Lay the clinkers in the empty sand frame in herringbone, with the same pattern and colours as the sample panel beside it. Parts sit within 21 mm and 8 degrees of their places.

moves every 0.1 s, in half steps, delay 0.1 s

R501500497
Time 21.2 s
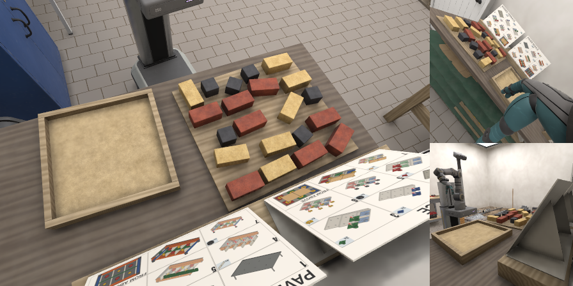C566 R415613437500600500549500413081t513490603i518589604m503590605e448563519

R513504485t500506501i500494501m500494500
R534508468t500511501i500489501m500488500
R557516446500502500500t500508501i500494501
R577522431t500505500i500496500m500495500
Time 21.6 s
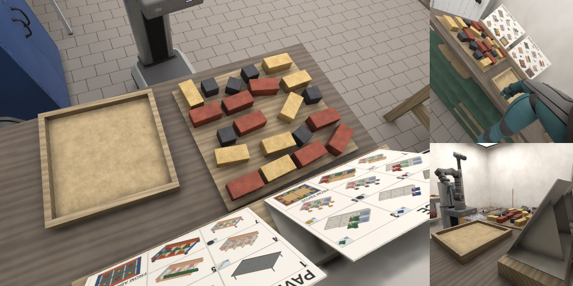C566 R420614433500600500549500413069t513498605i518580606m503580605e448563519

R590526421500504500500
R596530420t500510501i500492501m500498500
R597532422t500502500i500499500m500498500
R597534427498502501500t500508500i500496500m500497500
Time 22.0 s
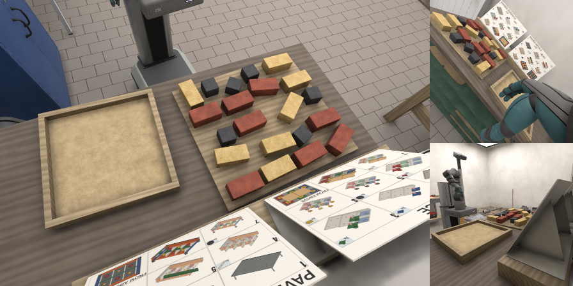C566 R436619419500600501547501412060t513504605i518576606m503578605e446563514

R597536429t501516499i500491500m500494500
R600538430497504499500t500501500i500500499m500499500
R601540431t500493500m500501500
R603542435499504498500m500503500
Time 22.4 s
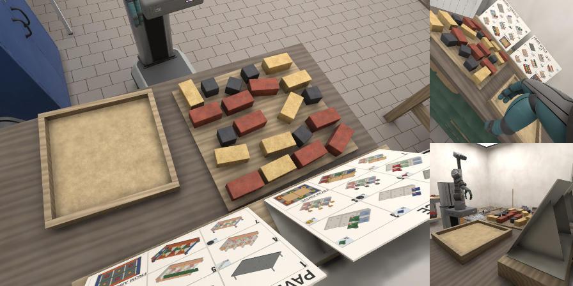C566 R454626406500600500546500411053t513509605i518574605m503575605e442564505

R602544440i500503500
R603546441500502500500
R602548444498502501500
R603550446498504501500
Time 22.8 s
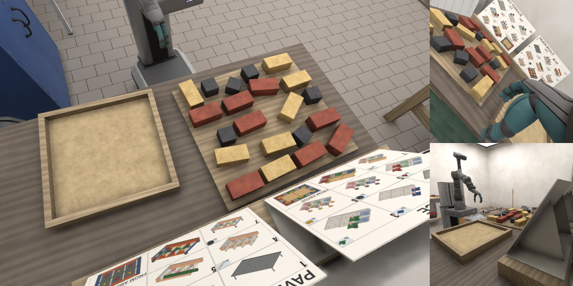C566 R473634396500600501545501411063t513501605i518577605m503577605e442569492

R605552450
R605554451
R605556456500502500500
R604556458
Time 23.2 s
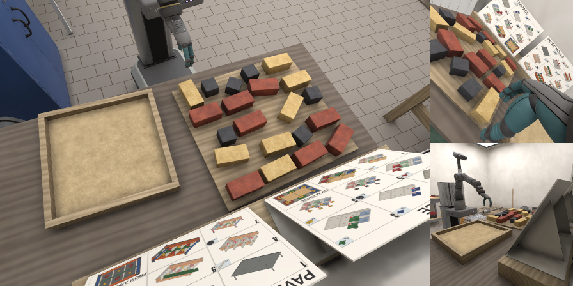C566 R489642388500600500543500410063t513501605i518577605m503577605e447574483

R596554464498504501500
R582548468
R558534479
hold
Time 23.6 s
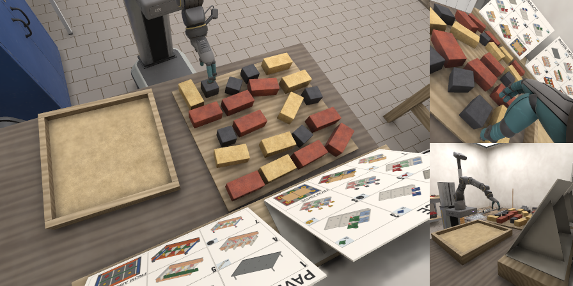C566 R507653381499600500542500409063t513501605i518577605m503577605e460585472

hold
hold
hold
hold
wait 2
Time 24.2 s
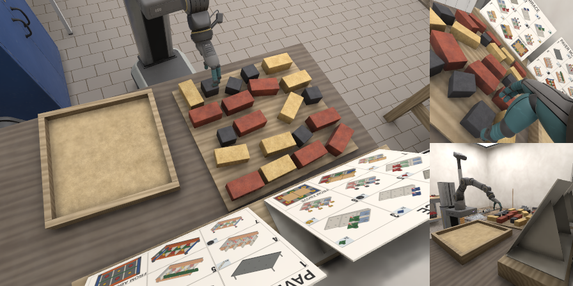C566 R508653381500600500542500409063t513501605i518577605m503577605e460586471

R499498498
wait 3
R498520501
R498540501502498499500
R498556501
R497558499
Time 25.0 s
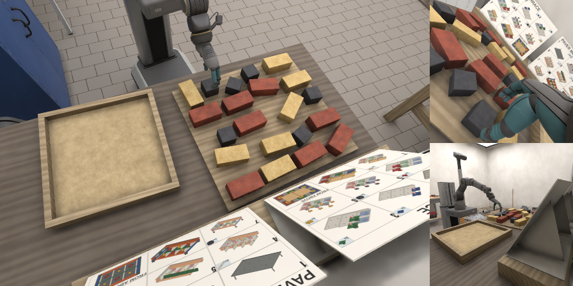C566 R508656381500600500542500409063t513501605i518577605m503577605e461587471

R499550498
R500540500
R500524500
hold
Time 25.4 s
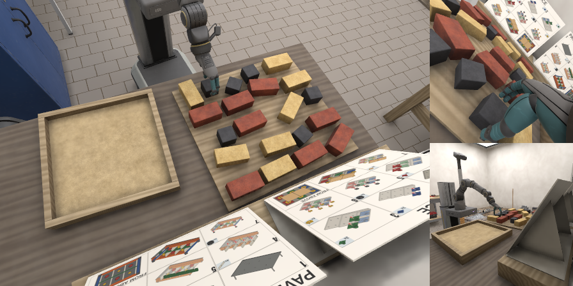C566 R508666381500600501542501409063t513501605i518577605m503577605e461590468

hold
hold
Rt500501500i500497500m500497500
R498500501497500499500t500507500i500492500m500492500
Rt500510500i500488500m500488500
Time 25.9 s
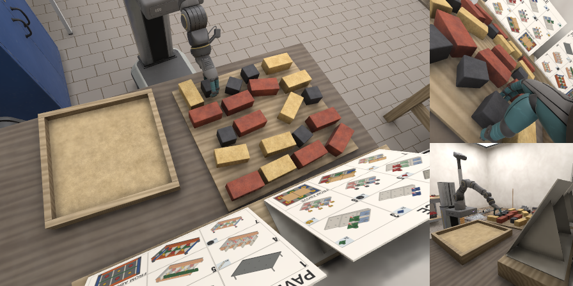C566 R508667381500600500542500409059t513503605i518574605m503574605e461590468

Rt500510500i500488500m500488500
Rt500510500i500493500m500496500
Rt500502500i500498500
Rt500513499i500493499m500497499
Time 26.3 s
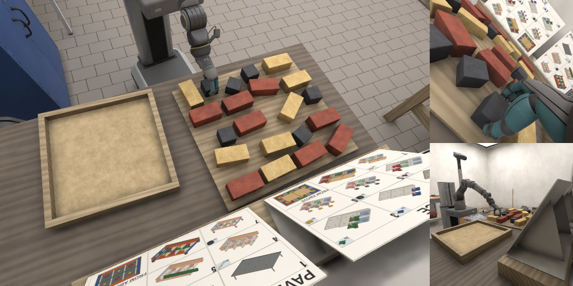C566 R508667381500600499542499409047t513508605i518567606m503568606e461590468

R500498500t501522497i499487498m500493498
R500486500t502525495i499485497m500492497
R500470500t502526495i499483497m500490498
R499440498m500489498
R492420497
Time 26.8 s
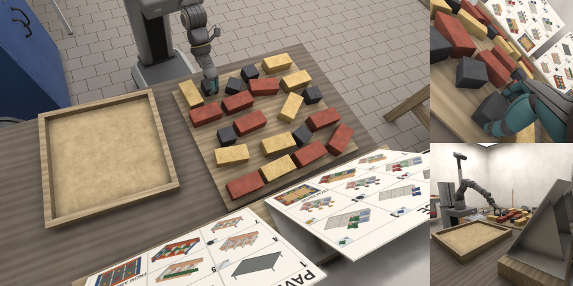C566 R508664381500600499542499409044t513510605i517567605m503567605e461588469

R460416485
R421434474499498498500e444484503
R387460462497498499500e430492494
R375480459497500497500
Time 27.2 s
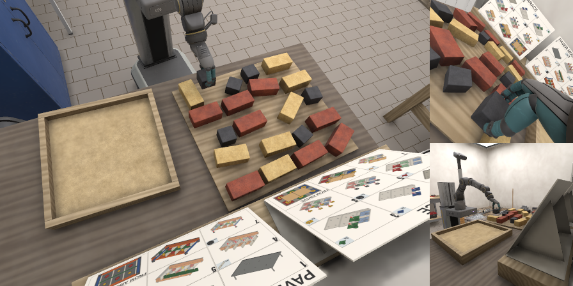C566 R500651378501600499543499410044t513510605i517566605m503566605e453585470

R372494458497500497500
R372498458497500497500
R370500459
R370498459496500500500
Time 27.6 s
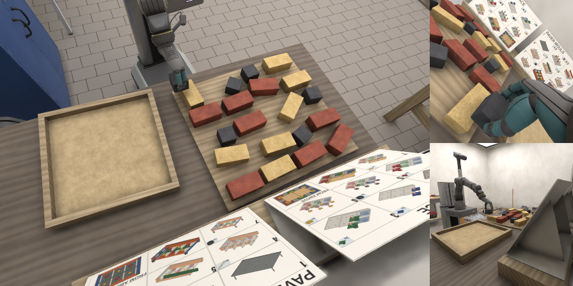C566 R477650370502600497543496410044t513510605i517566605m503566605e441587468

R372498458496500500500
R375498459495500498500
R387498462
R406500469497500499500
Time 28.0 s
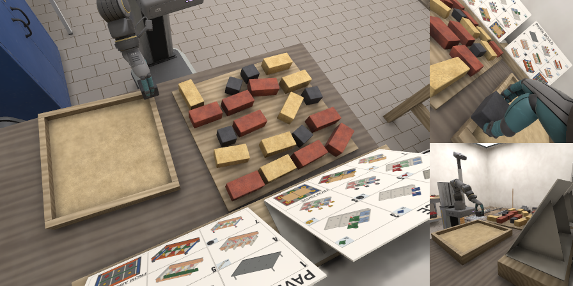C566 R454650363503600494543494410044t513510605i517566605m503566605e431594465

R442498482t500526495
hold
hold
hold
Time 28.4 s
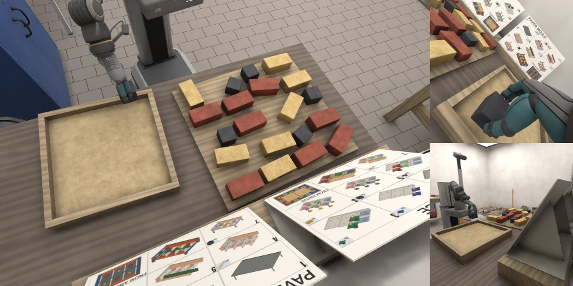C566 R444650360503600494543493410044t512510605i517566605m503566606e429598463

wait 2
R503498501
hold
R503498501
hold
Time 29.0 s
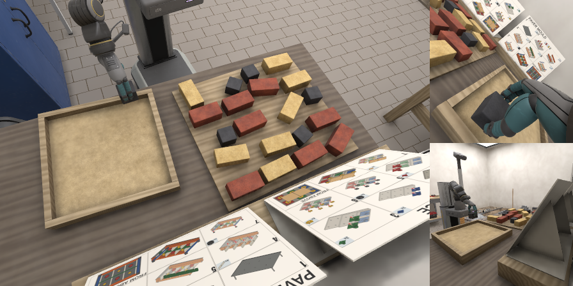C566 R444650360503600494543493410044t512510605i517566605m503567606e429598463

R502498499
hold
hold
B502498500
B508494498
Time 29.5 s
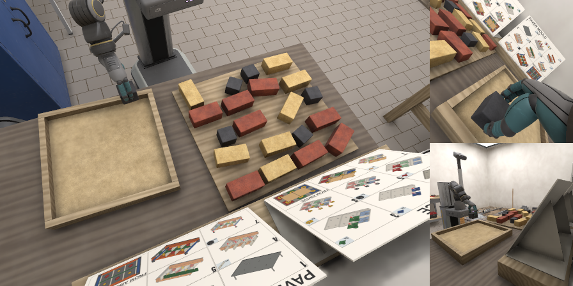C566 R444650360503600493543493410044t512510605i517566605m503567606e429598463

B518487496
B527480494
B536474492
B542469490
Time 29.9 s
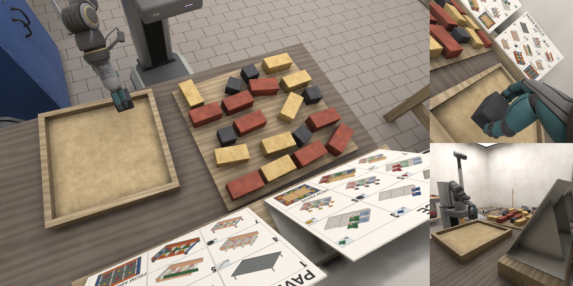C566 R441650350503600493542493410044t512510605i517566605m503567606e427598455

B548464489
B552461489
B555459488
B556459487
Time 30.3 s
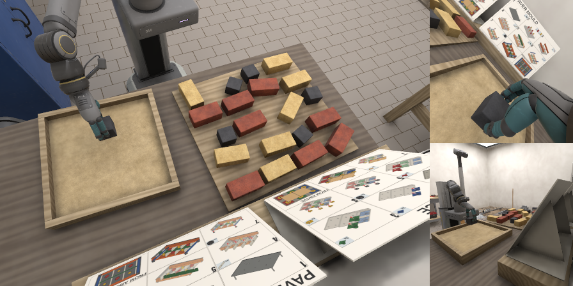C566 R431650321503600493539493408044t512510605i517566605m503567606e420598425

B555459487
B553461488
B548464489
B542469491
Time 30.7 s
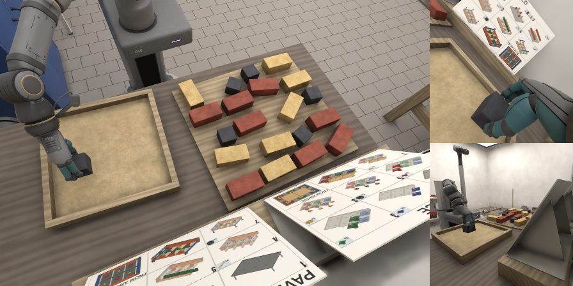C566 R420650294503600493536493407044t512510605i517566605m503567606e413598398

B535474492
B527480494
B518487496
B509494498
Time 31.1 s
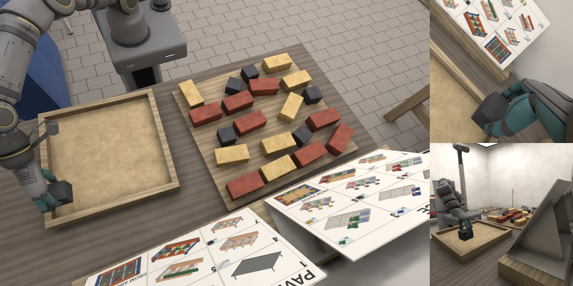C566 R413650279503600494534493406044t512510605i517566605m503567606e409598384

hold
hold
hold
hold
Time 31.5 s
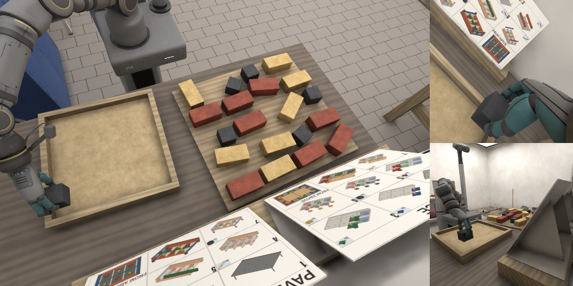C566 R413650279502600493534493406044t512510605i517566605m503567606e408598383

R494504496500502500500
R489512494
R489526496
R495538498500502500500
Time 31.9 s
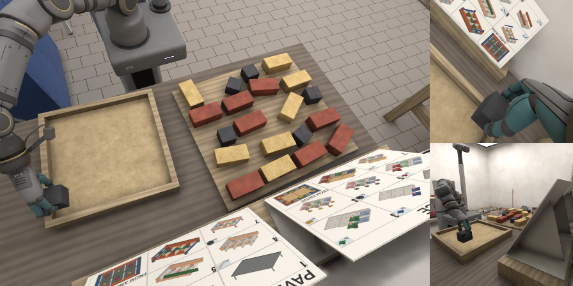C566 R412652278502600493533493406044t512510605i517566605m503567606e408600383

R500546500
R500548500
R498542496
R496534491
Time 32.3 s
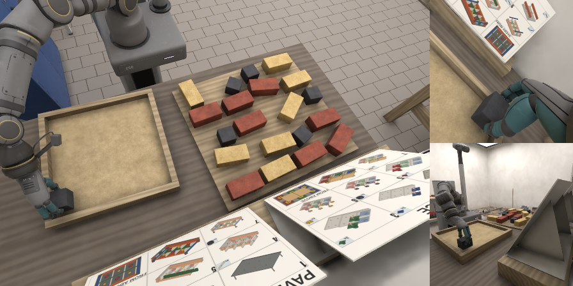C566 R411661278502600493532493406044t512510605i517566605m503567606e407602382

R495522489
R496514491
hold
R499500498
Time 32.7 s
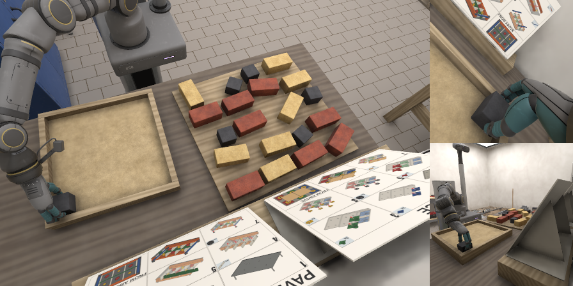C566 R411664276502600493532493406044t512510605i517566605m503567606e408606380

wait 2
R500502500t501513499i500491499m500495499
R501502497t501500500i500499500m500499500
Rt500499500i500501500m500501500
R501500497t500499500i500502500m500502500
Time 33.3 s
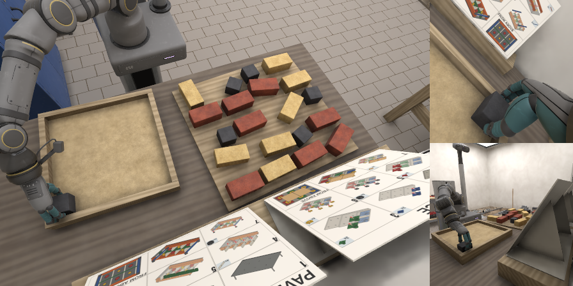C566 R411664276502600493532493406047t512508605i517567606m503568606e408607380

R500492500t500499500i500502500m500502500
R500482500t500498500i500502500m500503500
R500462500t500493500i500509500m500509500
R505448507499498498500
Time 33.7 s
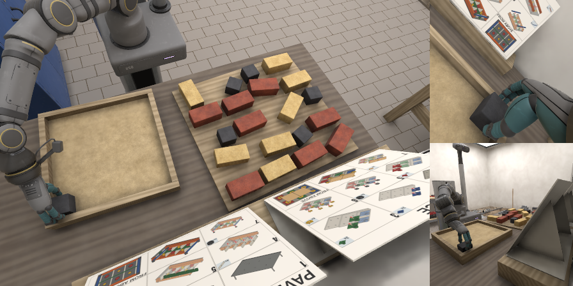C566 R411662276502600493532493406053t512505605i517571606m503572606e408606380

R530444528500484500500t500496500i500506500m501506500
R558452553502470499500m501502499
R581468574503460501500
R591484582503456501500
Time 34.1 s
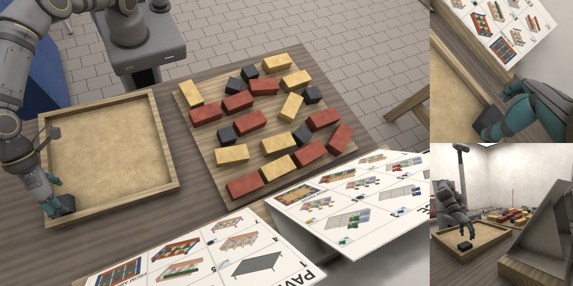C566 R419653283503600494545493411063t512501605i517577606m504577605e407596385

R595496587503456501500
R597498586503454501500
R598500588503456501500
R598500588503456501500
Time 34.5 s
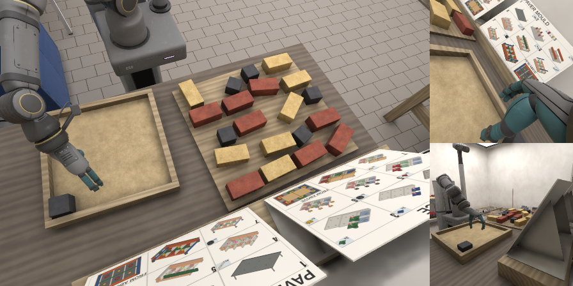C566 R434652297503600496565494425063t512501605i517577606m504577605e406588391

R598500588502456499500
R597500586502458499500
R597500586503458501500
R597500586503460501500
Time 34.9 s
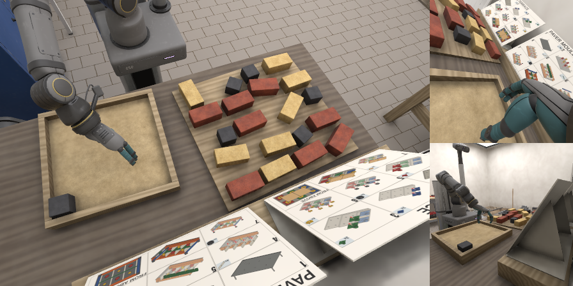C566 R451653313504600497583495444063t512501605i517577606m504578605e406583397

R597500586503460501500e508484514
R596500589503462501500e509486511
R595498587501464502500
R595498587501464502500
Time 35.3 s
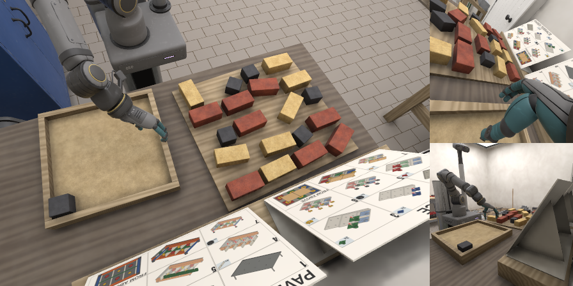C566 R471653331503600499595497469063t512501605i517577606m504578605e409578401

R597500586500464500500
R597500586502466499500
R597500586502466499500
R597500586501468502500
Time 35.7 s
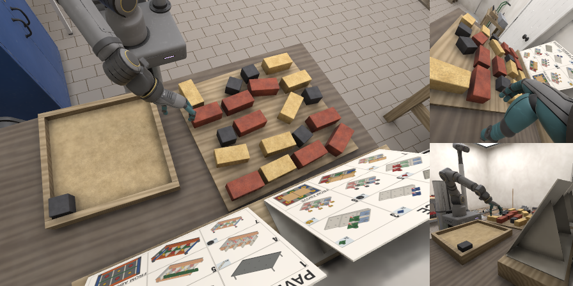C566 R489653346503600500599497490063t512501605i517577606m504578605e414576401

R595500587501468502500
R595500587501470502500
R595498587500470500500
R597498586500472500500
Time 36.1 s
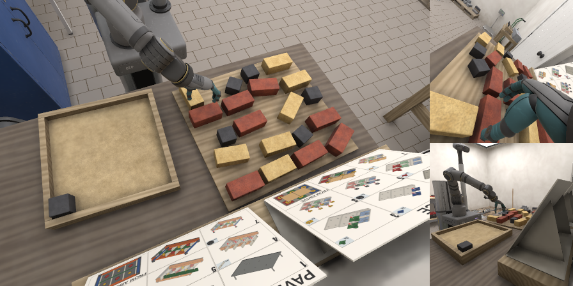C566 R504653360501600500600499507063t512501605i517577606m504578605e419576400

R597498586500472500500
R597500586500474500500
R594500585500474500500
R595500587500474500500
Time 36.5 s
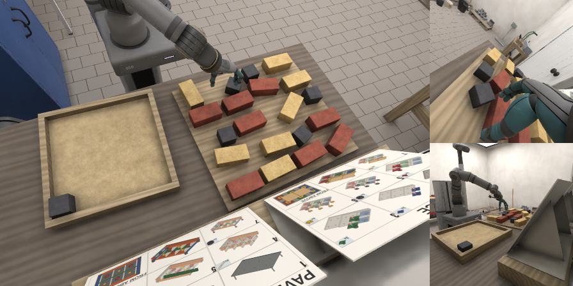C566 R523653378501600500597499526063t512501605i517577606m504578605e432576397

R594498585500476500500
R594498585500478500500
R584498577500480500500
R569500562500484500500
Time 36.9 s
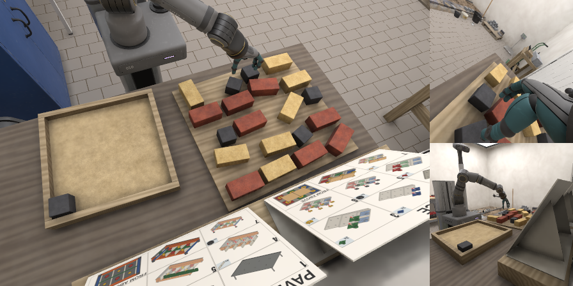C566 R540653393500600500592500540063t512501605i517577606m504578605e445579396

R541500539
hold
hold
hold
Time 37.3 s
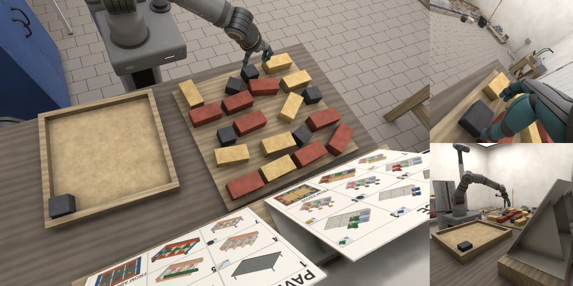C566 R546653398500600500590500543063t512501605i517577606m504578605e450581396

hold
hold
R497498499
R497498497
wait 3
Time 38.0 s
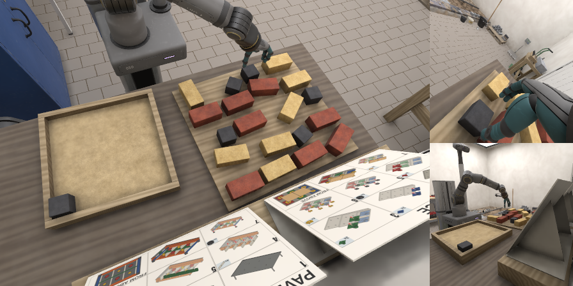C566 R546653398500600500590500543063t512501605i517577606m504578605e450581396

R496520502500498500500
R495542504500496500500
R495558504
R497560503
R496552502
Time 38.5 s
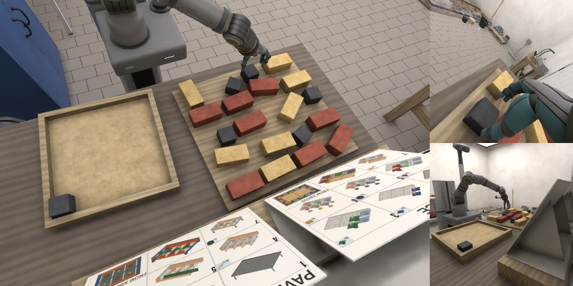C566 R545660398500600500589500545063t512501605i517577606m504578605e451584394

R497540499
R497522499
hold
hold
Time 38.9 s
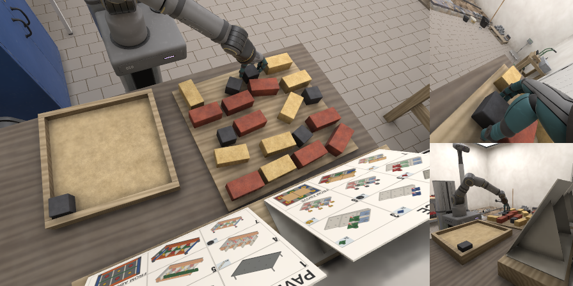C566 R545667399500600500589500545063t512501605i517577606m504578605e453586392

hold
R499498498i500499500m500497501
R502498499499502498500t500506500i500493500m500491501
Rt500510499i500490499m500488500
Ri500490500m500488500
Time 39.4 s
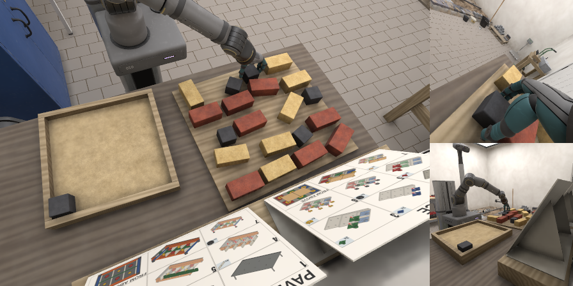C566 R545667399500600500590500544061t512502605i517576606m504575606e453586392

Rt500510500i501489500m500495500
Rt501500500i501500500m500499499
Rt501510500i500496500m500497499
R499498498t501520497i499490498m500494498
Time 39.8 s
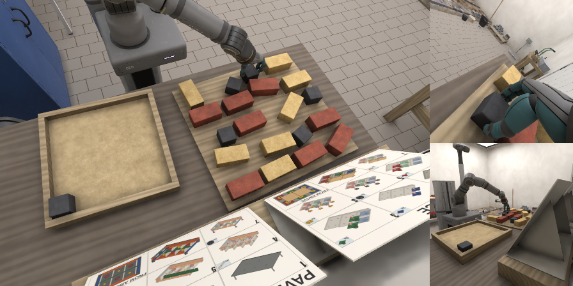C566 R545667399501600500590500544048t513507605i518567606m504568606e453586392

R499486498t502527495i499485497m500491498
R499470498t501525495
R497440499t501526495i500483497m500489498
R493420494502502499500
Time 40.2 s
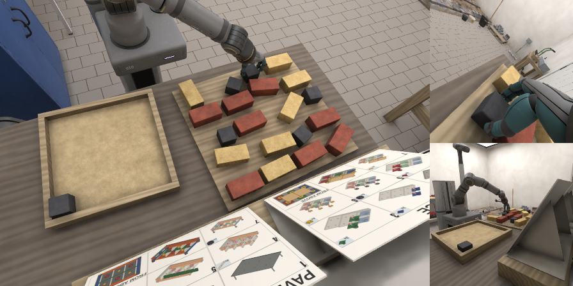C566 R545664399500600500590500544045t513510604i517567605m504568605e452584393

R470418472502512499500
R443434446502524499500
R419460424500532500500
R408480416500536500500
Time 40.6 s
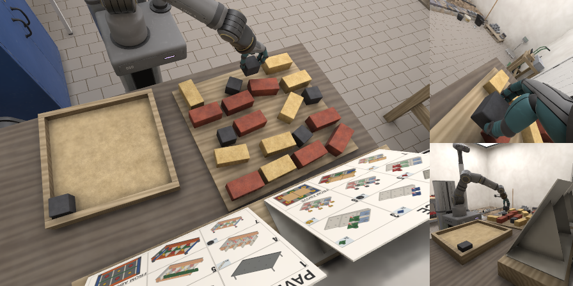C566 R539651393501600500593499535044t512510605i518567605m504567606e442577398

R406494410502536499500
R406498410501536497500
R406500410501536497500
R406500410500536500500
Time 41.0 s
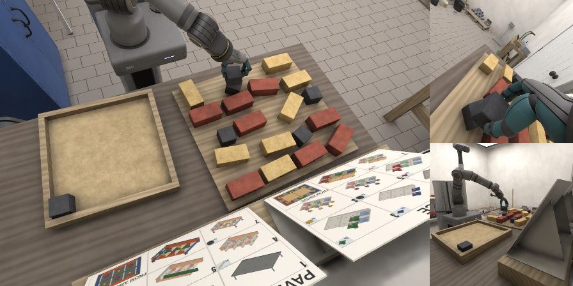C566 R523650377502600500599498514044t512510605i518567605m504567606e429573402

R406500410500538500500
R406498410500538500500
R406498410499538498500
R406498410500536500500
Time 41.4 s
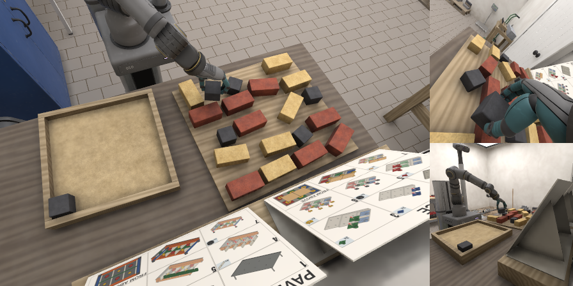C566 R506650361503600500599497490044t512510605i518567605m504567606e422571406

R407498412500536500500
R407498412500536500500
R407498412499538498500
R406498410499538498500
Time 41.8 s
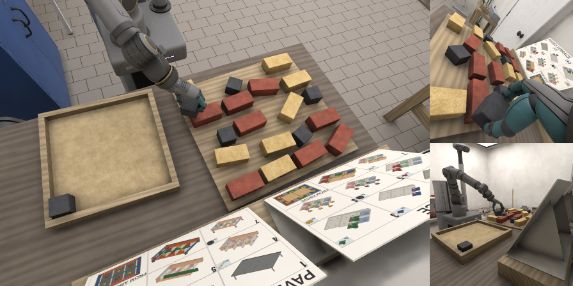C566 R489650345504600499595496468044t512510605i518567605m504567606e417572407

R406498410499538498500
R408498411498536501500
R408498411498536501500
R408498411498536501500
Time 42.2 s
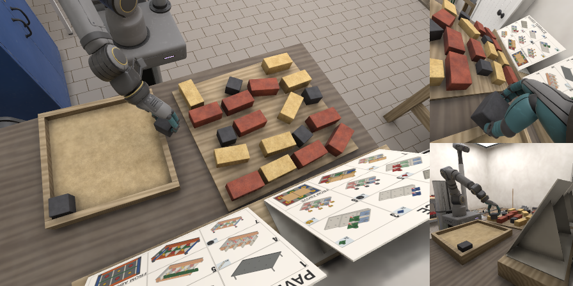C566 R472650329504600498585495447044t512510605i518567605m504567606e414573405

R408498411497538499500
R407500412497538499500
R407498412497538499500
R408498411499536498500
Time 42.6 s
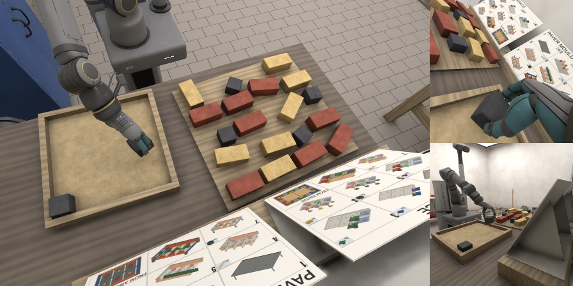C566 R456650313504600496570494429044t512510605i518566605m504567606e412577401

R408498411498536501500
R408498411498536501500
R408498411498538501500t503526495i499484497
R409498413497538499500
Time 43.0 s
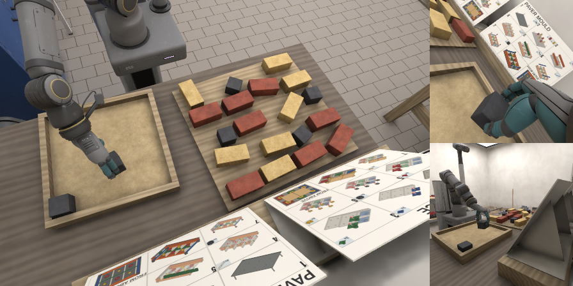C566 R439650297503600495552494415044t512510605i518566605m504567606e412583394

R420498422497532499500
R435498437497526499500
R461498460498516501500
hold
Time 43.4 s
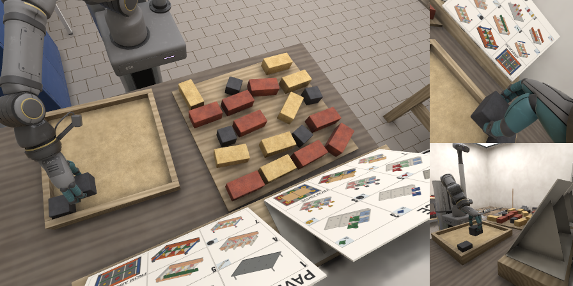C566 R425650284503600494535493407044t514510605i517567605m503567606e412590387

hold
hold
Rt500526494
hold
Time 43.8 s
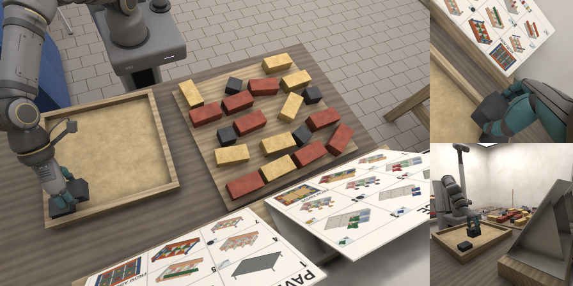C566 R424650283502600493533493406044t514510605i517567605m503567606e413591387

hold
R501498502
hold
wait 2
R502520499
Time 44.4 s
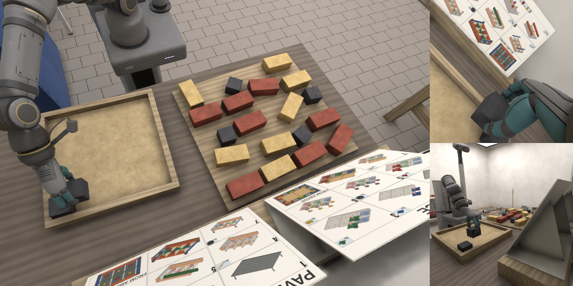C566 R424650283502600493533493406044t513510604i517567605m503567606e413590387

R502542499502500499500
R500558500
R500554500
R498544496
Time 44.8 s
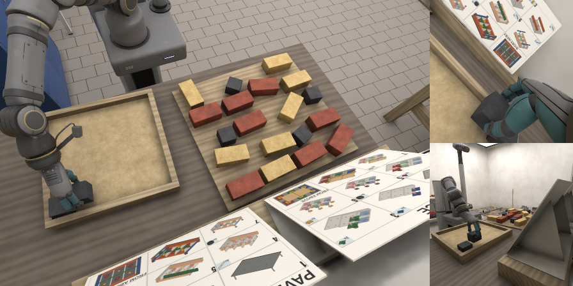C566 R424659283502600494534493406044t513510604i517567605m503567606e412593385

R496532491
R495522489
R494514492
hold
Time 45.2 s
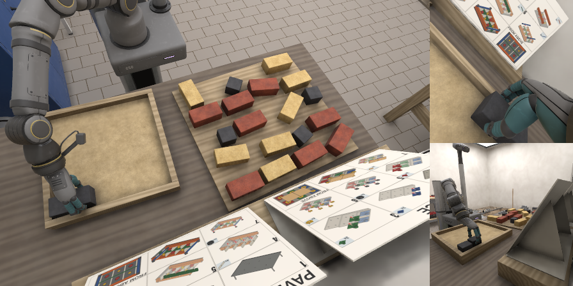C566 R423664281503600494533493406044t513510604i517567605m503567606e411597383

hold
R500500500
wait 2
R501502497t500513499i500492499m501495499
Rt500499500i500499500m500499500
R501502497i500501500m500501500
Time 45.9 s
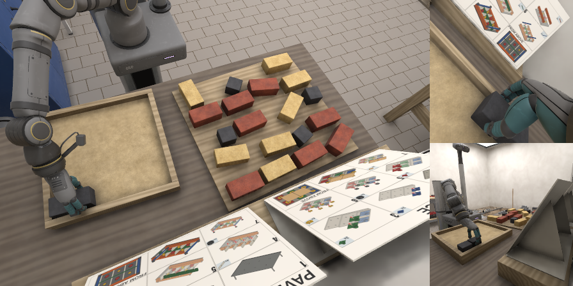C566 R423664281502600494533493406045t513509604i517567605m504567606e411598382

R499498498t500499500i500502500m500502500
R500492500t500499500i500502500m500502500
R500480500t500498500i500502500m500503500
R500462500t500493500i500508500m500508500
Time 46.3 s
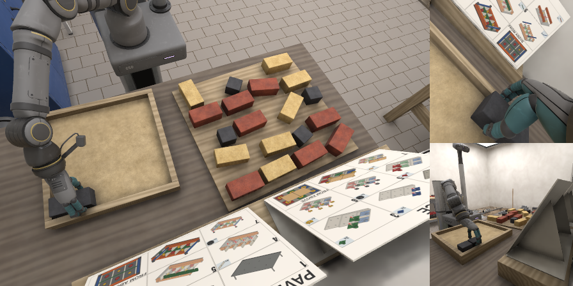C566 R423664280502600494533493406050t512507604i517570605m504570606e412597383

R506448504i500508500
R538446521t500495500i500506500
R576452539501498502500
R604470552
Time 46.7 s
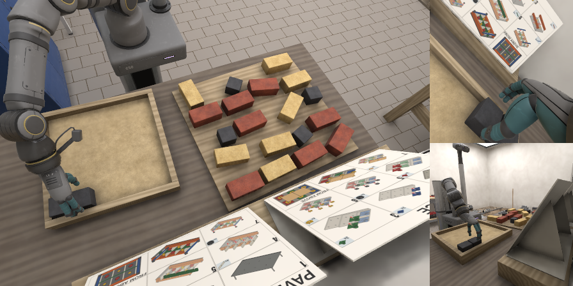C566 R427655282502600494534493406063t512501604i517577605m504577606e414590386

R615484558503496501500
R615496563t500501500
R615500567503496501500
R614500570503496501500
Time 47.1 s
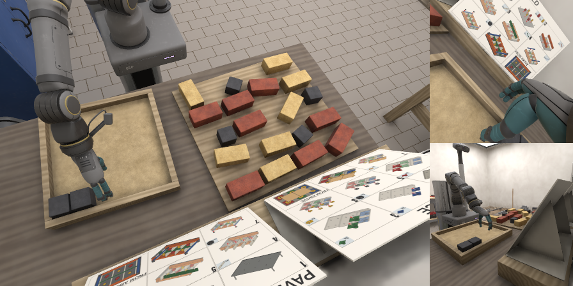C566 R447652293502600494535494407064t512501604i517577605m504577606e424580393

R612500571
R611498573502496499500
R609498574502496499500
R608498577503496501500
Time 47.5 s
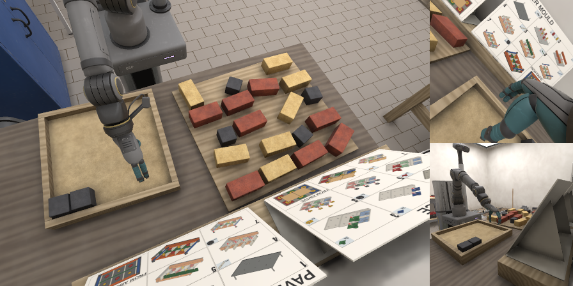C566 R467652306501600495537495407063t512502604i517577605m504577606e433574400

R606500578503496501500
R605500580503496501500
R603500584
R602500586504498500500
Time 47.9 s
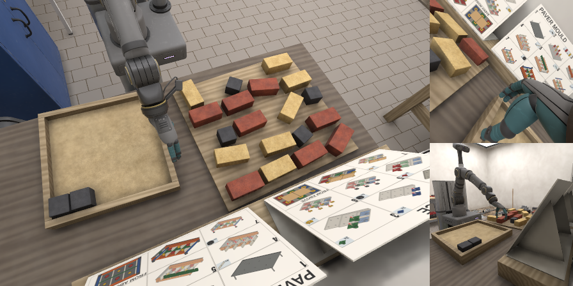C566 R484652318501600496539496408063t512502604i517577605m504577606e441571406

R600498587503496501500e532492538
R596498589503496501500
R595500591503496501500
R594500594
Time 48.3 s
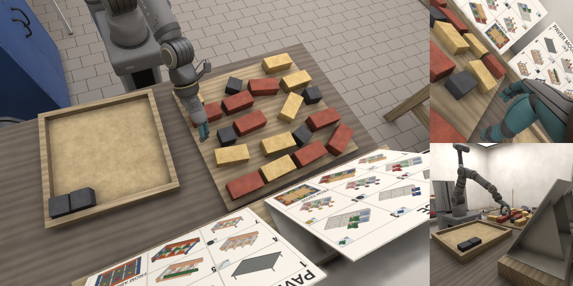C566 R504652336500600498541498409063t512502604i517577605m504577606e449569415

R592500595502496499500
R588500596502496499500
R586500595
R576500587503498501500
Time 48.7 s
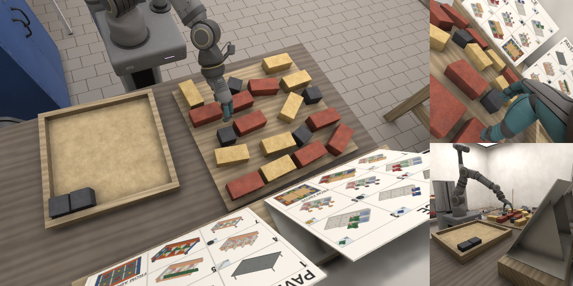C566 R521653354500600499543499410063t512502604i517577605m504577606e454569421

R562498571503498501500
R537498545
hold
hold
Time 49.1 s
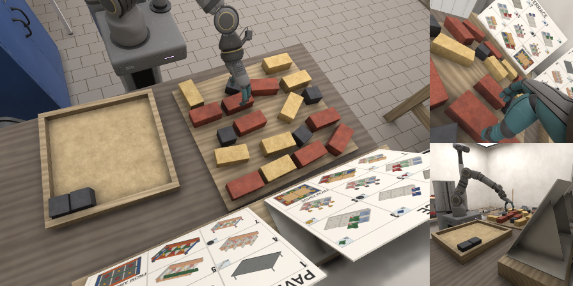C566 R531652365500600500544500410063t512502604i517577605m504577606e457570423

hold
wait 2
R497500497
hold
R497500497
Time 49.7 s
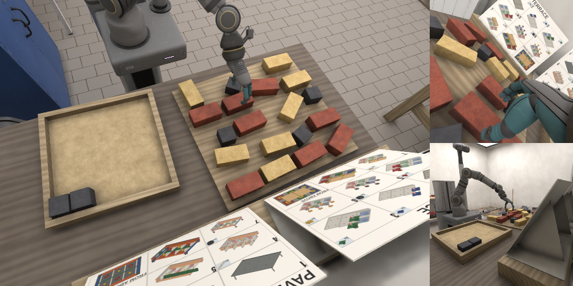C566 R531653365500600500544500410063t512502604i517577605m504577606e457570423

hold
hold
R498520496
R498540496500498500500
R498558496
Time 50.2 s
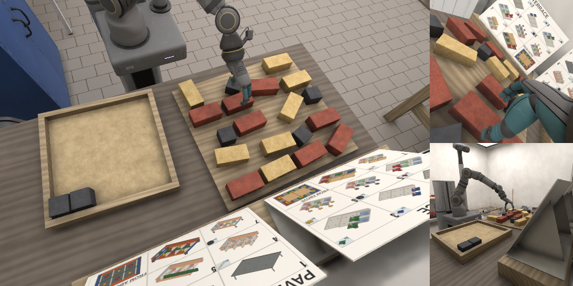C566 R531656365500600500544500410063t512502604i517577605m504577606e458571422

R499560498
R499552498
R498540501
R497522499
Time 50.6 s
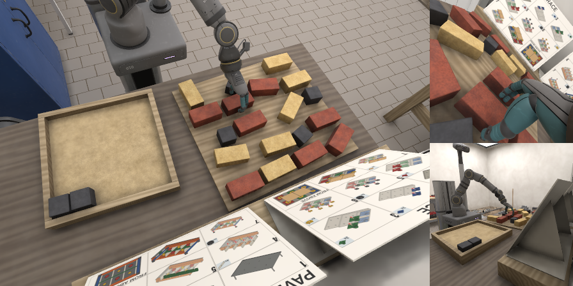C566 R531665365500600500545500411063t512502604i517577605m504577606e462573421

hold
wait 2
R500500500t500503500i500498500m500498500
R498502501499500498500t500509500i500492500m500492500
Rt500512500i500489500m500488500
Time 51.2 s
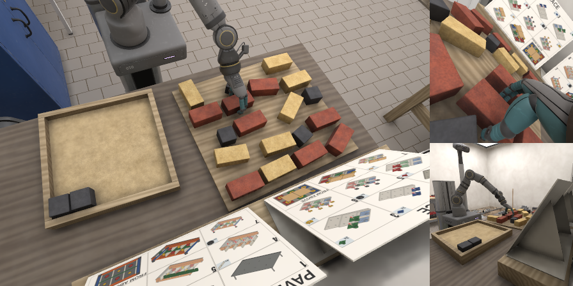C566 R531667365500600500545500411061t513503604i517576605m504576606e463574422

R498500501t500512500i500489500m500488500
Rt500502500i500496500m500495499
Rt501508500i500497500m500499499
Rt501518497i500491499m500497498
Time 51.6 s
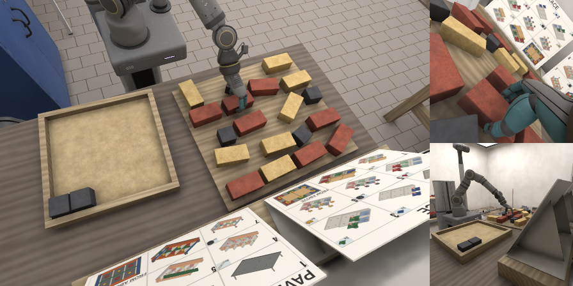C566 R531667365500600500545499411047t512509605i517568606m503568606e463573422

R499496498t502525495i500487498m500494498
R499486498m500493498
R499468498t502525495i500483497m500489498
R499436498i500482497
R495410493
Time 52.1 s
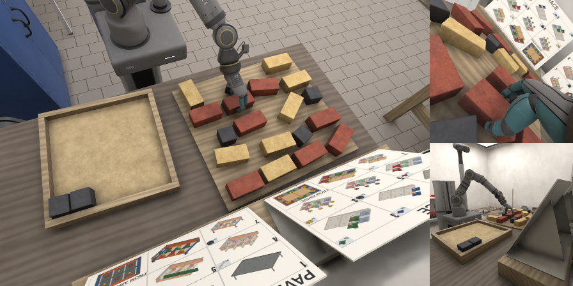C566 R531664365500600500545500411044t513512605i518568605m503569605e461572422

R480406465497500499500
R460422430497502497500
R443452401494502496500
R433476392494504496500
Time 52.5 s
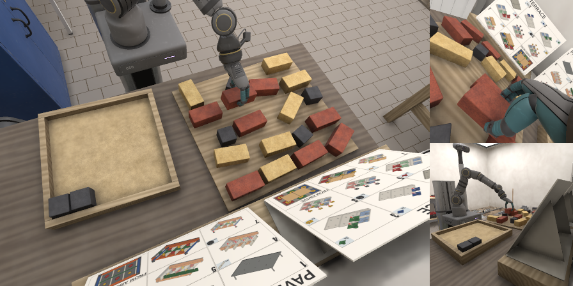C566 R527650358501600498545498410044t513511605i518568605m503568605e454569421

R426490391492504497500
R422494392491504495500
R416496395491504495500
R412498399491504495500
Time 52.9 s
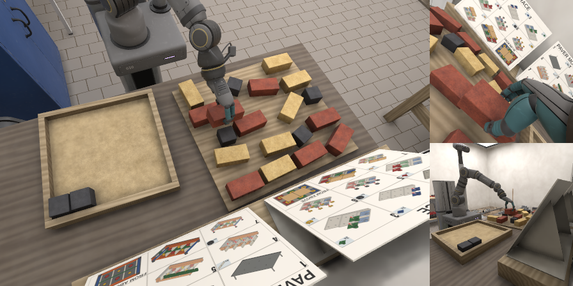C566 R514648338503600493543492410044t513511605i518568605m503568605e450570415

R407498403492504497500
R403496409491502495500
R399496415489504496500
R393496421489504496500
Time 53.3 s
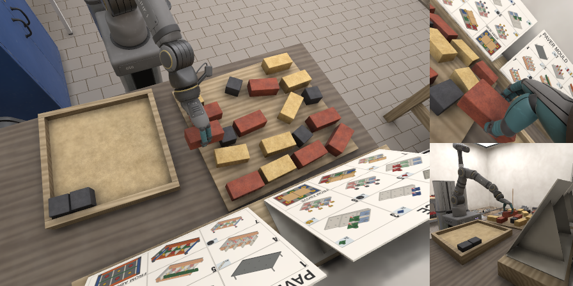C566 R498648321506599488541487410044t513511605i518568605m503568605e444571409

R390498428489504496500
R385496433491504495500
R381496439491504495500
R377496445491504495500
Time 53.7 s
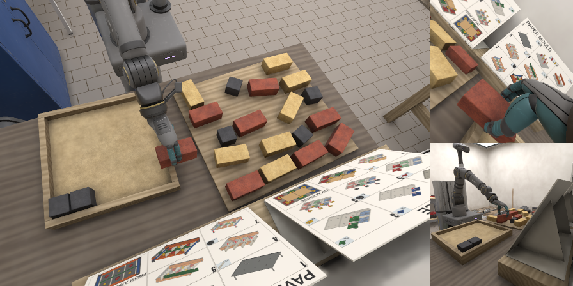C566 R478648308508598482538481410044t513511605i518568605m503568605e433573403

R374496453491504495500
R370496459492504497500
R369496466490504498500
R367498471490504498500
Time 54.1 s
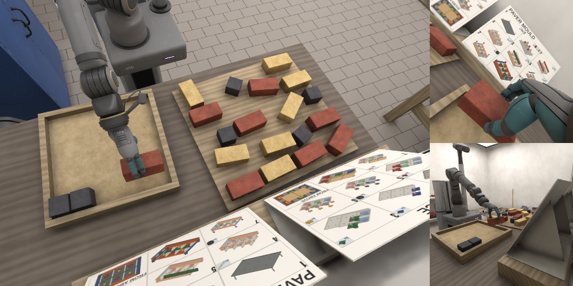C566 R456648299509597477536475410044t513511605i518568605m503568605e416576400

R366498478489504496500
R366496485491504495500
R367496491492504497500
R369496496492504497500
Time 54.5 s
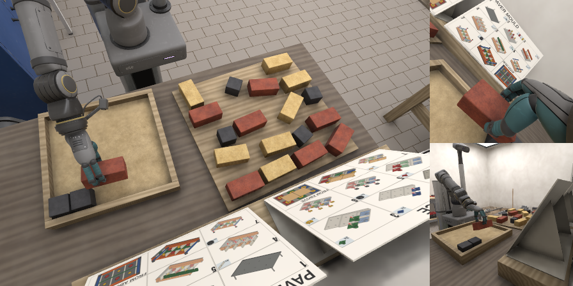C566 R432648295511595471533469411044t513511605i518567606m503568605e399583403

R382498500
R403498503495502498500
R442498502
R475498502
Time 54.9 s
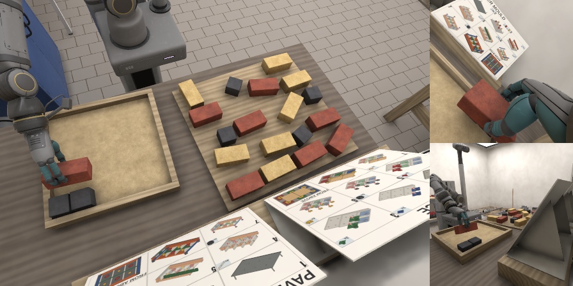C566 R412648295512594467531465411044t513511605i518567606m503568605e387590407

hold
hold
hold
Rt501526494i499484497m501491499
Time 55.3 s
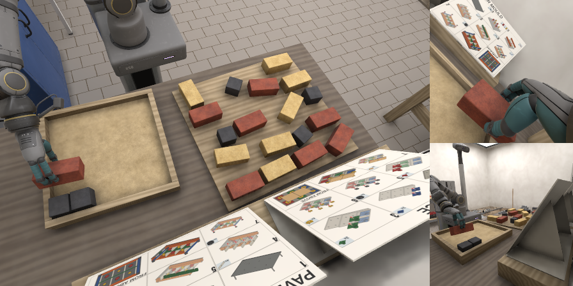C566 R410648295512594467531465412044t513511605i518567606m503568605e387590407

R503498501
hold
R503496501
R503496501
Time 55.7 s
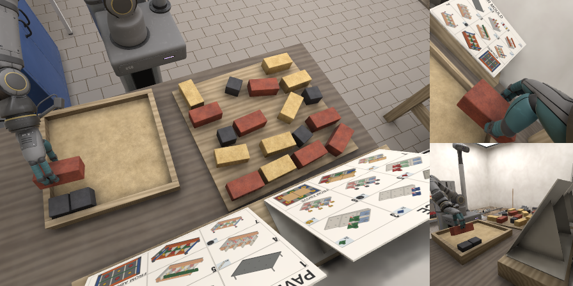C566 R411648295512594467531465412044t512511605i518567605m504568606e387590407

hold
hold
hold
R496522502502500490500
R495544502504500485500
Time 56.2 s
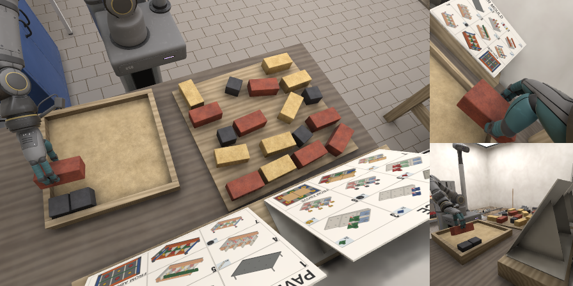C566 R411648295512594467531465412044t512511605i518567605m504568606e386591407

R494560501504500485500
R497556499
R498544496
R497532493t503526494
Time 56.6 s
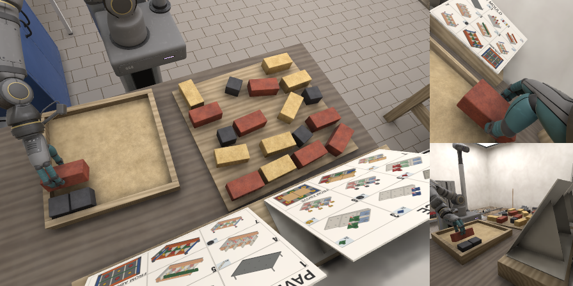C566 R410658295519593469528465411044t512511605i518567605m504568606e382599405

R496520491
R496514491
hold
hold
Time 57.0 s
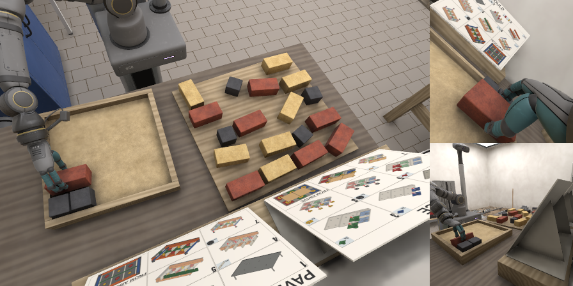C566 R410663294519593469528465411044t512511605i518567605m504568606e381601403

hold
R501500497t502520497i499488498m500493499
Rt501507500i500496500m500498500
R501500497t500499500i500501500m500501500
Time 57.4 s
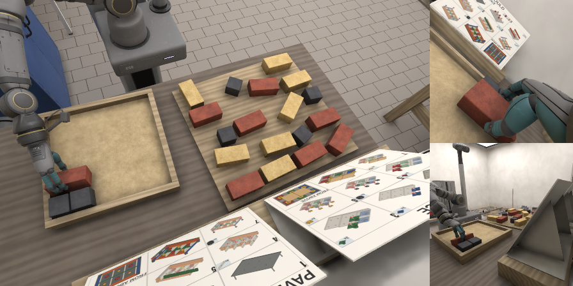C566 R410663293519593469528465411045t513511605i517568605m504568606e382602403

Rt500499500i500501500m500501500
R500492500t500498500i500502500m500502500
R500482500t500498500i500502500m500502500
R501462502t500493500i500505500m500505500
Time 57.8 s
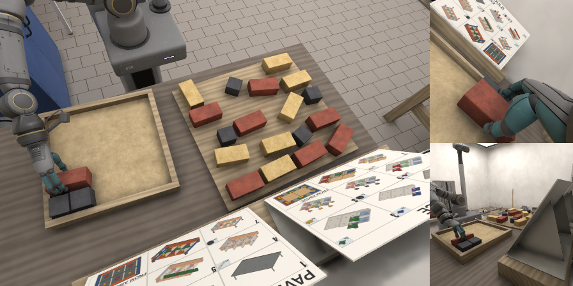C566 R410662293519593469528465411050t513508605i518571606m504571606e382601403

R507448501t500492499i500509499m500509499e507476510
R546450500501500502500t500494500i500507500
R590462495503498503500i500503500m499503500
R623480496t500499500i500499500m499499500
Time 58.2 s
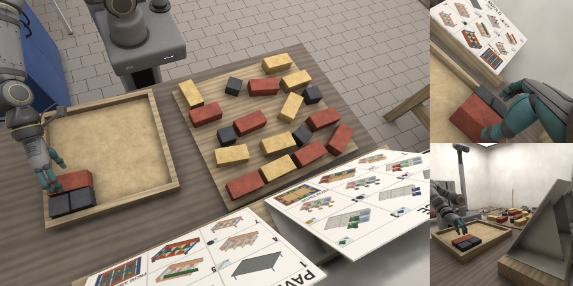C566 R416654293518594470529466411065t513501605i518579605m504579605e386594403

R633490498503498503500
R635496504505500502500
R634498506506500504500
R634498511506500504500
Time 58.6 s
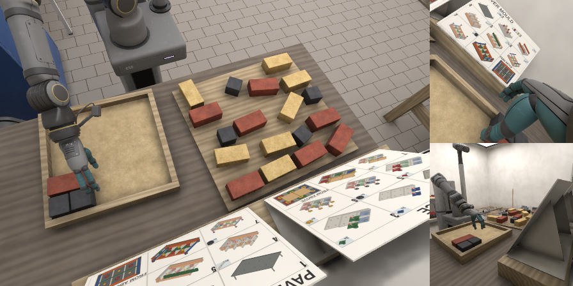C566 R440653293517595473530469410064t513501604i518577605m503577605e403584397

R633498514
R633498520505498502500
R632498522506498504500
R631498530506498504500
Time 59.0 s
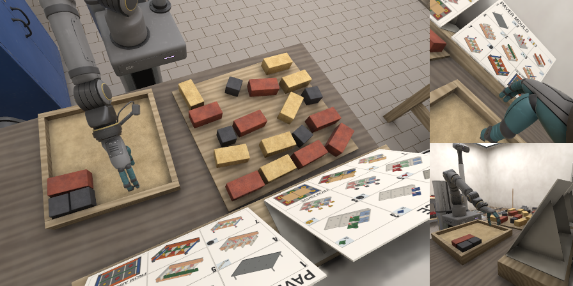C566 R464653297515596476531473409064t513501604i518577605m503577605e423578396

R631498534504498505500
R629498539504498505500
R627496545506500504500
R625496550506500504500
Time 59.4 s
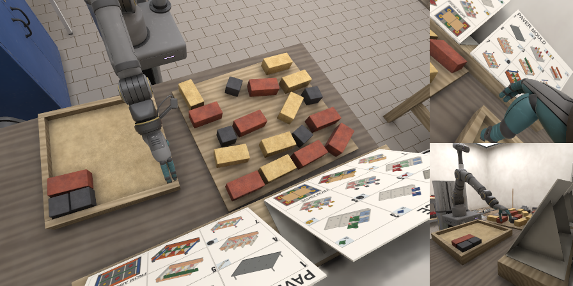C566 R487653303513597480532476408064t513501604i518577605m503577605e443576399

R624498557506498504500
R620500563504498505500
R615500567504498505500
R613498573504498505500
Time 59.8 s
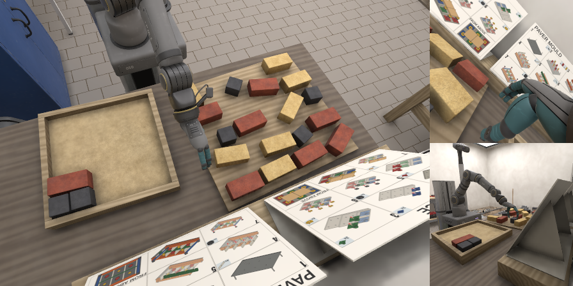C566 R508652314511598483533480408064t513501604i518577605m503577605e459577408

R609498579506498504500
R605500585506498504500
R600500587506498504500
R595500591506498504500
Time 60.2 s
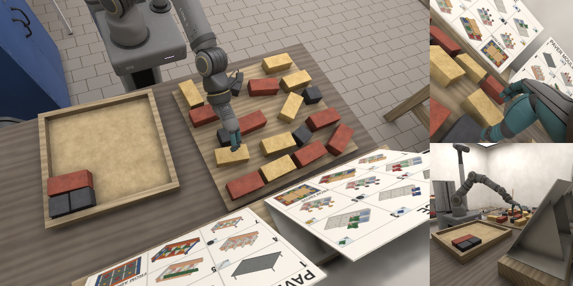C566 R527652329509599487535484408064t513501604i518577605m503577605e470580417

R588500596506498504500
R585498603505500502500
R579498605505500502500
R576498608506500504500
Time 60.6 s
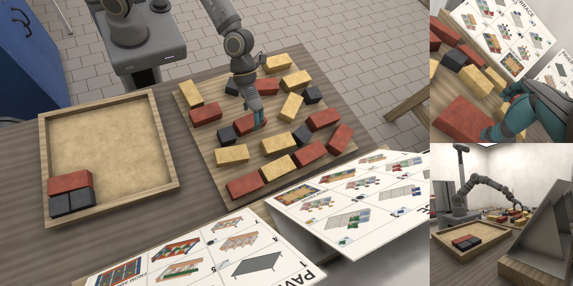C566 R543652347507599490535488407064t513501604i518577605m503577605e476582427

R570500609506498504500
R565500613506498504500
R560500616506498504500
R556500617
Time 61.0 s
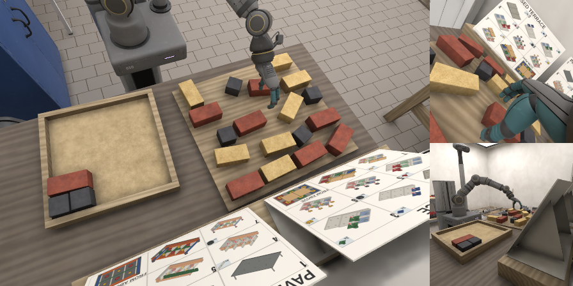C566 R554652365505600493536492407064t513501604i518577605m503577605e479584434

R552498619505498502500
R550498622505498502500
R545498622506498504500
R541500624506500504500
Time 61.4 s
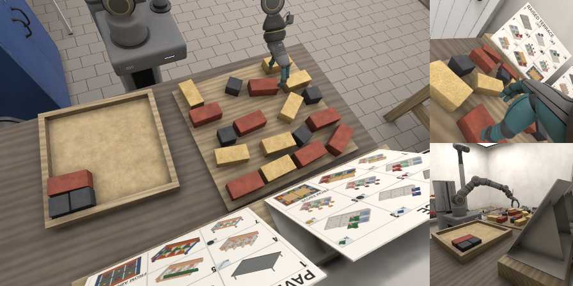C566 R565652390503600496537496407064t513501604i518577605m503577605e481587444

R538500621506500504500
R531500611
R523498592503498503500
R513498555
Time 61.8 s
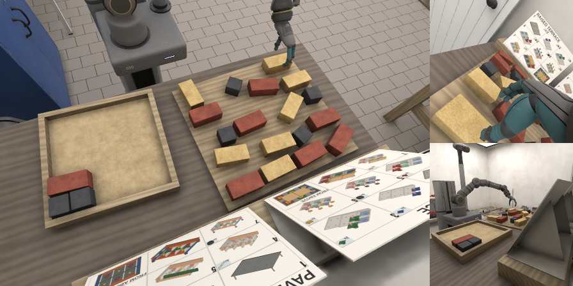C566 R571653408501600499537498407064t513501604i518577605m503577605e483590449

R504498524
hold
hold
hold
hold
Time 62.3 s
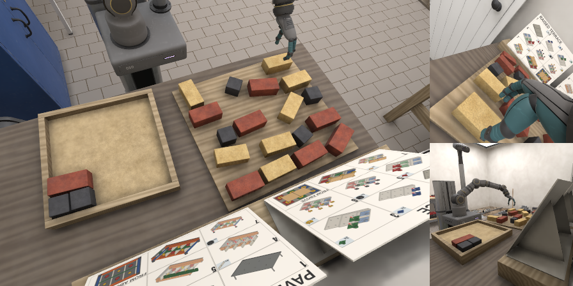C566 R572652414500600499538499408064t513501604i518577605m503577605e483591452

hold
R496498495
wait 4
R501520497502502499500
R503542497
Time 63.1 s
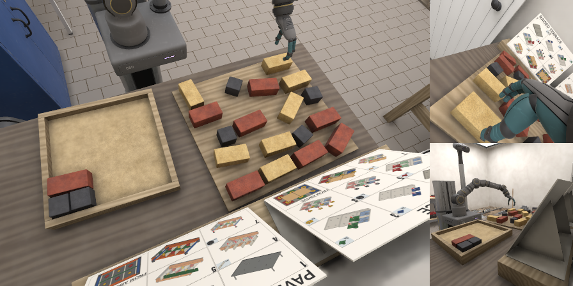C566 R572652413500600499538499408064t513501604i518577605m503577605e483591451

R503560497
R501560497
R498552496
R498540496
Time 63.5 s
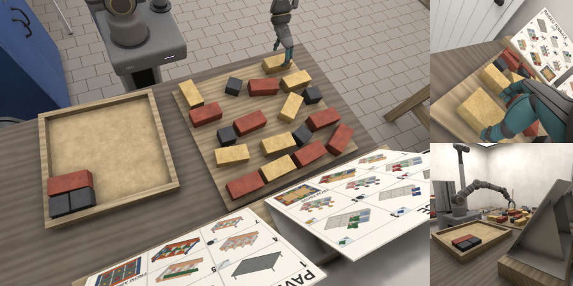C566 R572662413500600500537500407064t513501604i518577605m503577605e485595452

hold
R499508498
hold
hold
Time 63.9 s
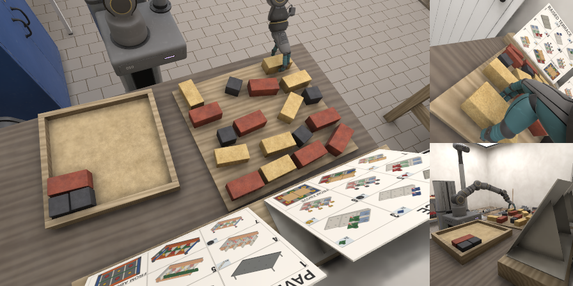C566 R572667413500600500537500407064t513501604i518577605m503577605e486596452

hold
R497500499500502500500t500506500i500494500m500494500
Rt500512500i500488500m500489500
Rt500512500i500488500m500488500
R499500498t500512500i500488500m500488500
Rt500503500i500498500m500500499
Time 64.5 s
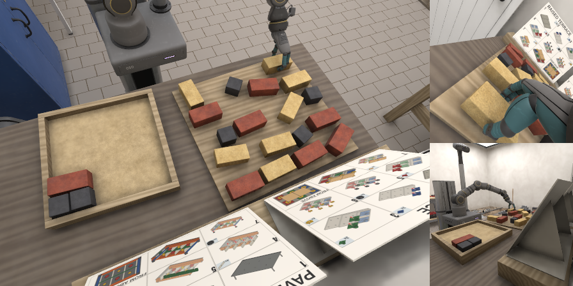C566 R572667413500600500536500407047t513509605i518568605m503568606e486597452

Rt501513499i500493499m500498499
Rt502523496i500488498m500496498
R499498498t502525495i500486497m500494498
R499486498t502526494i499483497m500490498
R499470498i499482497
R498440496
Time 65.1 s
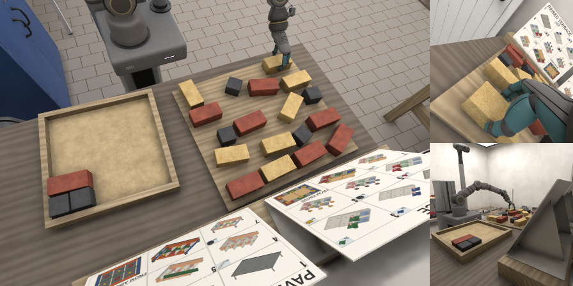C566 R572666413500600500536500407044t513511604i518568605m503568605e486596452

R493416494500502500500t501525495m501490498
R469408474497510499500
R443422451497518497500
R418450429495526498500
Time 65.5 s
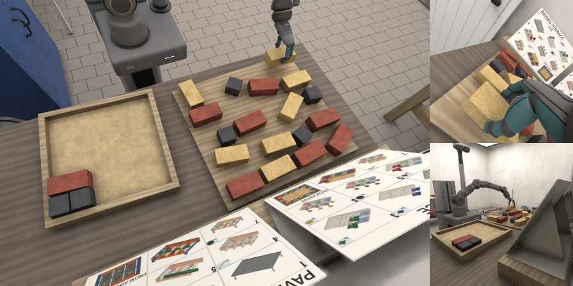C566 R570653411500600499533499406044t513511605i517567605m503568605e481589451

R407474419493530499500
R402490416493534499500
R401496415493534499500
R401498415494534501500e477480503
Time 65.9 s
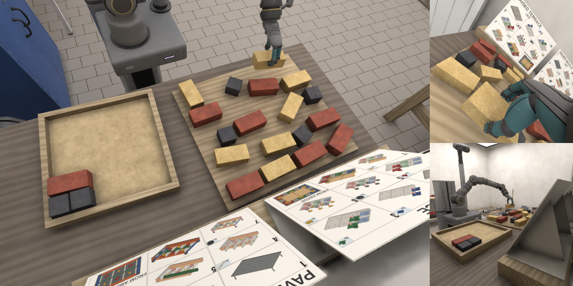C566 R556649398501600496518496402044t513510605i517567605m504568605e476583451

R401498415492534501500e483484501
R401496415492534501500e486488498
R401496415492534501500
R403496414492534501500
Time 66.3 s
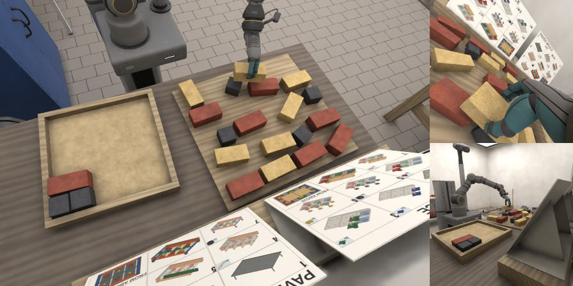C566 R536649381500600491494491401044t513510605i517567605m504567605e471579451

R403496414492534501500
R403496414492534501500
R401498415493532503500
R404498416493532503500
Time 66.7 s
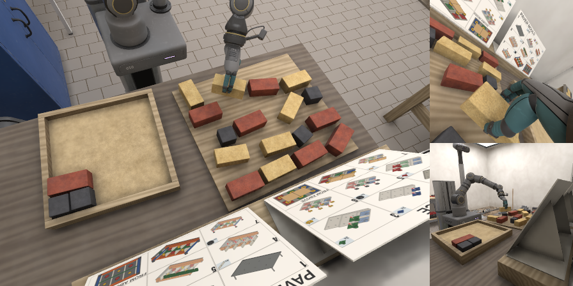C566 R518649366497599486473486405044t513510605i517567605m504567605e471578448

R404498416493534503500
R403496414493534503500
R401496415493534503500
R401496415493532503500
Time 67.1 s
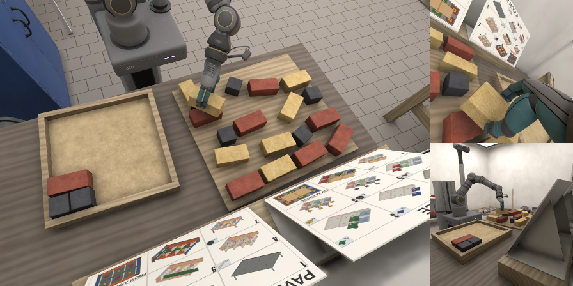C566 R501649350492598483455481413044t513510605i517567605m504567605e474579442

R404496416495532504500
R404496416495534504500
R403496414493534505500
R403498414493534505500
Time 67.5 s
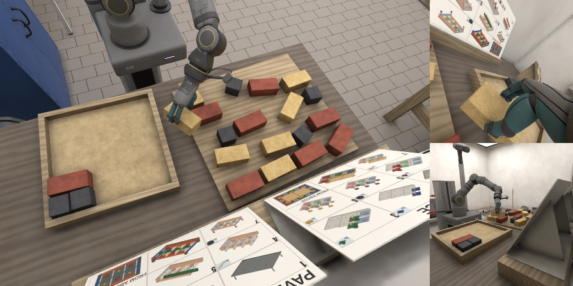C566 R483649335486597483438477425044t513510605i517567605m504567605e478583432

R403498414493532505500
R403498414493532505500t502527494i500484497m500492499
R403496414494532507500
R403496414494532507500
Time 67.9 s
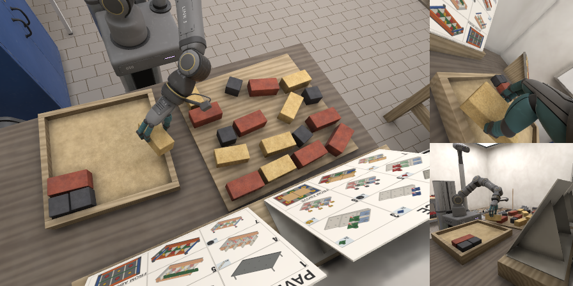C566 R466649320479596483425473440044t513510605i518567605m503567605e480590418

R403496414496534506500
R404498416496534506500
R406498417496532506500
R415498426496528506500
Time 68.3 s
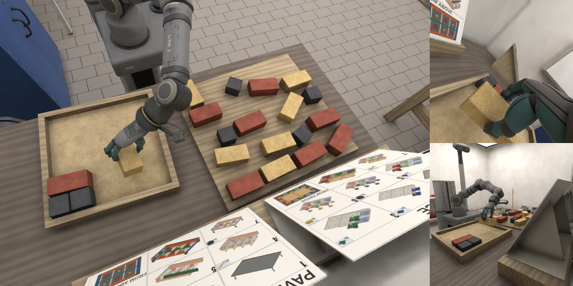C566 R449649304471595486415468458044t513510605i518567605m503568606e476599399

R429496437495522504500
R456496460496514502500
R481496482498506501500
hold
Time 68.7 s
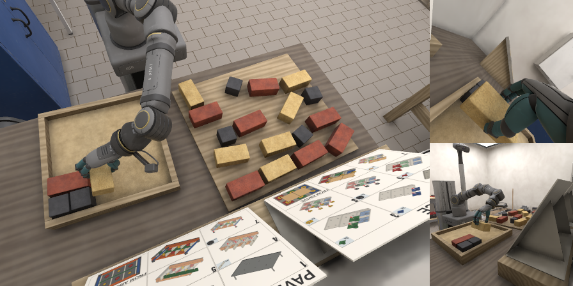C566 R437649294467594489411466470044t513510605i518567605m503568606e469607388

hold
hold
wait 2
R499494503
R500494504
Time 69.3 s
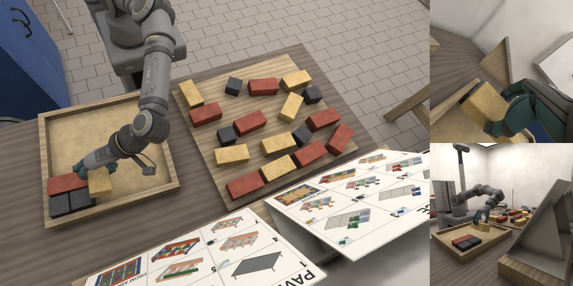C566 R437649294467594489411465470044t513510605i518567605m503568606e469607388

hold
hold
hold
R499520498
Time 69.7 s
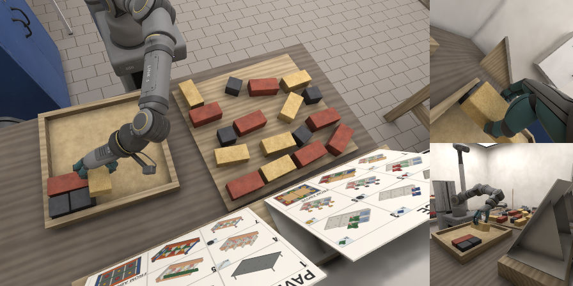C566 R437648294467594488411465470044t513510605i518567605m503568606e469606389

R501540497501500497500
R501556497
R499552498501500497500
R496542495
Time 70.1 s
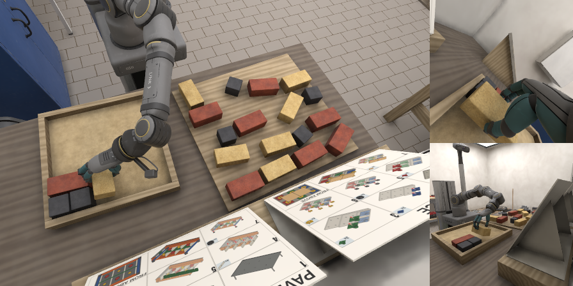C566 R437657294468594489411467469044t513510605i518567605m503568606e469610387

R494532492
R494520492
R495512493
R496504495
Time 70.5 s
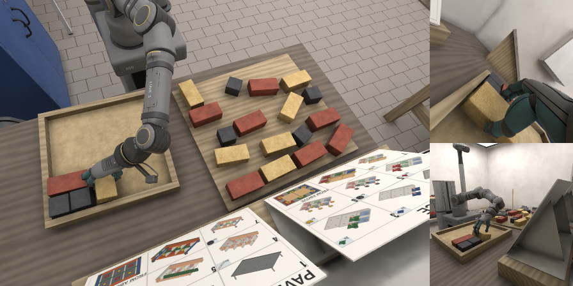C566 R437662292469594489411467469044t513510605i518567605m503568606e468613385

hold
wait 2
R498502501t502520497i499487498m500493499
R497502499t501507500i500496500m500498500
Rt500499500i500501500m500501500
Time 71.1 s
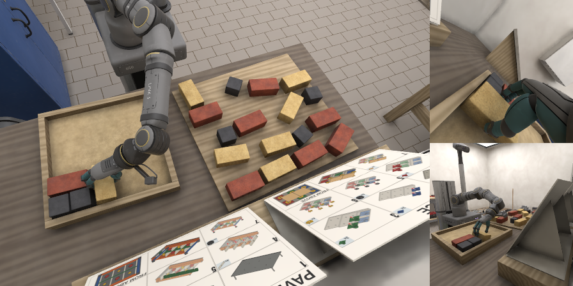C566 R436663292469594489411467469045t513510605i518567605m503568606e468613385

R497498499t500499500i500501500m500501500
R500492500t500498500i500501500m500502500
R500482500t500497500i500501500m500502500
R501462502t500494500i500505500m500505500
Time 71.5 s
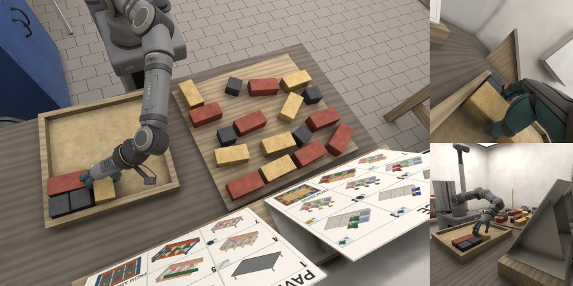C566 R436662292469594489411467469049t513508605i518570606m503570606e468613385

R507448506t500492500i500509500m500509499
R536450528502494499500t500494500
R570464554501486497500t500497500i500504500m500503500
R597480575502478495500i500500499m500499500
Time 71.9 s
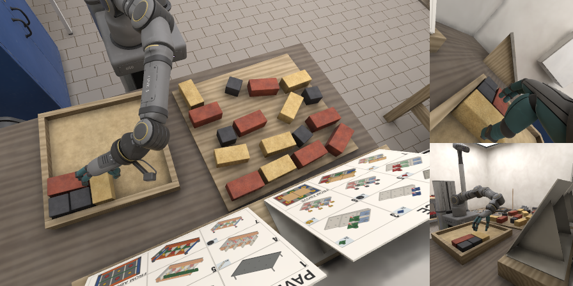C566 R439654294469595489411467468065t513501605i518578606m503579605e471606390

R603490584502476495500i500499500
R603496584504476494500i500499500
R604500583504476494500
R604500581504474494500
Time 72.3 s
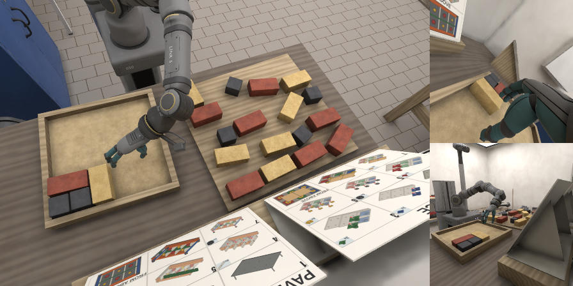C566 R458652309475596485416471454064t513501605i518577606m503577605e480596408

R604500581505472496500t500501500
R604498581507470495500
R604498581507470495500
R604498581506470493500e501476572
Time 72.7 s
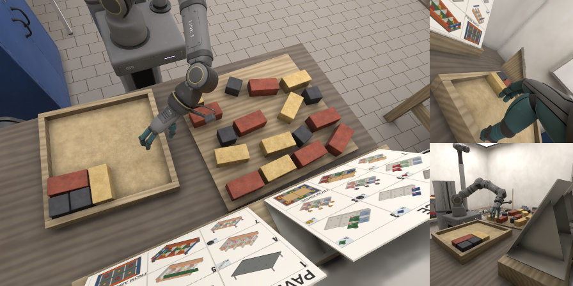C566 R477652324480597484425475439063t513501605i518577606m503577605e482590423

R604500581506468493500
R604500581508466494500
R604500581508466494500
R603498579508464494500
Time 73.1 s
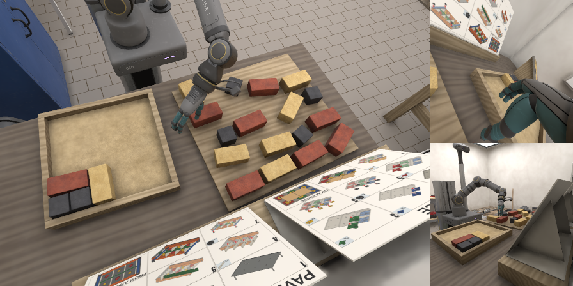C566 R497653339487598484438480424063t513502605i518577606m503577605e481586434

R603498579508464494500
R603498579508462494500
R603500579509462496500
R604500581509460496500
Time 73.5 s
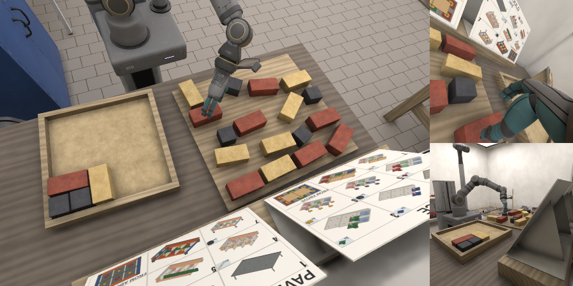C566 R516652353494599487456485411063t513502605i518577606m503577605e479584441

R603500579511458495500
R605498578512458497500
R605498578512456497500
R602500577513456499500
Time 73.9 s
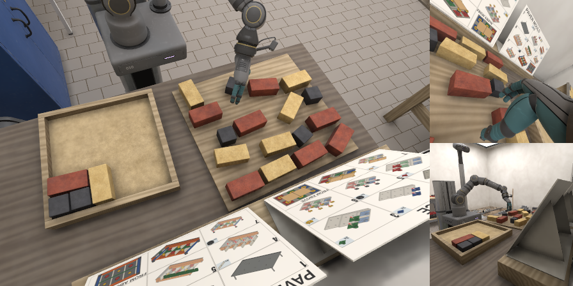C566 R535652368498600492480492402063t513502605i518577606m503577605e479584443

R598500575513456499500
R587500564511460500500
R572498554508468499500
R543498533505480498500
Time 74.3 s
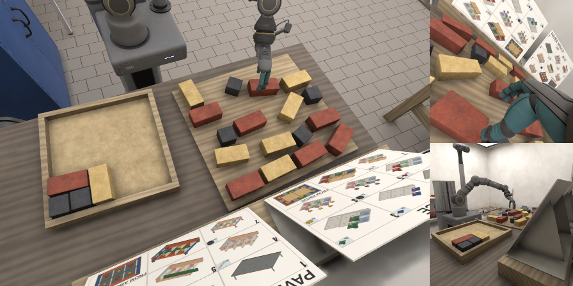C566 R553653382499600498507498400063t513502605i518577606m503577605e481586443

hold
hold
hold
R499500498500500500500
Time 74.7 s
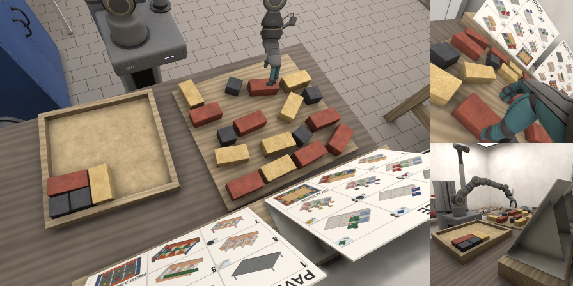C566 R556652385500600500513500401063t513502605i518577606m503577605e481587443

hold
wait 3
R497498497
hold
R498498496
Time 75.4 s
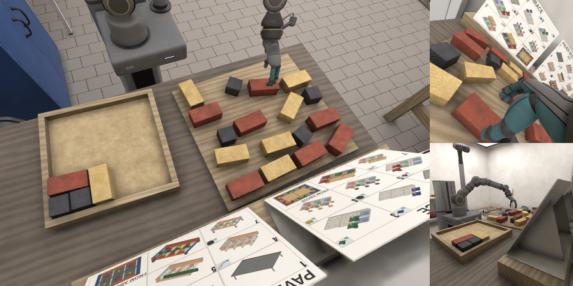C566 R556652385500600500513500401063t513502605i518577606m503577605e481586443

hold
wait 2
R497520499500498500500
R497542499
R497558499500496500500
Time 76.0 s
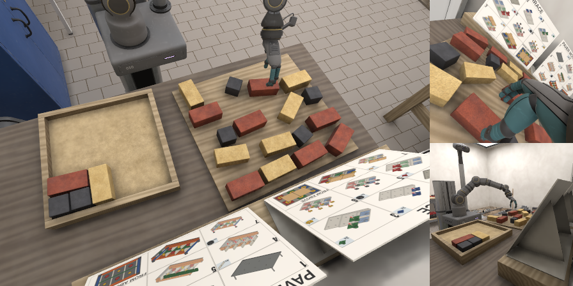C566 R556654384500600500513500401063t513502605i518577606m503577605e482587443

R497560499
R497552499
R497540499
R499522498
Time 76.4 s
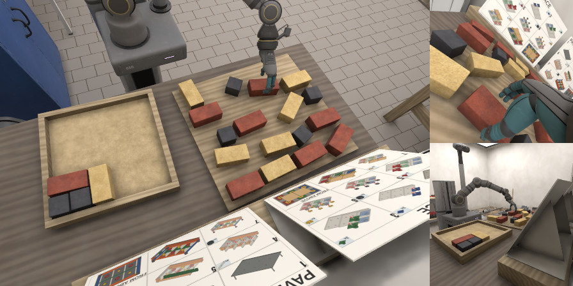C566 R556665384500600500515500401063t513502605i518577606m503577605e484590443

R499508498
hold
hold
R499500498t500504500i500495500m500495500
R499502498500502500500t500510500i500490500m500489500
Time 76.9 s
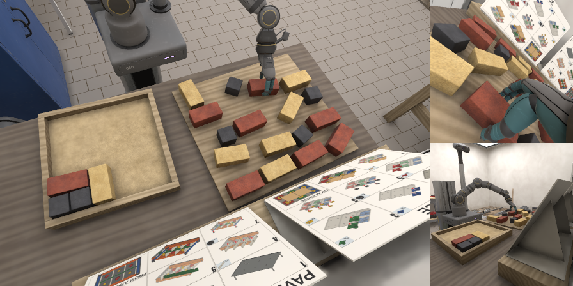C566 R556667384500600500515500401063t513502605i518577606m503577605e484591443

Rt500511500i500489500m500488500
Rt500510500i500489500m500488500
Rt500505500i500501500m500499500
Rt500507499i500496499m500497499
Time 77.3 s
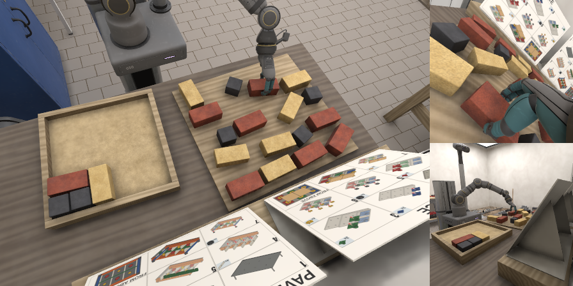C566 R556667384500600500514500401046t513509605i518568606m503568606e485591443

Rt501518497i499490498m500495498
R497496499t502524495i499484497m500491497
R497486499
R497468499t501525495i500483497m501488498
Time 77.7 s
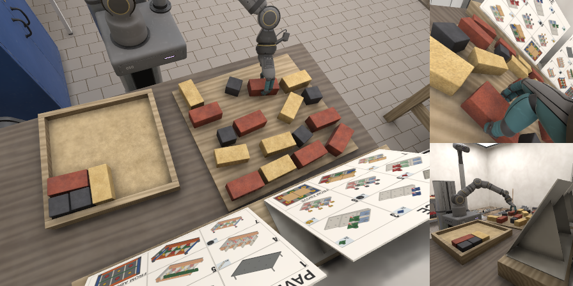C566 R556667384500600500514500401045t513510604i518568605m503568605e485591443

R499438498m501489498
R493416494
R462414479500510500500
R427432462500518500500
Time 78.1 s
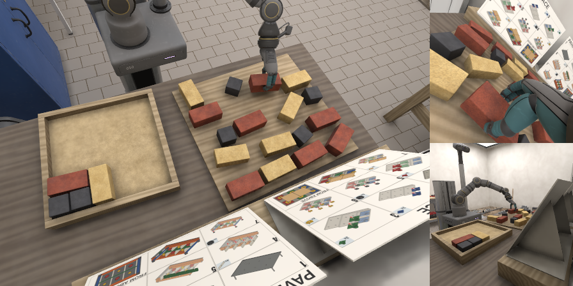C566 R556657384500600500514500401044t513510605i518567605m504567605e481586443

R397458449500526500500
R384480444500528500500e457458506
R380492441498530501500e461466506
R380496441498530501500
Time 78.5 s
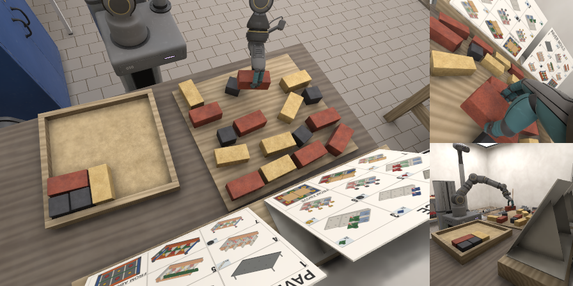C566 R541650377500600500501500400044t513510605i518567605m504567605e474579443

R380498441498532501500
R380498441498530501500
R380498441498530501500
R380496441498530501500
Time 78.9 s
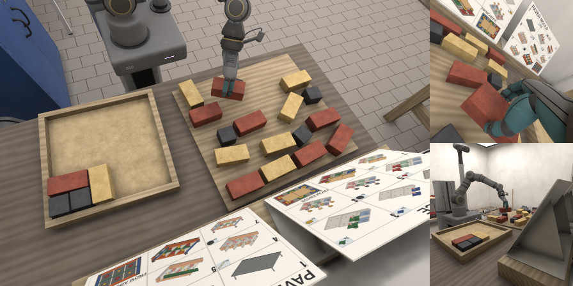C566 R517650365500600498479499402044t513510605i518567605m504567605e466573442

R380496441498532501500
R380496441498530501500
R380496441498530501500
R380496441499530503500
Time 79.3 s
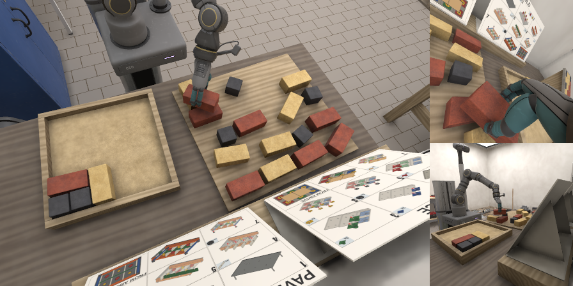C566 R496650355500600497461498408044t513510605i518567605m504567605e461570439

R381496443499530503500
R381498443499530503500
R383498442498530501500
R380498441498530501500
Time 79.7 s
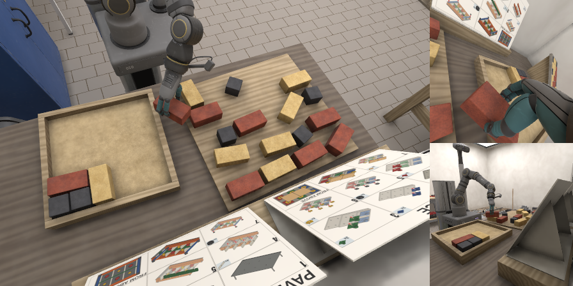C566 R474650344498600497445497417044t513510605i518567605m504567605e460570434

R382496441498530501500
R380496441498530501500
R380496441499530503500
R380496441499530503500
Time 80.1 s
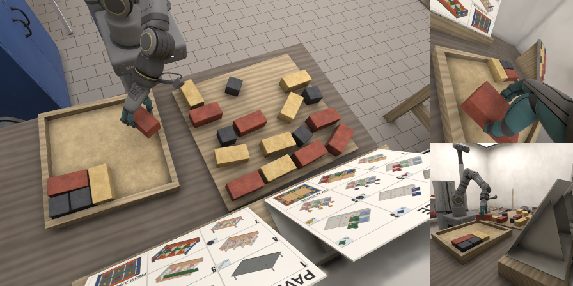C566 R456650335498600497432496427044t513510605i518567605m504567605e461571428

R383498442499530503500t502526494
R383498442498530501500
R383496442498530501500
R380496441498530501500
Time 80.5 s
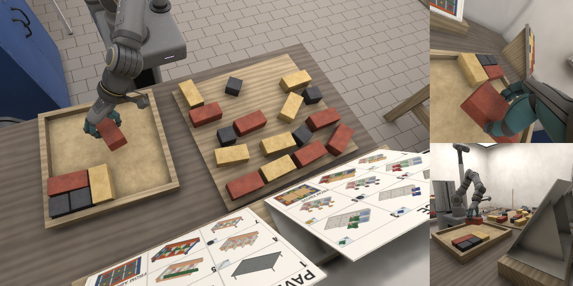C566 R432650324496600497418495443044t513510605i518567605m504567605e461576413

R380496441498530501500
R383498442497530503500
R395496450499526503500
R414496459499522503500
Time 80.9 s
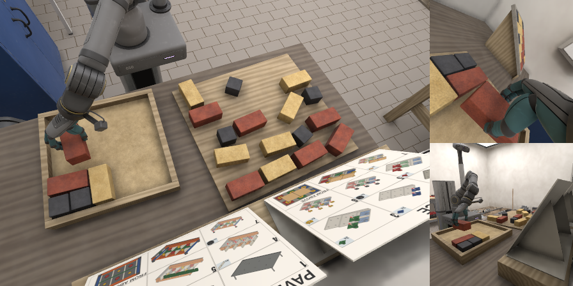C566 R410650313494600498409494459044t513510605i518567605m504567605e457583398

R447496475
R475496489498506501500
hold
hold
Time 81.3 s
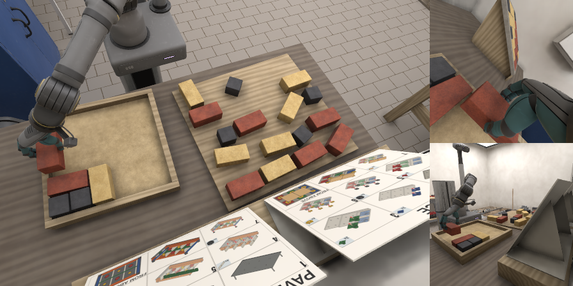C566 R401650309493600498406493467044t513510605i518567605m504567605e454586393

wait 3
R501496502
hold
R501496502
hold
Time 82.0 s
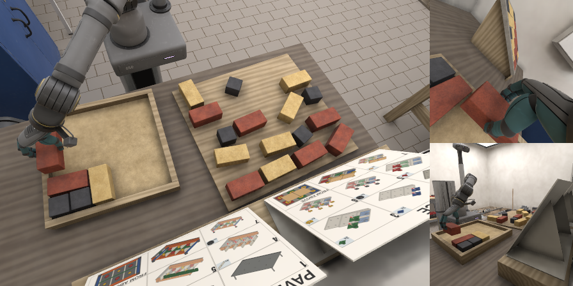C566 R402650309493600498406493467044t513510605i518567605m504567605e454586393

hold
R500518500
R498540501501500497500
R499556503
R498554501
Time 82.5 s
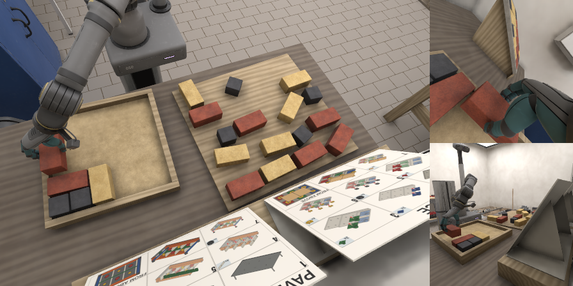C566 R401656309494600498406494467044t513510605i518567605m504567605e455587392

R497542497
R494532492
R493520490
R496512491
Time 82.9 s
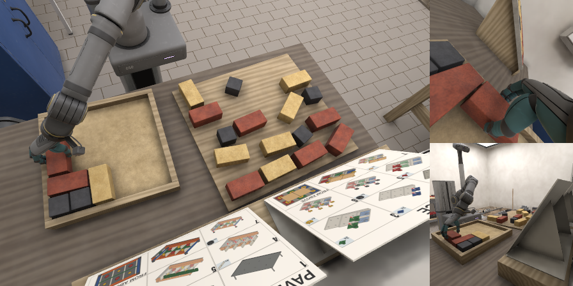C566 R401663308494600498406494467044t513510605i518567605m504567605e455591389

R498504495
hold
hold
hold
R498500501t501513498i499492499m500494499
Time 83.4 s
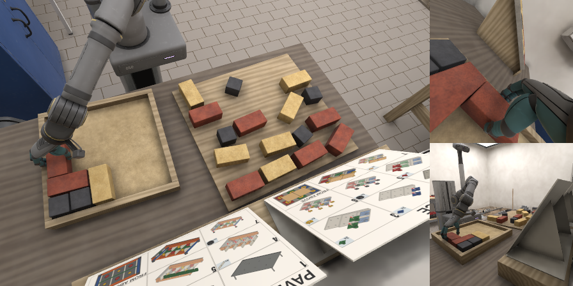C566 R400664307495600498406494467044t513510605i518567605m504567605e455592388

R497500499t500499500i500499500m500499500
Ri500501500m500501500
R499496498t500499500i500502500m500502500
R500490500t500499500i500502500m500503500
R500480500t500498500i500502500m500503500
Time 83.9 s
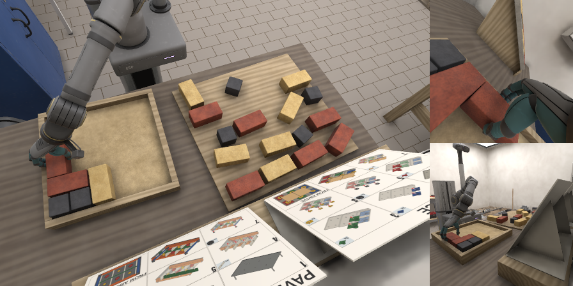C566 R400664307495600498406494467049t513508604i518569605m504570606e454592388

R501464502t500493500i500508500m500508500
R506448499500498500500t500493500i500508500
R530446498501486502500t500495500i500506500m500505500
R557456495501470502500
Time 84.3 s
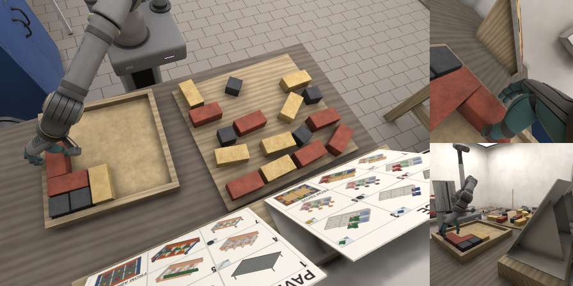C566 R401657307495600498406494466062t513502605i518577605m504577606e454588391

R579472496501460502500
R585486495503456501500
R584494493503456501500
R584498493503456501500
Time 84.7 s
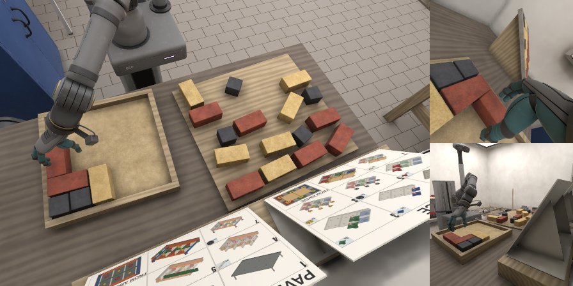C566 R412652306494600497415493447064t513501604i518578605m504577606e456584396

R586498493501456502500
R586500493501456502500
R586500493501456502500
R584500493501456502500
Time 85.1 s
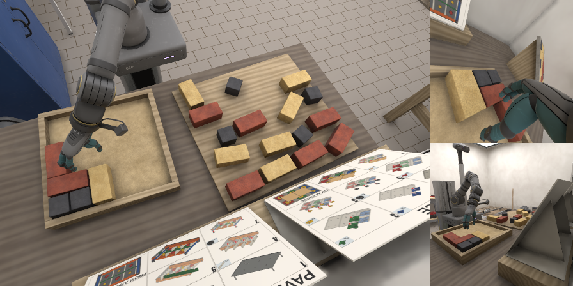C566 R430652305493600497436493424064t513501604i518578605m504577606e458580402

R584500493501454502500
R584498493501454502500
R584500493500456500500
R584500493500456500500
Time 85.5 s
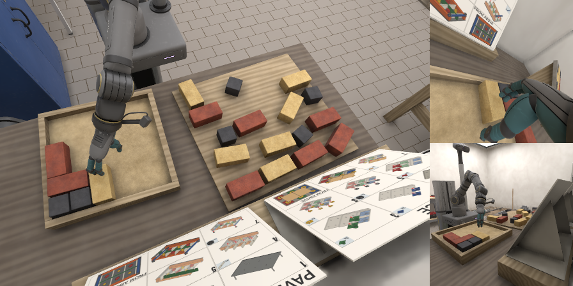C566 R445652304493600495460493409064t513501604i518578605m504577606e457578404

R584500491500456500500
R584498491501456502500
R586498493501456502500
R584498493500456500500
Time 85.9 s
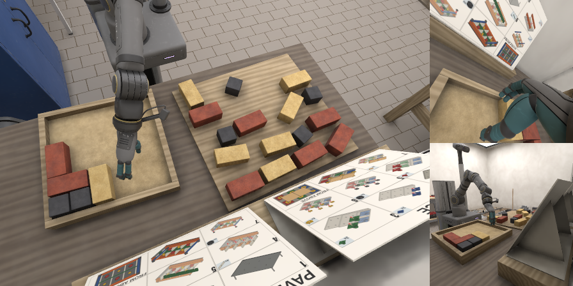C566 R461652302493600494486493401064t513501604i518578605m504577606e455578403

R584500493498456501500
R584500493498456501500
R584500493498454501500
R584500493500454500500
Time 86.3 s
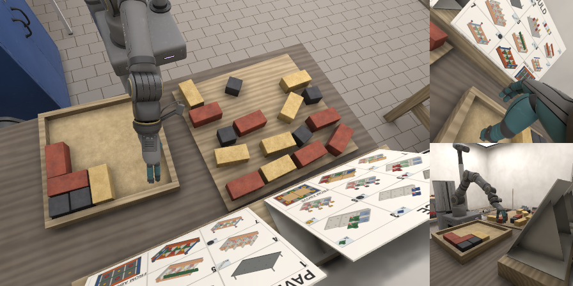C566 R476652301494599491514492401064t513501604i518578605m504577606e453579401

R584500493501456502500
R584498493500456500500
R584500493498456501500
R582500492498456501500
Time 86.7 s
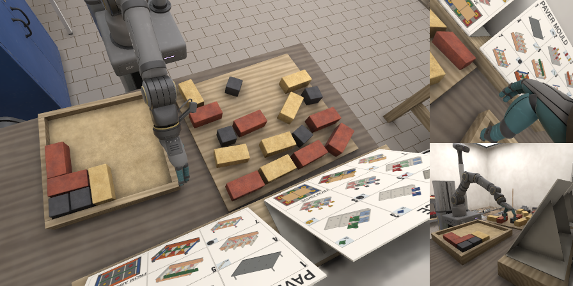C566 R492652300496599490541492409064t513501604i518578605m504577606e451582395

R584500493498456501500
R584498493498456501500
R584498493497454499500
R582500492497456499500
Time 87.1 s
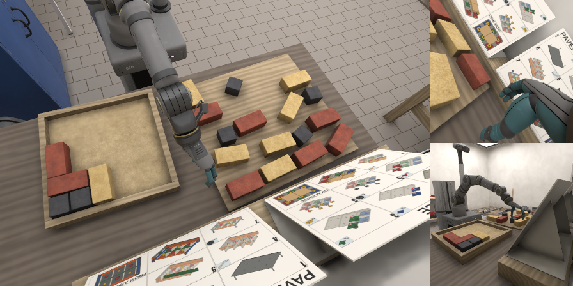C566 R507652299498599488564492424064t513501604i518578605m504577606e452590388

R573500492499460498500
R561500495500468500500
R536500497500480500500
hold
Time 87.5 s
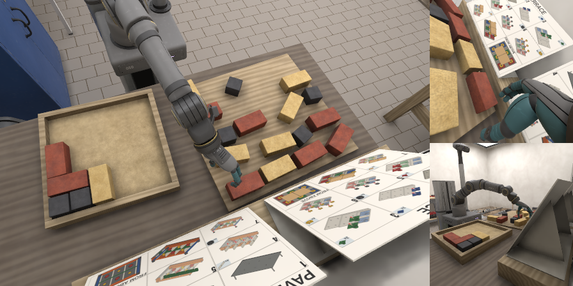C566 R520652298500599487580492441064t513501604i518578605m504577606e456602382

R502498499
hold
hold
hold
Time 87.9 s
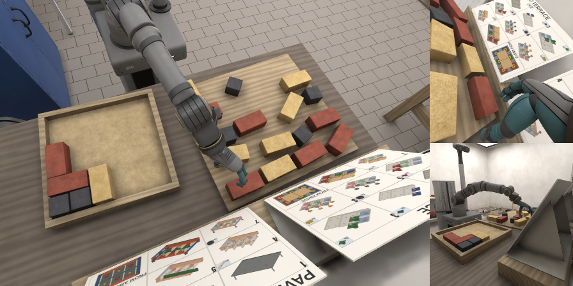C566 R521652298501599487581492442064t513501604i518578605m504577606e456602382

B500505500
B500513500
B500524499
B501534499
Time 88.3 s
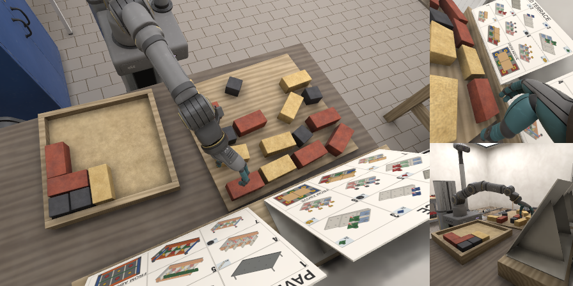C566 R525652299501599487581492442064t513501604i518578605m504577606e460602384

B501543499
B501550499
B501557499
B501562499
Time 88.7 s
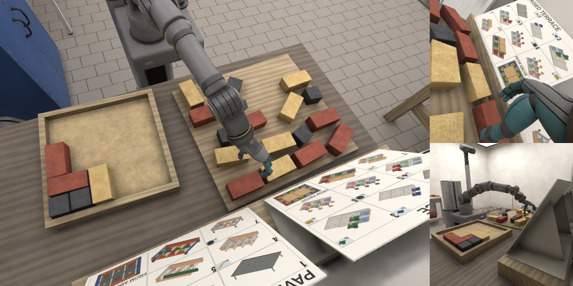C566 R544652307501599487581492442064t513501604i518578605m504577606e479602392

B501567499
B501570499
B502572499
B502572498
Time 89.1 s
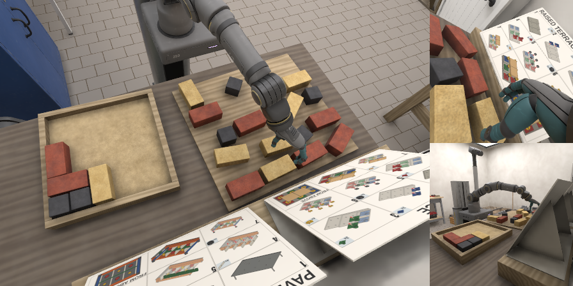C566 R570652317501599487581492442064t513501604i518578605m504577606e505602402

B501570498
B501567499
B501564499
B501559499
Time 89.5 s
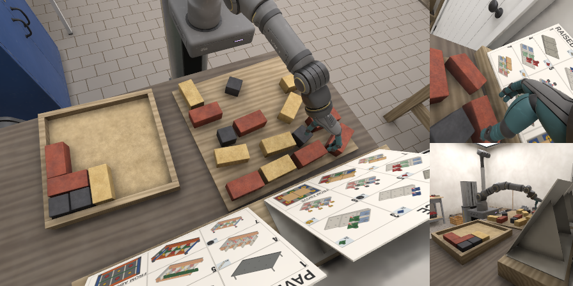C566 R596652328501599487581492441064t513501604i518578605m504577606e531602413

B501552499
B501543499
B501535499
B500526499
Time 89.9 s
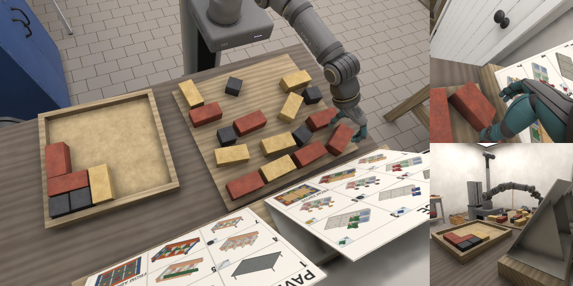C566 R612652334501599487580492441064t513501604i518578605m504577606e545602419

B500516500
hold
hold
R497502499 B500500500
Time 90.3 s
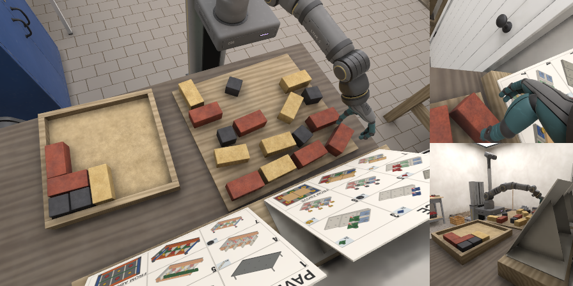C566 R616652336501599487580492441064t513501604i518578605m504577606e552602421

R498522496
R499546492
R496562491
R497562493
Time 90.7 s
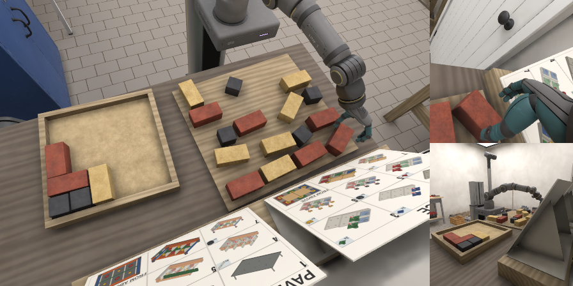C566 R616659335501599487580492441064t513501604i518578605m504577606e553605420

R499552498
R499538498
R498522501
hold
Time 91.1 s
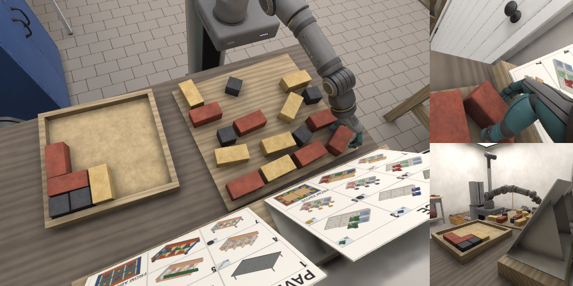C566 R616667334501599487580492441064t513501604i518578605m504577606e553608419

hold
hold
R502500499497498499500t500503500i500497500m500498500
R502502499t500509500i500492500m500492500
R502502499t500512500i500488500m500488500
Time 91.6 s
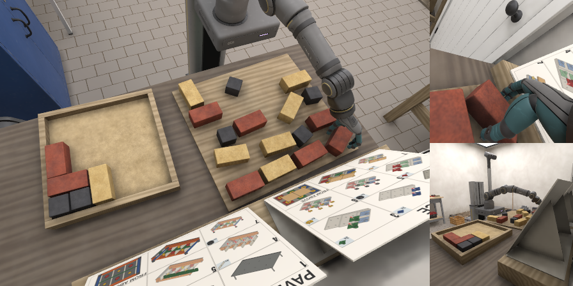C566 R617667334501599486581491442062t513502605i518576605m504577606e552608419

Rt500512500i500488500m500488500
Rt500507500i500493500
Rt500507500i499496500m500499499
Rt501518498i499491499m500497498
R498498501t502525495i499487498m500494498
R500486500i500486498m500493498
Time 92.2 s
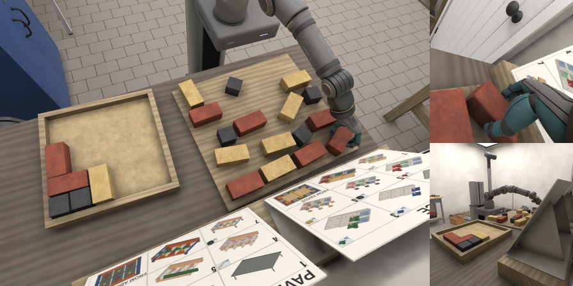C566 R617667334501599486581491442045t513511605i518568606m504569605e552608419

R500470500t502525495i500483497m500489498
R500438500i499482497
R492414501i499482497
R459408501497502499500t501525494i499483497m500490498
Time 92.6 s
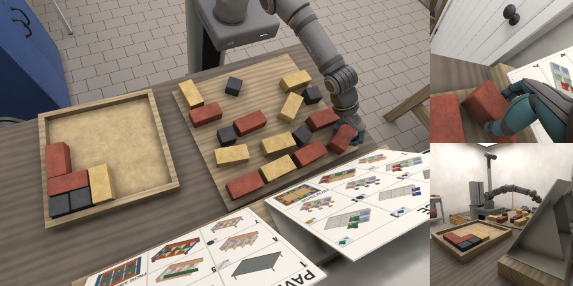C566 R617659334501599486581491442044t513511605i518568605m503568605e552605420

R421420500497504497500
R385448498497508497500
R370472498498510495500
R364490499498510495500
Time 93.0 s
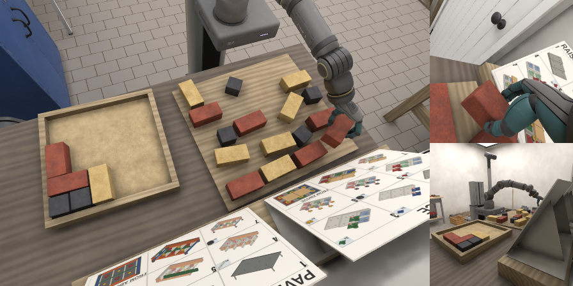C566 R600649334502599484578488439044t513511605i518568605m503568605e540592423

R362496500498510495500
R362498500496512495500
R364498499496512495500
R364496499496514495500
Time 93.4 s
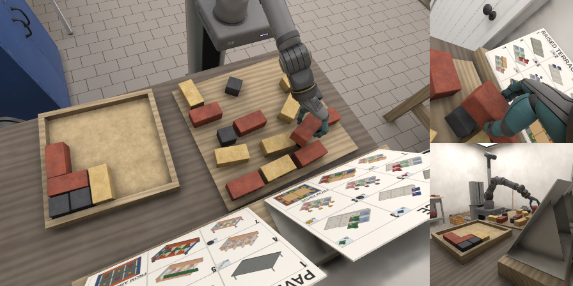C566 R575649334505598481573484434045t513511604i518568605m503568605e525585428

R365496501495514493500
R365496501495514493500
R365498501493514494500
R366498498493514494500
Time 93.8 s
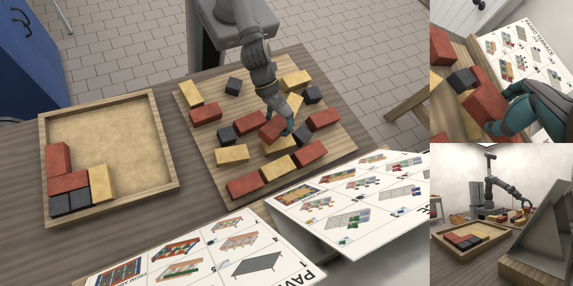C566 R551649333507597477567478429045t513511604i518567605m503568605e511583433

R366498498493514494500
R366496498493516494500
R365498501493516494500
R365498501493516494500
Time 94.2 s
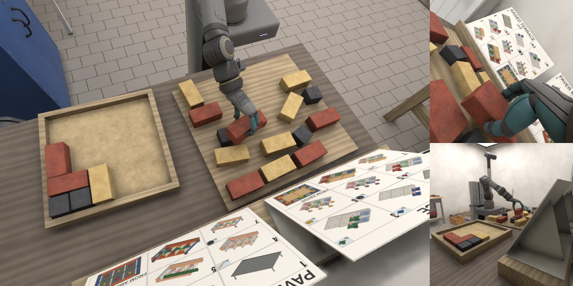C566 R530649333508596472560474424045t513511604i518567605m503568605e501584436

R365498501493516494500
R367498500491518495500t500526494m500491498
R367496500489518494500
R367498500489520494500
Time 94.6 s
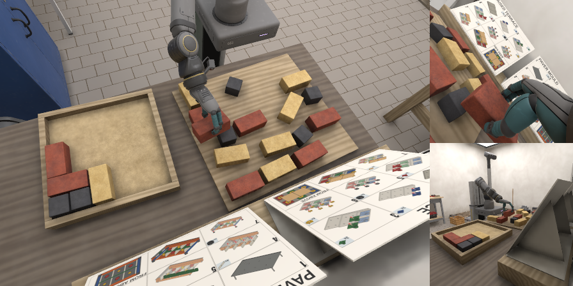C566 R503649333508594466549467420044t512510604i518567605m503568605e488589442

R366498498489520494500
R367498500489520496500
R371498500489520496500
R384496501490518498500
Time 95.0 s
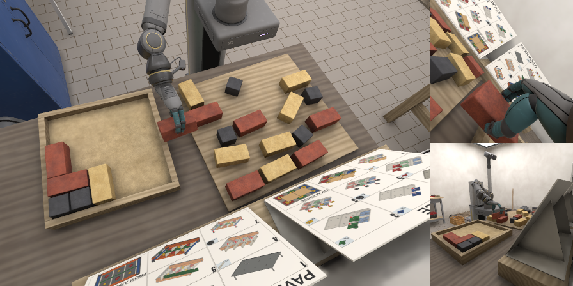C566 R478649332506591459538460417045t512510604i518567605m503568605e480596446

R406498500492514497500
R441498500495510498500
hold
R496496500
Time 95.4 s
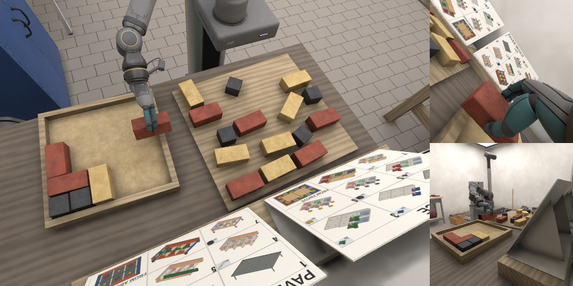C566 R465649332505589455531456416045t512510604i518567605m503568605e477600446

hold
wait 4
R504496500
hold
hold
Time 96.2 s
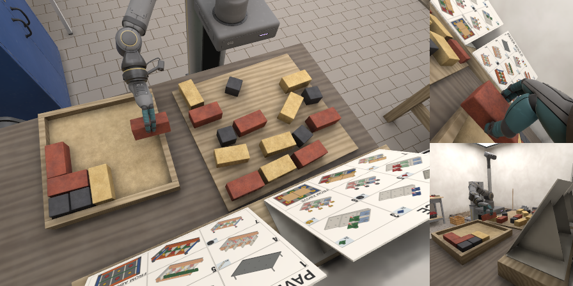C566 R466649332505589455531456416045t512510604i518567605m503568605e478600446

hold
B500499500
B500492500
B501480500
B502465501
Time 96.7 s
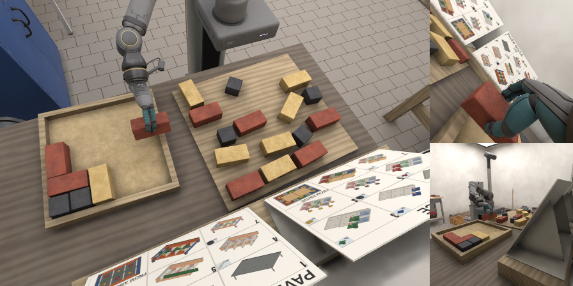C566 R465649331504589455531456416045t512510604i518567605m503568605e474600445

B502452501
R495500498 B502443501
B503438500
B503438501
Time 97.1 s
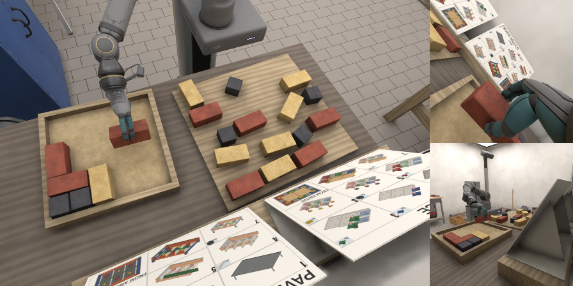C566 R446649322505589455531456416045t512510604i518567605m503568605e454600435

Rt503526495 B503442501
B502449501
B502460500
B501474500
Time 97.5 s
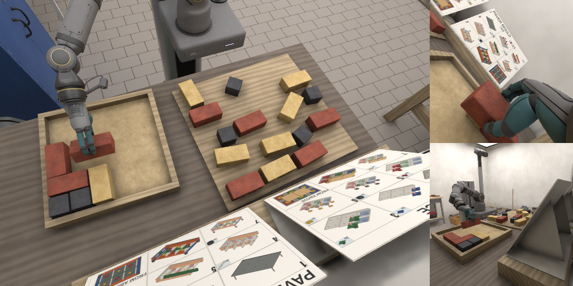C566 R425649312505589455532456416045t513510605i517567605m503567605e435600426

B500489500
hold
hold
hold
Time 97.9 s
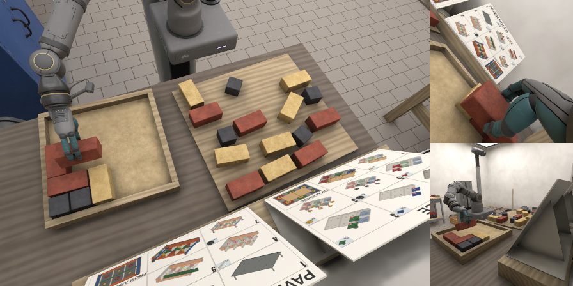C566 R421649311505589455532456416045t513510605i517567605m503567605e432600425

hold
hold
hold
R500500509504498500500
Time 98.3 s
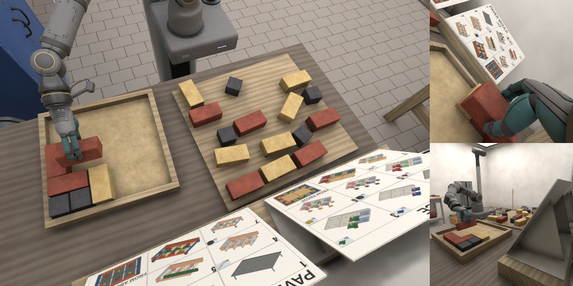C566 R421649310505589455532456416045t513510605i517567605m503567605e432600424

R498506516509498500500
R498520516
R501534508504500500500t501527494m501492498
R501546502
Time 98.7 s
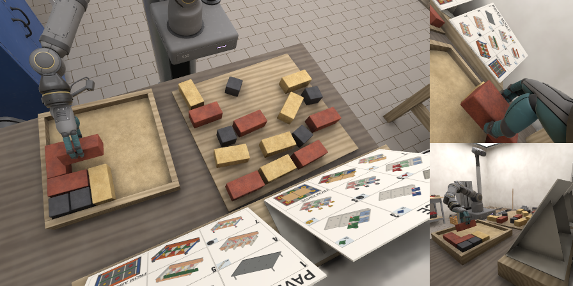C566 R421653313505591459532459415045t513510605i517567605m503567605e432600425

R499548498
R498542496
R497532493
R498520490
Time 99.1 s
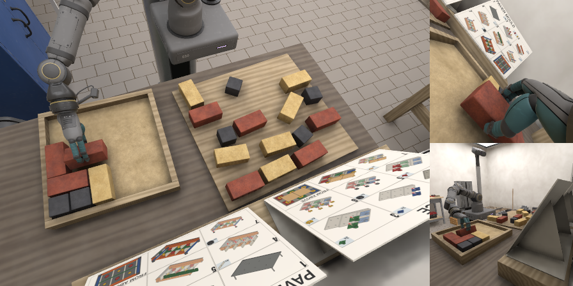C566 R420661312505591459532460414045t512510605i518567605m504567605e431605423

R498512490
R498504495
hold
hold
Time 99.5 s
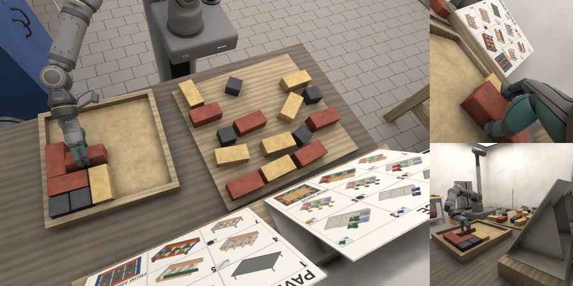C566 R420663311505591459532460414045t512510605i518567605m504568605e431607422

hold
R502498499t500514498i500492499m500496499
R501498497t501500500i500499500m500499500
R503498497t500499500i500501500m500501500
R502496499t500499500i500502500m500502500
R502490499t500499500i500502500m500503500
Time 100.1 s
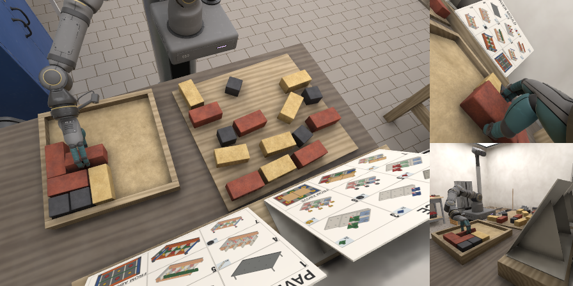C566 R420663310505591459532460414049t513508605i518569606m504569606e431607421

R500480500t500498500i500503500m500503500
R501464502t500493500i500508500m500508500
R508450503i500510500m500509500
R545448502503498501500i500506500m500505500
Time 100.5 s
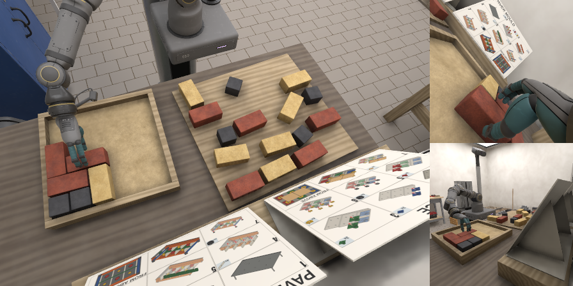C566 R420658310505591459532460414061t512503605i518576606m504576606e432604422

R589460498506498499500t500498500i500501500
R623476496509496500500
R634490496509496500500
R636496497509496500500t500501500
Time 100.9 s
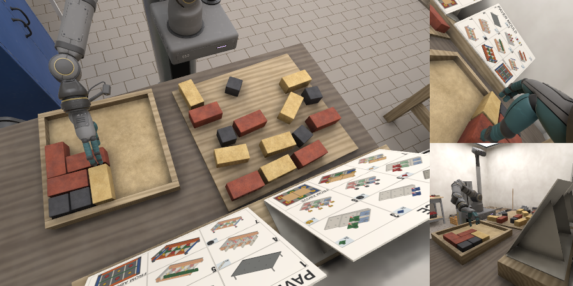C566 R438652310506593463534463413064t512501605i518578606m504578606e438594422

R636500497509496500500
R637498494510496502500
R637500494510496502500
R635498495511498500500
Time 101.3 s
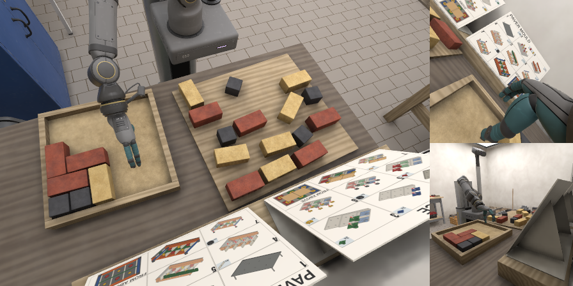C566 R463652310505595469536469412064t512502605i518578606m504578606e448586419

R634498498509498500500
R634498498509496500500
R636498497510496502500
R636500497510496502500
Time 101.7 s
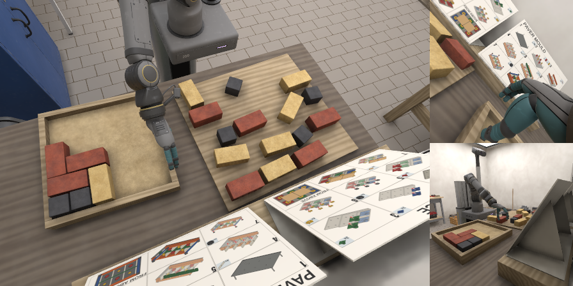C566 R487652309506596474538474411064t512502605i518578606m504578606e463581414

R636498497510496502500
R636498497509496500500
R636498497509496500500
R636498497509498500500
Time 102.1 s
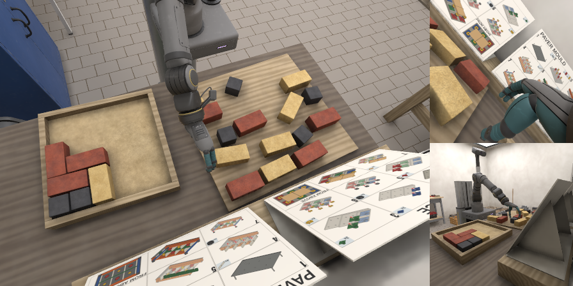C566 R511652309506598480540480411064t512502605i518578606m504578606e481580410

R636498497510498502500
R638498496510496502500
R638500496508496503500
R636500497507496501500
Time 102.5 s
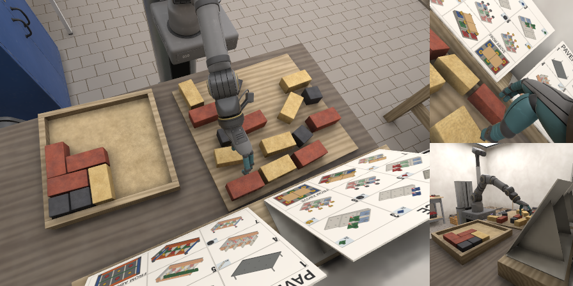C566 R536652308505599487542486410064t512502605i518578606m504578606e498585408

R633500498507496501500
R619500498507498501500
R597500497507498501500
R560498498
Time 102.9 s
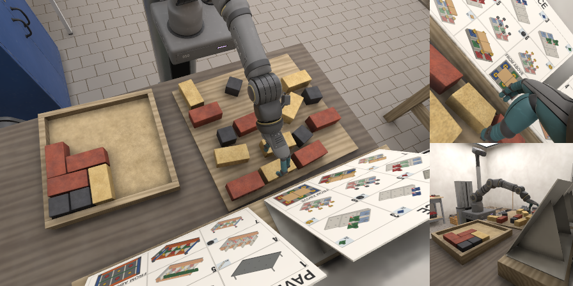C566 R558652308504600492543491410064t512502605i518578606m504578606e510597405

hold
R504498500
hold
hold
hold
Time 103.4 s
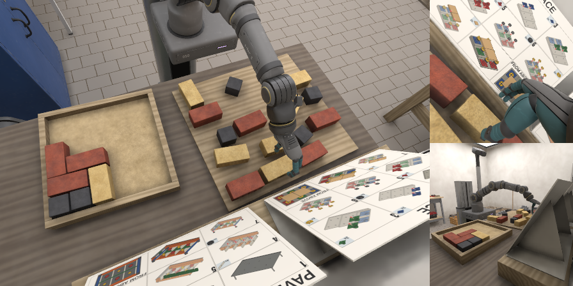C566 R561652308504600492544491410064t512502605i518578606m504578606e512599404

hold
R496498500
hold
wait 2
R498522496500498500500t500502500i500499500m500498500
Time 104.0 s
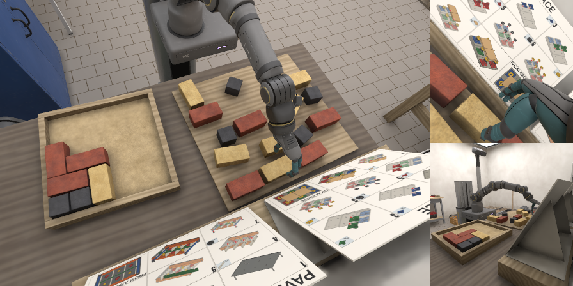C566 R561652308504600492544491410064t512502605i518578606m504578606e512599404

R499546492t500503500m500499500
R500564491500498500500t501511500i500494500m500497499
R501564493500498500500t500501500i500501500m500499500
R501552497t500498500i500499500m500499500
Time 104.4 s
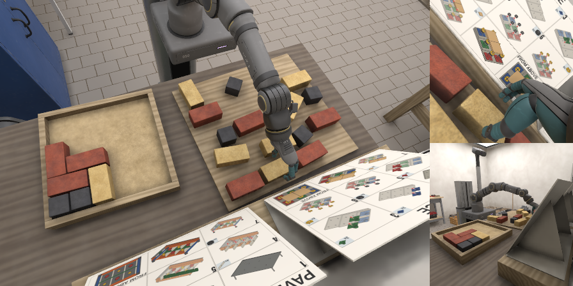C566 R561662307504600492545491411054t513508605i518574606m504575605e512603402

R498540501
R498522501
Rt500499500
hold
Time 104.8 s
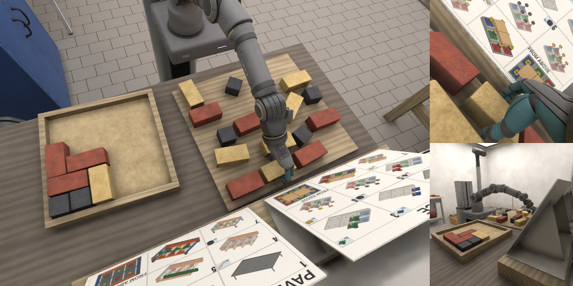C566 R561667307504600492545491411059t512503605i518575606m504575605e512605401

hold
R498500501t500505500i500496500m500494500
R499500503t500510500i500490500m500489500
Rt500511500i500490500m500488500
Rt500511500i500489500m500493500
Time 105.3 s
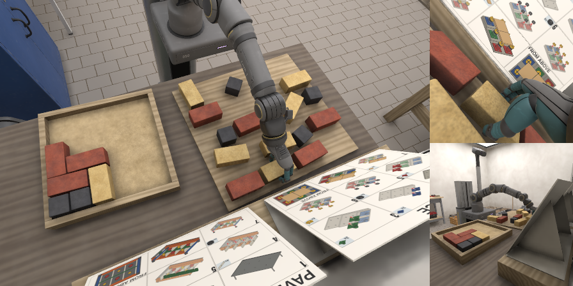C566 R561667307504600492545491411047t512509605i518569606m504569606e512605401

Rt500503499i500499499m500499499
Rt501513499i500494499m500496499
Rt502523496i499488498m500493498
Rt502524496i499486498m500491498
R498486501t502525494i499483497m500489497
R498470501t502525495m500488497
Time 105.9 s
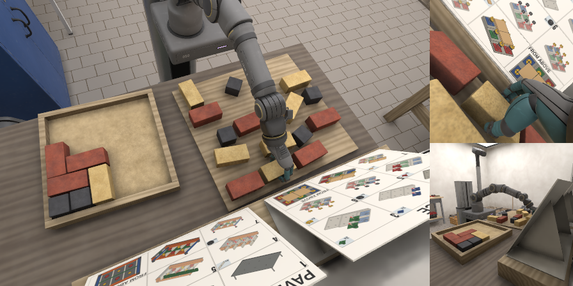C566 R561667307504600492545491411045t513511605i518568605m504568605e512605402

R499438498
R493414499t501525495m500489498
R461414495499502498500
R422430493
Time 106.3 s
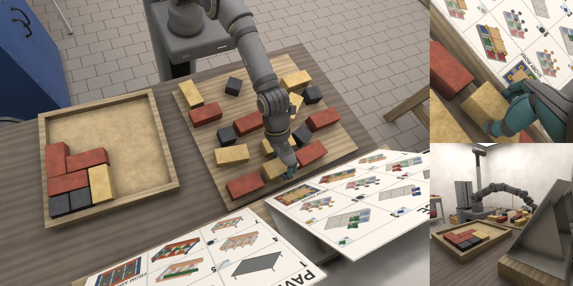C566 R561657307504600492545491411044t513510605i517567605m503567605e511600403

R390458488499504498500
R378478486497504499500
R375492485497506499500
R375496485
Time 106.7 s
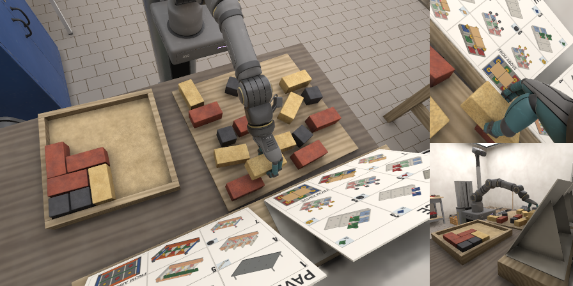C566 R542650304505599491543490410044t513510605i517567605m503567605e500591404

R374496486497504499500
R374496486497504499500
R374496488499506498500
R376496487500506500500
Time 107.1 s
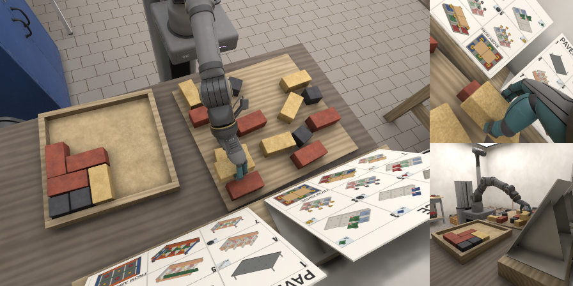C566 R522650302505599489541488409044t513510605i517567605m503567605e491588404

R375496485498506501500
R376498487
R374496486497504499500t500526494
R375496485497504499500
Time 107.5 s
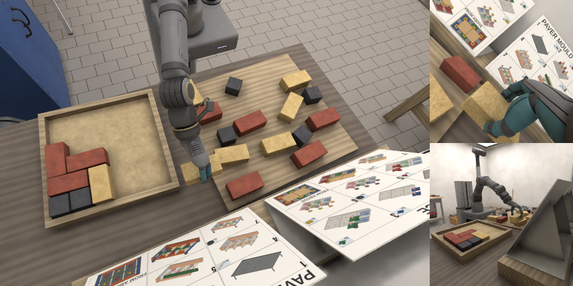C566 R497651299505599488538488408044t513510605i517567605m503567605e478589403

R375496485497506499500
R376498487
R376496487497506499500
R378496486
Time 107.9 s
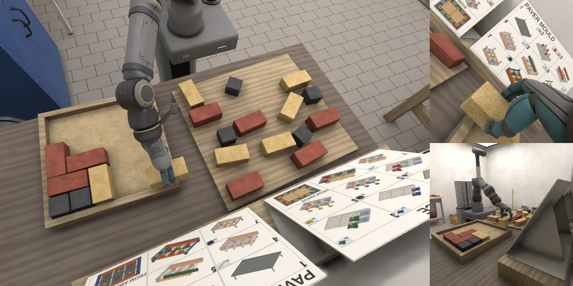C566 R475650296505599487535486407044t512510605i517567605m503567605e468593402

R392496489497504499500
R411496491
R446496496
R475496498500502500500
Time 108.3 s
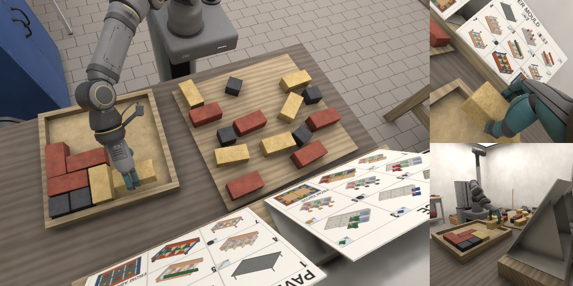C566 R456650294505599486533485407044t512510604i517567605m503567605e461601400

hold
hold
hold
hold
hold
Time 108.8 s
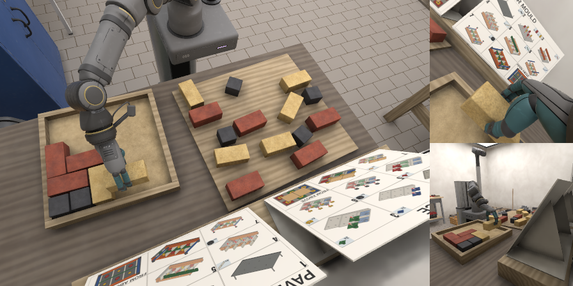C566 R454650294505599486532485407044t512510604i517567605m503567605e461602400

R504496500
hold
hold
R501496502
hold
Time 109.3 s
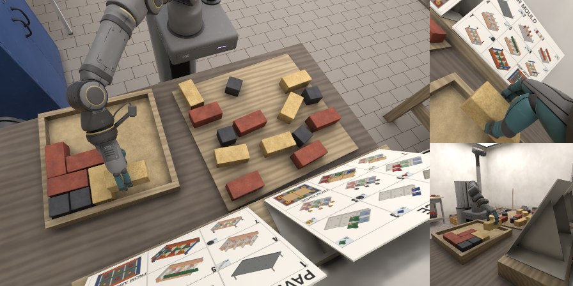C566 R455650294505599486532485407044t512510604i517567605m503567605e461601400

hold
R500518500504496498500
R500540500505494498500
R500556500
R499552498
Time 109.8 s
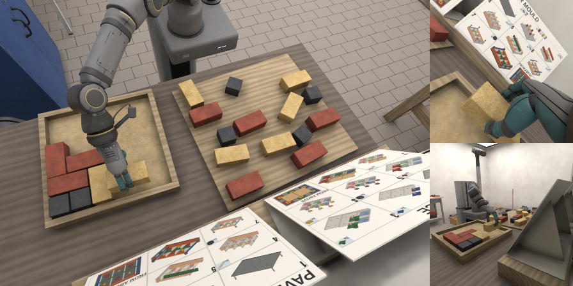C566 R455654294506599488534486407044t512510604i517567605m503567605e461604398

R496542495
R494530492
R494520492
R497512493
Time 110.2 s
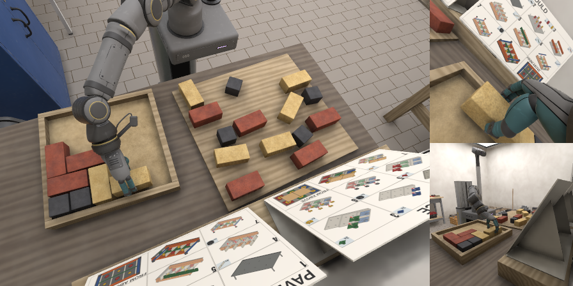C566 R454662293507599488535487407044t512510604i517567605m503567605e460610397

hold
hold
hold
R501500497t501520496i500488498m501492498
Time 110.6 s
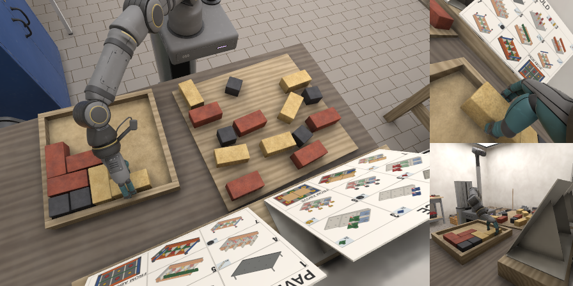C566 R454664292507599488535487407044t512510604i517567605m503567605e460613396

Rt500507500i500496500m500497500
Rt500499500i500501500m500501500
R500496500t500499500m500501500
R500490500t500498500i500502500m500502500
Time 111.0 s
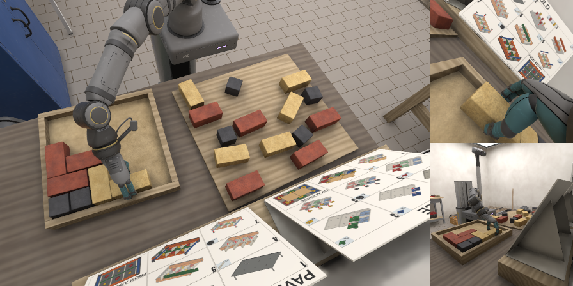C566 R454664292507599488534487407048t512508605i517569605m503569606e461614395

R500480500t500498500i500502500m500502500
R500462500t500494500i500505500m500505500
R508448503t501492500i500509500m500508500
R542444506502500499500t501494500i500506500m500506500
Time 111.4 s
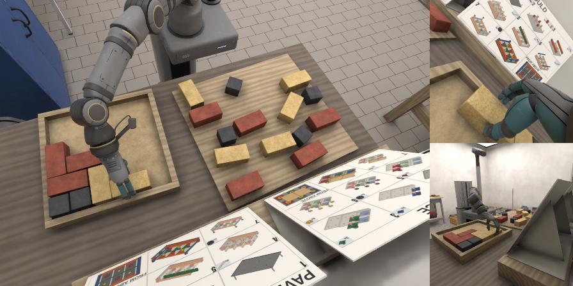C566 R454659292507599488534487407058t512504605i517574606m503574606e461612395

R584452511504500500500t501497500
R617468516t501500500
R631484519503500503500
R635494524503500503500
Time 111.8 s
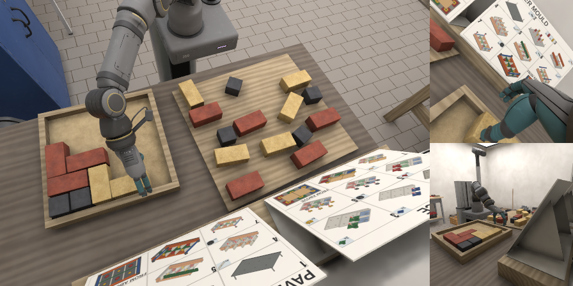C566 R472652294506599490534489407064t513501605i517577605m503577606e468598399

R634498526503500503500
R633498529503500503500e570456519
R632500531505500502500e572464519
R632498536e572468521
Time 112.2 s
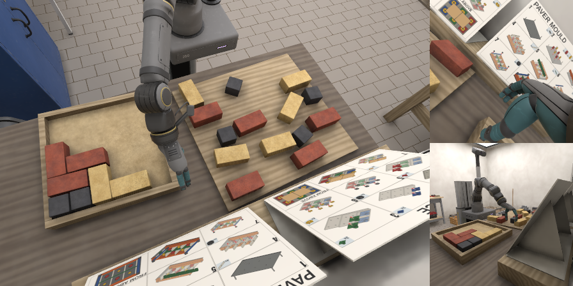C566 R496652299504600492534491407063t513501605i517577605m503577606e480590402

R631498539503500503500e569474522
R628500542503500503500e568478525
R627500545505500502500
R626498547
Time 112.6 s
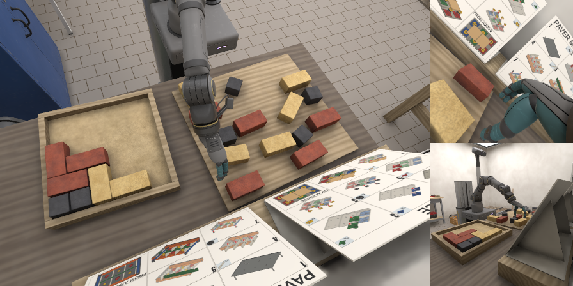C566 R519652306503600495534494406063t513501605i517577605m503577606e493586407

R625498550503500503500
R625498554503500503500
R624500557503500503500
R621500560505500502500
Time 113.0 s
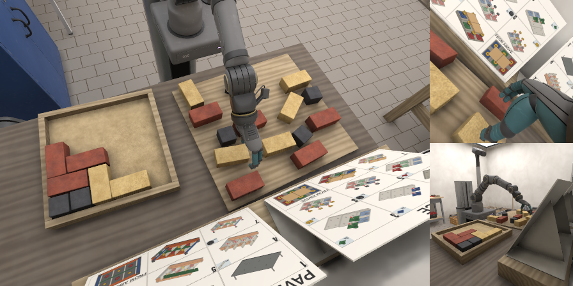C566 R542652316501600497534497406063t513501605i517577605m503577606e504584412

R616500560
R603500555503502503500
R585500548
R550498530
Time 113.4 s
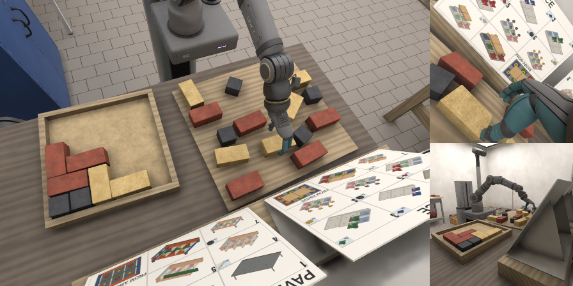C566 R559652325500600499534499406063t513501605i517577605m503577606e512585416

R522498514
R503498503
hold
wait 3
R497500497
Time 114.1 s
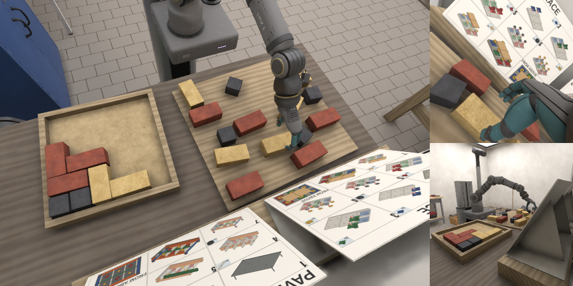C566 R564652328500600499534499406063t513501605i517577605m503577606e516585419

hold
hold
hold
R498520501502498499500
R498542501
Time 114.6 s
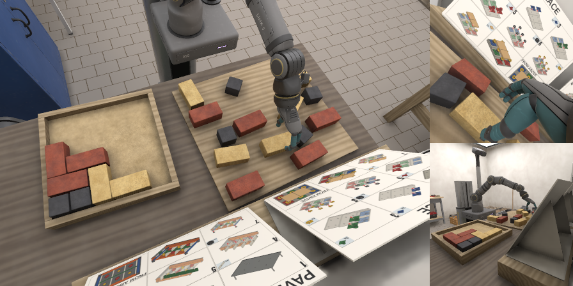C566 R564652328500600499534499406063t513501605i517577605m503577606e516585418

R498558501
R500560500
R500552500
R498540501
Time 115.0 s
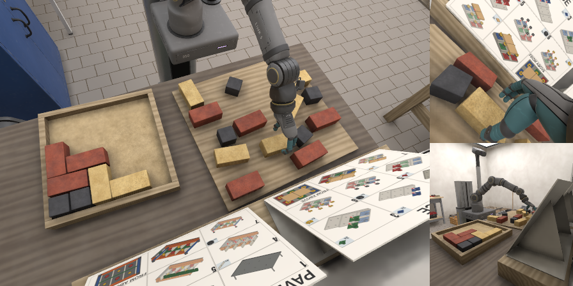C566 R564662328500600500534500406063t513501605i517577605m503577606e517588416

R498524501
hold
hold
hold
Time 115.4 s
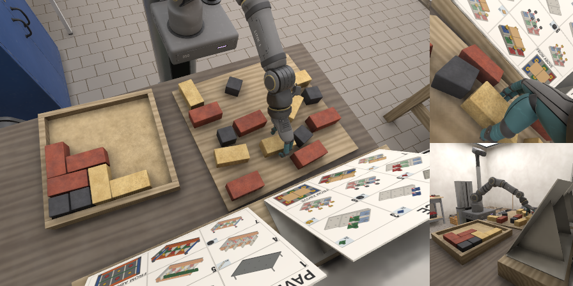C566 R564667328500600500534500406063t513501605i517577605m503577606e518589416

R499498498t500502500i500498500m500498500
R499498498502500499500t500508500i500492500m500492500
R499500498t500512500i500489500m500488500
Rt500511500i500489500m500488500
Rt500511500i500490500m500494500
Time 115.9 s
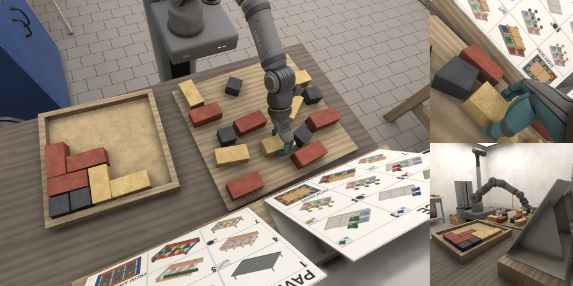C566 R564667328500600501534500406047t513509605i517569606m503568606e518590415

Rt500503500i500498500m500499499
Rt501514498i500493499m500496498
R497498499t501523496i500488498m500493498
R499486498t501525495i500486497m500492498
R499470498t501526495i500483497m501489498
R499438498
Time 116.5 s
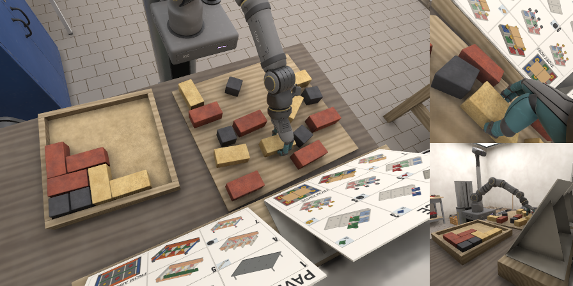C566 R564666328500600501534501406045t513511605i518567605m503568605e517589415

R493414499498502501500
R463412495496514500500t502526494
R429424492495526498500
R398450488492538497500
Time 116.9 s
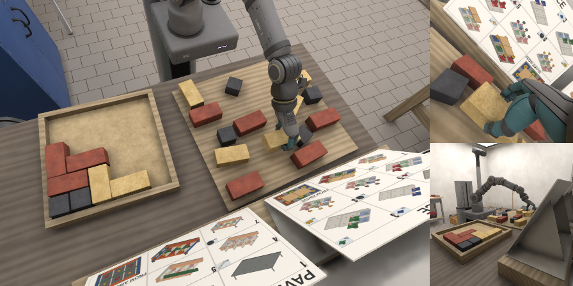C566 R560653327500600499530499405044t513510605i518567605m504567606e515583420

R389472486490542498500
R384490485491544500500
R386496485491544500500
R384496485491544500500
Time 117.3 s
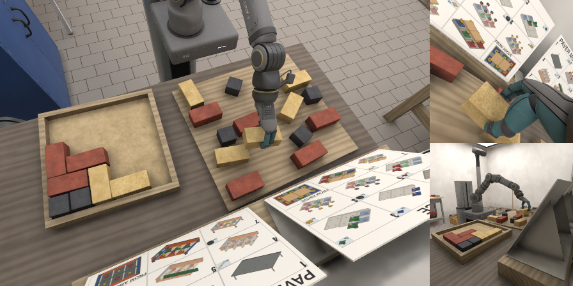C566 R541648325501600494505494400044t513510605i518567605m504567606e513578425

R386496485490544502500
R385496483490544502500
R386498485491544504500
R386498485491544504500
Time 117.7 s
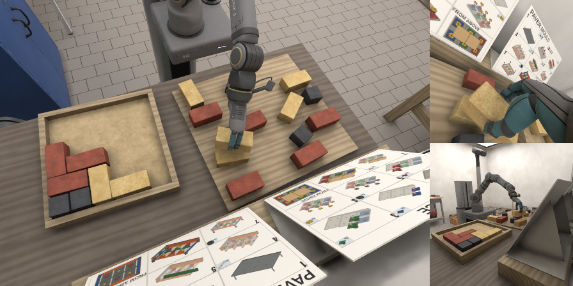C566 R520648322498599488478488403044t513510605i518567605m504567606e514578426

R386498485491544504500
R386496485491544504500
R386496485492544506500
R386496485492544508500t503526495i499484497
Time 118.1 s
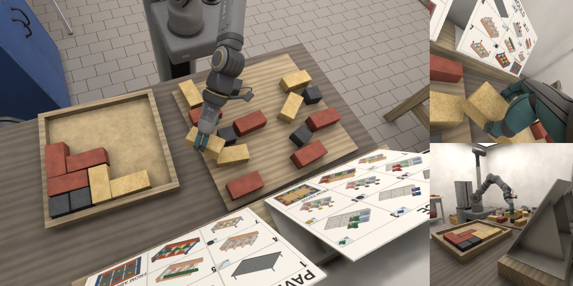C566 R500648319492598484453482414044t513510605i518567605m504567606e517582424

R387498482492544508500
R388498484492544508500
R387496482492542508500
R388496484492542508500
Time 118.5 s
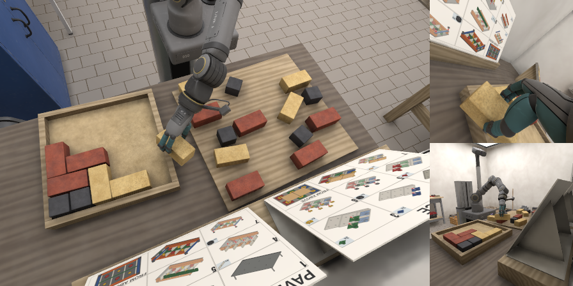C566 R482648316484597483434477428044t514510605i518567605m504567606e518587419

R388498484492544508500
R388498484493544510500
R390498483495542509500
R401498484495538509500
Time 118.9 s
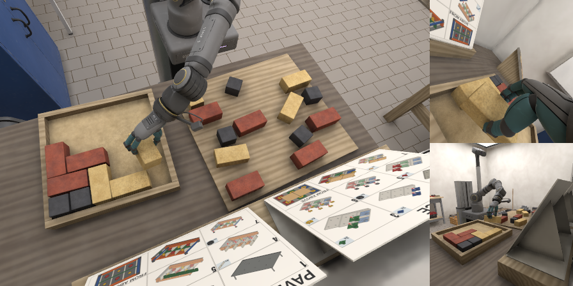C566 R459648313474595485417470453044t514510605i518567605m504567606e514597407

R418498488497532508500
R449496494498520505500
hold
hold
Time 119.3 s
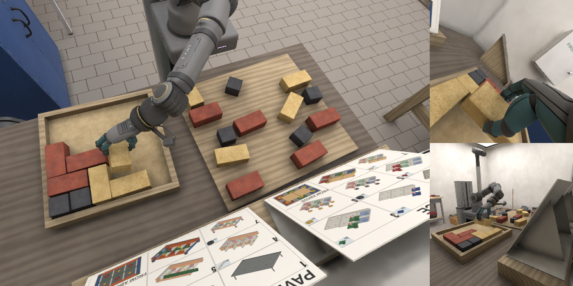C566 R445649311468594489412466468044t514510605i518567605m504567606e509603400

hold
hold
hold
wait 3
R498518501502500499500
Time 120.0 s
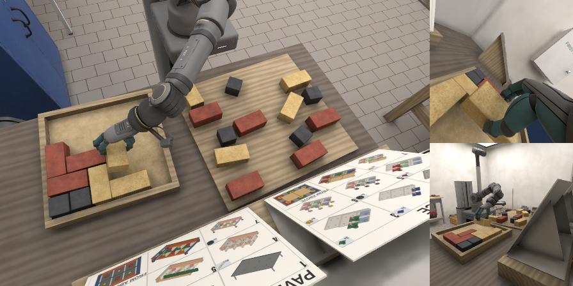C566 R445648311468594488412466469044t514510605i518567605m504567606e509603400

R497540499504498498500t500527494
R497556499
R499552498
R498544496
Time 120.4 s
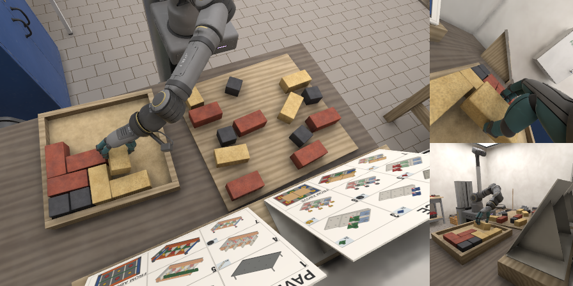C566 R445657310468594490412467467044t513510605i518567605m504567606e509607399

R497532493
R494520492
R494512492
R498504495499500498500
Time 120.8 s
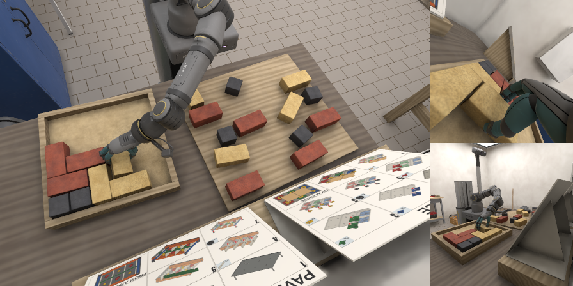C566 R444662309468594490412467467044t513510605i518567605m504567606e508610398

hold
hold
hold
R498500501t501514498i499492499m500495499
R497502499t500499500i500499500m500499500
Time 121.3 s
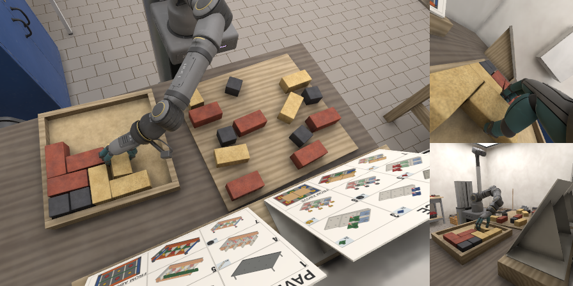C566 R444662309469595490411467467045t513510605i518567605m504567606e507610397

R496500500i500501500m500501500
R498498501t500498500i500502500m500502500
R500492500t500498500i500502500m500502500
R500482500t500498500i500502500m500502500
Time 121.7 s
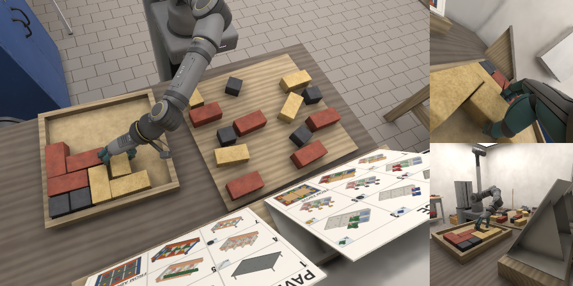C566 R443662309469595490411467467050t513508605i518570605m504570606e507610397

R500462500t500493500i500508500m500508500
R507448501i500510500m500510499
R539450500503494497500i500507500m500507499
R575464497504488494500t500498500i500501500m500502500e528476523
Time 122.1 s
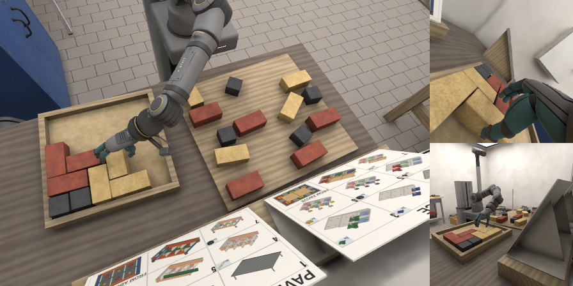C566 R445655309470595490411468467065t513502605i518579606m504579605e507606398

R603480496504484489500m500499500
R613492494504482489500m500498500
R613496494504482489500
R613500494506482489500t500501500
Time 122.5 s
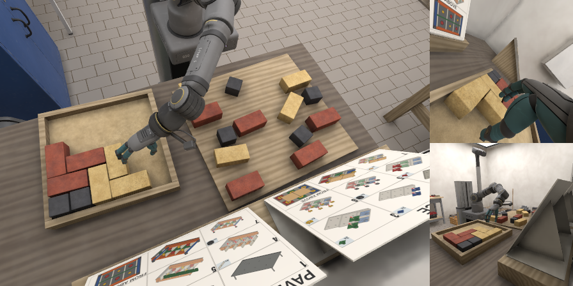C566 R462652308476596489413473458064t513501605i518577606m504578605e512603402

R613498494506482489500
R613498494506482489500
R613500494506480489500
R613500494506480489500
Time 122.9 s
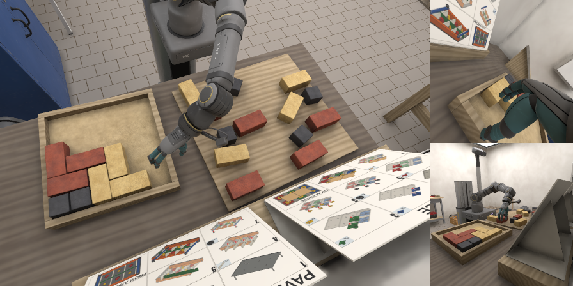C566 R486652307484598490418481446063t513502605i518577606m504577605e516602406

R613500494506482489500
R610498493507482490500
R598498494507484490500
R581500495506486493500
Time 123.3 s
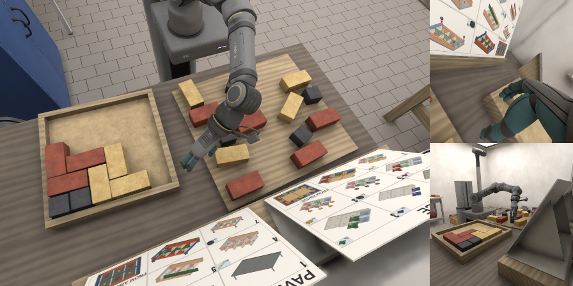C566 R506652305491599493424489436063t513502605i518577606m504577605e518604405

R549500498
R522500499501496497500
hold
hold
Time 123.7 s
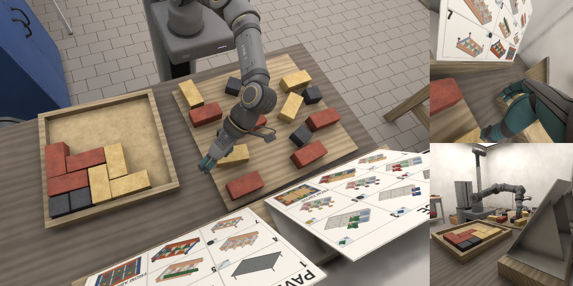C566 R513652305493600494426491434063t513502605i518577606m504577605e518605405

hold
B500501500
B500506500
B500516500
B500528500
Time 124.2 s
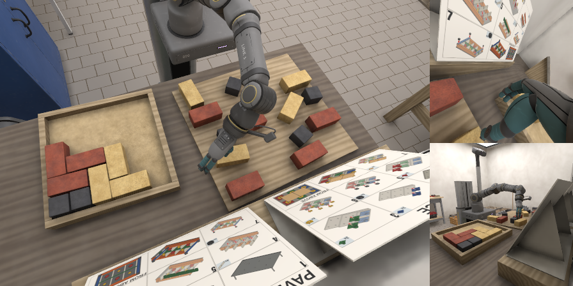C566 R513652306494600494426491433063t513502605i518577606m504577605e520605406

B500539500
B499549500
B499557499
B499563499
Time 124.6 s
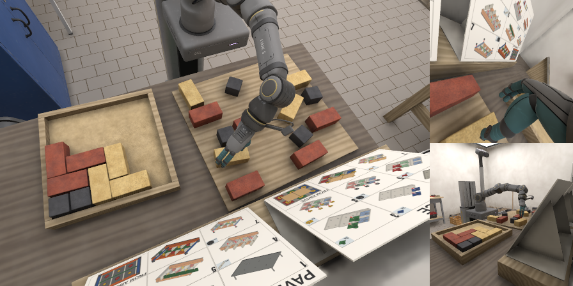C566 R527652311494600494426491433063t513502605i518577606m504577605e532605411

B500567499
B500569500
B500569500
B499566500
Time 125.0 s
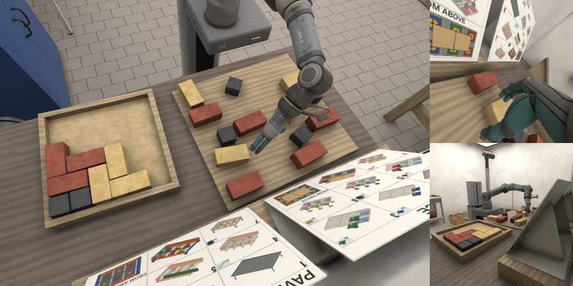C566 R555652324494600494426491434063t513502605i518577606m504577605e564605425

B499562499
B499555499
B500547500
B500537500
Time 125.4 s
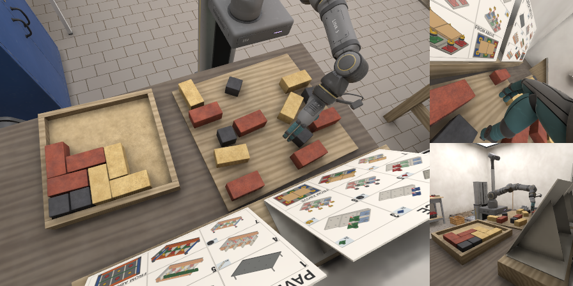C566 R578652334493600494426491434063t513502605i518577606m504577605e585605434

B500526500
B500514500
hold
hold
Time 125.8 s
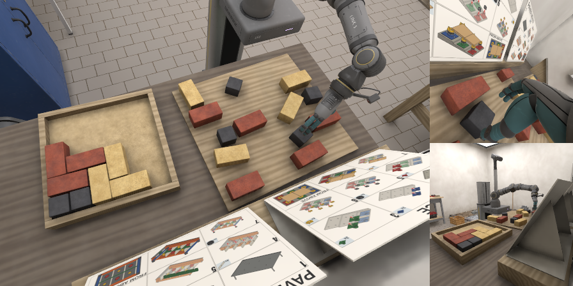C566 R587652337493600494426491434063t513502605i518577606m504577605e592605437

hold
hold
hold
hold
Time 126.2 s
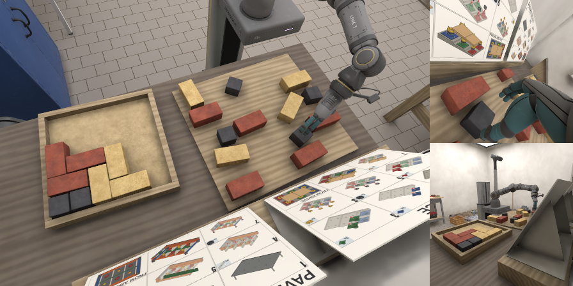C566 R586652337494600494426491434063t513502605i518577606m504577605e592605437

R494522496500502500500
R489546494
R489564494500504500500
R492564497
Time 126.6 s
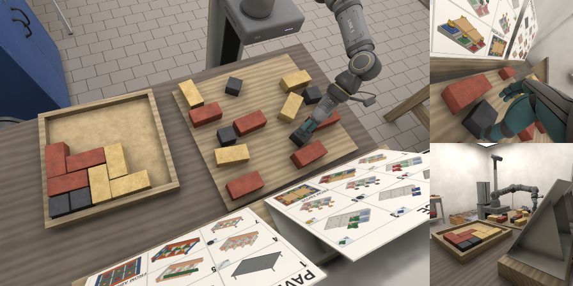C566 R585659336493600494425491435063t513502605i518577606m504577605e592608436

R495554498
R496540500
R497522499
hold
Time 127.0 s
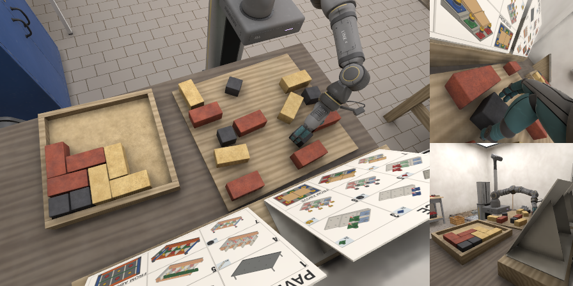C566 R584667336493600494424491435063t513502605i518577606m504577605e593611435

R500502500
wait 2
R500498500502500499500t500502500i500498500m500497500
R501500502502502499500t500508500i500493500m500492500
Rt500511500i500489500m500488500
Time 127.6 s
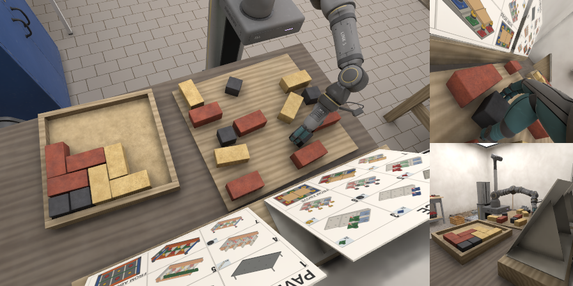C566 R585667336494600494424491435061t513502605i518576606m504576605e592612435

Rt500511500i500489500m500488500
Rt500510500i500489500m500496500
Rt500504500i500499500m500500499
Rt500515498i499494499m500497499
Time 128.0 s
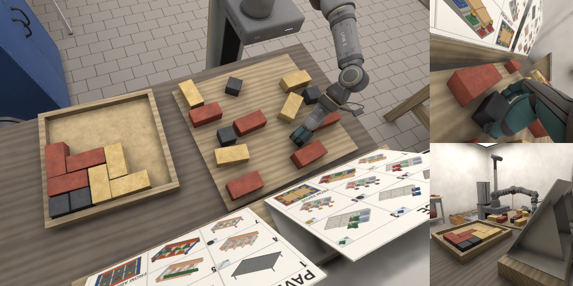C566 R585667336494600495424492436046t513509605i518567606m504568606e592612435

R500496500t501524496i499488498m500493498
R499486498
R499470498t502525495i500483497m500488498
R497440499
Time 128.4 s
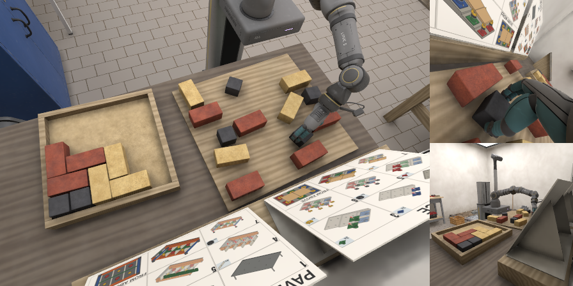C566 R585666336494600495424492436045t513511605i518568606m504569605e592611434

R493416503
R459418511501504502500t502526494
R420436522499508503500
R387462530499512503500
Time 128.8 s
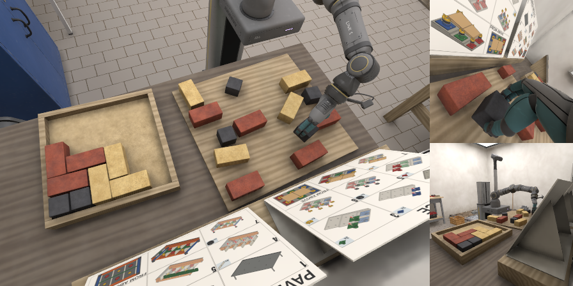C566 R581654337493600495423491437044t513511605i518567605m504568605e591603437

R374480536498514501500
R369494536499514503500
R369498536499514503500
R369498536499512503500
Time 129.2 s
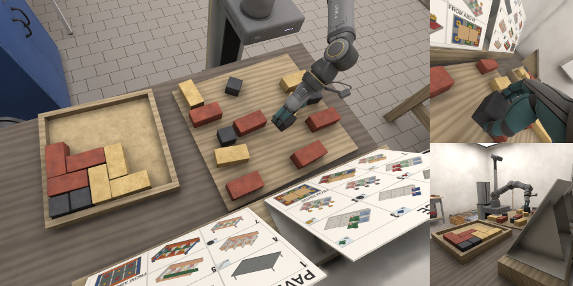C566 R559650343492599494418490443044t513511605i518568605m504568605e588594441

R369498536499512503500
R369498536499512503500
R369498536499514503500
R369498536499514503500
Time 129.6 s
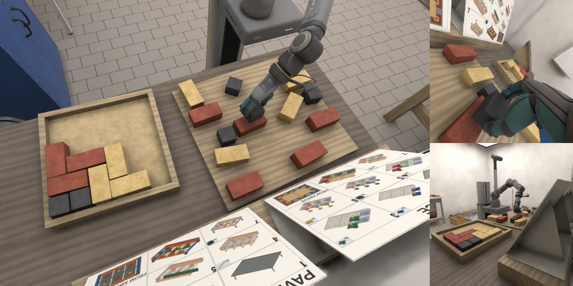C566 R535650350490599494414488450044t513511605i518567605m504568605e583589441

R369498536499514503500
R369498536499514503500
R371498535499514503500
R371498535499512503500
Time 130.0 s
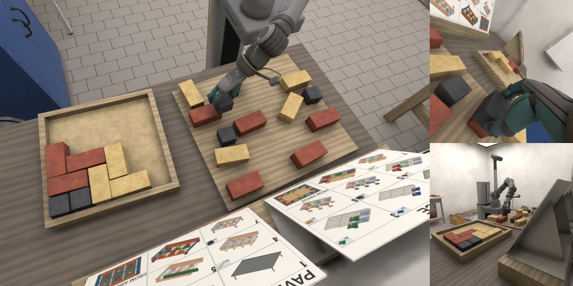C566 R512650356488599495410487457044t513511605i518567605m504568605e574588439

R373498534499512503500
R385498531499512503500
R407498526499510503500
R444498516
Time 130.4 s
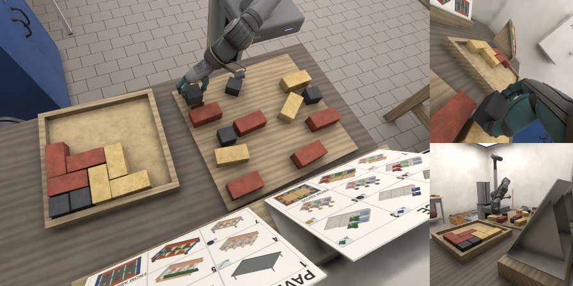C566 R490650362486599495408486464044t513511605i518567605m504568605e565588436

hold
hold
hold
R500498500
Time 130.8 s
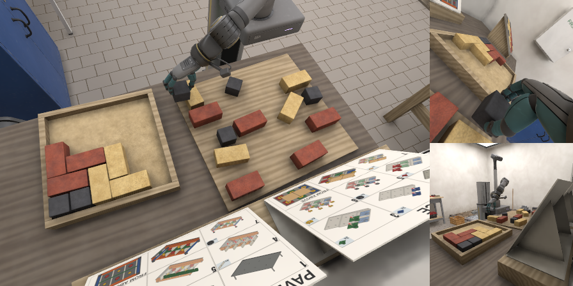C566 R485650364486599495407485466044t513511605i518567605m504568605e563588436

B500495500
B500486500
B500474500
B500464499
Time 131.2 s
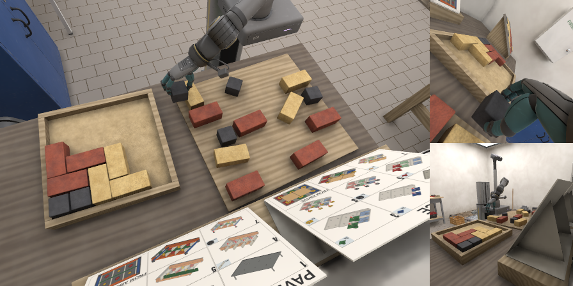C566 R480650362485599495407485466044t513511605i518567605m504568605e558588434

B500455499
B500447499
B499440500
B499435499
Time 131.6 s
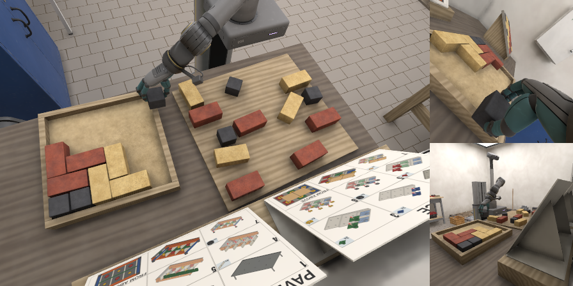C566 R460650354486599495407485466044t513511605i518567605m504568605e539588426

B500432499
B500429499
B500429499
B499430499
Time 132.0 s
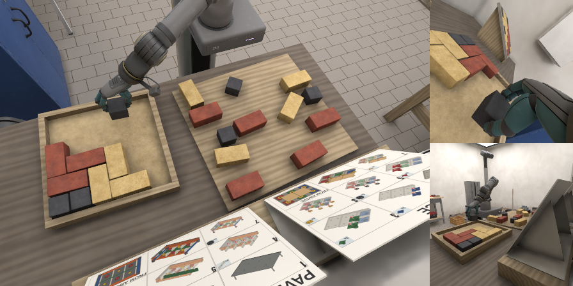C566 R432651343486599495407485466044t513511605i518567605m504568605e512588415

B500434499
B500438500
B500444500
B499452499
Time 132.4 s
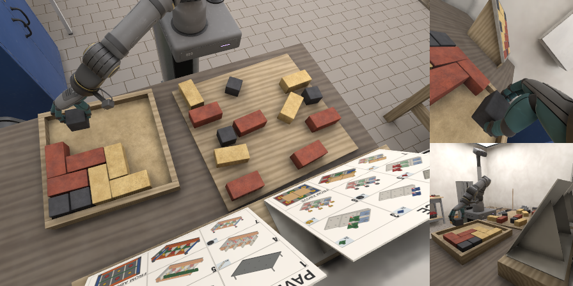C566 R408651333486599495407485466044t513511605i518567605m504568605e487588405

B499461499
B500471500
B500481500
B500491500
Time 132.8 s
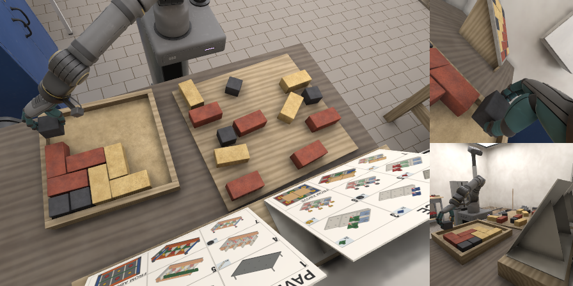C566 R395651328486599495407485467044t513511605i518567605m504568605e475588400

hold
hold
hold
hold
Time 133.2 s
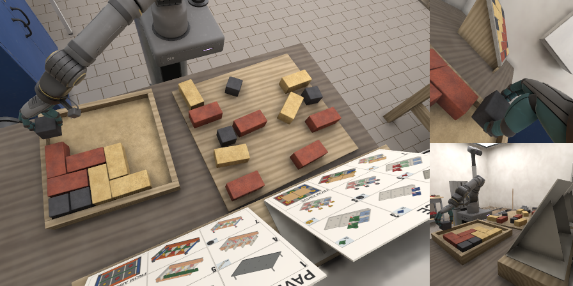C566 R395650328486599495407485467044t513511605i518567605m504568605e475588400

R498522501499498503500
R496544500499496503500
R497558499
R497554499t500526494
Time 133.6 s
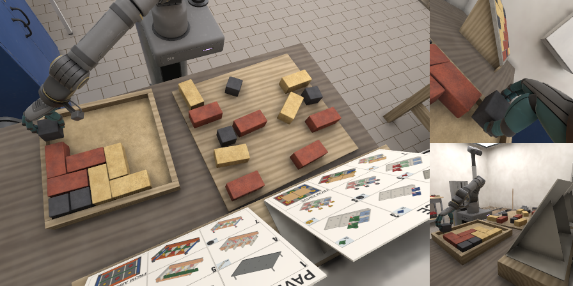C566 R395655328485599495408484465044t513511605i518567605m504568605e475589399

R498544496
R497534493
R495522489
R496514491
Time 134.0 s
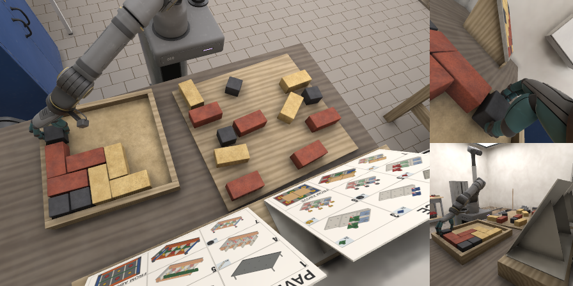C566 R394664327485599495408484465044t512511605i518567605m504568605e474594395

R498506495
hold
hold
R499502498t502519496i499488498m500492498
R497502499t501507500i500496500m500497500
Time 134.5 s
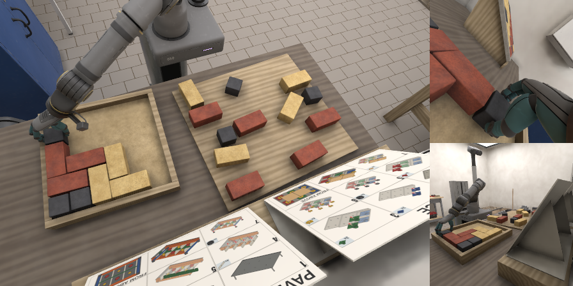C566 R394665326485599495408484465045t512511604i518568605m504568605e473595395

Rt500499500i500501500m500501500
Rt500499500i500501500m500501500
R500494500t500499500i500502500m500502500
R500482500t500498500i500502500m500502500
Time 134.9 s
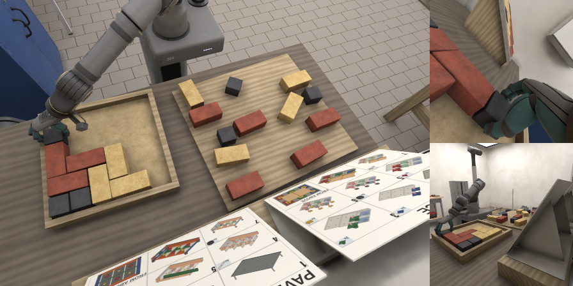C566 R393665326485599495408484465049t512509604i518570605m504570606e473595395

R500462500t500494500i500505500m500505500
R510446502500498500500t500491500i500509500m500509500
R542442510500492500500t500494500i500506500m500506500
R581448521502484499500
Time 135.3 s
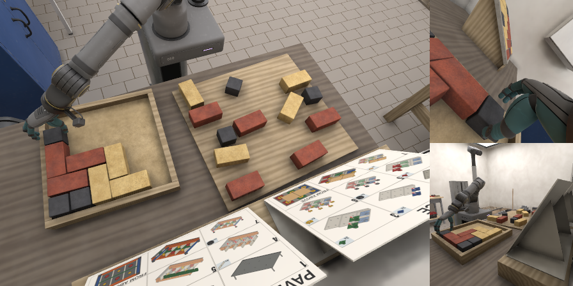C566 R395657326485599494408484464064t512501605i518577606m504578606e475591398

R611464530501476497500
R626482532501474497500m500499500
R628496533503472497500
R631500534503474497500t501500500
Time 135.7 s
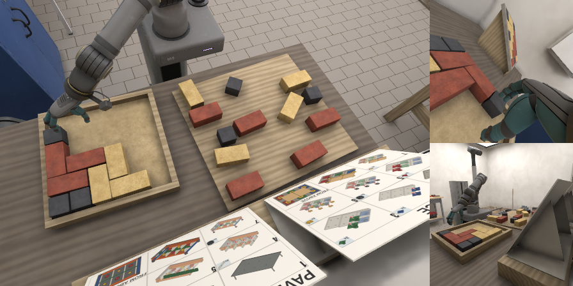C566 R417652332487599492415485450064t512501605i518577606m504577606e486580410

R631500534503474497500
R631500534503474497500
R630500532503472497500
R630500532503472497500
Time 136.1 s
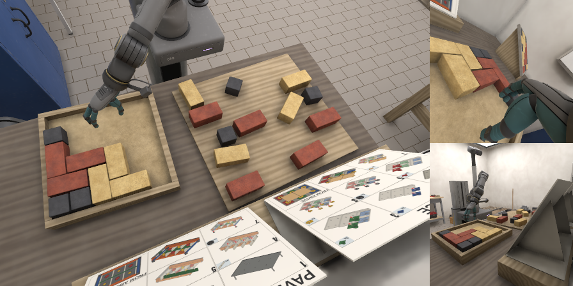C566 R440652338490599492424487436064t513501605i518577606m504577606e494575424

R630500532503472497500
R630500532504472498500
R630500532504474498500
R630500532504474498500
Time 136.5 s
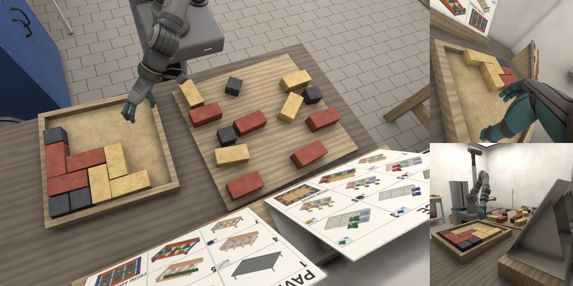C566 R464652344492599492436489424064t513501605i518577606m504577606e499572437

R630500532503474497500
R630500532503472497500
R630500532503472497500
R630500532504472498500
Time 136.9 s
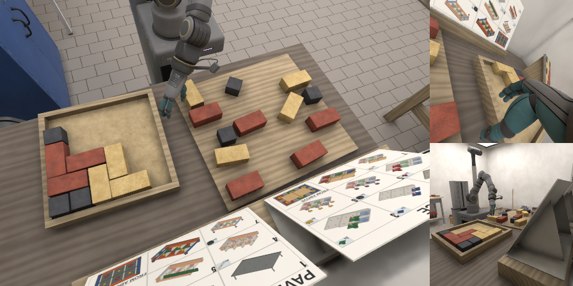C566 R484652349495600492448490415064t513501605i518577606m504577606e502572445

R630500532504472498500
R630500532504472498500
R629500530504472498500
R627500531504474498500
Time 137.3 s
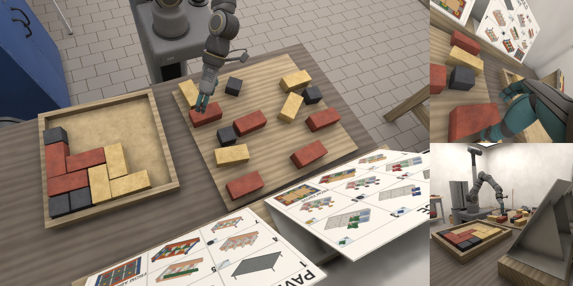C566 R511652356497600493465492407064t513501605i518577606m504577606e504573453

R629500530504474498500
R630500532503472497500
R630500532504472498500
R627500531504472498500
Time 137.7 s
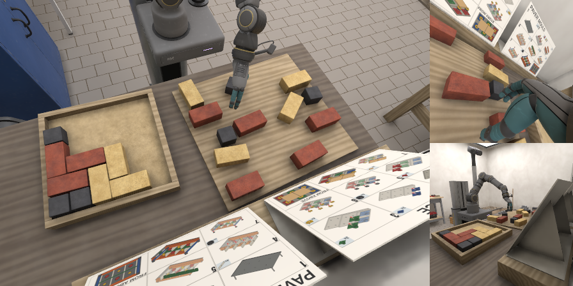C566 R535652362498600494481494402064t513501605i518577606m504577606e507575455

R627500531504472498500
R629500530504472498500
R630498532504474498500
R629500530504474498500
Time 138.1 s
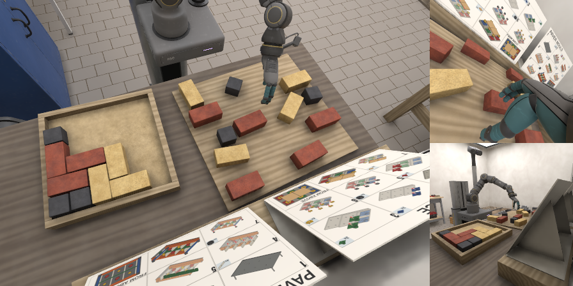C566 R555652367499600496496496400064t513501605i518577606m504577606e510578455

R627500531504472498500
R627500531504472498500
R627498531504472498500
R627498531504474498500
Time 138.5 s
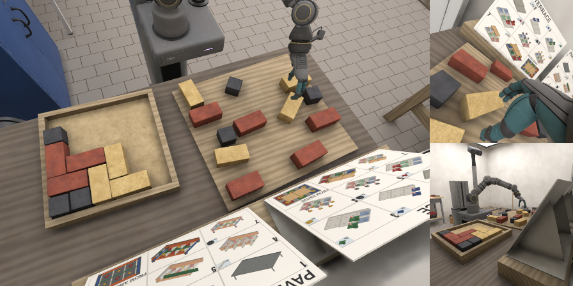C566 R582652374499600499515499401064t513501605i518577606m504577606e519586451

R612500527502476499500
R593500522502480499500
R556500513
R524498505501494497500
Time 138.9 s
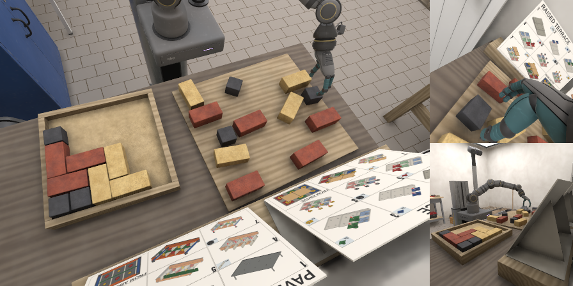C566 R600653378499600500527500404064t513501605i518577606m504577606e525595445

hold
hold
hold
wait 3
R498498496
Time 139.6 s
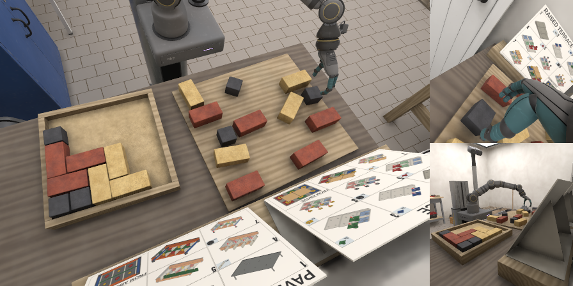C566 R600652379500600500528500404064t513501605i518577606m504577606e525595445

hold
hold
hold
R499520494500502500500
R500542491
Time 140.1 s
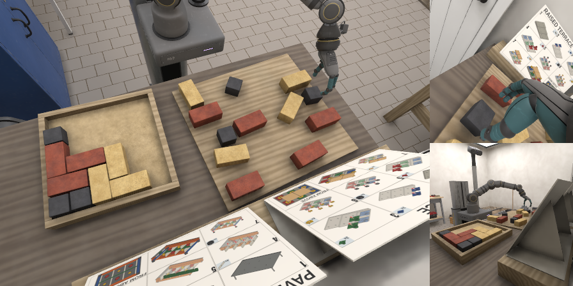C566 R600653378500600500528500404064t513501605i518577606m504577606e525595445

R500560491500504500500
R500560496
R499552498500502500500
R499540498
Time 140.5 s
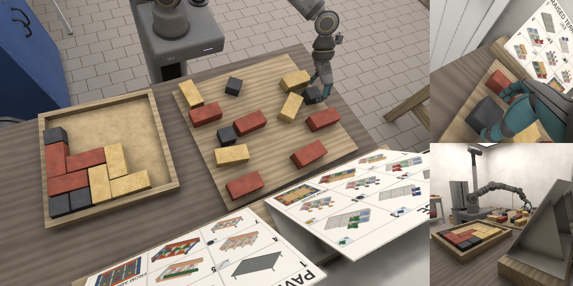C566 R601664377500600500526500403064t513501605i518577606m504577606e527600445

R499522498
hold
hold
hold
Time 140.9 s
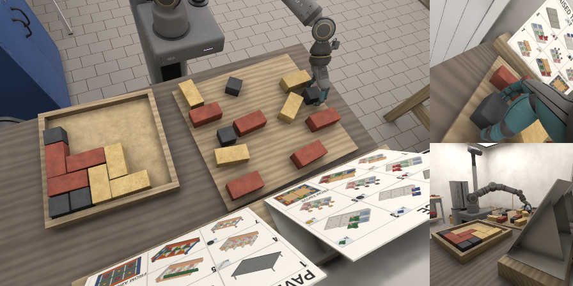C566 R601667377500600500526500403064t513501605i518577606m504577606e528601444

R499500503t500505500i500495500m500495500
R498502505500498500500t500511500i500490500m500489500
Rt500512500i500489500m500488500
Rt500511500i500489500m500488500
Rt500499500i499500500m500499499
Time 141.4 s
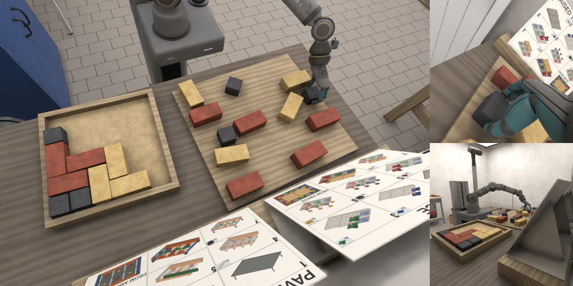C566 R601667378500600500527500404047t513509605i518568606m504568606e528600445

Rt500509499i500496499m500498498
Rt501519497i499491498m500495498
R499496498t501526495i500486498m500492498
R499484498
R497468499t501525495i500483497m500489498
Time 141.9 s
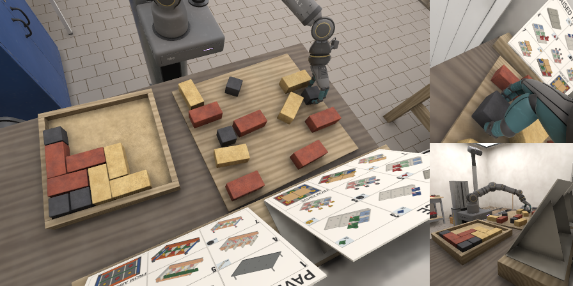C566 R601667378500600500527500404045t513511604i518568605m503568605e528600445

R497440499m500488498
R492418497t502525495
R464416479m500489498
R429434457500498500500
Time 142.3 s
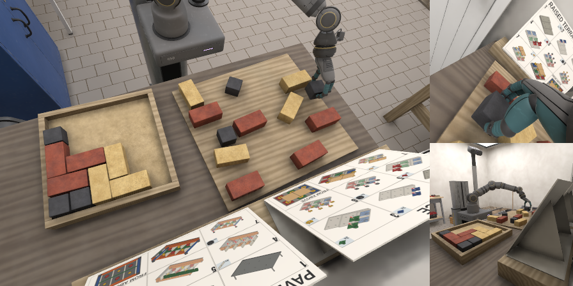C566 R599655377500600500527500404044t513510605i518567605m503567605e525595445

R399462440
R388482434497498499500
R385494433
R384496431497498499500
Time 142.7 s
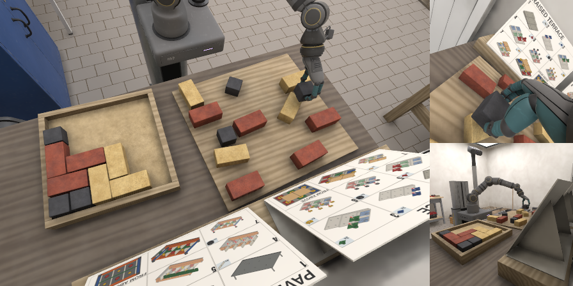C566 R581650366501600499528499404044t513510605i518567605m503567605e516583444

R384498431
R384498431
R387498432498498501500
R386498430
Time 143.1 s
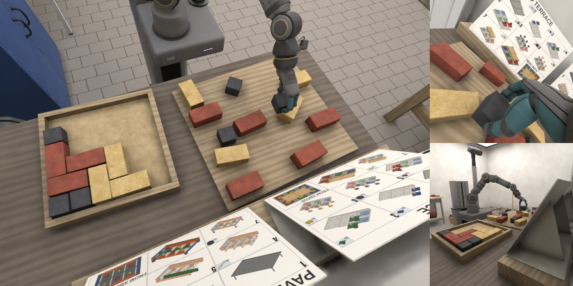C566 R560650353501600498529498404044t513510605i518567605m503567605e507576438

R384498431
R384498431
R384496431497498499500
R385496433
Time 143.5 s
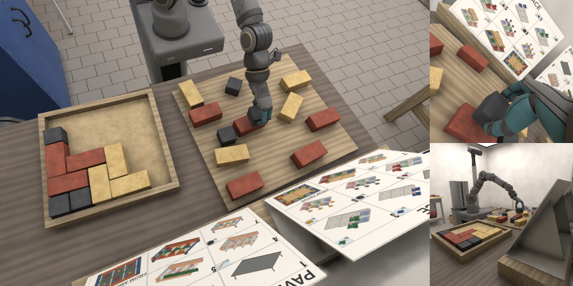C566 R540650341501600497530497405044t513510605i518567605m503567605e497573431

R384496431497498499500
R385498433
R386498430497498499500
R384498431
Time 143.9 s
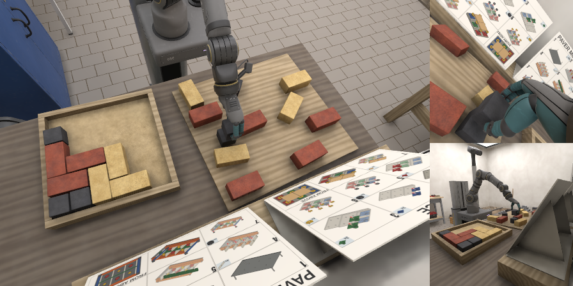C566 R519650329501600496531496405044t513510605i518567605m503567605e487572423

R384498431e454512455
R384498431497498499500e456518454
R385498433
R384498431
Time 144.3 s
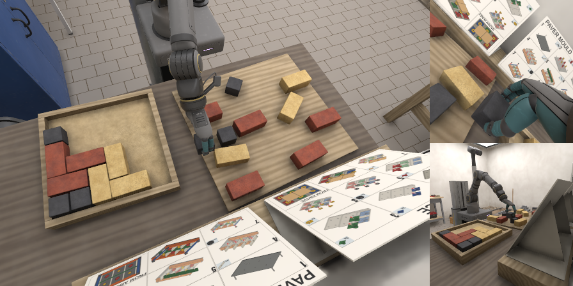C566 R499650316502600495532494406044t513510605i518567605m503567605e479575415

R385498433
R388498434497498499500
R400498441
R417498451
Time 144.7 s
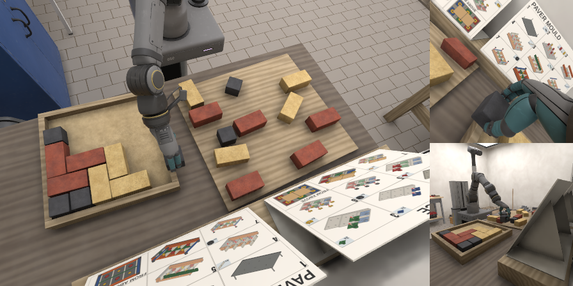C566 R479650305502600494533493406044t513510605i518567605m503567605e470581406

R450498470
R476498486
hold
hold
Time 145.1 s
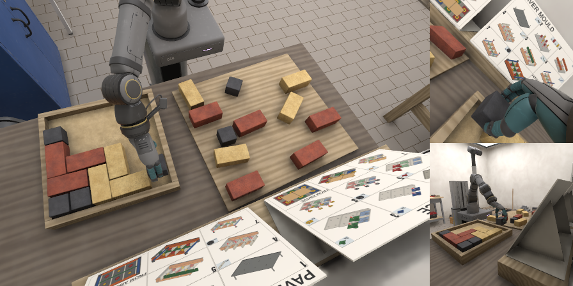C566 R472650301503600494533493406044t513510605i518567605m503567605e467585403

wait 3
R501498502
hold
Rt501526495m501490498
hold
hold
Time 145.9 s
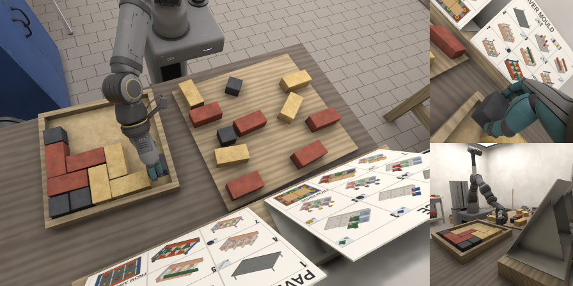C566 R473650301503600493533493406044t513510605i518567605m504567605e468584403

R499520498500496500500
R500542496498494501500
R498558496
R501554497
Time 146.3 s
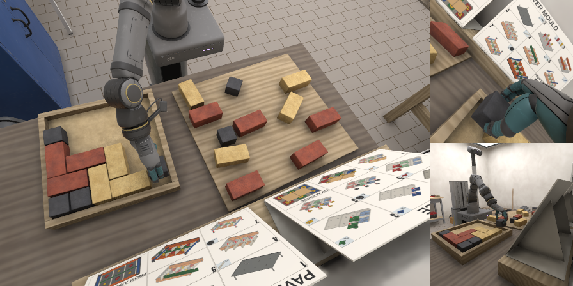C566 R473656300502600493536492407044t513510605i518567605m504567606e466586401

R498546496
R499532494
R500522491
R501512493
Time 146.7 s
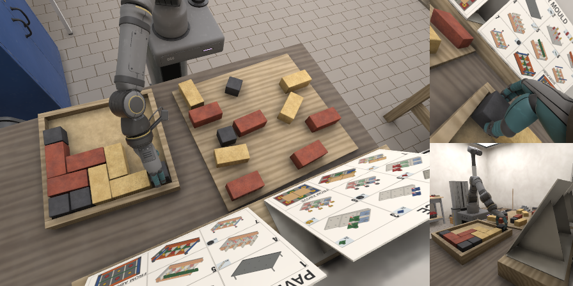C566 R472663299502600493536492407044t513510605i518567605m504567606e465589399

R500506496
hold
hold
R499500498t501520497i499488499m500492499
R501500497t500507500i500496500m500497500
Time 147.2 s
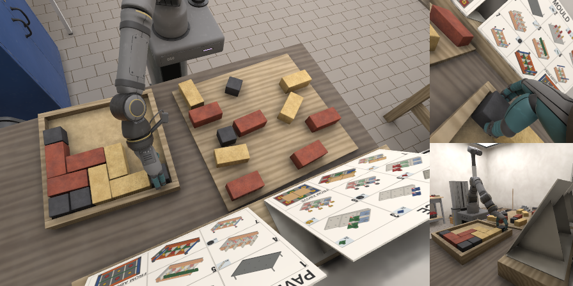C566 R472664299502600493536492407045t513510605i518567605m504567606e465590398

Rt500499500i500501500m500501500
Rt500499500i500501500m500501500
R500492500t500499500i500502500m500502500
R500482500t500498500i500502500m500502500
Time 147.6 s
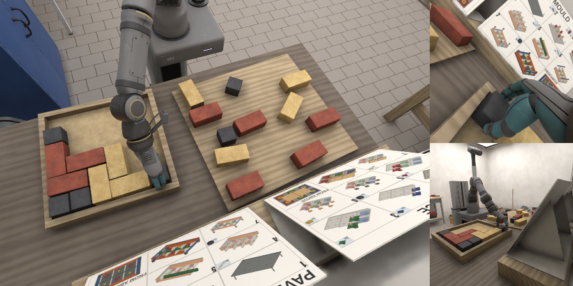C566 R473664298502600493536493407049t513508605i518569605m504569606e465591398

R500462500t500494500i500505500m500505500
R505448502t500492500i500509500m500508500
R539444500500498500500t500494500i500506500
R579454496497498499500t500497500m500504500
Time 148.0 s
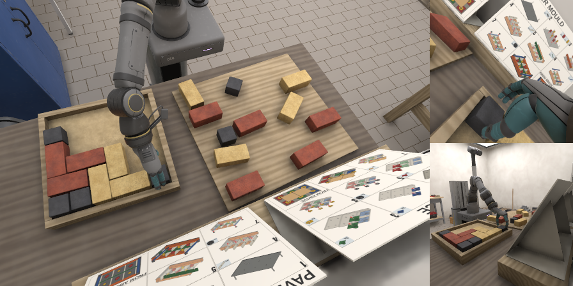C566 R474656298502600493536492407063t512502605i518577606m504576606e467588400

R612470492497496499500m500501499
R623486492496496500500
R626496493495496498500t500501500
R628500492495496498500
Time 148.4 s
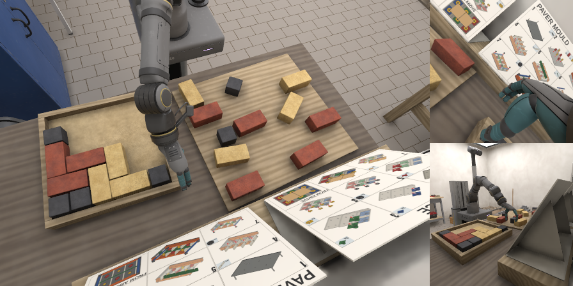C566 R492652297503600491538491408064t512501605i518577605m504577605e474588400

R628500492497496497500
R628498492497496497500
R626498493495496498500
R624500493494496496500
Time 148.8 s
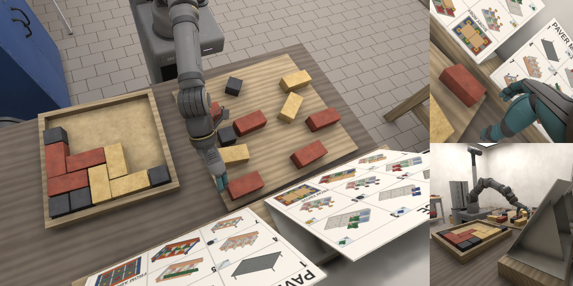C566 R518652295505599488540487409063t512502605i518577605m504577605e487594399

R610500493
R592500495497498497500
R557500497497498499500
hold
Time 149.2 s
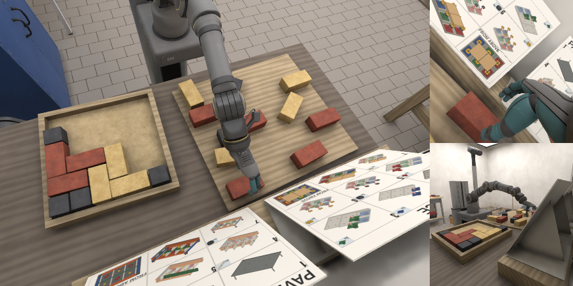C566 R536653294506599486541485410063t512502605i518577605m504577605e495602397

hold
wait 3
R497498499
R495498498
hold
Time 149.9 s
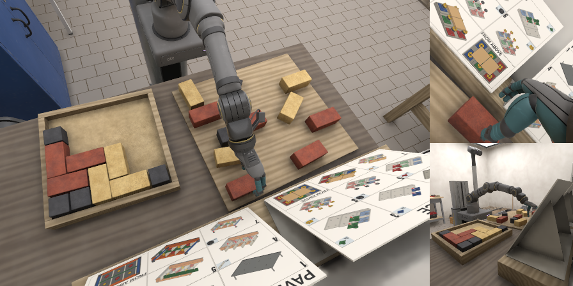C566 R536653294506599486542484410063t512502605i518577605m504577605e495602397

R497498499
hold
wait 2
R496524500
R492548501499502498500
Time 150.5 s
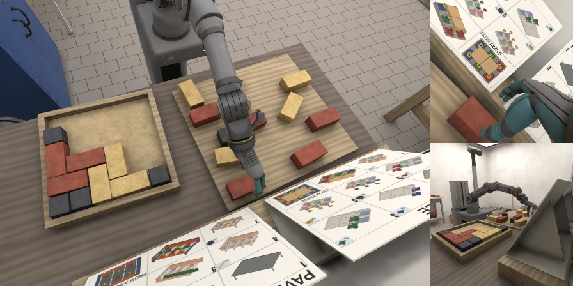C566 R536652294506599486542484410063t512502605i518577605m504577605e495603397

R492566501
R494564501
R498554501
R498542501
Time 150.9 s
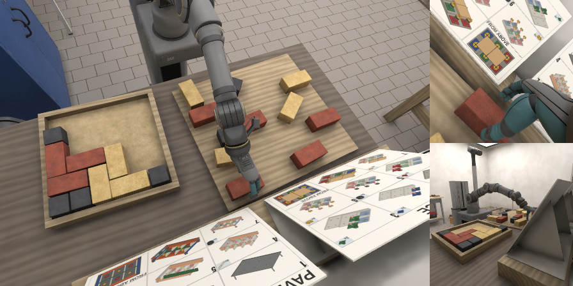C566 R535663294507599485541484410063t512502605i518577605m504577605e495605396

R498522501
hold
hold
hold
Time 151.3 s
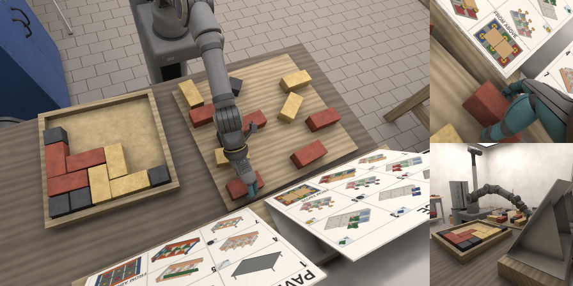C566 R535668294507599485541484410063t512502605i518577605m504577605e495606395

hold
hold
R500500500
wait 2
R501500497501500502500t500504500i499495500m499494500
R500500496t500510500i499489500m499489500
R500502496t500510500i500488500m500488500
R500500496t500510500i500489500m500488500
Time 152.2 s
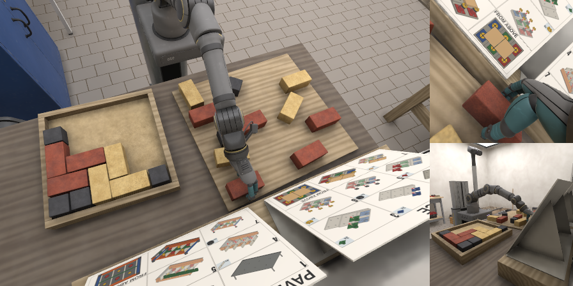C566 R535668294506599486541484410051t513507605i517571606m503571605e495607395

Rt500501500i500501500m501500500
Rt501508499i500496499m500499499
Rt501518498i500491499m500496499
R500498500t502525495i499485497m500492498
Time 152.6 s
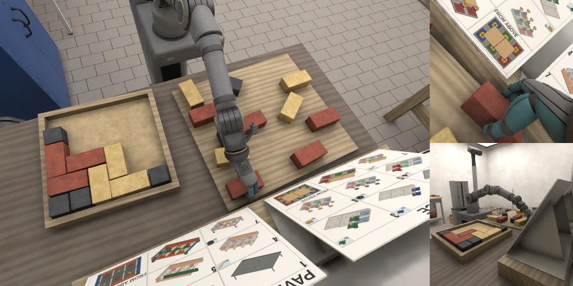C566 R535668293506599486541485410047t513509605i518568605m504569605e495608395

R500486500
R498470501t502525495i499482497m500489498
R498438501
R492414501499502498500t501525495
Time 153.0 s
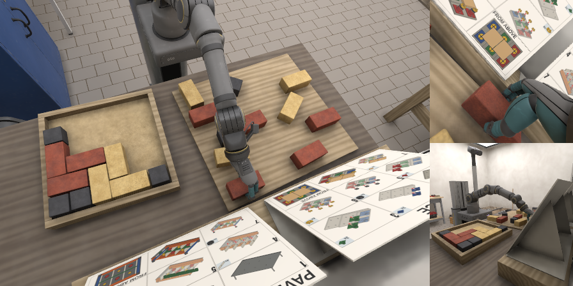C566 R535664293506599486541485410045t513510605i517567605m503567605e495606395

R461406502497514499500
R424422505495528498500
R390450509490540498500e500422546
R379474512490544498500
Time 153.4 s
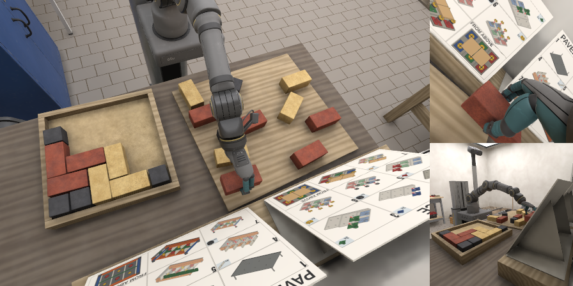C566 R525651294505598482528482406045t513510605i517567605m503567605e494595401

R373490514491546500500
R374496516491546500500
R375498520489546500500
R376496522489546500500
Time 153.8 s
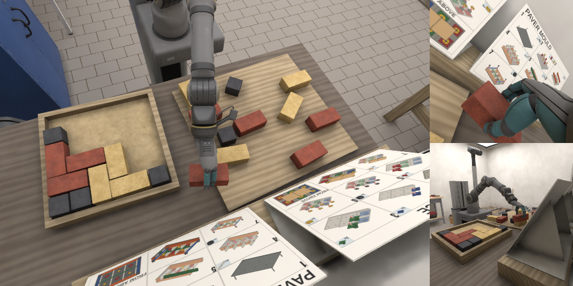C566 R502650296500597476500476403045t513510605i517567605m503567605e495587408

R377496524490546502500
R380496525492546501500
R381498528491546504500
R382498530491546504500
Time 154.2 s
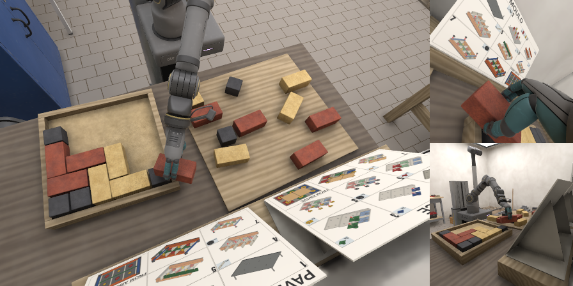C566 R480650301492595471473470408045t513510605i517567605m503567605e500586412

R381498533492548506500
R382498535492548506500
R383498536492546506500
R385498537492546508500
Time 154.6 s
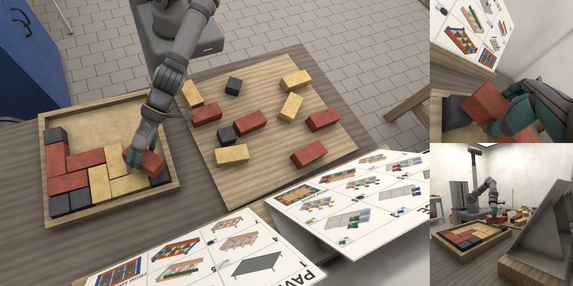C566 R459650307481593470449464422045t513510605i517567605m503567605e507592412

R384498540492546508500t500526494i500484497
R388496543492546508500
R387498546494546507500
R388498547495546509500
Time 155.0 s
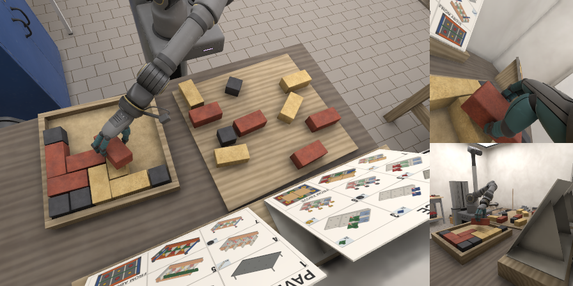C566 R438650314469591473431459441045t512509604i517566605m503567605e511601409

R387498550496546511500
R389498551496546511500
R403498547495542509500
R421498539496534506500
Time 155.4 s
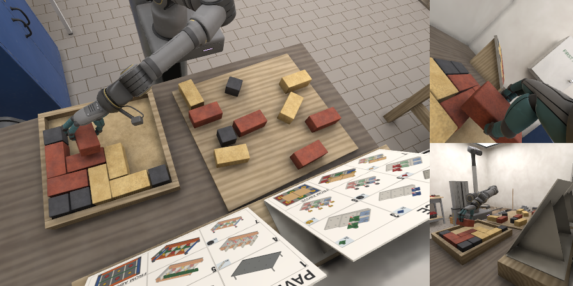C566 R418650324457588481420453463045t512509604i518566605m503567605e510612403

R452498525498520505500
hold
hold
R500496500
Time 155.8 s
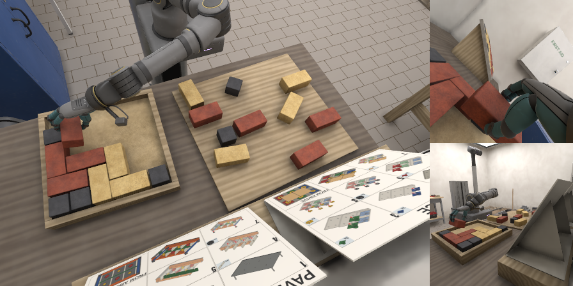C566 R412650327454587484418451471045t512509604i518566605m503567605e509615401

hold
R500500500
R499518498501502497500
R497538497500504496500
R497552497
R498552496
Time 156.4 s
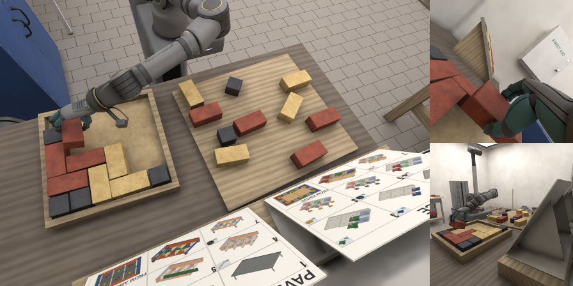C566 R411654326455588485417452472045t512509604i518566605m503567605e508618399

R498544495
R496532491t503527495
R496522491
R497512493
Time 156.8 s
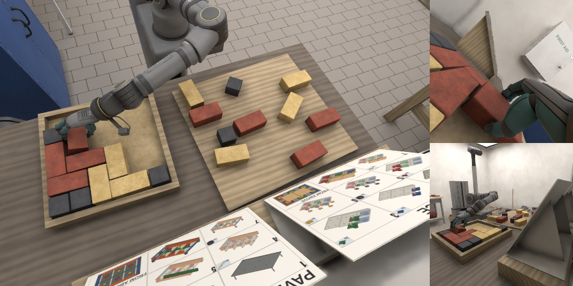C566 R411662325455588485417452472045t512509604i518566605m503567605e507622398

hold
R497500499
hold
hold
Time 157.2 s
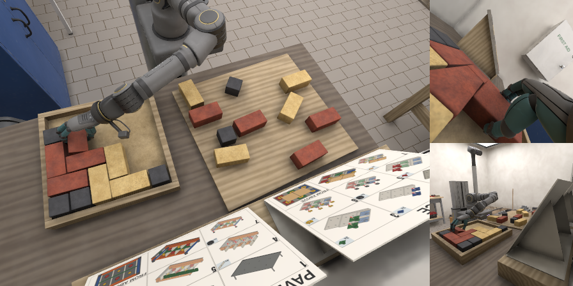C566 R410664324455588485417453472045t513509605i518566605m503567605e506623397

hold
R500500500t501520497i500488499m500493499
R497502499t500507500i500496500m500498500
R497500499t500499500i500501500m500501500
Rt500499500m500501500
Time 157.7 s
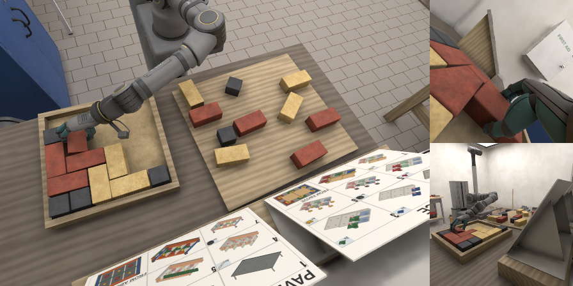C566 R410664324455588485417452472046t513509605i518567606m503568606e506623397

R500492500t500498500i500501500m500501500
R500482500t500498500i500502500m500502500e500494500
R500462500t500494500i500505500m500505500e502482504
R508446503501498497500t500493499i500510499m500510499e506470508
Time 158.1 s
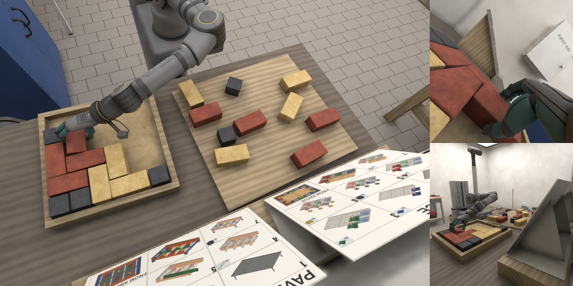C566 R410662324455588485416453472051t513506605i518570606m503570606e506622397

R542442516503488497500t500495500i500508500e530446533
R579450531502478495500i500504500m500504500
R609470544503470492500
R618486550505468491500t500501500
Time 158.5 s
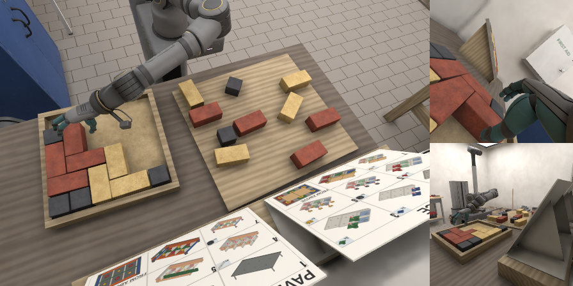C566 R419652327459589482418455464065t512501604i518578605m503578605e514610407

R620498550507466490500i500499500
R622500549507466490500
R624500548507466490500
R624500548508466492500
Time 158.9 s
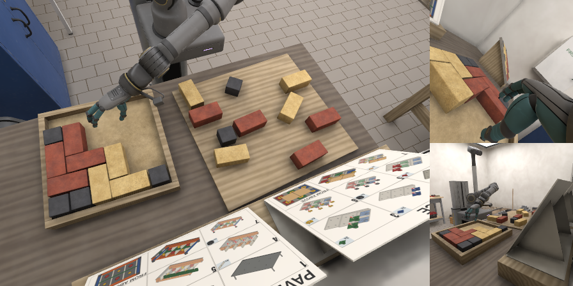C566 R441652336468592477425461446063t512502604i518577605m503578605e521598426

R624500548508466492500
R624500548508466492500
R624498548508466492500
R621498547508466494500
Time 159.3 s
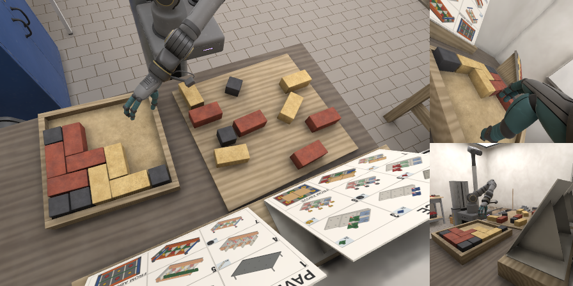C566 R464652345477594475437466430063t512502604i518577605m503578605e523591446

R621500547510466493500
R623500546510466493500
R623500546510466493500
R623500546511466495500
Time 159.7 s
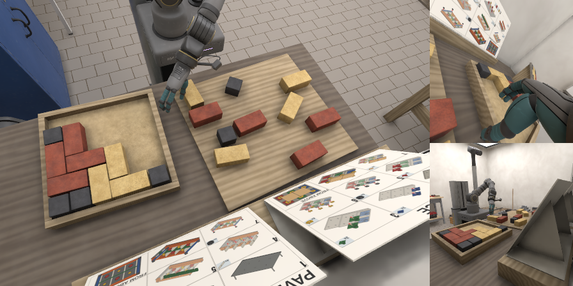C566 R487652354486596476452472417063t512502604i518577605m503578605e520588462

R623500546511466495500
R623500546509466496500
R623498546509466496500
R623498546511466495500
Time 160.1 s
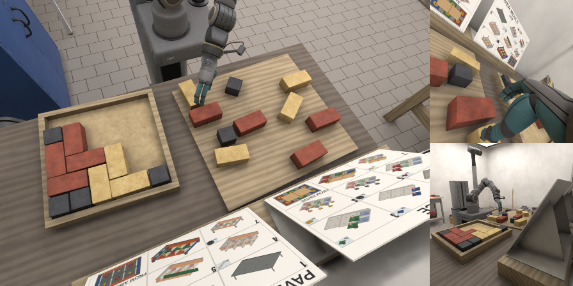C566 R509652363493598479471478407063t512502604i518577605m503578605e515588473

R624498544512466497500
R622500544510466498500
R622500544511466500500
R623500546511466500500
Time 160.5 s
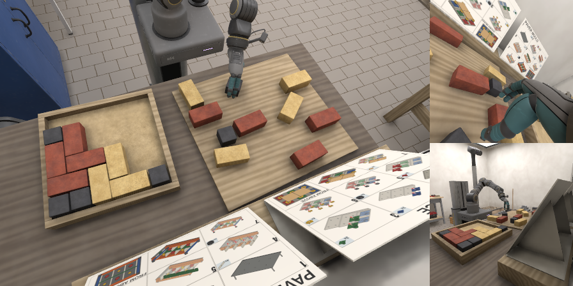C566 R532652371498599485491485402063t512502604i518577605m503578605e512586477

R625500545511464500500
R625500545511464500500
R624498544511466500500
R622498544511466500500e515504480
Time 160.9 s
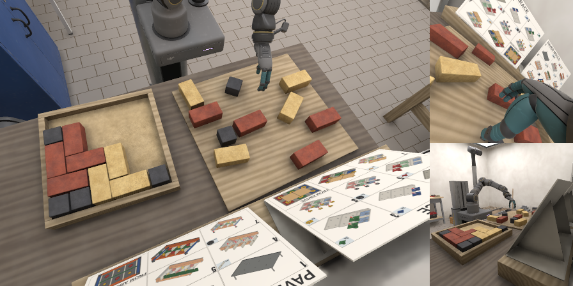C566 R552652379500600490510490401063t512502604i518577605m503578605e512586476

R622498544511466500500
R622500544512466501500
R609500539510470502500
R589500533507474501500
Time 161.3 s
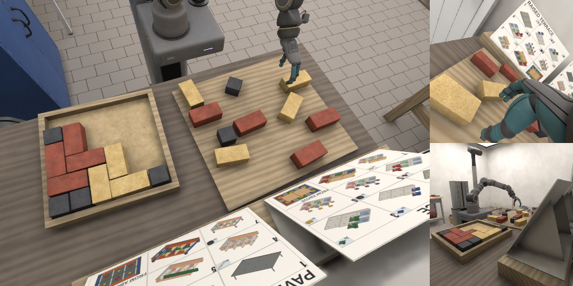C566 R577652389500600498533498405063t512502604i518577605m503578605e516588471

R555498520504484500500
hold
hold
hold
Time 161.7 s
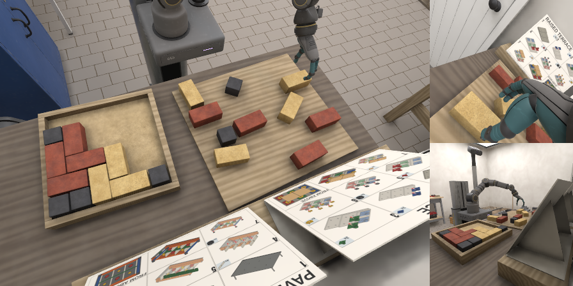C566 R587652392499600500541500409063t512502604i518577605m503578605e518589468

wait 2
R498500496
hold
R498500496
hold
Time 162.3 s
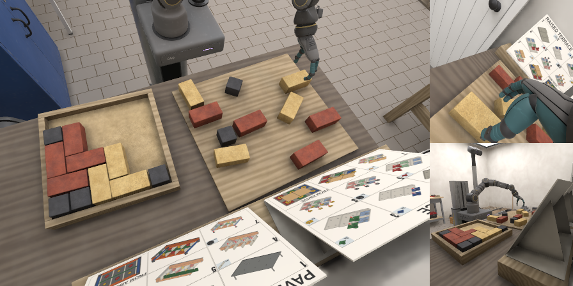C566 R587652392499600500541500409063t512502604i518577605m503578605e518589468

hold
R500520500499498498500
R503542501
R503558501
R503560501500498500500
R500552500
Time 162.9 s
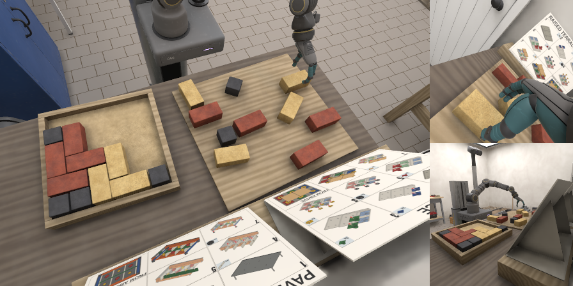C566 R587659393500600500542500409063t512502604i518577605m503578605e520591468

R499540498
R499522498
R497510499
hold
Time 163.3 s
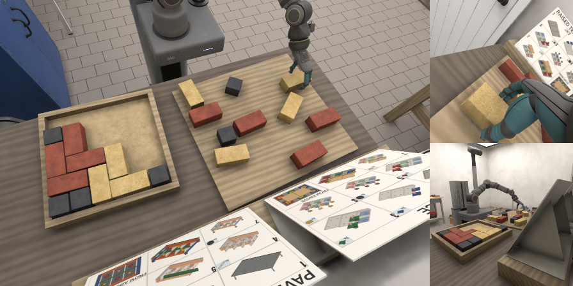C566 R587666393500600500543500410063t512502604i518577605m503578605e521593468

hold
hold
Rt500506500i500495500m500495500
R501500497502500499500t500511500i500489500m500489500
Rt500512500i500488500m500488500
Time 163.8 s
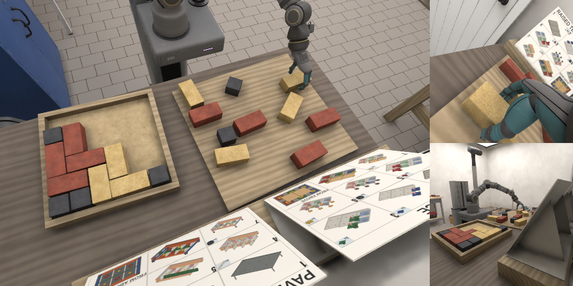C566 R587666393500600500543500410059t513504604i518575605m503576606e521593468

Rt500511500i500488500m500488500
Rt500503500i500499500m500500499
Rt501513499i500494499m500499499
Rt502523496i500489498m501496498
R499498498t502525496i499486498m501494499
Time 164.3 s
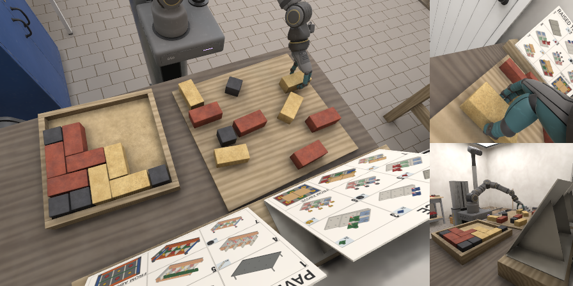C566 R588666393500600500543500410046t513511605i518568605m503569605e522593467

R499486498t502526494i499483497m500490498
R499470498i499482497
R499440498e486486508
R493416494
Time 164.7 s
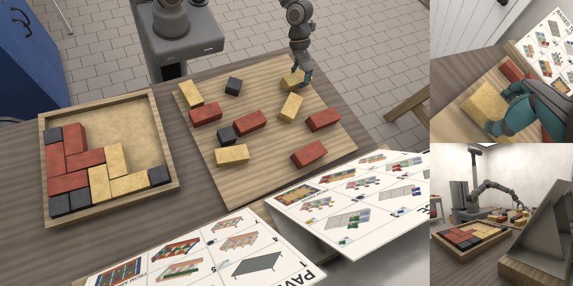C566 R588664393500600501543500410044t513512605i517568605m503569605e521592467

R475410467497500499500
R452426436
R429452409497502497500
R421474399497502497500
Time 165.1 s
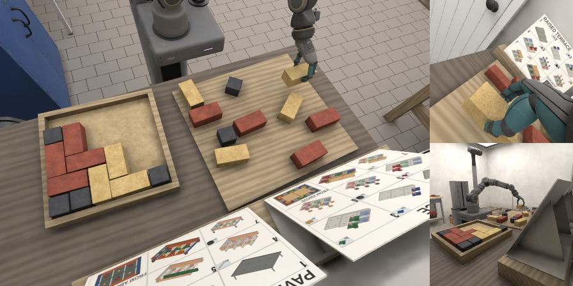C566 R581649384501600499543499410044t513511605i517568605m503568605e516585464

R414490398495502498500
R410496400495502498500
R407496403495502498500
R404496407495502498500
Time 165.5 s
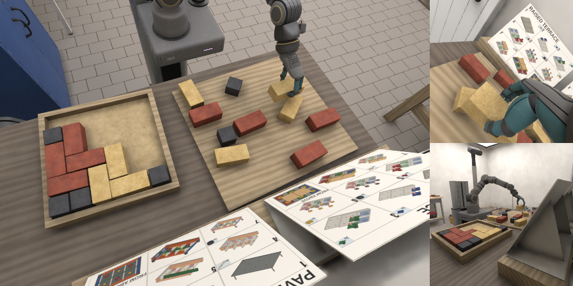C566 R565648366502600496541496409044t513511605i517568605m503568605e511578453

R401496410495502498500e468476442
R398498414495502498500
R396496417495502498500
R393496421495502498500
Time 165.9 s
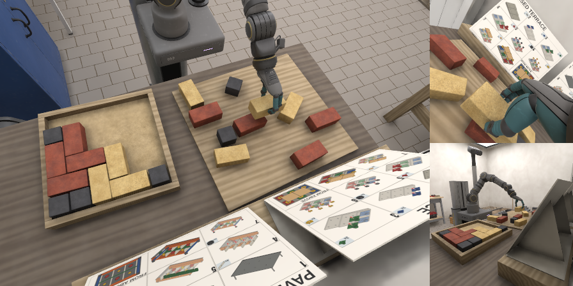C566 R548648350504600493540492409044t513511605i517568605m503568605e504574443

R389496427495502498500
R386496430495502498500
R382496436494502496500
R379496440494502496500
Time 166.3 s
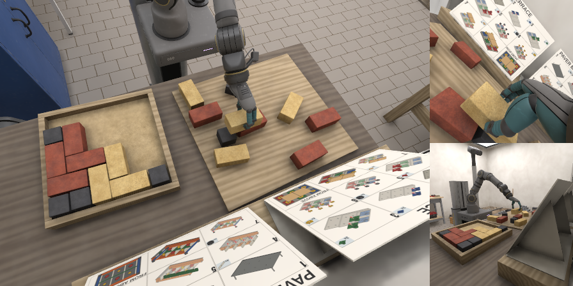C566 R528648337505599490539489409044t513511605i517568605m503568605e494571433

R376496447495502498500t500525494
R372496454495502498500e450496470
R371496461495502498500
R368496464493502499500
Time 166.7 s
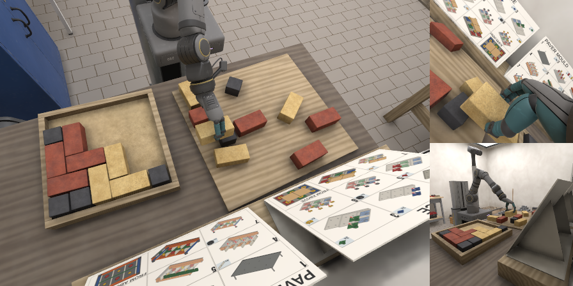C566 R509648329506599487538486409044t512511604i517568605m503568605e486570427

R368496473493502499500
R368498479493502499500
R367498486495502498500
R368498493495502498500
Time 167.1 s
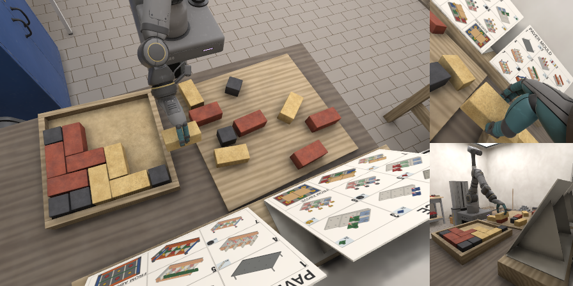C566 R482648324508598482536481409044t511511604i517568605m503568605e476570423

R367498500495502498500
R366498504493502499500
R367498511495502498500t503526494i500483497
R369498516495502498500
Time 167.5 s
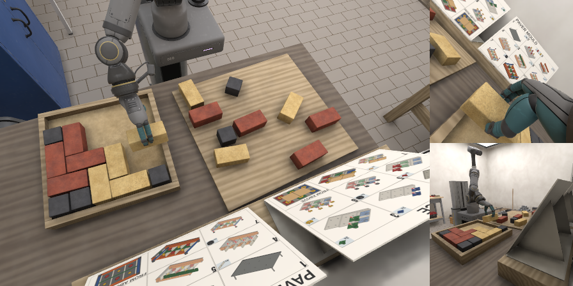C566 R458648324509597479535477409044t511511604i517568605m503568605e470571419

R370496522495502498500
R370496527495502498500
R370498533495502498500e463518475
R372498537496502500500
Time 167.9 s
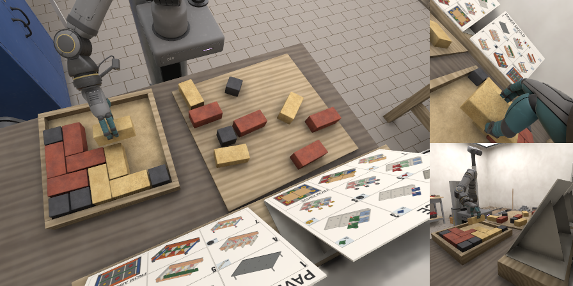C566 R435648328510596475534473410044t512511604i518568605m503568605e463573416

R375498540496502500500
R375498544496502500500
R377498548495502498500
R380498551495502498500
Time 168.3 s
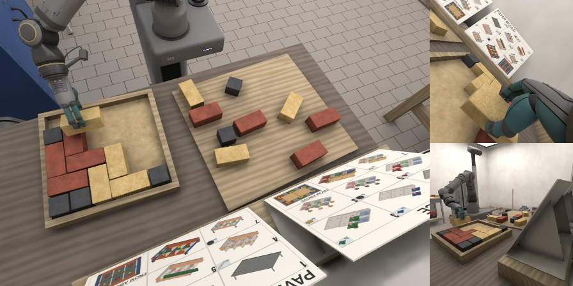C566 R412648336510596472533471410044t512511604i518568605m503568605e454578412

R394496547
R413498541497502499500
R448498525
hold
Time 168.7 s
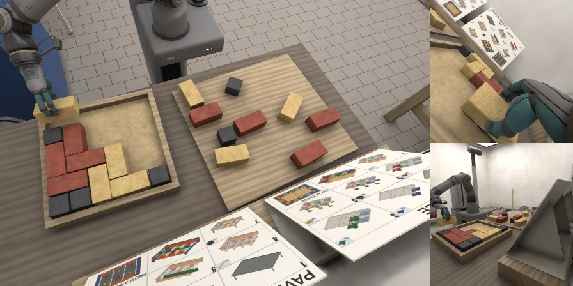C566 R396648344511595471532469410044t512511604i518568605m503568605e445582411

R496496502
R502496499
Rt504526494
hold
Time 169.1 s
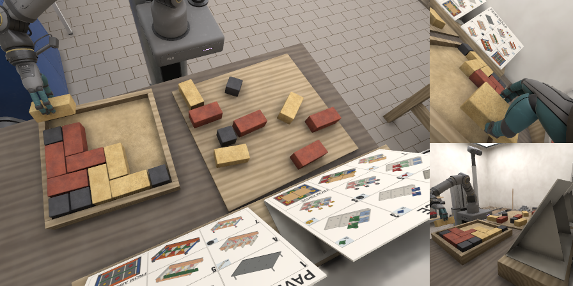C566 R395648344511595470531468410044t512511604i518568605m503568605e444583411

hold
R503496501
R504496500
hold
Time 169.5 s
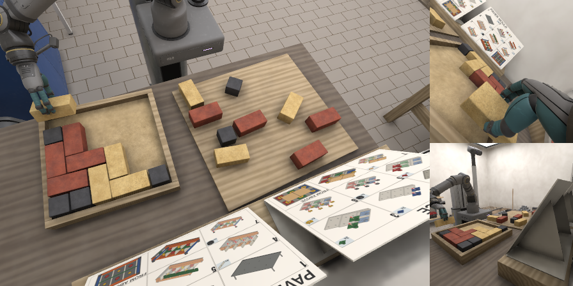C566 R395648344511595470531469410044t514511604i518568605m503568605e444582411

hold
hold
R500518500500494500500t501526494
R500540500502490499500
R500556500
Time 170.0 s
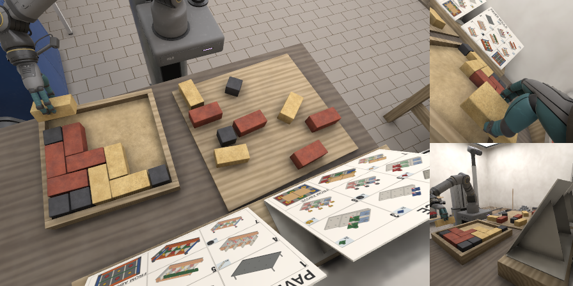C566 R396650344511595471533469411044t514511604i518568605m503568605e443584410

R499554498
R497544497
R494532496
R492520497
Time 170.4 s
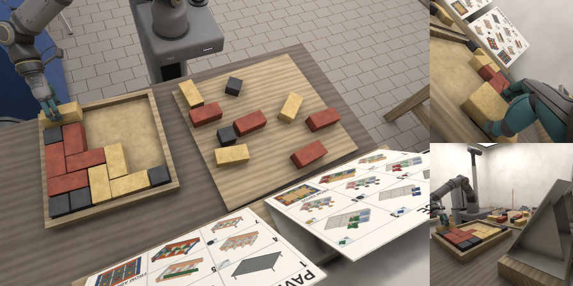C566 R395660343513595472535469412044t513511604i518568605m503568605e440589407

R497512497
R497506499
Rt499526494
R500502500
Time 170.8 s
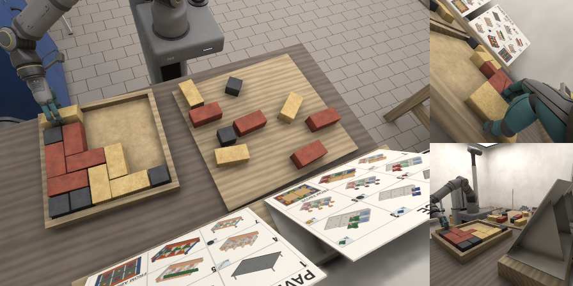C566 R394662343513595472535469412044t514511604i518568605m503568605e439590407

hold
hold
R501504497t499513498i500491499m501496499
Rt501500500i500499500m500499500
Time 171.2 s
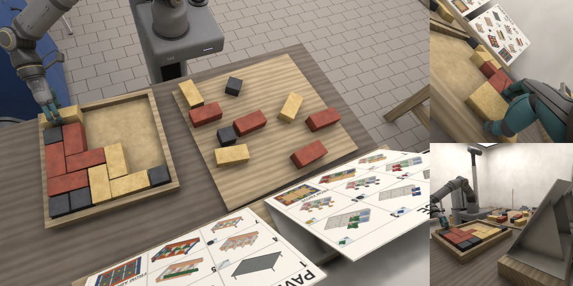C566 R394662343512595472535469412044t514511604i518568605m503568605e440590407

Rt500499500i500501500m500501500
R501502497t500498500i500501500m500501500
R501496497t500498500i500502500m500502500
R502486499t500497500i500502500m500502500
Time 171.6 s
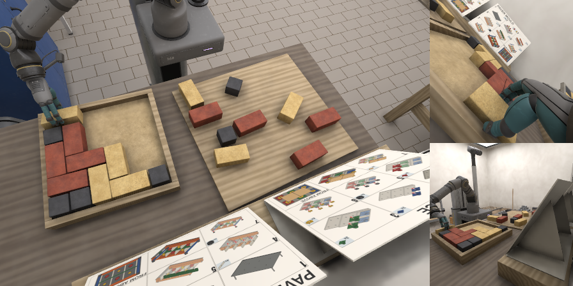C566 R394662343512595472535470411048t515510604i518570605m503570606e440590407

R500466500t499490500i500508500m500508500
R508450499
R543450483501498502500t498494500i500504500m500505500e538470507
R584464467503498503500e562462506
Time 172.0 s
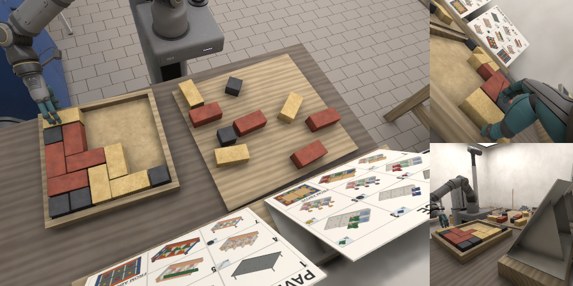C566 R395656342512595472535469412064t514501604i518578606m503577606e442586408

R616480455505498502500e573458507
R628492454508498503500t500501500
R631498460508496503500t500501500
R631500464508496503500
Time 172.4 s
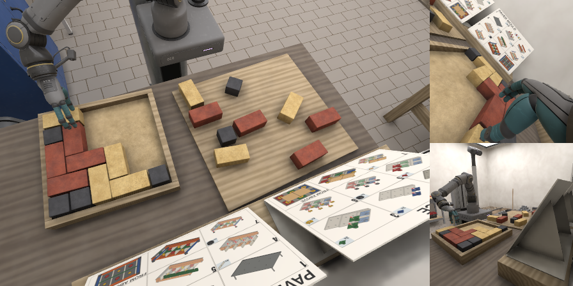C566 R415652335511596475537473411064t513501604i518577606m503578606e455579410

R632498468508496503500
R634498472508498503500
R634498476508498503500
R634500482508496503500
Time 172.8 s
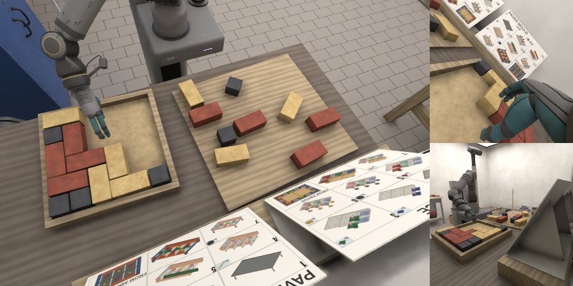C566 R438652330509598480539478411064t513501604i518577606m503578606e465574415

R634500487508496503500
R634500491506496504500
R635498495506498504500
R634498502508498503500
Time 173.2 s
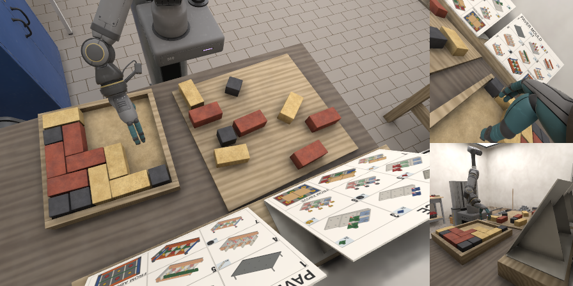C566 R462652327507599485541483411064t513501604i518577606m503578606e472571420

R635498508508496503500
R635500513508496503500
R634500517506496504500e542496521
R633498520506498504500
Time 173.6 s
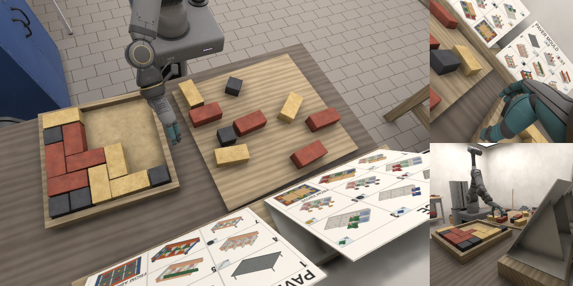C566 R487652329505599490543488411064t513501604i518577606m503578606e478570424

R631498525506498504500
R629498530508496503500
R630500537508496503500
R627500540508496503500
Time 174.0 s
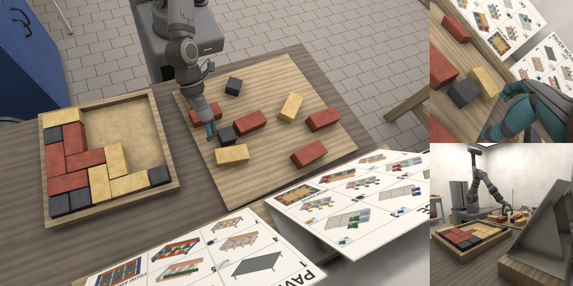C566 R510652334503600494545493411064t513501604i518577606m503578606e487570427

R627500545
R621498547505498502500
R608498546505498502500
R588498540505498502500e552518528
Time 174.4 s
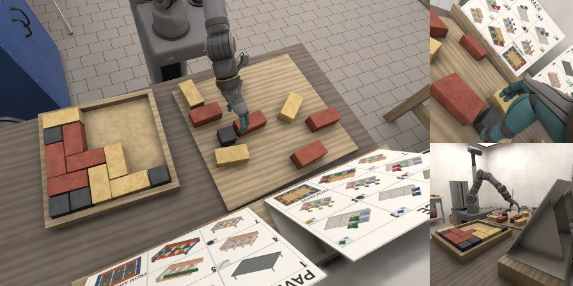C566 R533652342501600497547497412064t513501604i518577606m503578606e496572432

R554500524e535514520
R525500511e517508510
Re503502501
hold
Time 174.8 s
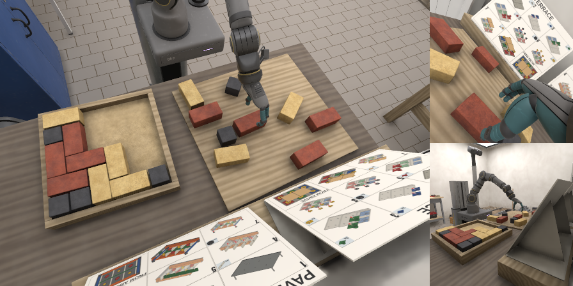C566 R543652347500600499548499412064t513501604i518577606m503578606e501574435

hold
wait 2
R497500499
R495500498
hold
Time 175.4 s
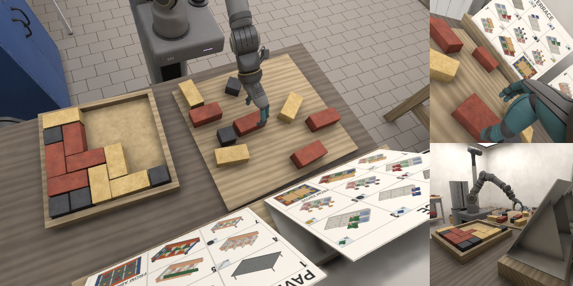C566 R542652347500600499548499412064t513501604i518577606m503578606e501574435

hold
hold
R500520500503502501500
R500542500503504501500
R499558498
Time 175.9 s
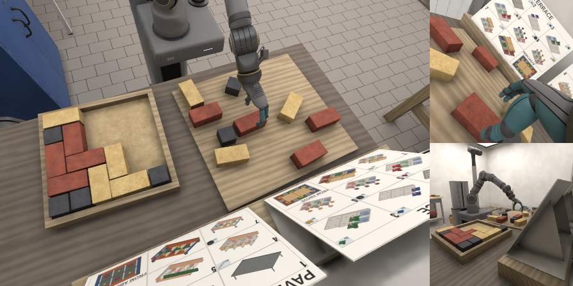C566 R542654347500600500547500412064t513501604i518577606m503578606e502574434

R497560499
R497552499
R497540499
R499522498
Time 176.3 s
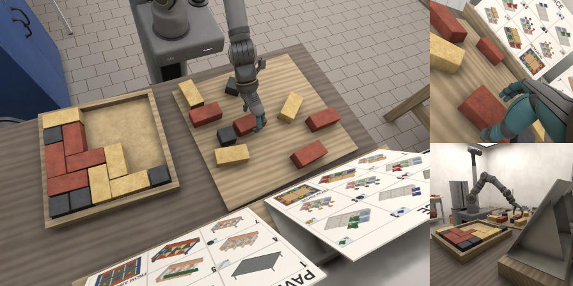C566 R542664347500600500546501411064t513501604i518577606m503578606e503577430

R497510499
hold
hold
hold
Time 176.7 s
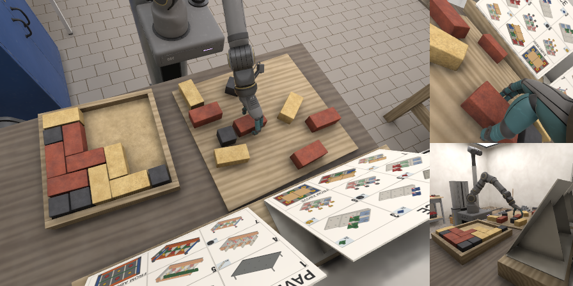C566 R542667347500600500546500411064t513501604i518577606m503578606e503577429

R500500500t500506500i500495500m500495500
R501500497500502500500t500512500i500490500m500489500
Rt500513500i500489500m500488500
R499500498t500512500i500489500m500488500
Rt500503500i500499500m500500499
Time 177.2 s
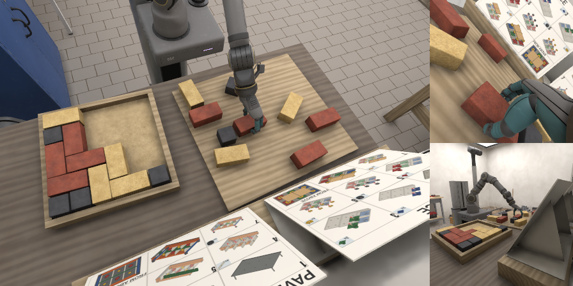C566 R542667346500600500545500411047t513510604i518569606m503569606e504577430

Rt501513499i499494500m500498499
Rt501523496i499489498m501495498
R499498498t501524495i499486498m501492498
R499488498t502525495i500483497m501489498
R499470498m500489498
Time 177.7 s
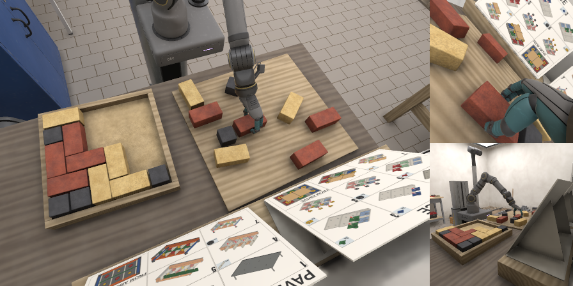C566 R542667346500600500545501411045t513512604i517569606m504569605e504577430

R499440498t502525494
R492416497499500498500
R461410486497500497500
R424422472494502496500
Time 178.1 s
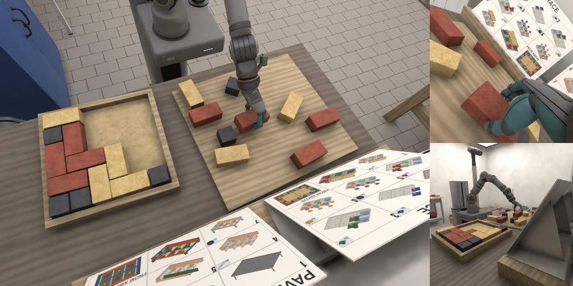C566 R541654346500600500546500411044t513511605i518568605m503569605e500574434

R392450463491504495500
R377476458489506496500
R369492461489506496500
R367496462489504496500
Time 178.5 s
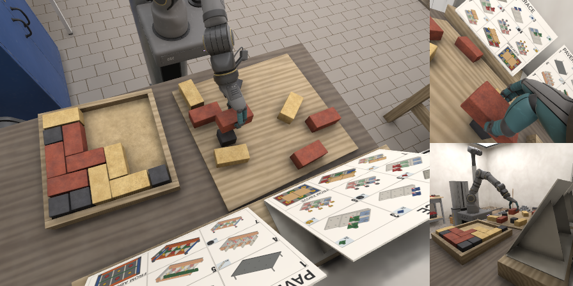C566 R520649339503600494543493410044t513511605i518568605m503569605e488569432

R365498468489504496500e445488485
R364498470489504494500e452494486
R366498474489506496500
R364498475489504496500
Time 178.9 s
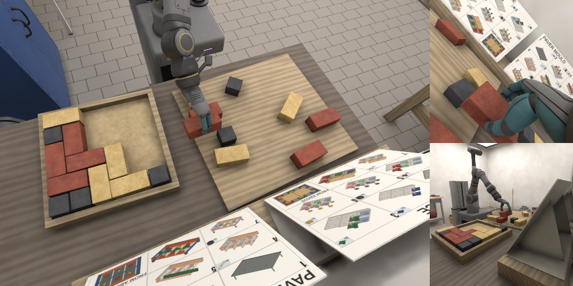C566 R496648333506599487540486409044t513511605i518568605m503568605e479567430

R364498479489504496500
R364498484488504497500
R364498488488506497500
R364498490488506497500
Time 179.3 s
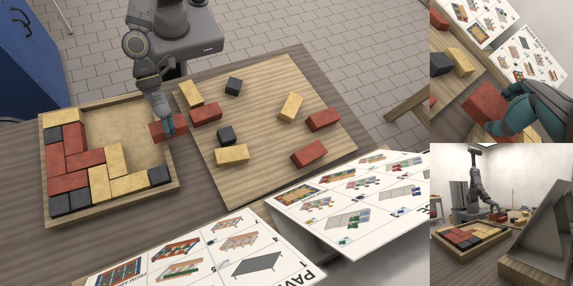C566 R475648330508598481537479410044t513511605i518568605m503568605e474568427

R363498493489504496500
R365498496489504496500
R364498499489504496500
R367498502489506496500
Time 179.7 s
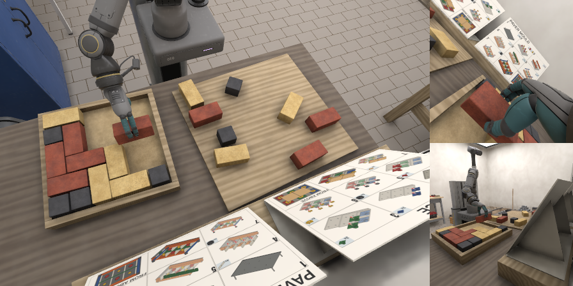C566 R448649328510596473534471410044t513511605i518568605m503568605e468571420

R380498505489504496500
R402498506490504498500
R439498505
hold
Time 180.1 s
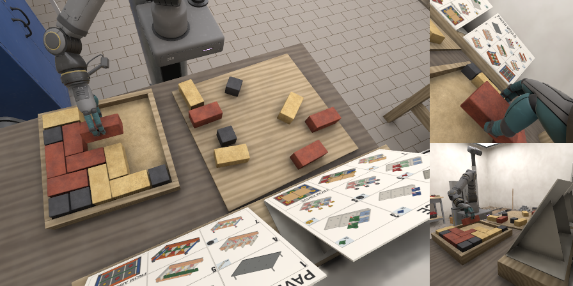C566 R429649329512594467531465411044t513511605i518568605m503568605e461575414

hold
hold
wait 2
R503496501
hold
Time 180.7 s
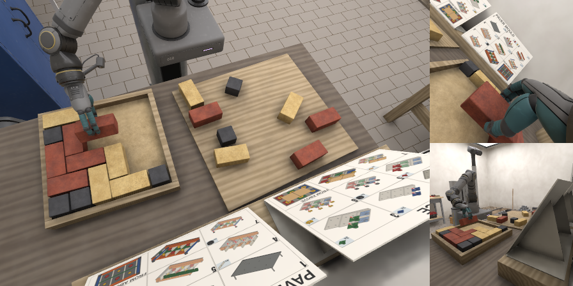C566 R428649329511594467531465411044t513511605i518568605m503568605e461575414

R503496501
hold
Rt500526494m500491498
hold
hold
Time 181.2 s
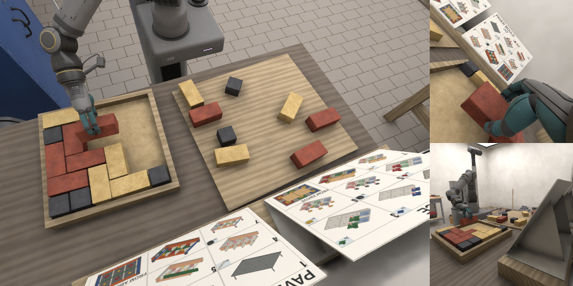C566 R429649329511594467531465411044t513511605i518568605m503568605e461575414

R496518502503496497500
R495540502507494495500
R495556502e490530463
R497554499
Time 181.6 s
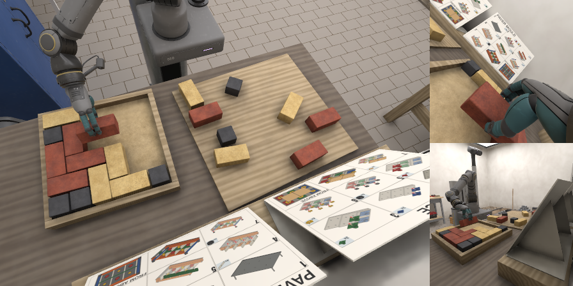C566 R428653329514594470532467411044t512511604i518568605m503569605e460578410

R498544496
R497532493
R496520491
R496512491t503525494
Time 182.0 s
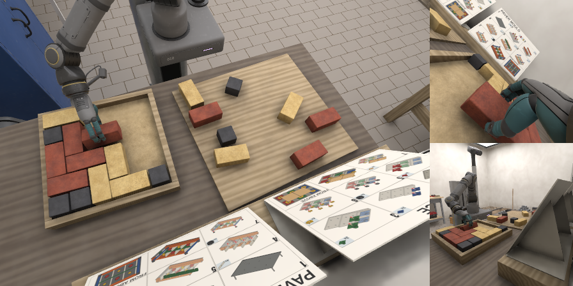C566 R428661329514594471533467411044t512511604i518568605m503569605e459582406

hold
R499500498
hold
hold
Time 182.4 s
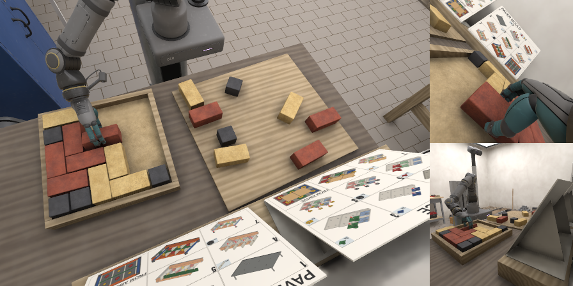C566 R427663328514594470533467411044t513511604i518568605m503569605e458583405

hold
R501500497t501519497i499488499m500493499
Rt500507500i500496500m500497500
R501500497t500499500i500501500m500501500
R501498497t500499500i500501500m500501500
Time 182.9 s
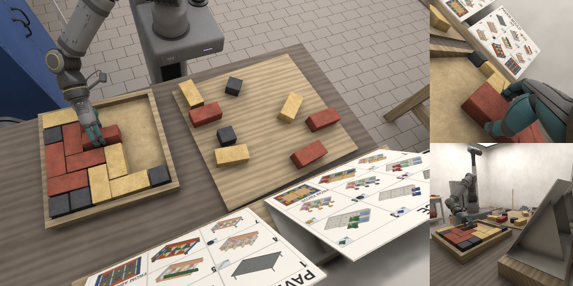C566 R427663327514594470533467411047t513510605i518569606m503569606e458583405

R500492500t500498500i500502500m500502500
R500482500t500498500i500502500m500502500
R499462503t500493500i500505500m500505500
R506448504500498500500t500491499i500509499m500509499
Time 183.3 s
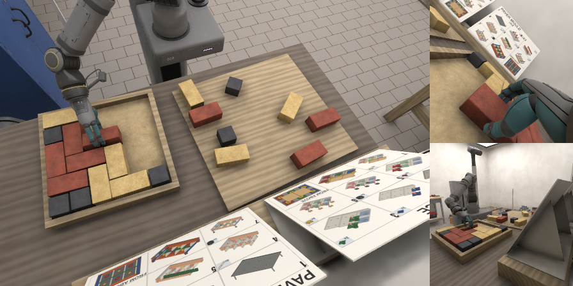C566 R427660327514594470532467411053t513508605i518573606m503573606e459582406

R542450510503492501500t500493500i500507500
R582464518507484501500t500497500i500502500m500503500
R612480525509480505500m500499500
R621490527509478505500
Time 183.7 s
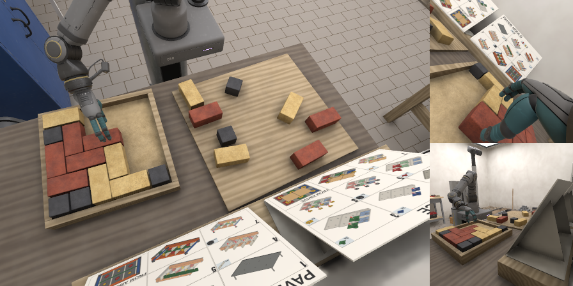C566 R439653330515595474539470413065t513501604i518578606m503579605e464575413

R624496528509478505500
R624500528509478505500
R624500528509478505500
R624498528509478505500
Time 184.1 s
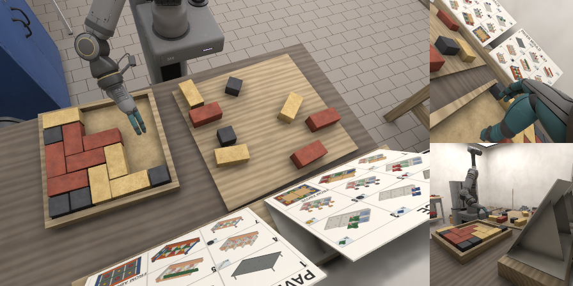C566 R461652336515597481552476418064t513501604i518577606m503578605e469570421

R624498528509480505500
R623498527507480506500
R623500527507482506500
R626500528507482506500
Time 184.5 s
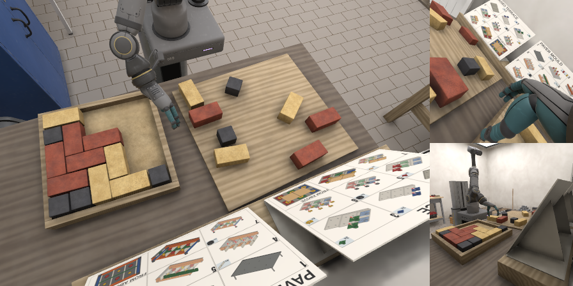C566 R483652341513598487562482424064t513501604i518577606m503578605e473567428

R624500528507482506500
R624500528505482507500
R624498528504482505500
R624498528504484505500
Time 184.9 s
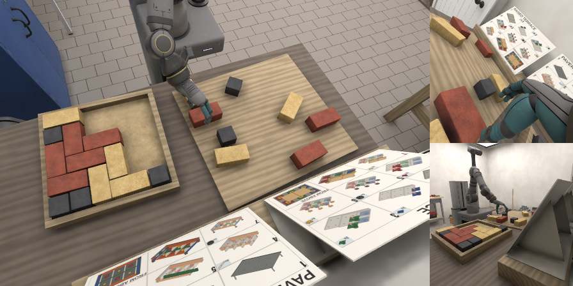C566 R506652346510599492571487431064t513501604i518577606m503578605e476566431

R624498528504484505500
R623500527504484505500e539506500
R624500528504486505500
R624500528504486505500
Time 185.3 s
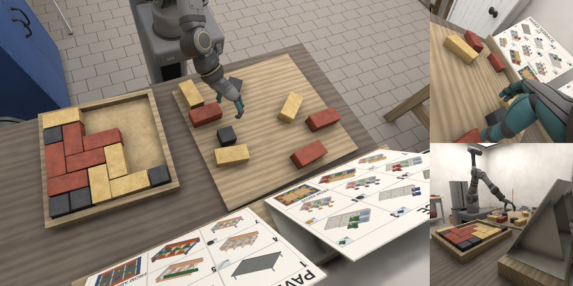C566 R528652351507600496578492438064t513501604i518577606m503578605e482567431

R624498528502486505500
R622498529502486505500
R624498528502488505500
R624500528503488503500
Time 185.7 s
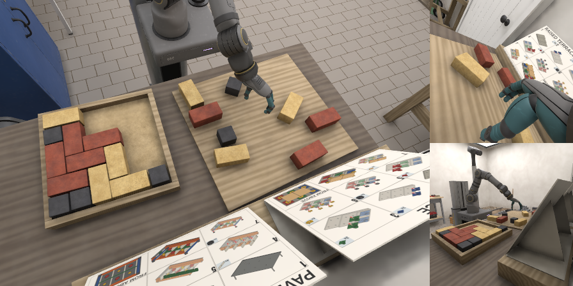C566 R550652357504600498583496444064t513501604i518577606m503578605e491570430

R624500528503488503500
R620500528502488504500
R608498527502490504500
R588498520501492502500
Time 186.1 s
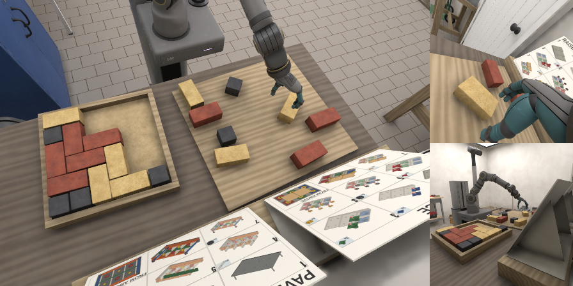C566 R572652362501600500587499450064t513501604i518577606m503578605e503576429

R554498513
hold
hold
hold
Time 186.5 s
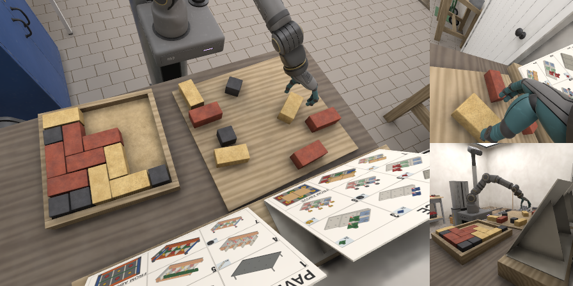C566 R579652364500600500588500452064t513501604i518577606m503578605e506579429

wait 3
R497498497
R494498496
hold
hold
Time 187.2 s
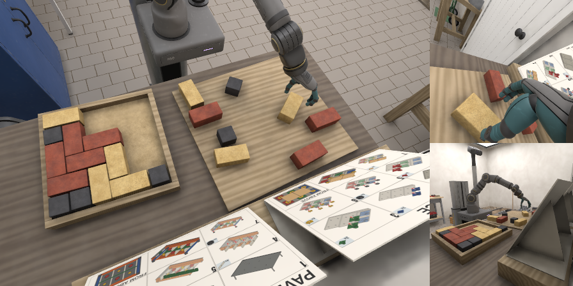C566 R579652364501600500588500452064t513501604i518577606m503578605e506579429

hold
R500522500
R500544500501500502500
R500560500e520520491
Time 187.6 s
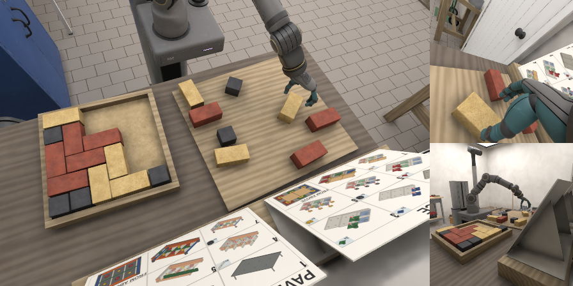C566 R579656364500600500588500452064t513501604i518577606m503578605e507580428

R500560500
R500552500498498501500
R499540498
R499522498
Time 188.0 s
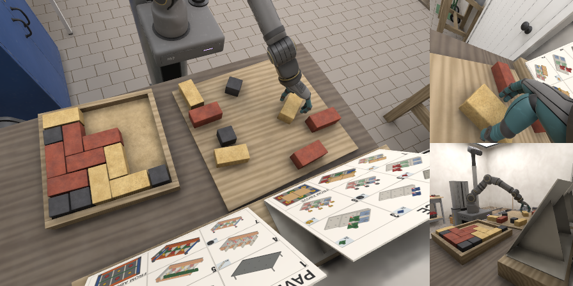C566 R579665364499600500588501453064t513501604i518577606m503578605e509583427

hold
R498500501
hold
hold
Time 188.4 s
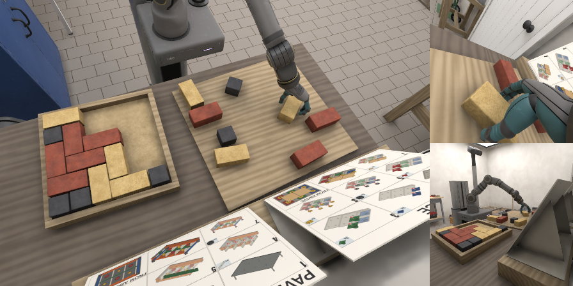C566 R579667364499600500588500453064t513501604i518577606m503578605e509583426

R499500498502502499500t500503500i500498500m500497500
R499500498501502497500t500508500i500493500m500492500
Rt500512500i500489500m500488500
R499500498t500512500i500489500m500488500
Rt500511500i500489500m500490500
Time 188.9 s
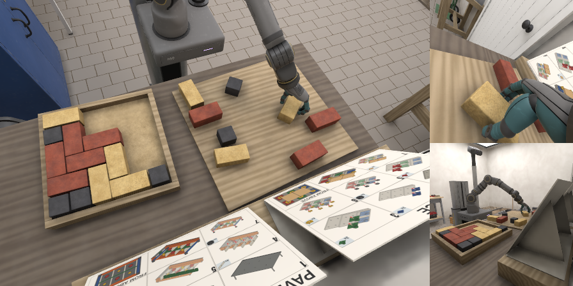C566 R579667364500600500588500452052t513507605i518571606m503571605e509583426

Rt500507499i500497499m500499499
Rt501517498i499493499m501497499
R497498499t502526495i499488498m501494498
R497486499t502524495
R497470499t502526494i500483497m500489498
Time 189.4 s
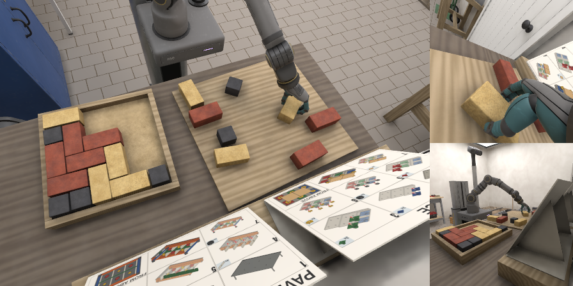C566 R579667364500600500588500452045t513511604i518568605m504569605e509583426

R499438498
R494416496500502500500
R466410487499506498500
R433424473496512495500
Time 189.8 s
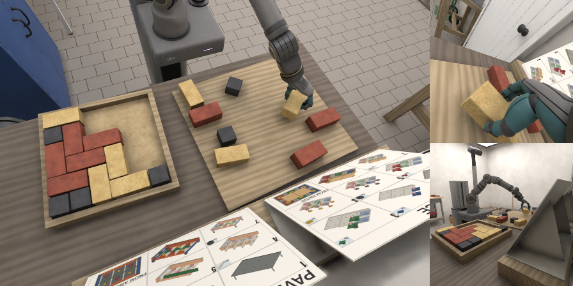C566 R578655363500600500587500451044t513511605i518568605m503568605e506579429

R402450460495518493500
R388472453494520492500
R382490451494520492500
R382496451494520492500
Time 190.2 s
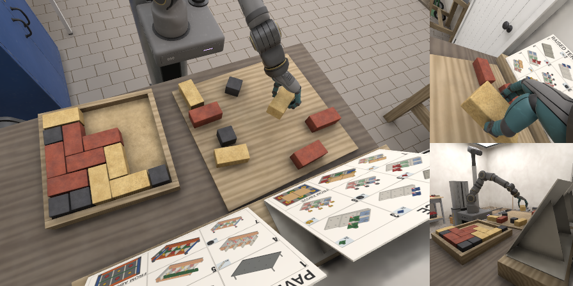C566 R560648355505600496581493442044t513511605i518568605m503568605e495572430

R382498451495520493500
R382498451495520493500
R384498451495520493500e462488499
R382498451493520494500
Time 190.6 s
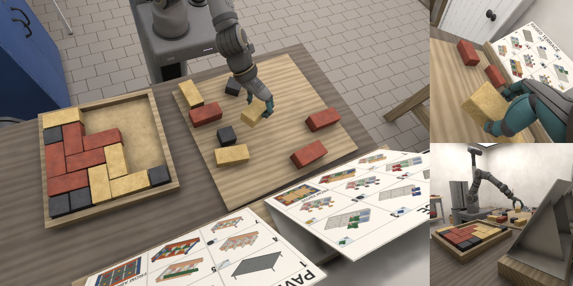C566 R539649346509599492572488432044t513511605i518568605m503568605e486569429

R385498452493520494500
R383498453493520494500
R383498453492520492500
R383496453492522492500
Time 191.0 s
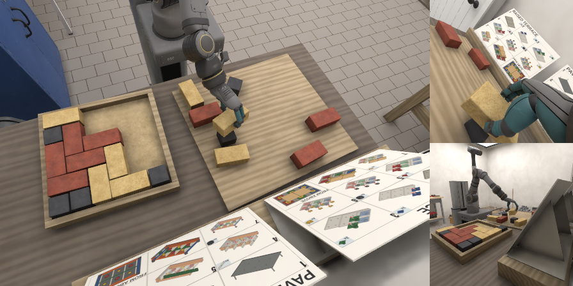C566 R518649338512598486563482424044t513511605i518568605m503568605e481568428

R385496452491522495500
R385498452491522495500
R385498452491520495500
R384498451491520495500
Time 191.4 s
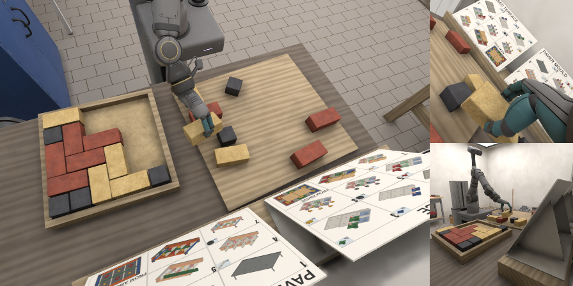C566 R498649329513597479552475418044t513511605i518568605m503568605e477569425

R385498452491520495500
R385498452491520495500
R386498454492520497500e488520464
R386498454490520498500
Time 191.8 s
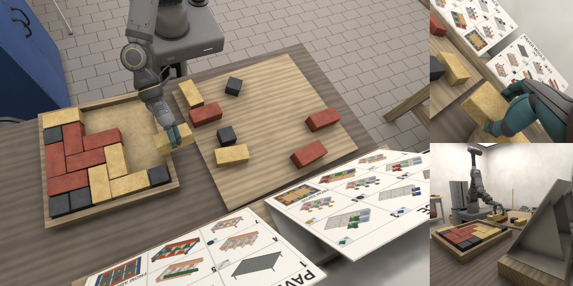C566 R477649320513595473540470414044t513511605i518568605m503568605e474572419

R401496459492518497500
R417496466492516497500
R449496479
hold
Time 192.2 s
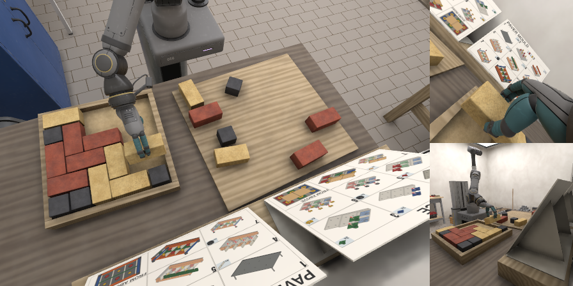C566 R462649314512594468532466412044t513511605i518568605m503568605e472575414

hold
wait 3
R501498502
R503498503
hold
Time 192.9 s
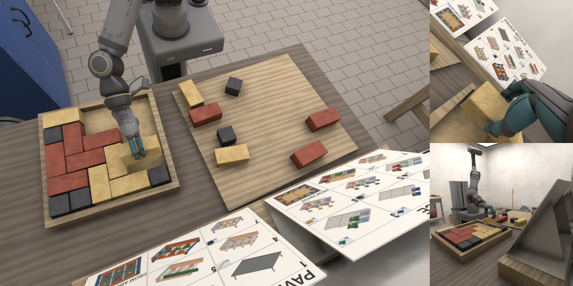C566 R461649313512594467531465412044t513511605i518568605m503568605e471575413

hold
hold
Rt500526494
hold
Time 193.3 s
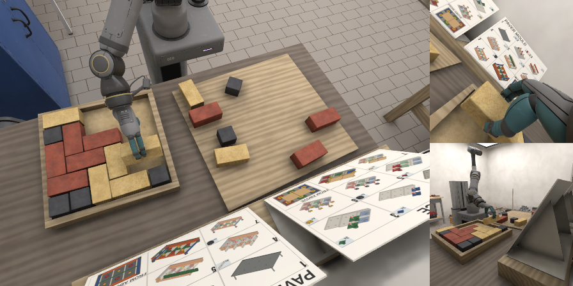C566 R461649313512594467531465412044t513511605i518568605m503568605e471575413

R498508501
R497528499501498502500
R497546499
R499554498
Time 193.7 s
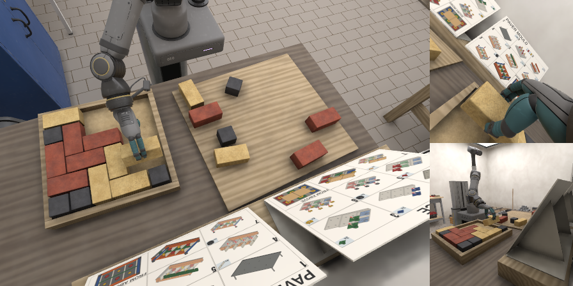C566 R461653313511594468532466412044t512511604i518567605m503568605e471577411

R499548498
R499538494
R499526492
R499516492t503526494
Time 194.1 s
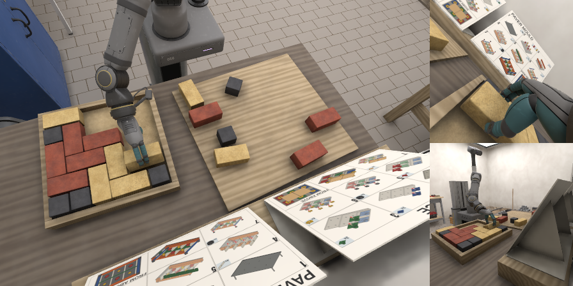C566 R461661312511594468532466412044t512511604i518567605m503568605e471579408

R500508496
R499502498
hold
hold
hold
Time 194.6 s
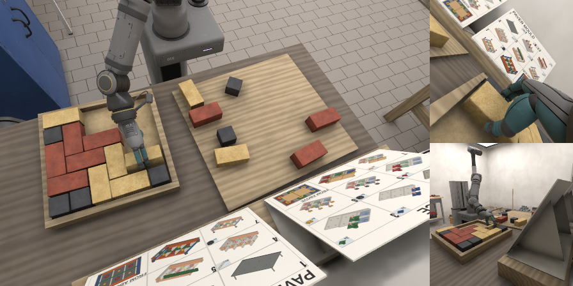C566 R461663311511594468532466412044t513511604i518568605m503568605e471581406

R499500498t501520496i499488498m500492498
R501500497t500507500i500496500m500497500
R501500497t500499500i500501500m500501500
R502498499t500499500i500501500m500501500
R500492500t500498500i500502500m500502500
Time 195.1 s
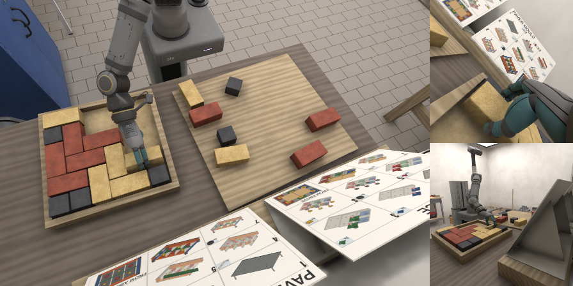C566 R461663311511594468532466412047t513509605i518569605m503569606e471581405

R500482500t500498500i500502500m500502500
R498462501t500494500i500505500m500505500
R504448500t500492500i500509500m500510500
R536450488503498501500t500494500m500508500
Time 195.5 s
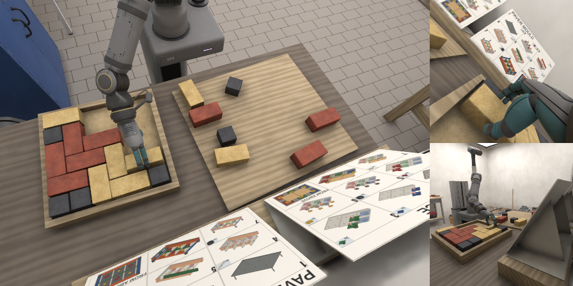C566 R461660311511594468532466412052t513507605i518572605m503572606e471580407

R576464475508494503500i500503500m500503500
R605480465511494504500
R615490464511494504500
R616496466509494505500
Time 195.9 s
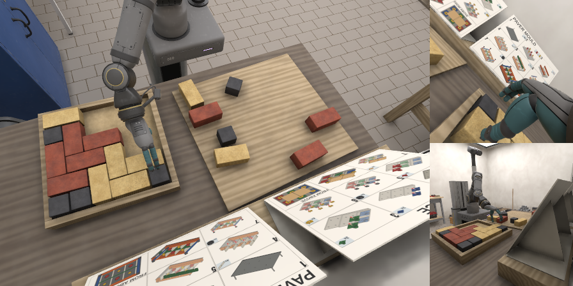C566 R474653307510596472535471411064t513501605i518578605m503578606e476579408

R616498471509494505500
R618498474509494505500
R617498479510494502500
R619498482510492502500e564538487
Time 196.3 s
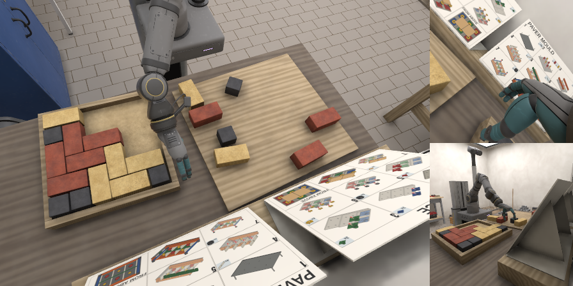C566 R495652302508597479539477411064t513501605i518578605m503578606e485584406

R618498485510492502500
R620500491511494504500
R619500493509494505500
R621500497509494505500
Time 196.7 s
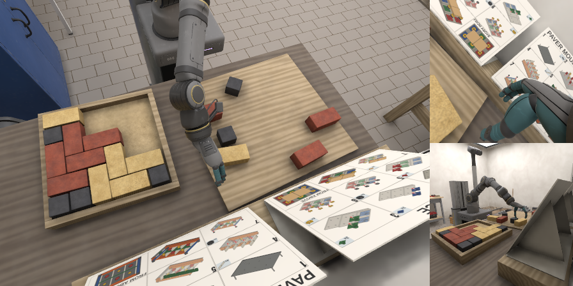C566 R517652300507599485544484412064t513501605i518578605m503578606e497592404

R617498498508494503500
R606498502508494503500
R585498504507496501500
R552500503
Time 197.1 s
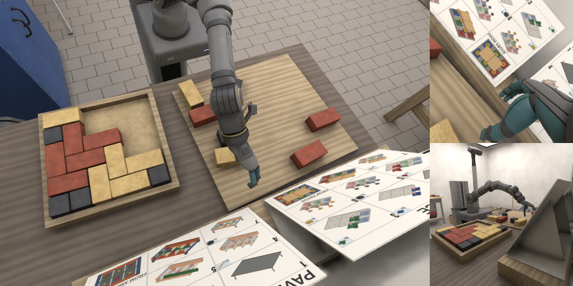C566 R537652300505599491548490413064t513501605i518578605m503578606e503603401

hold
R504500500500500500500
hold
hold
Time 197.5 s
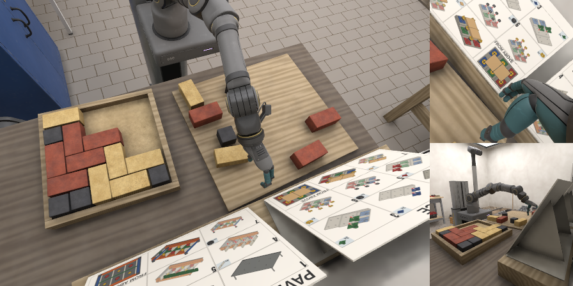C566 R542652300504600492548491413064t513501605i518578605m503578606e503605401

B500501500
B500508500
B500520500
B499535501
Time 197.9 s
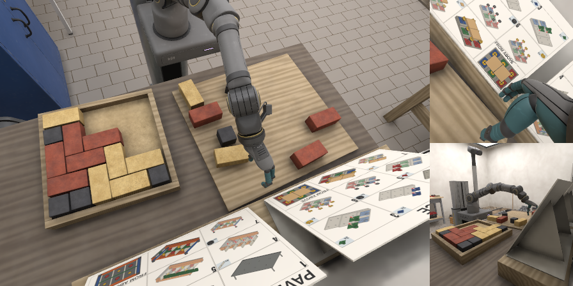C566 R544652301505600492548491413064t513501605i518578605m503578606e506605402

B499548501
B499557501
B499562501
R500498500 B499562501
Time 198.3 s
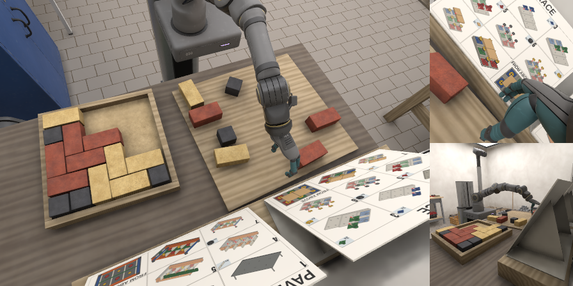C566 R566653311504600492548491413064t513501605i518578605m503578606e527605411

B499558500
B499551500
B499540501
B499526501
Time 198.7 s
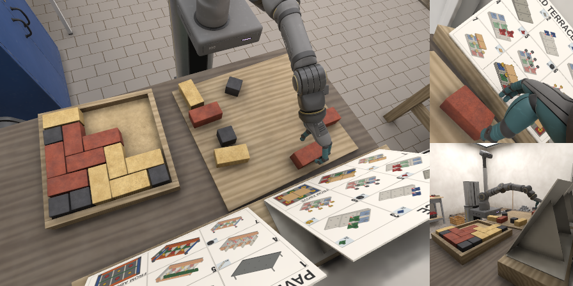C566 R586652320504600492548491413064t513501605i518578605m503578606e547605420

B500511500
hold
hold
hold
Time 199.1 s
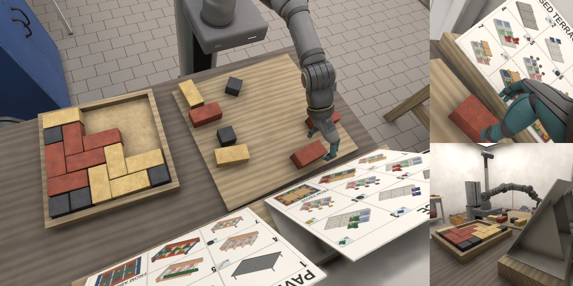C566 R588652320505600492548491413064t513501605i518578605m503578606e549605421

hold
hold
hold
R498522501
R498546501500502500500
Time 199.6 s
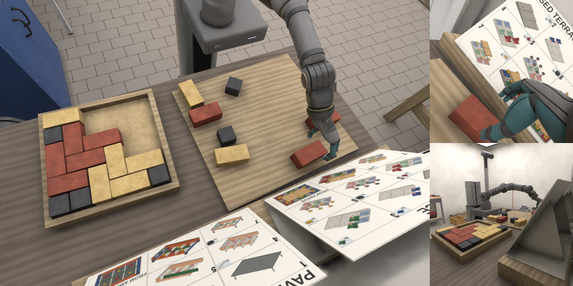C566 R588652320504600492548491413064t513501605i518578605m503578606e550605421

R498564501
R497564499
R498552501
R497540499
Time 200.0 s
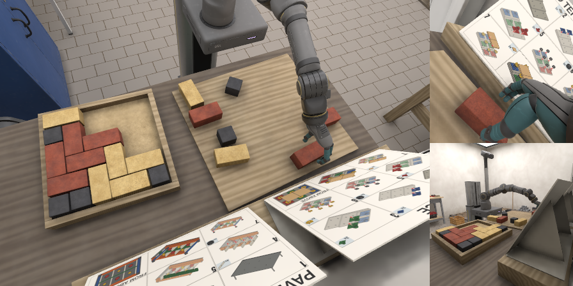C566 R588663320504600492548491413064t513501605i518578605m503578606e551607420

R498522501
hold
hold
hold
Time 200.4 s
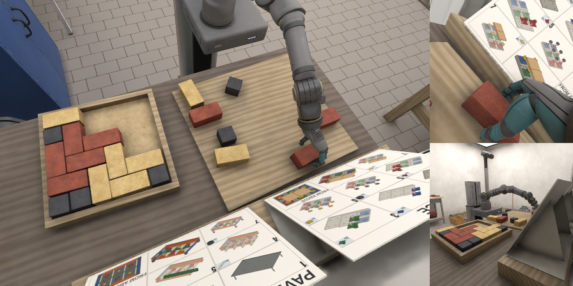C566 R588667321504600492548491413064t513501605i518578605m503578606e551608420

hold
hold
R497498499
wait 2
R498502496t500505500i500495500m500495500
R500502496t500511500i500489500m500489500
R500502496t500511500i500489500m500489500
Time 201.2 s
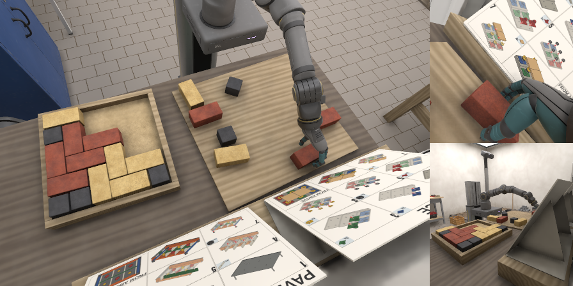C566 R588667320504600492548491413060t513503605i518575606m503576606e550609420

Rt500511500i500489500m500488500
Rt500498500i499500500m500499499
Rt500508499i499496499m500498498
Rt501518497i499490498m500495498
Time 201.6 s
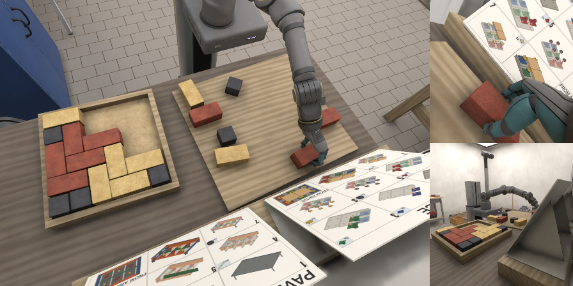C566 R588667320504600492548491413048t513508605i518568606m503568606e550609419

R498498501t502526495i500485497m500492498
R498486501i500485498
R498470501t501525495i500482497m501489498
R499438498500500500500
R493414499500502500500
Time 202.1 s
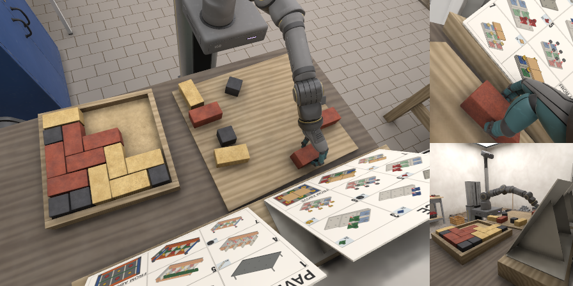C566 R588665320504600493548491412045t513510605i518567605m504568605e550608420

R462408499497514499500i499484497m500490498
R427422497495528498500
R398450497492538497500
R385474498492544497500e505450537
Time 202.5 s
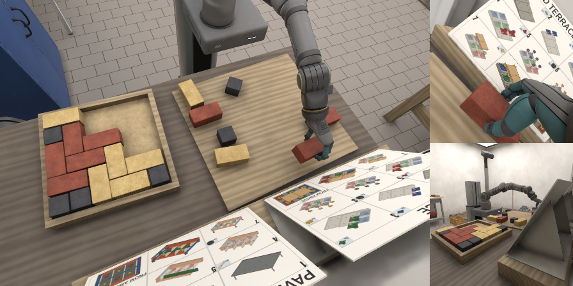C566 R581651319504599490538489408045t513510605i518567605m504567605e549598424

R380490500492546497500e508462534
R378494501490546498500
R376496502491546500500
R373498504492546501500
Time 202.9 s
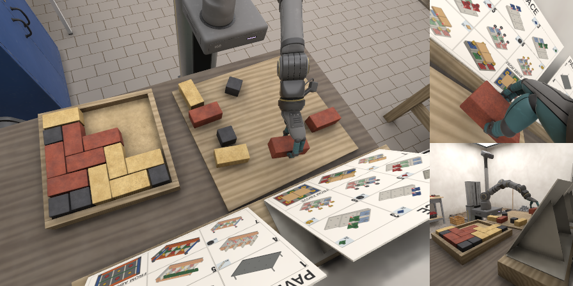C566 R562649319503599485514484402045t513510605i517567605m503567605e550593428

R371496505492546501500
R370496507490546502500
R369496510490544502500
R367498511491544504500
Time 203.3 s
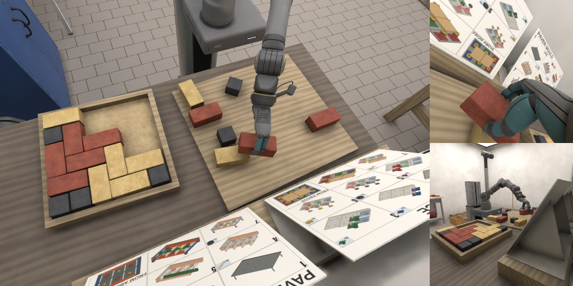C566 R536649319497598478483478404045t513510605i517567605m503567605e551591431

R368498512493544503500e511522491
R366498513493544503500e511528484
R368496517493542503500e505528481
R366496518493540505500
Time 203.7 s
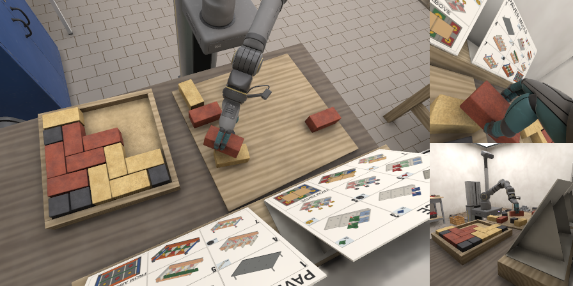C566 R512649322489596475458473413045t513510605i517567605m503567605e552595429

R369496521493538505500
R367498521493538505500
R370498522493538505500
R369498525494536507500
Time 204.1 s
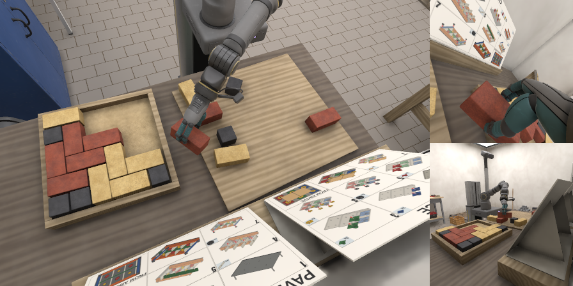C566 R488649325480595475440468427045t513510605i517567605m503567605e549599423

R370498527496534506500
R371498529496534506500
R370496531496532506500
R372496532496532506500e457538462
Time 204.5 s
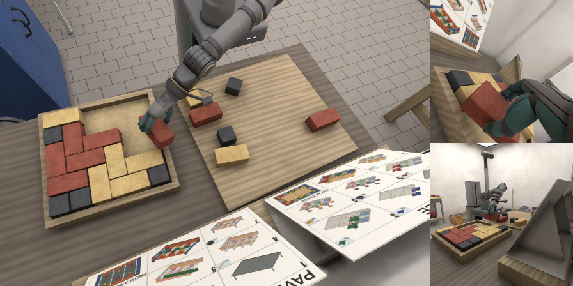C566 R464649330472593478427464442045t513510605i517567605m503567605e543605417

R371496535496530506500e451538463
R374498536496528506500
R373498539496528506500
R375496540498526505500
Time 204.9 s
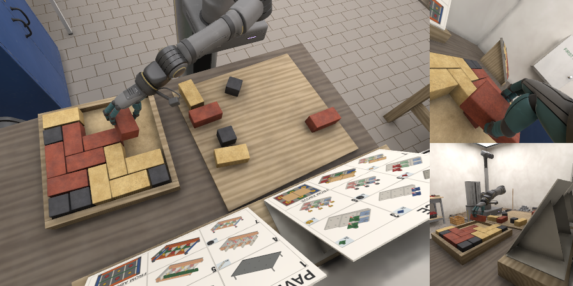C566 R441649336465592482419461457045t513510605i517567605m503567605e533611410

R389496536497522503500
R409496531497518503500
R445496520
hold
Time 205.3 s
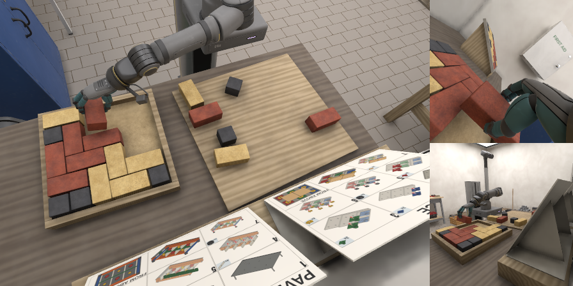C566 R421649342461591486414458470045t513510605i517567605m503567605e523615407

R496496502
hold
hold
hold
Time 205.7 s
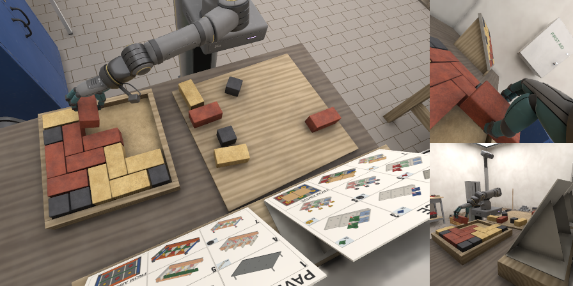C566 R420649343460591486414458470045t513510605i517567605m503567605e522615407

hold
R504496500
hold
Rt502526494i500484497
hold
Rm500491499
hold
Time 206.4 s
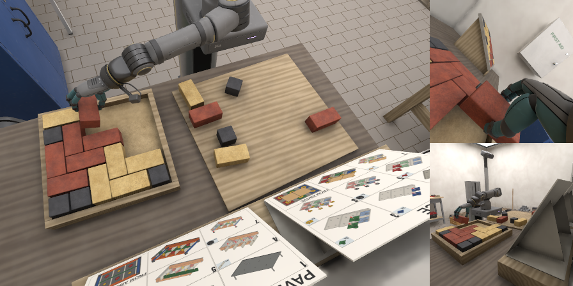C566 R420649343460591486414458470045t513510605i518567605m504567605e523615407

R501500502
R500518500
R498538501499498498500
R497552499
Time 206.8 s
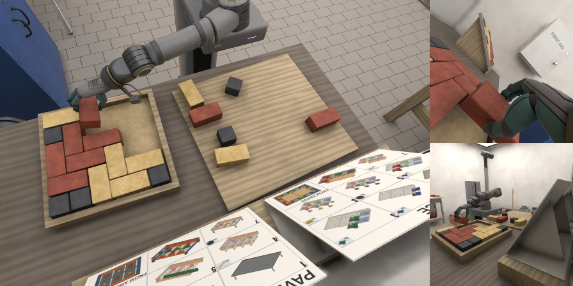C566 R420653343461591485414458470045t513510604i518567605m503567606e523616407

R498552501
R497544499
R496532495
R495520493
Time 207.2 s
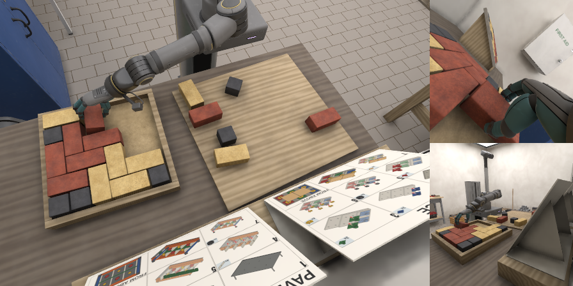C566 R419661343461591485414459470045t513510604i518567605m503567606e521620406

R496512495
R497504499
hold
hold
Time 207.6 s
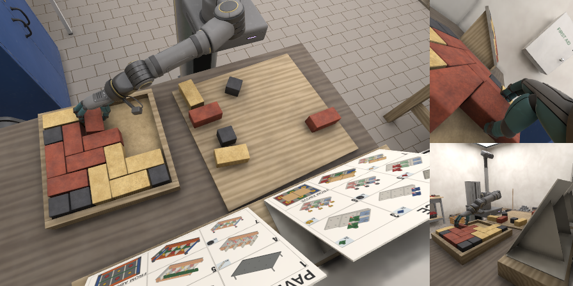C566 R418663342461591485414458470044t513510604i518567605m503567606e520621406

R500500500t502520497i500488499m500493499
R497500499t500507500i500496500m500498500
Rt500499500i500501500m500501500
R499498498t500498500m500501500
R500492500t500498500i500501500m500502500
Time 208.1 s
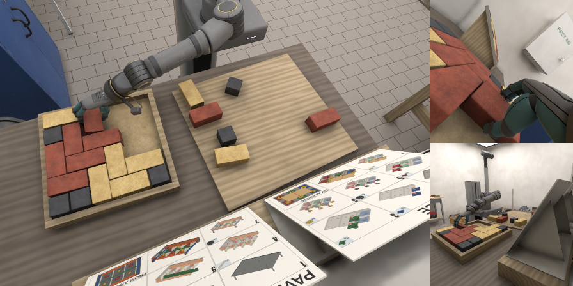C566 R418663342461591485414459470048t513508605i518569605m503569606e520621406

R502482499t500498500i500502500m500502500
R503462501t500494500i500505500m500505500
R510448502499500498500t500493500i500510500m500509499
R542446516501498493500i499508500m500507499e541454515
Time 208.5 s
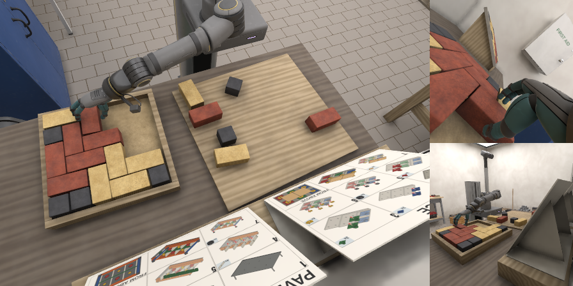C566 R418658342462591485414459470058t513504605i518574606m503574606e520618406

R580456533505496487500t500497500i499503500m500504499
R612474545508494483500m500500499
R622488549509494481500m500499500
R625498550509494481500t500501500
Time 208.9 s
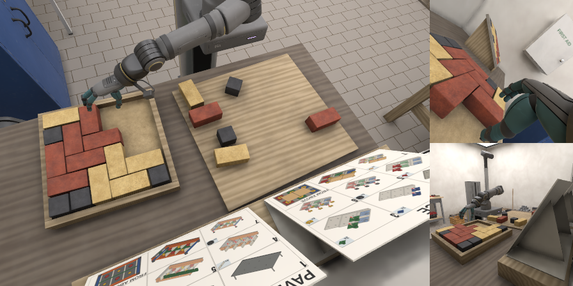C566 R435652348470595487412467466064t512501605i517577606m503578605e534607412

R625500550509494481500e587456558
R625500550512492482500e582464562
R623500551512492482500e577470566
R623500551511494480500
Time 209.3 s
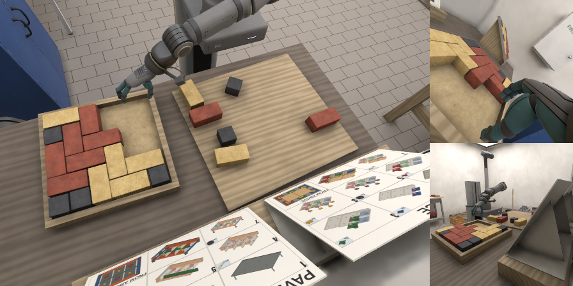C566 R458652357481598491411479460063t513501605i517577606m503577605e549599423

R625500550511494480500
R625498550511494480500
R622498549512494482500
R608498542511494484500
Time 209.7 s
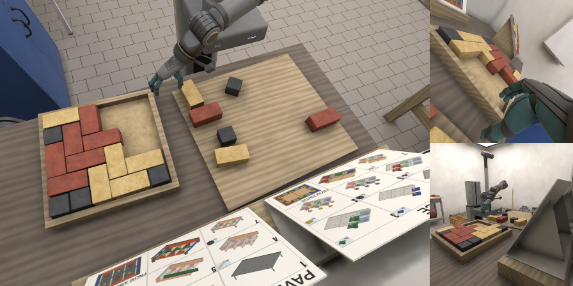C566 R481652367493600496411492455063t513501605i517577606m503577605e560595437

R590500535510496487500e537502558
R555500521507498490500
hold
hold
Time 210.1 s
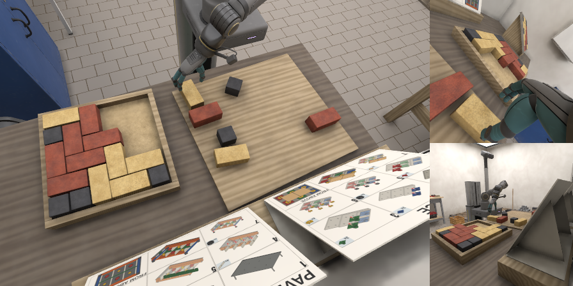C566 R493652371499600500411499454063t513501605i517577606m503577605e565595445

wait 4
R499500498
hold
hold
R496522500
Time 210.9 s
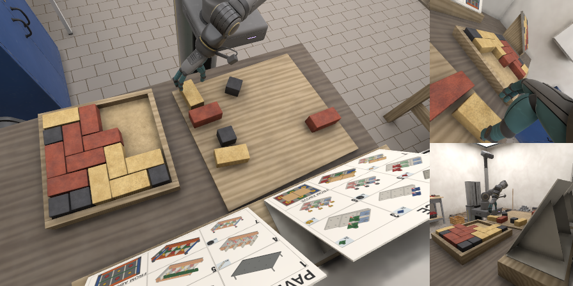C566 R493652371500600500411500454063t513501605i517577606m503577605e565595445

R494544501
R494560501
R498560501
R498552501
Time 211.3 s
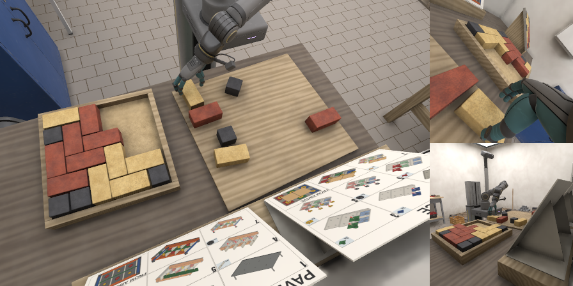C566 R492661371500600500411500454063t513501605i517577606m503577605e565596443

R500540500
R500524500
hold
hold
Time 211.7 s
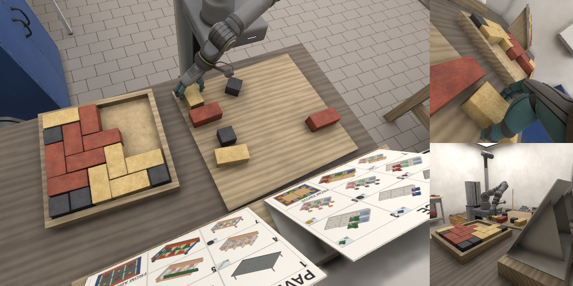C566 R492667372500600500411500454063t513501605i517577606m503577605e565597442

hold
R497500499499500498500t500502500i500498500m500497500
R497500499499498498500t500508500i500493500m500492500
Rt500511500i500489500m500488500
Rt500511500i500489500m500488500
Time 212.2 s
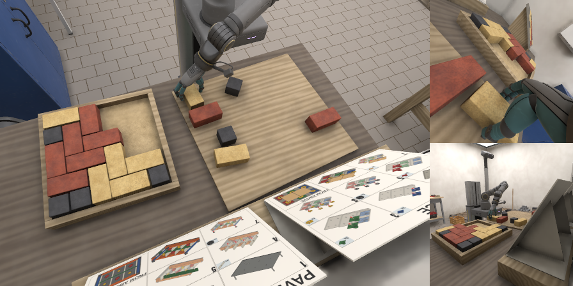C566 R492667372500600500412500453051t513507605i517571606m503571605e564597442

Rt500511500i500489500m500493500
Rt500504500i500499500m500499500
Rt501514498i500494499m500497498
R500498500t502523496i500488498m500494498
R499488498t502524495i500486498m500492498
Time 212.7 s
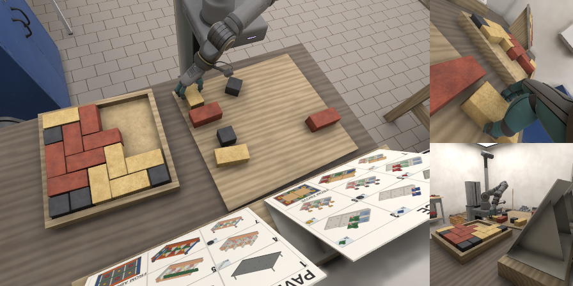C566 R492667372500600500412500453045t513510605i517568605m503568605e564597442

R499470498t501525495i500483497m500489498
R499440498
R496416495498500501500e502490514
R478412475496502506500t501526494
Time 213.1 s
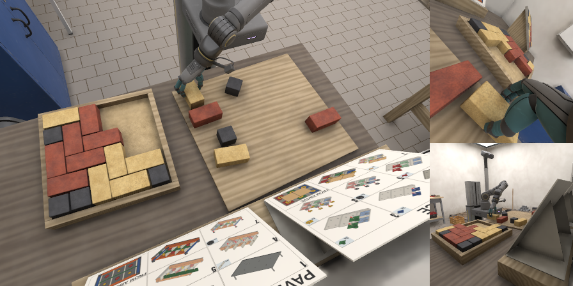C566 R492658371500600500412500453044t513510605i518567605m503568605e564595444

R456426450494506511500
R435452428493508514500
R426476417492508517500
R422490412490508517500
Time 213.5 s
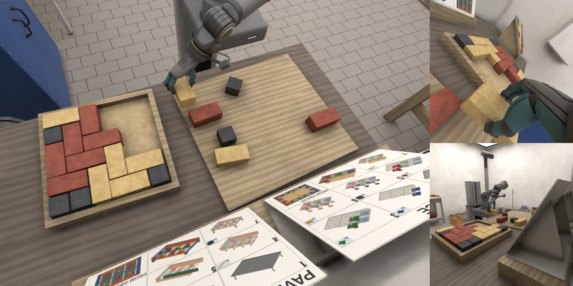C566 R482649360493600496410492456044t513511605i518567605m503568605e560598434

R421496410489508520500
R421498410489508520500
R421500410491508519500
R423500409491508519500e432568430
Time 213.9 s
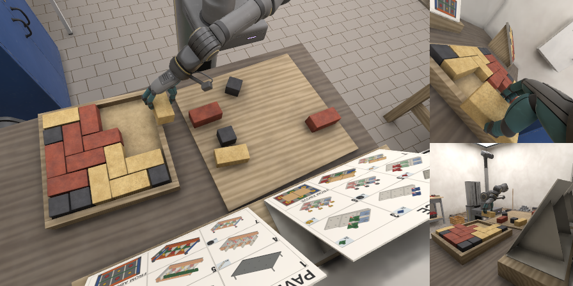C566 R468648344480598492410479462044t513511605i518567605m503568605e550607420

R424500411491508519500
R432500421490508517500
R443498435493506514500
R465498461495504509500
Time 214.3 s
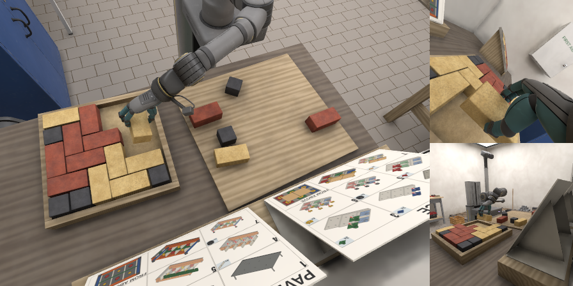C566 R455649330470595489411468468044t513511605i518567605m503568605e537617410

hold
hold
hold
R500496500
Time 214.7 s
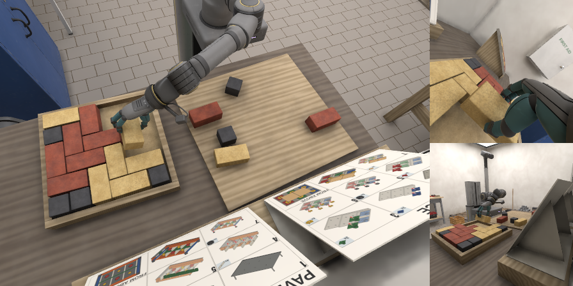C566 R453649327468594488411466469044t513511605i518567605m503568605e534619409

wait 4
R501496502
hold
hold
R503516503
R503538503499498498500
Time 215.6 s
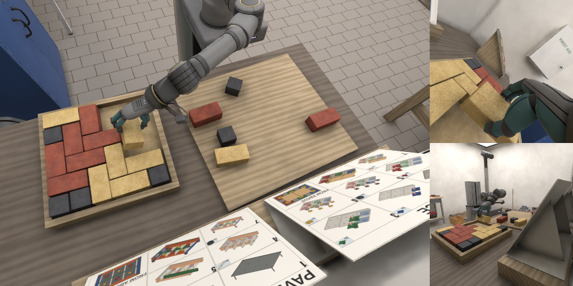C566 R453649327468594488411466469044t513511605i518567605m503568605e534619409

R503554503
R501552502
R498542496
R497532493
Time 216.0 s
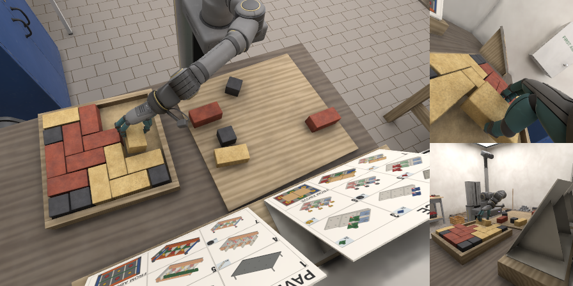C566 R453658328469594488411467468044t513511605i518567605m503568605e535623409

R493520490
R496512491
hold
R499500498
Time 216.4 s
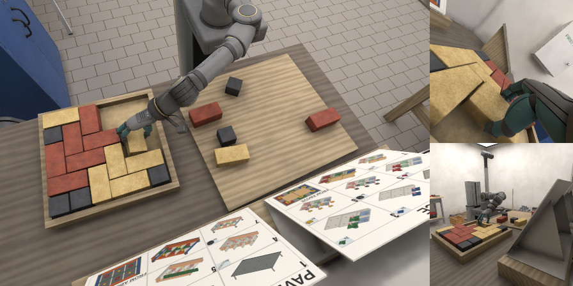C566 R452662326469594488411467468044t513511605i518567605m503568605e533625408

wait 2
R501496502
R501498502t501520496i499488498m501492498
R500498500t500507500i500496500m500497500
R497500499t500499500i500501500m500501500
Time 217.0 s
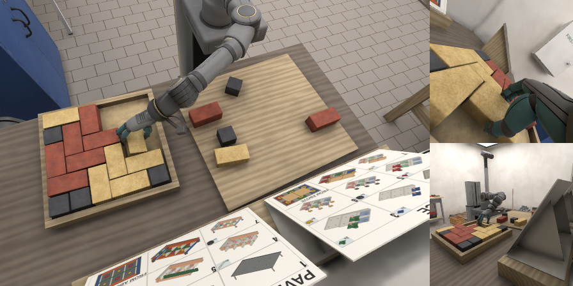C566 R452662326469594488411466468045t513510605i517567605m503568605e533625408

R497498499t500499500
Rt500499500i500502500m500502500
R500490500t500498500i500502500m500502500
R500480500t500494500i500506500m500506500
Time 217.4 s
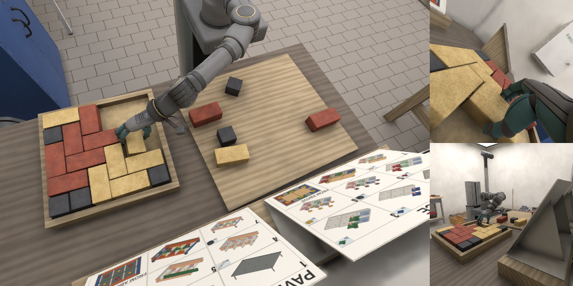C566 R452662326469594488411467468049t513508605i518570606m503570606e532625408

R501462502t500492500i500510500m500510500
R506450504502498499500t500494500i500509499m500510499
R528450514503486497500i500503500m500503500e533456516
R552462528504470494500i500499500e562438532
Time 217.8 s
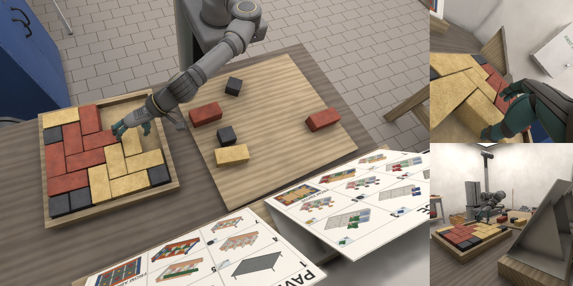C566 R453655326470595488412467466066t513501605i518580605m503580605e534620409

R566478536503458492500m500497500
R568490540503456492500t500501500
R563498538506456493500i500499500
R561500534508454492500
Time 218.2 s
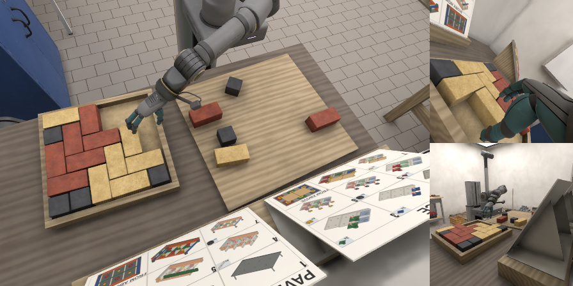C566 R465652333478596482423472443064t512501605i518578606m503578605e544604418

R556502532508454494500
R554500529508454492500
R552500528508454494500
R551498526508454494500
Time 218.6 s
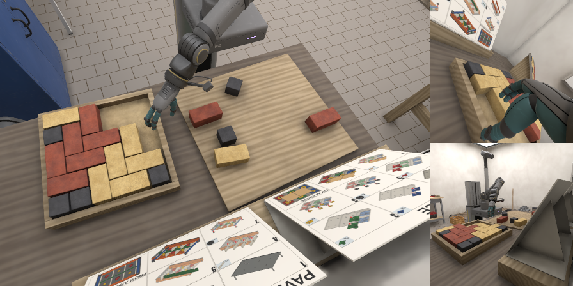C566 R476652338487598482441478422063t513501605i518577605m503577605e537584428

R548498525509454496500
R546496526509454496500
R545496524509454496500
R545496522509454496500
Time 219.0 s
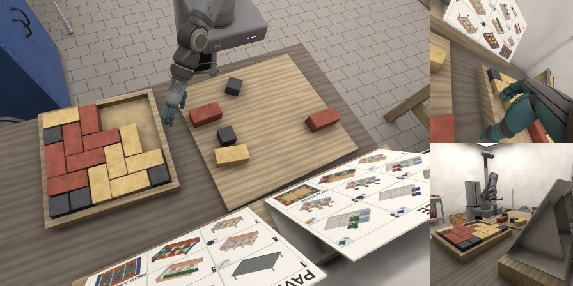C566 R485652343494599485465483408063t513501605i518577605m503577605e524573437

R544498520509454496500
R542498521510454498500
R540500522510454498500
R539500520508454499500e489496509
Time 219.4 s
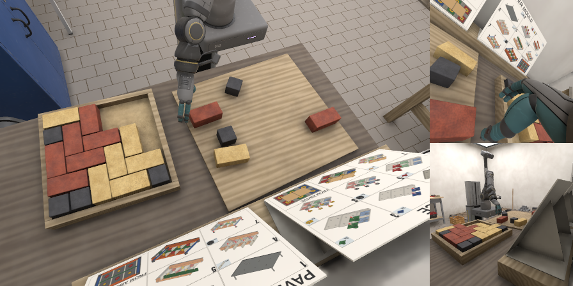C566 R493652347499599489492489401063t513501605i518577605m503577605e517569442

R539500518509454500500
R539500518509454500500
R539500518510454502500
R537500519509456500500
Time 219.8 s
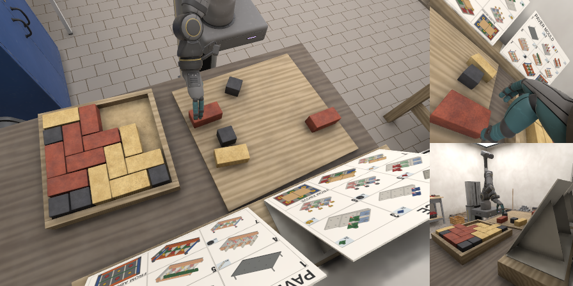C566 R500652351501600495521495402063t513501605i518577605m503577605e516569442

R533500516510460502500
R525500513507468501500
R517500508504480500500
hold
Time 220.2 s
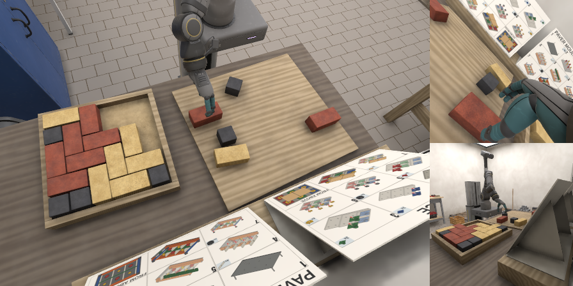C566 R505652353500600499541499409063t513501605i518577605m503577605e515570442

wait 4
R499500498
R498500496
hold
hold
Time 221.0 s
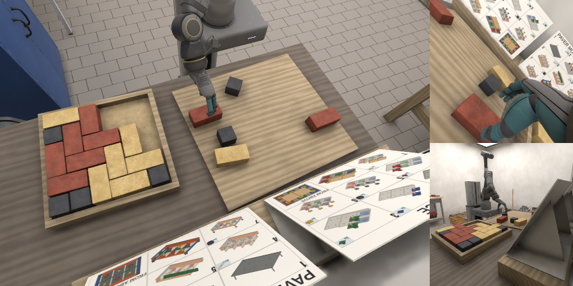C566 R505652353501600499542499409063t513501605i518577605m503577605e515570441

hold
R500522500501498502500
R500544500
R500562500
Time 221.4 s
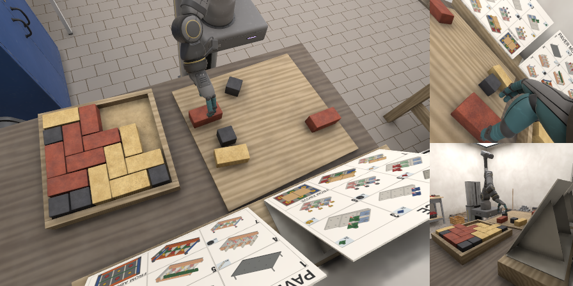C566 R505655353500600500543500409063t513501605i518577605m503577605e515571440

R500562500
R500554500
R500540500
R499522498
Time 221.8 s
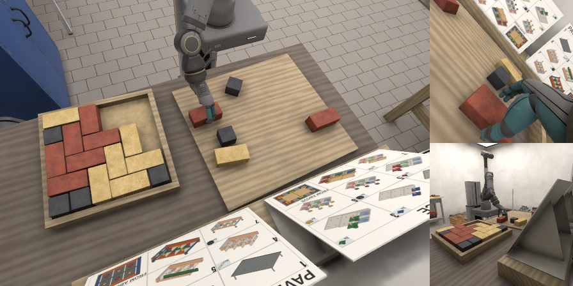C566 R505665353500600500543500410063t513501605i518577605m503577605e514573435

hold
R500502500
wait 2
R499500498t500502500i500498500m500497500
Rt500507500i500492500m500492500
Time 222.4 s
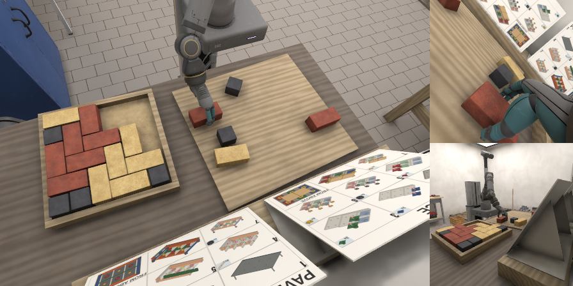C566 R505667353500600500543500410063t513502605i518577605m503577605e514574435

Rt500511500i500489500m500488500
Rt500511500i500489500m500488500
Rt500510500i500490500m500490500
Rt500502500i500498500m500499500
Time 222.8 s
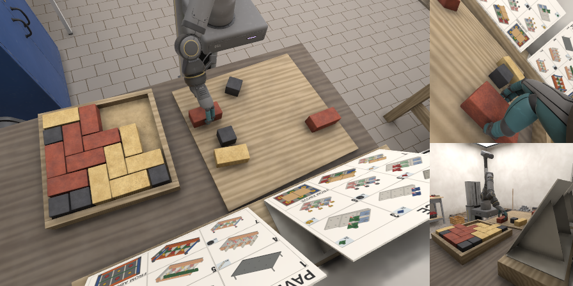C566 R505667353500600500543500410047t513509605i518568606m503568606e514574434

Rt501513499i500494499m500497499
R499498498t501523496i500488498m501495498
R499488498t502525495i499486498m501493498
R501470497t502526494i499483497m500490498
R500440500m500489498
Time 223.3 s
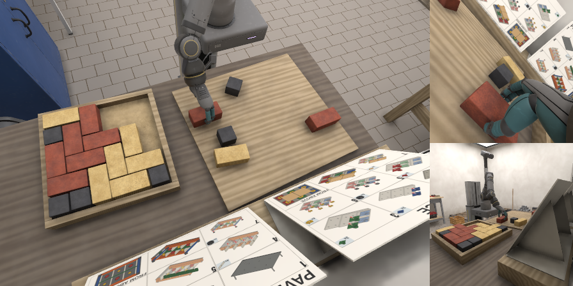C566 R505666353500600500543500410045t513511605i518568606m504568605e514573435

R496416500
R466412497496502500500t501525495
R434426494492504497500
R402452491489504494500
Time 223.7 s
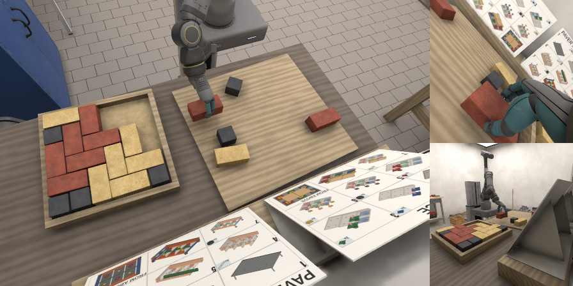C566 R502653353500600498542499409044t513511605i517567606m503567606e514570440

R389474490486504493500
R381490489483504492500
R381496489483506492500
R380498490483506492500
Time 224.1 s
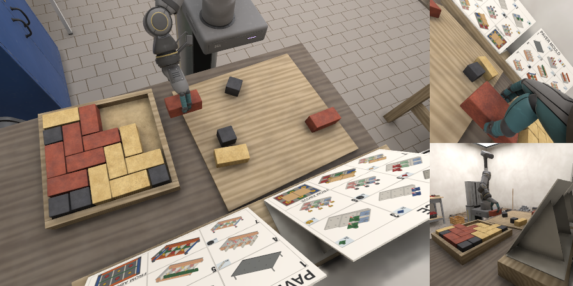C566 R482648351505599490539489409044t513510605i517567606m503567606e506573436

R381500489484506494500
R381500489482504495500
R382498491482504495500e440548468
R382498491482506495500
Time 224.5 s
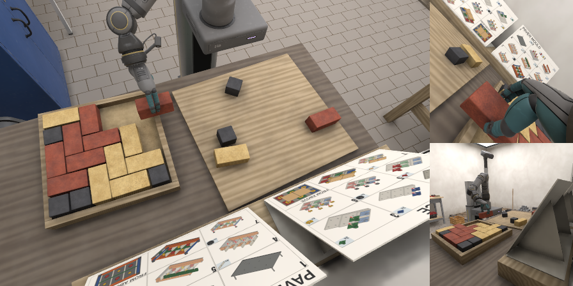C566 R461649348508598479536478409044t513510605i517567606m503567606e495581430

R385498492484506494500
R397498491485506496500
R414498494488504497500
R450496496
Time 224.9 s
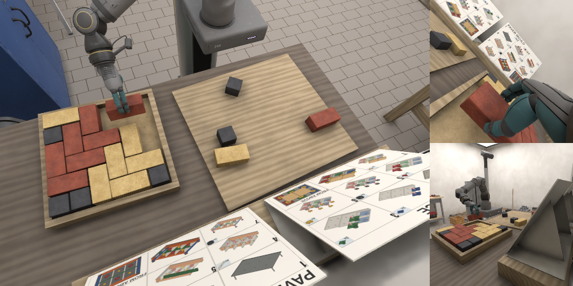C566 R441649346511595470532468411044t513510605i517567606m503567606e483591427

R478496499
R497496499
R502496499498500501500t500526494i500484497
hold
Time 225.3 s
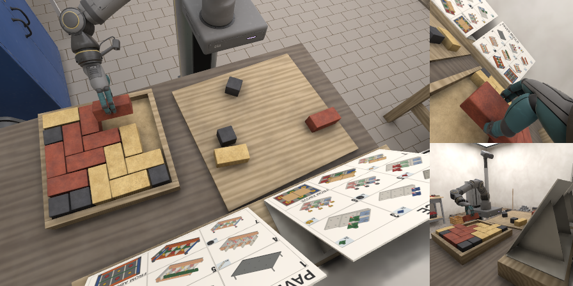C566 R436649346511594468531466411044t513510605i517567606m503567606e481593427

hold
R502518499502498499500
R501538497504496498500
R501554497504496498500
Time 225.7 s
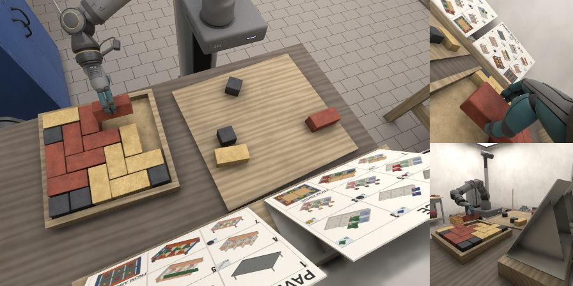C566 R436650346512594468532466412044t512510604i518567605m503567606e480595426

R499552498
R498542496
R497532493
R498520490
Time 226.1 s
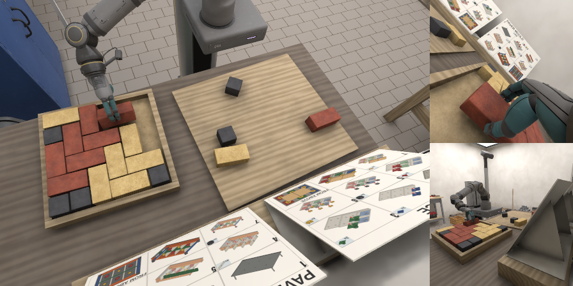C566 R436660345513594469533467412044t512510604i518567605m503567606e478600425

R498514490
hold
Rt503526495
hold
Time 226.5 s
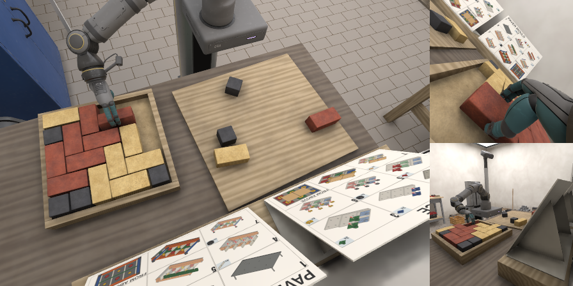C566 R435662343513594469533467412044t512510604i518567605m503567606e477602424

hold
R502500499t501514499i500492499m500495499
R501500497t499500500i500499500m500500501
Rt499499500i500501500m500501500
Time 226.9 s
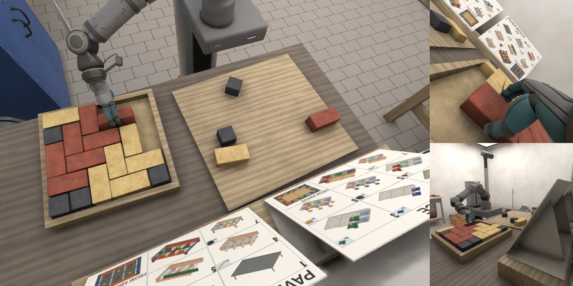C566 R435662343513594469533467412045t512509605i518567605m503567606e477602424

R502498499t499499500i500502500m500502500
R500492500t500498500i500502500m500502500
R500482500t500498500i500502500m500502500
R501462502t500493499i500508499m500508499
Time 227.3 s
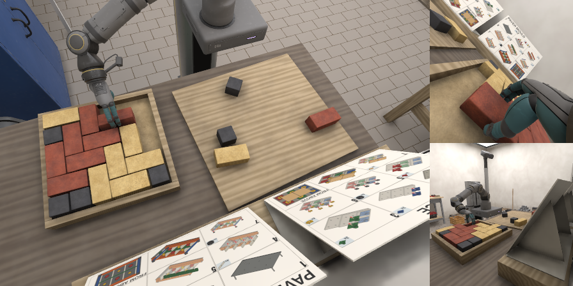C566 R436662343513594469533467412050t512507605i518570606m503570606e477602424

R507448506502498499500t501493500i500510500m500510499
R541450519504488500500t501495500i500507500m500507499
R580462533508478503500i500502500m500502500
R611480543509470505500i500498500m500499500e563426514
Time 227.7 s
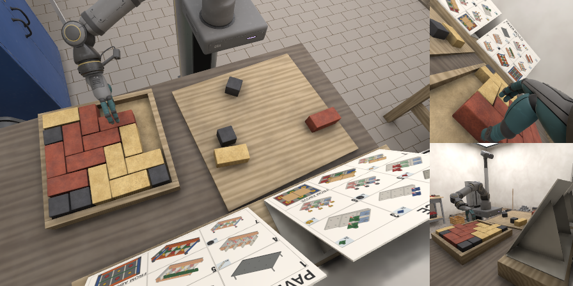C566 R439654345514595471536468413066t512501604i518579605m503579605e482594426

R622490549511466506500t500501500m500498500e568432516
R625498550511466506500
R623498551512466508500
R625500550510466509500
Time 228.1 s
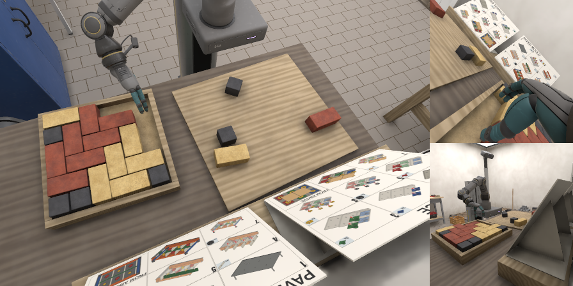C566 R460652354515597479554475420064t513501604i518577605m503577605e493582430

R625500550510464509500
R625500550510464509500
R623500551510466509500
R623500551510466509500
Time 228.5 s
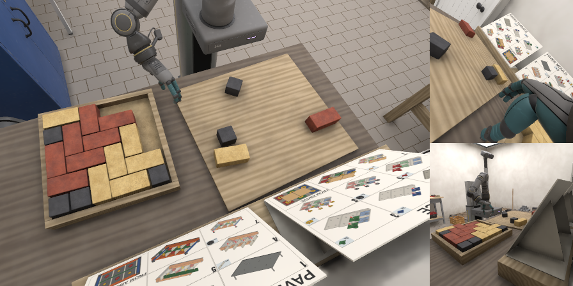C566 R482652363512598488571483432063t513501604i518577605m503577605e503574437

R625500550509466509500
R625500550509466509500
R623498551507466510500
R623498551507466510500
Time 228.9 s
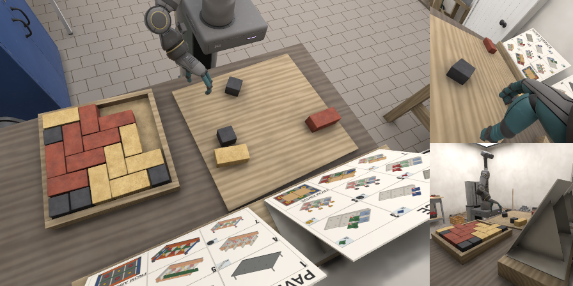C566 R504652372508600495584491447063t513501604i518577605m503577605e510568446

R620500550507466510500
R609500544507470510500
R589500537504476509500
R554498522502486505500
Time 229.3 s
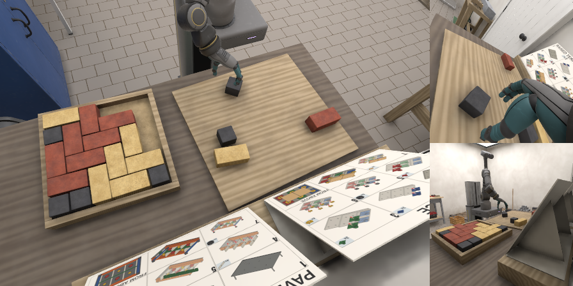C566 R525652381502600499594498465063t513501604i518577605m503577605e514565453

hold
R504500500
hold
hold
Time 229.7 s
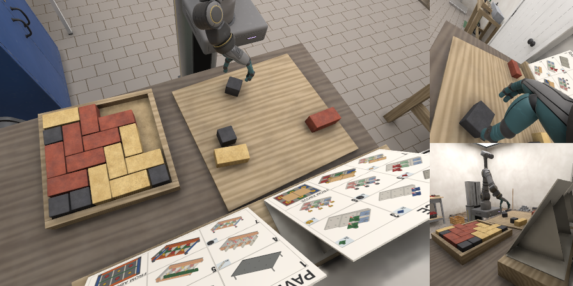C566 R530652383500600500595500469063t513501604i518577605m503577605e514565455

R499522498
R499544498
R499560498
R499562498
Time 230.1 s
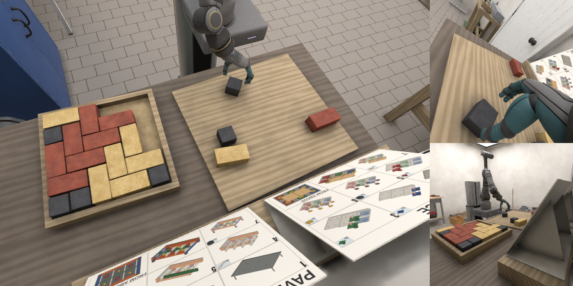C566 R530658383500600500595500469063t513501604i518577605m503577605e515566451

R500552500
R500540500
R500522500
hold
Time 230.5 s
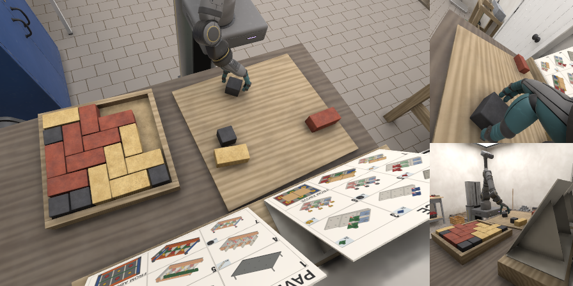C566 R530666383500600500595500469063t513501604i518577605m503577605e515568446

hold
R500500500
hold
Rt500503500i500498500m500497500
R499502498t500508500i500492500m500492500
Rt500512500i500488500m500488500
R499502498t500512500i500489500m500488500
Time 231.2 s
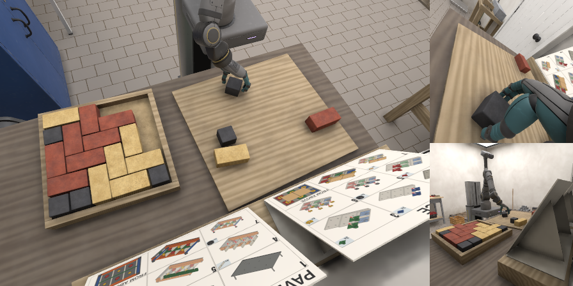C566 R530667383500600500595500469055t513506605i518573605m503573605e515568446

Rt500507500i500493500m500493500
Rt500507499i499497499m500499499
Rt501518498i499492499m500497499
Rt501525495i499487498m500494498
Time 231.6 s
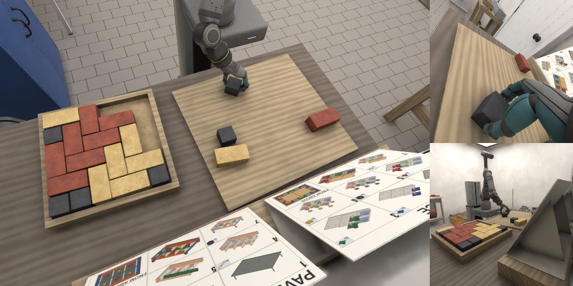C566 R530667383500600500595500469046t513510604i518568605m503568605e515568446

R500498500
R500488500t502525495i500483497m501489498
R500472500
R499442498
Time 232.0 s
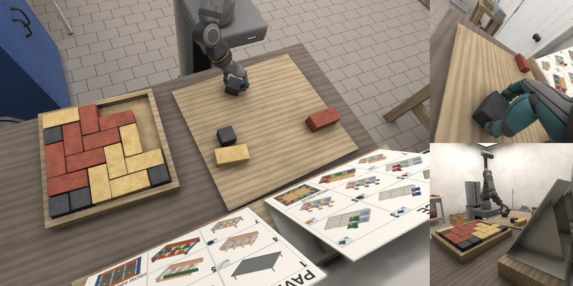C566 R530666383500600500595500469044t513511604i518568605m503568605e515568446

R496418495497502499500
R472414475498512495500
R441428452496524491500
R415454431495532489500
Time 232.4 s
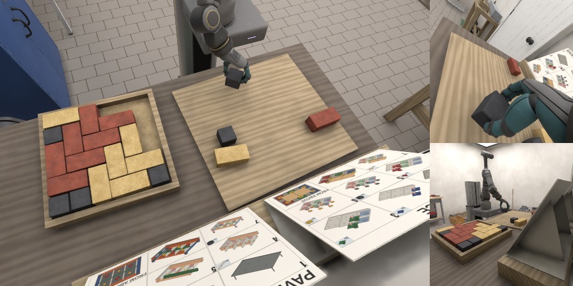C566 R525651380503600499593497463044t513511605i518568605m504568605e514565452

R404478420494536487500
R400492417493538488500
R398498418493540488500
R398500418491540489500
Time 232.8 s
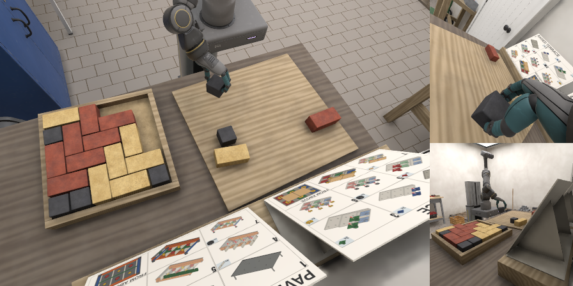C566 R508649365509599493581488443044t513511605i518568605m504568605e510569444

R398500418488540488500
R400500417489538490500e473538444
R400500417487538490500
R400500417487540490500
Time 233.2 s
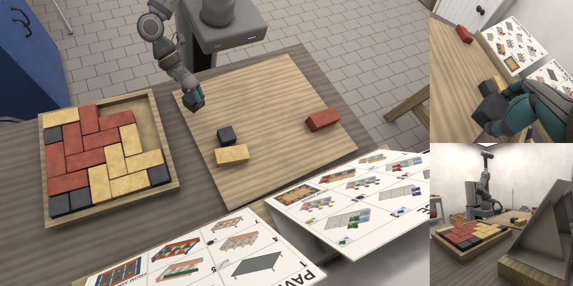C566 R490649350514598485565479427044t513511605i518567605m504568605e505576433

R400500417485540491500
R401500419486540493500
R404500420486540493500
R414500429487536495500
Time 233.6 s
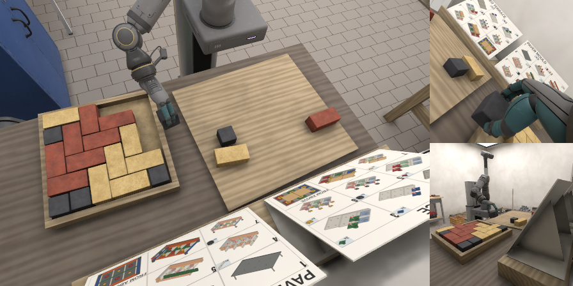C566 R474649337514596475547471416044t513511605i518567605m504568605e499582427

R428500440488530497500
R455498463
R481498482496508500500
hold
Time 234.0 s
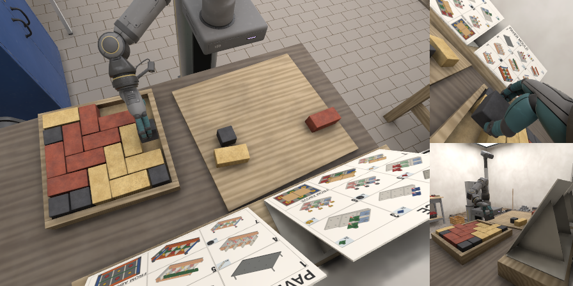C566 R462649327512594467532465412044t513511605i518567605m504568605e493590422

hold
R502498499
R502502499
R502518499502500499500
R503540501504498498500
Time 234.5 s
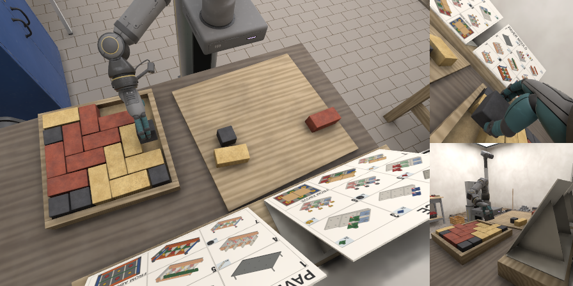C566 R462649327511594467532465412044t513511605i518567605m504568605e493591422

R502552499
R500554500
R501544497
R499534494
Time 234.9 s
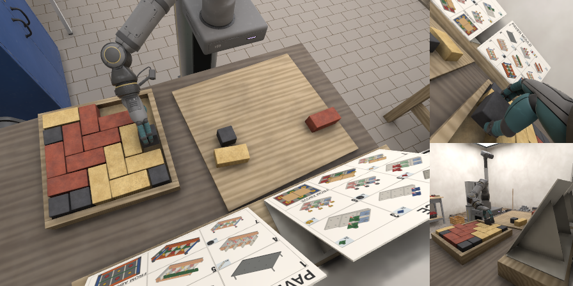C566 R463658327512594468532466412044t513511605i518567605m504568605e491595420

R500522491
R499514492
hold
hold
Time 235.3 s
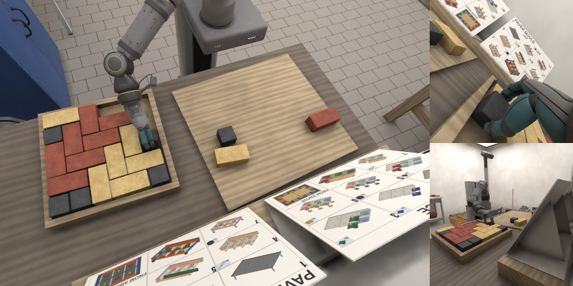C566 R463663326512594468532466412044t513511605i518567605m504568605e491597419

hold
hold
hold
R503500501
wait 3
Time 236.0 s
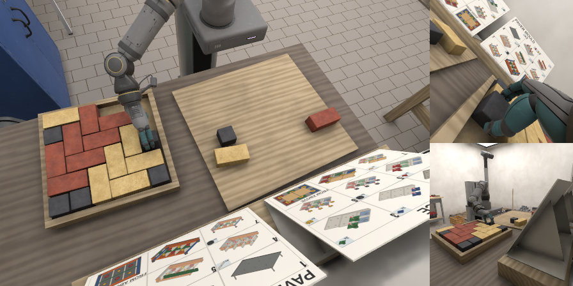C566 R463663326512594468532466412044t513511605i518567605m504568605e491597419

hold
Rt500513498i500492499m500495499
R501500497t499500500i500499500m500499500
Rt500499500i500501500m500501500
R501498497t500499500i500502500m500502500
R500492500t500499500i500502500m500502500
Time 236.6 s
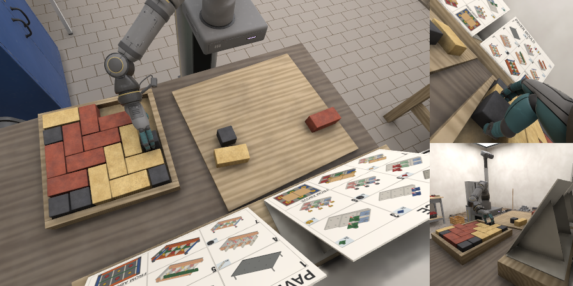C566 R463663325512594468532466412048t513508605i518569605m504569605e491597419

R500482500t500498500i500503500m500503500
R500464500t500492500i500509500m500508500
R504448500500502500500i499510500
R522450495503516501500t500495500i499506500m500505500
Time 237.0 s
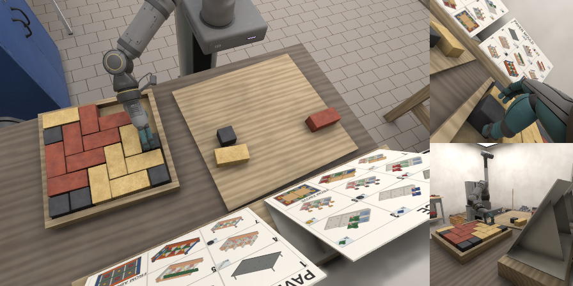C566 R463658325512594468532466412061t513503605i518577605m504576606e492595420

R543464490507530501500i499500500m500501500e558452512
R559480485509540500500i500498500e573452512
R563490485510542502500
R561494489510542502500
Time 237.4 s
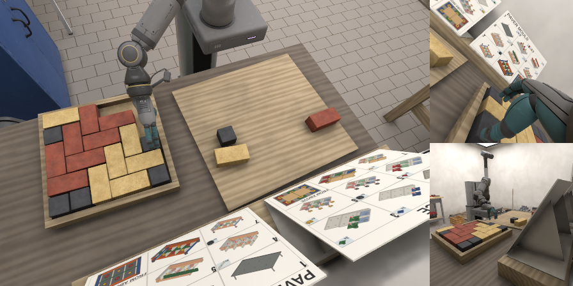C566 R471653323505596471513470405064t513501605i518578605m504577606e503587422

R561498490510542502500
R560498493509544500500
R561500495511544500500
R560500498511544500500
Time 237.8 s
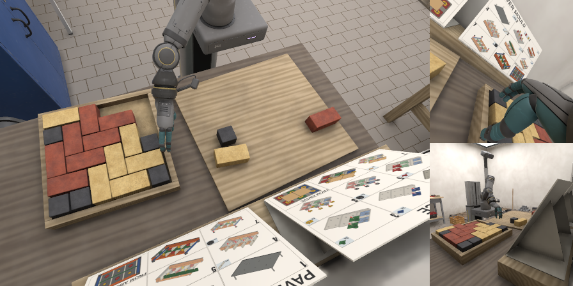C566 R482653322498597476487476404064t513501605i518577605m504577606e515583424

R560500498510542498500
R559500500508544499500
R559498500507544497500
R559496505507544497500
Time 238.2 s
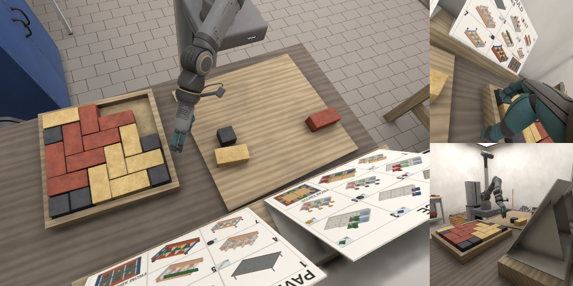C566 R492653322494598483462482409064t513501605i518577605m504577606e535589423

R558496507507544497500
R557496510509544496500
R558498512508544494500
R554500513508544494500
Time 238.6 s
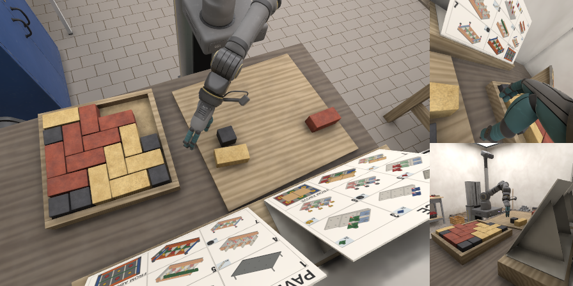C566 R503652324493599491439488422064t513501605i518577605m504577606e550600423

R553500516506544493500
R553500520506544493500
R554500522506544493500
R553500525506544493500
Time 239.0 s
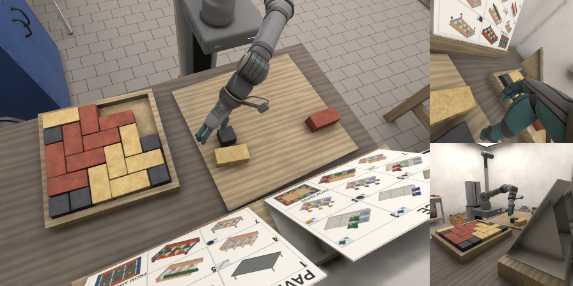C566 R511652327495600495422493438064t513501605i518577605m504577606e554606423

R551500526506544493500
R545500524506538493500
R538500521504532494500
R522500514502520495500
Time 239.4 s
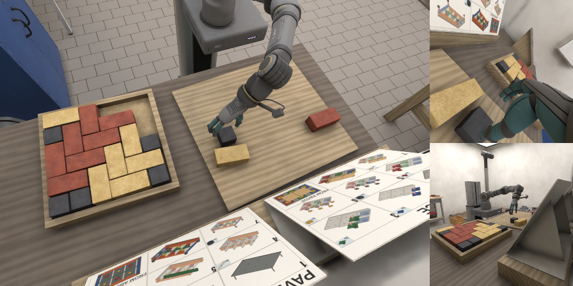C566 R521652332498600500407498462064t513501605i518577605m504577606e556611423

hold
hold
hold
hold
hold
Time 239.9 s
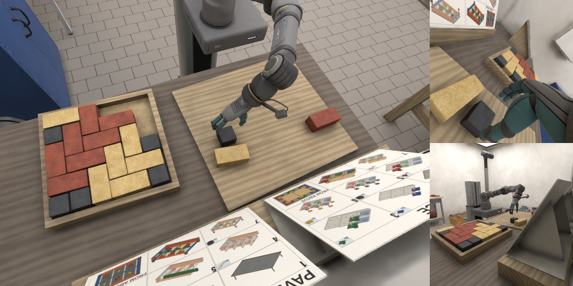C566 R523652333500600500406500466064t513501605i518577605m504577606e556611423

R499498498
hold
R497498499
R497500499
Re502508499
hold
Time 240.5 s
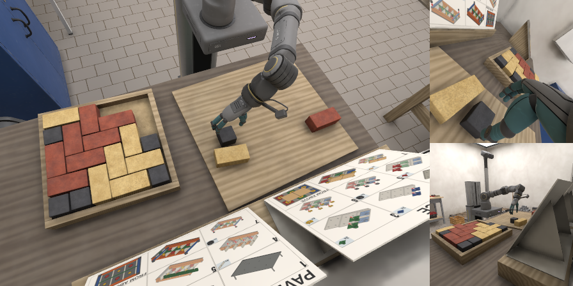C566 R523652333500600500406500466064t513501605i518577605m504577606e555611422

hold
R499520503
R497542503500498500500
R499560503
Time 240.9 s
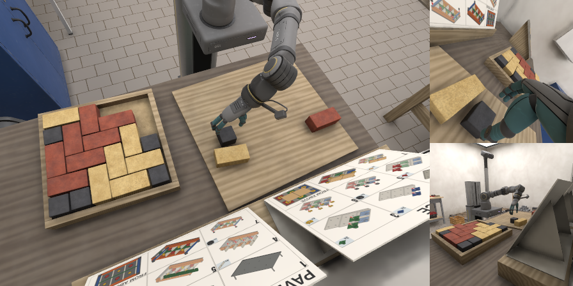C566 R522655333500600500406500466064t513501605i518577605m504577606e556613423

R498562501
R498552501
R498540501
R500522500
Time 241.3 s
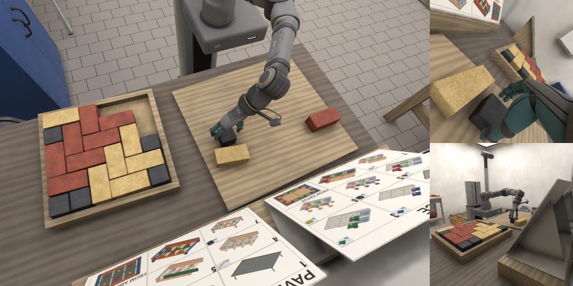C566 R522665334500600500406500465064t513501605i518577605m504577606e558617423

R500510500
hold
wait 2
R497500499501502497500t500505500i500495500m500495500
Rt500511500i500489500m500489500
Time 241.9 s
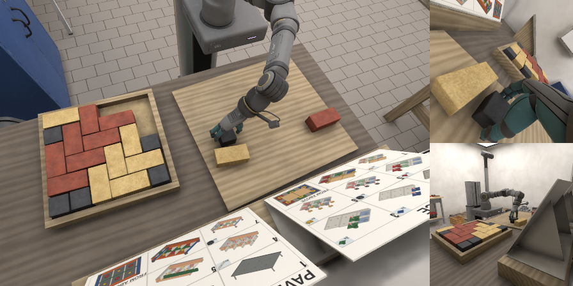C566 R523667334500600500406500465063t513501605i518577605m504577606e558617423

Rt500511500i500488500m500488500
R498500501t500511500i500488500m500488500
Rt500499500i500500499m500500499
Rt500509499i500496499m500498499
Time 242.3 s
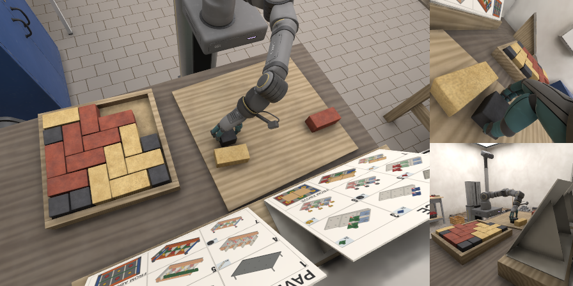C566 R522667333501600500406501466047t513509605i518568606m504568606e557617423

Rt501520497i500491498m500496498
R500498500t501526495i499486498m500492498
R497486499i499485498
R497470499t502525495i499482498m500489498
R497440499i500482497
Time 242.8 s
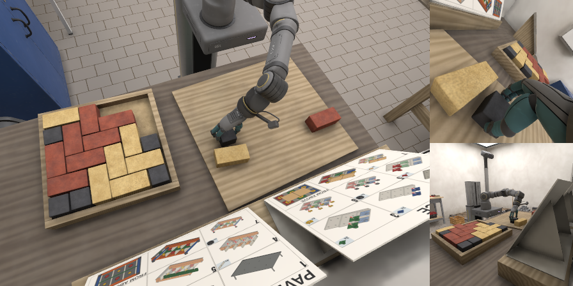C566 R522667334501600500406501466045t513511604i517568605m504568605e558617423

R495418502
R466414508497500503500i500483497e495468504
R430428515497500508500
R400454522496500511500
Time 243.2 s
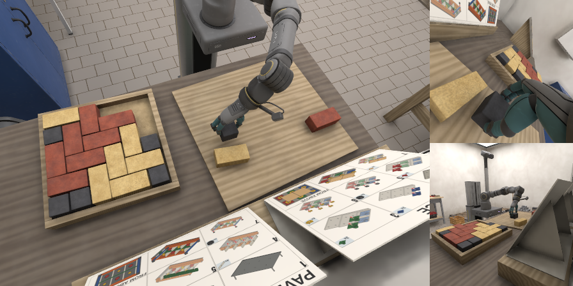C566 R519653334500600500406499466044t513510605i518567605m504567605e556611423

R386474524497500512500
R382492526497500512500
R381496526495502513500
R379498527495502513500
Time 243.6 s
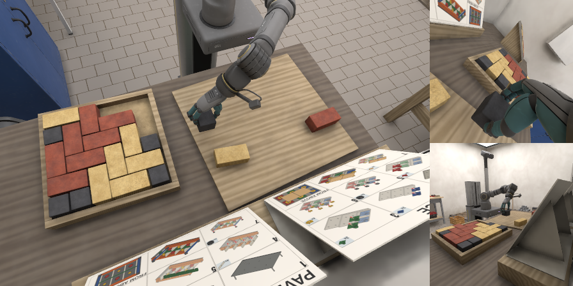C566 R502649338493600498406493466044t513510605i518567605m504567605e556608424

R379498527495500513500e483498486
R381500526495500513500
R381500526495500513500
R381498526495500513500
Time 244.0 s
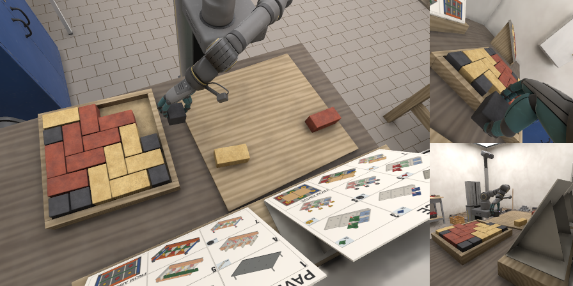C566 R477649343485599494407484467044t513510605i518567605m504567605e552607421

R379498527495500513500
R381498526495500513500
R381500526495502513500
R382498526495500513500
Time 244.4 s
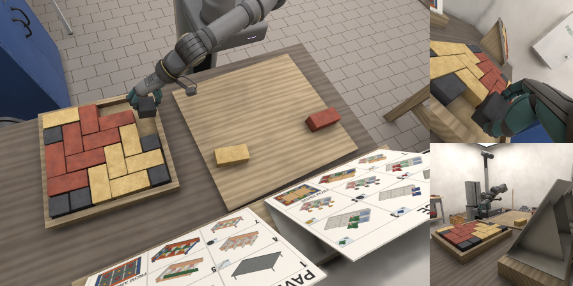C566 R458649347478597492409476467044t513510605i518567605m504567605e546605418

R384500525497500512500
R395498524497500512500
R413498521498500510500t501526494
R448498512
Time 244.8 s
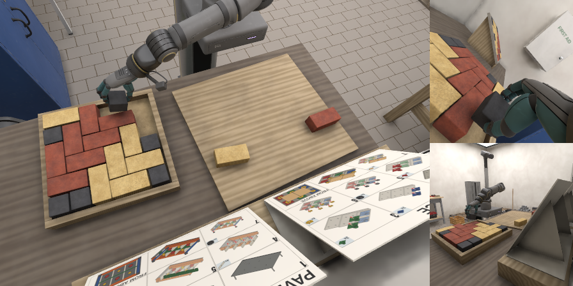C566 R437649352471595490410469468044t513510605i518567605m504567605e535603414

R477496503499500503500
R496496500
Re505508498
hold
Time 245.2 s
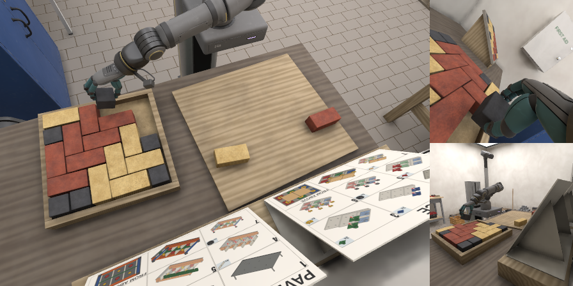C566 R430649353468594489411466468044t513510604i518567605m504567605e531602413

hold
hold
R502522499498500501500
R502544499496498500500
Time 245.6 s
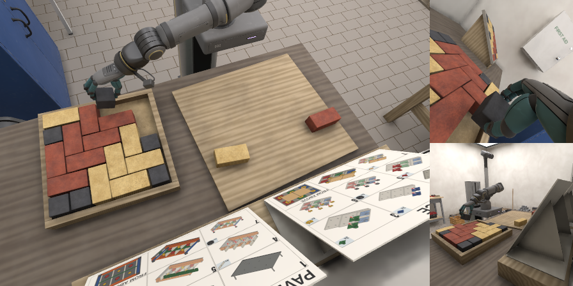C566 R430649353468594489411466468044t513510604i518567605m504567605e532603413

R502558499
R499554498
R497544497
R494534496
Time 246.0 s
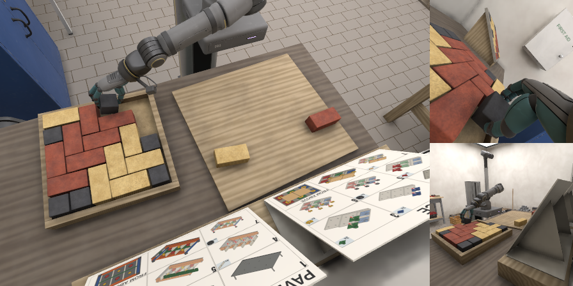C566 R430659353468594487412466468044t513510604i518567605m504567605e531606411

R494522496
R496514495
hold
hold
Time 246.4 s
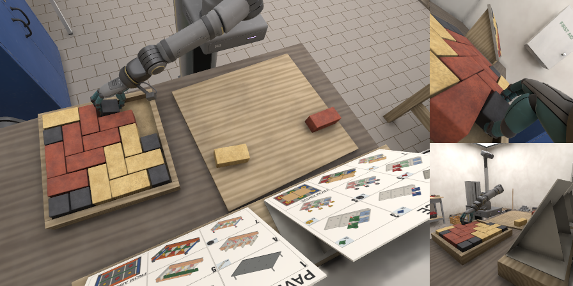C566 R429663352468594487412465468044t513510604i518567605m504567605e530608410

hold
R497502499t501513498i500492499m500495499
Rt500499500i500499500m500499500
R497502499i500501500m500501500
R497500499t500499500i500502500m500502500
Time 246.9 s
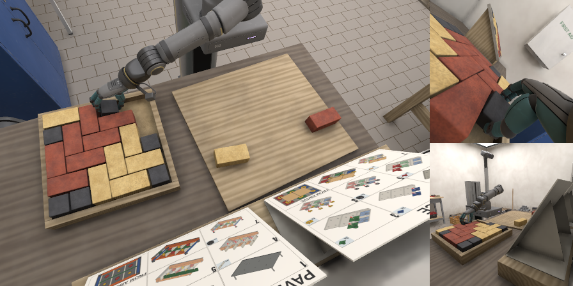C566 R428663352468594487412466468047t513508604i518568605m504569606e529608410

R499492498t500499500i500502500m500502500
R500482500t500498500i500502500m500503500
R503462501t500492500i500508500m500508500
R508448499500498500500i500510500
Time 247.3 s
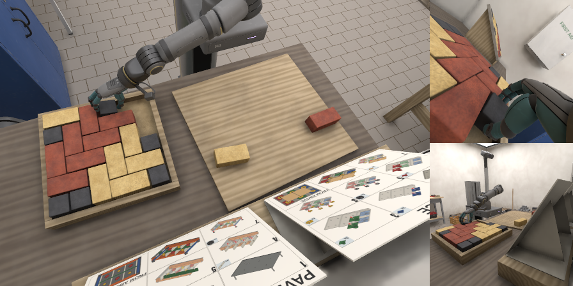C566 R428660352468594487412466468054t513506604i518572605m504572606e529607411

R535448489501486497500t500495500i500507500
R566460477504472494500i500502500m500501500
R591476469505460491500i500498500
R598488465507458490500
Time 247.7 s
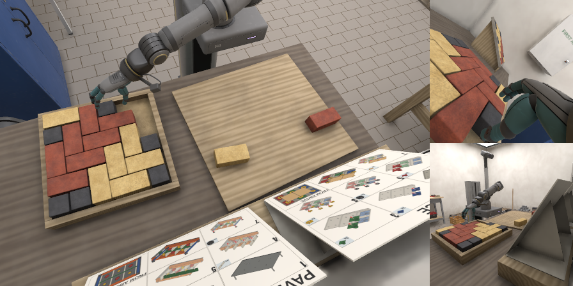C566 R438653348473595484416469456064t513501604i518578606m504577606e531596416

R599494463507456490500
R601498462507456490500
R601498462507456490500
R599498463508456492500
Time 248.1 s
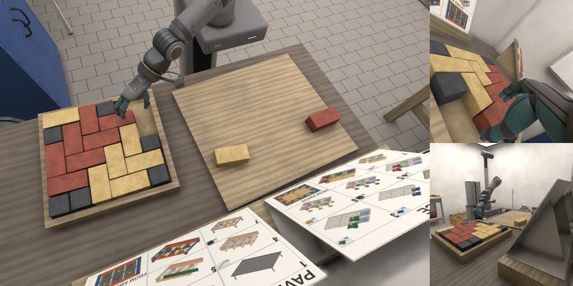C566 R457652342483597482430475433063t513501604i518577605m504577606e530585424

R599498463508456492500
R600498465508456494500
R600498465508458494500
R601500462508458494500e490494507
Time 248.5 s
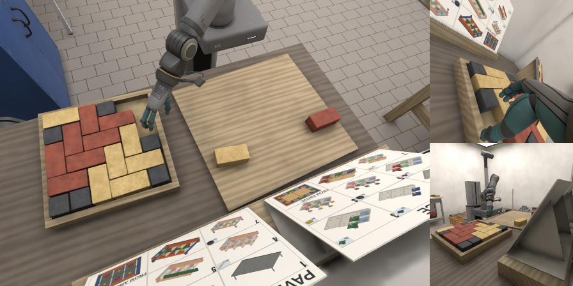C566 R475652335491598484450481416063t513501604i518577605m504577606e526580428

R599500463509458496500
R599500463511456495500
R601498462511456495500
R601498462511456495500
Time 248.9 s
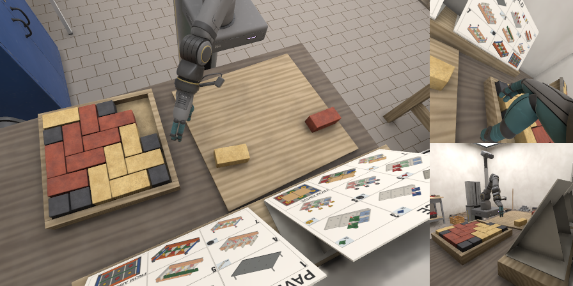C566 R493652329497599489473488404063t513501604i518577605m504577606e525580428

R601500462510456498500
R599500463511456500500
R601500462509456500500
R599500463509458500500
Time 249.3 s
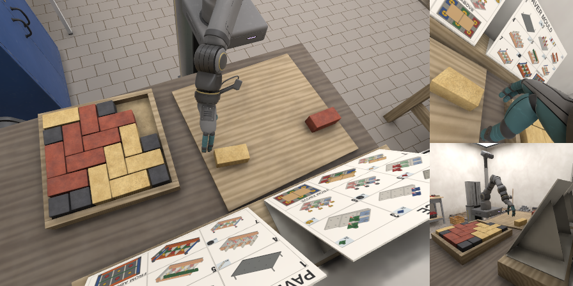C566 R512652322500600495501495400063t513501604i518577605m504577606e525584424

R588500468508462499500
R573500472508468499500
R545500482504480500500
hold
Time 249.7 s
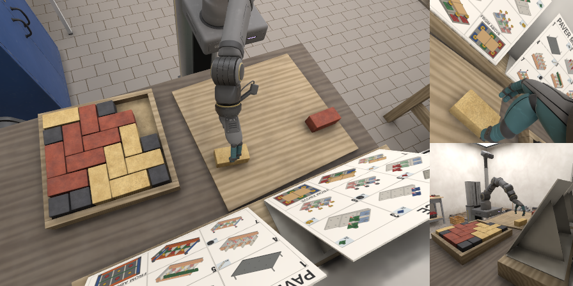C566 R525652317500600500521500402063t513501604i518577605m504577606e526591419

hold
R500498500
hold
R500502500
R500520500500502500500
R498540501
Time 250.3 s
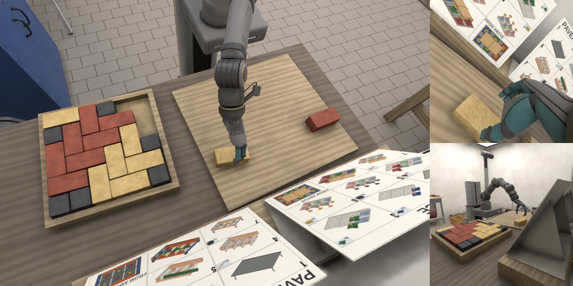C566 R526652317500600500522500402063t513501604i518577605m504577606e526591418

R498556501
R497560499500502500500
R500552500
R500540500
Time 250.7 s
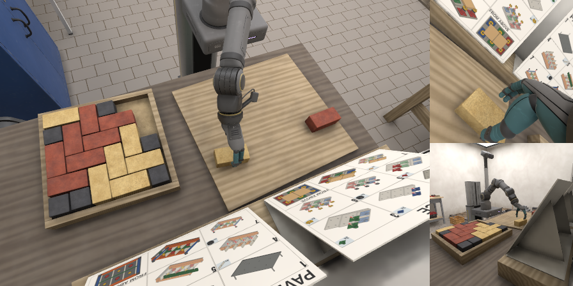C566 R526662317500600500521500402063t513501604i518577605m504577606e526594417

R498522501
hold
R500502500
hold
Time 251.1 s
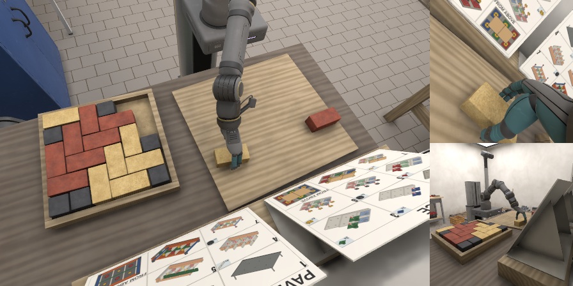C566 R526666317500600500520500402063t513501604i518577606m504577606e525594416

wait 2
Rt500504500i500498500m500497500
R499500498502498499500t500509500i500492500m500492500
Rt500513500i500489500m500488500
Rt500512500i500489500m500488500
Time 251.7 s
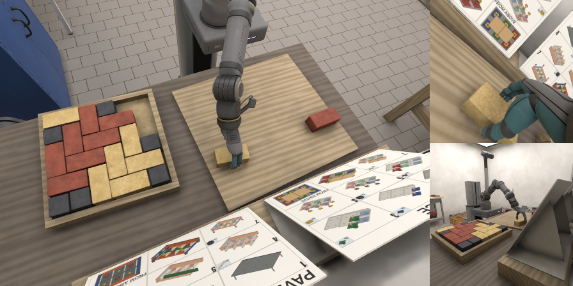C566 R526666317500600500521500402050t513508604i518571606m504570606e525595416

Rt500503500i500496500m500496500
Rt500508500i500497500m500499499
Rt501518498i499492499m500496498
R498498501t502526495i499487498m500493498
R498486501t502524495
R500470500t502526494i500483497m500489498
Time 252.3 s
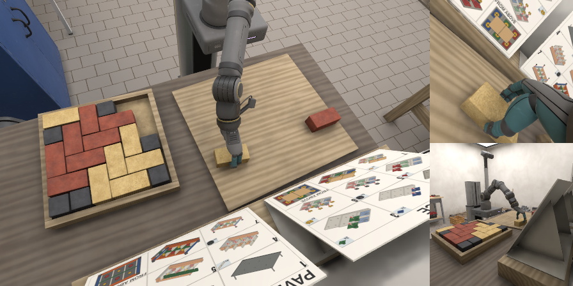C566 R526666317500600501521501402045t513511605i517568606m504569605e525595416

R500438500t501525495
R496416502498502501500
R476412510496514500500e510462528
R454428520493528499500
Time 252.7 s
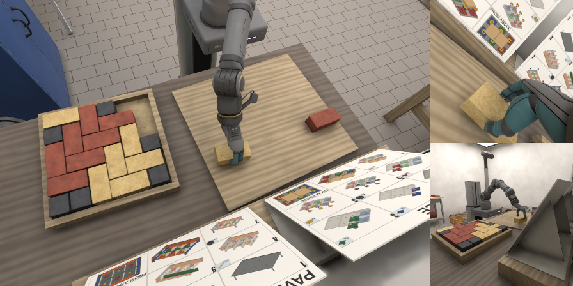C566 R525656317500600500520500402044t513511605i518568605m504568606e526591419

R438452527491538500500
R432472530491542500500
R430486529491544500500
R430494529489544500500
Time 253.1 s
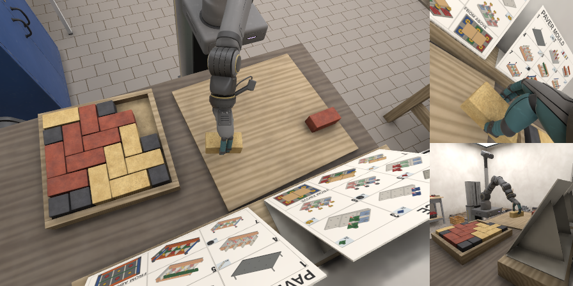C566 R515648321500600495498495400044t513511605i518568605m504568606e528583425

R430496529490544502500
R430498531491542504500
R432496530491544504500
R432498530491544504500
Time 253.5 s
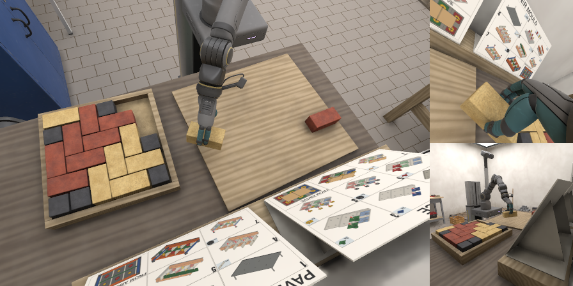C566 R502648326497599489471489405044t513511605i518568605m504568606e532581429

R432498530491544504500
R432498530493544505500
R432498530493544505500
R431498528492544508500
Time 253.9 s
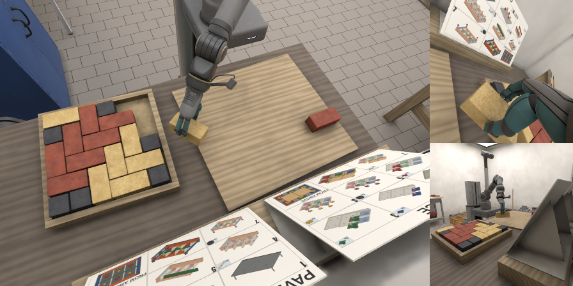C566 R490648332491599485446483417044t513511605i518568605m504568606e539584429

R431498528492542508500
R431496528492542508500
R431496528494544507500
R433496527495544509500
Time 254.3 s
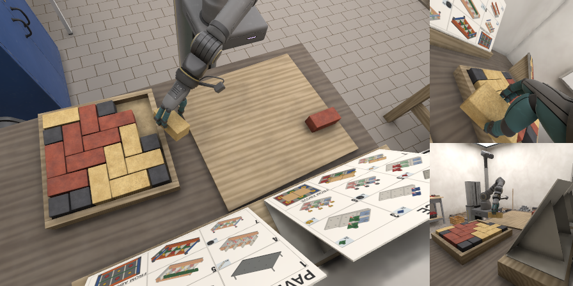C566 R479648336484597484430478433044t513511605i518567605m504568606e544589427

R433496527495544509500e526570469
R433498527496542511500e517568469
R441498524495538509500
R452498521497532508500
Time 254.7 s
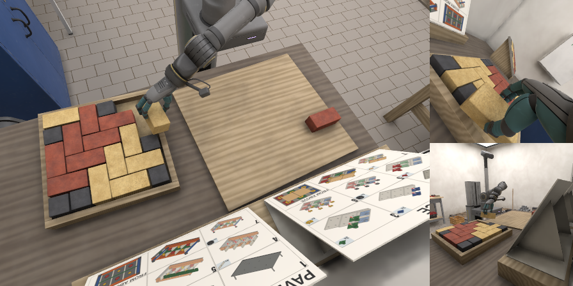C566 R465648341474596487414471458044t513511605i518567605m504568606e548603421

R469498514498520505500
hold
R496496502
hold
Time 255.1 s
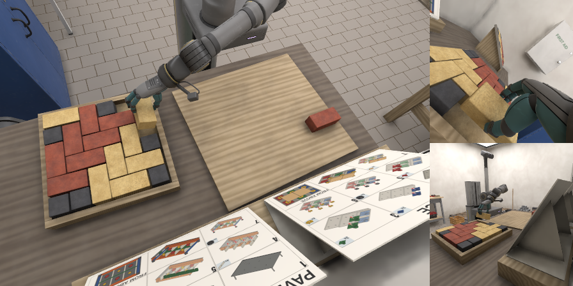C566 R460648344470595489411468468044t513511605i518567605m504568606e548607419

hold
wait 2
R500520500501502497500
R502542499
R502556499
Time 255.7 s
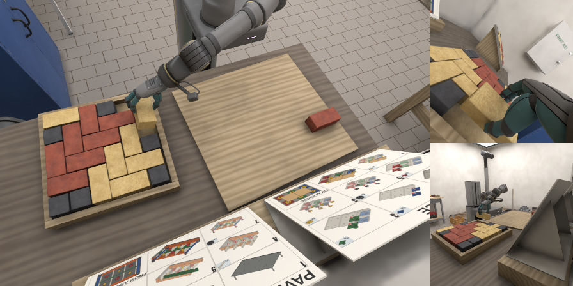C566 R460650344471595490410469469044t513511605i518567605m504568606e548608418

R500554500
R499542498
R499532494
R500520491
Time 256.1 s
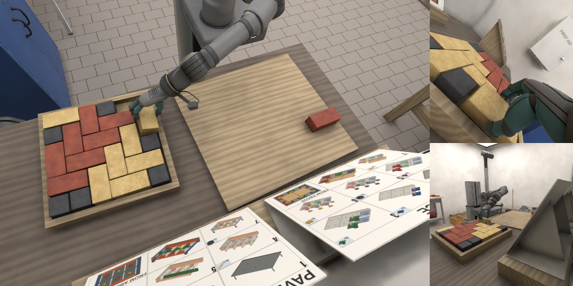C566 R460660343471595490410469469044t513511605i518567605m504568606e548612417

R501512493
R503506497
hold
hold
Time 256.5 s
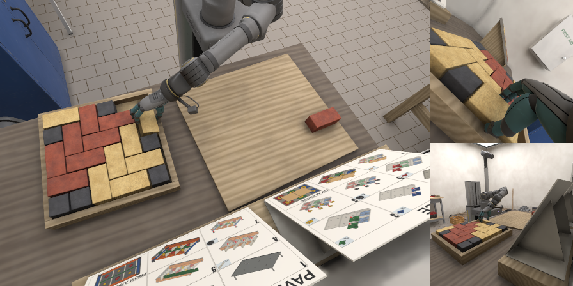C566 R460662342471595490410469469044t512511605i518567605m503568606e547613416

R499506498t501513498i500492499m500495499
R498506496t500499500i500499500m500499500
Ri500501500m500501500
R499504498t500498500i500501500m500501500
R499498498t501498500i500502500m500502500
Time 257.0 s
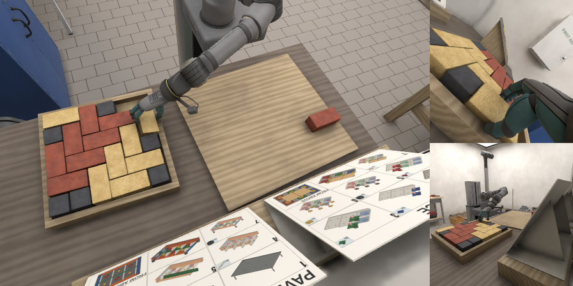C566 R460662342471595490410470469047t511510604i518569606m503570606e547613416

R500488500t501497500i500502500m500502500
R500466500t502490500i500508500m500508499
R508450503500498500500
R544448505501486497500t501494500i500505500m500505500
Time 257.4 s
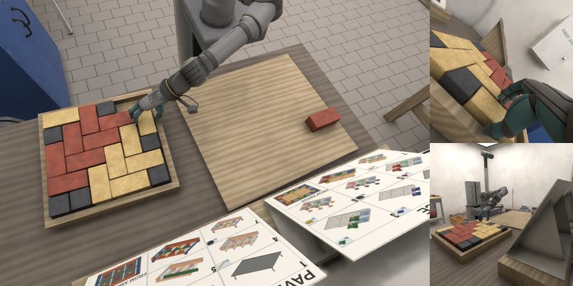C566 R460660342471595490410470469054t512507605i518573606m503573606e547612416

R584460507502474495500m500501500
R616478510504462494500
R625490510504460494500t500501500i500499500
R626498512506458493500
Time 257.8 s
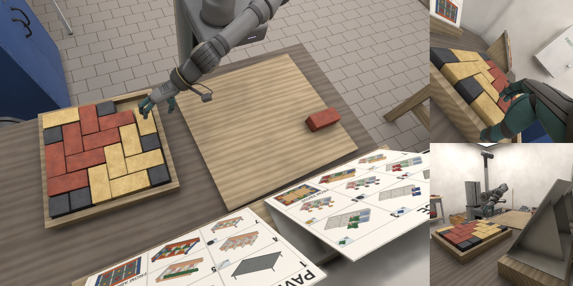C566 R475652343476596486416472454065t513501604i518578606m503578605e555600427

R625500510506458493500e530452572
R625500510506458493500
R627500510506458493500
R627500510507458495500
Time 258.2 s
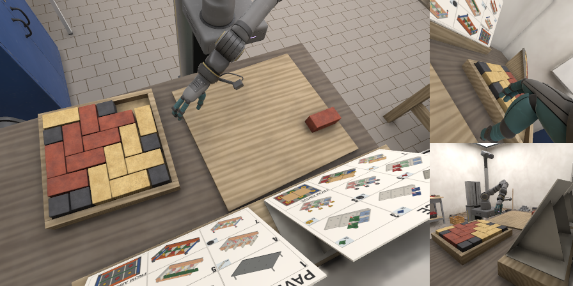C566 R498652345483597484430477433063t513501604i518577606m503578605e559591440

R627500510507458495500
R627500510507458495500
R627498510508458494500
R627500510508458494500
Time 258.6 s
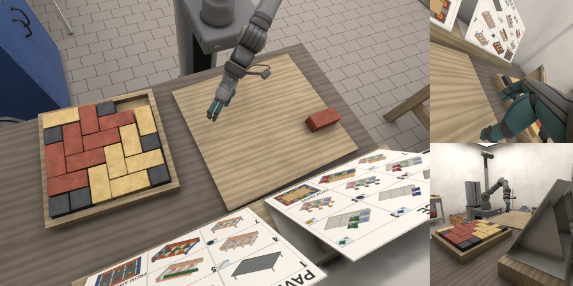C566 R518652347489598484447481418063t513501604i518577606m503578605e559586448

R626498508509458496500
R626500508507458497500
R626498508507458497500
R627500510507458497500
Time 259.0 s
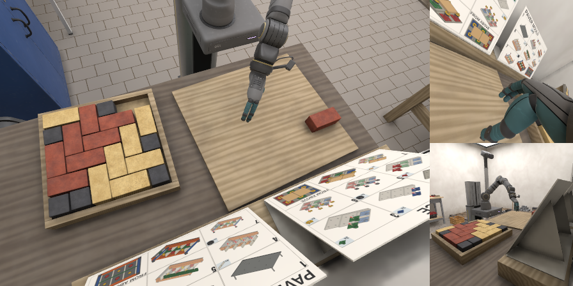C566 R544652349496599488473487405063t513501604i518577606m503578605e557581454

R627498510508458499500
R627500510508458499500
R628498507508458499500
R626500508508458499500e505510482
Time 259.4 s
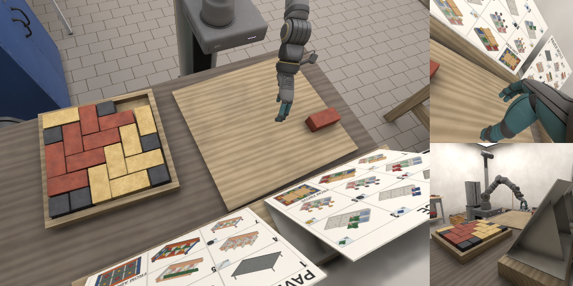C566 R568652351499600492498492400063t513501604i518577606m503578605e556580453

R628500507509458500500
R627500510509458500500
R624500509507458501500
R611498508506462499500
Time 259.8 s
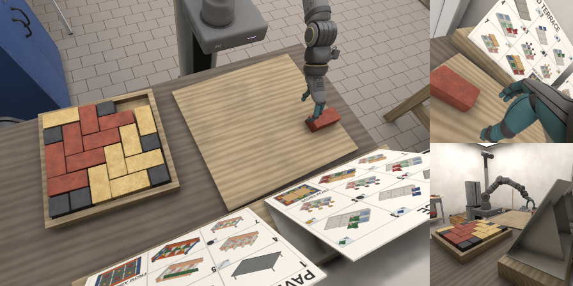C566 R591652353500600497524497403063t513501604i518577606m503578605e558584449

R592500505504470500500
R556498504504482498500
R524500500502492499500
hold
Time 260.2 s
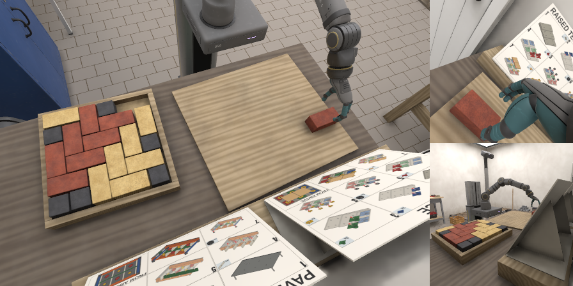C566 R606652354499600500540500409063t513501604i518577606m503578605e560588445

hold
R497498499
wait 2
R499520498
R498540496
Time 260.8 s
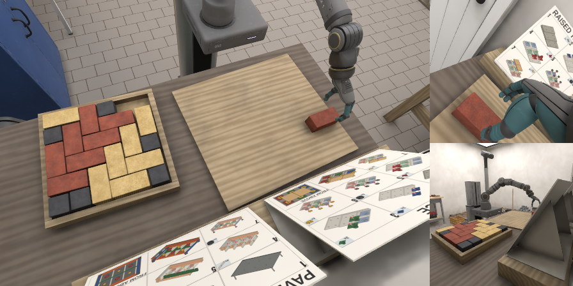C566 R606652354500600500541500409063t513501604i518577606m503578605e560588445

R498558495
R498560496
R499552498
R500540500
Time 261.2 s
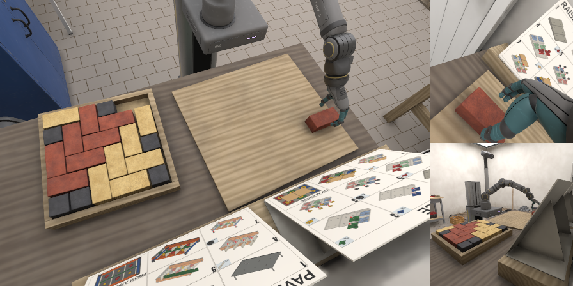C566 R606662353500600500541500409063t513501604i518577606m503578605e561591443

R497522499
hold
hold
hold
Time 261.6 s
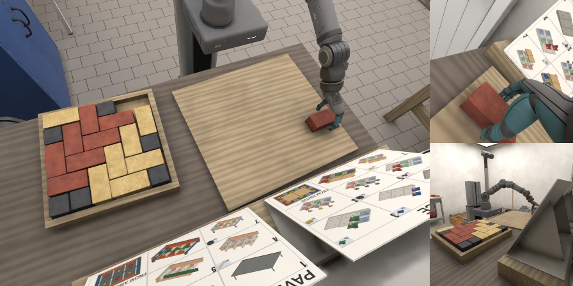C566 R606666353500600500541500409063t513501604i518577606m503578605e561592442

R500502500t500503500i500498500m500497500
R500502500499498498500t500509500i500493500m500492500
R500502500t500512500i500489500m500488500
Rt500512500i500489500m500488500
Rt500510500i500490500m500490500
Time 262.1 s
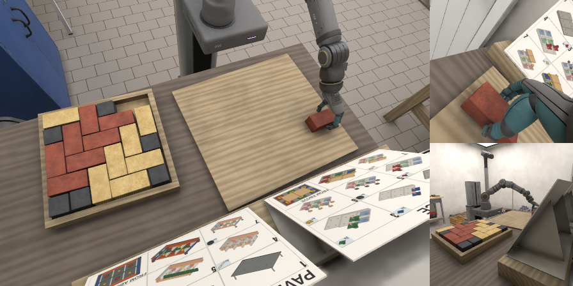C566 R607666353500600500541500409048t513509605i518570606m503570606e561592442

Rt500507499i499497499m500499499
Rt501517498i499492499m500497499
Rt502526495i499487498m500494498
R499486498t502524495
R499470498t502526494i500483497m500489498
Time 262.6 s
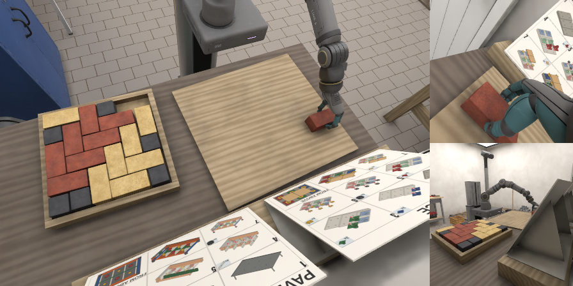C566 R607666353500600500541500409045t513511605i517568605m503569605e561592442

R499438498
R491416500e490476517
R458410494t501525494
R421424489497502497500
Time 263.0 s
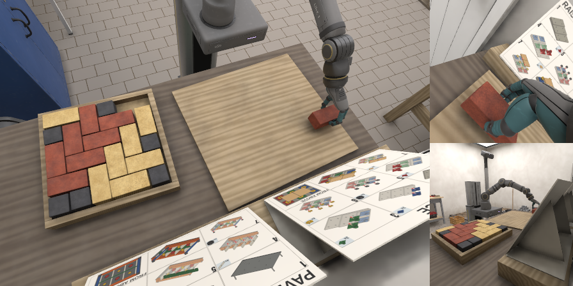C566 R606656353500600500541500409044t513511605i518568605m503568606e559588445

R386450485495502498500
R370474483494502496500
R365490485493502499500
R363496486492502497500
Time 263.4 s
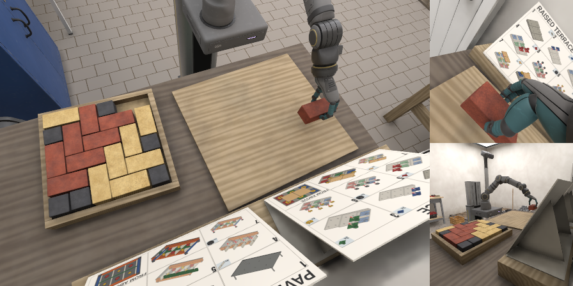C566 R587648350502600497540496409044t513511605i518568605m503568606e547577445

R364498490492502497500
R363498491494502496500
R364496494495502498500
R363496497495502498500
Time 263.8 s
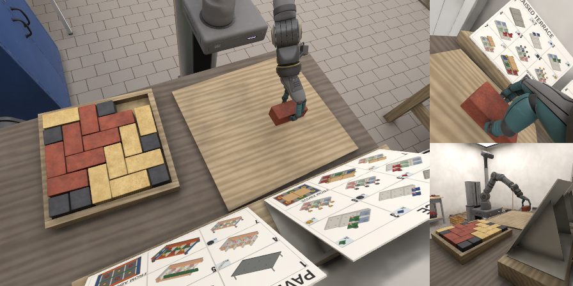C566 R565648348504600492539491408044t513511605i518568605m503568606e536572445

R364496499493502499500
R362498500492502497500e447488504
R363498501492502497500
R364498503493502499500
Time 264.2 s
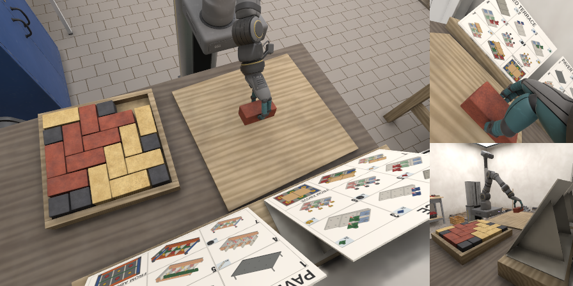C566 R538648348506599487537486408044t513511605i518568605m503568606e522568446

R365498507493502499500
R364498510495502498500
R365496511494502496500
R364498514493502499500
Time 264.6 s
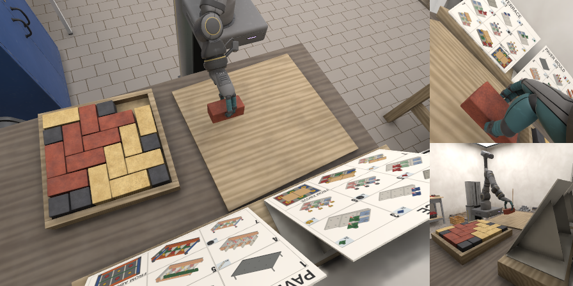C566 R514648349507598483536482409044t513511605i518568605m503568606e516568445

R365498516493502499500
R366498518493502499500
R367498520492502497500
R367498521492504497500
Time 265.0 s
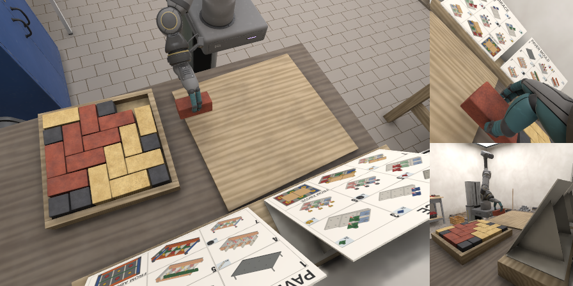C566 R489648352508597479535477409044t513511605i518568605m503568606e509570441

R366498524
R367498526495502498500
R368498528493502499500
R372498528492502497500
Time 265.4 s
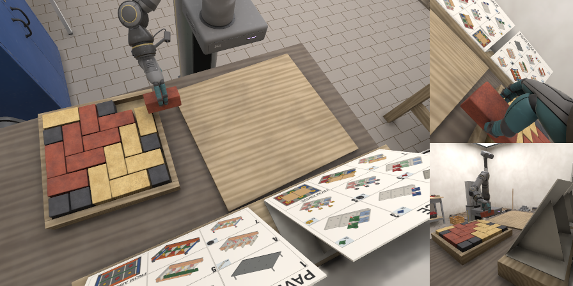C566 R465648356510596475533473410044t513511605i518568605m503568606e500575436

R386498529493502499500
R406498524495502498500
R442498517
R475496507t500526494m501490497
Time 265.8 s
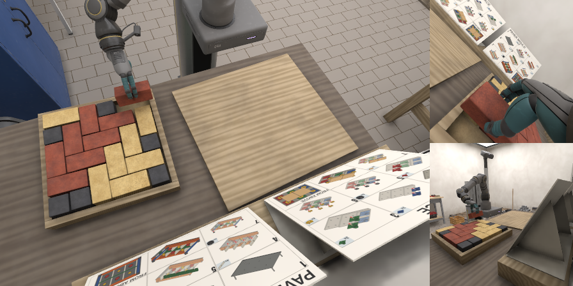C566 R446648361511595471532469410044t513511604i518568605m503568606e491581433

hold
hold
hold
hold
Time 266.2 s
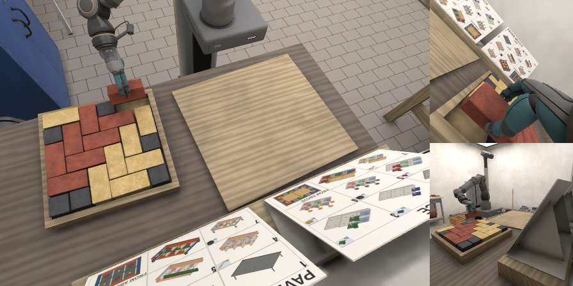C566 R444648361511595470531468410044t512511604i518568605m504568605e490581433

hold
R504496498
hold
hold
hold
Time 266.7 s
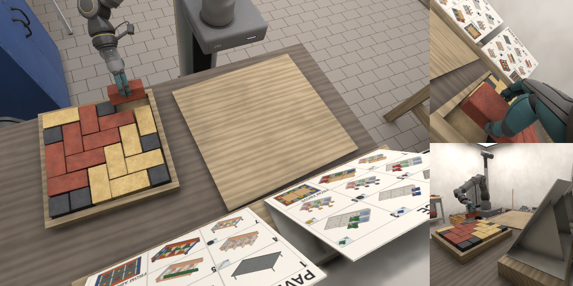C566 R444648361511595470531468410044t512511604i518568605m504568605e490581433

R501520502501498497500t503526495e494514487
R499542503502496495500
R498556501
R499554498
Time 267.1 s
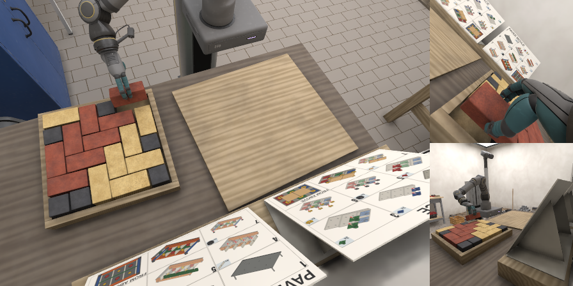C566 R444654361514595472532469411044t512511605i518567605m504568605e489585430

R499542498
R499532498
R499520498
R499514498
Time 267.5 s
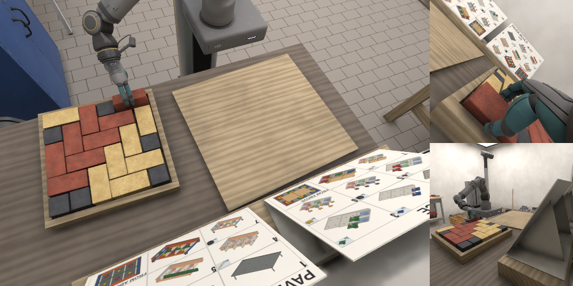C566 R444661360514595471532468411044t513511605i518567605m504568605e487588428

hold
hold
hold
R500506500t501513498i499492499m500495499
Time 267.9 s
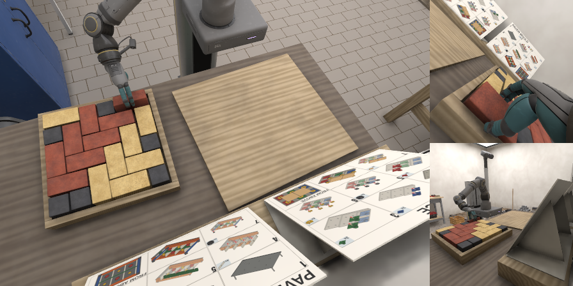C566 R444662360514595472532469411044t513511605i518568605m504568605e487588428

R501506497t499500500i500499500m500499500
Rt500499500i500501500m500501500
R501504497t500498500i500501500m500501500
R501498497t500497500i500502500m500502500
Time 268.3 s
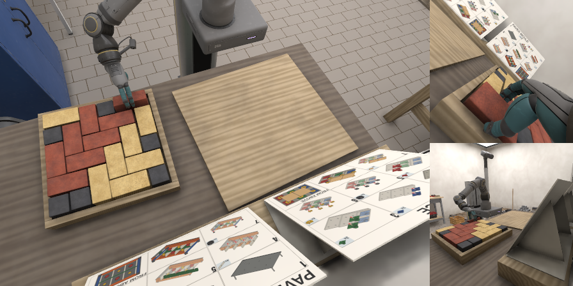C566 R444662360513595472532469411047t513510605i518570605m504570605e487588428

R502488499t500496500i500502500m500502500
R500468500499500498500t500489500i500508500m500508500
R501444502t499486500i500513500m500514500
R511414500502500499500t499484499i500512500m500517500
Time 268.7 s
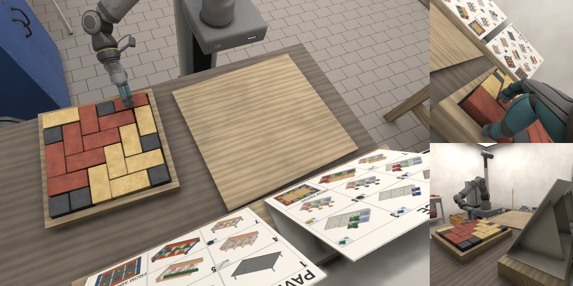C566 R444657360514595472532469411064t513501605i518578606m504578606e487586429

R525394498503500501500t500488498i500511498
R551392493506500504500
R576406488509500505500
R603438485511500506500t500499500
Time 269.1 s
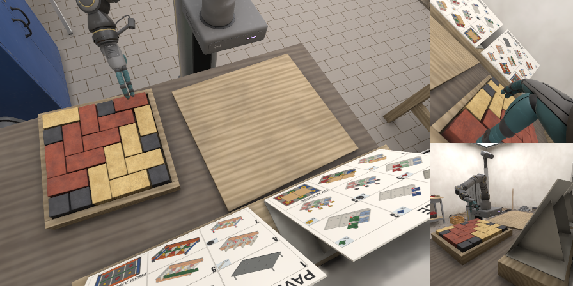C566 R451639359512596475532472410081t513490603i518588604m504590606e496577435

R619468482511500506500
R627490481513500505500
R629496480513500505500
R629498480514500507500
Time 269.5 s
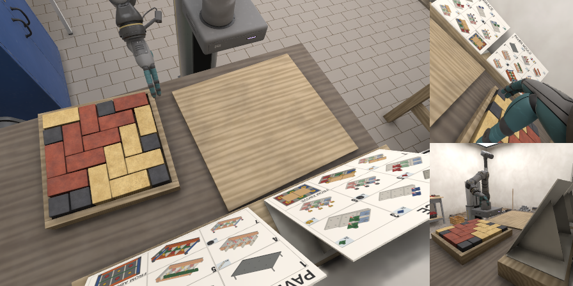C566 R473635356509598482533480408081t513489603i518589604m504590605e507570443

R630500482514500507500
R630500482514500507500
R629498480514500507500
R629498480514498507500
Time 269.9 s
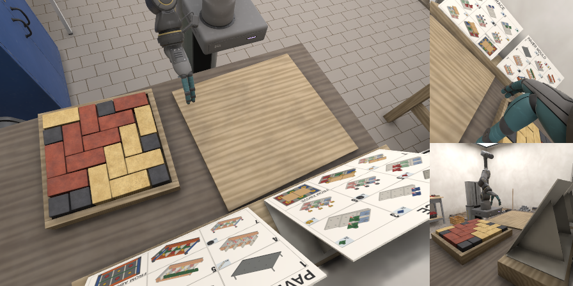C566 R496635353504599491533490406081t513489603i518589604m504590605e513567449

R626498479513498505500
R613500483511500506500
R594500485511500504500e532504493
R560500491e524502494
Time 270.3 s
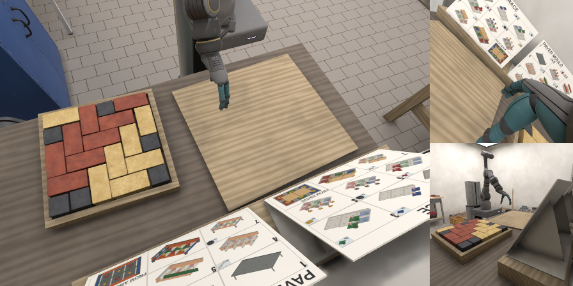C566 R517635351500600498534498406081t513489603i518589604m504590605e519567449

hold
hold
hold
hold
hold
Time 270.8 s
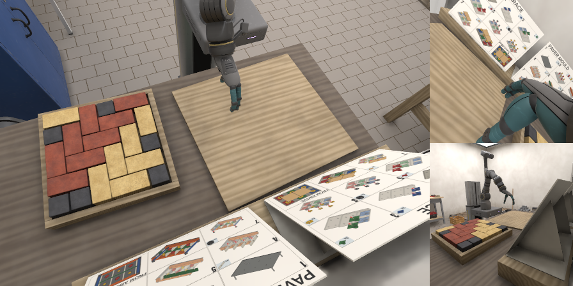C566 R520635350500600500534500406081t513489603i518589604m504590605e520567448

R497500499
hold
R497500499
hold
hold
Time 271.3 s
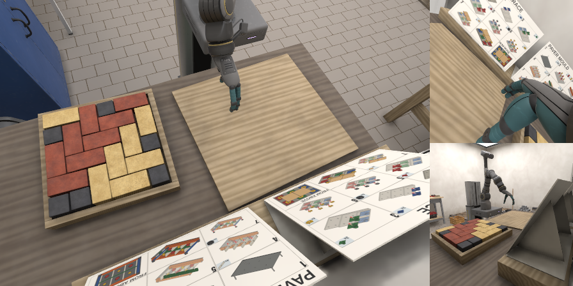C566 R520635350500600500534499406081t513489603i518589604m504590605e520567448

hold
hold
hold
hold
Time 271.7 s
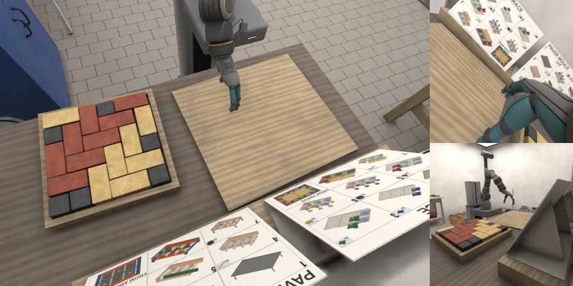C566 R520635350500600500534499406081t513489603i518589604m504590605e520567448

hold
hold
hold
hold
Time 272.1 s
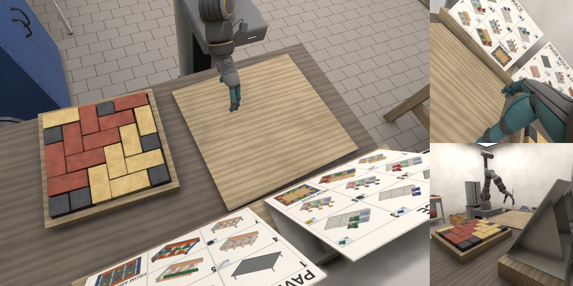C566 R520635350500600500534500406081t513489603i518589604m504590605e520567448

done
